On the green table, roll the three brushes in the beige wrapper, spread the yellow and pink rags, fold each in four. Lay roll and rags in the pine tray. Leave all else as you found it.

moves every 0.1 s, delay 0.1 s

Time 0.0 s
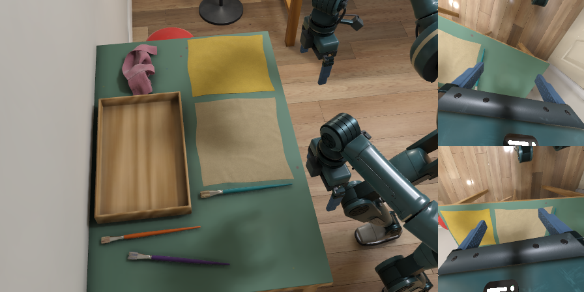C556 R559724462499600500529500404110e609662520 L557738381499600500528500404110e608696325

hold
B501498499
B505494497
B510489494
B515483491
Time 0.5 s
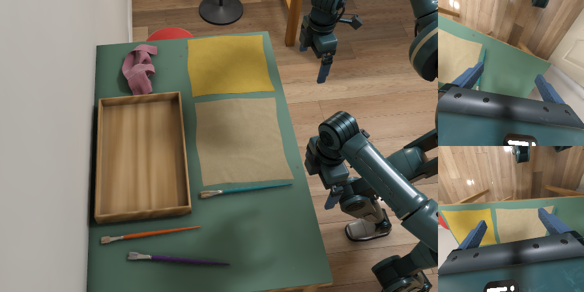C556 R559724463499600500528500404110e608662521 L557738382499600500528500404110e607696326

B520477488
B523472486
B526468484
B529465483
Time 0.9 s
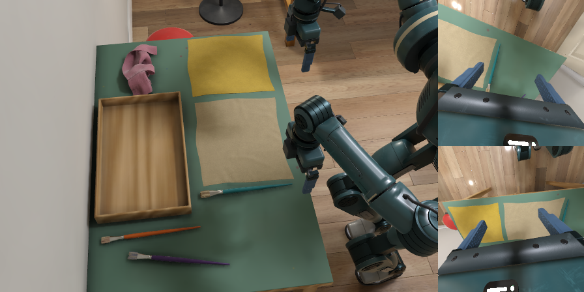C556 R549724475499600500525500403110e602662529 L543738394499600500524500403110e594696335

B531464482
B531463481
B530463481
B530464482
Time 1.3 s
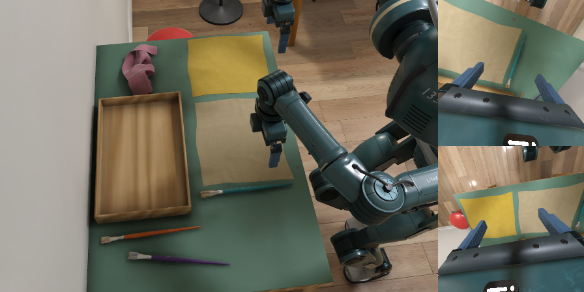C556 R535724493499600500519500402110e591662544 L525738412499600500519500402110e573696350

B528466483
B526469484
B522473486
B519478489
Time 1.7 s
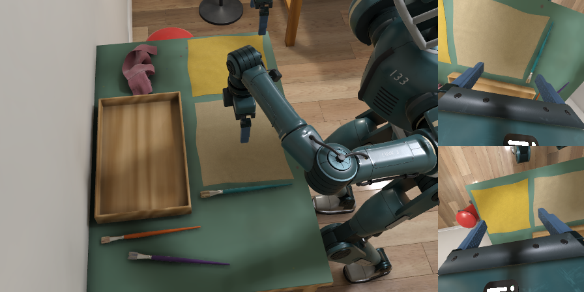C556 R524724511499600500514500401110e582662559 L510738430499600500514500401110e554696366

B515483491
B510489494
B505494497
hold
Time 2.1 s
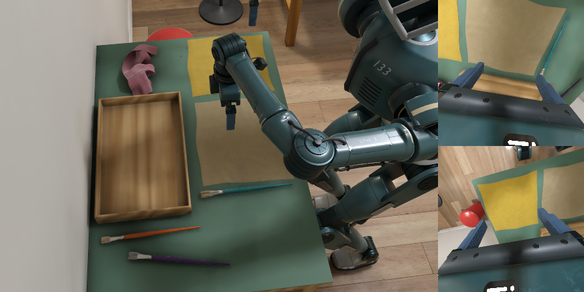C556 R519724519500600500512500401110e578662567 L503738439499600500512500401110e544696375

hold
hold
hold
R500500500500500500460 L498501493500493501460
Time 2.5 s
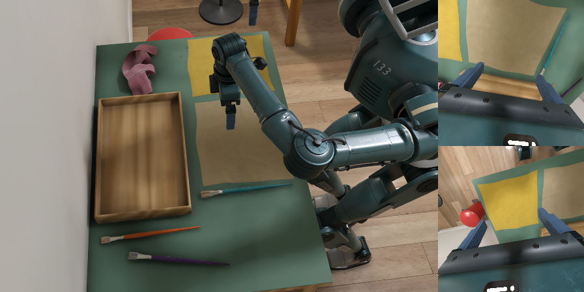C556 R519724519499600500512500401110e577662567 L503738439499600500512500401110e544696375

R500500500500500500460 L495503484500485501460
R500500500500500500460 L491506471501473502460
R500500500500500500460 L488508461501463503460
R500500500500500500460 L486509454502456504460
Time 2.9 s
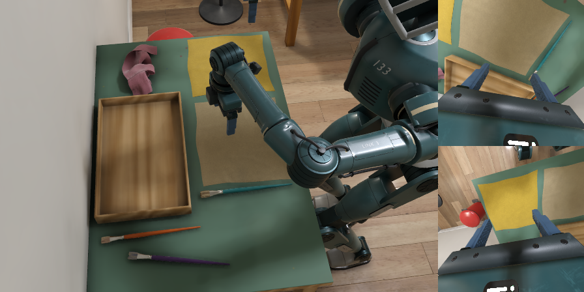C556 R519724519499600500512500401083e577662567 L500740430497600500539501408084e545697371

R500500500500500500460 L485509452503454504460
R500500500500500500465 L485509450504453503463
L484509450504453503500
L484509450504453504500
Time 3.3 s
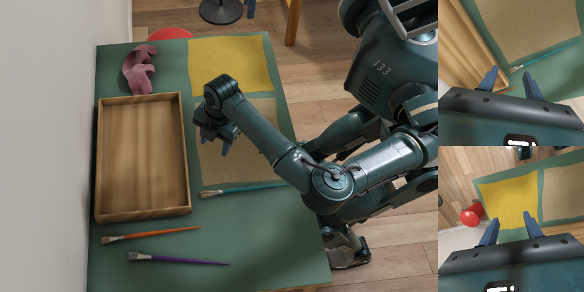C556 R519724519499600500512500401047e577663567 L494744409491600501588508453048e551699357

L485509451505453504500
L485509451506453503500
L484510450507453503500
L484509451507454504500
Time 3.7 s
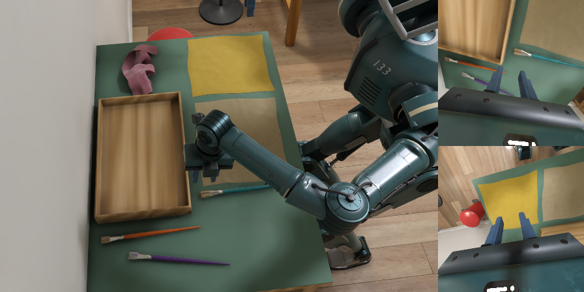C556 R519724519499600500512500401034e577662567 L487747388485599501597514521034e558703348

L485509451508454504500e511504487
L485509451509453503500e509504490
L485509451509454503500e508505492
L485509453509456503500e505505495
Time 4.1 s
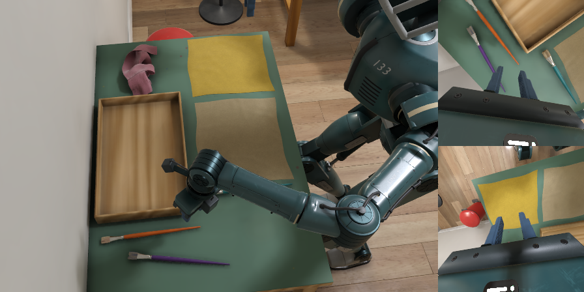C556 R519724519499600500512500401034e577662567 L481751367480598502561511578034e563705342

L486508456509459503500
L490506467507469502500
L493503478505480502500
L496501490502490501500
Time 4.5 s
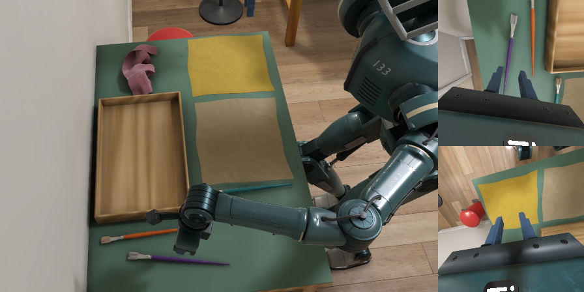C556 R519724519499600500512500401034e577663567 L475754351475597502513501599034e564707341

hold
L500500500
hold
hold
hold
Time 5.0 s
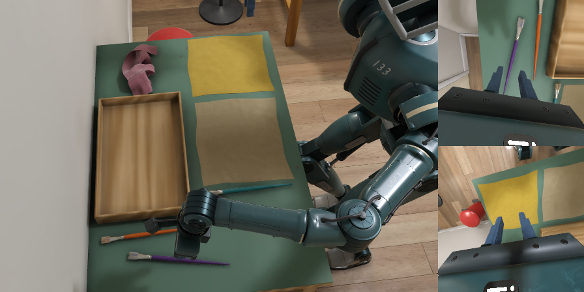C556 R519724519499600500512500401034e577663567 L475755349474597502508500600034e564707341

hold
R500499501500501500500
R500499504499503501500
R500498507499505501500
R500498510499507502500
R500497512498509502500e512503507
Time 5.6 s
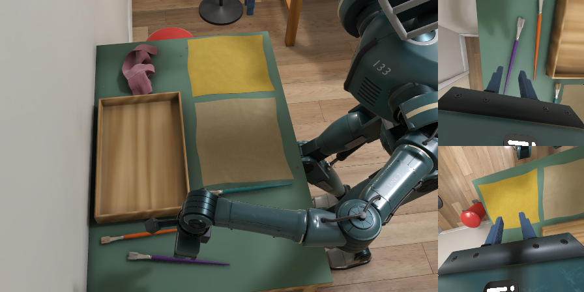C556 R519724520498600499508499400034e579663568 L475754349474597502508500600034e564707341

R501497514497510502500e514504509
R501497516496512502500e515507511
R501498518496514503500e517510513
R502499518495515503500e518513514
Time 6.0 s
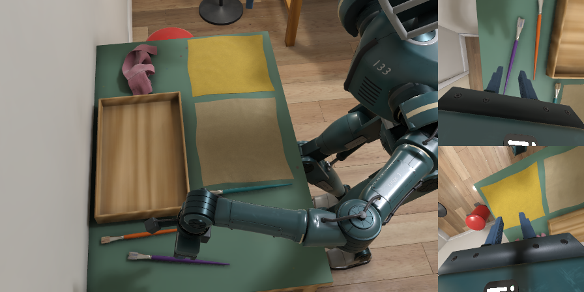C556 R519722526495600495493495400034e584666572 L475754349474597502508500600034e564707341

R503500518494516502500e518515514
R503502517492516502500e518518514
R503503516492517502500
R503504513491517501500
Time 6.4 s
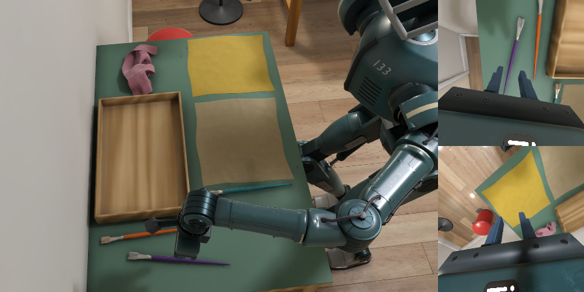C556 R520722534489599488471485405034e592672578 L475755349474597502508500600034e564707341

R502506510490517500500
R501509506489516500500
R500510502488515499500e507532512
R498511497487514498500e502534511
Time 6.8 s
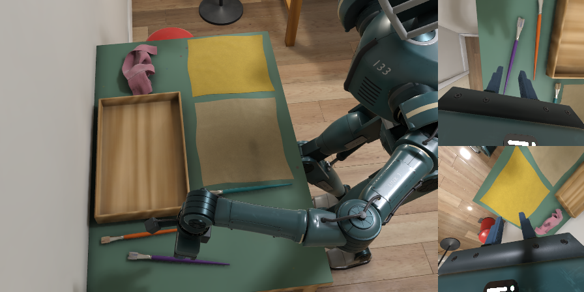C556 R521725539483596476449471419034e598683584 L475755349474597502508500600034e564707341

R496512491487514497500e497535509
R496512485487513495500e491534506
R495513480487512493500e486534504 L500501500
R494513474487511491500e479533502
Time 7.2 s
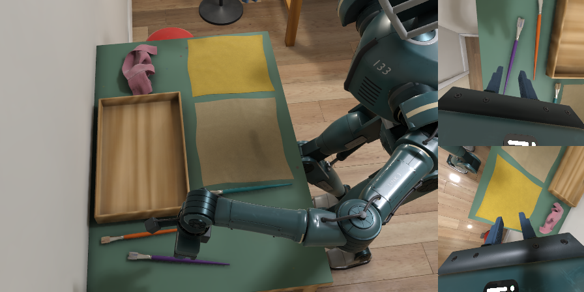C556 R520730536481590462432460438034e597698588 L475755349474597502508500600034e564707341

R493513468488510489500e473533498
R494512462490509487500
R495510458493508486500e461528490
R496507455495506486500e463511489
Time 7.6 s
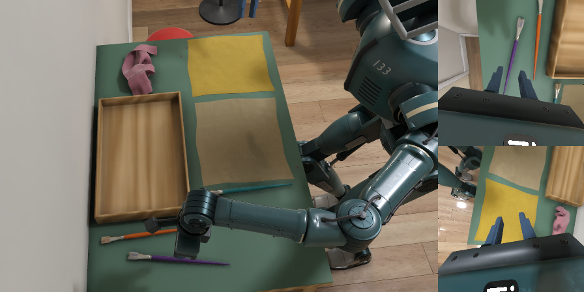C556 R518735523488585448418462457034e585713587 L475754349474597502508500600034e564707341

R497504455498505486500e462502486
R500503456501505486500e458500481
R502503457505505487500e459496479
R503501459508504490500e461490478
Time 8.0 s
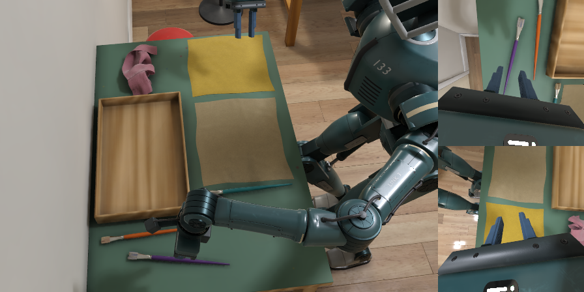C556 R516738504502584446409479465034e568716581 L475755349474597501508501600034e564707341

R505500464510504492500e464484476
R505501469511505493500e468482477
R505501473512506495500e473478476 Le500498500
R504502478513507497500e476475475
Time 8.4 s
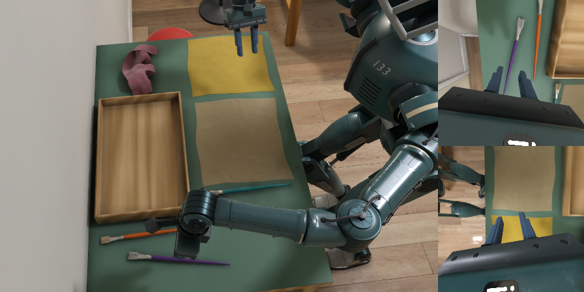C556 R518738487510590457405496470034e553710570 L475754349474597502508500600034e564707341

R503501483514507499500e480475476
R502500487514507500500e484472477
R502500490514508501500e488473480
R501499493513508502500e491474481
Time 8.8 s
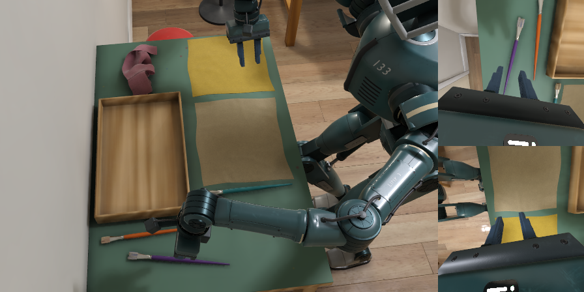C556 R519739479510596475402504479034e544699561 L475755349475597502508501600034e564707341

R500500496511507503500e494477483
R499500498510506504500e496480485
R498499499509506503500
R498499500507505503500e498485488
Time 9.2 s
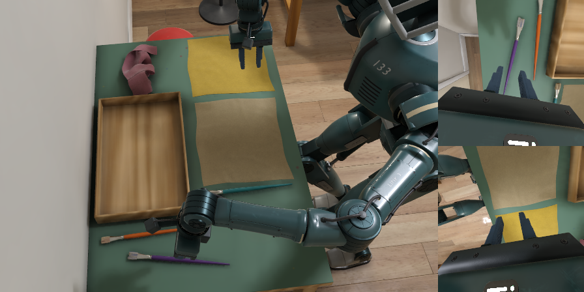C556 R519739477504599491401503491034e541689553 L475755349474597502508500600034e564707341

R498499501505504503500
R499499501504503502500
hold
hold
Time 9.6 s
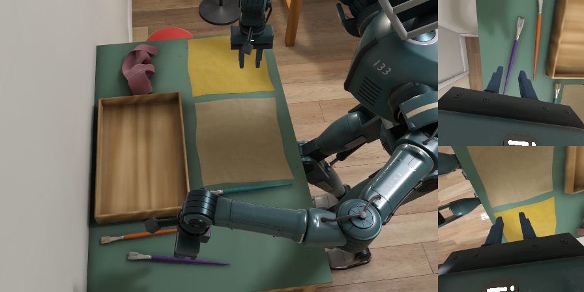C556 R519738477500600499400500497034e540685549 L475754349474597502508500600034e564707341

hold
R500502491500505501500e498494492
R500504479500512502500
R500507461499521503500
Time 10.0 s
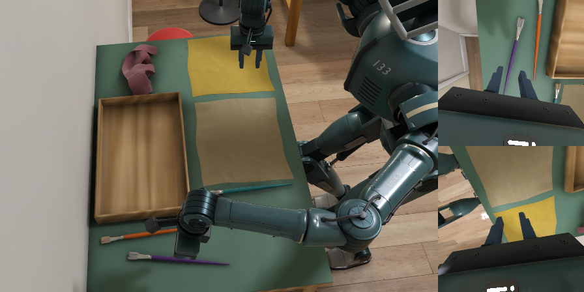C556 R519739476500600500400500500034e540684548 L475755349474597502508501600034e564707341

R500510448498528505500
R500513439498533505500
R500513436497535505500
R500513435496536506500
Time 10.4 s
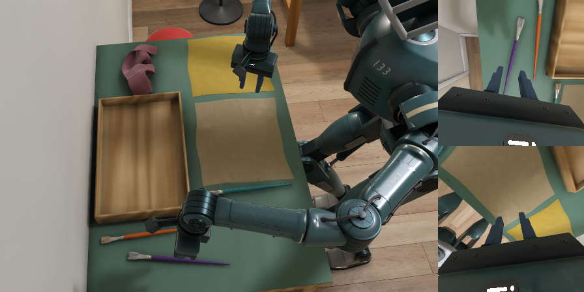C556 R519743455494600499407495537034e534681529 L475755349474597501508501600034e564707341

R500513434495537506500e499495434
R500513433494537506500
R499512434494536505500
R499512437493534505500
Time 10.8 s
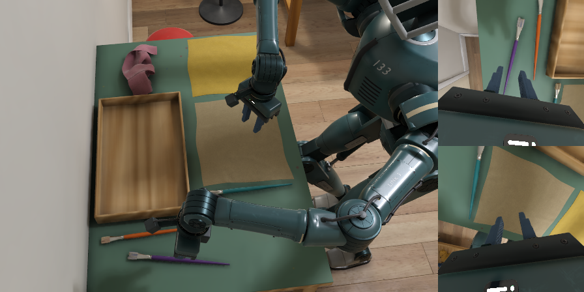C556 R519748428487599499439493579034e533679502 L475755349474597502508501600034e564707341

R499512441493531505500
R500509455494524504500
R500505470496516502500
R499502486498508501500
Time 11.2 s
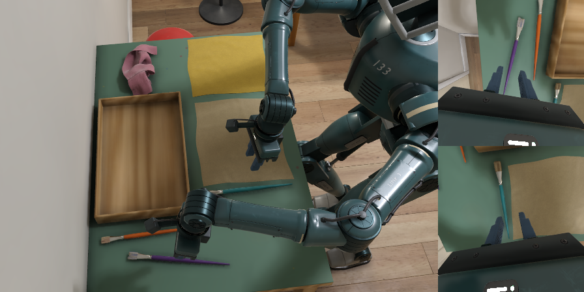C556 R519753404481598498479498598034e538684478 L475755349474597502508500600034e564707341

R499501496499503501500
R499500500
hold
hold
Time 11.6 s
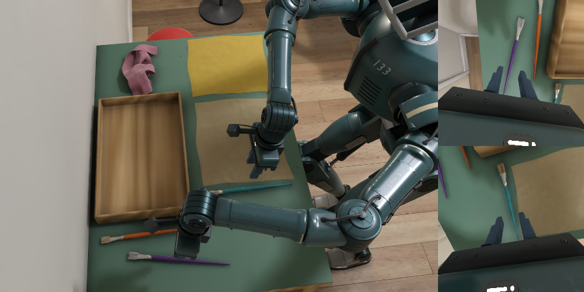C556 R519753400479598497487500599034e540685475 L475755349474597502508500600034e564707341

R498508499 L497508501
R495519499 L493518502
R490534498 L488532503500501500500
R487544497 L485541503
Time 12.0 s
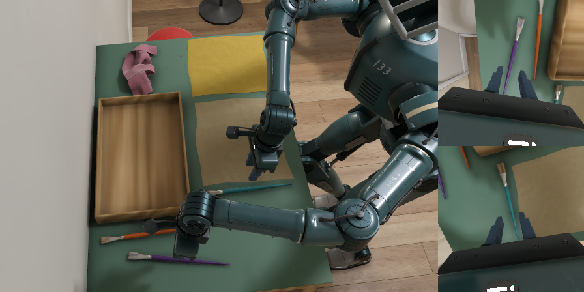C556 R518757400479598497487500599034e539687474 L474758350475597502508500600034e563709342

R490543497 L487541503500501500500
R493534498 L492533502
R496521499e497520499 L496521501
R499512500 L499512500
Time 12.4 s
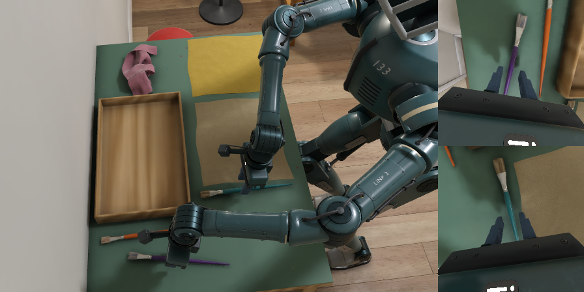C556 R513774399479598498487500599034e538698471 L468774351475597502509500600034e558716348

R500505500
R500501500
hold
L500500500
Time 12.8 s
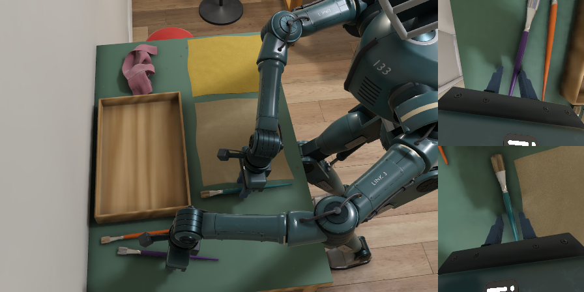C556 R513777399479598498487500599034e538701471 L468777351474597502509500600034e558717348

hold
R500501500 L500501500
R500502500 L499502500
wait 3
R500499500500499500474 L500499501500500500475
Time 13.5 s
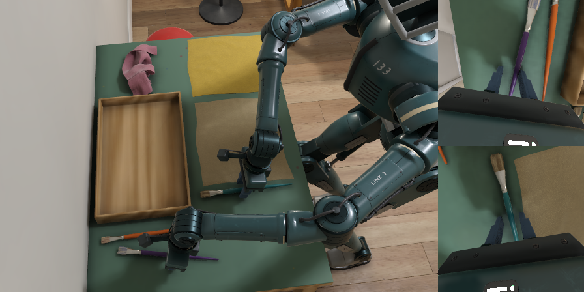C556 R513778399479598498487500599034e538702471 L468778351474597502509500600034e557717348

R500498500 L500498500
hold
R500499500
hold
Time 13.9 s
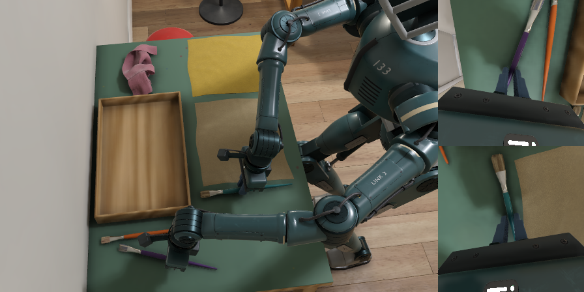C556 R513777399479598497486500599012e538701471 L468777351474597502509500600011e557717348

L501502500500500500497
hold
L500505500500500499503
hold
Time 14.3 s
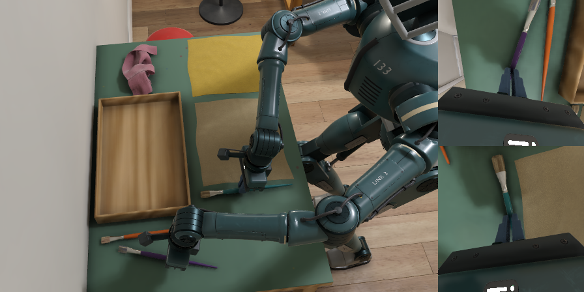C556 R513777399479598497486500599007e538701471 L468776351474596502509501600006e558717348

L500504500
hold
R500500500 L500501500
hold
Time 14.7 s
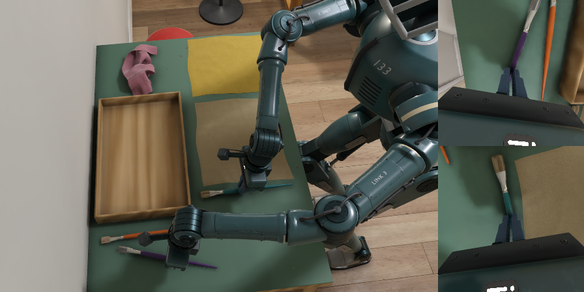C556 R513777399479598497486500599007e538701471 L468776351474597502509501600007e557717348

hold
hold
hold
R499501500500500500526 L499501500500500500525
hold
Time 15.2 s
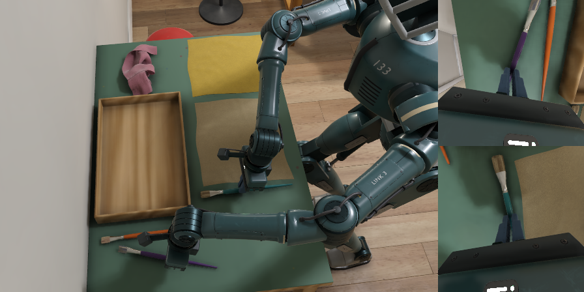C556 R513777399479598497486500599006e538701471 L468776351475597502509500600007e557717348

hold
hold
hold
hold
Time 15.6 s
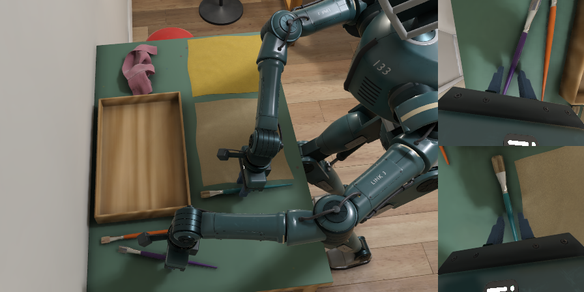C556 R513777399479598497486500599032e538701471 L468776351475597502509500600032e557717349

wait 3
L498500500500501501500
R501501500 L495501501500503501500
R501502500 L491503502501505502500
R500503500 L487503503501507503500
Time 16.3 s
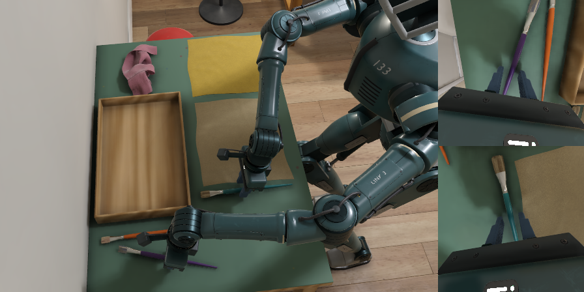C556 R513777399479598497486500599032e538701471 L467776351474596502511501599032e557717349

L487503502501506504500
R500502500 L490502503501505503500
hold
L498500500
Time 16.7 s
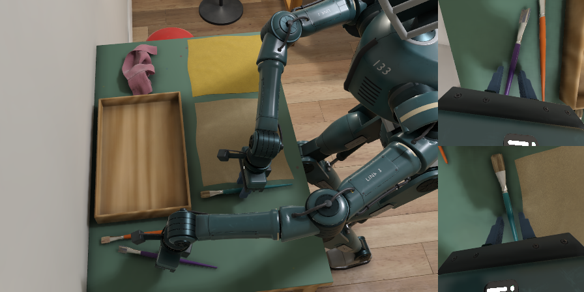C556 R513778399479598497486500599032e538702471 L462778352470595507520499598032e554719354

hold
hold
hold
L500501500
R500501500 L500502500
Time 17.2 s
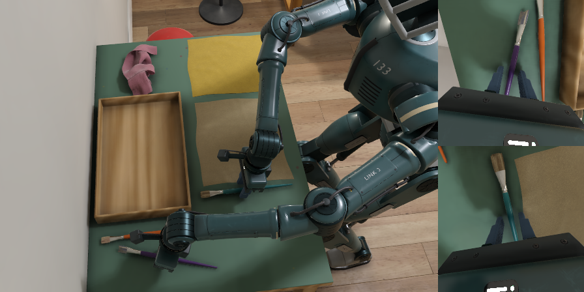C556 R513778399479598497486500599032e538702471 L462778352470595507520500598032e553719354

R499502500 L499503500
R499503500
L499503501
hold
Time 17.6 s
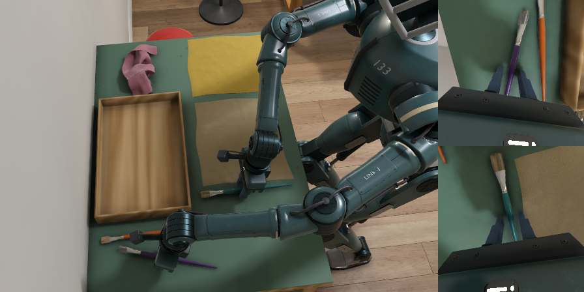C556 R513779399479598497486500599032e538702471 L461778352470595506520500598032e553719355

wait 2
R500501499
R499502499
R499503500
R499503500
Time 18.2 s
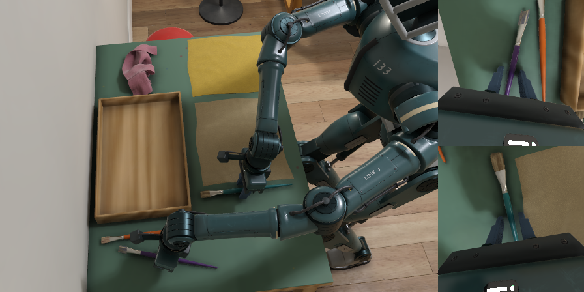C556 R513779399479598497486500599032e538702471 L461778352470595506520500598032e553719355

hold
R499503500
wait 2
R499501500500500499476 L499501501500500500476
R499500500 L499499501
R500499500
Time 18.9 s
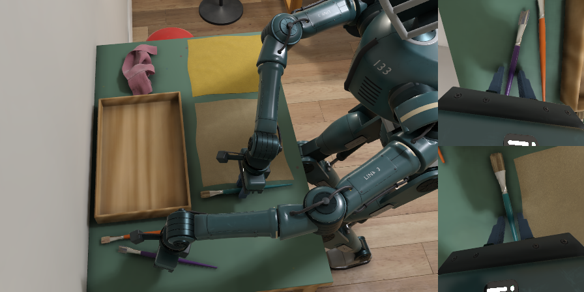C556 R513779399480598498486499599023e538703470 L461778352470595506520500598025e553719355

hold
hold
hold
R500500500500500500496 L500500499500501500497
L500500499500501500497
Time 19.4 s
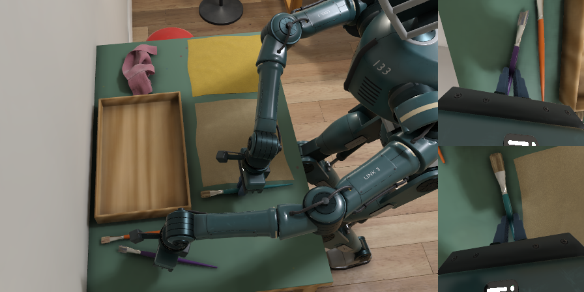C556 R513779399480598498486500599012e538703471 L461778352470595506520500598012e553719355

L500500500500500500497
L500500500500499500504
hold
R500499500 L500498500
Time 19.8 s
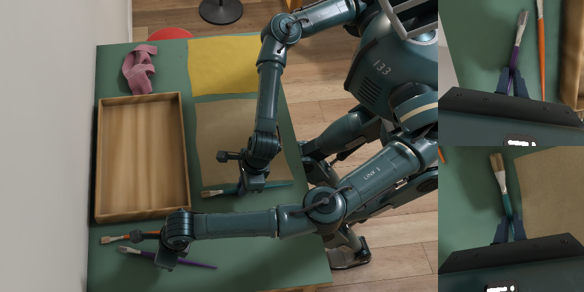C556 R513779399480598498486500599012e538703471 L461778352470595506520500598011e553719355

R500491500 L501491501500501500500
R500480502500499500500 L502482504
R500466510501495500500 L507471514499503500500
R500458518501489500500 L515466524498505500500
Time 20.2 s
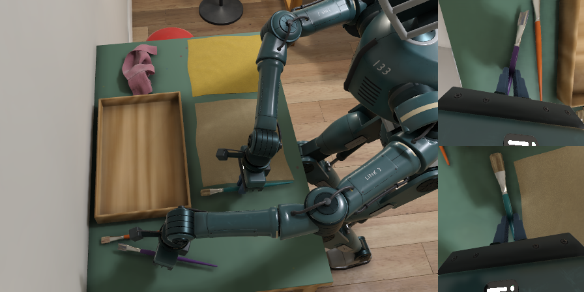C556 R513775399480598497485500599012e537700472 L461774353470595506521500598011e554717353

R501463527502478498500 L526468535498509500500
R502475534503468497500 L536475539498514499500
R502490535503460496500 L547484531498522498500
R502498534502455496500 L557491519498531496500
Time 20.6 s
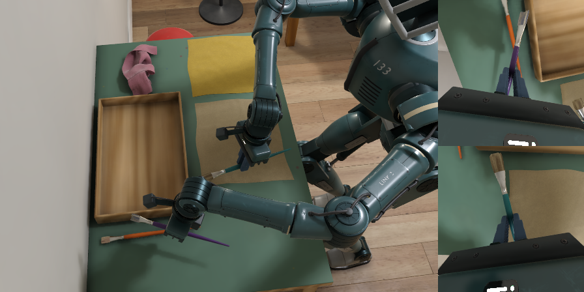C556 R513760410482598494457498590012e533690486 L471761366470595507533504594011e561711344

R502503533500452496500 L565496509500538496500
R502504532498452497500 L569499503501542496500
R502505532497453498500 L571500500502543497500
R502508531497456499500 L570500499504543498500
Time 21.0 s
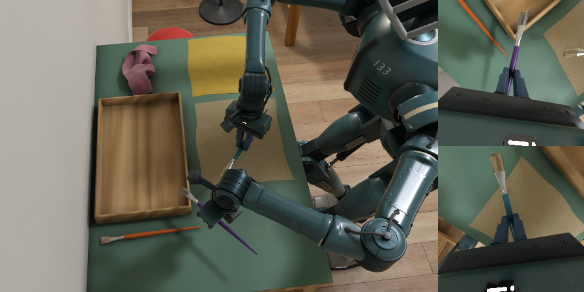C556 R514761424493599485410500543012e528693505 L498759371481597517575503566011e578711331

R502519529497466500500 L562500499505538499500
R502529525497477500500 L549500500504531500500
R501534518498488500500 L530500500503519499500
R500532511e500512509 L515500500502510499500
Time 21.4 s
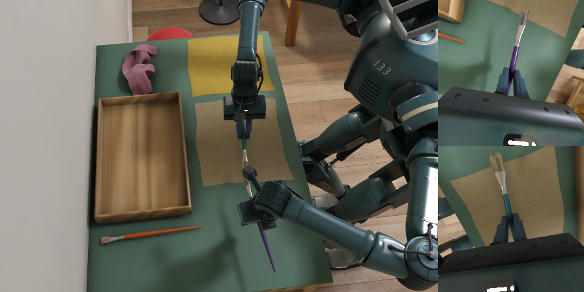C556 R515768436502598480400501494012e527701520 L523759371494596529598501518011e595712323

R500522505e500507501 Le504497500
R500512502
R500505500
R499502500
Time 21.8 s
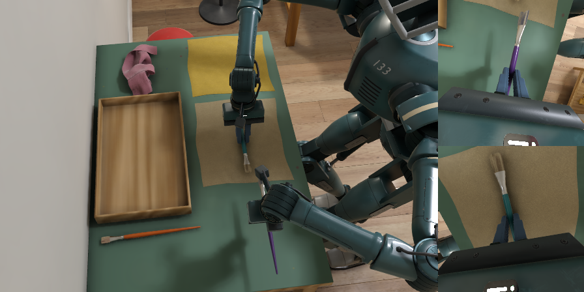C556 R515778439503598479400501490012e527705522 L527759371497595531600500509011e598711323

hold
hold
R500500500500500500510
R500500500500500500508
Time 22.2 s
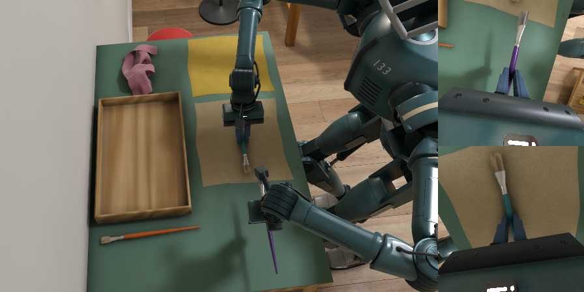C556 R515779439503598479400501490012e526706522 L527759371497595531600500509011e597711323

hold
hold
R500498500 L500500501
R500492500 L499500508
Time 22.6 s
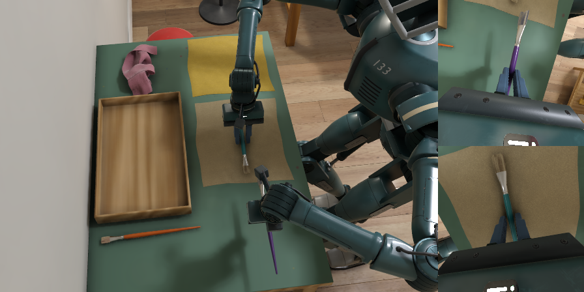C556 R515779439503598479400501490020e526706522 L527759371497595531600500509011e597711323

R501483503 L498501518
R503473513 L497501534
R506466524 L496501547
R510467536 L495502556
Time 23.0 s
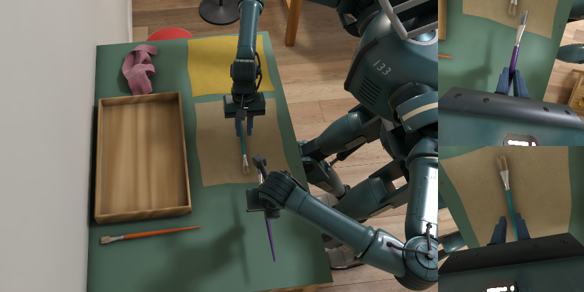C556 R516770443503598479400501491020e527702525 L526759381497595531600500509011e593711324

R513471545501500500500 L494502558e463500516
R514478552503500500500 L494502559e459497521
R515483556505500500500e524489546 L494502560
R516490558507500500500e526492544 L494502560
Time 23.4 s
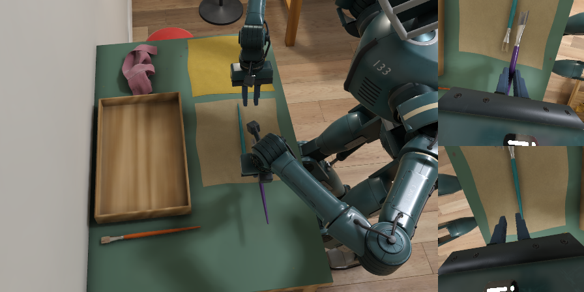C556 R521759462502598481400500491020e534696543 L523760406497595530600500509011e577711331

R516493559508500500500e528495542 L494502559
R517496560508500500500e532499541 L494506558
R516496559508500500500 L494511555
R515496553508499500500 L495520546
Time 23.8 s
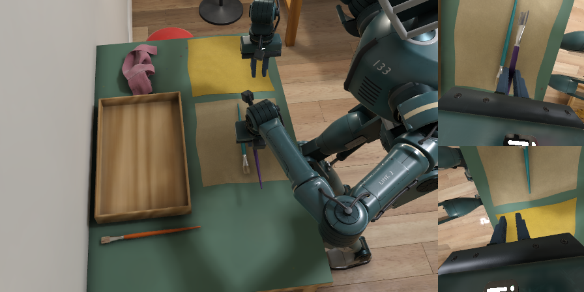C556 R528755487501600491400500491020e546694562 L521762431498595530600500509011e560711345

R513496546507499500500 L496527538
R508498530505500500500 L498529525
R504500516 L499525513
R501500506 L499518505
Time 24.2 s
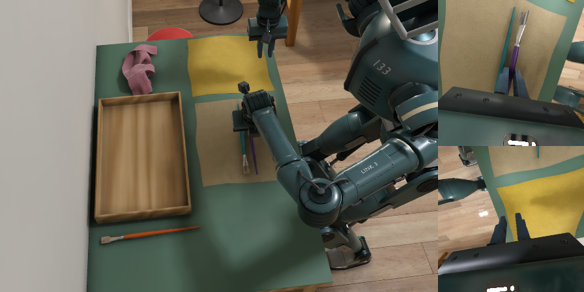C556 R532754503500600499400500491020e559696574 L520773445497595530600500509011e551716358

L500510501
L500504500
hold
hold
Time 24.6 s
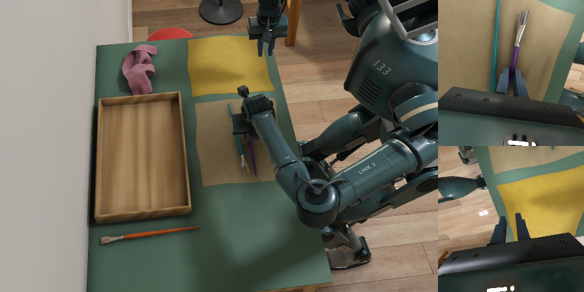C556 R532754504501600499400501491020e560697574 L520777446497595531600500509011e550719359

hold
hold
L500500500500500500510
L500500500500500500509
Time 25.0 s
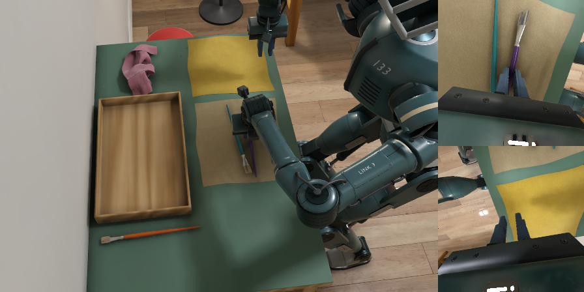C556 R532754504501600500400501491020e560697574 L520777446497595531600500509011e550719359

hold
hold
L500499500
L500492499
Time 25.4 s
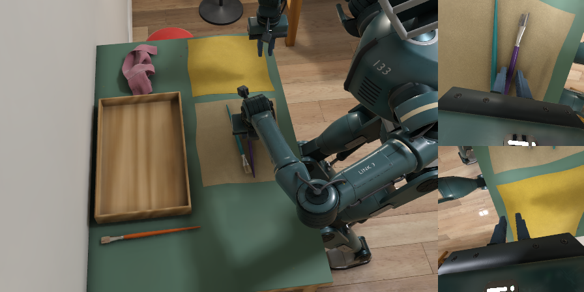C556 R532754504501600500400501491020e560697574 L520777446497595531600500509020e550719359

L498483496500499500500
L491474487500496499500
L484470476500493498500
L475470464500489497500
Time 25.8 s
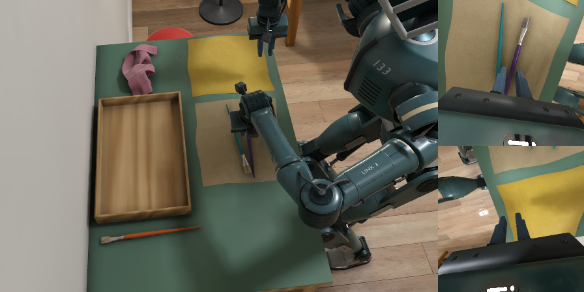C556 R532754504501600499400501491020e560697574 L517769442497595530599499513020e551716357

L469475456500486496500
L466482451499481496500
L464487449497476498500
L462492448496469501500
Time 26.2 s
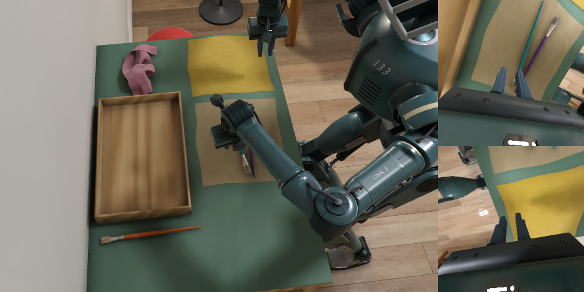C556 R532754504501600499400501491020e560697574 L504759423495596529593494536020e556711350

L460496447495463503500
L459499446495460506500
L459500446497459508500
L459500445499458509500
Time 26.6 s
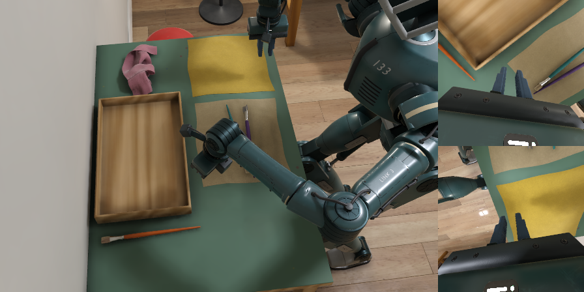C556 R532754504501600499400501491020e560697574 L487757400477596515561502579020e559708346

L459499446501459511500
L460498448503461512500
L464498452504465513500
L472499463503474511500
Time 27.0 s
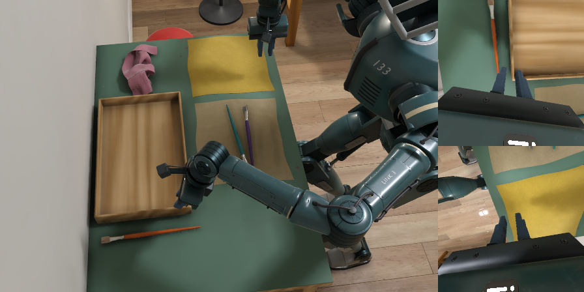C556 R532754504501600499400501491020e560697574 L470757378458591499507504600020e561709344

L482500476502483508500
L491500489502492504500
hold
hold
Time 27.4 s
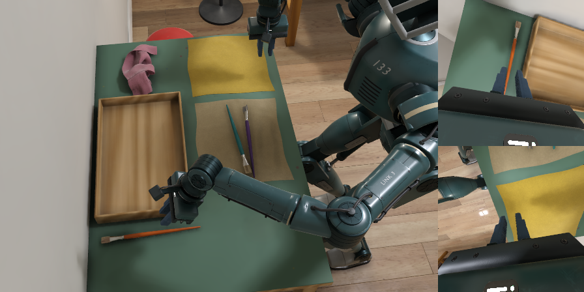C556 R532754504501600499400501491020e560697574 L464756369451587493485500599020e561710344

hold
hold
L494508500499500500514e494500505
L486517499e490504511
L475529499500501500500e483511520
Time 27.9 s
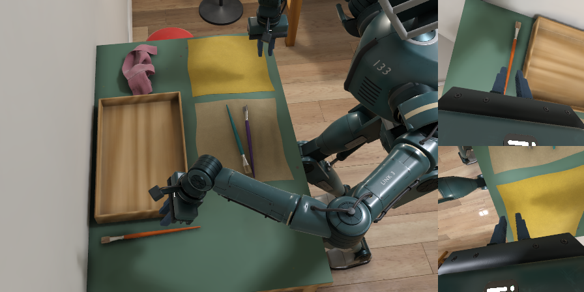C556 R532754504501600500400501491020e560696574 L463757369450587492485500599025e560710345

L469539498
L472540498
L480534498
L489523499
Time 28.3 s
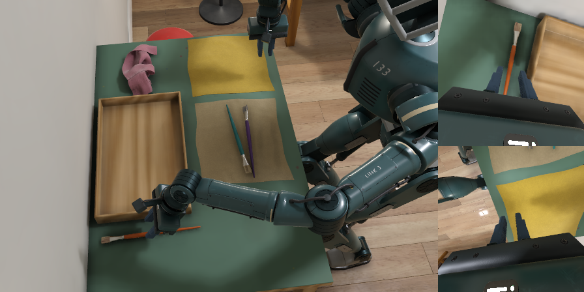C556 R532754504501600500400501491020e560697574 L452772368451587493486500599034e552717355

L496514500
hold
L500504500
hold
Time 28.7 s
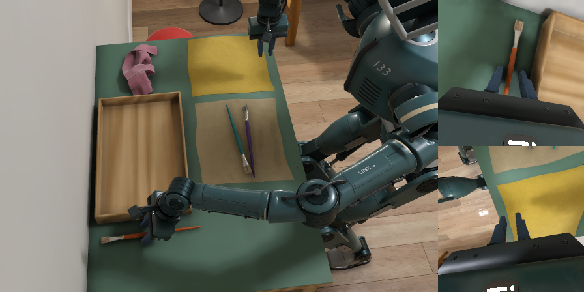C556 R533754504501600499400500491020e560697574 L449777368450586493486500599035e550720359

hold
L500502500500500500474
L499499501
hold
hold
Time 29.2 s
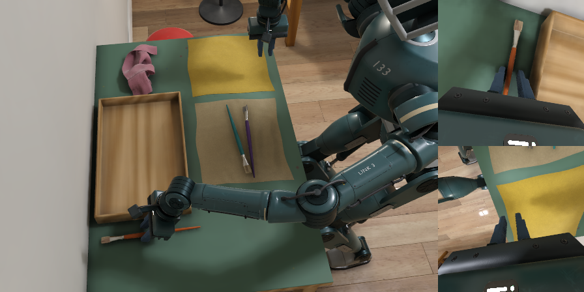C556 R532754504501600499400501491020e560697574 L449777368450586492486501599021e550720359

hold
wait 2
L501500500500500500497
hold
hold
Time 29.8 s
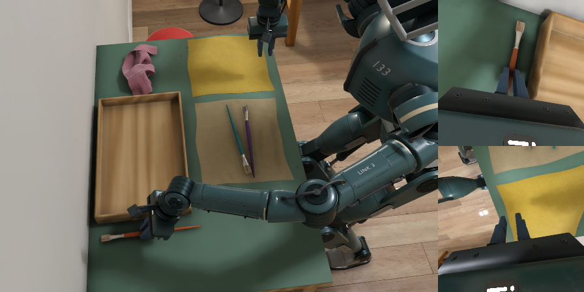C556 R532754504501600499400501491020e560697574 L449777368450586493486500599011e550720359

hold
L500491501500501500500
L502481504
L511471512499503500500
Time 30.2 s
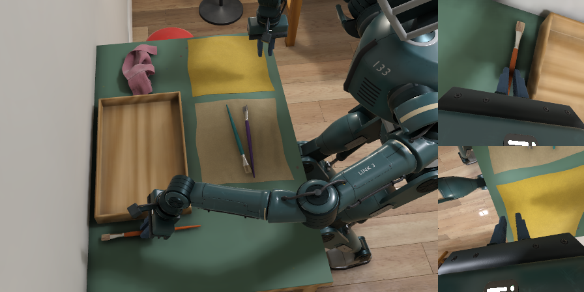C556 R532754504501600500400501491020e560697574 L449775368450586493487501599011e550719359

L521467521497506499500
L531469531495510498500
L539476541495514496500
L545486547496522494500
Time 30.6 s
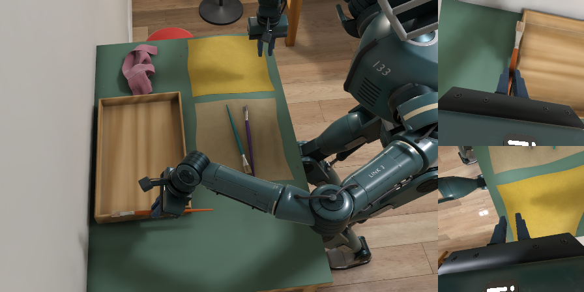C556 R532754504501600499400501491020e560697574 L459762379451587494497506600011e554712352

L548493549497530491500
L550499550498536490500
L550502552500540491500
L550504552503542493500
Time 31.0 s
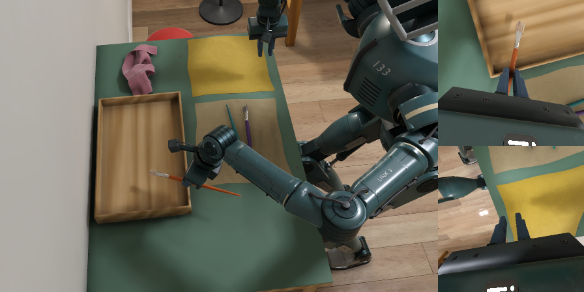C556 R532754504501600499400501491020e560697574 L479760399462592509541508591011e559709346

L550503552505542495500
L551502552506543497500e501506499
L550502552508542499500e501508499
L549504551510538502500
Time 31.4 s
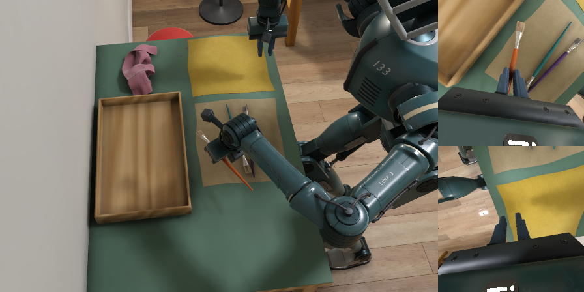C556 R532754504501600499400501491020e560697574 L500761421480592533586500551010e560711345

L548509549510533503500
L543517544507523502500
L537525538505513501500
L526528527
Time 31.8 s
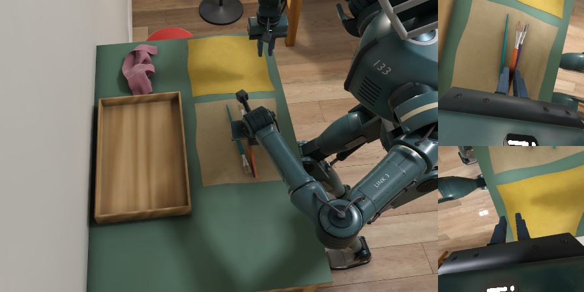C556 R532754504501600500400501491020e560696574 L517765438493588547599500514010e559717346

L515525516501502500500
L507518507
L502511502500500500500
hold
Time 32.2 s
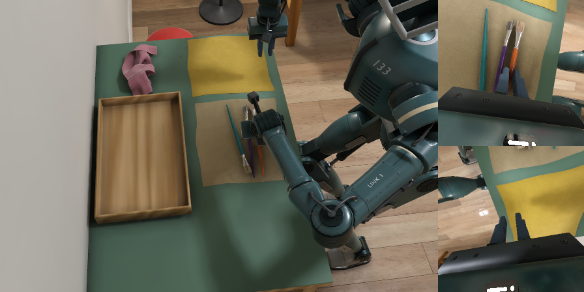C556 R532754504501600500400501491020e560696574 L525776446496587550600500509010e558723349

L500502500
hold
hold
R500500500500500500526 L500500499500500500510
hold
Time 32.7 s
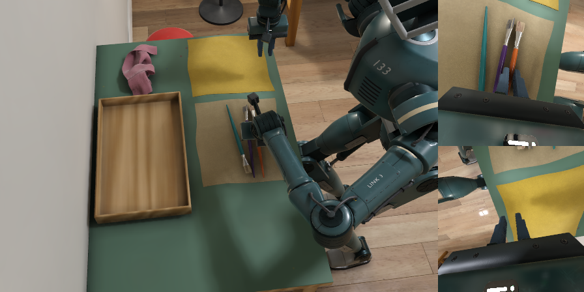C556 R532754504501600500400501491020e560696574 L525777446495587550600500509010e558724349

hold
hold
hold
hold
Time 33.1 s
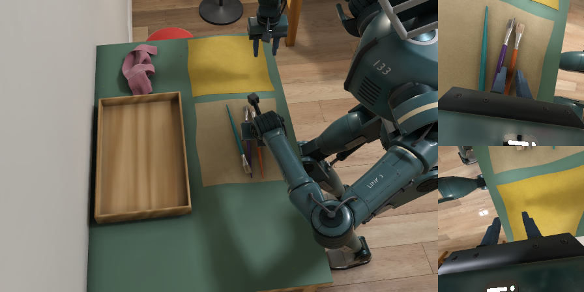C556 R532754504501600499400501491046e560696574 L525777446495587550600500509020e558724349

R500500499 L500498500
R501500491 L500491499
R502500480 L502481496
R504500463e470487470 L506469487
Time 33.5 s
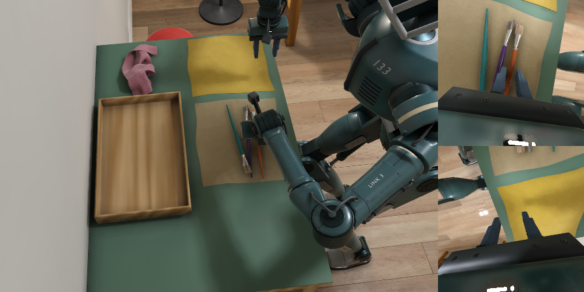C556 R533754502501600499400501491046e559696573 L525774446495587550600500509020e558723349

R505500451e462484458 L512461476498500500500e513475480
R505500453e467484458 L519464461491500499500
R504500464500500500500e476491467 L525472450482500498500
R502500480 L528480443474500497500
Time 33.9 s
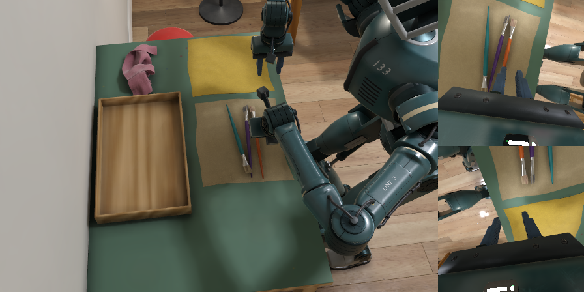C556 R535754483501600500400501490046e545690559 L531760433496591542600500510020e563714342

R500500491 L528486442469500497500
L522492453473501497500
L514495469481501498500
L507498484490500498500
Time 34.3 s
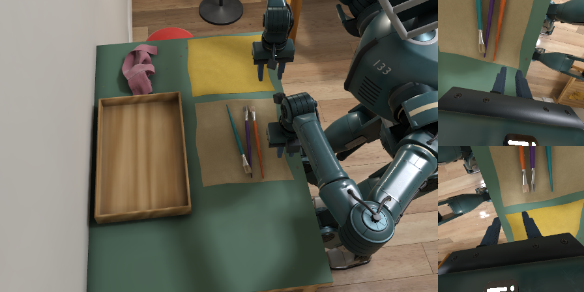C556 R535754479501600500400501490046e541689553 L542754412499600506600501509020e568703338

L502499495496500499500
L500500499
hold
hold
R502509499500500501500 L501509501500500500526
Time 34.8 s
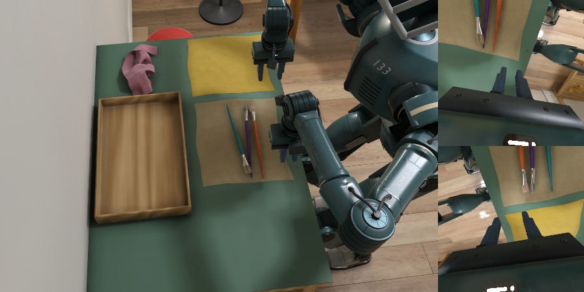C556 R535754479501600500400501490046e541689554 L543754410500600500600500509020e568702338

R504521498 L503521503500500501500
R507537497500500501500 L505536504500500502500
R508548496500500502500 L506546505500500502500e496518502
R508547496499500502500 L506545505500500502500
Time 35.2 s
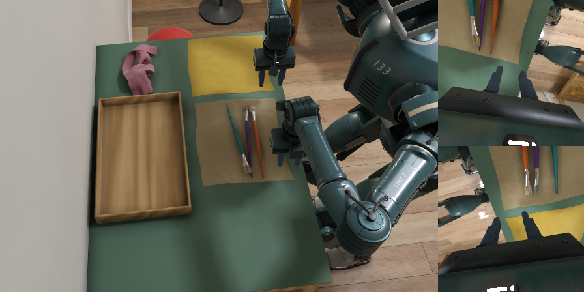C556 R536762479500600500400500490046e539693552 L544762410498600500600502509040e567706338

R506539497499500502500 L504537504
R503525499e495509494 L502524502
R501514499e497504496 L501514500
R499505500 L500506500
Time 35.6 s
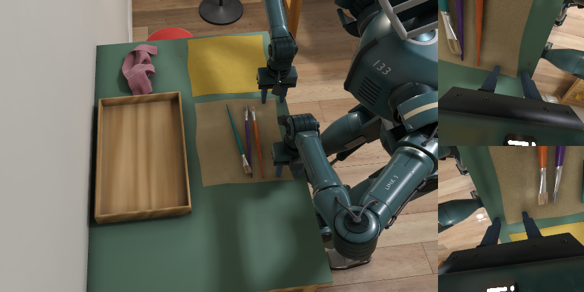C556 R539779477497600499401497490046e536701549 L546778412497600499600503509046e566712340

L500502500
hold
hold
R500502500500500500460 L499500500500500500460
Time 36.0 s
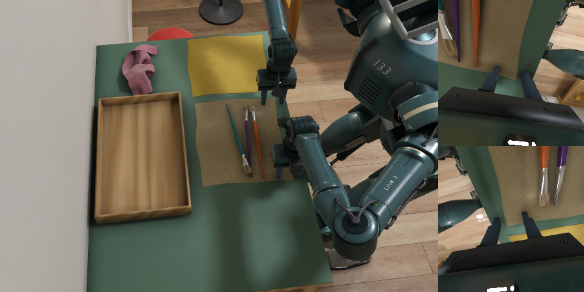C556 R539780477497600499401497490046e536701549 L546779412497600500600503509047e566713339

R500502500500500500460 L499500500500500500460
R498502500500500501460 L499500500500500501460
R499502501500501501467 L500500500500500500463
L500501500
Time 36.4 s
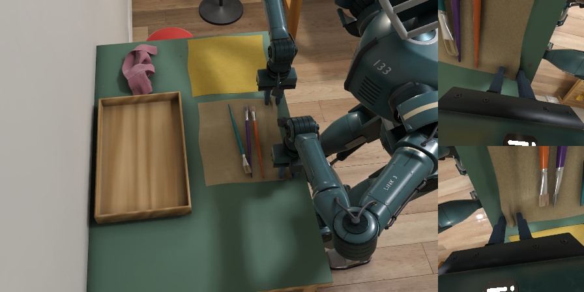C556 R538780477497600499401496490020e536701549 L545779412496600500600504509024e566713340

R502502501501500499500
L500502500
hold
hold
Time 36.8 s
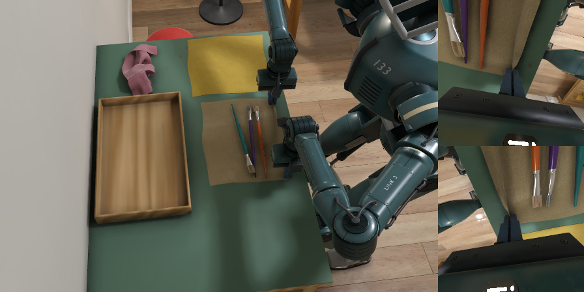C556 R539780477496600500401496490002e536701549 L545779412497600500600504509002e566713340

L500503500
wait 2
R504498501500500498500 L504499500500500499500
R507494502500500496500 L507494500500499497500
R504486502501500493500 L504486500501499494500
R497479501502500490500 L497479500501500490500
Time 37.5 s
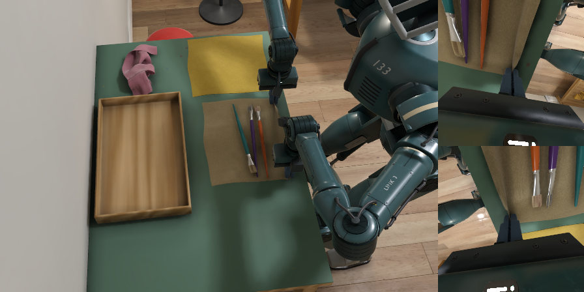C556 R540779478499600499400499490002e536701549 L547778412498600500600502510002e566713339

R484478499502500487500 L485479498501500486500
R473482497502500485500 L473482497501500485500
R465488496501500485500 L465488497502500485500
R462495495501500486500 L462495496502500486500
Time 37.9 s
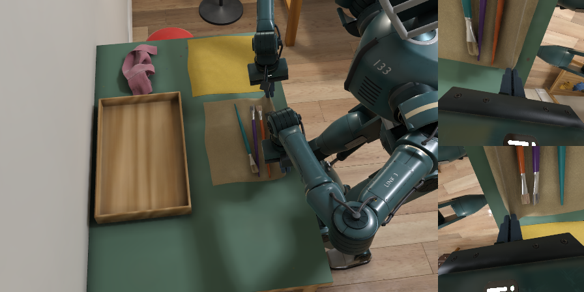C556 R534770477517599502402517491002e536699549 L541770412516599501598484510002e563710342

R462501496501500486500 L462501496502500486500
R463506496502500487500 L463506496501500487500
R467513496502500487500 L468514496501500488500
R473519497501500488500 L474520497501500488500
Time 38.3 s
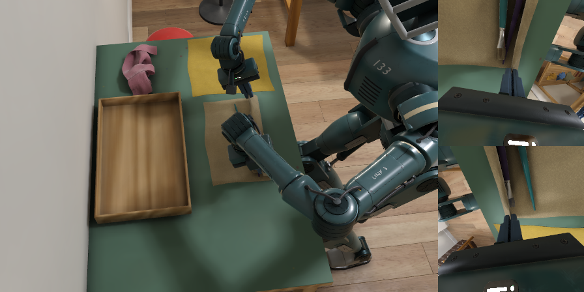C556 R519770476537593503408537491002e531703540 L526769410536593504593464509002e555712351

R482519498501500491500 L482519498501500490500
R489513499501500495500 L489514498500500494500
R495507499500500498500 L495507499
R498502500
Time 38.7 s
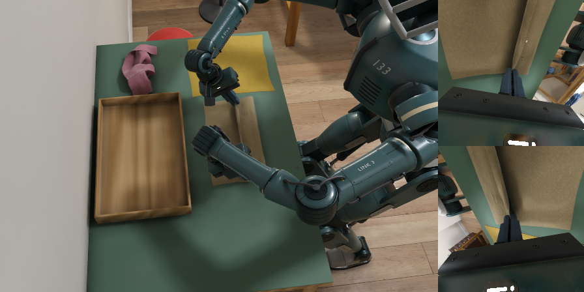C556 R511777475550587505414550491002e528710529 L517777409550587505586450508002e549717360

hold
L500500500500500500500
hold
R500500500500500500540 L500500500500500500540
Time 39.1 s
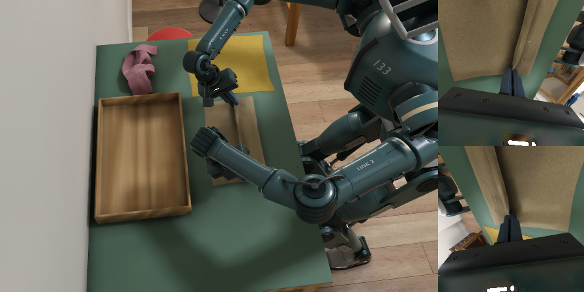C556 R510778475550586504414550491002e528711529 L517777409549587505586450509002e549718361

R500500500500500500540 L500500500500500500540
R500500500500500500540 L500500500500500500540
L500501499500500500534
hold
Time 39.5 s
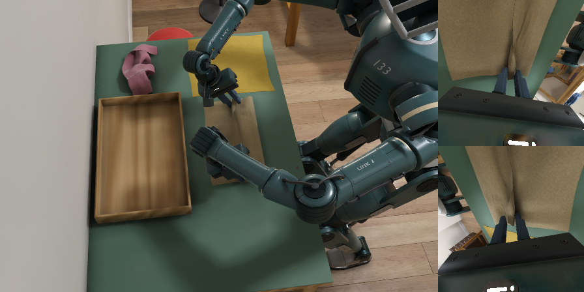C556 R510777475550586504414550491024e528710529 L517776409550587505586450508021e549717361

hold
L498507499
hold
hold
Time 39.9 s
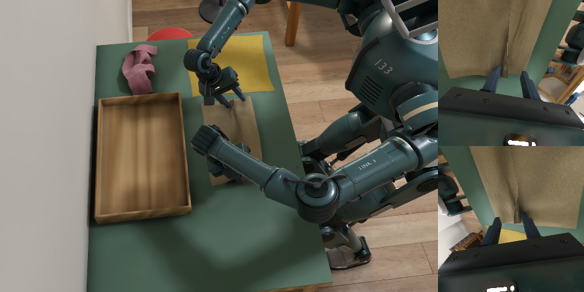C556 R511776475550586504414550491044e528710529 L517775409550587505586450508043e549717361

R495504500 L496506499
R492501500 L493502498
R486491500500500504500 L486493497499500504500
R479478500499500511500e502479504 L480480496499500511500
R474465501498500521500 L474466496498499521500
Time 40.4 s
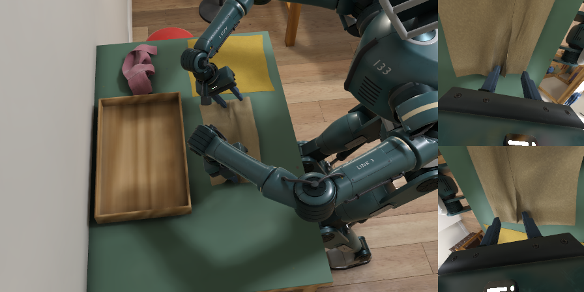C556 R507775475549587505413549491046e527709529 L514774409548588505587452508046e548716361

R470459503497500531500 L470459494497499531500
R472463504497500531500 L472463494497500531500e514468480
R479472503497500524500 L480472496497500524500e512477485
R488485501498500513500 L488485498498500514500
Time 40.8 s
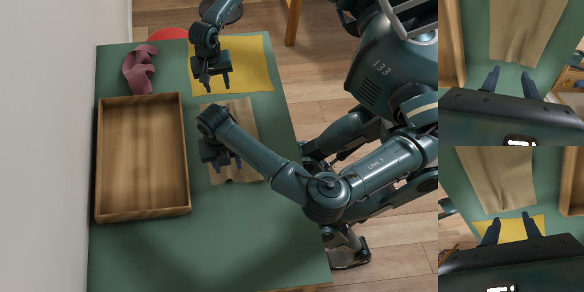C556 R496759476513599501401513490046e531696536 L503759407512599502599488510046e552705355

R494494500499500505500 L495494499
R499499500
hold
hold
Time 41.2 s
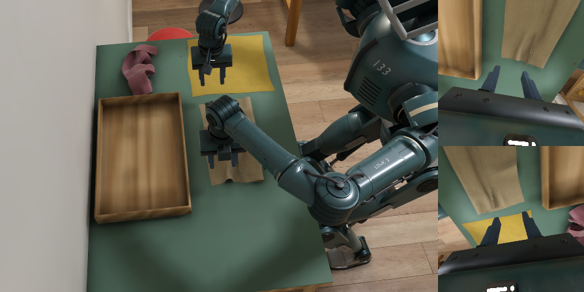C556 R492755476501600499400501490046e533693539 L500755406500600500600500510046e554702353

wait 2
R499502500 L500502500
R497510498 L498509501
R494520496500500499500 L495519502500500499500
R489535494500500498500 L491534504500500498500
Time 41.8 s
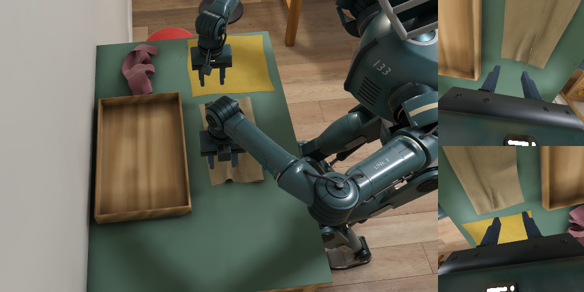C556 R492757476501600500400501490046e532694539 L500756406500600500600500510046e554702353

R485546492500500498500 L489546505501500498500
R487546493 L490546505501500498500
R491538495501500499500 L493538503
R495524498 L496524502
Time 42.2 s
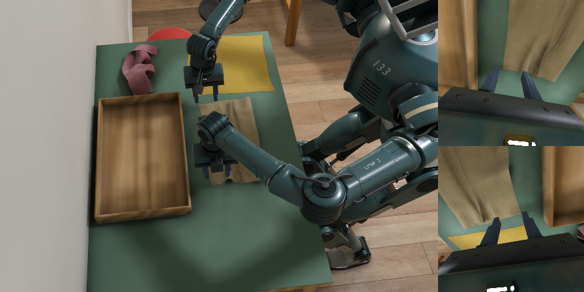C556 R488771473504600500401504490046e529703532 L496771408503600501599497510046e551711357

R498513499 L499512500
R500505500 L500505500
hold
hold
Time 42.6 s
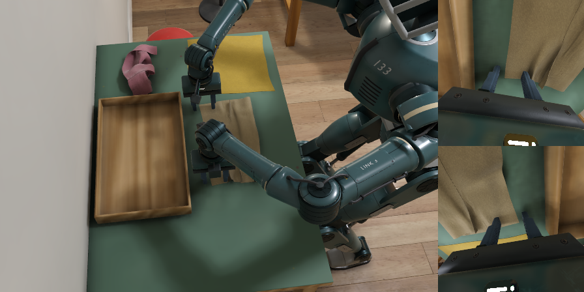C556 R486780473504600501401504490046e528706530 L495779408502600501599498510046e550714359

R500503500500500499460 L501504500500500499460
R500503500500500499460 L501504500500500499460
R501503500500500499460 L501503500500500498460
R504502500500500499465 L503503500500500498464
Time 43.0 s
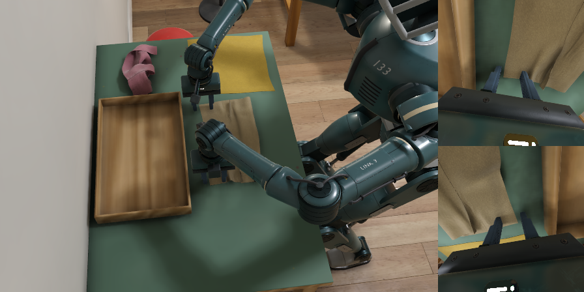C556 R485780473503600500400503491035e528706530 L494779408501600500599499510037e550714359

hold
hold
R500503501 L500503499
R500504501
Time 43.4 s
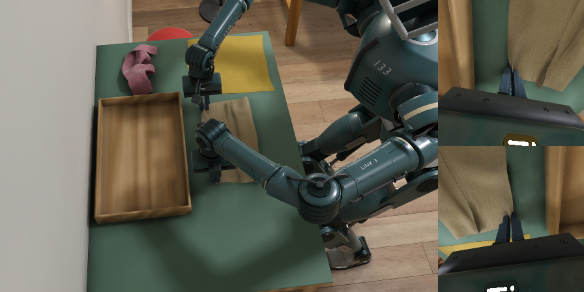C556 R486780472504600500401504491002e528706530 L495779408503600500599497510002e550714359

hold
hold
R502497501500500500500 L502497500500500500500
R505489501500500502500 L506488500500500501500
R513476502500500504500 L513475501499500503500
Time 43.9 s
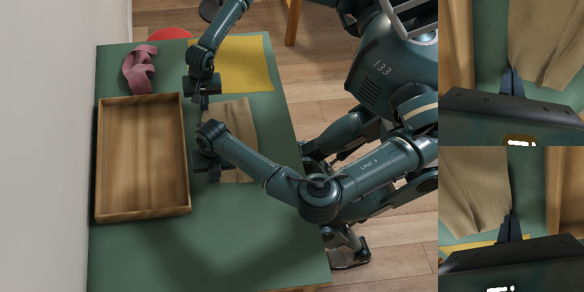C556 R486780473504600500401504490002e528706531 L495779408503600500599497510002e550714359

R522466502500499505500 L522466502499500505500
R531466504500499505500 L530465503499501505500
R537472505500500504500 L537471503500500504500
R542483505500501504500 L542482504500500504500
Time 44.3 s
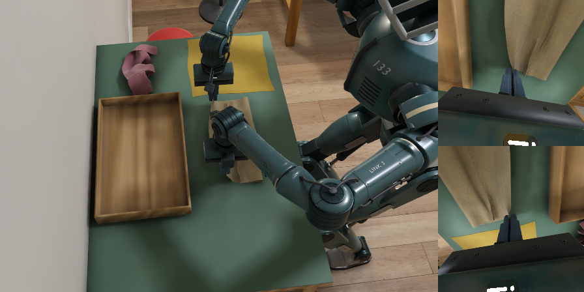C556 R495768473496600500401496490002e531698538 L503767409496600499599504510002e554707352

R545494505500500503500 L545494504499500504500
R545509505500500503500e508496515 L545508504499500503500
R542521505500500503500e505502511 L542520504500500502500
R538528505e502508507 L538528504500500501500
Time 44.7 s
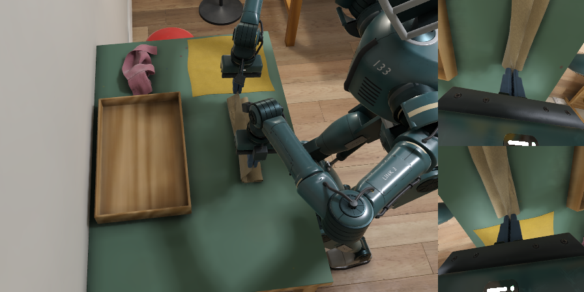C556 R513765475491600499401491490002e536695547 L522763411490600499599510510002e561705344

R534529504499500501500 L534529504500500501500
R525524503 L525523503
R515516502500500500500 L516516502
R507509501 L507509501e500502500
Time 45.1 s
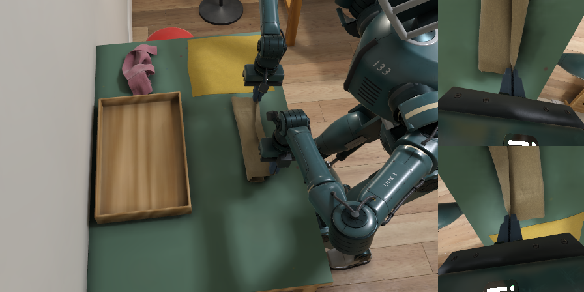C556 R527776477488599499401488490002e536699549 L536774412488599499599512510002e564710341

Le499498501
hold
hold
hold
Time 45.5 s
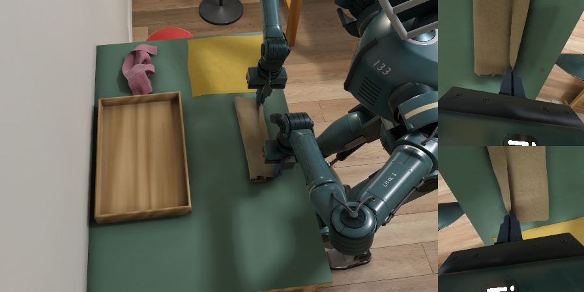C556 R529778477488599499401488490002e536700549 L538777413489599499599512510002e564711341

hold
R500500500500500500540 L500500499500500500540
R500500500500500500540 L500500499500500500540
R500500500500500500540 L500500500500500500540
R500500500500500500540 L500500500500500500540
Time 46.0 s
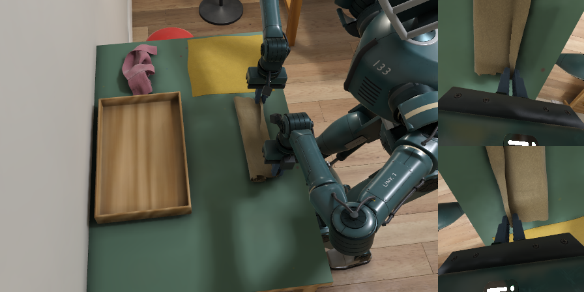C556 R529778477488599499401488490013e536700549 L538777412489599499599511510013e564711341

R500500500500500500538 L500500500500500500538
hold
hold
hold
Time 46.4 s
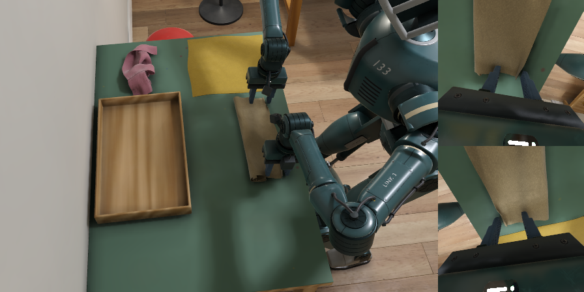C556 R529778477488599499401488490049e536700549 L538777412489599499599511510049e564711341

hold
hold
R502498500 L502498500
R504495500 L505495501
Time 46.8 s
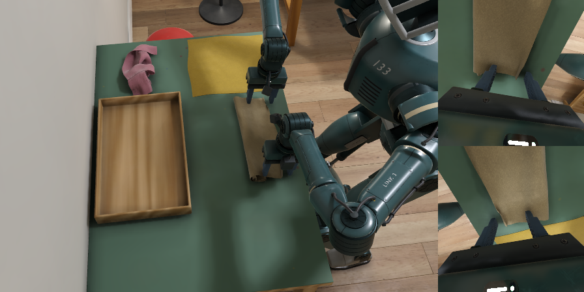C556 R529778477488599499401488490060e536700549 L538777413489599499599511510060e564711341

R505488503500500499500 L504489502
R503480507500500498500 L499482504500500498500
R493472513501500496500 L486477508500500496500
R479468520501501493500 L470475511500500493500
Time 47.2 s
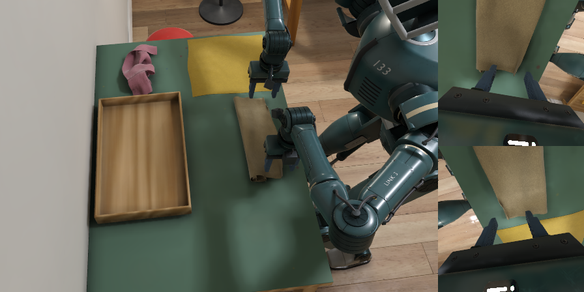C556 R530771479490600499401490490060e538697551 L538771414490600499599510510060e564709341

R466470525501503493500 L463477519501500493500
R458475527500507495500 L465480529501500494500
R453481528500510498500e508496509 L475485538500500496500
R449486529500513501500e505496505 L485489544
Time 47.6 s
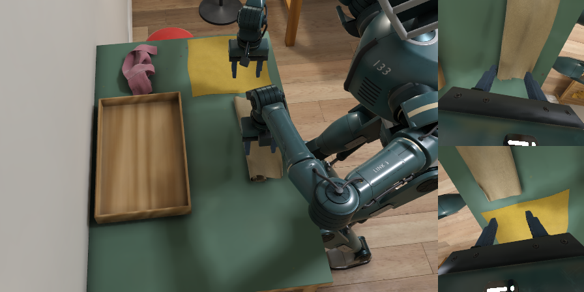C556 R515759490499600500400499497060e543694558 L524761423500600500600500510060e555705351

R446490530500515503500e502498502 L492493540
R446491531500516504500 L496497527
R445490530500516504500 L499499513501500500500
R445490529500515504500 L500500505
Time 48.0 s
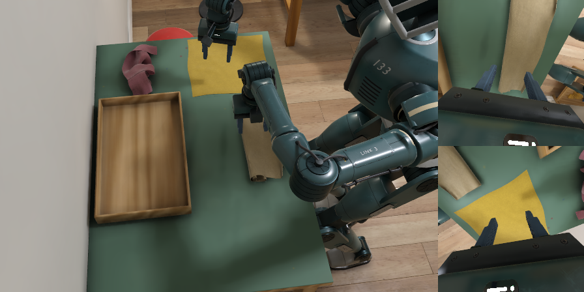C556 R493755503496600500402496519060e545693560 L521759438501600499600499510060e546703366

R446490529500515504500
R445491530500516505500
R446491529499515505500
R448491527499514504500
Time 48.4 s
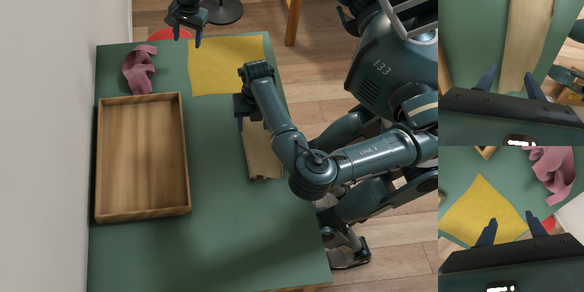C556 R470751516491600501409491540060e541694555 L521759438501600500600499510060e546703367

R457492523500512503500
R469494516500509503500
R482497508500505502500
R492499503
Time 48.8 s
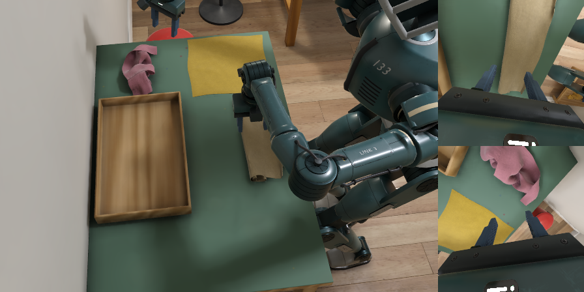C556 R455748525488599501417489554060e534696544 L521759438501600500600499510060e546703367

hold
hold
L499508503
L499518506
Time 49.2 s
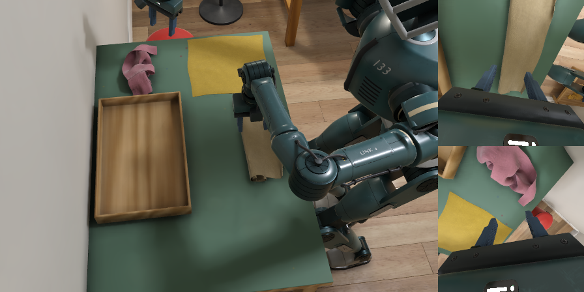C556 R454748526487599501417489555060e533696542 L521759438501600500600499510060e546703367

L499530509
L498537511
L499536509
L500529506
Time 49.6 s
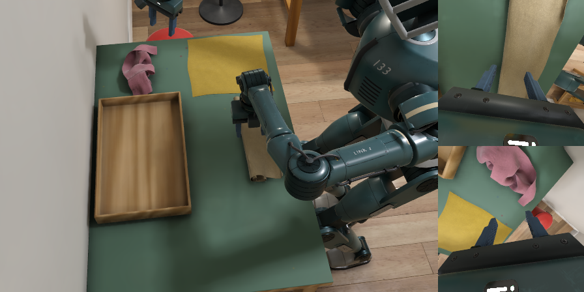C556 R453748526487599501417488555060e533696543 L520772442501600500600499510060e544709370

L500519502
L500510500
L500504500
hold
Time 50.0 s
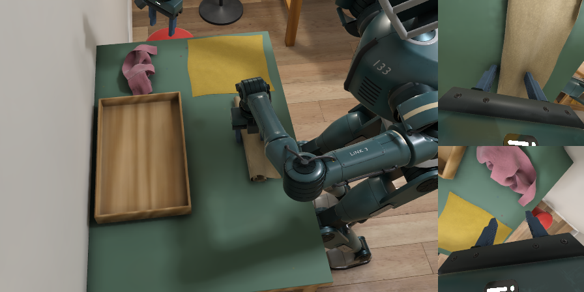C556 R453748525487599501417488555060e533696543 L520779443501600500600499510060e544713372

hold
L500501500500500500460
L500501500500500500460
L500501500500500501460
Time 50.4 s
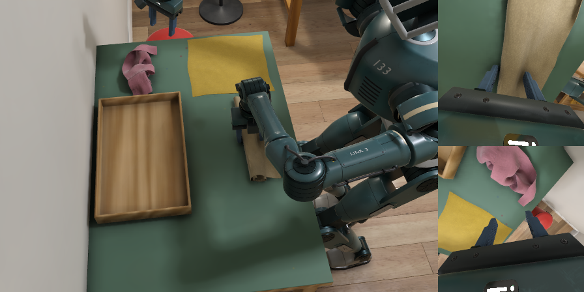C556 R454748525487599501417488555060e533696543 L521779443501600500600499510050e544714372

L499501500500500501490
L499502499500500500490
L499502499500500500490
L501501500500500500490
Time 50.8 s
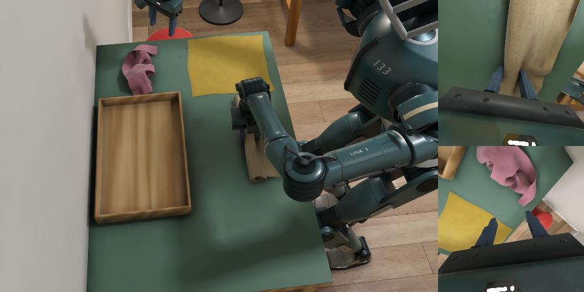C556 R454748525487599501417488555060e533696543 L520779443501600500600499510030e544714372

L500502500500500500490
L500502500500500500490
L500502499500500500490
L499502499499500501492
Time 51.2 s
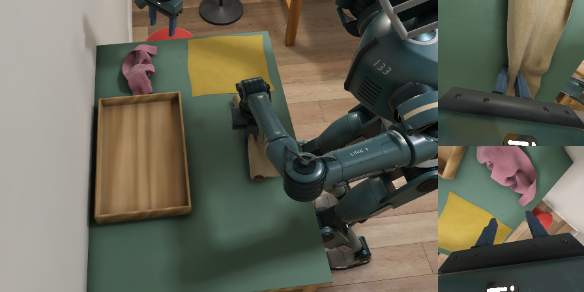C556 R454748525487599501417488555060e533696543 L521779443501600500600499510015e544714372

hold
L499502500500500500500
L499502500500500500504
hold
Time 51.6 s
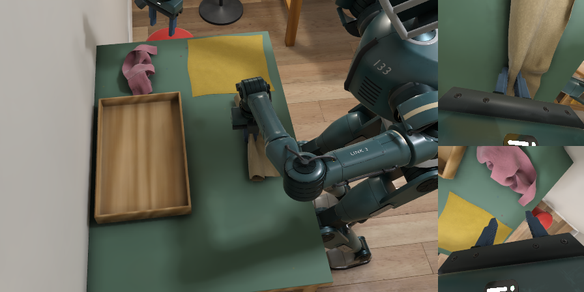C556 R454748525487599501417488555060e533696543 L521779443501600500600499510015e544713372

hold
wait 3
L500494499
L500485498
L500471494500502500500
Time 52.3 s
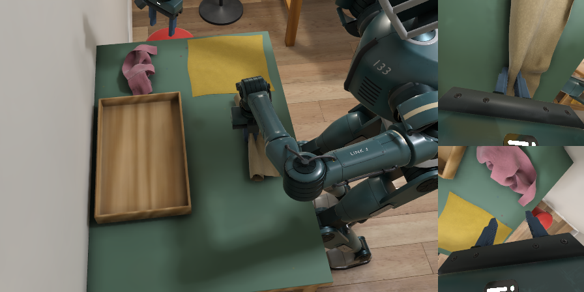C556 R453748525487599501417488555060e533696543 L520777443501600500600499510015e544713372

L501461489500505500500e505475488
L501456480500510500500e509473481
L502459473500514500500e512479477
L502470464500521499500
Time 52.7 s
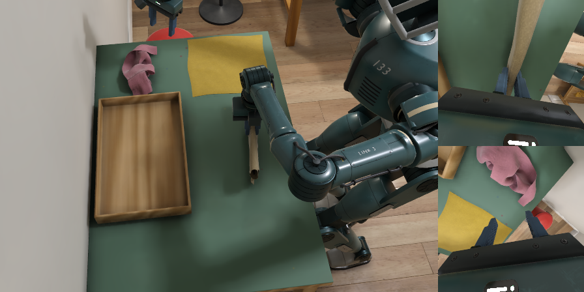C556 R453748526487599501417489555060e533696542 L521761437500600500600500499015e546704367

L503483458500527499500
L503493452501533500500
L504499449501536500500
L504502448500538500500
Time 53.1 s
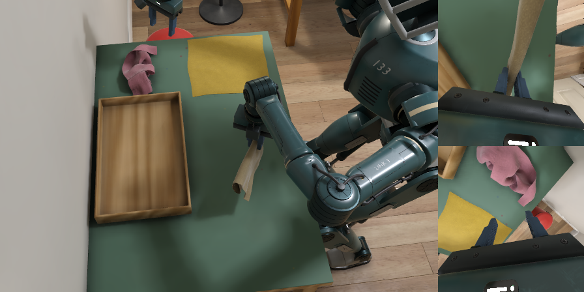C556 R453748525487599501417489555060e533696543 L522755418500600501591500459015e554702352

L504503448500539500500
L504503448500539500500
L503503447500539500500e534502473
L503503449499538500500
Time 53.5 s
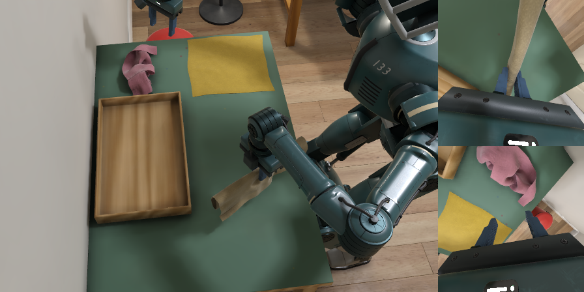C556 R453748525487599501417489555060e533696543 L524756396501600500555500417015e568705338

L503505453499535500500
L503513463497526499500
L502520473495517499500
L502524481492509498500
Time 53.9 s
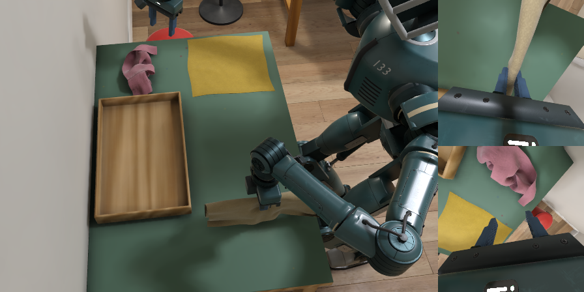C556 R454748525487599501417488555060e533696542 L525760378501600497515497401015e580707329

L502526484489504498500
L502525482487501499500
L503523478485500499500
L503519476484500499500
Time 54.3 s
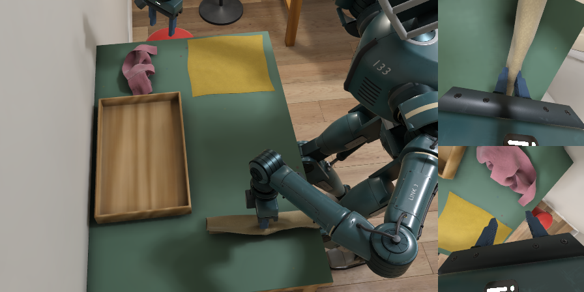C556 R453748526487599501417488555060e533696543 L525771370503598481509481402015e580710329

L502515478483500499500
L501510484486500499500
L501505490490500499500
L501506493
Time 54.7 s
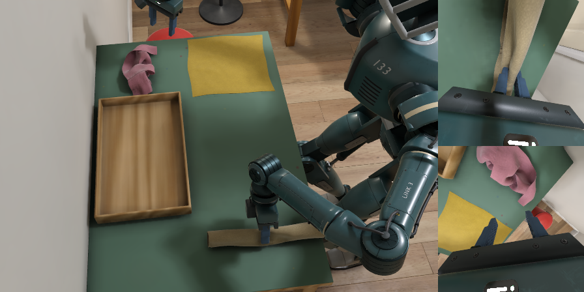C556 R454748526487599501417488555060e533696542 L526775363504592461509460409015e577711331

hold
hold
hold
hold
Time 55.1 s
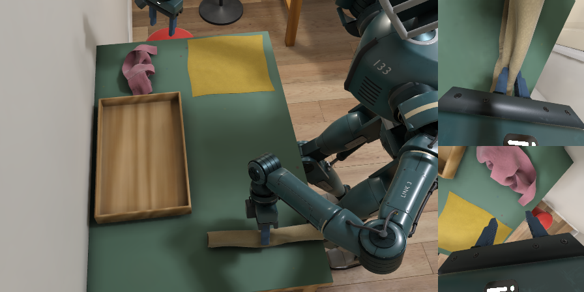C556 R454748526487599501417488555060e533696543 L526775362504591458508458410015e576711332

hold
L500501499500500500500
hold
hold
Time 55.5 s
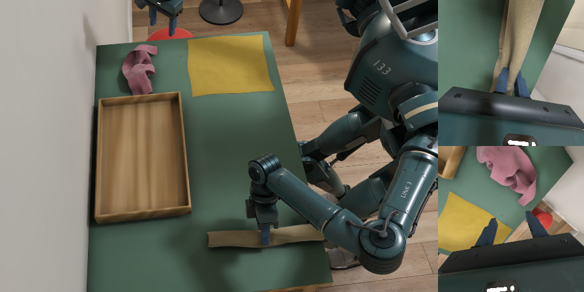C556 R453748526487599501417488555060e533696543 L526775362504591458508458410015e576711332

L500501500
hold
L500500500
hold
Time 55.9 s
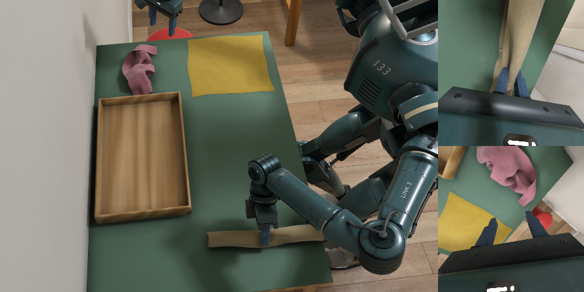C556 R453748526487599501417488555060e533696542 L526775362504591458508458410015e576711332

hold
hold
R500500500500500500484 L500500500500500500536
hold
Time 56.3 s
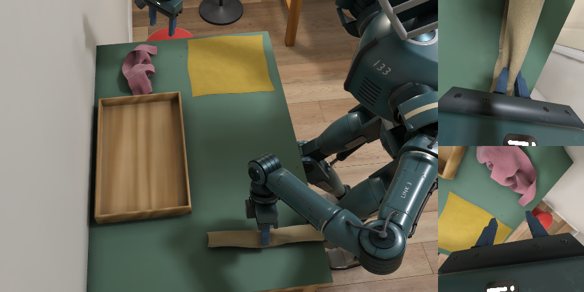C556 R453748525487599501417488555060e533696542 L526775362504591458508458410015e576711332

hold
hold
hold
L500501500
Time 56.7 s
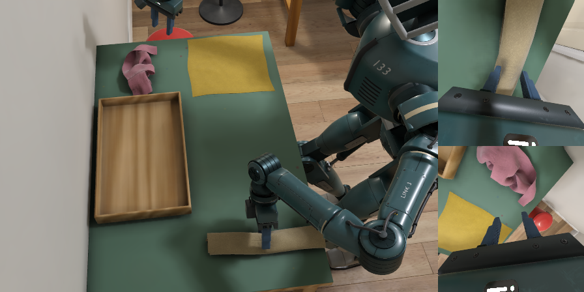C556 R453748525487599501417488555044e533696542 L526775362504591458508458410047e576711332

hold
hold
R499502499500500502500 L500499501501500500500
R499506495502497507500 L500495504503499500500
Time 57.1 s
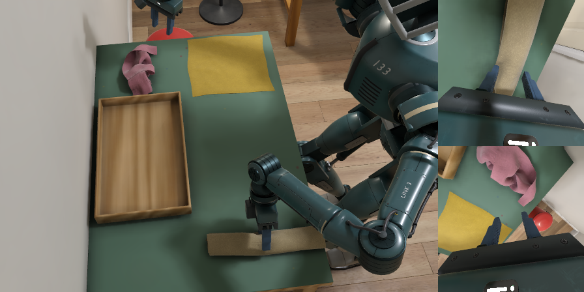C556 R453748525487599501417488555044e533696543 L526775362504591458508458410051e576711332

R499511490504494513500 L500488508507498500500
R498517483506491520500 L500475513513496502500
R497521477508489526500 L499465517519493504500
R498523474510487529500 L498463517521487505500
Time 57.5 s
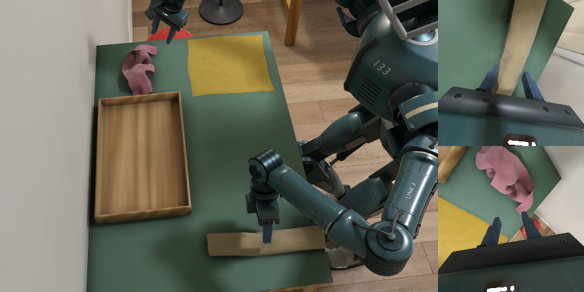C556 R452753520464593506417466545044e537696550 L526767366504596472513471405051e578710330

R498523473512487530500 L498467515520482505500
R498523472514488530500e498508499 L498474514516475504500
R498521472514489530500e492513491 L498482512509468503500
R499516475512491526500 L498488511503462501500
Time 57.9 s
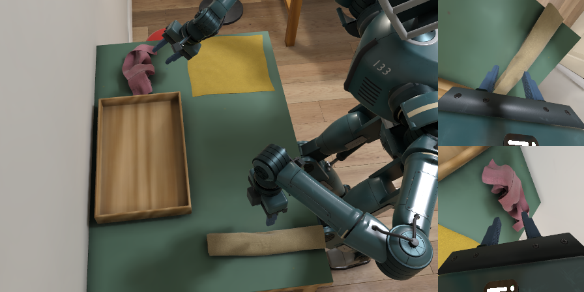C556 R451763509427568512435427520044e540699555 L525755372501600498543498410051e585707327

R499510483509495518500 L498491511501460500500
R499504491505497511500 L499492510500458500500
L499493510499458500500e493494504
R500500500501500501500 L499493510499458500500e493493504
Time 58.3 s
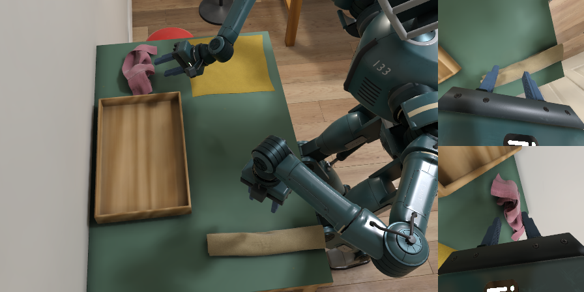C556 R451767502413548512453412507044e536705551 L525751377501600500586499449051e583706328

L499493510499459500500e495493503
L500494508500465500500
L500496506500475500500
L499497504500485500500
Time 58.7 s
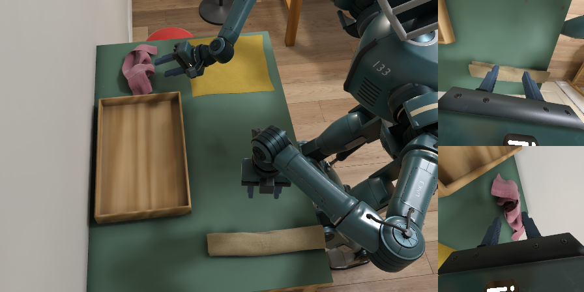C556 R451767502413547513453412507044e536706551 L524748380501600500600499501051e580703330

hold
L500500500500498500500
hold
hold
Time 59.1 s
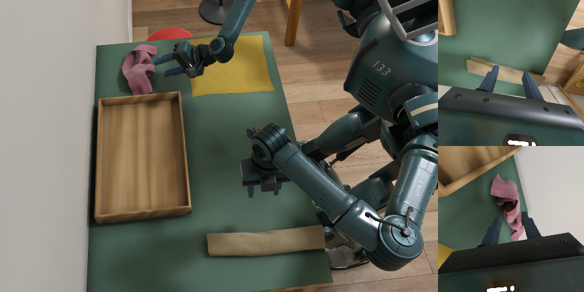C556 R451767502413547513453412507044e536706551 L524747381501600500599499510051e579703330

hold
R500499508495501497485
R501497517488502493500
R503493531479503487500
R505492539472505482500
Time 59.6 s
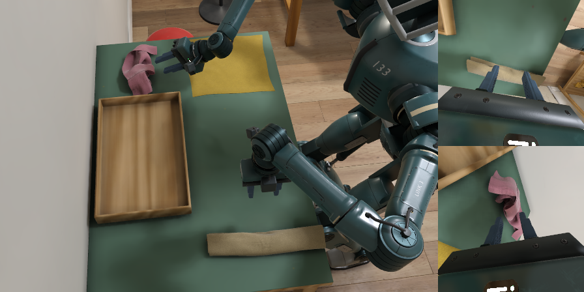C556 R451766506415552510449415514031e539705554 L524748381501600500599499510051e579703330

R503492542470507480500e528495532
R500495538471507480500e521507523
R497499537472508479500e514517515
R495504538472509476500e503524505
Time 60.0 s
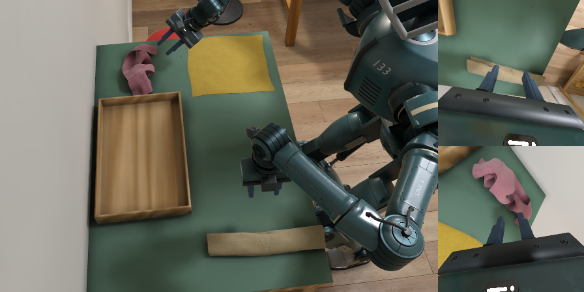C556 R452763523433573491433444549029e550704568 L524747381501600500599499510051e579702330

R494505535473508476500
R496505525479506482500
R497502514487504489500
R499501506495502495500
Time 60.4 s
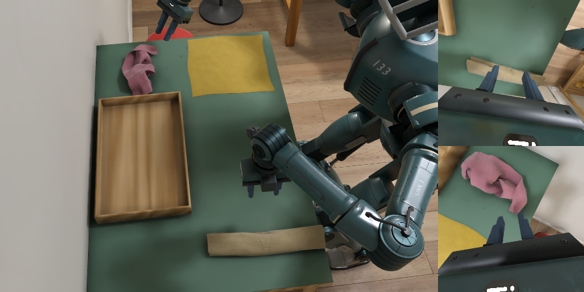C556 R450765538455584468430489571029e549712567 L524747381501600500599499510051e579703330

hold
hold
hold
R495502495
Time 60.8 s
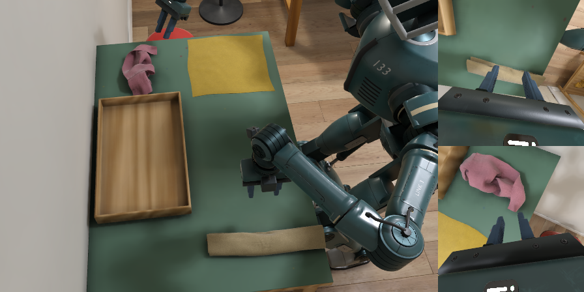C556 R450765539458584465431495572029e548712566 L524748381501600500599499510051e579703330

R489506489
R484515483
R483523482
R488527487
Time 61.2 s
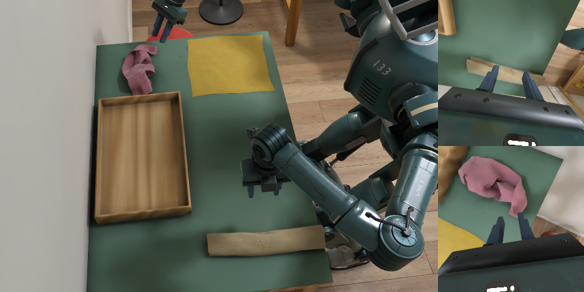C556 R446768535458584465431495572029e544714561 L524748381501600500599499510051e579703330

R494526494
R498518499
R500511500
hold
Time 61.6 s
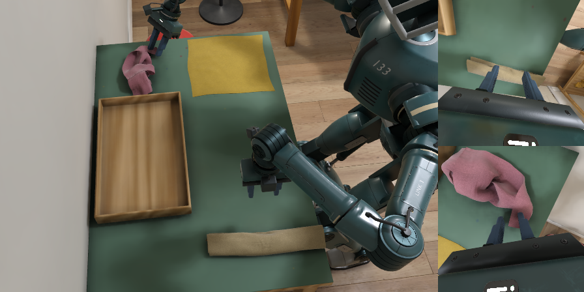C556 R443778532458584466431495572029e540719556 L524748381501600500599499510051e579703330

hold
hold
R500503500
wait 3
R500503499500500499471
hold
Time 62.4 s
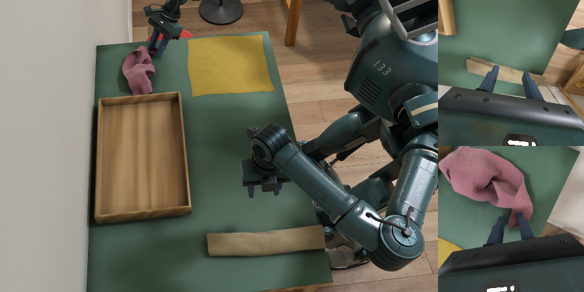C556 R443779532458584466431495572029e540719555 L524748381501600500599499510051e579703330

hold
hold
R501504499
hold
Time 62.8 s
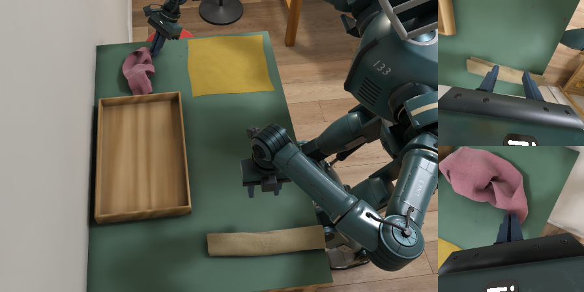C556 R443779531458584466431495572002e540719555 L524748381501600500599499510051e579703330

hold
R500505500
hold
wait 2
R502500499 L498500503503500500490
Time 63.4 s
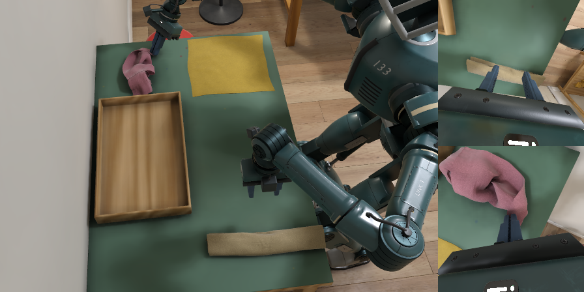C556 R443779531458584465431495572002e540719555 L524747381501600500599499510051e579703330

R503495498 L497500506507500501500
R505485497 L496501511512500502500
R507474496 L495501515518499502500
R509464495501499500500 L493501521524499503500
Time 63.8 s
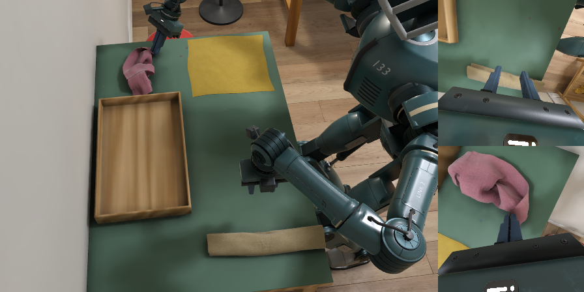C556 R444775530458584466431495572002e540718557 L523748384499599513600500510041e581704329

R511457493502498500500 L492500527529499503500
R513449491504498499500 L492499532534499504500
R515444490506497499500 L491498534536499504500
R516439488508495499500 L492498532535499504500
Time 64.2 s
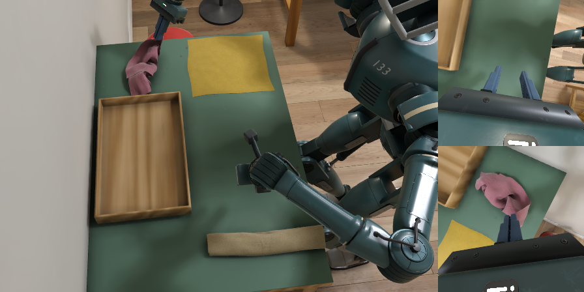C556 R449755527459586468429493570002e544709562 L520748396494584554599500511041e586710327

R516439489510493498500 L494497528530499504500
R517437488512491498500 L495497524524499503500
R517438488514490497500e495464483 L497498519519499502500
R517438487515489497500e493461477 L498498513513500501500
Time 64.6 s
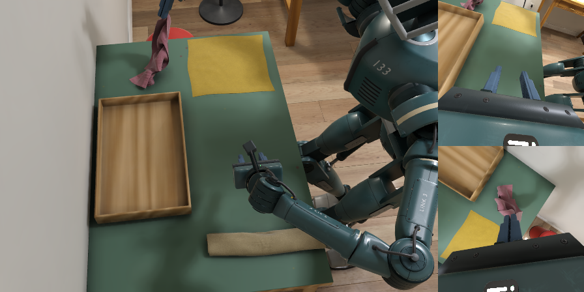C556 R456729522464591477422484560002e545697560 L517747408490555583599499512041e589718326

R518439486515489496500 L500499507507500501500
R520444483514489496500
R522449479513488495500
R525456474511488495500
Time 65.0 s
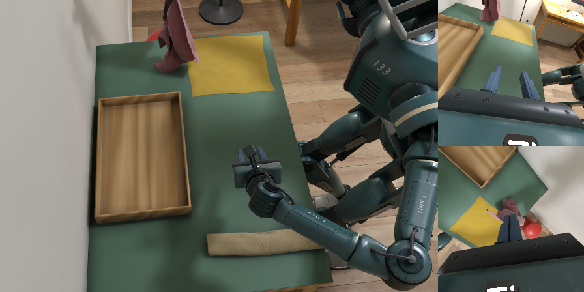C556 R464704515472596491412478543002e542681550 L517746410490547588599499512041e589721326

R529462468509488494500
R533470463507488494500
R535476458506488494500e506475476
R538483453504488493500e511471477
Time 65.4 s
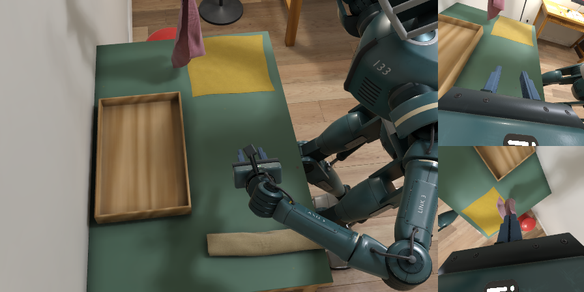C556 R476689501481598499405482524002e542671539 L517746410490547587599499512041e590721326

R540487450502489493500e513472476 L500500500
R541489449501489493500e512477475
R540490449501489493500e511480472
R538493451501489494500e507486474
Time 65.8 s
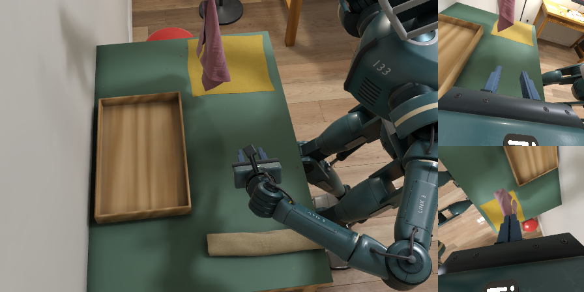C556 R493683479490600500401490506002e547660528 L517746410490547587599499512041e589721326

R534497456500490494500e503492477
R528502464500492495500
R523507471500493496500
R518513478500494497500
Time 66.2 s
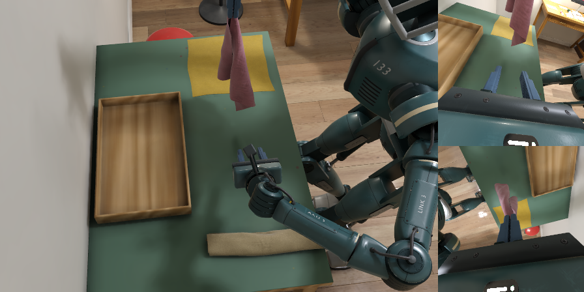C556 R507682461498600501400498493002e549655518 L517746410490547587599499512041e589721326

R512517485499496498500
R507519491
R503519496500500499500
R501518499
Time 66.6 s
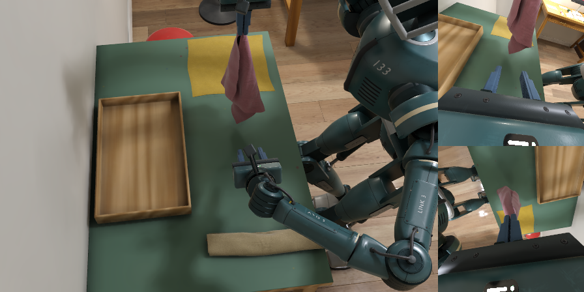C556 R511689455500600500401500488002e548656517 L517746410490547587599499512041e589721326

R500515500
R500510501
R500506500
R499503500
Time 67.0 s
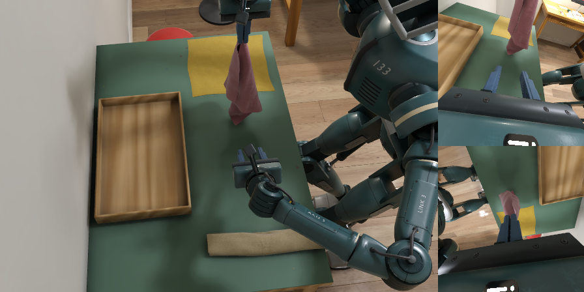C556 R512695455501600500401501488002e546658519 L517746410490547587599499512041e589721326

hold
R500500500
hold
hold
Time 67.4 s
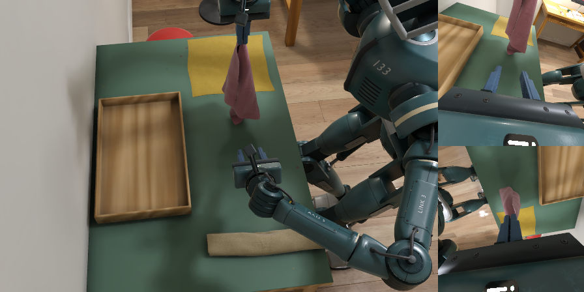C556 R511695455500600500401501488002e546658519 L517746410490547587599499512041e589721326

hold
hold
hold
hold
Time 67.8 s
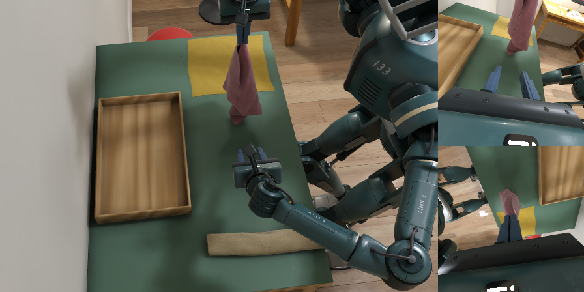C556 R511695455500600500401501488002e546658519 L517746410490547587599499512041e589721326

hold
hold
hold
hold
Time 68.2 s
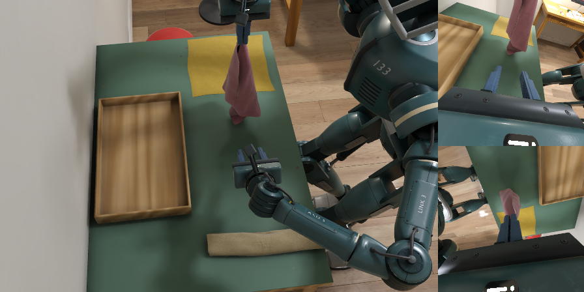C556 R511695455500600500401501488002e546658519 L517746410490547587599499512041e589721326

hold
hold
hold
hold
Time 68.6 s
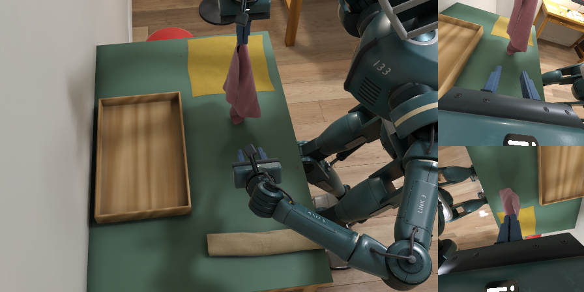C556 R511695455500600500401501488002e546658519 L517746410490547587599499512041e589721326

hold
hold
hold
R500498500500503500500
R500495500500508500500
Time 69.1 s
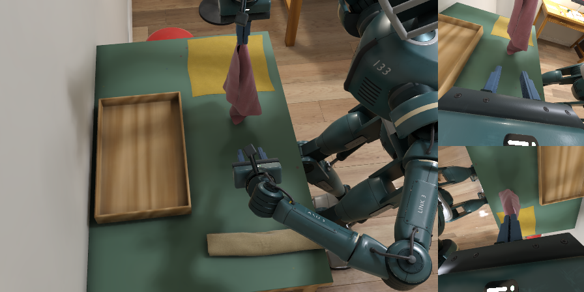C556 R511695455500600500401501488002e546658519 L517746410490547587599499512041e589721326

R500491501500515500500
R499488501500521500500
R499488500500526501500e509490494
R499490500500530501500e510490495
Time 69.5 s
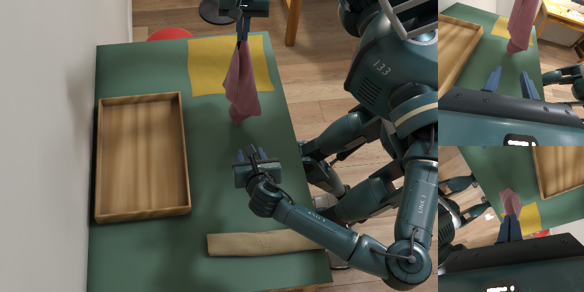C556 R511692456501600500400501508002e547657518 L517746410490547587599499512041e589721326

R500494500500532500500e508492496
R500498500500531500500
R500502500500526500500
R500505500500520500500
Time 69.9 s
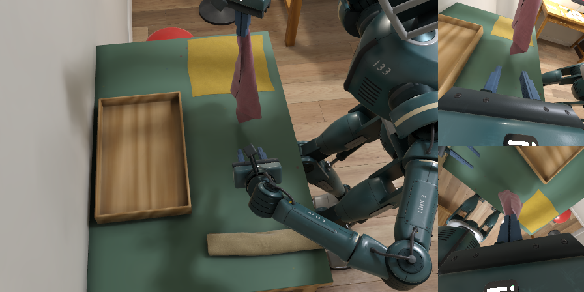C556 R511689456501600500414501551002e551653516 L517746410490547587599499512041e589721326

R500508501500513500500
R500510501500507501500
R500512500
R500513500
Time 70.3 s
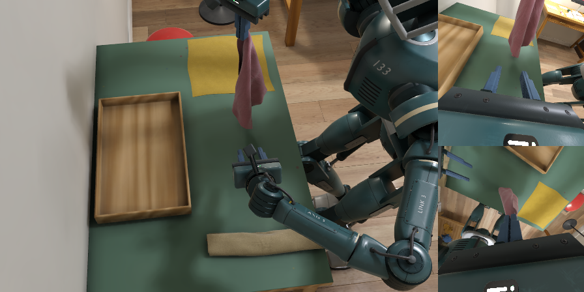C556 R511692456501600500426501568002e551653517 L517746410490547587599499512041e589721326

R500512500
R500510500
R500507500
R500504500
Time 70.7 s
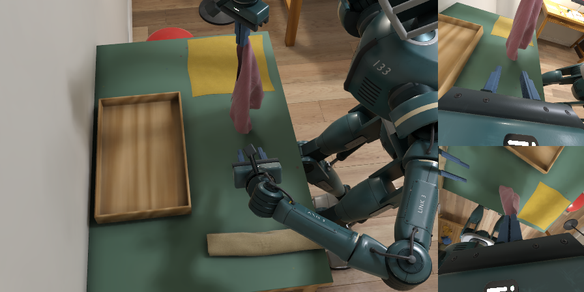C556 R511697456500600500427500568002e550654519 L517746410490547587599499512041e589721326

R500502500
hold
hold
hold
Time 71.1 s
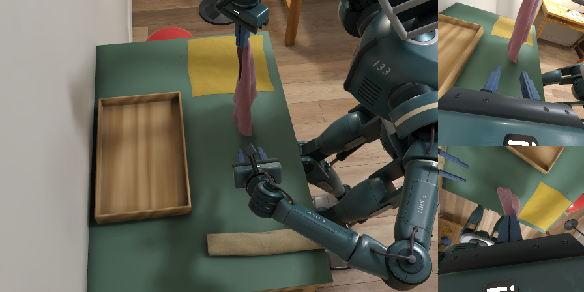C556 R511698456500600500427500568002e550654519 L517746410490547587599499512041e589721326

hold
hold
hold
hold
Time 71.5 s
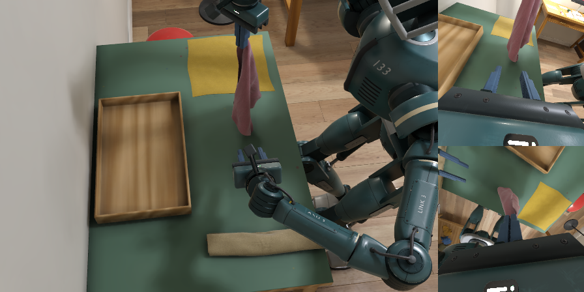C556 R511698456500600500427500568002e550654519 L517746410490547587599499512041e589721326

hold
hold
hold
hold
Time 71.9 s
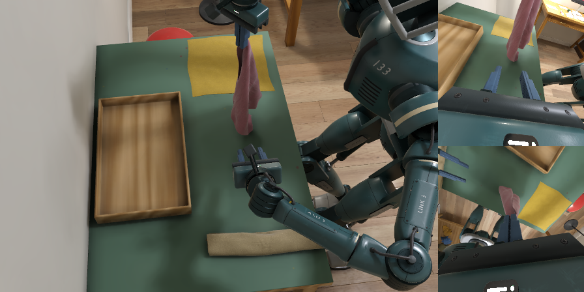C556 R511698456500600500427500568002e550654519 L517746410490547587599499512041e589721326

hold
hold
hold
hold
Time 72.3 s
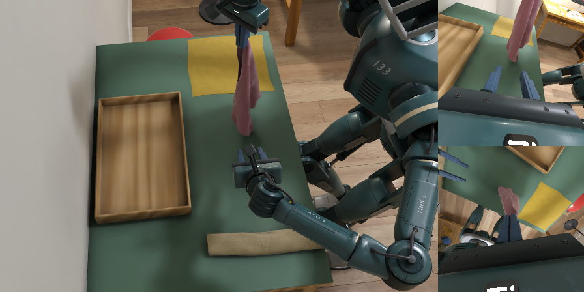C556 R511698456500600500427500568002e550654519 L517746410490547587599499512041e589721326

hold
hold
L495501507501501500489
L489502516502503500500
L480504528503505500500e468507516
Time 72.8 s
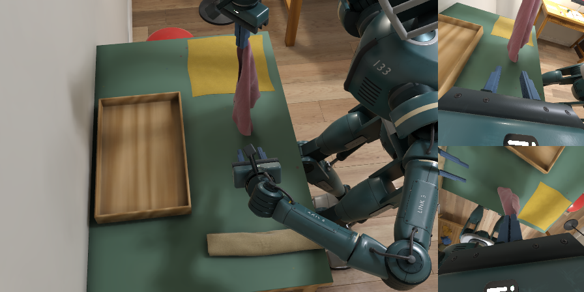C556 R511698455500600500427500568002e550654519 L516746411490547588599499512036e588721326

L473506538504506500500e457509525
L469507545505506500500
L470507546506506500500
L478508543505505501500
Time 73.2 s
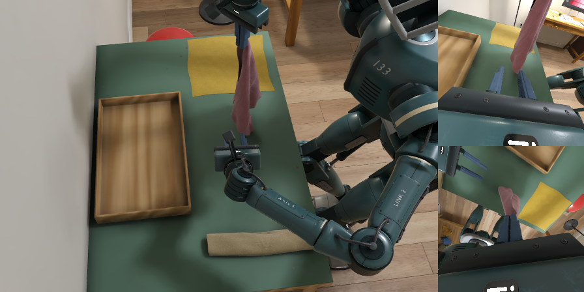C556 R511698456500600500427500568002e550654519 L506749426498542591600499503030e572725336

L485509539503503501500
L493509533
L498509529
L502508523
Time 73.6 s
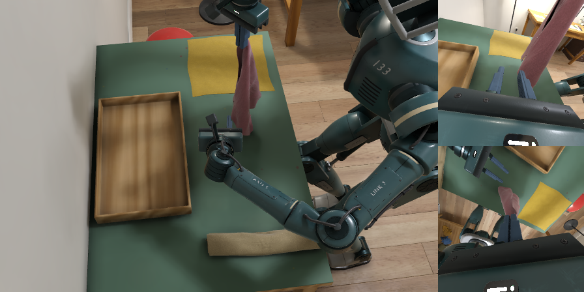C556 R511698456500600500427500568002e550654519 L499752443503537593600499498030e560730349

L505506517
L508503510
L509501505
L510501502
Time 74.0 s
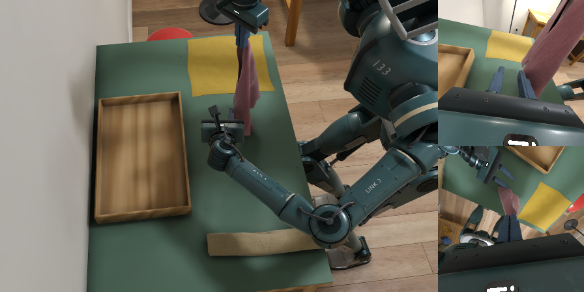C556 R511698456500600500427500568002e550654519 L501755451502538593600500498030e558732351

L511500502
L511500502
L509500502
L507500502
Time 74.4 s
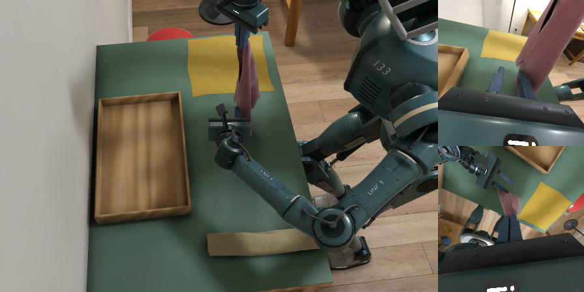C556 R511698456500600500427500568002e550654519 L506755452502538593600500498030e560732349

L505500501
hold
hold
hold
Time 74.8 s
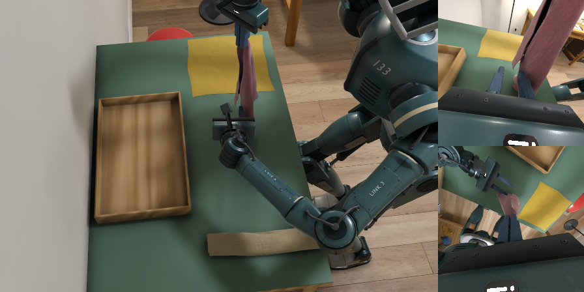C556 R511698456500600500427500568002e550654519 L508755452502538593600500498030e561732348

hold
hold
hold
hold
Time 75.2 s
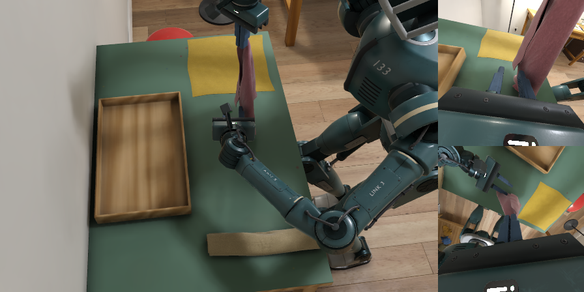C556 R511698456500600500427500568002e550654519 L508755452502538593600500498030e561732348

hold
hold
hold
hold
L501500502
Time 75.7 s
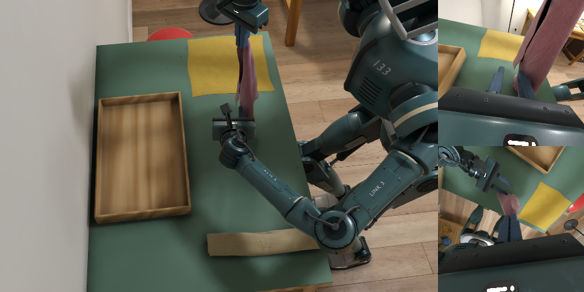C556 R511698456500600500427500568002e550654519 L508755452502538593600500498030e561732348

L502500504
L503501507
L504502509e496497503
L503503511
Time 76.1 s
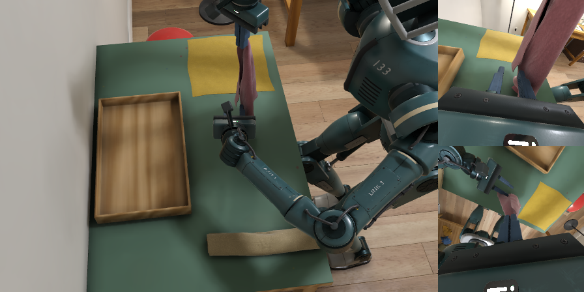C556 R511698456500600500427500568002e550654519 L509755454502538593600500498030e561732349

L501502513
L500504513
L500504511
L500503508
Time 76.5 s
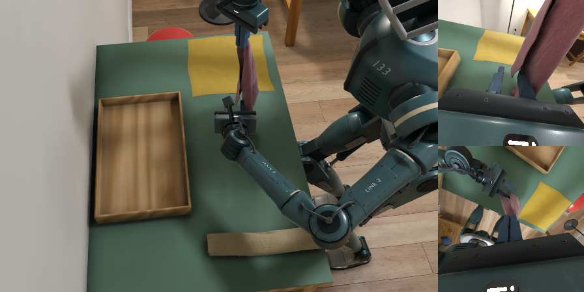C556 R511698456500600500427500568002e550654519 L509756460502538593600500498030e558732351

L500501505
L500501503
hold
hold
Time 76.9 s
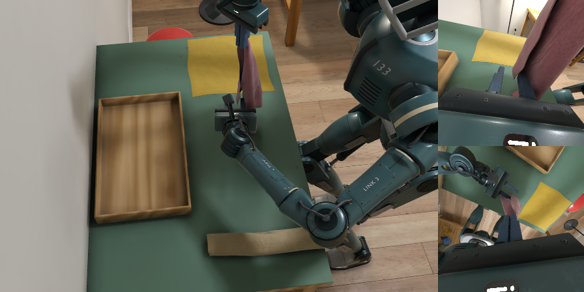C556 R511698456500600500427500568002e550654519 L509757462502538593600500498030e557732353

hold
hold
hold
hold
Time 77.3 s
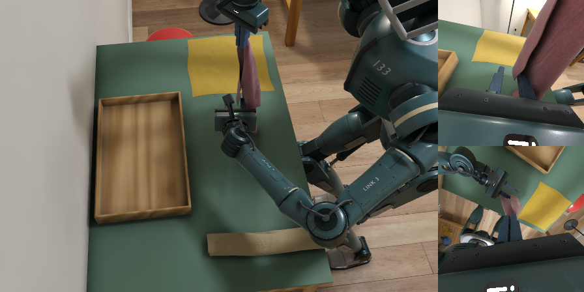C556 R511698456500600500427500568002e550654519 L509757462502538593600500498030e557732353

hold
hold
hold
hold
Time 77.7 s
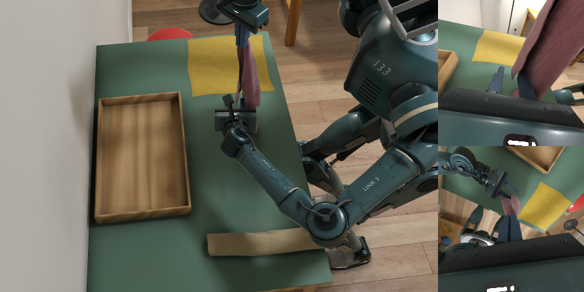C556 R511698456500600500427500568002e550654519 L509757462502538593600500498030e557732353

hold
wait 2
L500500500500500500470
L500500501
hold
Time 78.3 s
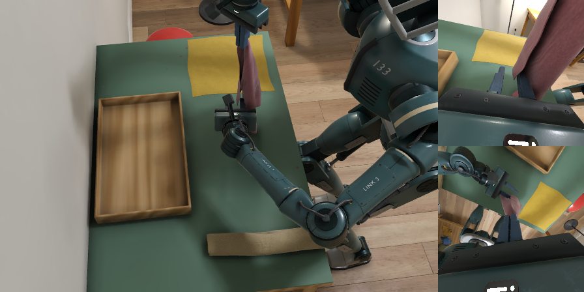C556 R511698456500600500427500568002e550654519 L509757462502538593600500498023e557732353

hold
hold
hold
hold
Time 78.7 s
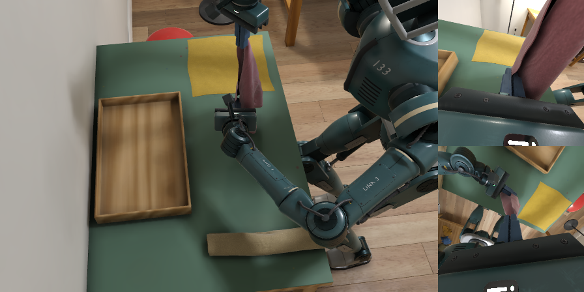C556 R511698456500600500427500568002e550654519 L509757462502538593600500498002e557732353

hold
hold
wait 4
R499500501500498500500 L499498497499500500500
R498500503500495500500 L499495494497499500500
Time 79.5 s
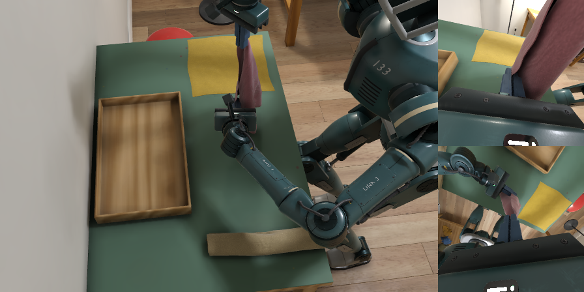C556 R511698456500600500427500568002e550654519 L509757462502538593600500498002e557732353

R496500506499491501500 L498491488494498501500
R494500508498487502500 L498487484492497501500
R492499510498482503500e500502513 L497482478489496501500
R490499513498478504500 L497478473486495502500
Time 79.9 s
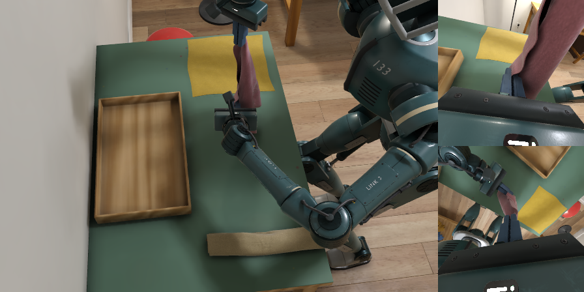C556 R510698458499600498419500558002e549655522 L508754457499544590600501501002e558726350

R489499515499474506500 L496472467484494503500
R487500516499471506500 L495469463482493504500
R486499514499472507500 L494466462481493504500
R485498513499475507500 L493463463481493504500
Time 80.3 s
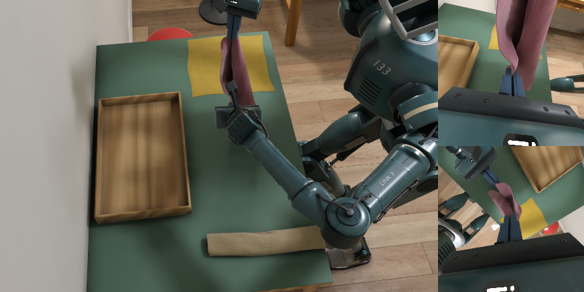C556 R505698464492600495403494525002e548658529 L507742444489563577599506509002e561709343

R486496509498480508500 L492460465481493505500e510458499
R486496506498485508500 L490459467481494505500e509459503
R486495502498489508500 L489457470482495505500
R486495500498493508500 L489456473482495505500
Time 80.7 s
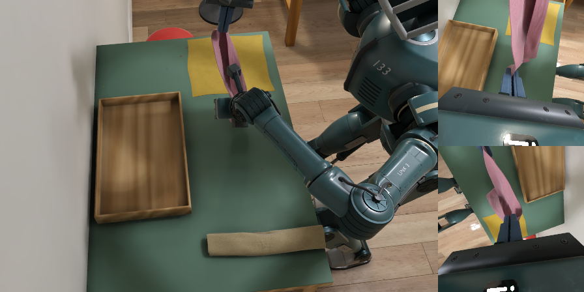C556 R499697468483598489402482496002e548661535 L503726429477580555597517516002e566691342

R486494497497497508500 L489454475482496505500
R487493496496499507500e502498502 L489455477483496505500
R488494495496500506500e502498501 L489460480485497505500
R490495496497500505500e501499501 L491465482487497504500
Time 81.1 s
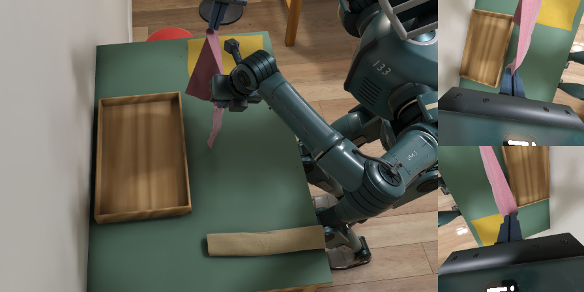C556 R493694467473595483405471490002e548662537 L499706418468589532595528517002e567678348

R492496497497500505500e501500501 L493471485489498503500
R493496498498500504500 L494477488492498503500
R495498499499500503500 L496484492494499502500
R497499499 L497490494496499502500
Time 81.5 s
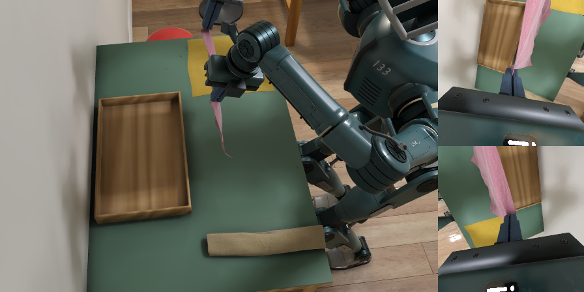C556 R489692466467592479407464492002e549661537 L496693412463591516593535515002e567670354

L498495497
R499500501500500500500
hold
hold
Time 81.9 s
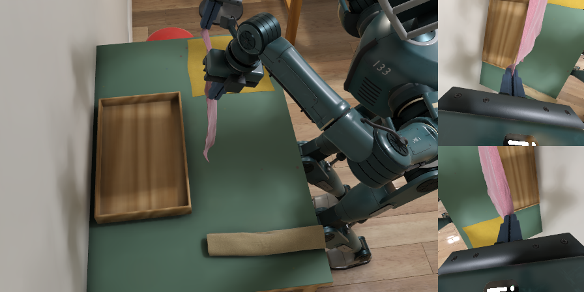C556 R488692465465591478408463492002e549661537 L495690410461591512592537514002e567668355

hold
hold
hold
hold
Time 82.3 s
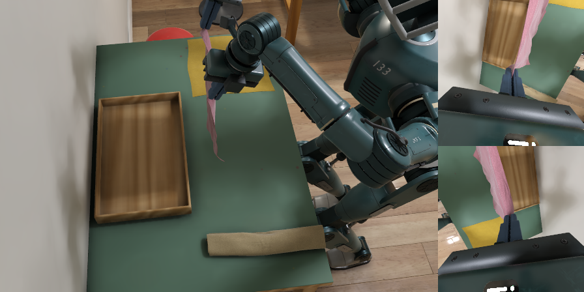C556 R488692465465591478408463492002e548662537 L495690410461591512592537514002e567668355

hold
hold
hold
hold
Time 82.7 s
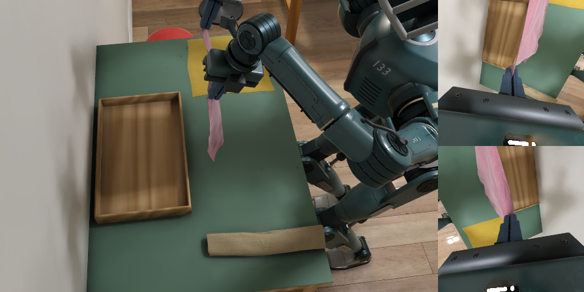C556 R488692465465591478408463492002e548662537 L495690410461591512592537514002e567668355

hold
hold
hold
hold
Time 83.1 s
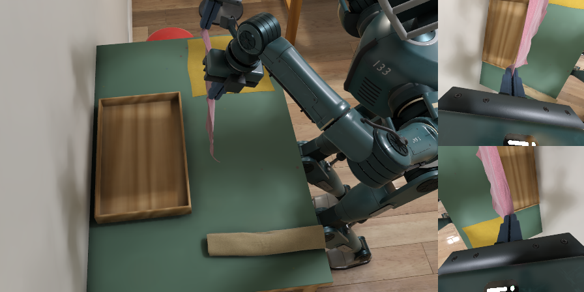C556 R488692465465591478408463492002e548662537 L495690410461591512592537514002e567668355

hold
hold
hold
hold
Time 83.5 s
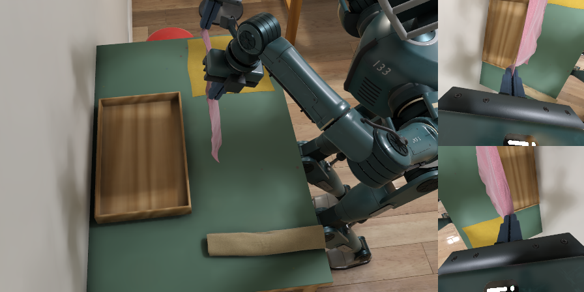C556 R488692465465591478408463492002e548662537 L495690410461591512592537514002e567668355

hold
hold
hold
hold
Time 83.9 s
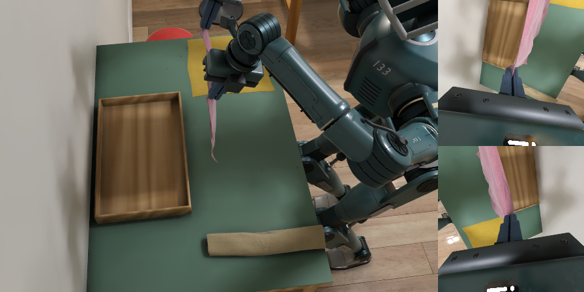C556 R488692465465591478408463492002e548662537 L495690410461591512592537514002e567668355

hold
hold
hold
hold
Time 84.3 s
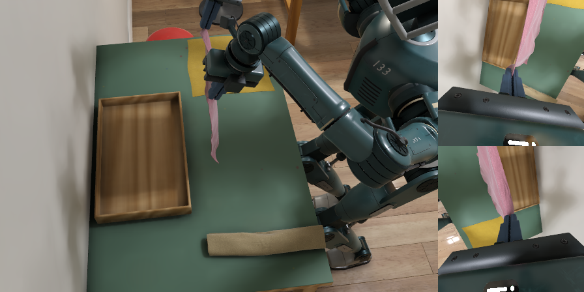C556 R488692465465591478408463492002e548662537 L495690410461591512592537514002e567668355

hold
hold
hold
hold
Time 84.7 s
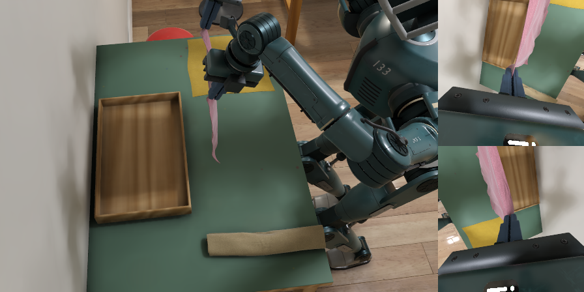C556 R488692465465591478408463492002e548662537 L495690410461591512592537514002e567668355

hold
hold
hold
R496502501 L496502498
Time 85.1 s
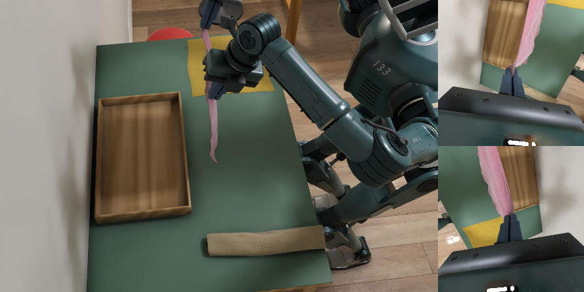C556 R488692465465591478408463492002e548662537 L495690410461591512592537514002e567668355

R490504500500501501500 L490504498500500501500
R481508499500501502500 L480508497500500502500
R473510497500501504500 L473511497500499503500
R466515496500500504500 L466516496500499504500
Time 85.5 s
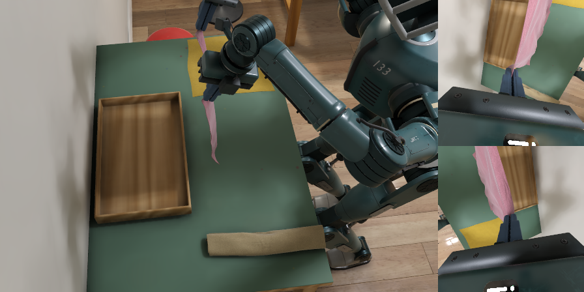C556 R484693465464591478408461492002e547663536 L491692410460591512591538514002e566669356

R462518495500500505500 L462520495500500505500e487509508
R467524495500501504500 L467524497500500505500
R476528497500501504500 L476527497500499504500
R491532499500500502500 L491532499
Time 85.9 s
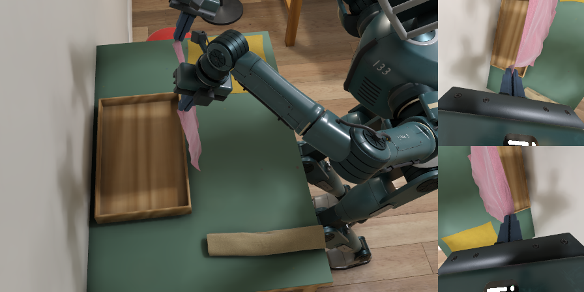C556 R470701463459588478410456493002e541667531 L477699408455589511589544514002e560673360

R505535501500500500500 L504536501
R518537503500500498500 L518537503500501499500
R527538505501500497500e504504518 L528537504500501497500
R533538506501500495500e506503518 L534537504501500495500
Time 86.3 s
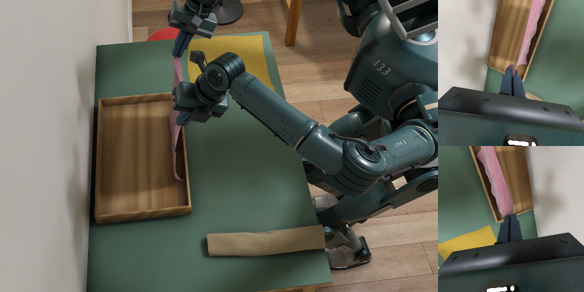C556 R471715463458588477411455493002e540672535 L477713409454588511588545514002e560678355

R537537506501500494500e505504517 L537537504501500494500
R538538506501499494500e503506515 L539537504501501494500
R539538506501499493500 L539537504501501493500
R539538506502500493500 L540538504501500493500
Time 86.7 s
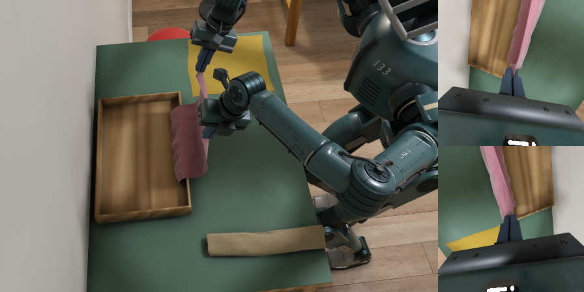C556 R486731465464591478408462492002e542673542 L492729410460591512591538514002e565682347

R539538506502500493500 L540538505501500492500
R539536506501499492500 L539536505501501492500e506509491
R538536506501499492500 L539535504501501492500e505508493
R539535506502500492500 L540534504501501492500
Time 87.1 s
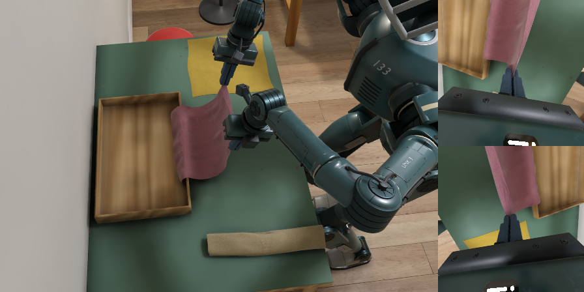C556 R502746466473594479405471491002e542677547 L509745412470594514595528514002e568687342

R538534506502500492500e498506503 L539533504501500492500
R539533506502499492500 L539533504501500492500
R538531506502499492500 L538531505500501492500
R537530506502499492500 L538530504501501492500
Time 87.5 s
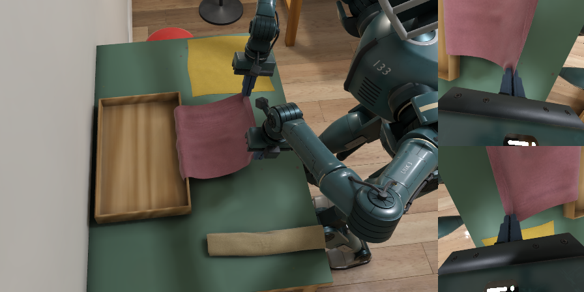C556 R519761468484597480402482490002e542681548 L525759414480597515597518514002e569692339

R535529506501500492500 L537528504501501492500
R530525505501500493500 L531524503501500493500e499508499
R525520504501499494500 L525519503500500494500
R517514503502499496500 L517513502500500496500
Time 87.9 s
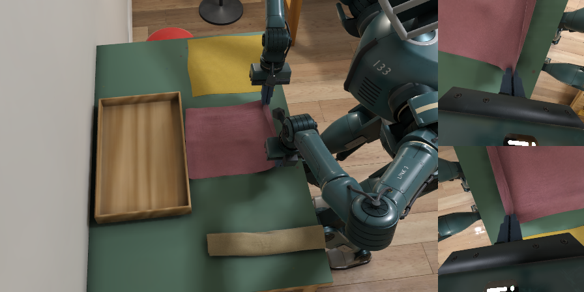C556 R534772470495598481401493489002e540686549 L540771416491598516599507513002e569696338

R510509502e497501496 L511509501500500497500
R505505502501500499500e499499497 L505504499
R501502501
hold
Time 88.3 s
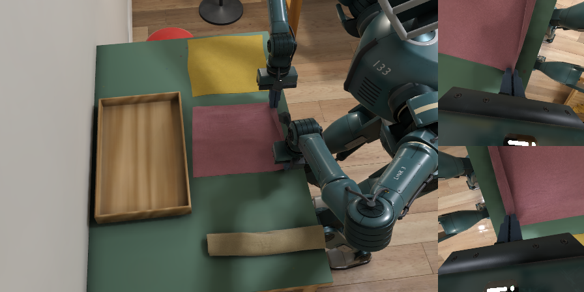C556 R539777471499598482401496488002e538687547 L545775417495598517599503513002e568698338

hold
hold
R499500501501500500540 L499500500500500500540
R499500501501500500540
R498500500500500500540
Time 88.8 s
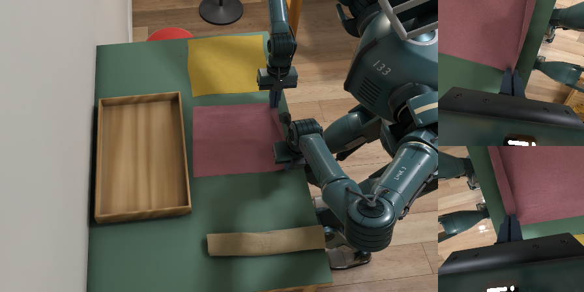C556 R539777471499598482401497488006e538687548 L546775417495598517599503513003e569698338

R498500500500500500500
R499500500
L500500500
hold
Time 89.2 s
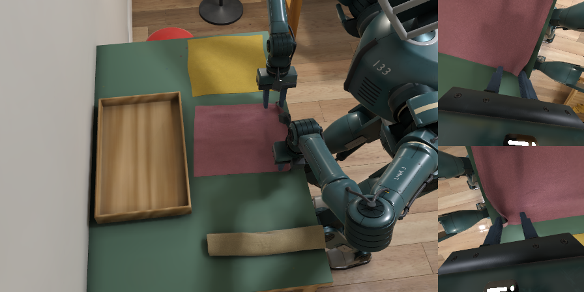C556 R539777471499598482401497488042e538687548 L545775417495598517599503513039e569698338

hold
hold
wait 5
R504496501501500500494 L503496501500501500497
R508490503502501500500 L506491502498502499500
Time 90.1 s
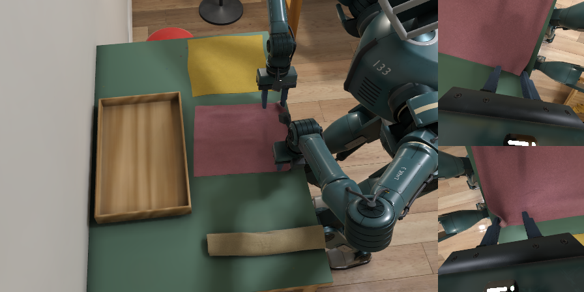C556 R539777471499598482401497488046e538687548 L545775417495598517599503513041e569698338

R509478507506503499500 L506479503494503498500
R508468511511505499500 L502470505490505497500
R504468511512505499500 L497471505489506497500
R501475509510505499500 L495478504490505497500
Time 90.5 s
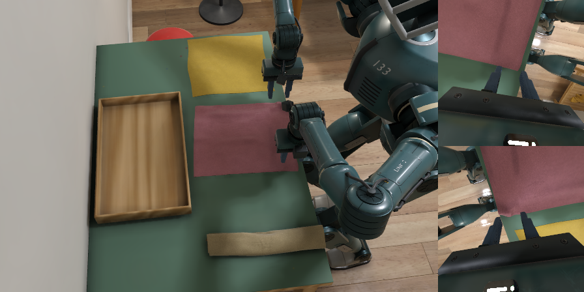C556 R543766474499600493400499493040e541681547 L547766418498600507600501507039e566693342

R499486505506503499500 L496488503
L498495501498501499500
hold
hold
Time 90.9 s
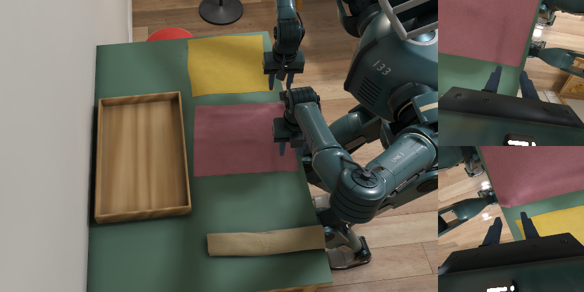C556 R542761476500600500400500496040e542676545 L546761419501600500600499503039e562688348

hold
hold
R503507498499500500505e498500498 L502507501501500501506
R506516495497500499500e495505495 L504515502503500502500
R510528491495500499500 L507525502505500503500e501511495
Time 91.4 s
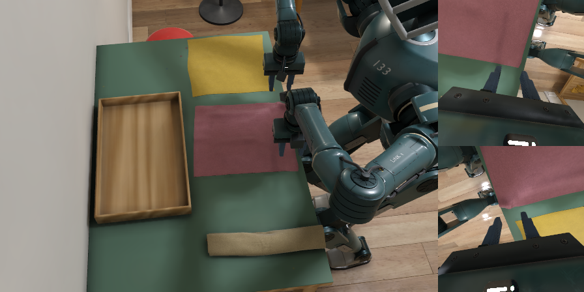C556 R543763476501600499400500496045e542676545 L546763420500600501600500503045e562688348

R512535489494500499500 L508531503506499504500
R510534491495500499500 L508531503505499503500
R506527495497500500500 L505525502503500502500
R503518498 L502517501
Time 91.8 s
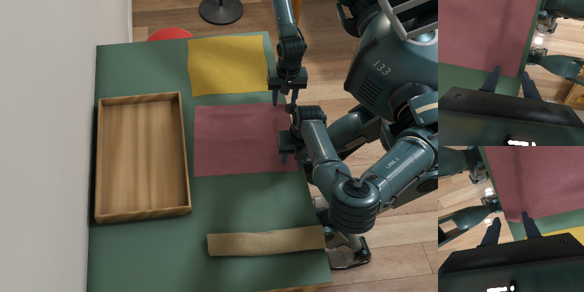C556 R547777472502600492400502496045e537683541 L549775420496600508600504504045e562694346

R501510499 L501510500
L500504500
hold
hold
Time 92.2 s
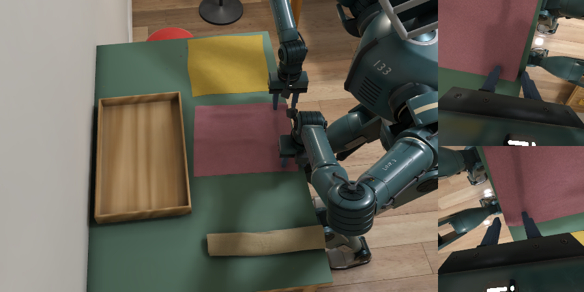C556 R548779471500600492400500497045e535686539 L550779421495600508600505504045e561698346

R501505500
hold
L499501500
L499502500
L499503500
L500503500
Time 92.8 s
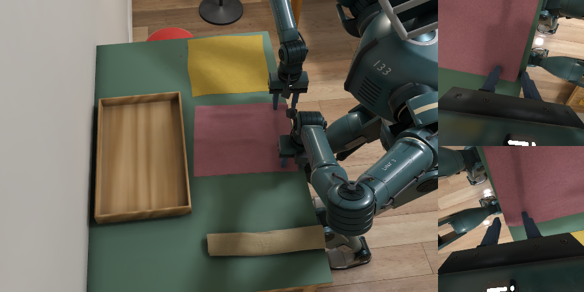C556 R548779471500600492400500497045e535686539 L550779421495600508600505504045e561698346

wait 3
R500504500499499498460 L499503500500500500460
R500503500499499498460 L499503500500500500460
R501503500500500498460 L499503500500500501460
R503503500500500498464 L499502500500500501490
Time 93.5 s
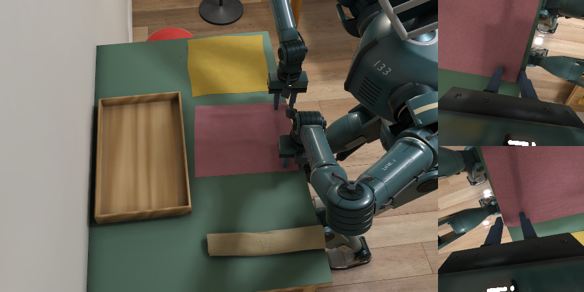C556 R547779471500600491400499496031e535686540 L550779421495600508600504504031e560698346

L500502500500500500490
R502502501 L501502500500499500490
L501503500500500500490
L501503499500500500493
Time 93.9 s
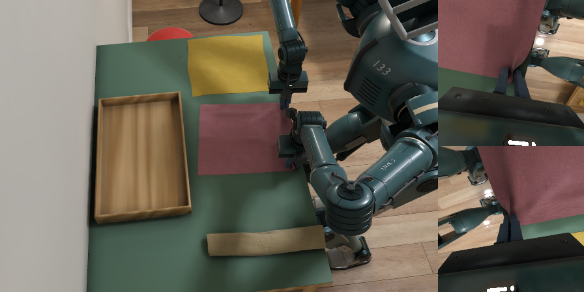C556 R548779471501600491400500496002e535686540 L549779421494599508600506504013e560698346

L501503499500500499494
hold
hold
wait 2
L501503500500500499490
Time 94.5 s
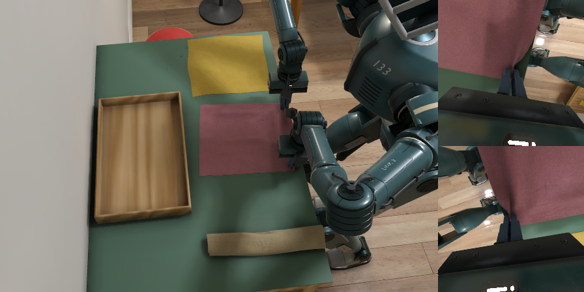C556 R548779471501600491400501496002e535686540 L549779421494599508600506504006e561698346

hold
hold
hold
hold
R497497500 L497498499501500498500
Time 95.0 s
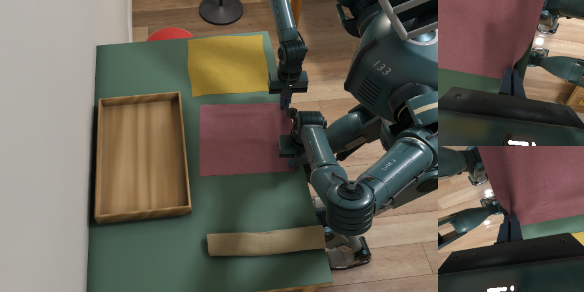C556 R548779471501600491400501496002e535686540 L550779421495600508600505504003e560698346

R493490499501500499500 L492491499501500497500
R484480498501500498500 L484482499501500495500
R476474498500500497500 L477475498500500494500
R469473498500500495500 L469474498500500494500
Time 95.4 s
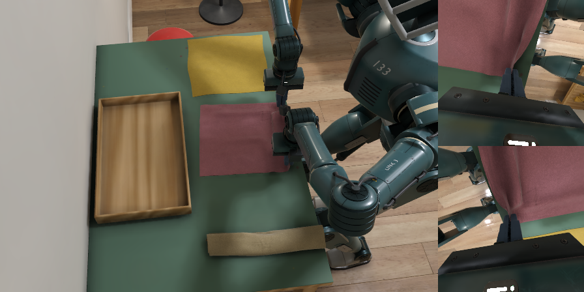C556 R543774471503600492400503496002e536684541 L545774420500600509600499504003e561696345

R464476497500500494500 L464476498500500495500
R459480496500500493500 L460481497500500495500
R458486496501500493500 L459486497501500495500
R458492496501500492500e491507486 L457492497501500495500e486501516
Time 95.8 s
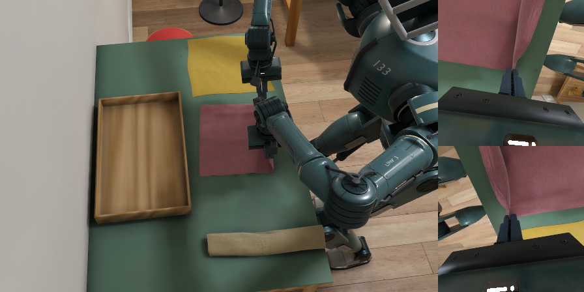C556 R527764470512599492401512496002e538684544 L530764419508599509600491504003e560694348

R457496496500500493500e489509482 L456497497500500495500
R457503497500499493500e487514479 L457504497500501495500
R457510497500499493500 L458511497500501495500
R458516496500500493500 L458516496500500495500
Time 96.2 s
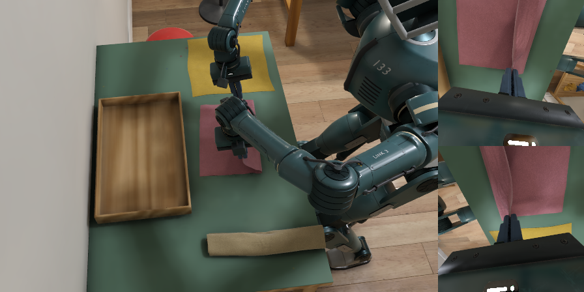C556 R509764469524597493403523495002e533688537 L511764418516598510599483503003e553696356

R459519496500500493500 L459519496500500495500
R461521497500500493500 L462522497500500495500
R466522497500500494500 L467523497500500495500
R476518498501500495500 L476519498500500497500
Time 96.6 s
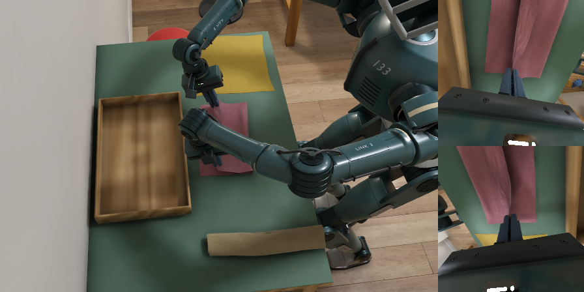C556 R493772468535593493406534495002e527700524 L495772417525596510597475503003e545704369

R485512499501500497500 L485513499500500498500
R492506499 L493507499
hold
hold
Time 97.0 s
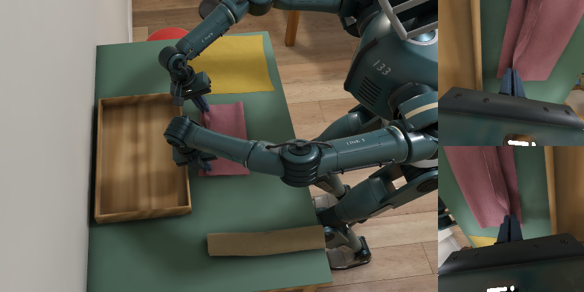C556 R488777467539592494408538495002e526707513 L489777416528596510596472502003e542710379

hold
hold
R500500501500500500528 L500500500500500500527
hold
R500500500
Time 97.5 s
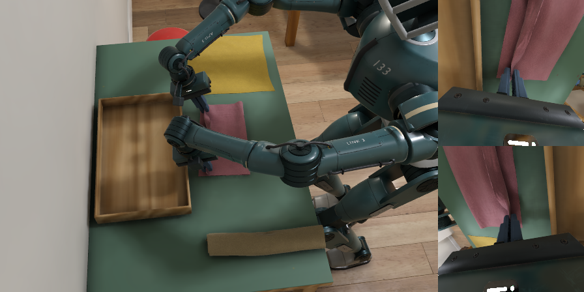C556 R488777467538592494408538495007e526707513 L490777416527596510596472502011e542710379

hold
hold
hold
R498498500 L498498500
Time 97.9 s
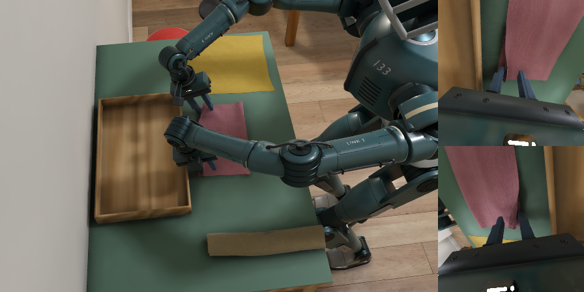C556 R488776467538592494408538495030e526707513 L490777416527596510596472502030e542710379

R495495500 L495494500
R493488503500500502500 L492487501498497501500
R493479508501500505500 L491478504495491502500
R497471517503500509500 L495472510492483504500
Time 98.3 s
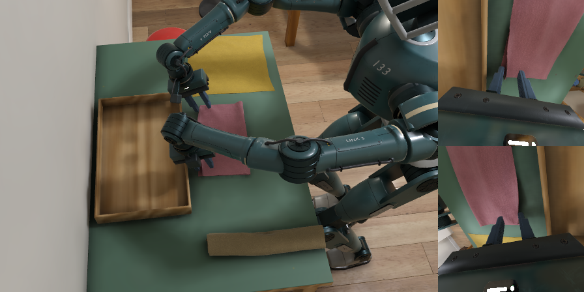C556 R485773468537593494407536495030e526706513 L487773417526596509596473506030e541709381

R505469526504500513500 L501470516489475506500
R515470531504499515500e516458550 L506471523488469507500
R528476534503499513500e523461554 L511477536489462507500
R540484534503499510500 L516485546491457506500e502473515
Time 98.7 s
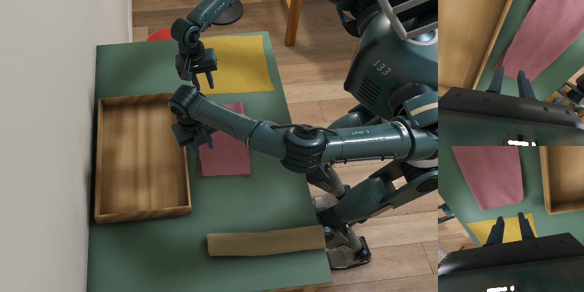C556 R489760479518598499402518496030e530692528 L488760425515599503588485546030e542699381

R548492532501498507500 L518491552493456505500e501478522
R553495531500498505500 L518493555495455505500
R555497531500498504500 L518495557496455505500
R555498531500498503500 L517495554497457504500
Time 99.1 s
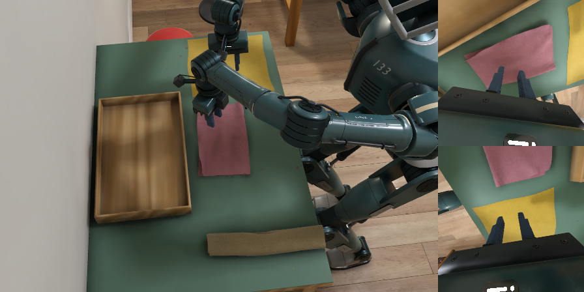C556 R509756492507600500400507494030e542683551 L495757447506600501544497590030e542690390

R553498530500497503500 L514496545499464504500
R546498526500498503500 L510497531500474503500
R535499519501498502500 L506498517500485502500
R521500512 L502499507500494500500
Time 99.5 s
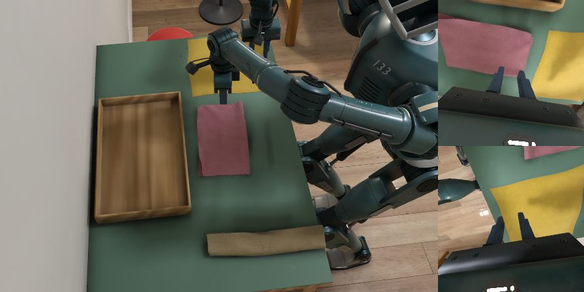C556 R529755504501600499400501491030e558685570 L501755464500600500499500600030e543686402

R510500506
hold
R500500500500500500500 L500500500500500500500
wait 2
L497509502499500500522
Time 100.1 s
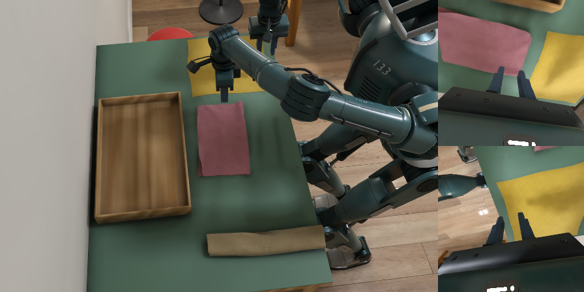C556 R533755506500600500400501490030e563687574 L501755465500600500496500600030e543686404

L494519505497500500500
L490534510495500500500
L487544513493500500500
L488545512494500500500
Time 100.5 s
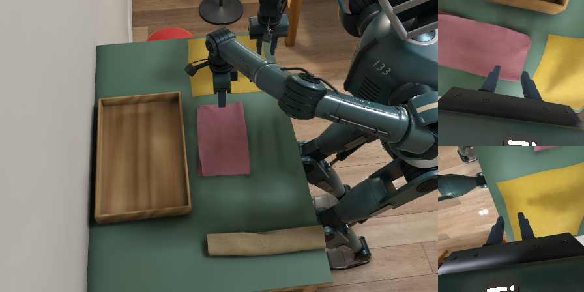C556 R533755506501600500400501490030e563687574 L499762467500600496496504600050e542691410

L491537508496500500500e502536524
Re501496499 L495524504
L499514501
L499505500
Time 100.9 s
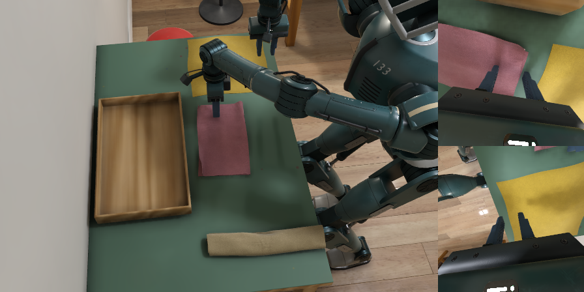C556 R533755506501600500400501490030e563687573 L495778471501600490496510599051e543706421

hold
hold
hold
L500505500499500500460
L500504500499500500460
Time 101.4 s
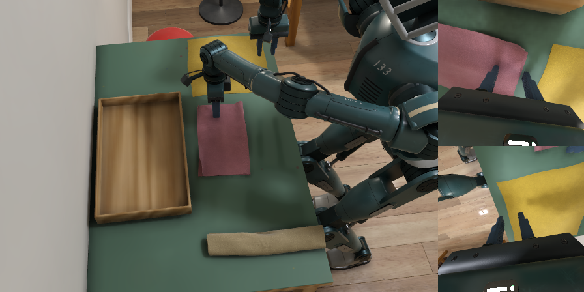C556 R533755506500600500400500490030e563686573 L495778471500600491496509600051e543706421

L500503498498500500460
L500503495498500500461
hold
L500501497
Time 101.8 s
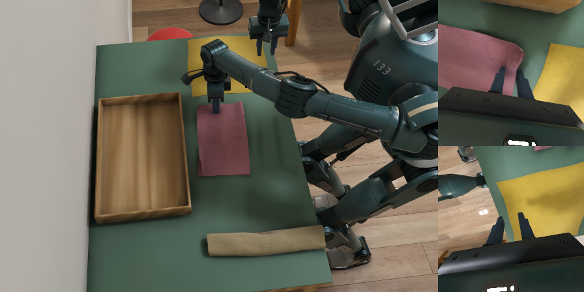C556 R533755506501600500400501490030e563686573 L495778472500600491496509600020e543706421

L500502498499499499500
hold
hold
L500503499
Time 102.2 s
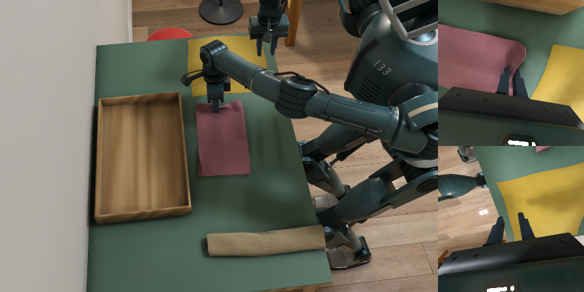C556 R533755506501600500400501490030e563686573 L495778471500600490496510599009e543706421

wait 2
L500496497503500500500
L501488493506500500500
L501475485511500500500
L502466477514500501500
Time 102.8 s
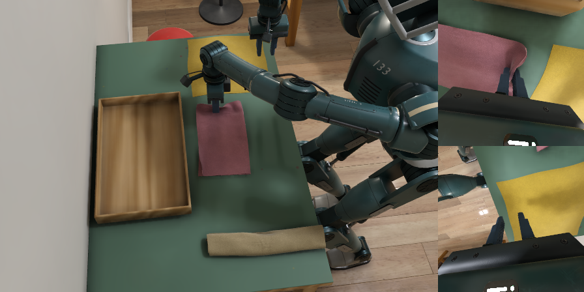C556 R533755506501600500400501490030e563686573 L495777470500600494496506600009e542703416

L502464468516500501500
L502468462516500500500
L502475457516500500500
L502483455517500500500
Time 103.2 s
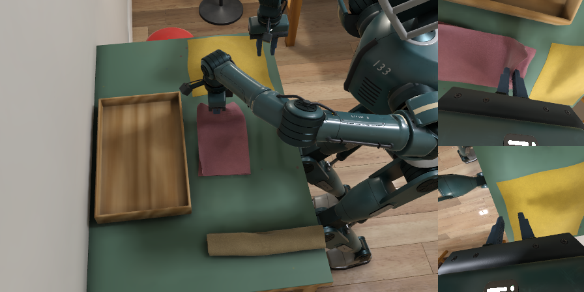C556 R533755506501600500400501490030e563686573 L496763457499599516496484599009e542693390

L502493453517500500500
L502504453517500500500
L502515455517500501500
L502522456517500501500
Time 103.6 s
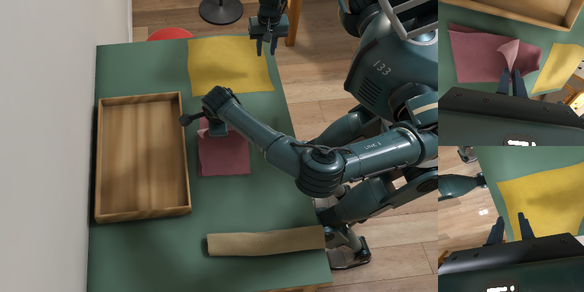C556 R533755506501600500400501490030e563686573 L497759438499592540496460592009e549697362

L502526460517500501500
L502527465516500500500
L501522474512500500500
L501515483508500501500
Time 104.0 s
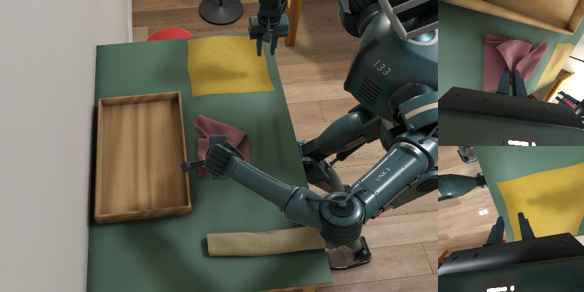C556 R533755506501600500400501490030e563686573 L497769421498579561497439579008e560712345

L500507493
hold
hold
L500500500
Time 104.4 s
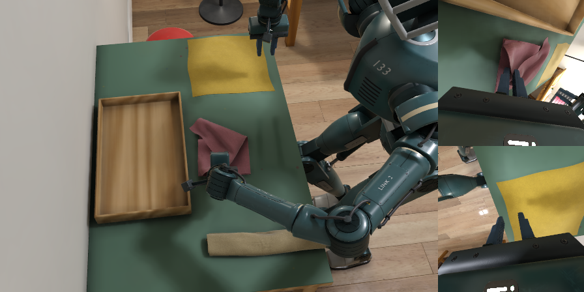C556 R533755506501600500400501490030e563686573 L498773416497574567497433574008e563717342

hold
hold
L500495504498500499500
L500488509495500499500
L499479517491500500500e487475511
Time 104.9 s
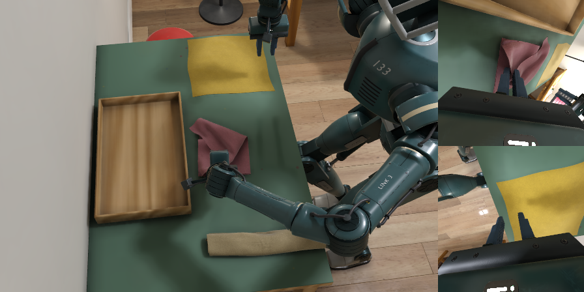C556 R533755506501600500400501490030e563686573 L497772417498576565497435576008e563716342

L499473524487500500500
L499471531484500499500
L499474535483500499500
L498476537482500499500
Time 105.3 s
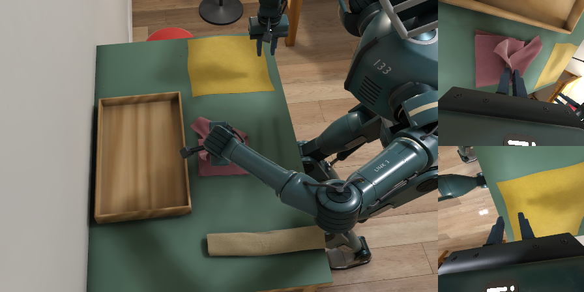C556 R533755506501600500400501490030e563686573 L497761428498587549496450587009e556704350

L498481539482500499500
L498490541481500499500
L498499541480501499500
L498509540481501500500
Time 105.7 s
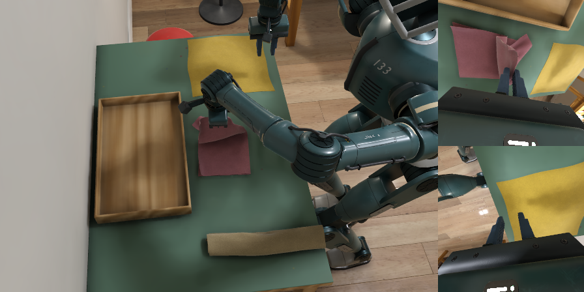C556 R533755506501600501400501490030e563686573 L496755445499597524496476597009e546691371

L498517540482500500500
L498524536484500499500
L499526531487500499500
L499522523491500500500
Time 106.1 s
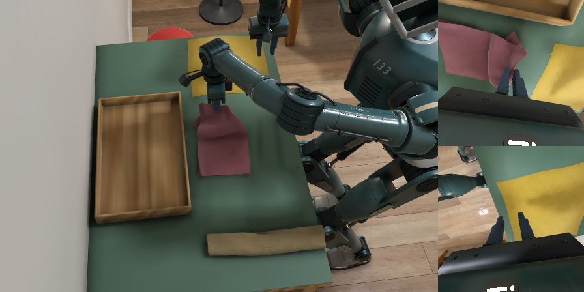C556 R533755506501600500400501490030e563686573 L496762461501600499496501600009e541692400

L499515514494500501500
L500508507
L500503502499500500500
hold
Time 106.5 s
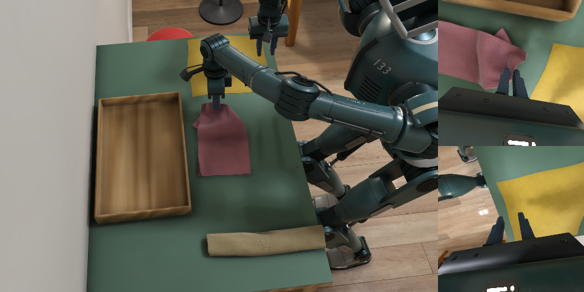C556 R533755506501600500400501490030e563686573 L496768466500600491496509600009e542698413

hold
hold
L500503502
L500507504501500500500
L500514507502500500500
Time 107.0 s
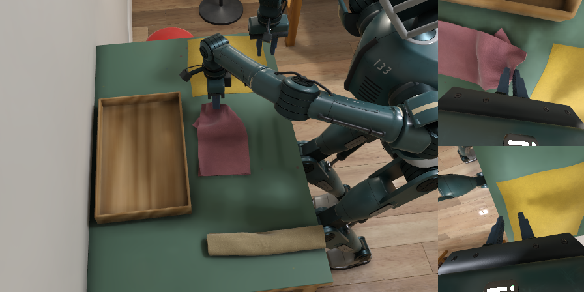C556 R533755506501600500400501490030e563686573 L496769467500600491496509600009e542698414

L499517508502500500500
L500515507502500500500
L500510505
hold
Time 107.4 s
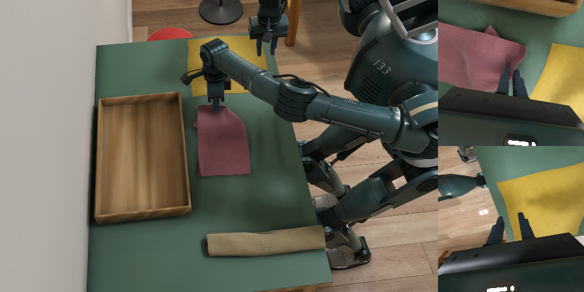C556 R533755506501600500400501490030e563686573 L495775470501600494496506600009e542702416

L500502501
hold
hold
R500500500500500500507 L500500500500500500529
hold
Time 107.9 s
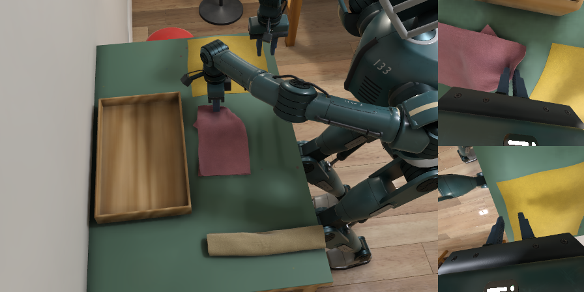C556 R533755506501600500400501490030e563686573 L495776470500600494496506600010e542703416

hold
hold
hold
hold
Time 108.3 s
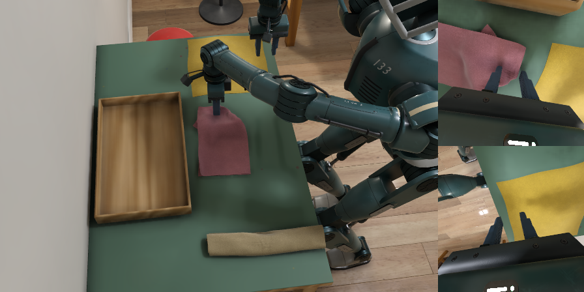C556 R533755506501600500400501490037e563686573 L496776470500600494496506600038e542703416

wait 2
L500497500501500500500
L500493501502500500500
L499485498503503500500
L500478494503507500500
R500499500 L499473483503515500500
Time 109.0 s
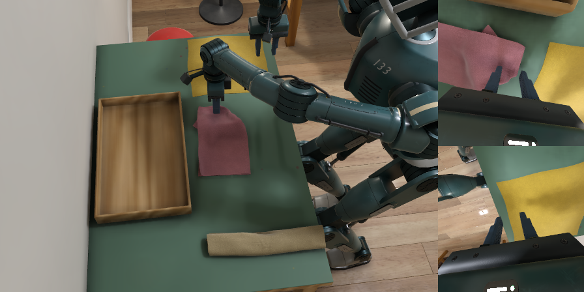C556 R533755506501600500400501490037e563686573 L495773470500600497497503600038e541701414

L498471470503526500500
R498499498 L497474458502535500500e501480457
R495500496 L498480450501541500500
R486501489500501500500 L498488446500543500500
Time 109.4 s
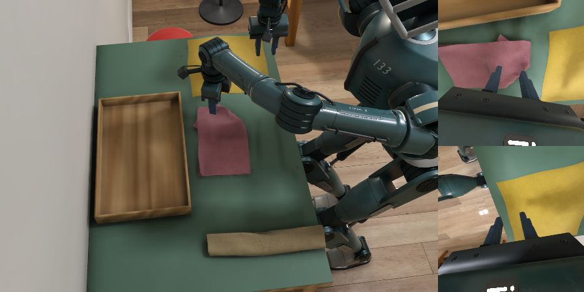C556 R533755506501600500400501490037e562686573 L495761458500600500531500595038e541693400

R474503479 L497495444500544499500
R464504470500501500500 L496500442500544499500
R457505464500502500500 L497502443501544500500
R454505462e464494454 L498502447501541500500
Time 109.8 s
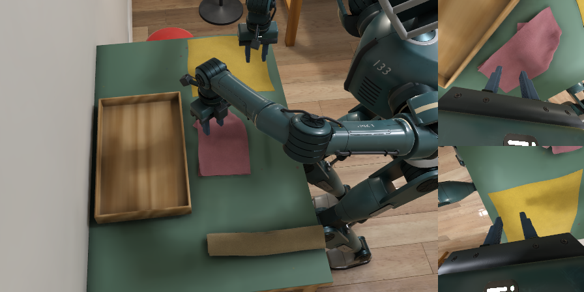C556 R523756498501600500400501492037e553683564 L493758435500600500581500558038e544692379

R453504461500502501500e467498452 L498502453500536500500
R454504463500502501500e472501454 L498502466500527500500
R456504464500502501500 L499501481500516500500
R463504469 L499500492499507500500
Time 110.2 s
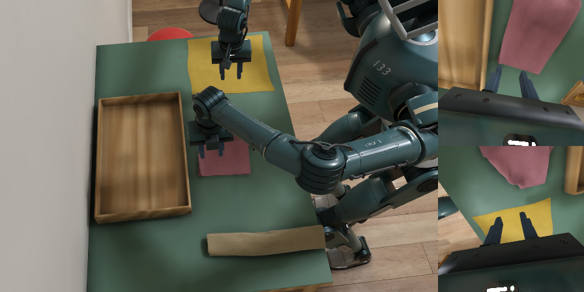C556 R504758482501600501400501495037e539682544 L492759415500600500599500510038e548694365

R473503478499501501500
R484501489
R494500496 L500500500500500500500
R499500499500500500500 L500500500
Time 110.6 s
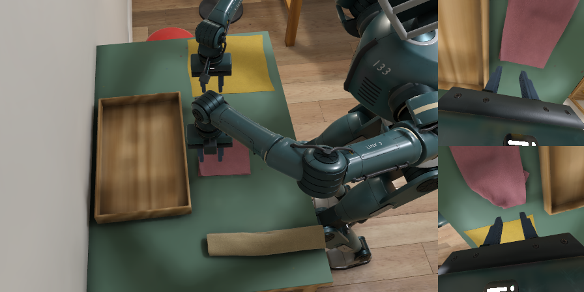C556 R492759472501600500400501496037e533685532 L492759413500600499600500504038e549694364

hold
hold
hold
R496508499 L498506501501500500500
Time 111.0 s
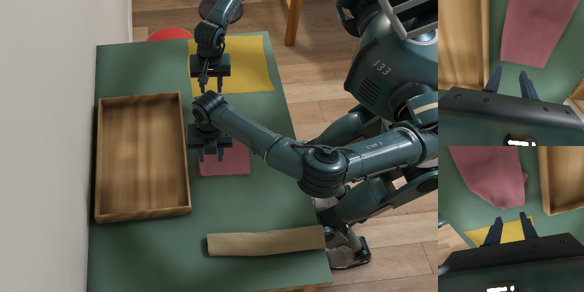C556 R492759472501600500400501496037e532685532 L492759413500600500600500504038e549694364

R492517498499500499500 L495514502501500499500
R488530496498500497500 L491526503502500499500
R484539494498500496500 L489534505502500499500
R486539495498500497500 L491534504502500499500
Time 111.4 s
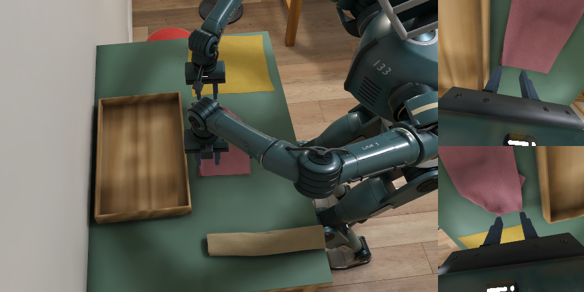C556 R488768471504600499400504496037e530690529 L489766414501600502600499504038e547698365

R491532497 L494529502
R496520498499500500500 L498519501
R499511499 L500511500
R499504500 L499504500
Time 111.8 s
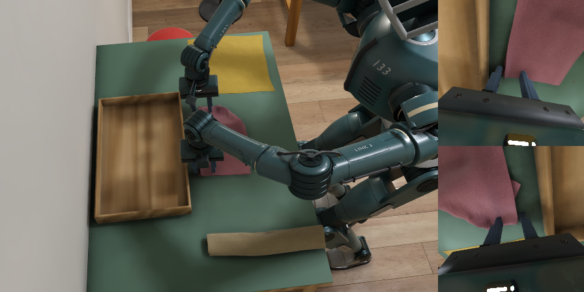C556 R484780469506600497400506496037e527700525 L487777415502600503600498504038e545705369

hold
hold
hold
R500504500500500499463 L500500500500500500462
hold
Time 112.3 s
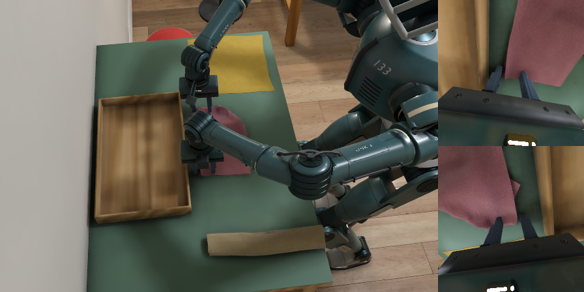C556 R484780469505600497400505496037e527700525 L487778415502600503600498504038e545706369

hold
L500500500
hold
hold
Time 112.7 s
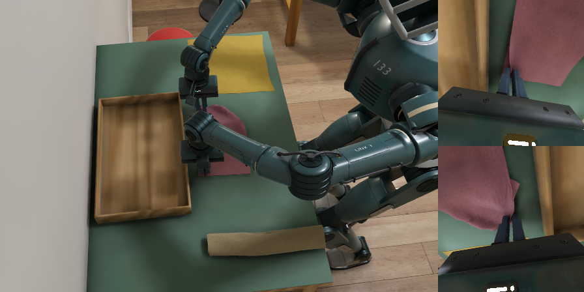C556 R484780469506600497400505496004e527700525 L487777415501600503600499504003e545706369

hold
hold
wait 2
R502500501500500500500 L501497500501500500500e501493499
R504495501499500501500 L503492500501500501500e502490496
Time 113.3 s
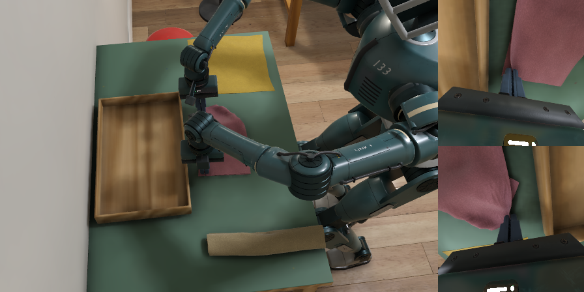C556 R484780469506600497400506496002e527700525 L487778415502600503600498504002e545706369

R507487501498500503500 L505485501501500502500e505490491
R508477501498500504500e506481513 L507480501502500503500
R509469500498500505500e509475515 L508472500502499504500
R509463500497500506500 L509465499503499505500
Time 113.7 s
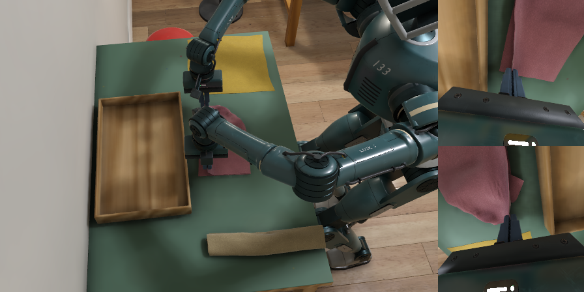C556 R487773470501600495400501496002e529696529 L490771415498600505600502504002e547702365

R509457499496499506500 L510458499503499506500
R508453497496498507500 L511455497503498506500
R505451495496498507500 L510452496503497507500
R503451494496497507500 L508451494503497507500
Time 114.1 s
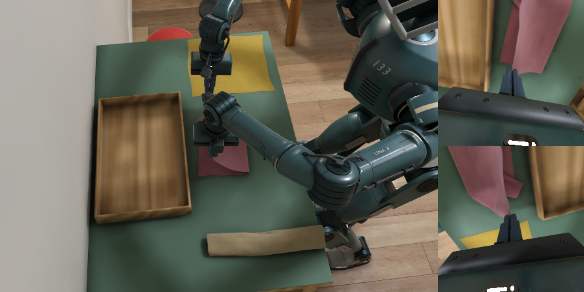C556 R490754469491599489401491494002e534685536 L494753414489599510599511507002e553693357

R500451494496497507500e513478507 L505450494503497508500
R498450493496498508500 L502450494502497508500e517478490
R494450493497498508500 L499450495502497508500e515478495
R492451495497498508500 L496451496501498508500
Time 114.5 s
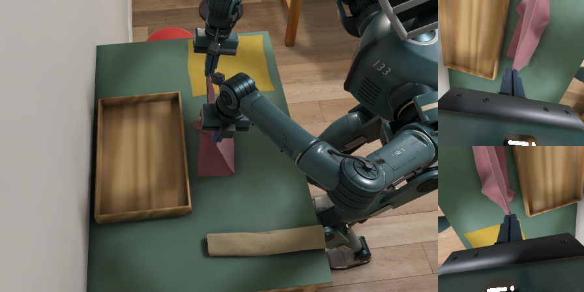C556 R490733466481597483403479492002e539676539 L496731412477596513597522512002e561684351

R489451496498499508500 L491451496500498508500
R486450496498500509500 L488451497500498508500
R486455496499500508500 L486455497500499508500
R485459498499501507500 L485459498499500508500
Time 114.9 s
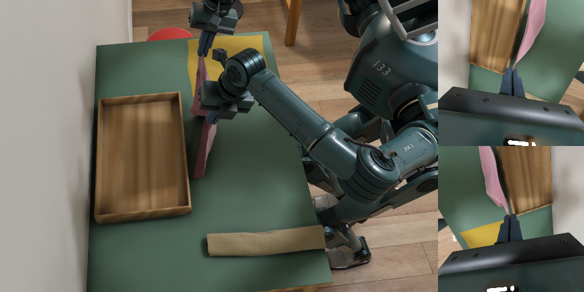C556 R485712464470593480406468492002e543670538 L492711410465593513593533515002e564676352

R487466498499501506500e505487492 L487466499499500506500
R490473499499500505500 L490473499499499505500
R493482499500500504500 L493481499500499504500
R495489499500500503500 L495489499
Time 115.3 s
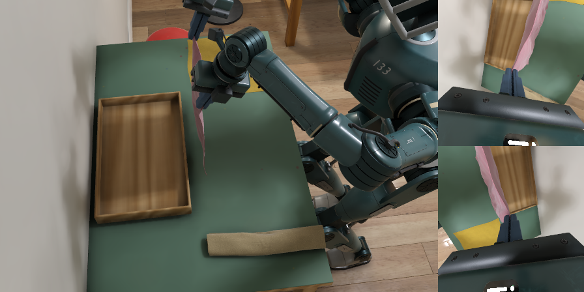C556 R480699464463590479408460493002e545665535 L488697410458590511590541515002e565671355

R498494499 L497495500500500501500
hold
R500500500
hold
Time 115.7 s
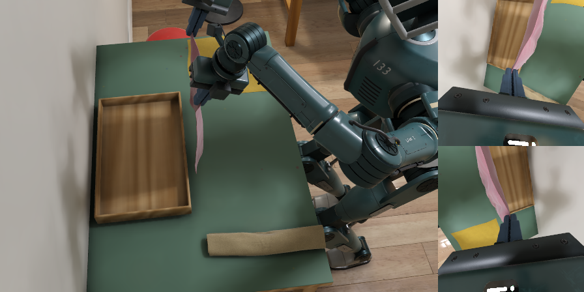C556 R480696463461590479409459493002e545664534 L487695410457589511590542515002e564670356

hold
hold
hold
hold
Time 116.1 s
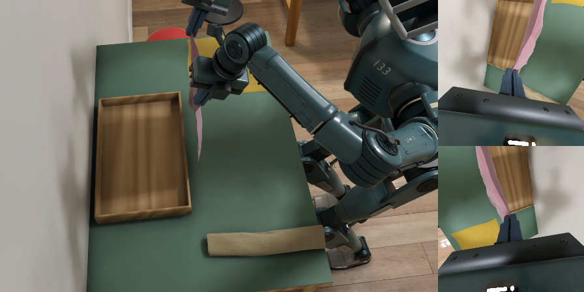C556 R479696463461590479409459493002e545664534 L487695410456589511590542515002e564670356

hold
hold
R496500500 L496500499500500501500
R490501499500500501500 L490501498
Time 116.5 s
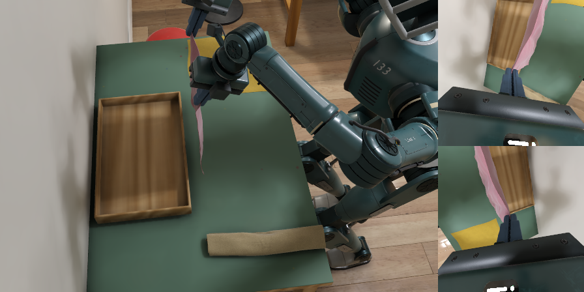C556 R479697463461590479409459493002e545664534 L486695410456589511590542515002e564670356

R482504498500500502500 L483504497500500502500
R477507497499500503500 L477507497500500502500
R475512497499501503500 L475512496499500503500
R477516498 L478517497499500503500
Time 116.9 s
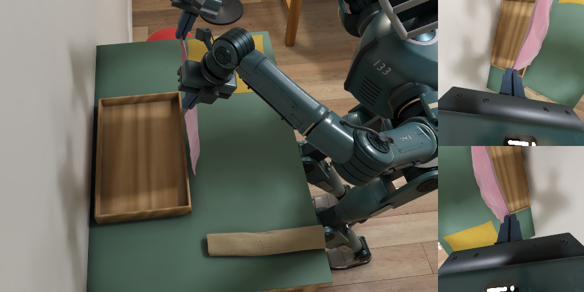C556 R472699463458588478410456493002e542666531 L479697409454588511589544515002e562672358

R488523499500500501500 L488524498
R499529501 L499529499e501508492
R512533503500500500500 L512532501500500499500
R522535504500500498500e504504518 L523534503501500498500
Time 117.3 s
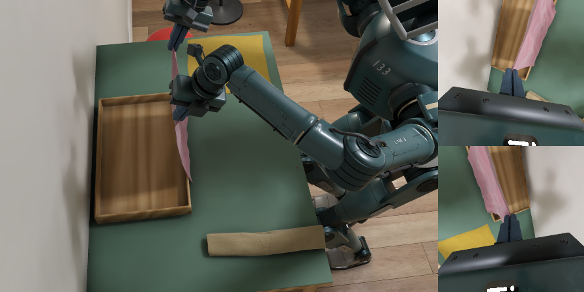C556 R468709463457588479411455493002e540670531 L475708408452587511588546514002e560676358

R530535504500500496500 L530535504501500496500
R535535505501500495500 L535536504501500495500
R537536505501499495500 L536535505501500495500
R537536505501499494500 L537535505500501494500
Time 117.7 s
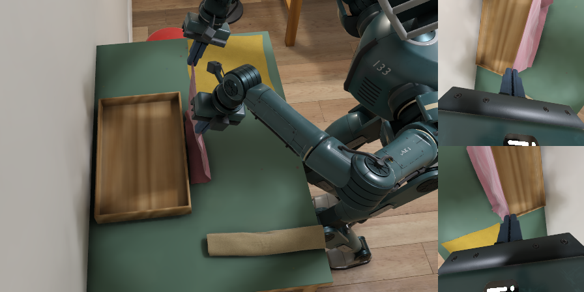C556 R481724464462590479409459493002e541672539 L488723410457590512590541515002e564680350

R537535505501499493500 L537535504500501493500
R537535506501500493500 L538535504501501493500
R538535506501500493500e502505510 L538535505501500494500e508508489
R538535505501499493500 L537534505501500494500e506508491
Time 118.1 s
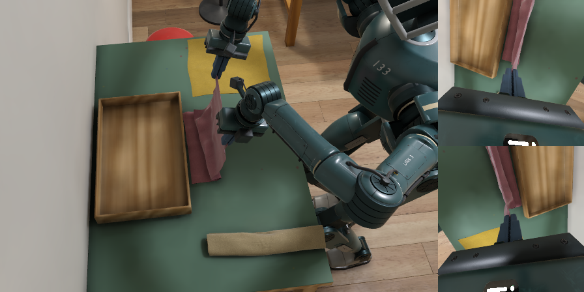C556 R497739466470593480406468492002e542675545 L504738411465593513593533514002e567685344

R537533505501499493500 L537534504501501493500e505509492
R537533505501500493500 L537533504501501492500e504510493
R537532505501500493500 L537531505501501493500e502509496
R537531505501499493500 L538531505500501493500
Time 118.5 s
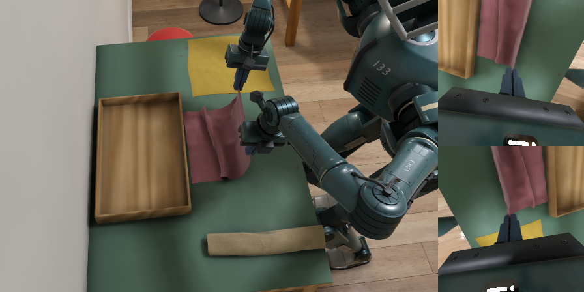C556 R513754468480596481403477491002e543678548 L519752413475596514596523514002e570688340

R536529505501499493500 L537529504501500493500
R536529505501499493500 L536529504501500492500
R536528505501500492500 L536528505501501492500
R535526505501500492500e495509498 L535526505501501493500
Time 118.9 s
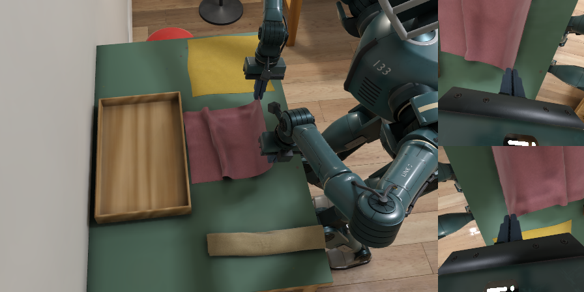C556 R528766470489598482401487489002e541682549 L535765415485598516598513513002e570693338

R530522504501500494500 L529522503501500494500
R524518503501499496500 L523518502500500495500
R516513502500499496500 L517513502500501496500
R510508502 L510508502
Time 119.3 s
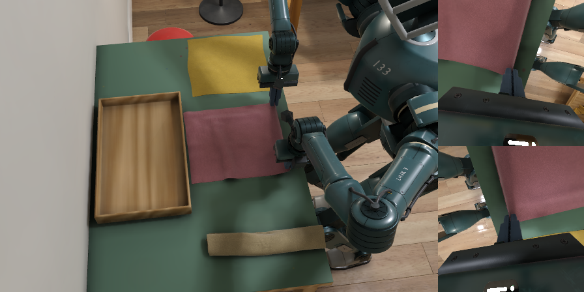C556 R540775471497598483401495488002e539686548 L546774417493598516599505513002e569698338

R505503501 L505504500500500499500
hold
hold
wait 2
R503500501502500499500 L504499500499500499500
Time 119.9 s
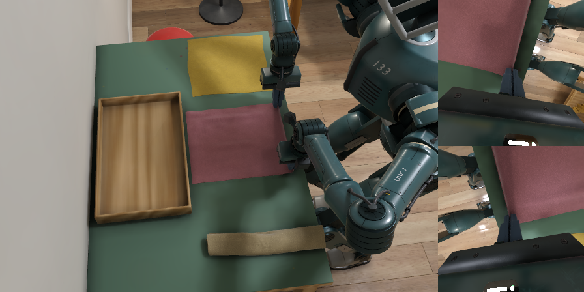C556 R542776471499598482401497488002e539688548 L548775417494598517599504512002e569699338

R508500502504500499500 L508499501497500499500e495494505
R513499502506500500500 L513499501495500498500e491491510
R514498503508501500500 L515498501493500497500
R507494502509501498500 L507494501492501496500
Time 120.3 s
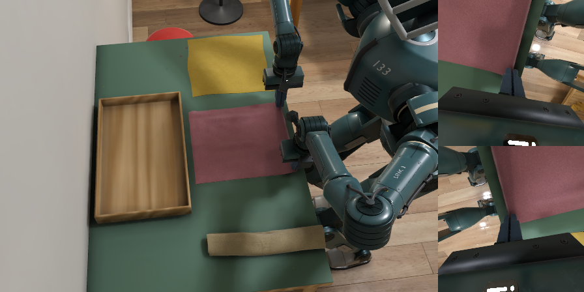C556 R545776472500599487401498488002e537686545 L551775417496599513599503512002e567697340

R495490500508500497500 L495489500492501496500
R481483498506499497500 L480484497495500496500
R470479496503500496500 L468479496498500496500
R462478495501500496500 L461478495499500496500
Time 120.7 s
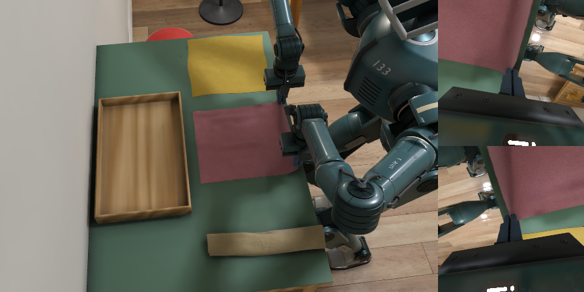C556 R543772472503600498401502488002e536683540 L550771417501600503599499512002e563693345

R459480495501500496500e500498498 L458480495500500496500
R457484495501500495500e497500493 L456484495500500496500
R456488494501500495500 L454488494501500496500
R455494494500500495500 L454495495501500496500
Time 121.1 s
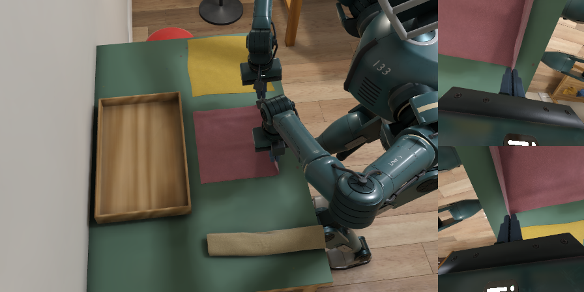C556 R526763470509600500401509489002e536682539 L533762415507600503599492512002e561691347

R455499494500500495500 L454500495500500496500
R456506495501500496500 L454506495500500496500
R456512495501500496500 L455512494500500496500e481511524
R457516494501500495500 L456518494501500496500e480514527
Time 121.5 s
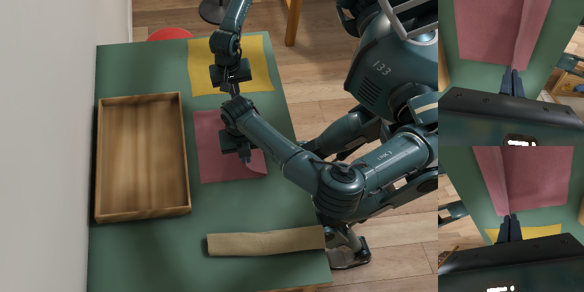C556 R508763468517599500402517489002e532688532 L513761413514599503598486512002e554694355

R458519495500500495500 L457521495501500496500
R460523495500500496500 L460524495500500496500
R465524496501500496500 L465524496500500496500
R475519497501500497500 L474520497
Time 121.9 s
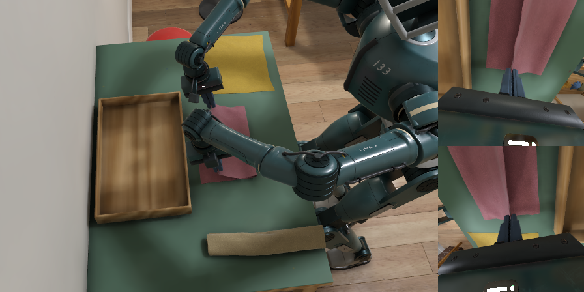C556 R490771466525597501404525489002e527699518 L495769411521598504597479511002e546702368

R484513498 L484514498500500499500
R492506499500500500500 L492507499
hold
hold
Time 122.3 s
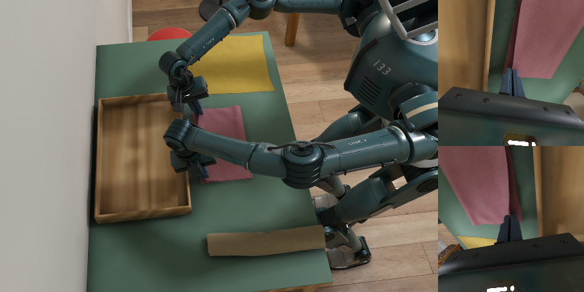C556 R483777465528596502405528489002e526707508 L487776410524597505596476511002e542709377

R500500500
hold
hold
R500500500500500500526 L500500500500500500526
hold
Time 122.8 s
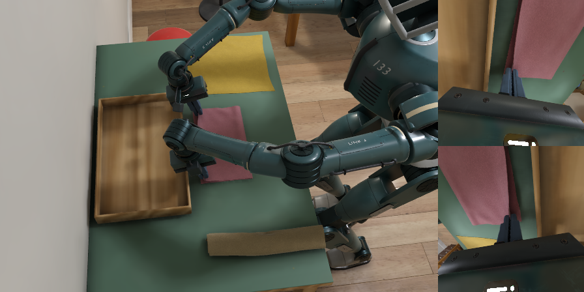C556 R482777465528596502405528489002e526707508 L487776410524597505596476511002e542709377

hold
hold
hold
hold
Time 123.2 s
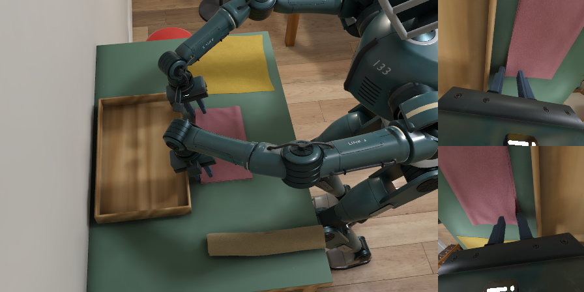C556 R482777465528596502405528489028e526707508 L487776410524597504596476511028e542709377

L500499500
R499495500 L499495500
R499489499500501501500 L498489498
R499479496502506503500 L499479492500500502500
R502471493504513506500 L501470484499500504500
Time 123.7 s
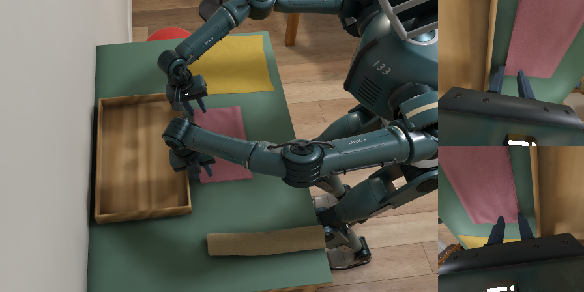C556 R482775465528596502405528489028e526706508 L487774410524597504596476511028e542708377

R507467485505525511500e505464511 L507465472498500507500
R513468476506535514500 L516465463497500509500
R519476463506542513500 L530472461498500509500
R521485453504546512500 L542481465499500507500
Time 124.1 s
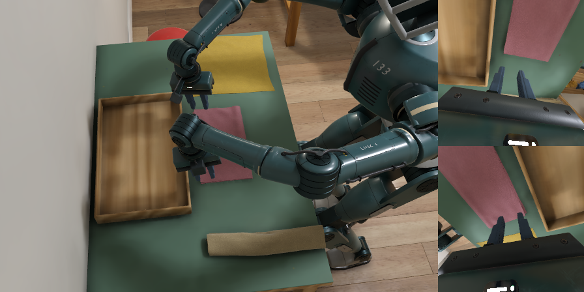C556 R485762459514599501404514523028e528692511 L490760399514599502598486511028e549698363

R523492446502548510500 L553488469499500504500e547485448
R524494444500548509500 L559491472499500503500
R523496444499547509500 L561492474500500503500
R521496447498544508500 L561493474500500502500
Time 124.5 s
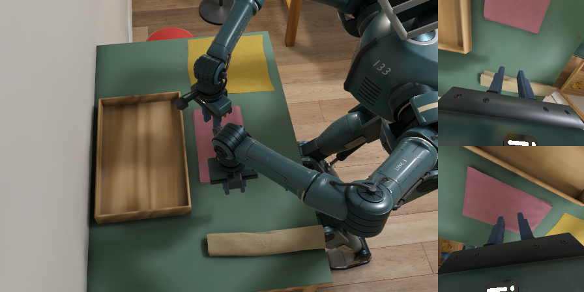C556 R494757437500600500438500579028e532683499 L510753385505600500599495512028e568691340

R516497459497534506500 L558494474499500502500
R511498473497523504500 L554494476499500502500
R505499486498513503500e504500491 L542495482
R502499495e499504499 L527497488500500500500
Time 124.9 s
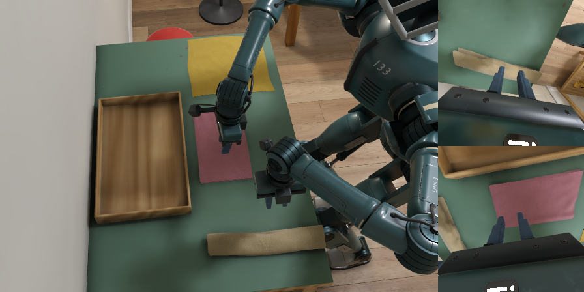C556 R501756419491600499484499599028e537680484 L535751374500600500599500512028e593696325

L513499494
hold
hold
hold
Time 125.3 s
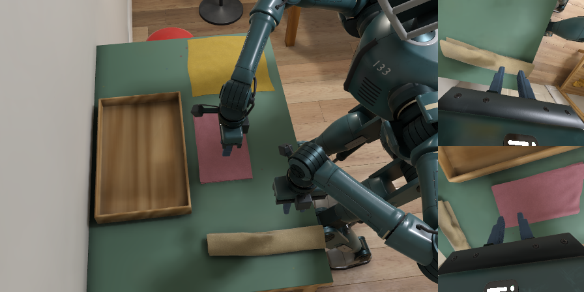C556 R502755417490599499489500599028e537681484 L542750371500600500599500512028e601699323

R499509497501500498520
R498520494502500497500
R496535489504500496500e496538480
R495544486505500495500e497555474
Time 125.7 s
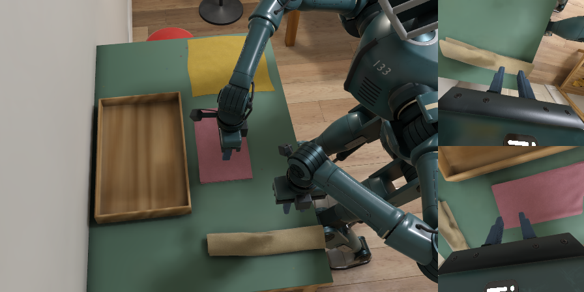C556 R501759416492600501489499599038e536685482 L542750371500600500599500512028e601699323

R496545488504500495500
R497537492503500496500
R498523495e506526486
R500513498e501515495
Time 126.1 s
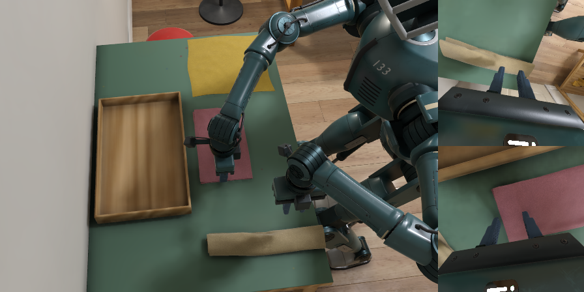C556 R500777412500600507489493599048e537705471 L542750371501600500599499512028e600698323

Re498506503
hold
hold
R500503500
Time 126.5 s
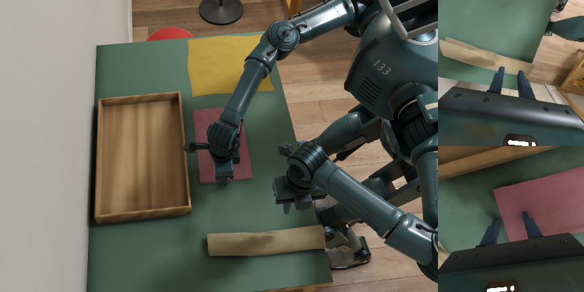C556 R500780411500600507489493599048e537708471 L542750371500600500599500512028e600698323

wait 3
R499504501499500500500
R499504501498500500500
R499503501
hold
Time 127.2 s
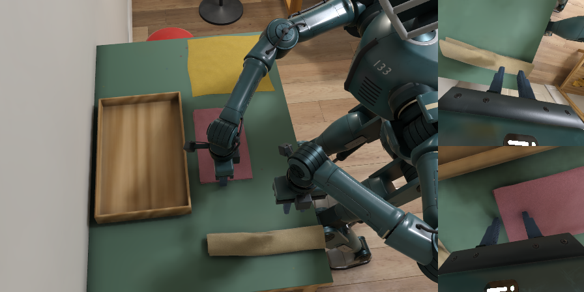C556 R500780411500600504489496599048e536708472 L542750371500600500599500512028e600698323

hold
R499502501501500500460
R499502501500500500460
R499502501500500500460
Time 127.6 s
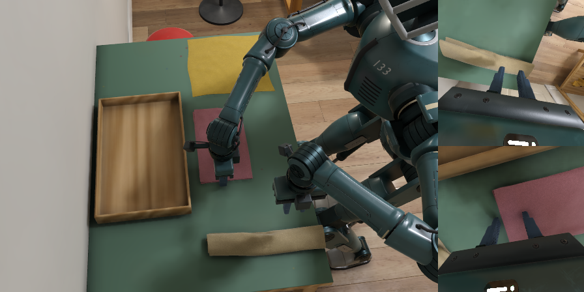C556 R500780411500600504488496599044e536708473 L542750371500600500599500512028e600698323

R499502502501500500461
R500502501
hold
hold
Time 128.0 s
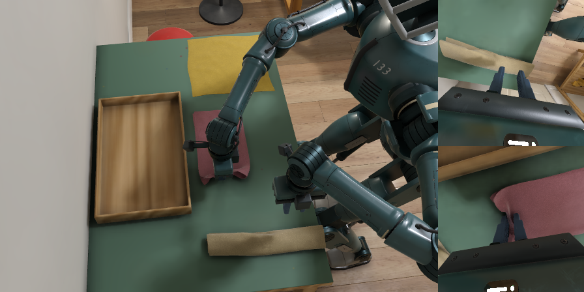C556 R499780412500600504488496599009e536708473 L542750371500600500599500512028e600698323

hold
R501503500
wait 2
R501497502499500500500
R501490504497500500500
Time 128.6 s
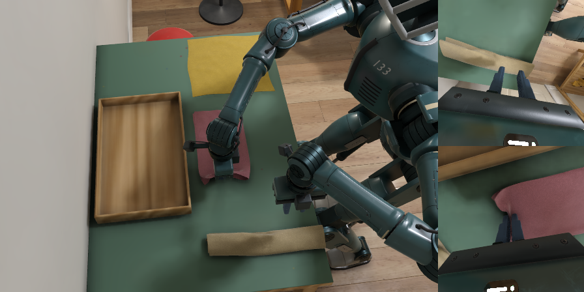C556 R499780412500600504488496599006e536708472 L542750371500600500599500512028e600698323

R500480510494500499500
R499471517491501499500
R498469523490500498500
R499471524490500498500
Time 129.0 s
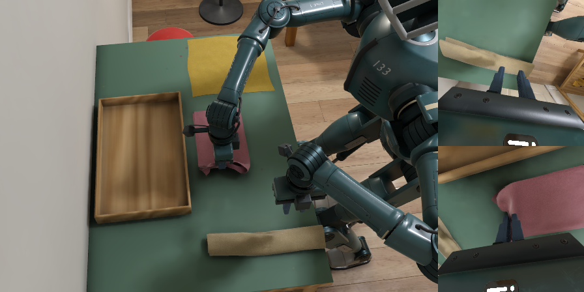C556 R499771417500600495489505599006e531701483 L542750371501600500599499512028e600698323

R499479519492500498500
R499486513495500499500
R500494506
R500498502499500500500
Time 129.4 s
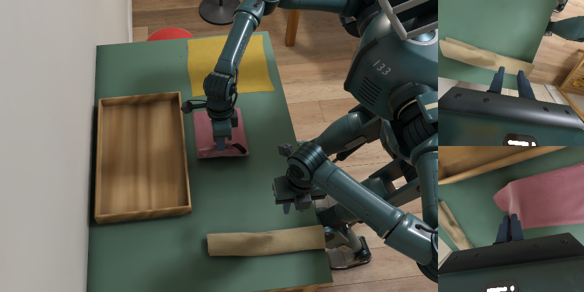C556 R499762424502599485489515598006e528695499 L542750371501600500599499512028e600698323

hold
hold
hold
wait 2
R499498506498500499500
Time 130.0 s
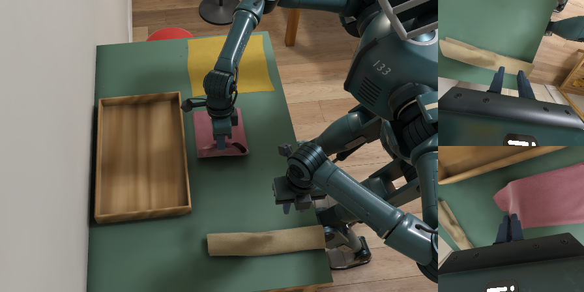C556 R499762424502599484489516598006e528695500 L542750371501600500599499512028e600698323

R499496514494500499500
R497494527489500499500
R496493536486500498500
R496498541484500497500
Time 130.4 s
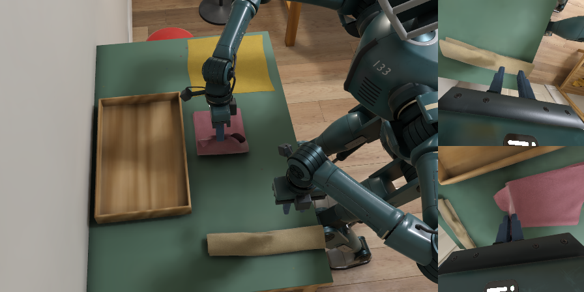C556 R498760432503596474489527596005e527694511 L542750371501600500599499512028e600698323

R496506541483500497500
R496515540483500498500
R496521538483500498500
R496525535483499497500
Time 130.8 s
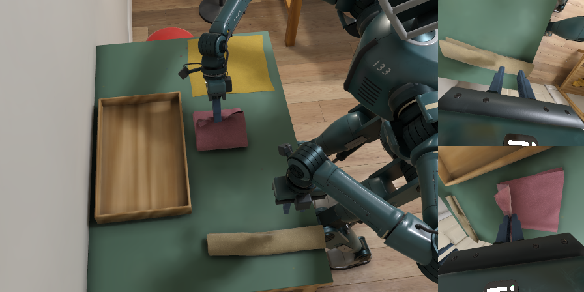C556 R496764450505587451490549587005e530702537 L542750371501600500599499512028e600698323

R496525531485500497500
R497521523488500498500
R499514514492500500500
R499507506496500500500
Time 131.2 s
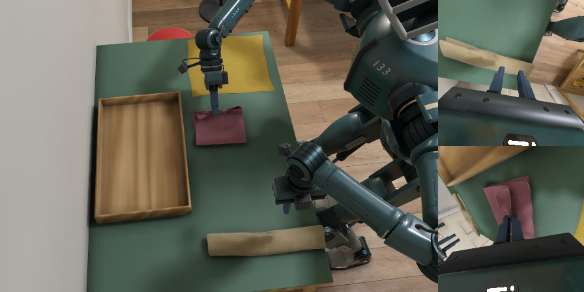C556 R495774462508576435492566575005e537716552 L542750371501600500599499512028e600698323

hold
hold
hold
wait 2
R500500500500500500527
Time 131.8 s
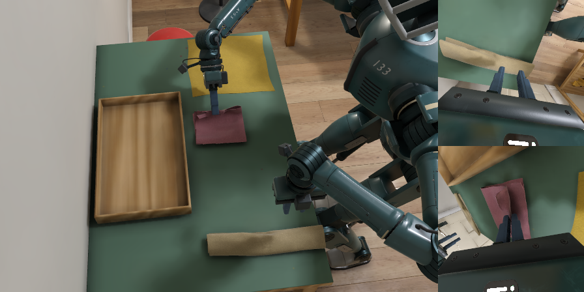C556 R494775463508574434492567574005e539718554 L542750371501600500599499512028e600698323

hold
hold
hold
hold
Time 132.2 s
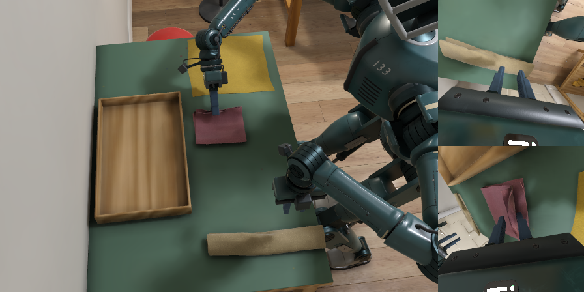C556 R494775463508574434492567574029e539718554 L542750371501600500599499512028e600698323

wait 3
R500499502 L500500503
R500496505501500500500 L500501512
R499489509504500501500 L499502525e483489506
R499478515512500502500 L498503541500501500500e470483512
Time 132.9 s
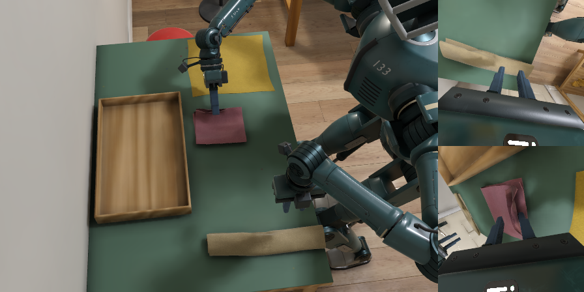C556 R494774463508575434492567574032e539717554 L542750373501600500599499512028e599698323

R502469519519496504500 L498503553e459480519
R509467522523489509500 L498504560e451480527
R519473526523481513500e504464501 L498504563
R529483532518470515500e512474512 L498503565
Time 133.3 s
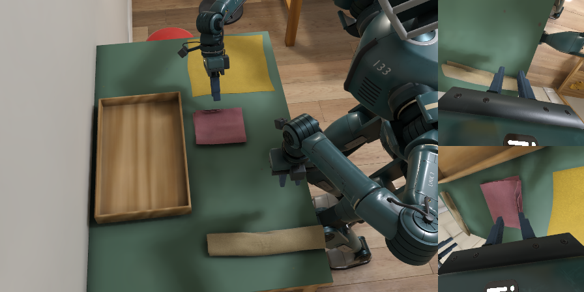C556 R496763471506588454482547587032e539705555 L541752393501600500599499511028e583690331

R536491535513462514500 L497504565500501501500
R539496536510458512500 L496504565
R540496536510456511500 L497504564
R540497536510455509500 L497503562501500500500
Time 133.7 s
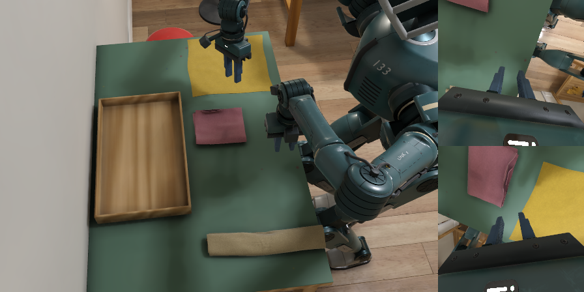C556 R510757485503597476433519572032e546697562 L540753421500600499599500510028e561684350

R540496536510455507500 L498503556e473496551
R538497534510457505500e524499520 L498503542e483497539
R533497530509462503500e522499517 L498502527
R524498521507472501500 L499500512
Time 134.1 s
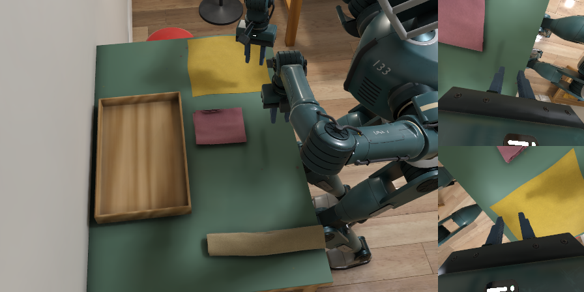C556 R526756500500600493402502519032e556698572 L540755444500600499599500510028e550682371

R515499513505483500500 L499500504
R507499506502492500500
L500500500
hold
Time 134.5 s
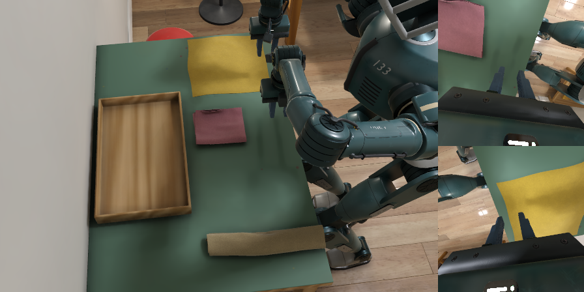C556 R534755506500600500400500491032e561698576 L539755447500600500599500510028e548682374

hold
hold
B500498500
B500493500
L500500500 B500487500
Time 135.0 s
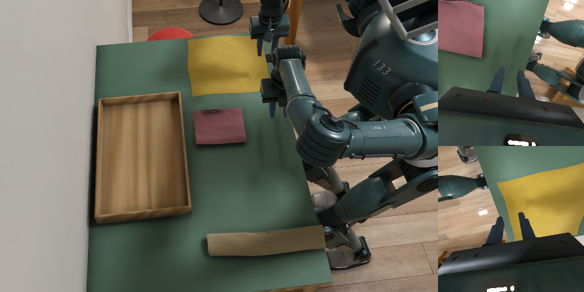C556 R534755506500600500400500490032e561698576 L539755447500600500599500510028e548682374

B500481500
B500476500
B500471500
B500467500
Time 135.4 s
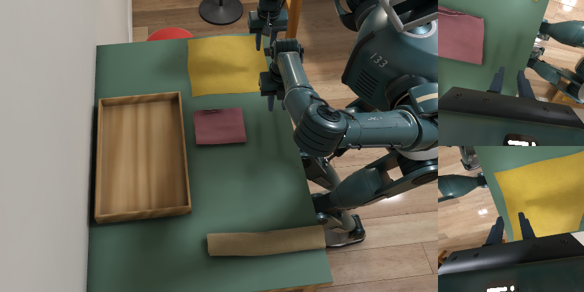C556 R533755513500600500400500490032e560698583 L539755454500600500599500510028e547682382

B500465501
B501464501
B501464500
B500464500
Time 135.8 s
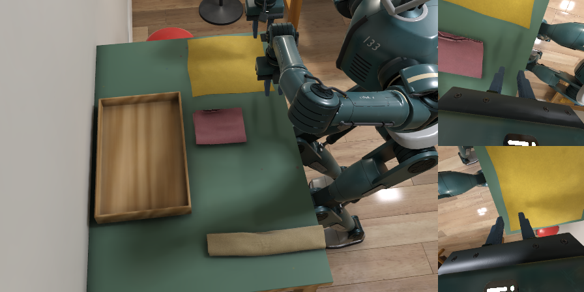C556 R531755528500600500400500490032e558698598 L537755469500600500599500510028e546682396

B500465500
B500469500
B500472500
B500477500
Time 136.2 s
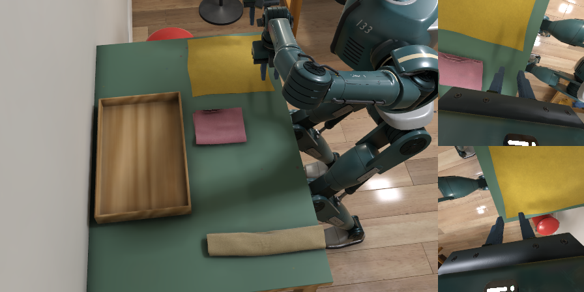C556 R529755542500600500400500490032e557698612 L535755484500600500599500510028e544682411

B500482500
B500488500
B500494500
hold
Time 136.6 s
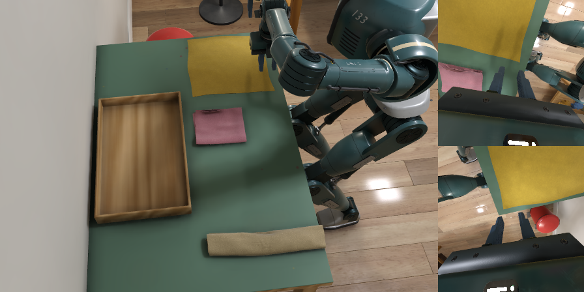C556 R528755550500600500400500490032e556698620 L534755492500600500599500510028e543682419

hold
R502509499500500500514 L502509501500500500518
R504520500500500501500 L503520503500501501500
R506536500499501502500 L506535505501501502500
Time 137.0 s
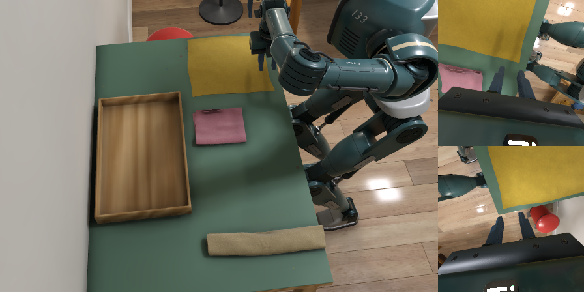C556 R528756550500600500400500490032e555699620 L534756492500600500599500510030e543683419

R507546499 L508545506501502502500
R507545498499501501500 L507545505
R505537499499501501500 L505537504500501501500
R502524499 L502523502
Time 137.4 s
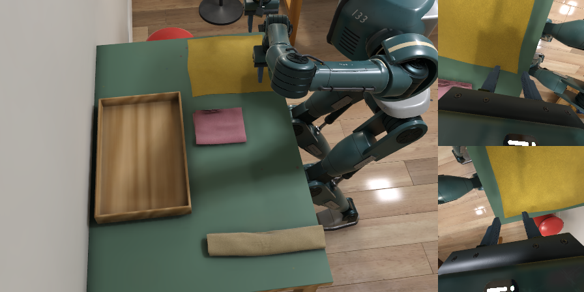C556 R531773550498600499400498492046e555705621 L537773494498600500600502508046e539691423

R501513500500500501500e498501499 L501513501
R500504500 L499505500
R500502500
hold
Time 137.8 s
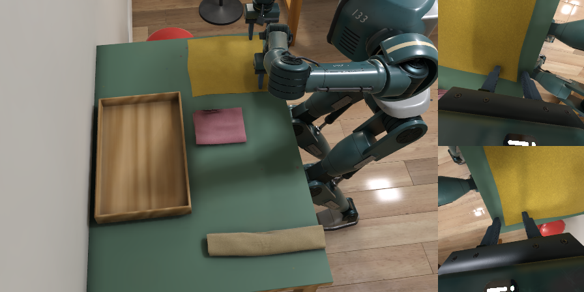C556 R531780550496600499400496492046e554706621 L537779495496600501600504508046e537694425

hold
R500502500500500500460 L500502500500500500460
R500502500500500500460 L500502500500500500460
R500502500499500500460 L500502500500500500460
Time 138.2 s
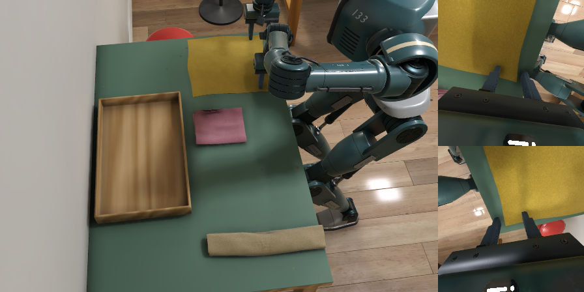C556 R532780550497600499400497492042e554707620 L537779495496600500600504508040e537694425

R499502500499500500463 L500502499500500499490
L502502499500500499490
L502503500500500499491
L501503500500500499492
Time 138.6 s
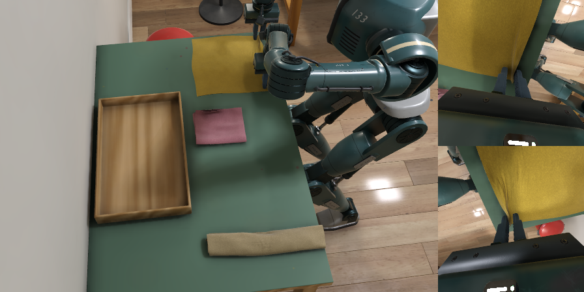C556 R531780550496600498400496492007e554707621 L537779495496600500600504508013e537694425

L501502500500500499495
L501502500500500499495
hold
hold
hold
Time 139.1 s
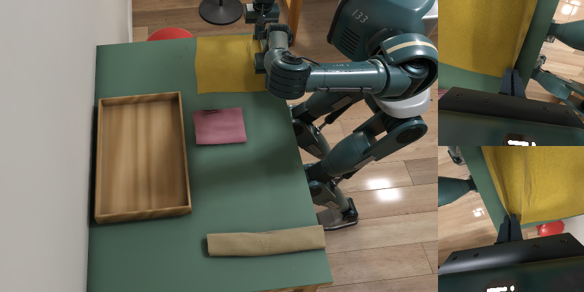C556 R531780550496600498400496491003e554707621 L537779495496600500600504508003e537694425

hold
L499503499
hold
R501503501
L500502499
hold
hold
hold
L499503499
R501502501
L499502499
R501503501
hold
hold
hold
L499503499
hold
hold
hold
L499502499
R501502501
hold
R501503501
hold
L499503499
hold
hold
hold
L499502499
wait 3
L499503499
hold
R501502501
L499502499
R501503501
hold
hold
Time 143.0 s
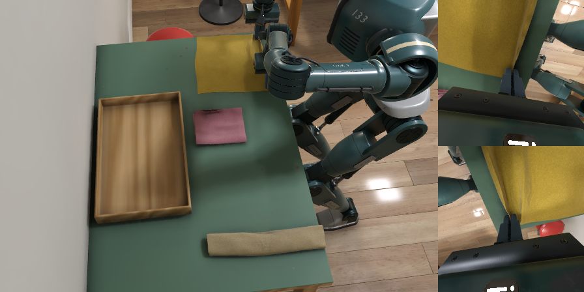C556 R531780550496600498400496492003e554707621 L537779495496600501600503508003e537694425

hold
R498497501501501497500 L497497499500500499500
R494490502501501495500 L492490499501500498500
R485479501501501494500 L483479498501500496500
R478472500501500492500 L476471497500500496500
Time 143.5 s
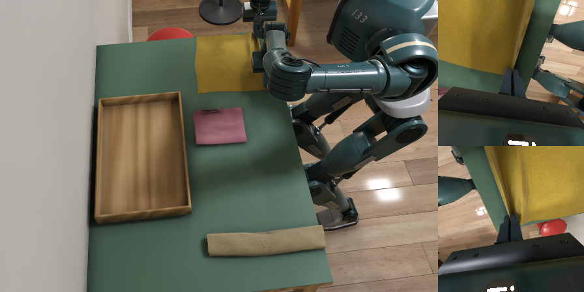C556 R530777550501600499400500492003e554706620 L535776495499600501600501508003e538694424

R469471498501500491500 L468471497500500496500
R463475497501500490500 L462476496500500496500
R459481496502500489500 L458482496500500496500
R457487496502500489500 L457488496500500496500
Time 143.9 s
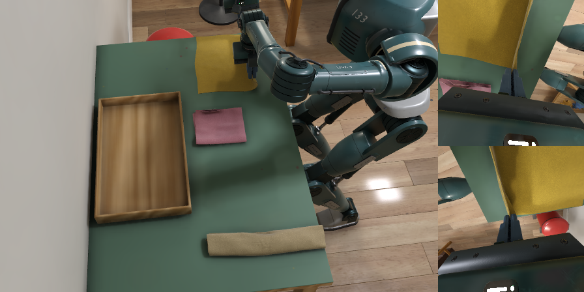C556 R516765549514599500401514493003e547701615 L521765493505600502600495508003e539692422

R456497497501500489500e472496468 L456497496500500496500
R456505497501500489500 L455505496501500496500
R457513497501500490500 L457514496501500496500
R459519497501500490500 L459520496500500496500
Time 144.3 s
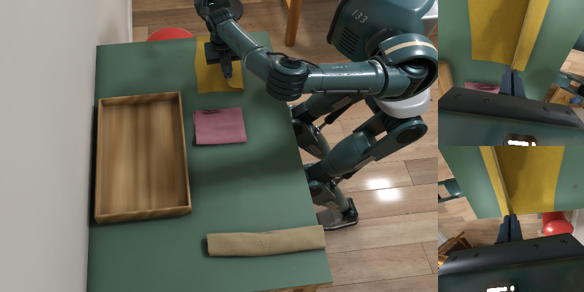C556 R498765548531595501405531493003e535700601 L502764492511599503599489508003e537696426

R461524497501500490500 L462525496500500497500
R466525498501500490500 L467526497500500497500
R476521499501500493500 L476521498
R485515500501500496500 L484515499500500499500
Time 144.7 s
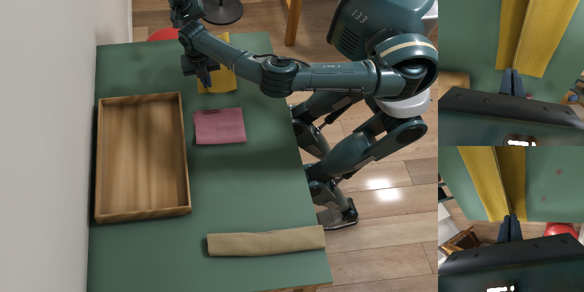C556 R483774546546589502411546493003e524708582 L487774490517598503598483508003e534706437

R493508501 L492508499
hold
R499501500501501500500
hold
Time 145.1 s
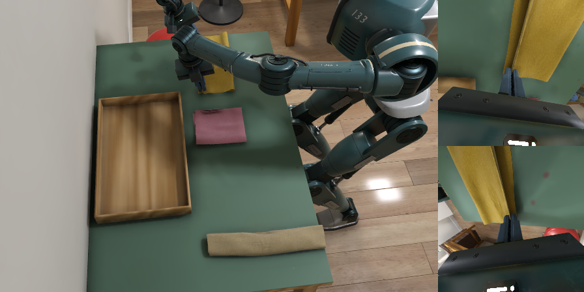C556 R480777546547588503412548493003e522712574 L484776490518598503598482508003e534710443

R500500500
hold
hold
hold
R500500501
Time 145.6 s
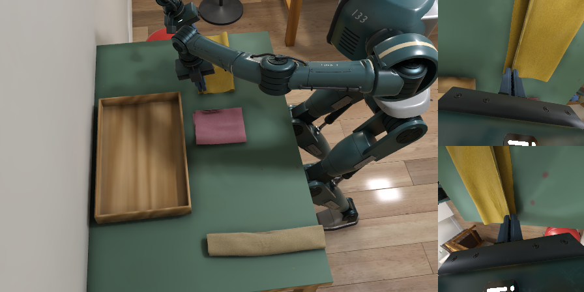C556 R480777546548588503412548494003e522713573 L484776490517598503598482508003e534710442

hold
hold
hold
R503500501 L503500500
R507500501 L506500500
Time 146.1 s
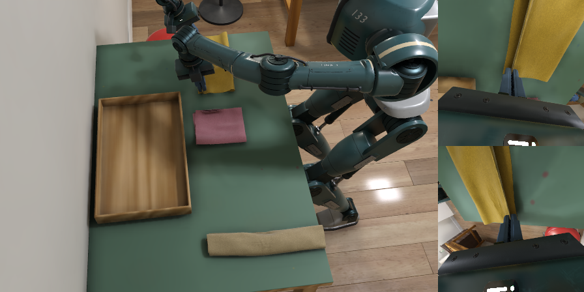C556 R481777546548588503412548494003e522712573 L485776490517598503598482508003e534710442

R512500502 L510500500
R515500502 L513500501
R514500502 L512499501
R510500501 L509500500
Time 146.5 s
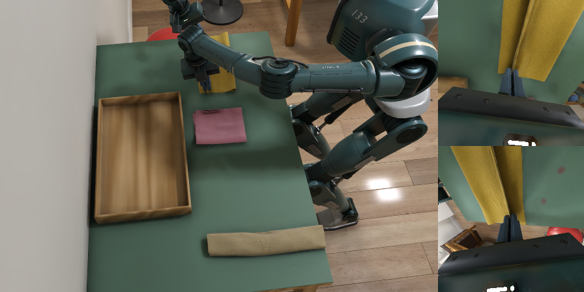C556 R486777547547588503412548494003e523711579 L489776491517598503598483508003e534709439

hold
hold
R500501501 L500500500
hold
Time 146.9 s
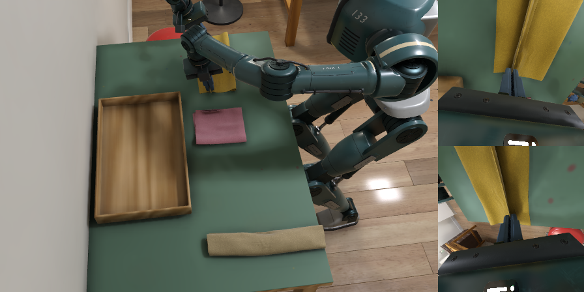C556 R487777547548588503412548494003e524711582 L490776491517598503598483508003e534708437

R501500501500500500527 L500500500499500500527
hold
R500500500
hold
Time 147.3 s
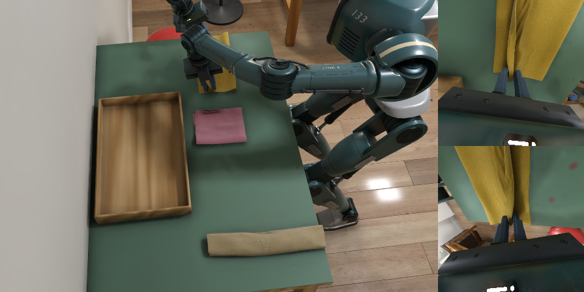C556 R487777547548588502412548494016e524711582 L491776491517598502598483508020e534708437

hold
hold
R499500500
R496498499 L496497500
R492494499 L492493498
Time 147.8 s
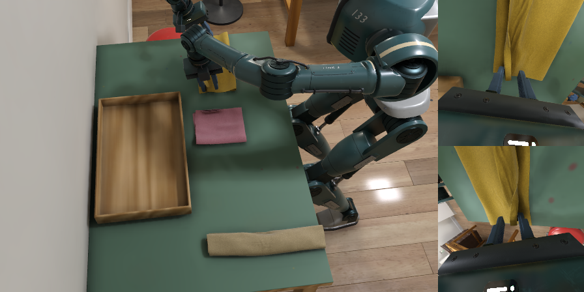C556 R487777547548588503412548494029e524711582 L491776491517598502598483508030e534708437

R487487497502503504500 L488486494
R486479494504508508500 L487478488500501501500
R492471489506517516500 L493468477500501502500
R500468485508525522500 L501464465499500503500e507472465
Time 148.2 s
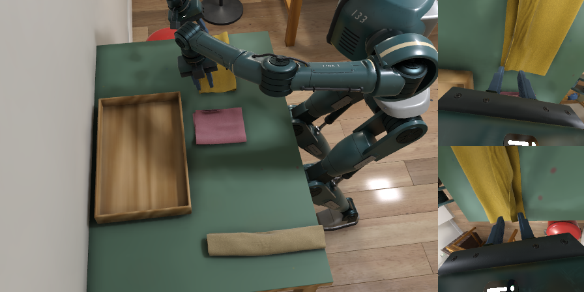C556 R483772546543590503410543500030e524708580 L486771488517599502598483508030e534706438

R509471474509533522500 L511469455499500504500
R515478463508539518500e508471507 L519478449499499504500
R519486453506543513500 L524488445500499504500
R522491446505546509500 L527494443500499504500
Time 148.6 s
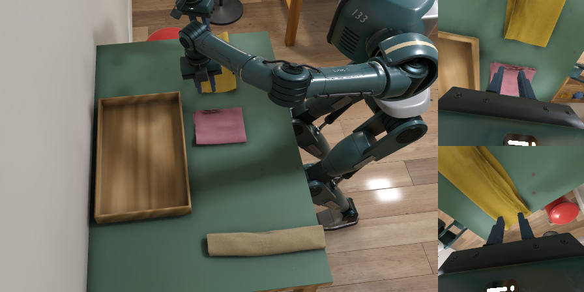C556 R485760535515599501412513545030e528696588 L490758470511599501599488508030e539695419

R523495442504547506500 L529497442499499504500
R523496442503547505500 L528498442499498504500
R521496448502542505500 L528498444499498504500
R517497458501535505500 L525497449499499503500e541500460
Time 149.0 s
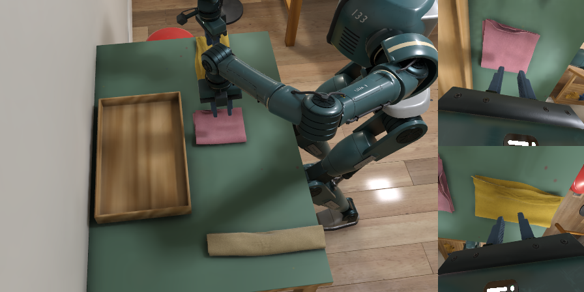C556 R494757511505600501458501591030e526689576 L501756446505600501599495510030e554693394

R511498473500523503500 L519498461500499502500e533499472
R506499487499512501500 L512499475500499502500
R502500496499505500500 L506500489
L502500496
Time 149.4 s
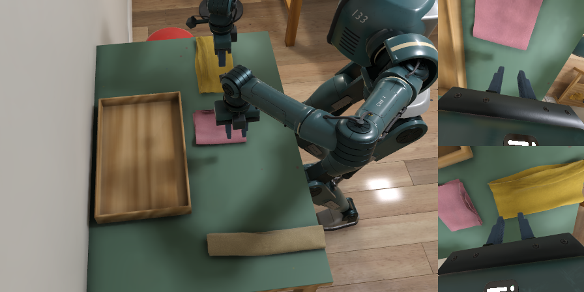C556 R499756498501600501492500600030e525685567 L509755429500600501599500512030e568693381

hold
R499500500
hold
hold
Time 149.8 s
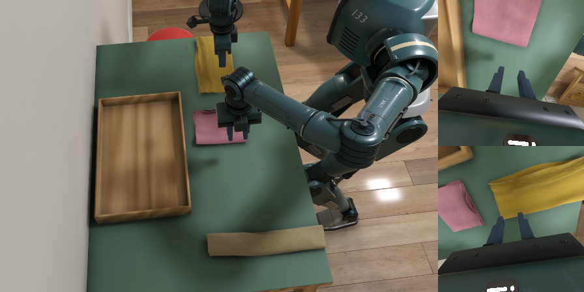C556 R499756498501600500493500600030e525685567 L510755428500600501599500512030e569693380

hold
hold
R498509498501500500516
R496520494
R494536490502500500500
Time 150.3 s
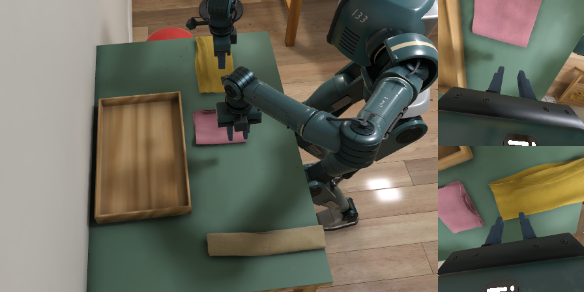C556 R499758497501600501493499600038e524686566 L510755428500600500599500512030e569693380

R492545488502500501500
R492546489502500501500
R494537492
R497525496e498511490
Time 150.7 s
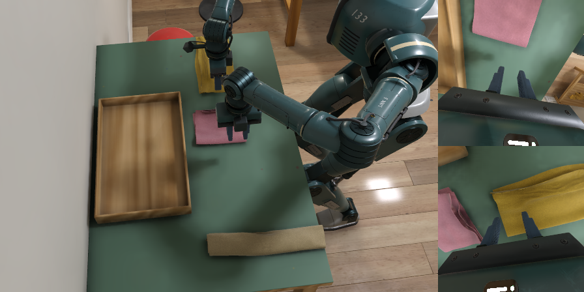C556 R496776493501600504493496600046e521695558 L510755428500600500599500512030e569693380

R499513498
R500505500
hold
hold
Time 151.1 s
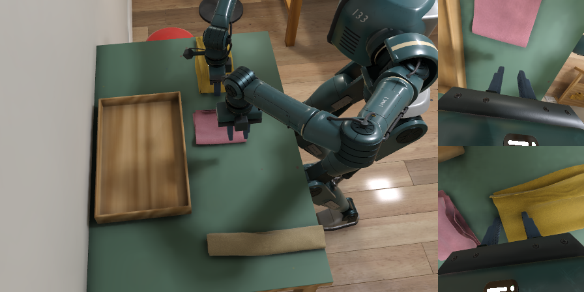C556 R496780492500600503493497600045e521698556 L510755428500600500599500512030e569693380

R500505501500500499500
R500504501499500499500
R500503501499500499500
hold
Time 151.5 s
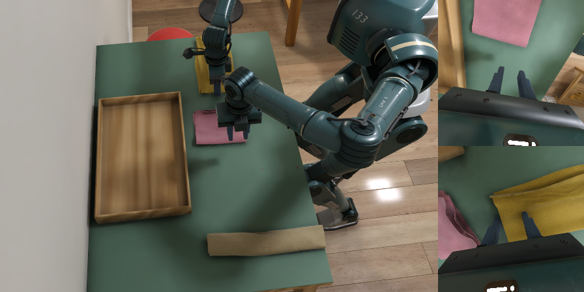C556 R496780492501600502493498600046e521698557 L510755428500600500599500512030e569693380

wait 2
R500503501499500500460
R500502501499500501460
R499503501500500501460
R500503500500500500490
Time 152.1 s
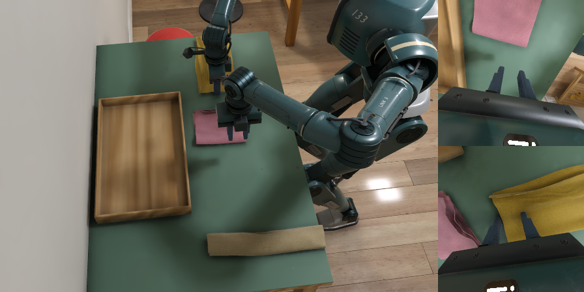C556 R495780493500600502493498600037e521698557 L510755428500600500599500512030e569693380

R501503499499500500490
R501503499499500500491
R501503500500500500490
R501503499500500499494
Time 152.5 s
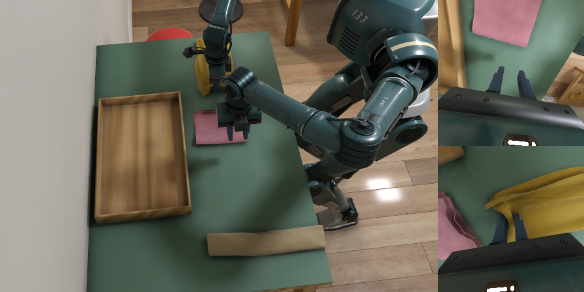C556 R495780493499600502494498600011e521698557 L510755428500600500599500512030e569693380

R501503499499500499495
hold
hold
hold
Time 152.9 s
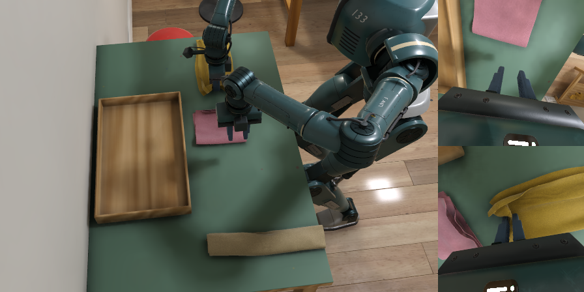C556 R495780492500600501494499600008e521698557 L510755428500600500599500512030e569693380

R501496503499499500500
R501487506498499499500
R499473514494499499500
R499463522490500499500
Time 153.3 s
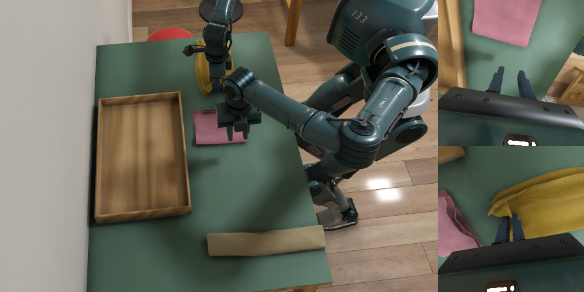C556 R495778494500600500493500600008e521697559 L510755428500600501599500512030e569693380

R499462531485500499500
R499468537482499498500
R498480542480500498500
R497491544479500498500
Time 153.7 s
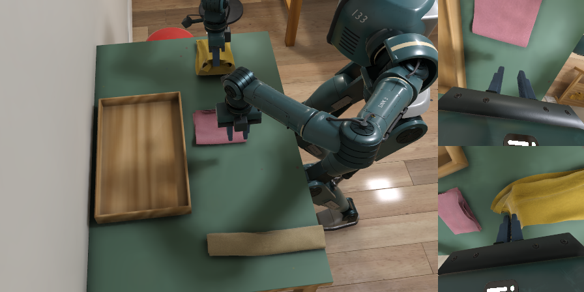C556 R495763506501598480492520598004e527693583 L510755428500600501599500512030e569693380

R497506544479500497500
R498518542479500497500
R498527538480500498500
R497529533481500499500
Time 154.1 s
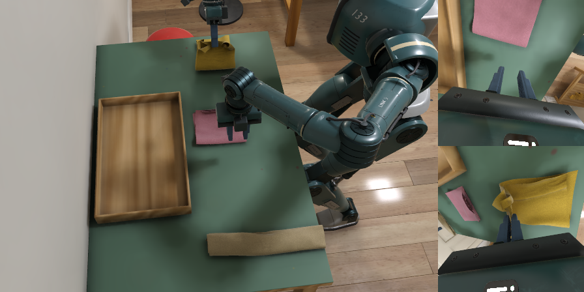C556 R494764525504587452494549587004e540704608 L510755428500600501599500512030e569693380

R498525524485500499500
R499517515491500499500
R499508506496499500500
hold
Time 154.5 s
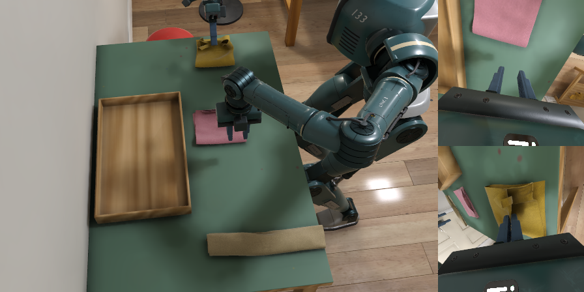C556 R493774536505575434495566575004e548714616 L510755428500600501599500512030e569693380

R500500500500500500500
hold
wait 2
R500500505
R499500509
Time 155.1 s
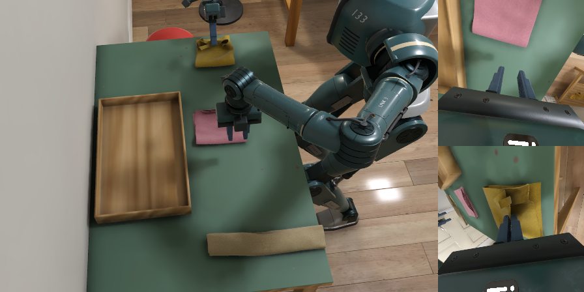C556 R493775536505574433494567574004e548714616 L510755428500600500599500512030e569693380

R499500508
hold
hold
hold
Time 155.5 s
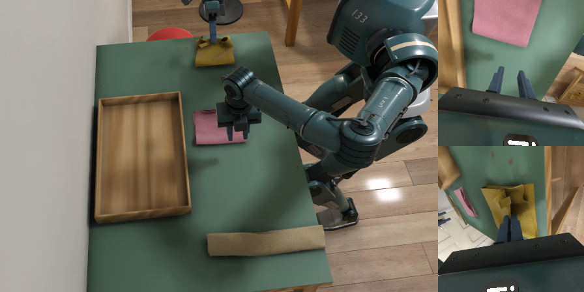C556 R493775539505574433494567574004e549715617 L510755428500600500599500512030e569693380

R500500500500500500522
hold
hold
hold
hold
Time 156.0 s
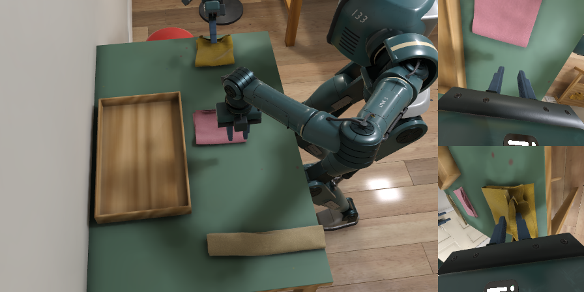C556 R493775539505574433494567574026e549715617 L510755428500600500599500512030e569693380

hold
L500500501
R500500503 L499500508
R500499506 L498500517
R499497514501500500500 L496500534
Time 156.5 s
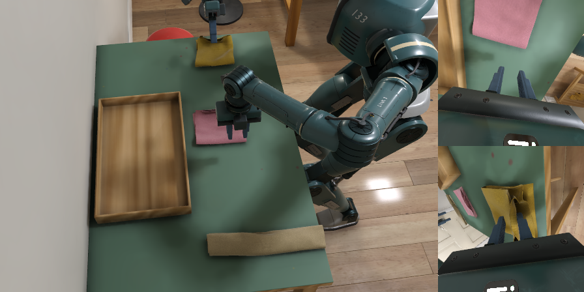C556 R493775540505575433494567574026e549714617 L510755430500600501599500512030e568693381

R498494520503500500500e506493505 L494500548
R497486524509500501500e505485505 L493500552
R498476524516499502500 L494500546
R501470516521494505500 L496500529500500500500
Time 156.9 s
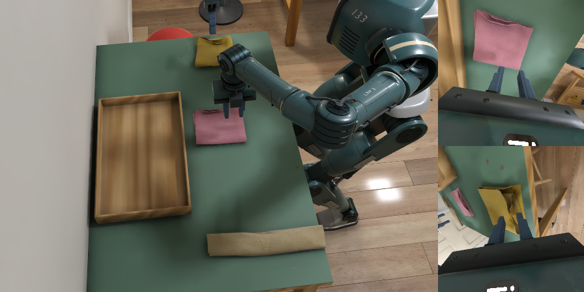C556 R492770548504580440494560580026e552711619 L507755449500600500599500512030e557691390

R503468506523487509500 L498499514
R506475496520476513500 L499500504
R509486488515465514500 L500500501
R511494484512458513500
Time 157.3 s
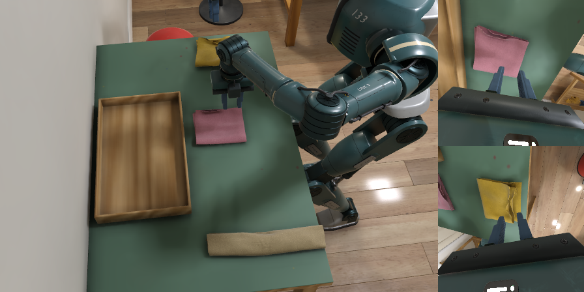C556 R494759549502594467465532588026e550703617 L507755455500600500599500512030e553691396

R512496483510456512500e486491486
R512496483510455511500e486490485
R512497482511455509500e485490483
R511497483510456506500e484491481
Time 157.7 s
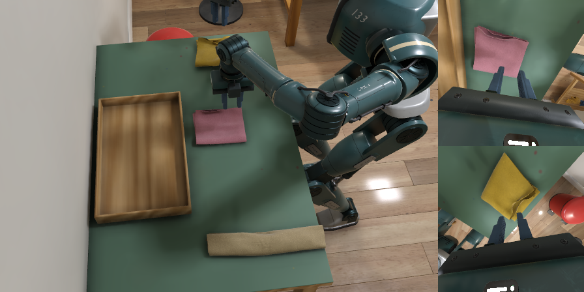C556 R499757542501599485414509550026e544699611 L507755455500600500599500512030e553691396

R510497484510458504500
R508496488508467503500
R506498492506478501500
R503499495503488500500
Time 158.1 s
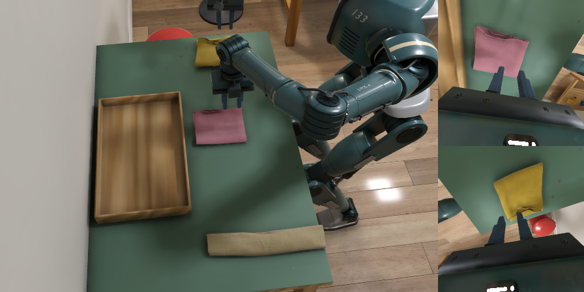C556 R503755536500600499400500499026e538696604 L507755455500600500599500512030e553690396

hold
hold
hold
R501509499500500501524 L502509500500501501520
R502520498 L505520500500501502500
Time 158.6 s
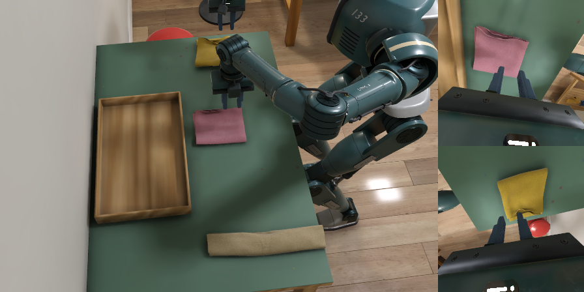C556 R503755535500600500400500492026e536695602 L507755455500600500599500512030e553690396

R503535496499500502500 L508535500500502503500
R503546494499500503500 L510544501500503504500e499514497
R503545494500500503500e495517497 L510544500499502504500
R503537496500500502500e495512495 L507536500500501503500
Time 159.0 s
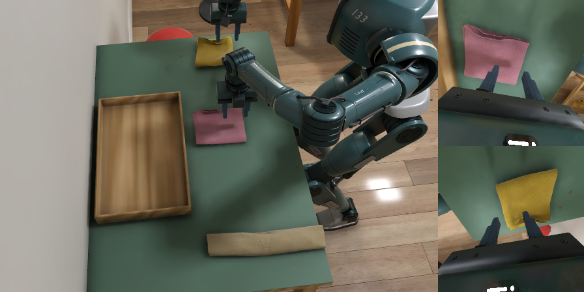C556 R504769533497600500400497492050e535701601 L509768455496600500600504509050e553695394

R502524498 L504523500
R501513499 L501513500
R500505500
L500504500
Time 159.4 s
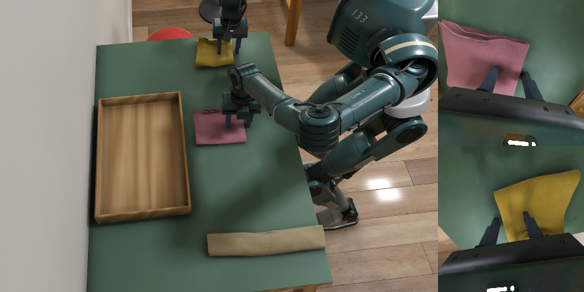C556 R505780532495600500400495492050e533705600 L511779455493600500599507508050e552699394

hold
hold
R500502500500500500460 L500504500500500500460
R500502500500500500460 L500503500500500500460
R499502500500500499460 L499502500500500500460
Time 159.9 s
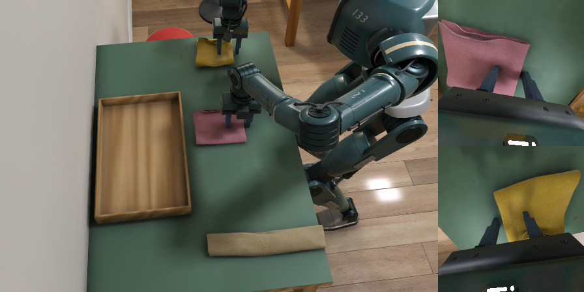C556 R505780532494600500400494492048e534705600 L511779455494600500599506508049e552699394

R500502501500500499461 L500502500500500500490
R502503501 L502503500500500500490
L502503500500500499490
L500503500500500499490
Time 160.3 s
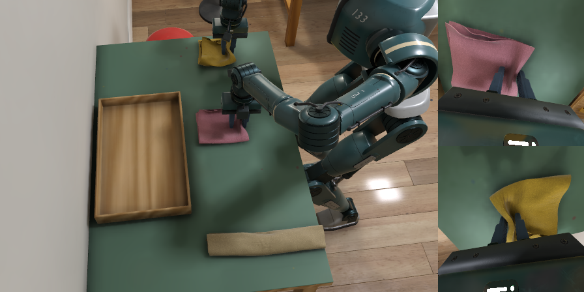C556 R505780532494600499401494492014e534705600 L511779455492600500599508508026e552699394

L501503500500500499491
L501503500500500499491
R499502501 L502504500500500498493
L502504500500500498494
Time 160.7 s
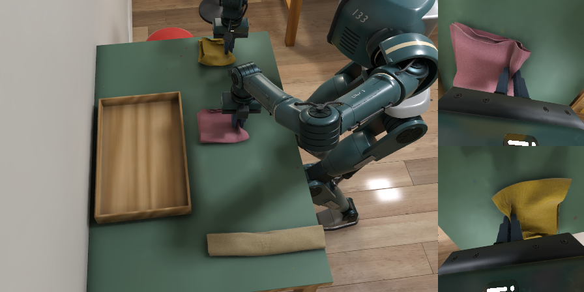C556 R505779532494600499400494492003e534705600 L511778455492600500599508508012e552699394

R499503500 L502504500500500498494
hold
hold
hold
R497497501 L499498500500500500500
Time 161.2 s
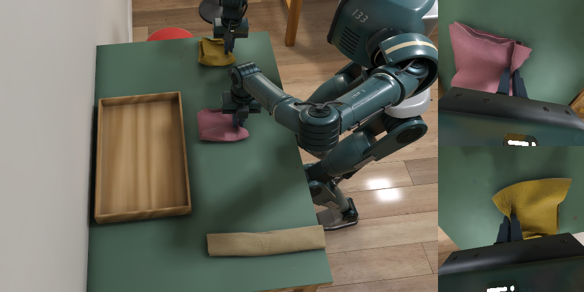C556 R505779532494600500400494492003e534705600 L511778455492600500599508508008e552699394

R495489500500500502500 L498490499500500501500
R493475499500501504500 L494478499500500503500
R491464497499500505500 L491467498499500504500
R487457492498500507500 L486458497499500506500
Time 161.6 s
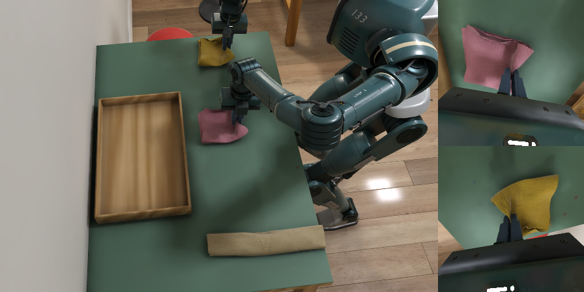C556 R503772532491600499401491492003e534703601 L509772455489599499599511508005e553697393

R483457486498500507500 L481456495500500507500
R478460475498499507500 L478458493502500507490
R475465466497499507500 L475462490502499507500
R473470460496499508500e487484469 L472465489503499508500e508488497
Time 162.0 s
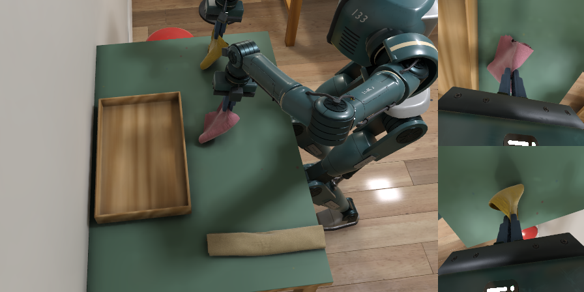C556 R495755524481598496402481492003e533696597 L501754453480598500598520508005e556690392

R472473457495498508500 L471467488503499508500
R471472455495498508500 L471467488503499508500
R472473456496498507500 L471469488503499507500
R475476461496499506500 L474472489503499507500
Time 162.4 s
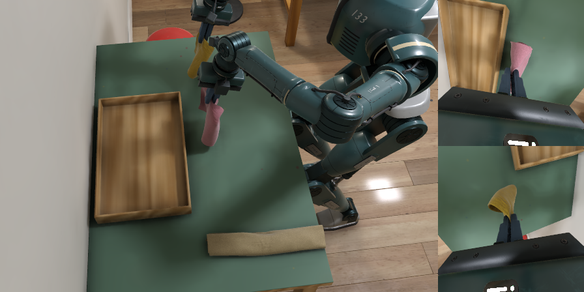C556 R483743506471595489405470491003e528690583 L489740448469595504595530511005e559686391

R478479466496499506500 L478475491502499506500
R485485476497499505500 L484482493501499504500
R491491485 L490488496501499503500
R495496493 L495495498
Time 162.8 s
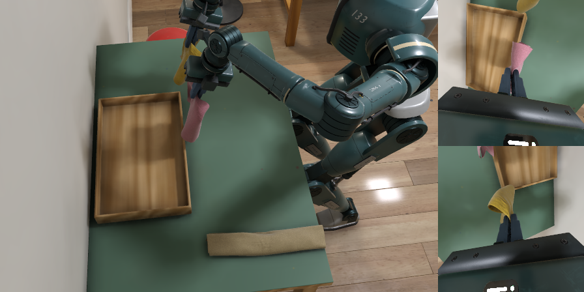C556 R475735493465592485407463491003e525688571 L481730444463593506592536513005e559685391

R498499498500500501500
hold
hold
hold
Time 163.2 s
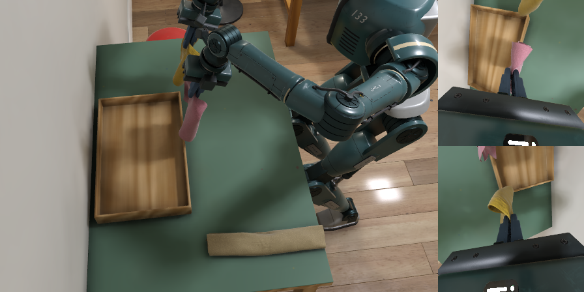C556 R474734492464592485408462492003e524688569 L480730444462592507592537513005e559685391

hold
hold
hold
hold
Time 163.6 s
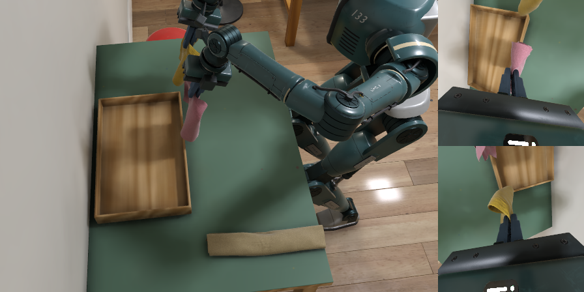C556 R474735492464592485408462492003e524688569 L480730444462592507592537513005e559685391

hold
hold
hold
hold
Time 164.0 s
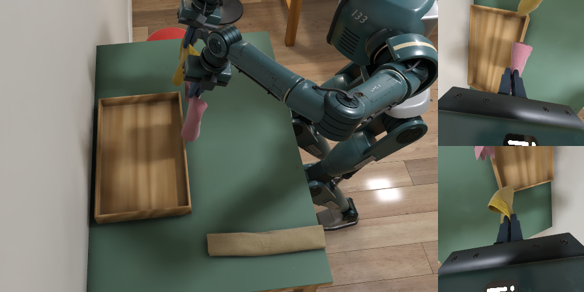C556 R474735492464592485408462492003e524688569 L480730444462592507592537513005e559685391

hold
hold
hold
hold
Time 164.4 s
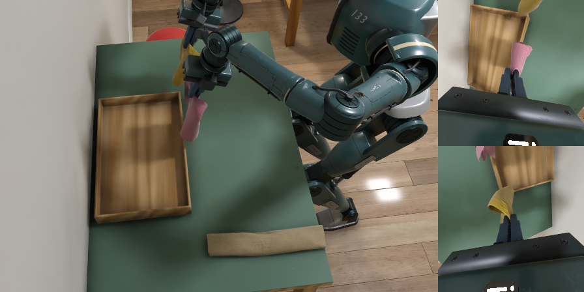C556 R474735492464592485408462492003e524688569 L480730444462592507592537513005e559685391

hold
hold
B500504500
B500510500
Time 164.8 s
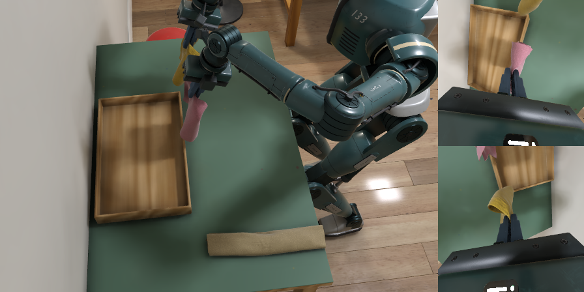C556 R474735492464592485408462492003e524688569 L480730444462592507592537513005e559685391

B499518499
L500500499 B499524499
B499529499
B500532499
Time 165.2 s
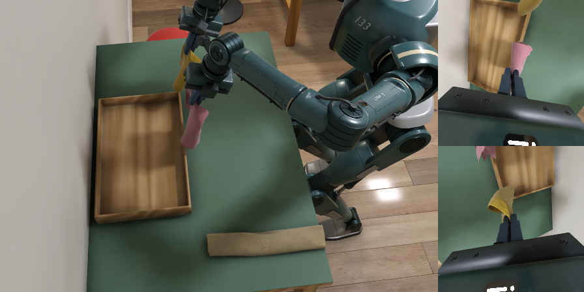C556 R475735484464592485408462492003e526688563 L482730436462592507592537513005e560685385

B499535499
B499535499
B499535499
B500532499
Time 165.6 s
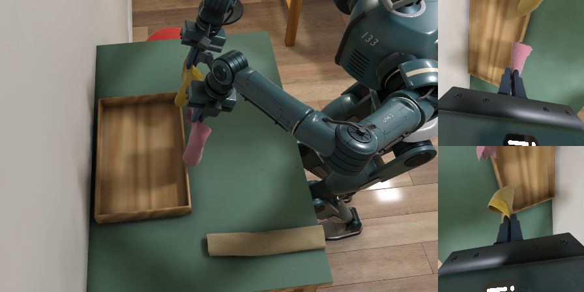C556 R477735470464592485408462492003e528688549 L483730422462592507592537513005e562685371

B499529500
B499524500
B499519499
B500512499
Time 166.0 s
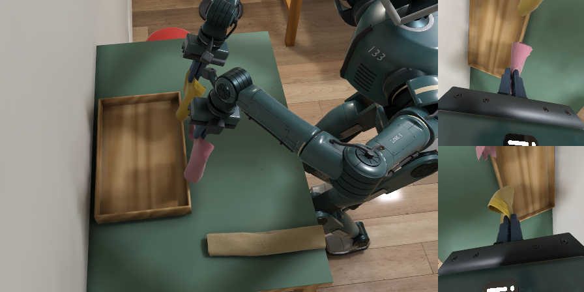C556 R479734459464592485408462492003e530688536 L485730411462592507592537513005e563685358

hold
hold
hold
hold
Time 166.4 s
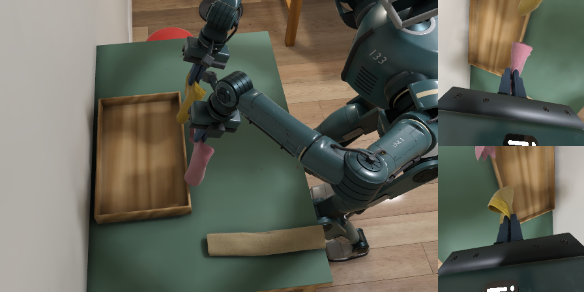C556 R479735457464592485408462492003e530688534 L485730409462592507592537513005e563685355

hold
hold
hold
hold
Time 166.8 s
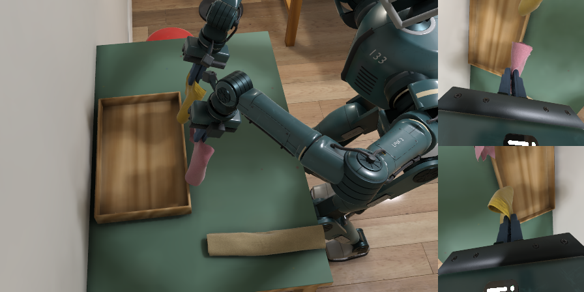C556 R479735457464592485408462492003e530688534 L485730409462592507592537513005e563685356

hold
hold
hold
hold
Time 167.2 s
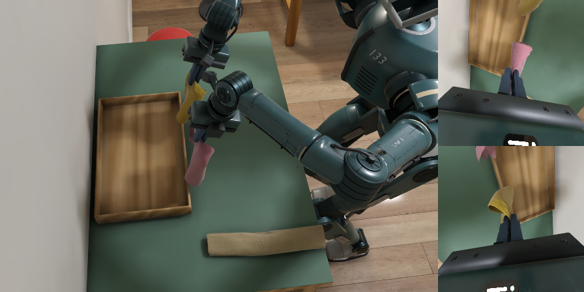C556 R479735457464592485408462492003e530688534 L485730409462592507592537513005e563685356

hold
R492500499500500503500 L491500499500500502500
R482501497499500506500 L480501498499500505500
R467502495498500510500 L464503496499499510500
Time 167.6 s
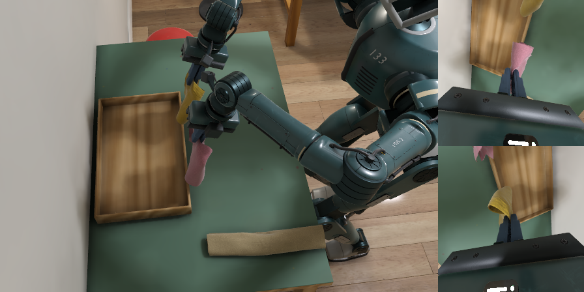C556 R477734457461591485409460492003e530688533 L483730409460591507591539513005e563685356

R454502494498500513500 L450504494499499513500
R446502493497501516500 L441503492499499516500
R444503492497501518500 L438503492498499517500
R443502491497500519500 L437502492498499517500
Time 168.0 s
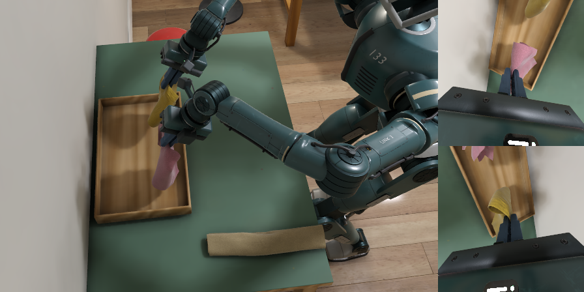C556 R458736455445582483418443495003e528691528 L462731406444583505582555513005e557689361

R444502491497500518500 L439503493498499517500
R450506493498500515500 L446507493499499514500
R459511494498500511500 L456512495499499511500
R474517496 L474516497
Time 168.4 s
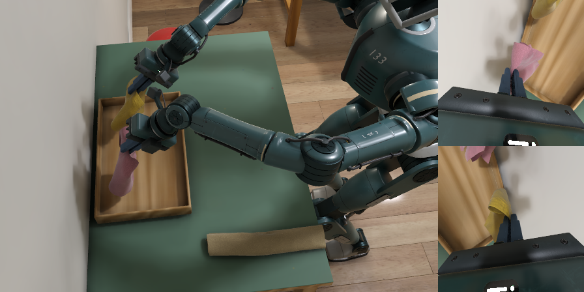C556 R436738452428567481433426496003e526698519 L438733403428570502569571513005e548696372

R490521498500500501500 L492520499500500501500
R507522501501500498500 L512521501500500498500e504500491
R518521502501500495500 L526521504500500496500e510495481
R524522504501500493500 L534521504501500494500
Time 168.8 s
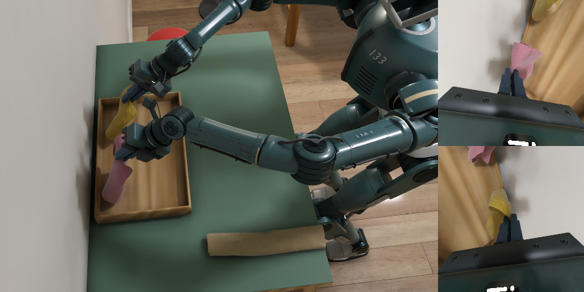C556 R434747451428566481433426496003e526704514 L437742403427569502568572512005e546700375

R526522504501500493500 L535523504501501493500
R525522504501500493500 L531526503501501494500
R524523504501500492500 L528530504501500493500
R522525503501500491500 L524534503501500492500
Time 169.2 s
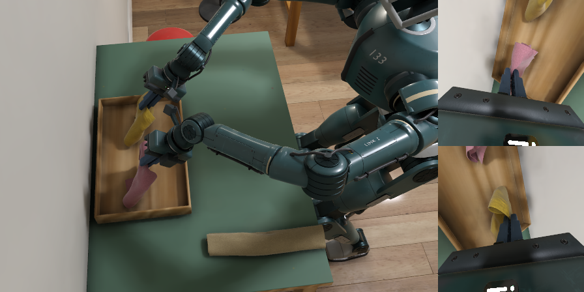C556 R444756453435574482426433495003e526705521 L451752405434575503574566513005e551699365

R520526502501499491500e500503504 L521536502500501492500
R518527502501499490500e500505502 L519535502501501491500
R515526502501499490500 L516530503501501491500
R511522502501500491500 L511523502501500492500
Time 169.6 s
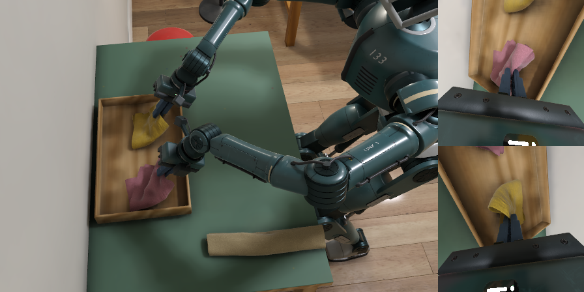C556 R453767453446582482417444494003e526707523 L459766406443582505582556513005e552704363

R506514500501500494500 L506516501501500494500
R503507500 L503507500
hold
hold
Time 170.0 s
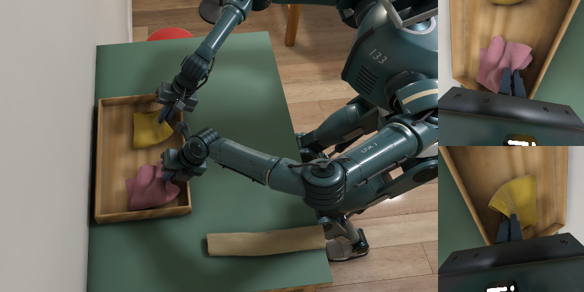C556 R455773454452586483414450493003e526710522 L462772406449586506586550513005e552706364

hold
R500500500500500500523
hold
hold
hold
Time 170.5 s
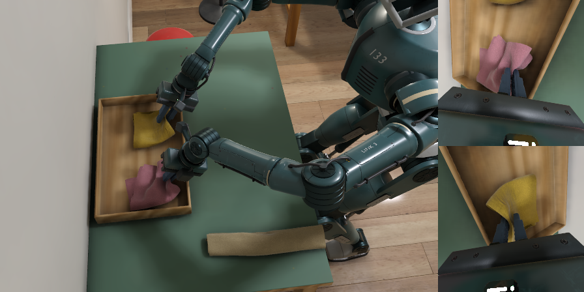C556 R455773454452586483414450493017e526710522 L462772406449586506586550513005e552706363

hold
hold
R500499500
R500497500 L498495501500500501500
R500494500 L496488501500500503500
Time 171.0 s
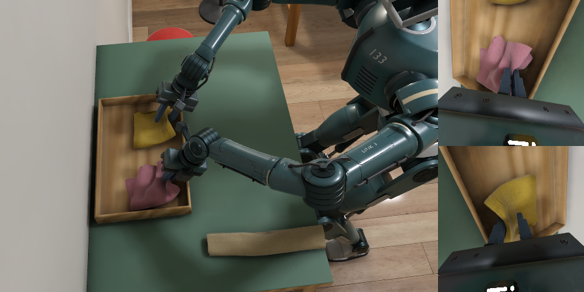C556 R455772454452586483414450493026e526710522 L462772406449586506586550513005e552706363

R501489500 L493474501500500505500
R502484501 L490463501501500507500
R503481501500501498500 L487456501501500509500
R503480501500502496500 L484455499500500510500
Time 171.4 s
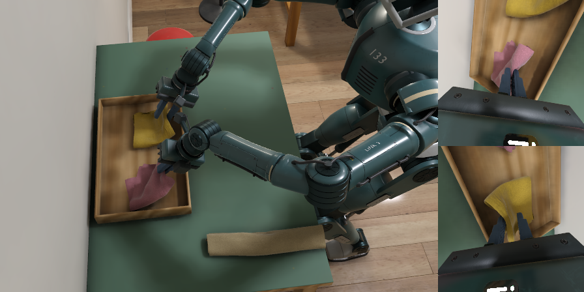C556 R456767454452586483414450493026e526708523 L458760407442581506581557514005e552703363

R503480500500505494500 L479455498498499511500e500482505
R503480500499507492500 L475456498496498511500
R503482501498511491500 L474460498496498510500
R503484501497515490500 L475465497496498509500
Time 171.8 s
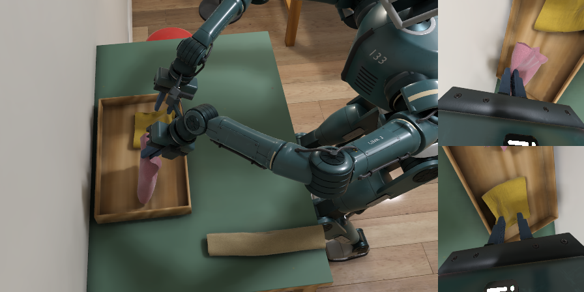C556 R457759454459590485409459501026e526704521 L449741406430572503571569513005e552696364

R502490500494523491500 L477475497496499507500
R501494500490532493500 L479485497496499506500
R501498500489537495500 L480493498497499505500
R501499500488540496500 L481495497497498504500
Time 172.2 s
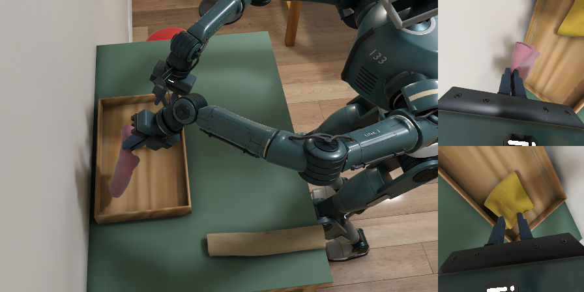C556 R458755455466593489412472539026e526702517 L440732405424565498564576510005e549694370

R501500499488542496500 L481496497497498504500
R501501500487542497500 L481496498497499504500
R501501500488540497500 L482497498497499503500
R501500501489538497500 L483497498497499503500
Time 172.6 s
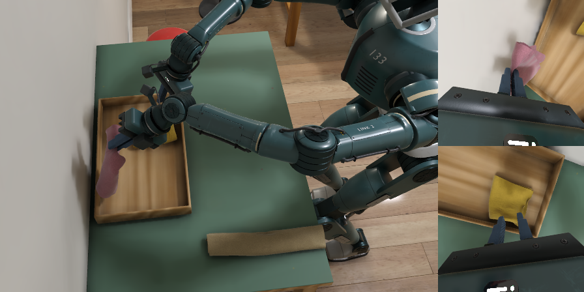C556 R458755454465594493450488586026e526702515 L432730404421560493560580508005e546695377

R501500499491530498500 L487497498498499503500
R500500499494521499500 L491498499499499502500
R500500500497511500500 L495499500
L498500500499500501500
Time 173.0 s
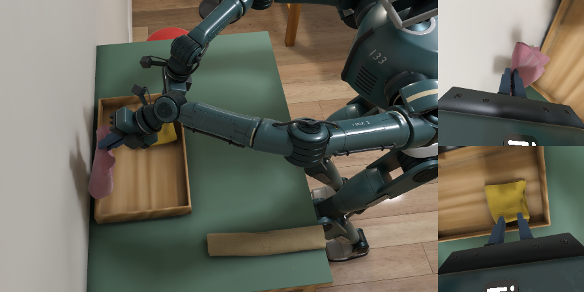C556 R458755454466594496487499599026e526702513 L427729403419558491558581507005e543697383

hold
hold
hold
hold
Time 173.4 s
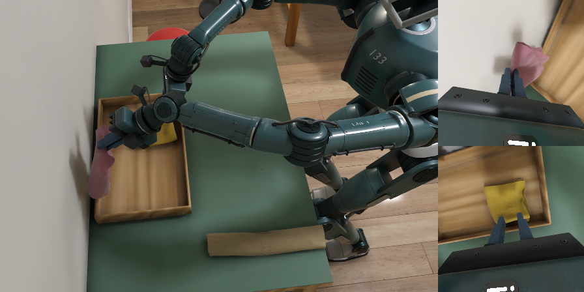C556 R458755454466594496488500599026e526702513 L427729403419557490557582506005e543697384

hold
hold
hold
hold
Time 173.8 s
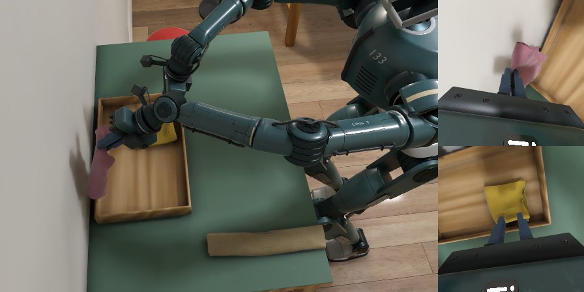C556 R458755454466594496488500599026e526702513 L427729403419557490557582506005e543697384

hold
hold
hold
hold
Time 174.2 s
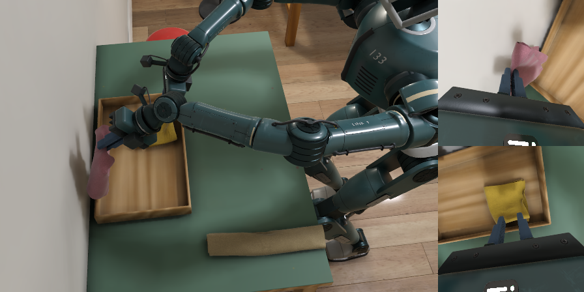C556 R458755454466594496488500599026e526702513 L427729403419557490557582506005e543697384

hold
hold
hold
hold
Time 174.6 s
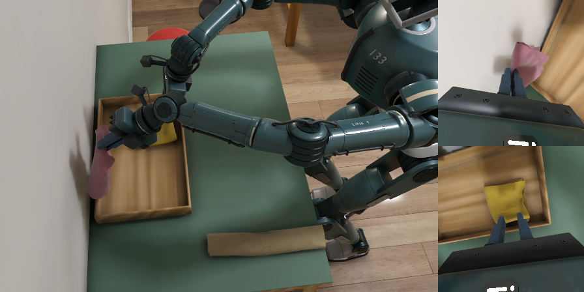C556 R458755454466594496488500599026e526702513 L427729403419557490557582506005e543697384

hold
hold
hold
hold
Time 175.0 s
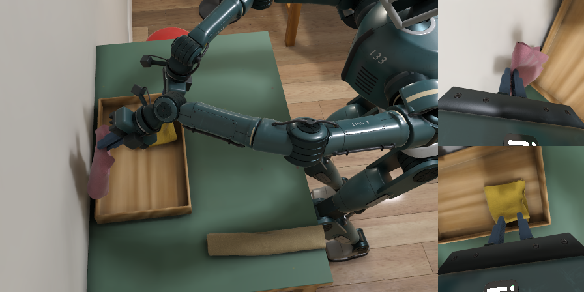C556 R458755454466594496488500599026e526702513 L427729403419557490557582506005e543697384

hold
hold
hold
L499504505
L498510511500500499500
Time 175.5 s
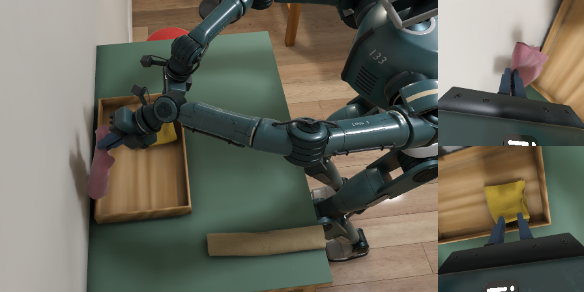C556 R458755454466594496488500599026e526702513 L427729403419557490557582506005e543697384

L497519516
L498525517500500498500
L501528512
L506525506500500498500
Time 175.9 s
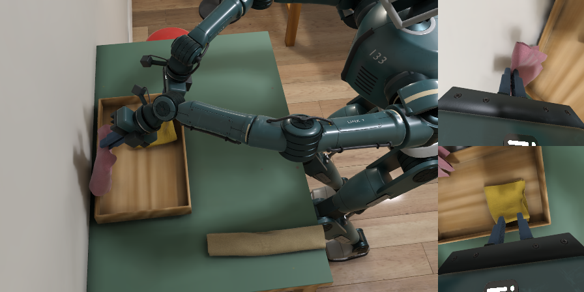C556 R458755454466594496488500599026e526702513 L426737410420559490559581507005e541701389

L514520500501500497500
L521514497501500495500
L526510496501500495500
L529510495501500494500
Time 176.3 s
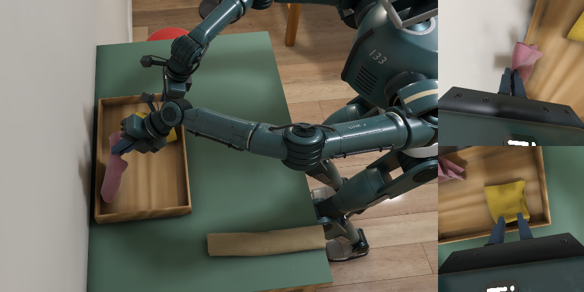C556 R458755454466594496488500599026e526702513 L432745410423563491563577507005e542702384

L530512495501500493500
L528512495501500493500
L528514495501500493500e508495483
L527516494501500492500e509496484
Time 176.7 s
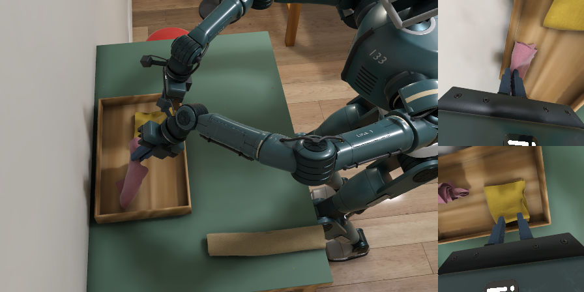C556 R458755454466594496488500599026e526702513 L445750407429570492570571508005e547700374

L526519495501500492500e507499487
L523521496501500492500
L522524497501500491500
L520524497501500491500
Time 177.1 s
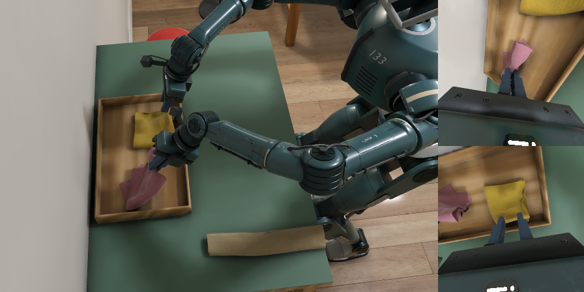C556 R458755454466594496488500599026e526702513 L455759405438578493577563509005e550699368

L517525498501500491500
L513524499501500492500
L510520499500500493500
L506513499500500495500
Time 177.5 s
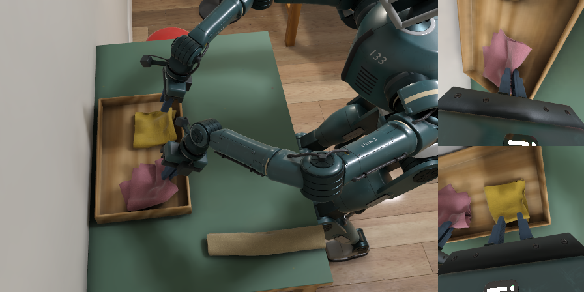C556 R458755454466594496488500599026e526702513 L462769405448585494584553510005e550702366

L503507500
hold
hold
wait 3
L496502499
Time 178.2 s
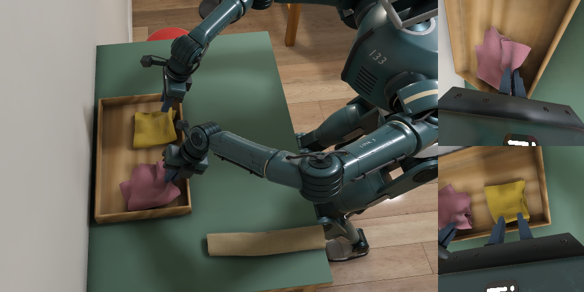C556 R458755454466594496488500599026e526702513 L463772404450587494586550510005e550704366

L493504499
L495504500
L498502500
hold
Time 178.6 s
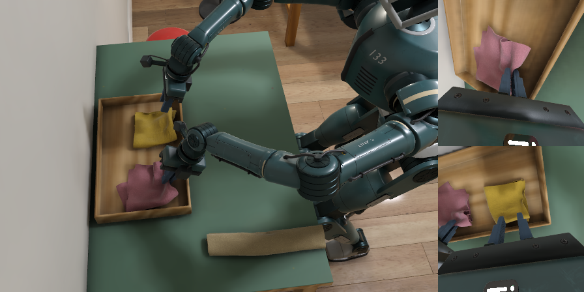C556 R458755454466594496488500599026e526702513 L461773404450587494586550510005e549705368

hold
L500500500500500500523
hold
hold
hold
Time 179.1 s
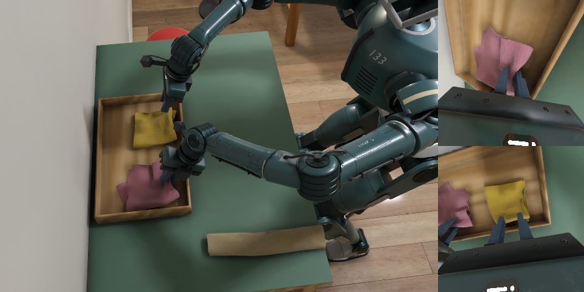C556 R458755454466594496488500599026e526702513 L461773404450587494586550510019e549705368

hold
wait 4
L501496500
L501490500
L502479500502499498500
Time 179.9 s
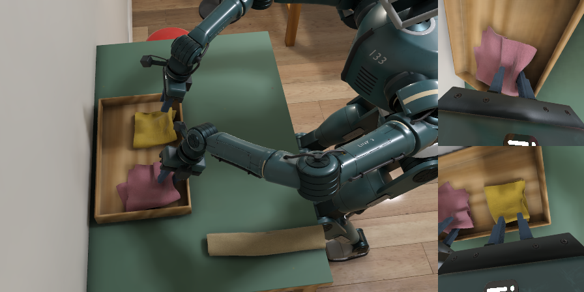C556 R458755454466594496488500599026e526702513 L461772404450587494586550510028e549705367

L503471501503496496500
L503467501507488493500
L502468502511479491500
L498477502514471493500
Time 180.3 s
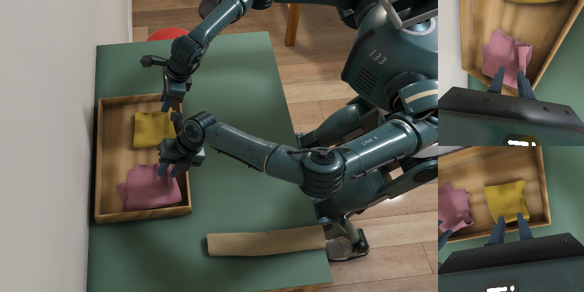C556 R458755454466594496488500599026e526702513 L462763404454589495587546516028e550700367

L494488503515465497500
L491497503515461501500
L490500504515460503500e494499511
L490500504516460503500e495499510
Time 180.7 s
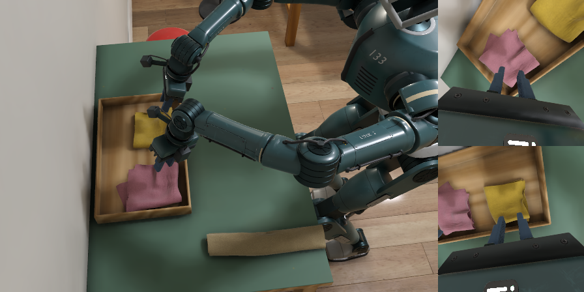C556 R458755454466594496488500599026e526702513 L460755405463593496568530567028e547699372

L490499503516460504500
L490501503515461504500
L491500503514464503500
L493500502512473502500
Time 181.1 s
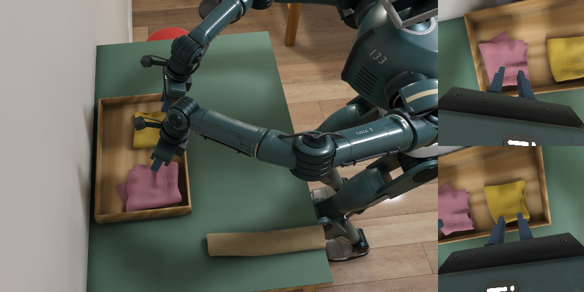C556 R458755454466594496488500599026e526702513 L456755407461592495518513598028e545699376

L496500501508482502500
L498501500504491501500
L499500501
hold
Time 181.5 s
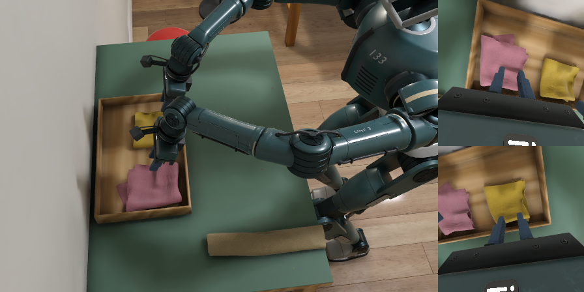C556 R458755454466594496488500599026e526702513 L454755408460591495488500599028e545700378

hold
hold
R500504500500500500534 L491505497499500505472
R500509500 L480511493498500511500
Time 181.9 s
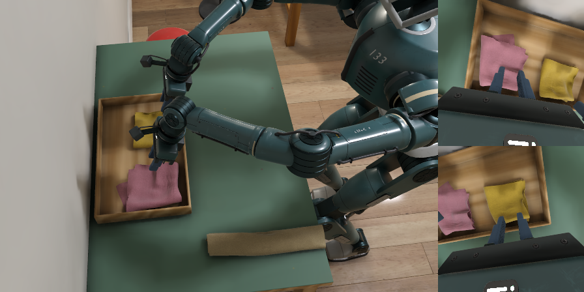C556 R458755454466594496488500599026e526702513 L454755408459591495488500599028e544700378

R499516500 L464521488497500519500
R498521499 L453527485497500526500
R497525499 L454529486497500525500
R497527499 L461527488498500520500
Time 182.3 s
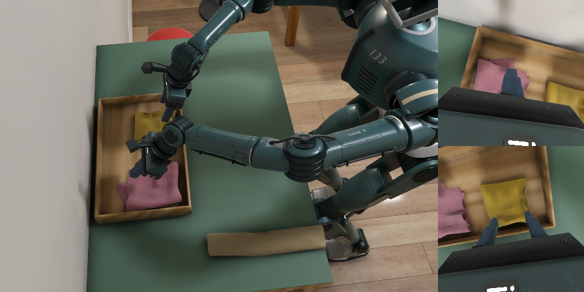C556 R458762454466594496488499599060e526705513 L438764403435575492488500599000e543707380

R497528500499500500500 L474522493499500513500
R497526500 L485518496499500506500
R498519499 L492512498
R498512499 L496508499
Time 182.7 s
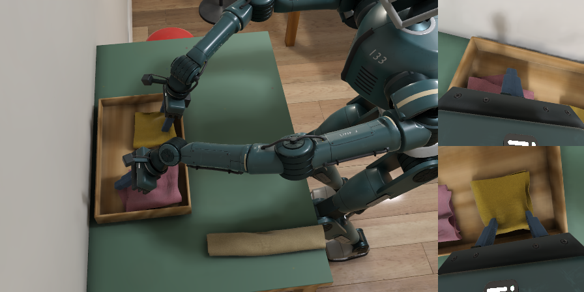C556 R457773454466594496488500599060e526711511 L428773400424564491489500599000e541718387

R499506500 L498504500
hold
R500500500 L500500500
hold
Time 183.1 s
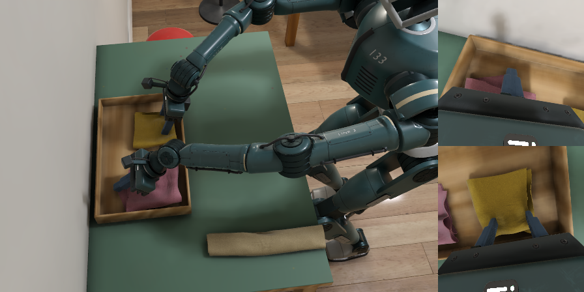C556 R456776454466594496488500599060e526713510 L427774400424564491489500599000e541720390

hold
L500500500
hold
L500501500
L501502500
L502503500
L502504500
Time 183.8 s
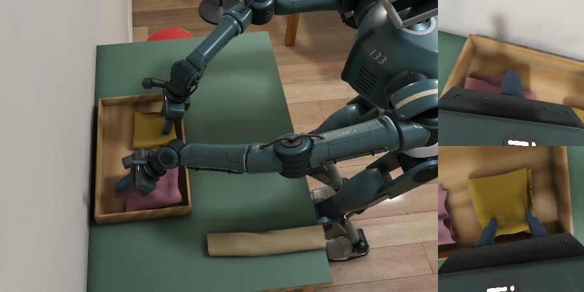C556 R456776454466594496488500599060e526713510 L428774400424564491489500599000e541720390

hold
hold
L501503502
L502503508
L502503514
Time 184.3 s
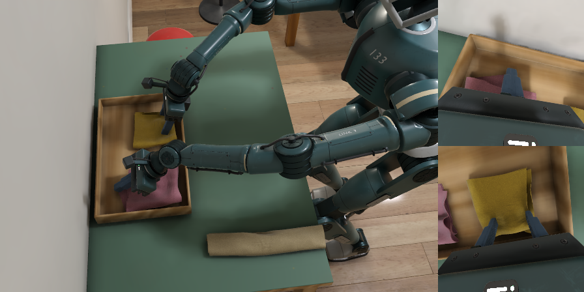C556 R456776454466594496488500599060e526713510 L428774400423564491488500599000e541720389

L503502519
L503502520
L503502520
L503502516
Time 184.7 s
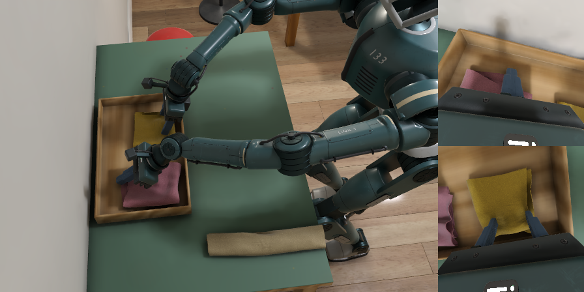C556 R456776454466594496488500599060e526713510 L429774407424564491489500599000e540719391

L502502512
L501502508
hold
hold
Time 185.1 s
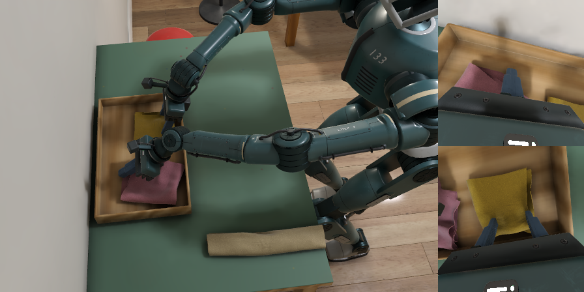C556 R456776454466594496488500599060e526713510 L429774412424564491488500599000e540719393

hold
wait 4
R501495500500500499500 L501498501
R502488500 L503494502501500498500
R505478501501500498500 L506486502501500496500
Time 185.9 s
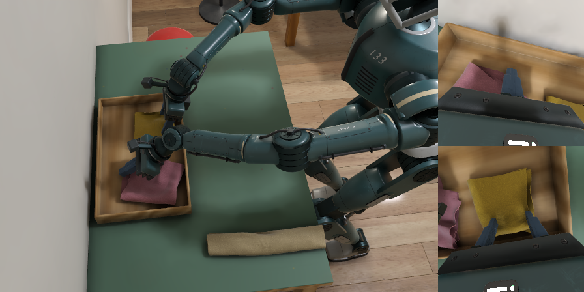C556 R457774454466594496488500599060e526712510 L430774412424564491489500599000e540719393

R508469503501500497500 L511480505501500494500
R513463509502498496500 L521477511501500491500
R518460515502495494500 L531478518502500487500
R523459523503492492500 L532482519502500487500
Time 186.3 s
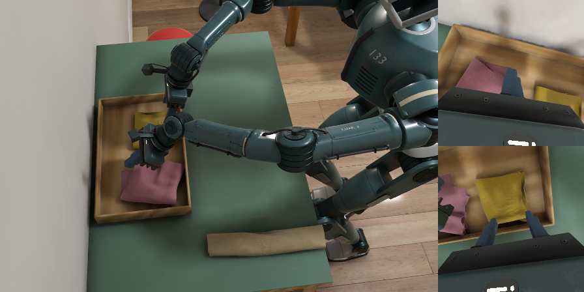C556 R461761456471596497486499599060e526706514 L436766415431572492488500599000e541712389

R528460529504490490500 L528487516501500489500
R533469535504488490500 L517493509501500493500
R536477539504486491500 L507497504
R539485543504484491500e511488548 L501500501500500499500
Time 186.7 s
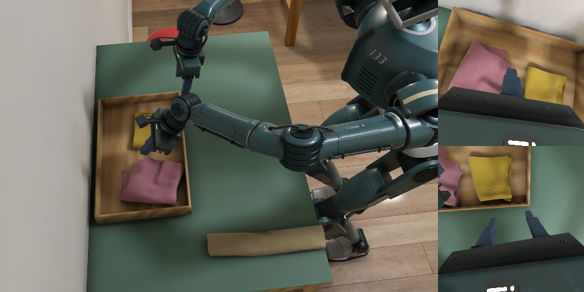C556 R473746469484599498471497596060e527697527 L446761421441581493488500599000e542705385

R541491545503483491500
R540494545503484492500
R537494542502485492500
R529495531501488494500
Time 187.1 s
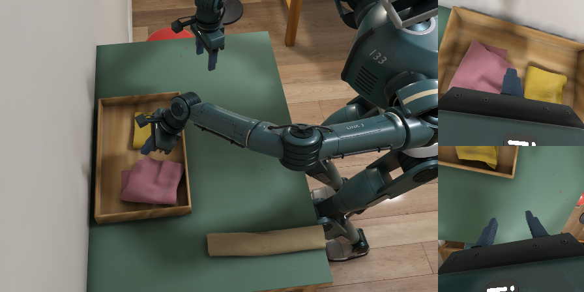C556 R490741487494600499449498586060e532693548 L446761421442581493488500599000e542705385

R519498520501492495500
R509500510501496497500
hold
hold
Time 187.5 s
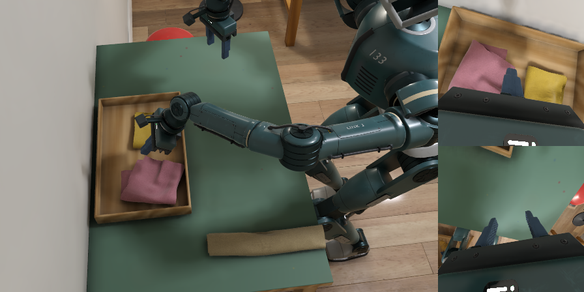C556 R497740494500600500440500580060e537694557 L446761421442581493488500599000e542705385

R500500500
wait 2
L501506503500500501500
L501513506500500503500
L501521509499500504500
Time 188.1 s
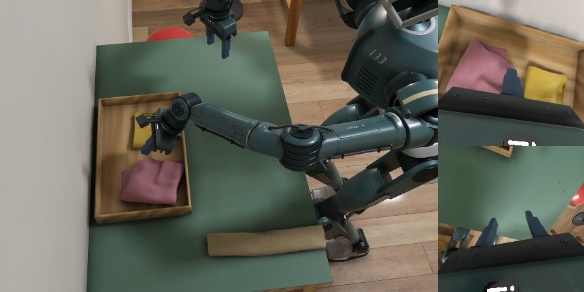C556 R497740495500600500440500580060e537694557 L446763422441580493488499599000e542705385

L501524509499500505500
L501522507
L500516503
L500511501
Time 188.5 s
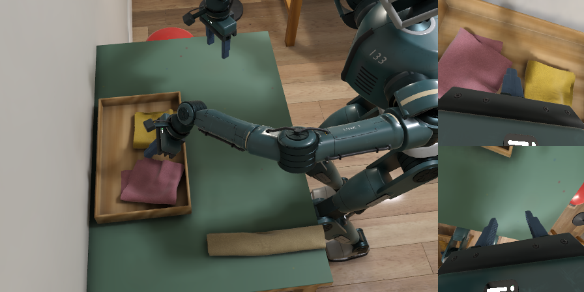C556 R497740495500600500440500580060e537694557 L446772425437577493488500599000e541709387

L500507500
hold
L500501500
hold
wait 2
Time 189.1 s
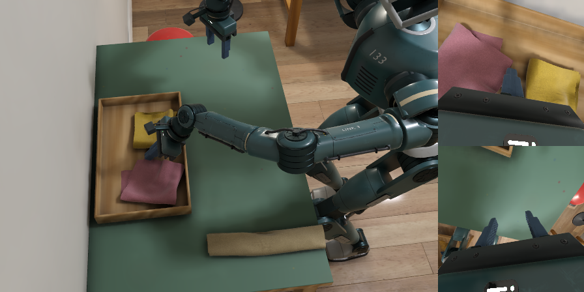C556 R497740495500600500440500580060e537694557 L447775425437577493488500599000e541711387

hold
hold
L500501500
L500502500
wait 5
L500502500
hold
hold
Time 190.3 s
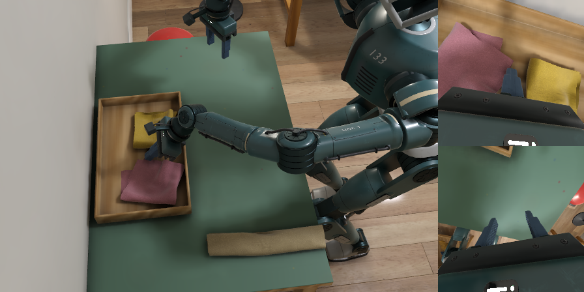C556 R497740495500600500440500580060e537694557 L447775425437577493488500599000e541711387

L498501499500500500500
L494501497
L490502495
L487501493
L486501491
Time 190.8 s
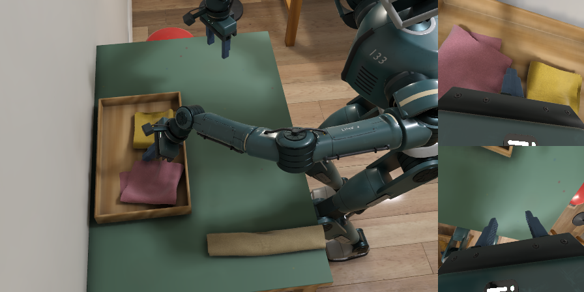C556 R497740495500600500440500580060e537694557 L444775424437577493488500599000e541712389

L486501490
L487501490
L488501490
L489501490
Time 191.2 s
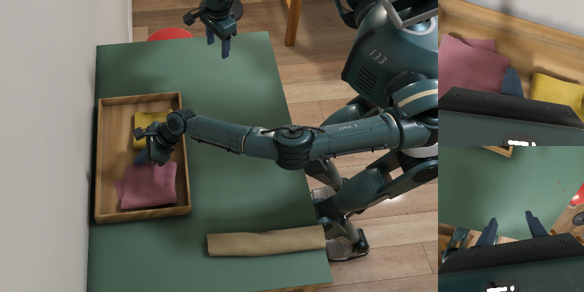C556 R497740495500600500440500580060e537694557 L439775420437577493488500599000e540715392

L492501493
L495501495
hold
hold
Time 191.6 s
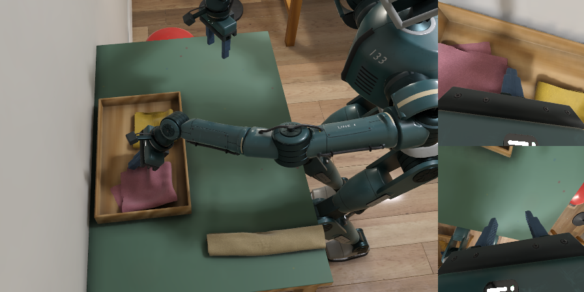C556 R497740495500600500440500580060e537694557 L436775417437577493488500599000e540717395

hold
L500501501
L500501506
L500501511
L501501515
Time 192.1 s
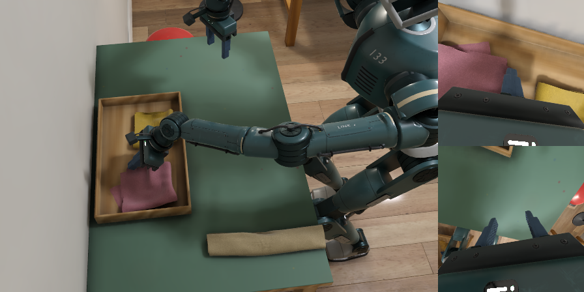C556 R497740494500600500440500580060e537694557 L435775418437577492488500599000e539717396

L502501515
L502501514
L501501510
L500501505
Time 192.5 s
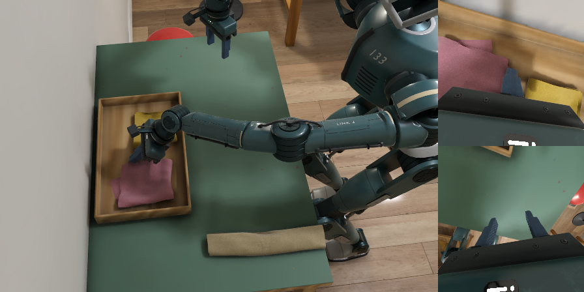C556 R497740495500600500440500580060e537694557 L436775423436577492488500599000e539717399

hold
hold
L500496501501501500540
L499491499501503501540
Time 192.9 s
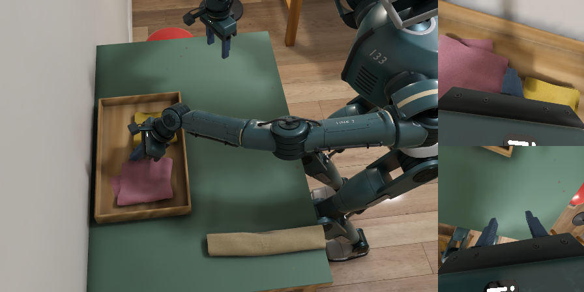C556 R497740495500600500440500580060e537694557 L436775425436577492488500599000e539717400

L495486492501510502540
L493485486501518503540
L491487482502523505500
L490490480502526508500
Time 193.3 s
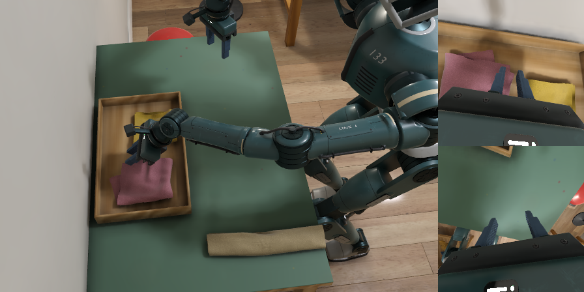C556 R497740495500600500440500580060e537694557 L434769421434575505506499600029e540715393

L491492481501522509500
L493493486500516508500
L496496492500510505500
hold
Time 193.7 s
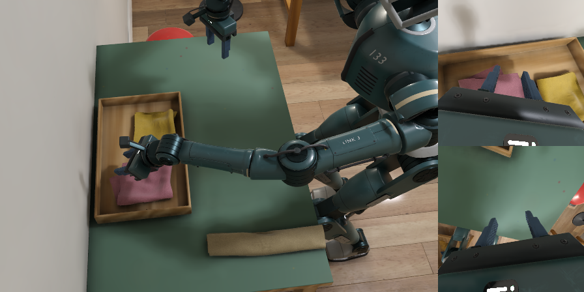C556 R497740495500600500440500580060e537694557 L431766414431567526534499594046e542720385

L499500499
hold
hold
hold
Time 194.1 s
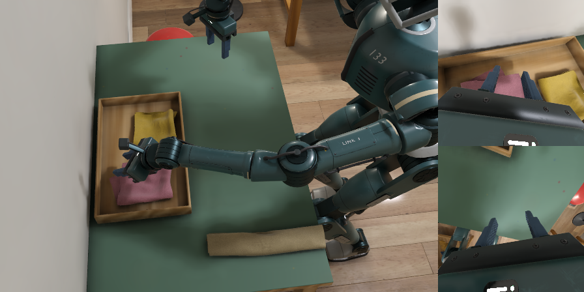C556 R497740495500600500440500580060e537694557 L430766414431567527536500593046e542721385

L497504501501501504500
L494509502503501508500
L491515502504500510500
L490517502504499511500
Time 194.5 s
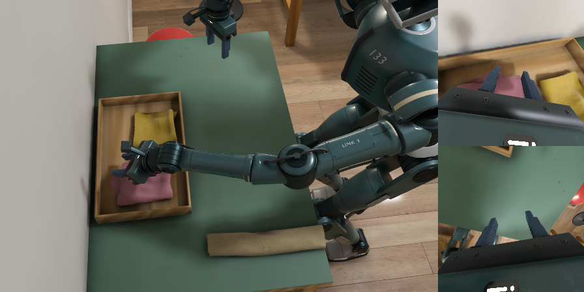C556 R497740495500600500440500580060e537694557 L429769414426561529537500593046e543723385

L493515502503500508500
L497510500
L499504499
hold
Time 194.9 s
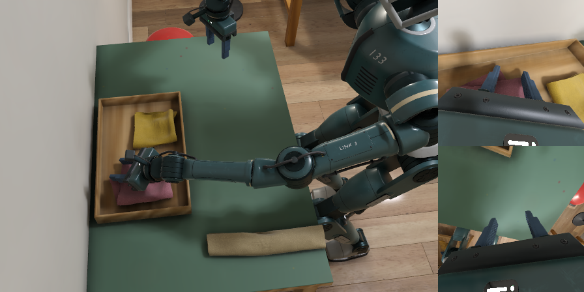C556 R497740495500600500440500580060e537694557 L426774414421553531537500593046e543730388

hold
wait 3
L500499501
hold
hold
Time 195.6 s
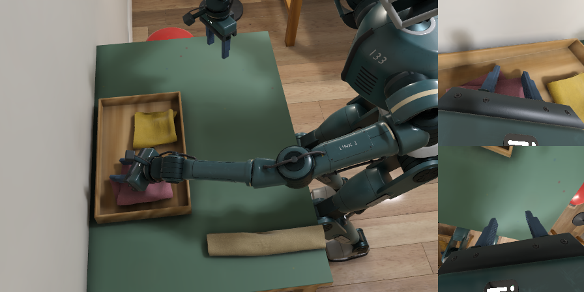C556 R497740495500600500440500580060e537694557 L426774415421553531537500593046e543730388

hold
L500501500
L500502500
L500503501
L500503500
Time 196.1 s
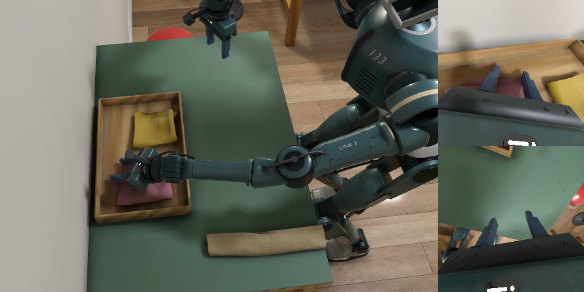C556 R497740495500600500440500580060e537694557 L426774415421553531537500593046e543731389

hold
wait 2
L500503500
hold
hold
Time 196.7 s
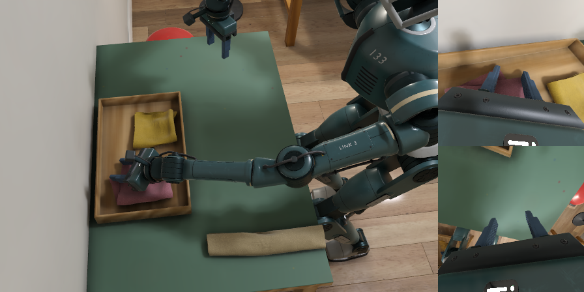C556 R497740495500600500440500580060e537694557 L426775415421553531537500593046e543731389

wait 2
L500503500500500500490
L500503500500500500490
L501503500500500499490
L501503499500500499490
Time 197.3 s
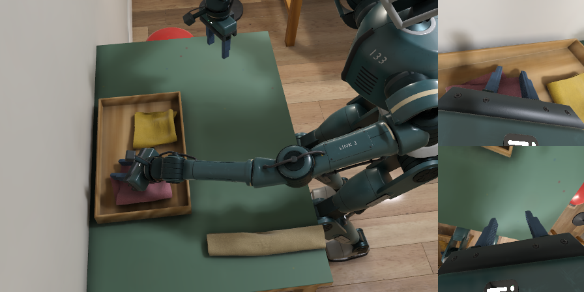C556 R497740495500600500440500580060e537694557 L426775415421552531537500593036e543731389

L501504499500500499490
L500504499500500500490
L500503499499500499490
L500503499499499499492
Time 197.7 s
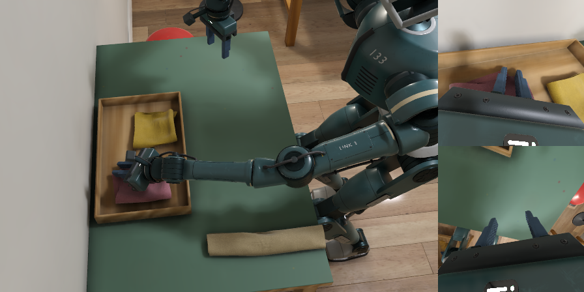C556 R497740495500600500440500580060e537694557 L426775415421552532537499593017e543731389

hold
L501504498
hold
hold
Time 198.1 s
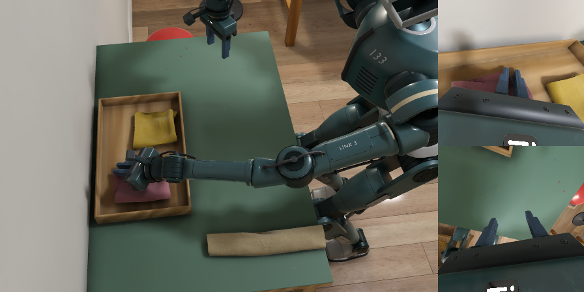C556 R497740495500600500440500580060e537694557 L426775415420552531536500593011e543731389

L500503499
hold
hold
hold
L503503498
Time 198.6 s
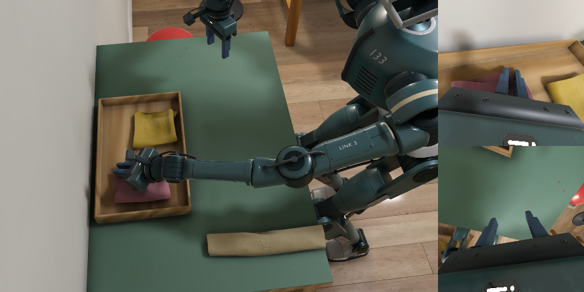C556 R497740495500600500440500580060e537694557 L426775415421552531536500593011e543731389

L507503498
L510503497
L514503497500500499503
L514503497
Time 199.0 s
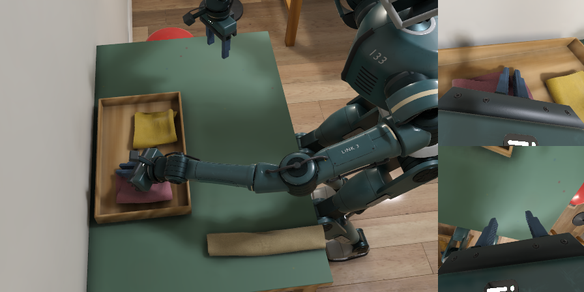C556 R497740495500600500440500580060e537694557 L429774415420552531536500593011e545730384

L513503497500500499497
L510503498
hold
hold
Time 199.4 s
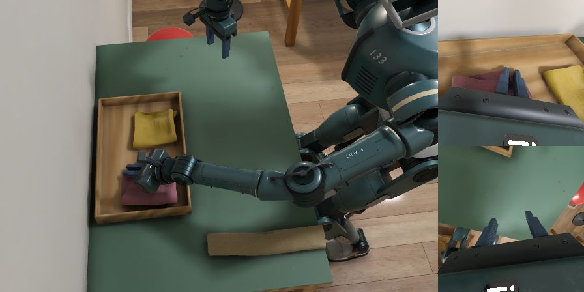C556 R497740495500600500440500580060e537694557 L433774414420552531536499593011e547728375

hold
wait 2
L501500500
L501495500
L502487498499500497500
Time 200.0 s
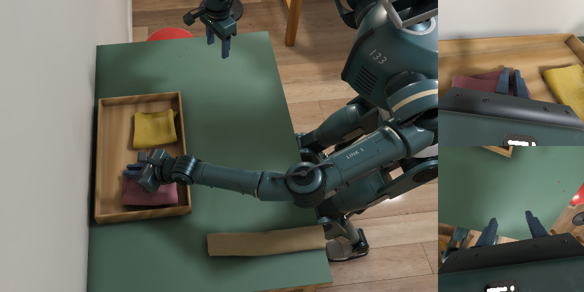C556 R497740495500600500440500580060e537694557 L434774414421552531536499593011e547728375

L504479495497499494503
L509473490495497487500
L515470485492494480500
L519468482490493476500
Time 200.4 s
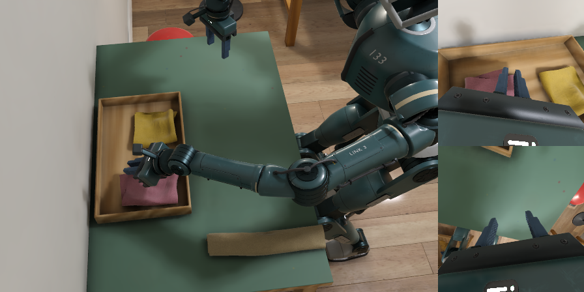C556 R496740495500600500440500580060e537694557 L436765411428564525533500594014e547720372

L520470482490492476500
L516477485492494481500
L511485490494496487500
L505493495497498493500
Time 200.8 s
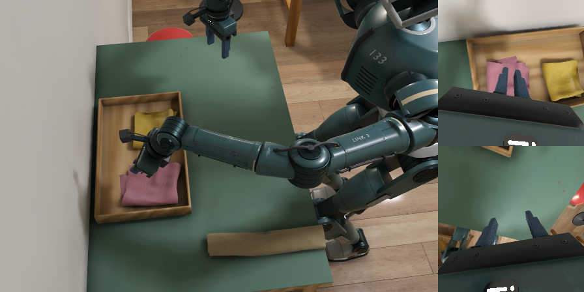C556 R497740495500600500440500580060e537694557 L444754404448585509524504597014e545707376

hold
L500500500
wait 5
L500501500
L500501499
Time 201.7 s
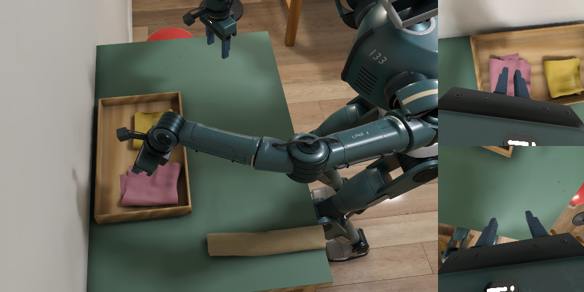C556 R497740495500600500440500580060e537694557 L444753403451587507523504597014e544705378

hold
hold
hold
L497504504502503503534
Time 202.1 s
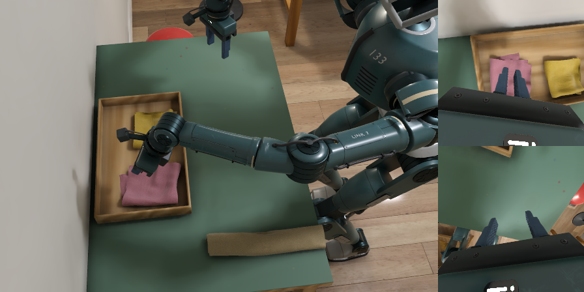C556 R497740495500600500440500580060e537694557 L444753403451587507523504597014e544705378

L493510508505507506500
L488518513508512511500
L484523518511516516500
L482526522512519520500
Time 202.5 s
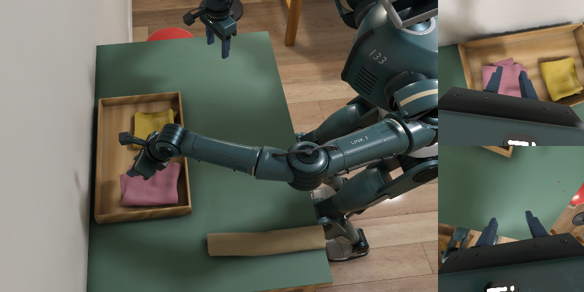C556 R497740495500600500440500580060e537694557 L441758407444580521535500594040e545710376

L482525521511518521500
L485523517509514518500
L490521511506509514500
L495519506503505509500
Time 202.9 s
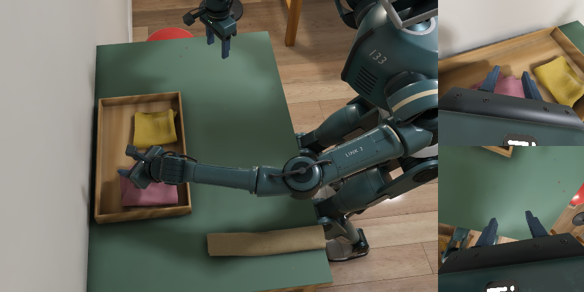C556 R496740495500600500440500580060e537694557 L434769415433558546556498583048e545726379

L498515502
L499511501
L500507500500500500500
L500504500
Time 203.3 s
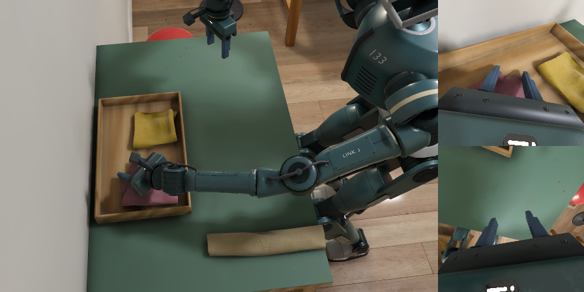C556 R497740495500600500440500580060e537694557 L433775416432554549558500581048e545732384

hold
hold
hold
L500499500
L501497500
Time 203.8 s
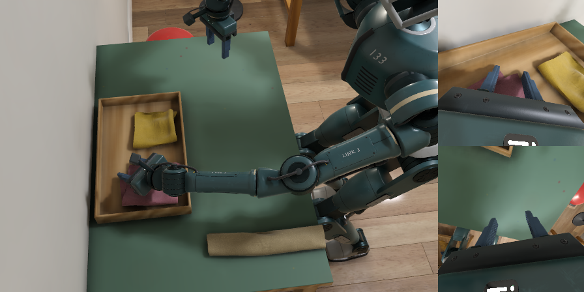C556 R497740495500600500440500580060e537694557 L433775416431554549558500581048e545733384

L502498499500502500500
L503499498500504500500
L502503498
L500504499
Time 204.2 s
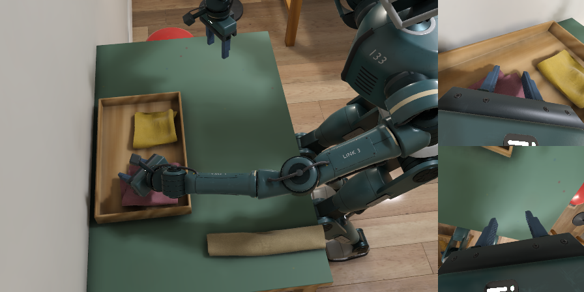C556 R497740495500600500440500580060e537694557 L434774415433554551561500579048e545733384

hold
L500503499
hold
hold
L500503499499500500490
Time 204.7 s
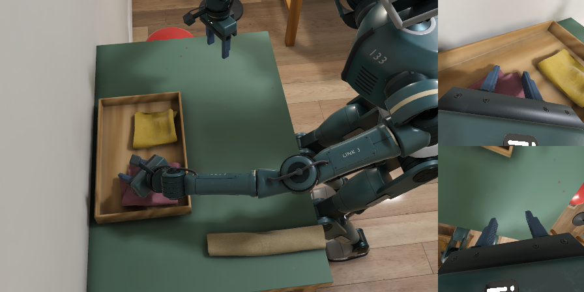C556 R497740495500600500440500580060e537694557 L434775415433553552561500579048e545733385

L500504499499500500490
L500504499499500500490
L500504499500499499490
L500504499500499499490
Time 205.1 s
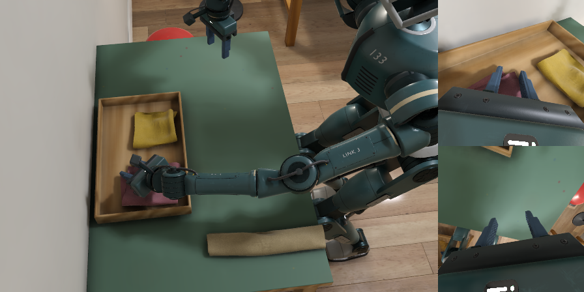C556 R497740495500600500440500580060e537694557 L434775416433553552561500579036e545733385

L500504498499500500490
L500504498499500500490
hold
L500505498499499499497
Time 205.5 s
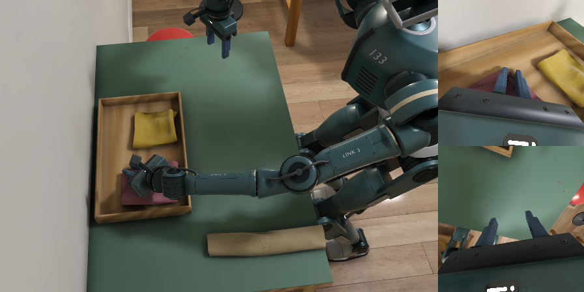C556 R497740495500600500440500580060e537694557 L434775416433553552561500579017e545733385

hold
L500504498
hold
hold
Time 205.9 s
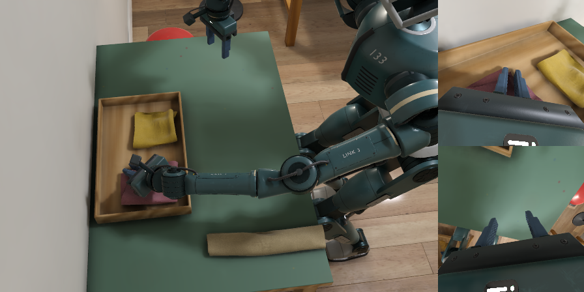C556 R497740495500600500440500580060e537694557 L434775416433553552561500579014e545733384

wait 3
L500502498
L500498498
L501491497499499499500
L502484496498498497503
L507478491496495492500
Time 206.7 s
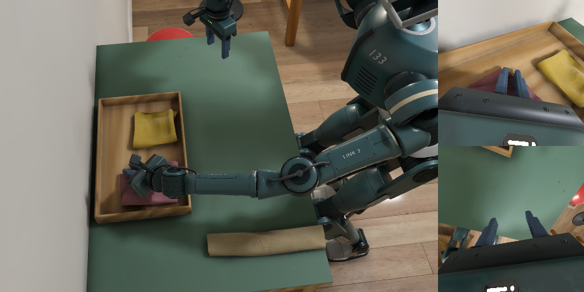C556 R496740495500600500440500580060e537694557 L434773415433554551560500580014e546732382

L512477485494491486500
L517475478491486482500
L520474474489483479500
L521474472488481480500
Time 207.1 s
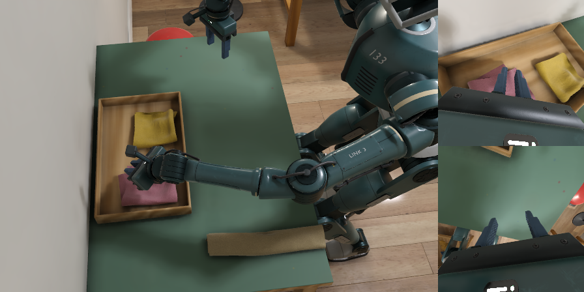C556 R496740494500600500440500580060e537694557 L439764409438569537550498587017e547720373

L519475473489481482500
L515480479491485487500
L510487487494490492500
L505494495497495496500
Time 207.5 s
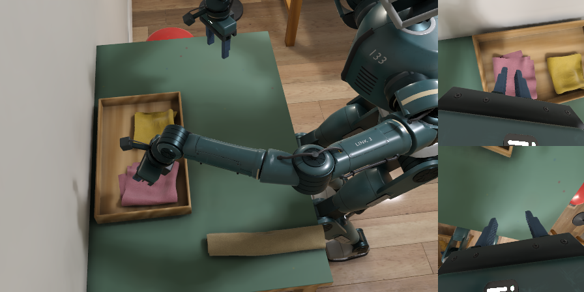C556 R497740495500600500440500580060e537694557 L446753398451586511526503596017e546706373

hold
L500500500
hold
hold
hold
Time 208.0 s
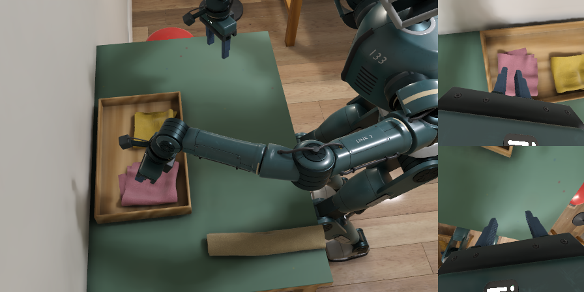C556 R497740495500600500440500580060e537694557 L448752397454588506522504597017e546704373

L508501496500499498540
L519501492500498497540
L534500484500497495540
L546500479501496493540
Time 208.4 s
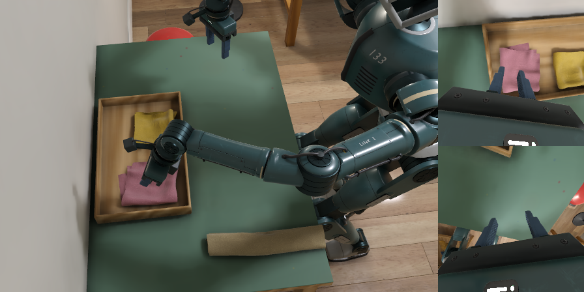C556 R496740495500600500440500580060e537694557 L453752394456590505520504598033e548703370

L554499474501495491540
L557500474501495491534
L559500473501495490500
L559501473501495490500
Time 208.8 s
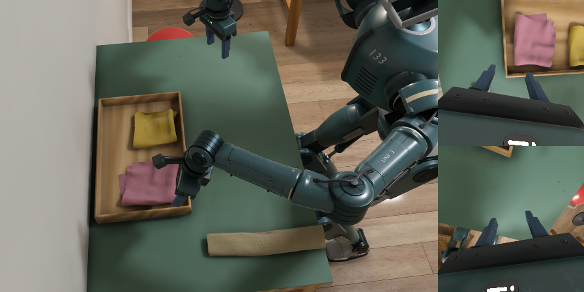C556 R496740495500600500440500580060e537694557 L475752384466594504513501599069e561700353

L558500473501494490500
L560500473500494490500e541498474
L560500473500494490500e542498477
L559500474500495490500
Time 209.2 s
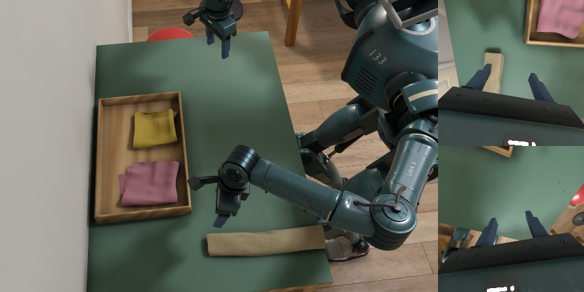C556 R497740495500600500440500580060e537694557 L500752372479598502505499600080e578700340

L559500473500495490500
L558500473499494491500
L556500474499494491500
L552499476499495491500
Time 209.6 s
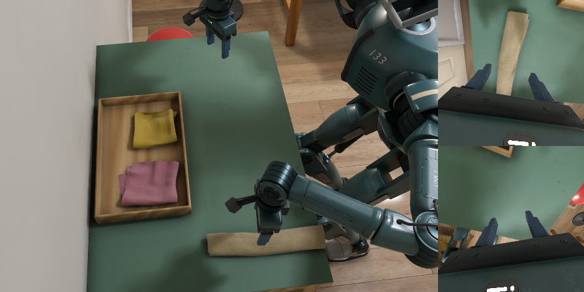C556 R497740495500600500440500580060e537694557 L525752361491600500496499600080e597702332

L540500482499496493500
L526500488500497495500
L512499494
L504499498500500499500
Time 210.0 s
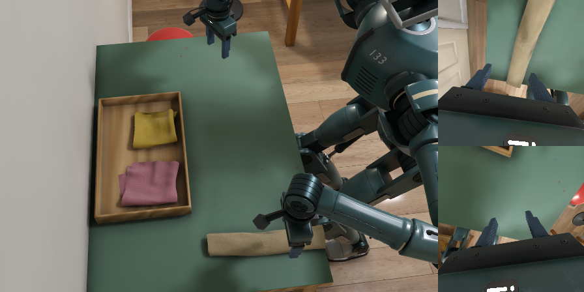C556 R497740495500600500440500580060e537694557 L539752354500600500491500600080e610706329

L500500500
hold
hold
B502499500
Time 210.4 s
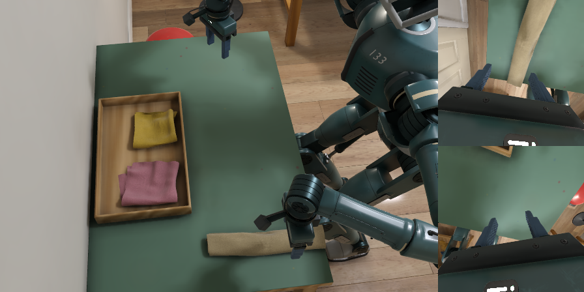C556 R497740495500600500440500580060e537694557 L540752354500600500491500600080e611707329

B504497500
B506496500
B506495501
B506496501
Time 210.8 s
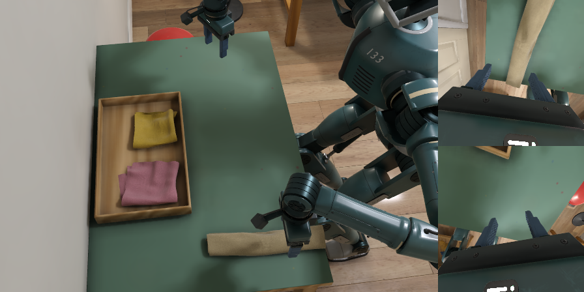C556 R495740496500600500440500580060e535694558 L538752355500600500491500600080e609707330

hold
hold
hold
B501499500
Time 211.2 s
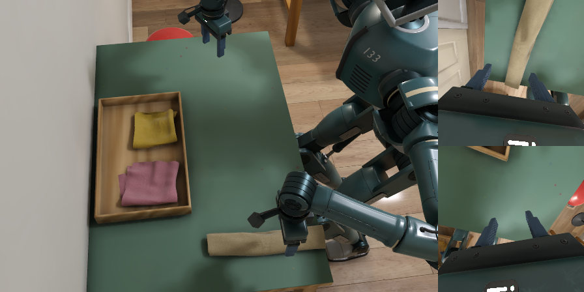C556 R493740496500600500440500580060e533694559 L537752355500600500491500600080e608707331

L500500500
B502499500
B502499500
B502498500
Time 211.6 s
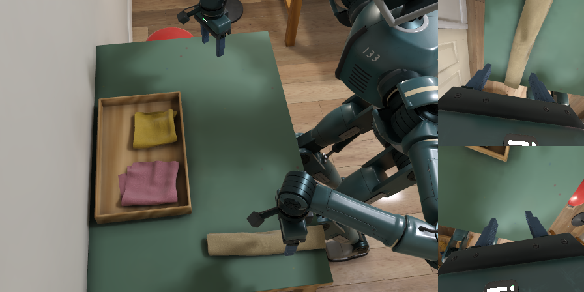C556 R493740496500600500440500580060e533694559 L536752355500600500491500600080e607707331

B502498500
B503498500
B503498500
B503498500
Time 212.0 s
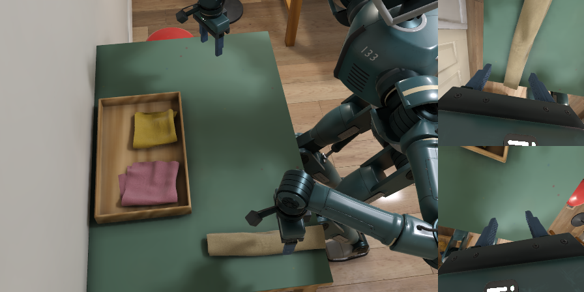C556 R492740497500600500440500580060e532694560 L535752356500600500491500600080e606707332

B504498500
B504497500
B504497500
B504497501
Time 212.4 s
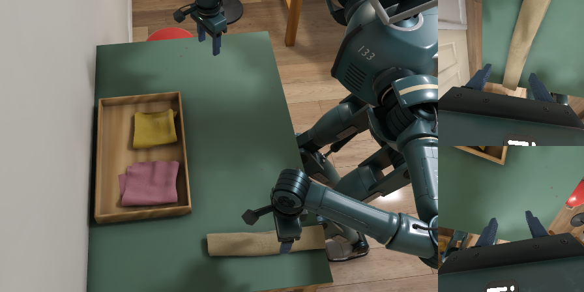C556 R490740498500600500440500580060e530694560 L533752357500600500491500600080e605707333

B504497501
B505497500
B505497500
B505497500
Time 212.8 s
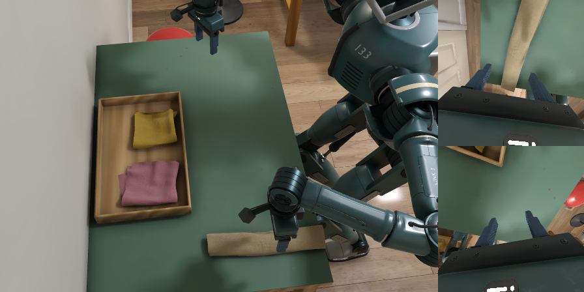C556 R488740499500600500440500580060e528694561 L531752358500600500491500600080e603707334

B496503500
B489507499
B489507499
hold
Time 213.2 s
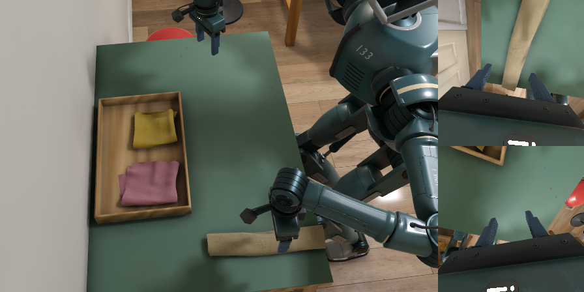C556 R490740498500600500440500580060e529694561 L534752357500600500491500600080e604707333

hold
hold
hold
hold
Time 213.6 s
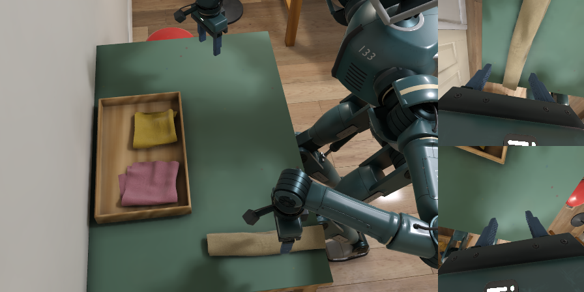C556 R491740498500600500440500580060e531694560 L534752357500600500491500600080e605707332

hold
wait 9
B499501500
B497502500
B495503500
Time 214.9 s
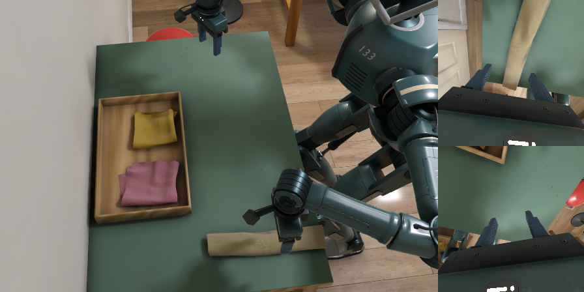C556 R491740498500600500440500580060e531694560 L534752357500600500491500600080e605707332

B496503500
L500502500500500500503 B501499500
L497508502
L494517505500501500500
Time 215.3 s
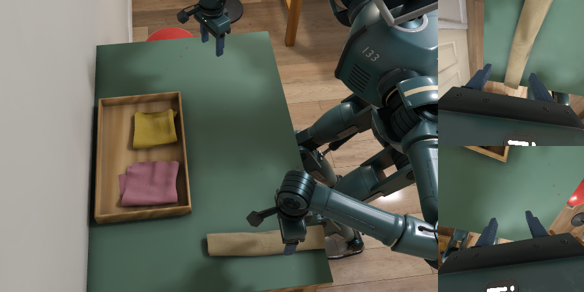C556 R492740497500600500440500580060e532694560 L536753356500600500491500600082e607707332

L491530506
L489539507500501500500
L487542508500502500500
L489539507
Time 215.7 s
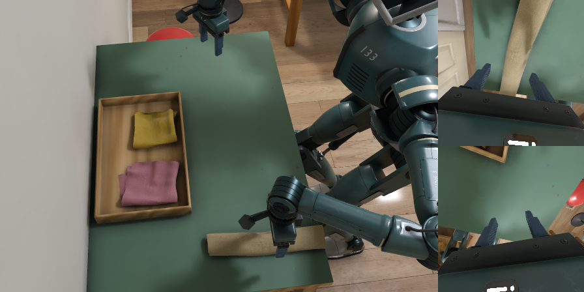C556 R492740497500600500440500580060e532694560 L531764359501600500492500600083e602707332

L494531504
L497521502
L499513501
L500508500
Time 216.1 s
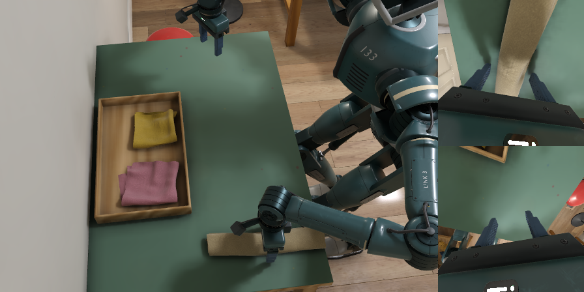C556 R491740497500600500440500580060e532694560 L528778361500600500494500600083e597709333

hold
L500502500
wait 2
L500502499500500500460
L500502499500500500460
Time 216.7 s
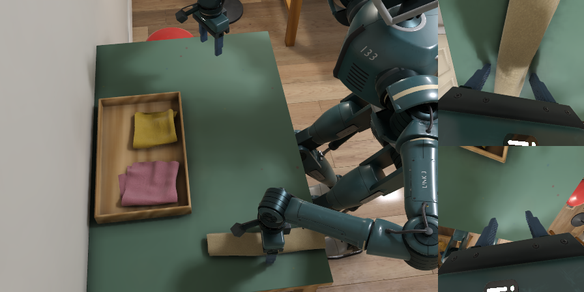C556 R492740497500600500440500580060e532694560 L528779361500600500493500600083e597710333

L500502500500500500460
L500502500500500500460
L501502499500500499460
L501502499500500499490
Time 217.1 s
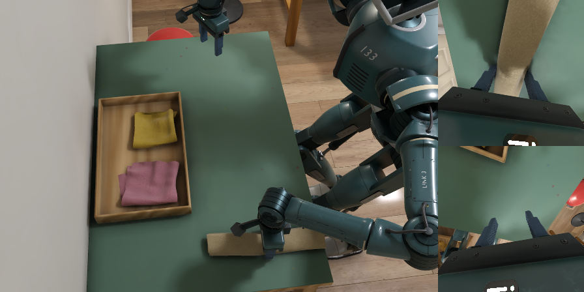C556 R492740497500600500440500580060e532694560 L528779361500600500494500600057e597710333

L500502499500500500490
L500502499500500500490
L500502499500500500490
L501502500500500499490
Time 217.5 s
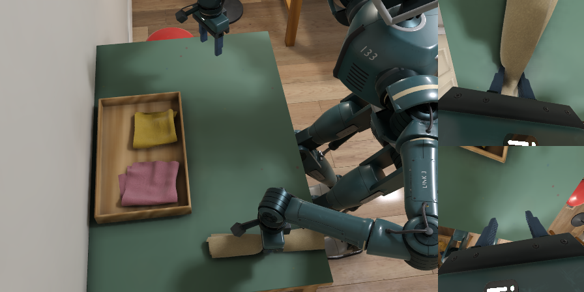C556 R492740497500600500440500580060e532694560 L528779361500600500494500600027e597710333

L501502500500500500490
L500502499500500500490
L500502499500500500491
hold
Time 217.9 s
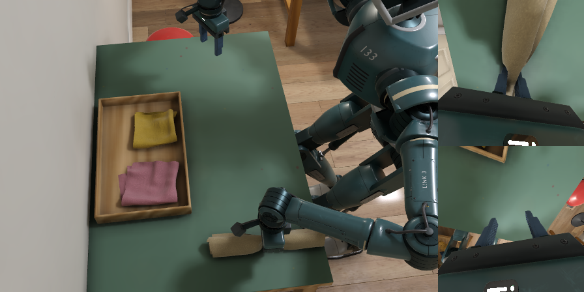C556 R492740497500600500440500580060e532694560 L528779361499600500494500600015e597710333

hold
L500502499500500499494
hold
hold
L500495499
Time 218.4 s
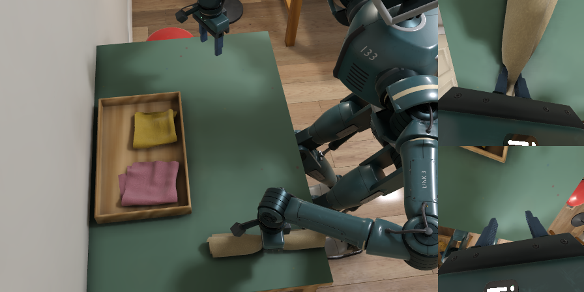C556 R492740497500600500440500580060e532694560 L528779361500600500494500600015e597710333

L500486499
L499471501
L497461503500502501500
L488459507500507504500e495488502
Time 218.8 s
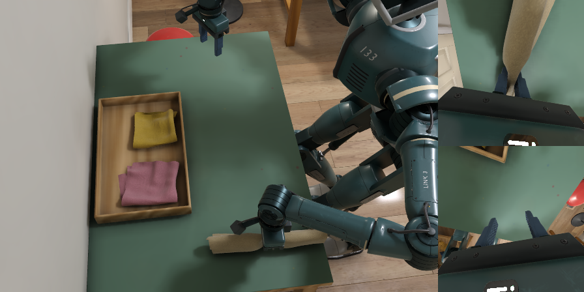C556 R491740497500600500440500580060e532694560 L528774361500600500494500600015e598709333

L478464512499513507500
L467470518497519509500
L461476522496522511500
L459479522496523512500
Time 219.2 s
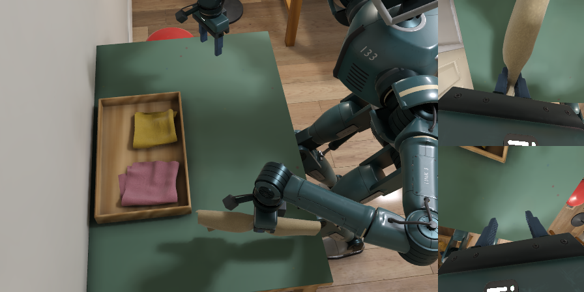C556 R491740497500600500440500580060e532694560 L520758366491600498511503599015e593704334

L462480520496522511500
L471484516496517508500
L480490511497511506500
L490495505498505503500
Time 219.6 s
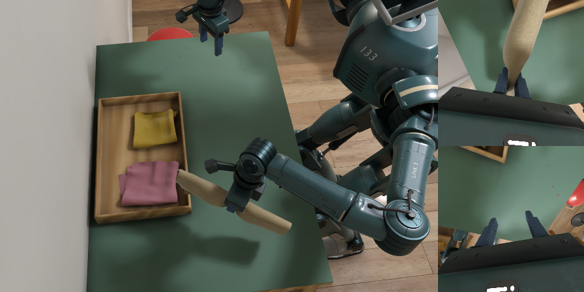C556 R491740497500600500440500580060e532694560 L504750374476597497539512591015e583701338

hold
hold
hold
hold
hold
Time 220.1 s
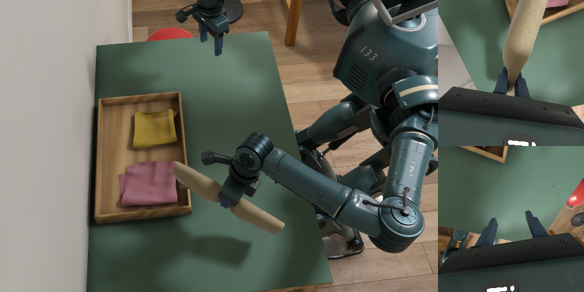C556 R491740497500600500440500580060e532694560 L502749376474596497543515589015e581701338

L501500499
hold
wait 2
L492500504499503502500
L483499508498506504500
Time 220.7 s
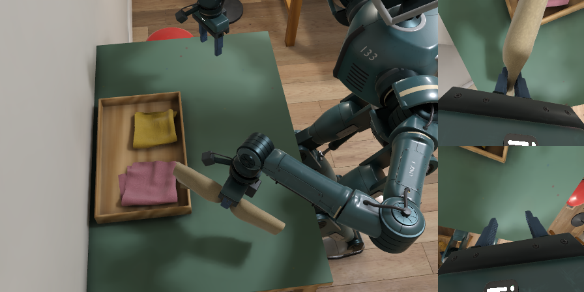C556 R491740497500600500440500580060e532694560 L502749375474596497543515589015e582701338

L470499515496511506500e479494511
L459499521494515509500
L451498525492518510500
L449497526491519511500
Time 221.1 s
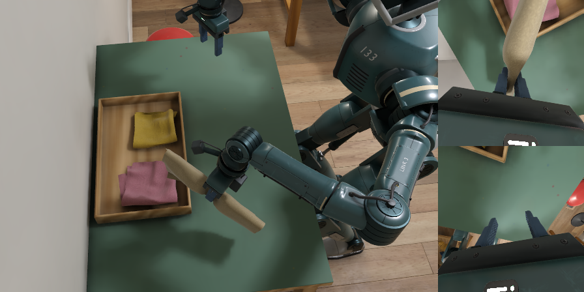C556 R491740497500600500440500580060e532694560 L490748381465594496554524581015e573699343

L448497527490519511500
L448497527489518511500
L448498527488517511500
L449499526488517512500e469500532
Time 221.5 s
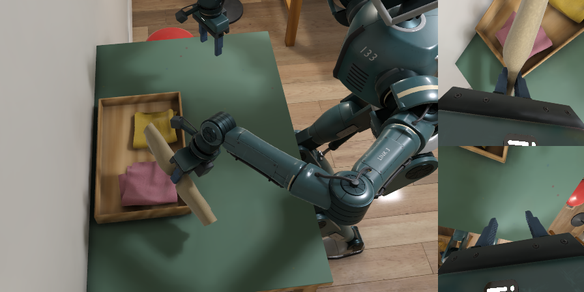C556 R491740497500600500440500580060e532694560 L469747393450587494568543559015e559699353

L450502528488516512500
L451505530487514513500
L452509531487513513500
L454512531487512514500
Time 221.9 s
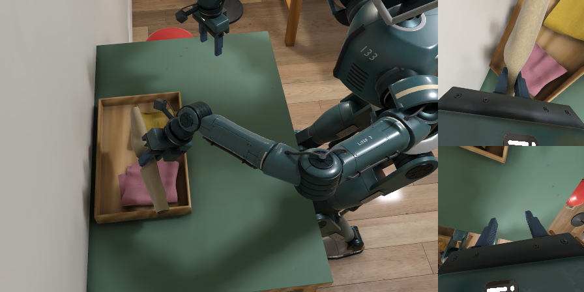C556 R491740497500600500440500580060e532694560 L448748405435576492570563533015e546700368

L457516528488510513500
L461522525490508511500
L469531516493505507500
L477537509496502504500
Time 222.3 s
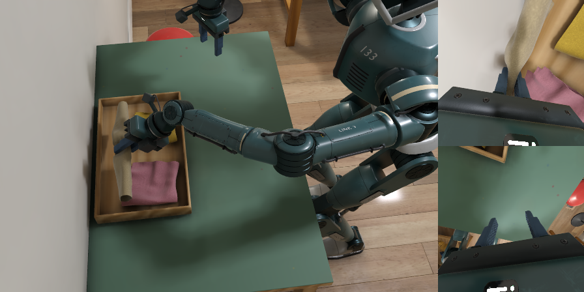C556 R491740497500600500440500580060e532694560 L429754417422562491561579511014e537708385

L485535503
L492529501
L496520499
L498512499
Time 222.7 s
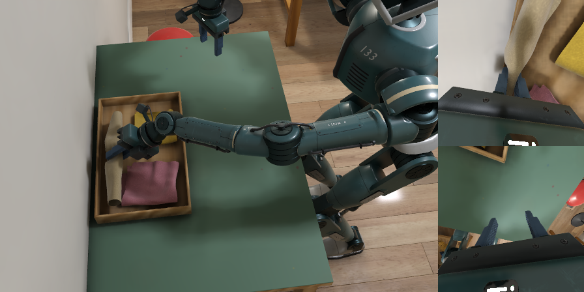C556 R491740497500600500440500580060e532694560 L422768420420559490558581507014e535719398

hold
hold
L500501500
hold
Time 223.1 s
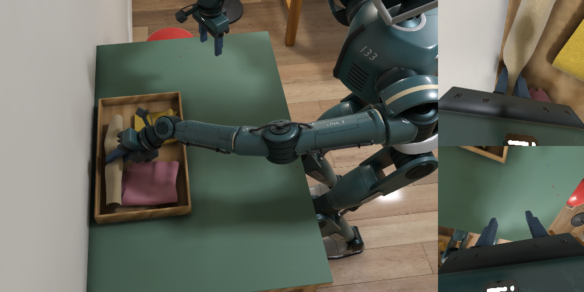C556 R491740497500600500440500580060e532694560 L422771420420559490558581507014e535721400

hold
hold
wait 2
L500499500500500500522
hold
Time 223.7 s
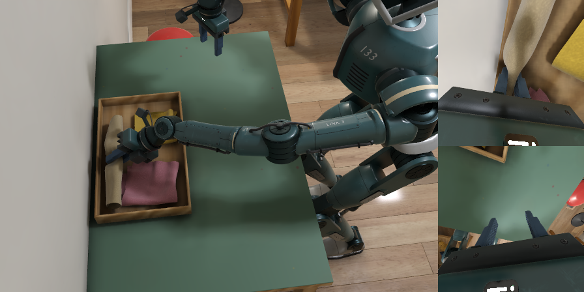C556 R491740497500600500440500580060e532694560 L422771420420559490558581507014e535721400

hold
hold
hold
hold
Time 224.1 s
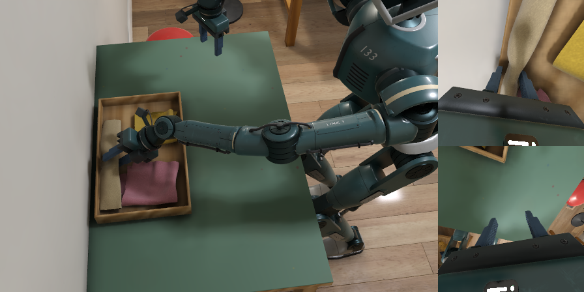C556 R491740497500600500440500580060e532694560 L422771420420559490558581507036e535721400

hold
hold
L503499500
L506497500
L513491501500500499500
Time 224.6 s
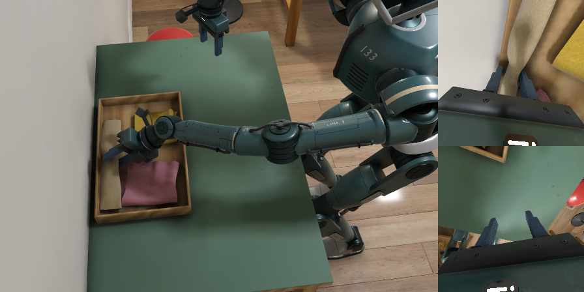C556 R491740497500600500440500580060e532694560 L422771420420559490558581507036e535721399

L522483503500500497500
L532476503501500491500
L540471503502500483500
L548468501503501479500e509465473
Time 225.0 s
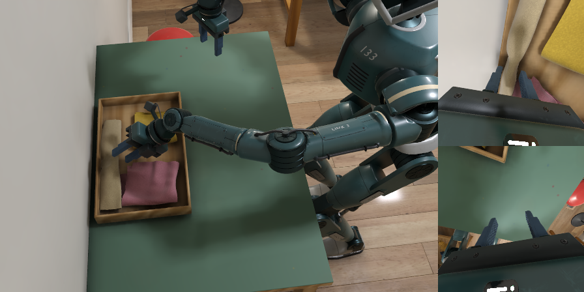C556 R491740497500600500440500580060e532694560 L431765420423563490563577507036e537713388

L555468497503501478500e514464471
L559471492502501481500e518469468
L561473488502501484500e522476465
L562474485502501486500
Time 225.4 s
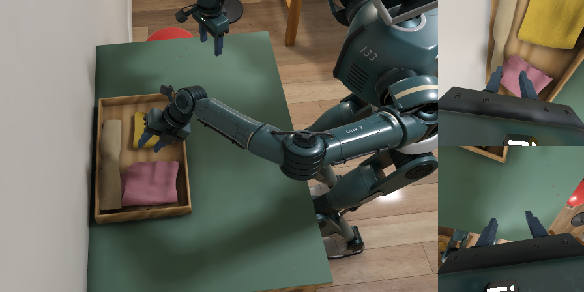C556 R491740497500600500440500580060e532694560 L453752419444582493582557509036e542699375

L561475484501500487500
L561474485501500487500
L562474485501501487500
L560475485501501487500
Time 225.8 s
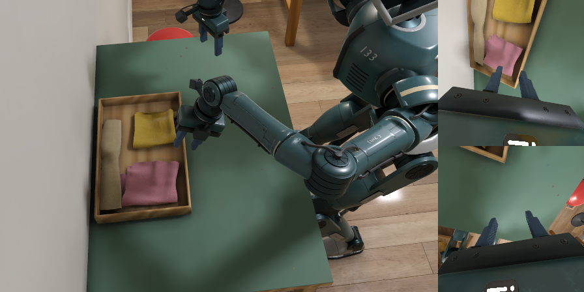C556 R491740497500600500440500580060e532694560 L479742412460591495591541510036e554691361

L558476486501500487500
L549480488501500489500
L535486492501501492500e518493488
L520492495501501495500
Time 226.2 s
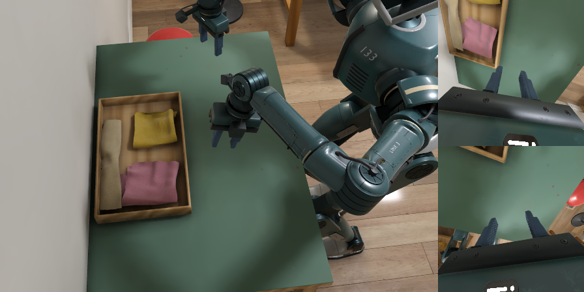C556 R491740497500600500440500580060e532694560 L502732406475597497596525510036e565688351

L508496498
hold
hold
hold
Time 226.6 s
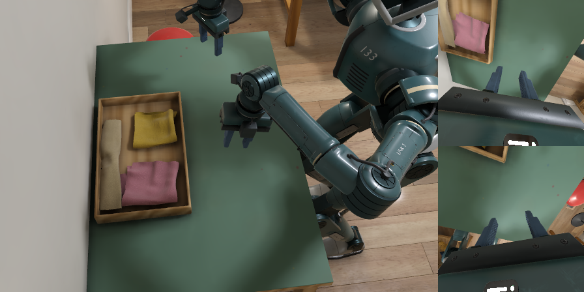C556 R491740497500600500440500580060e532694560 L507730405479598498597521509036e568687349

hold
hold
hold
hold
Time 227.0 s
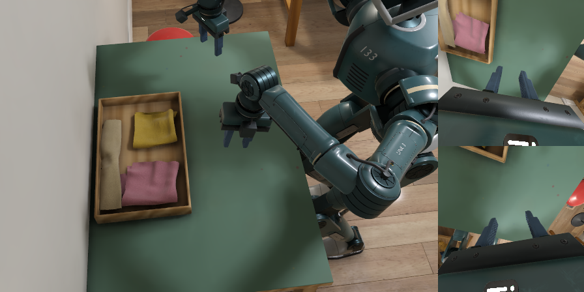C556 R491740497500600500440500580060e532694560 L507730405479598498597521509036e568687350

hold
hold
hold
hold
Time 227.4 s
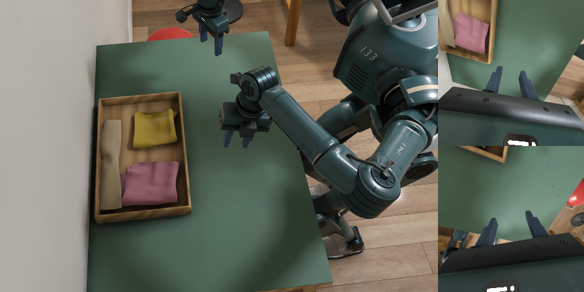C556 R491740497500600500440500580060e532694560 L507730405479598498597521509036e568687349

done
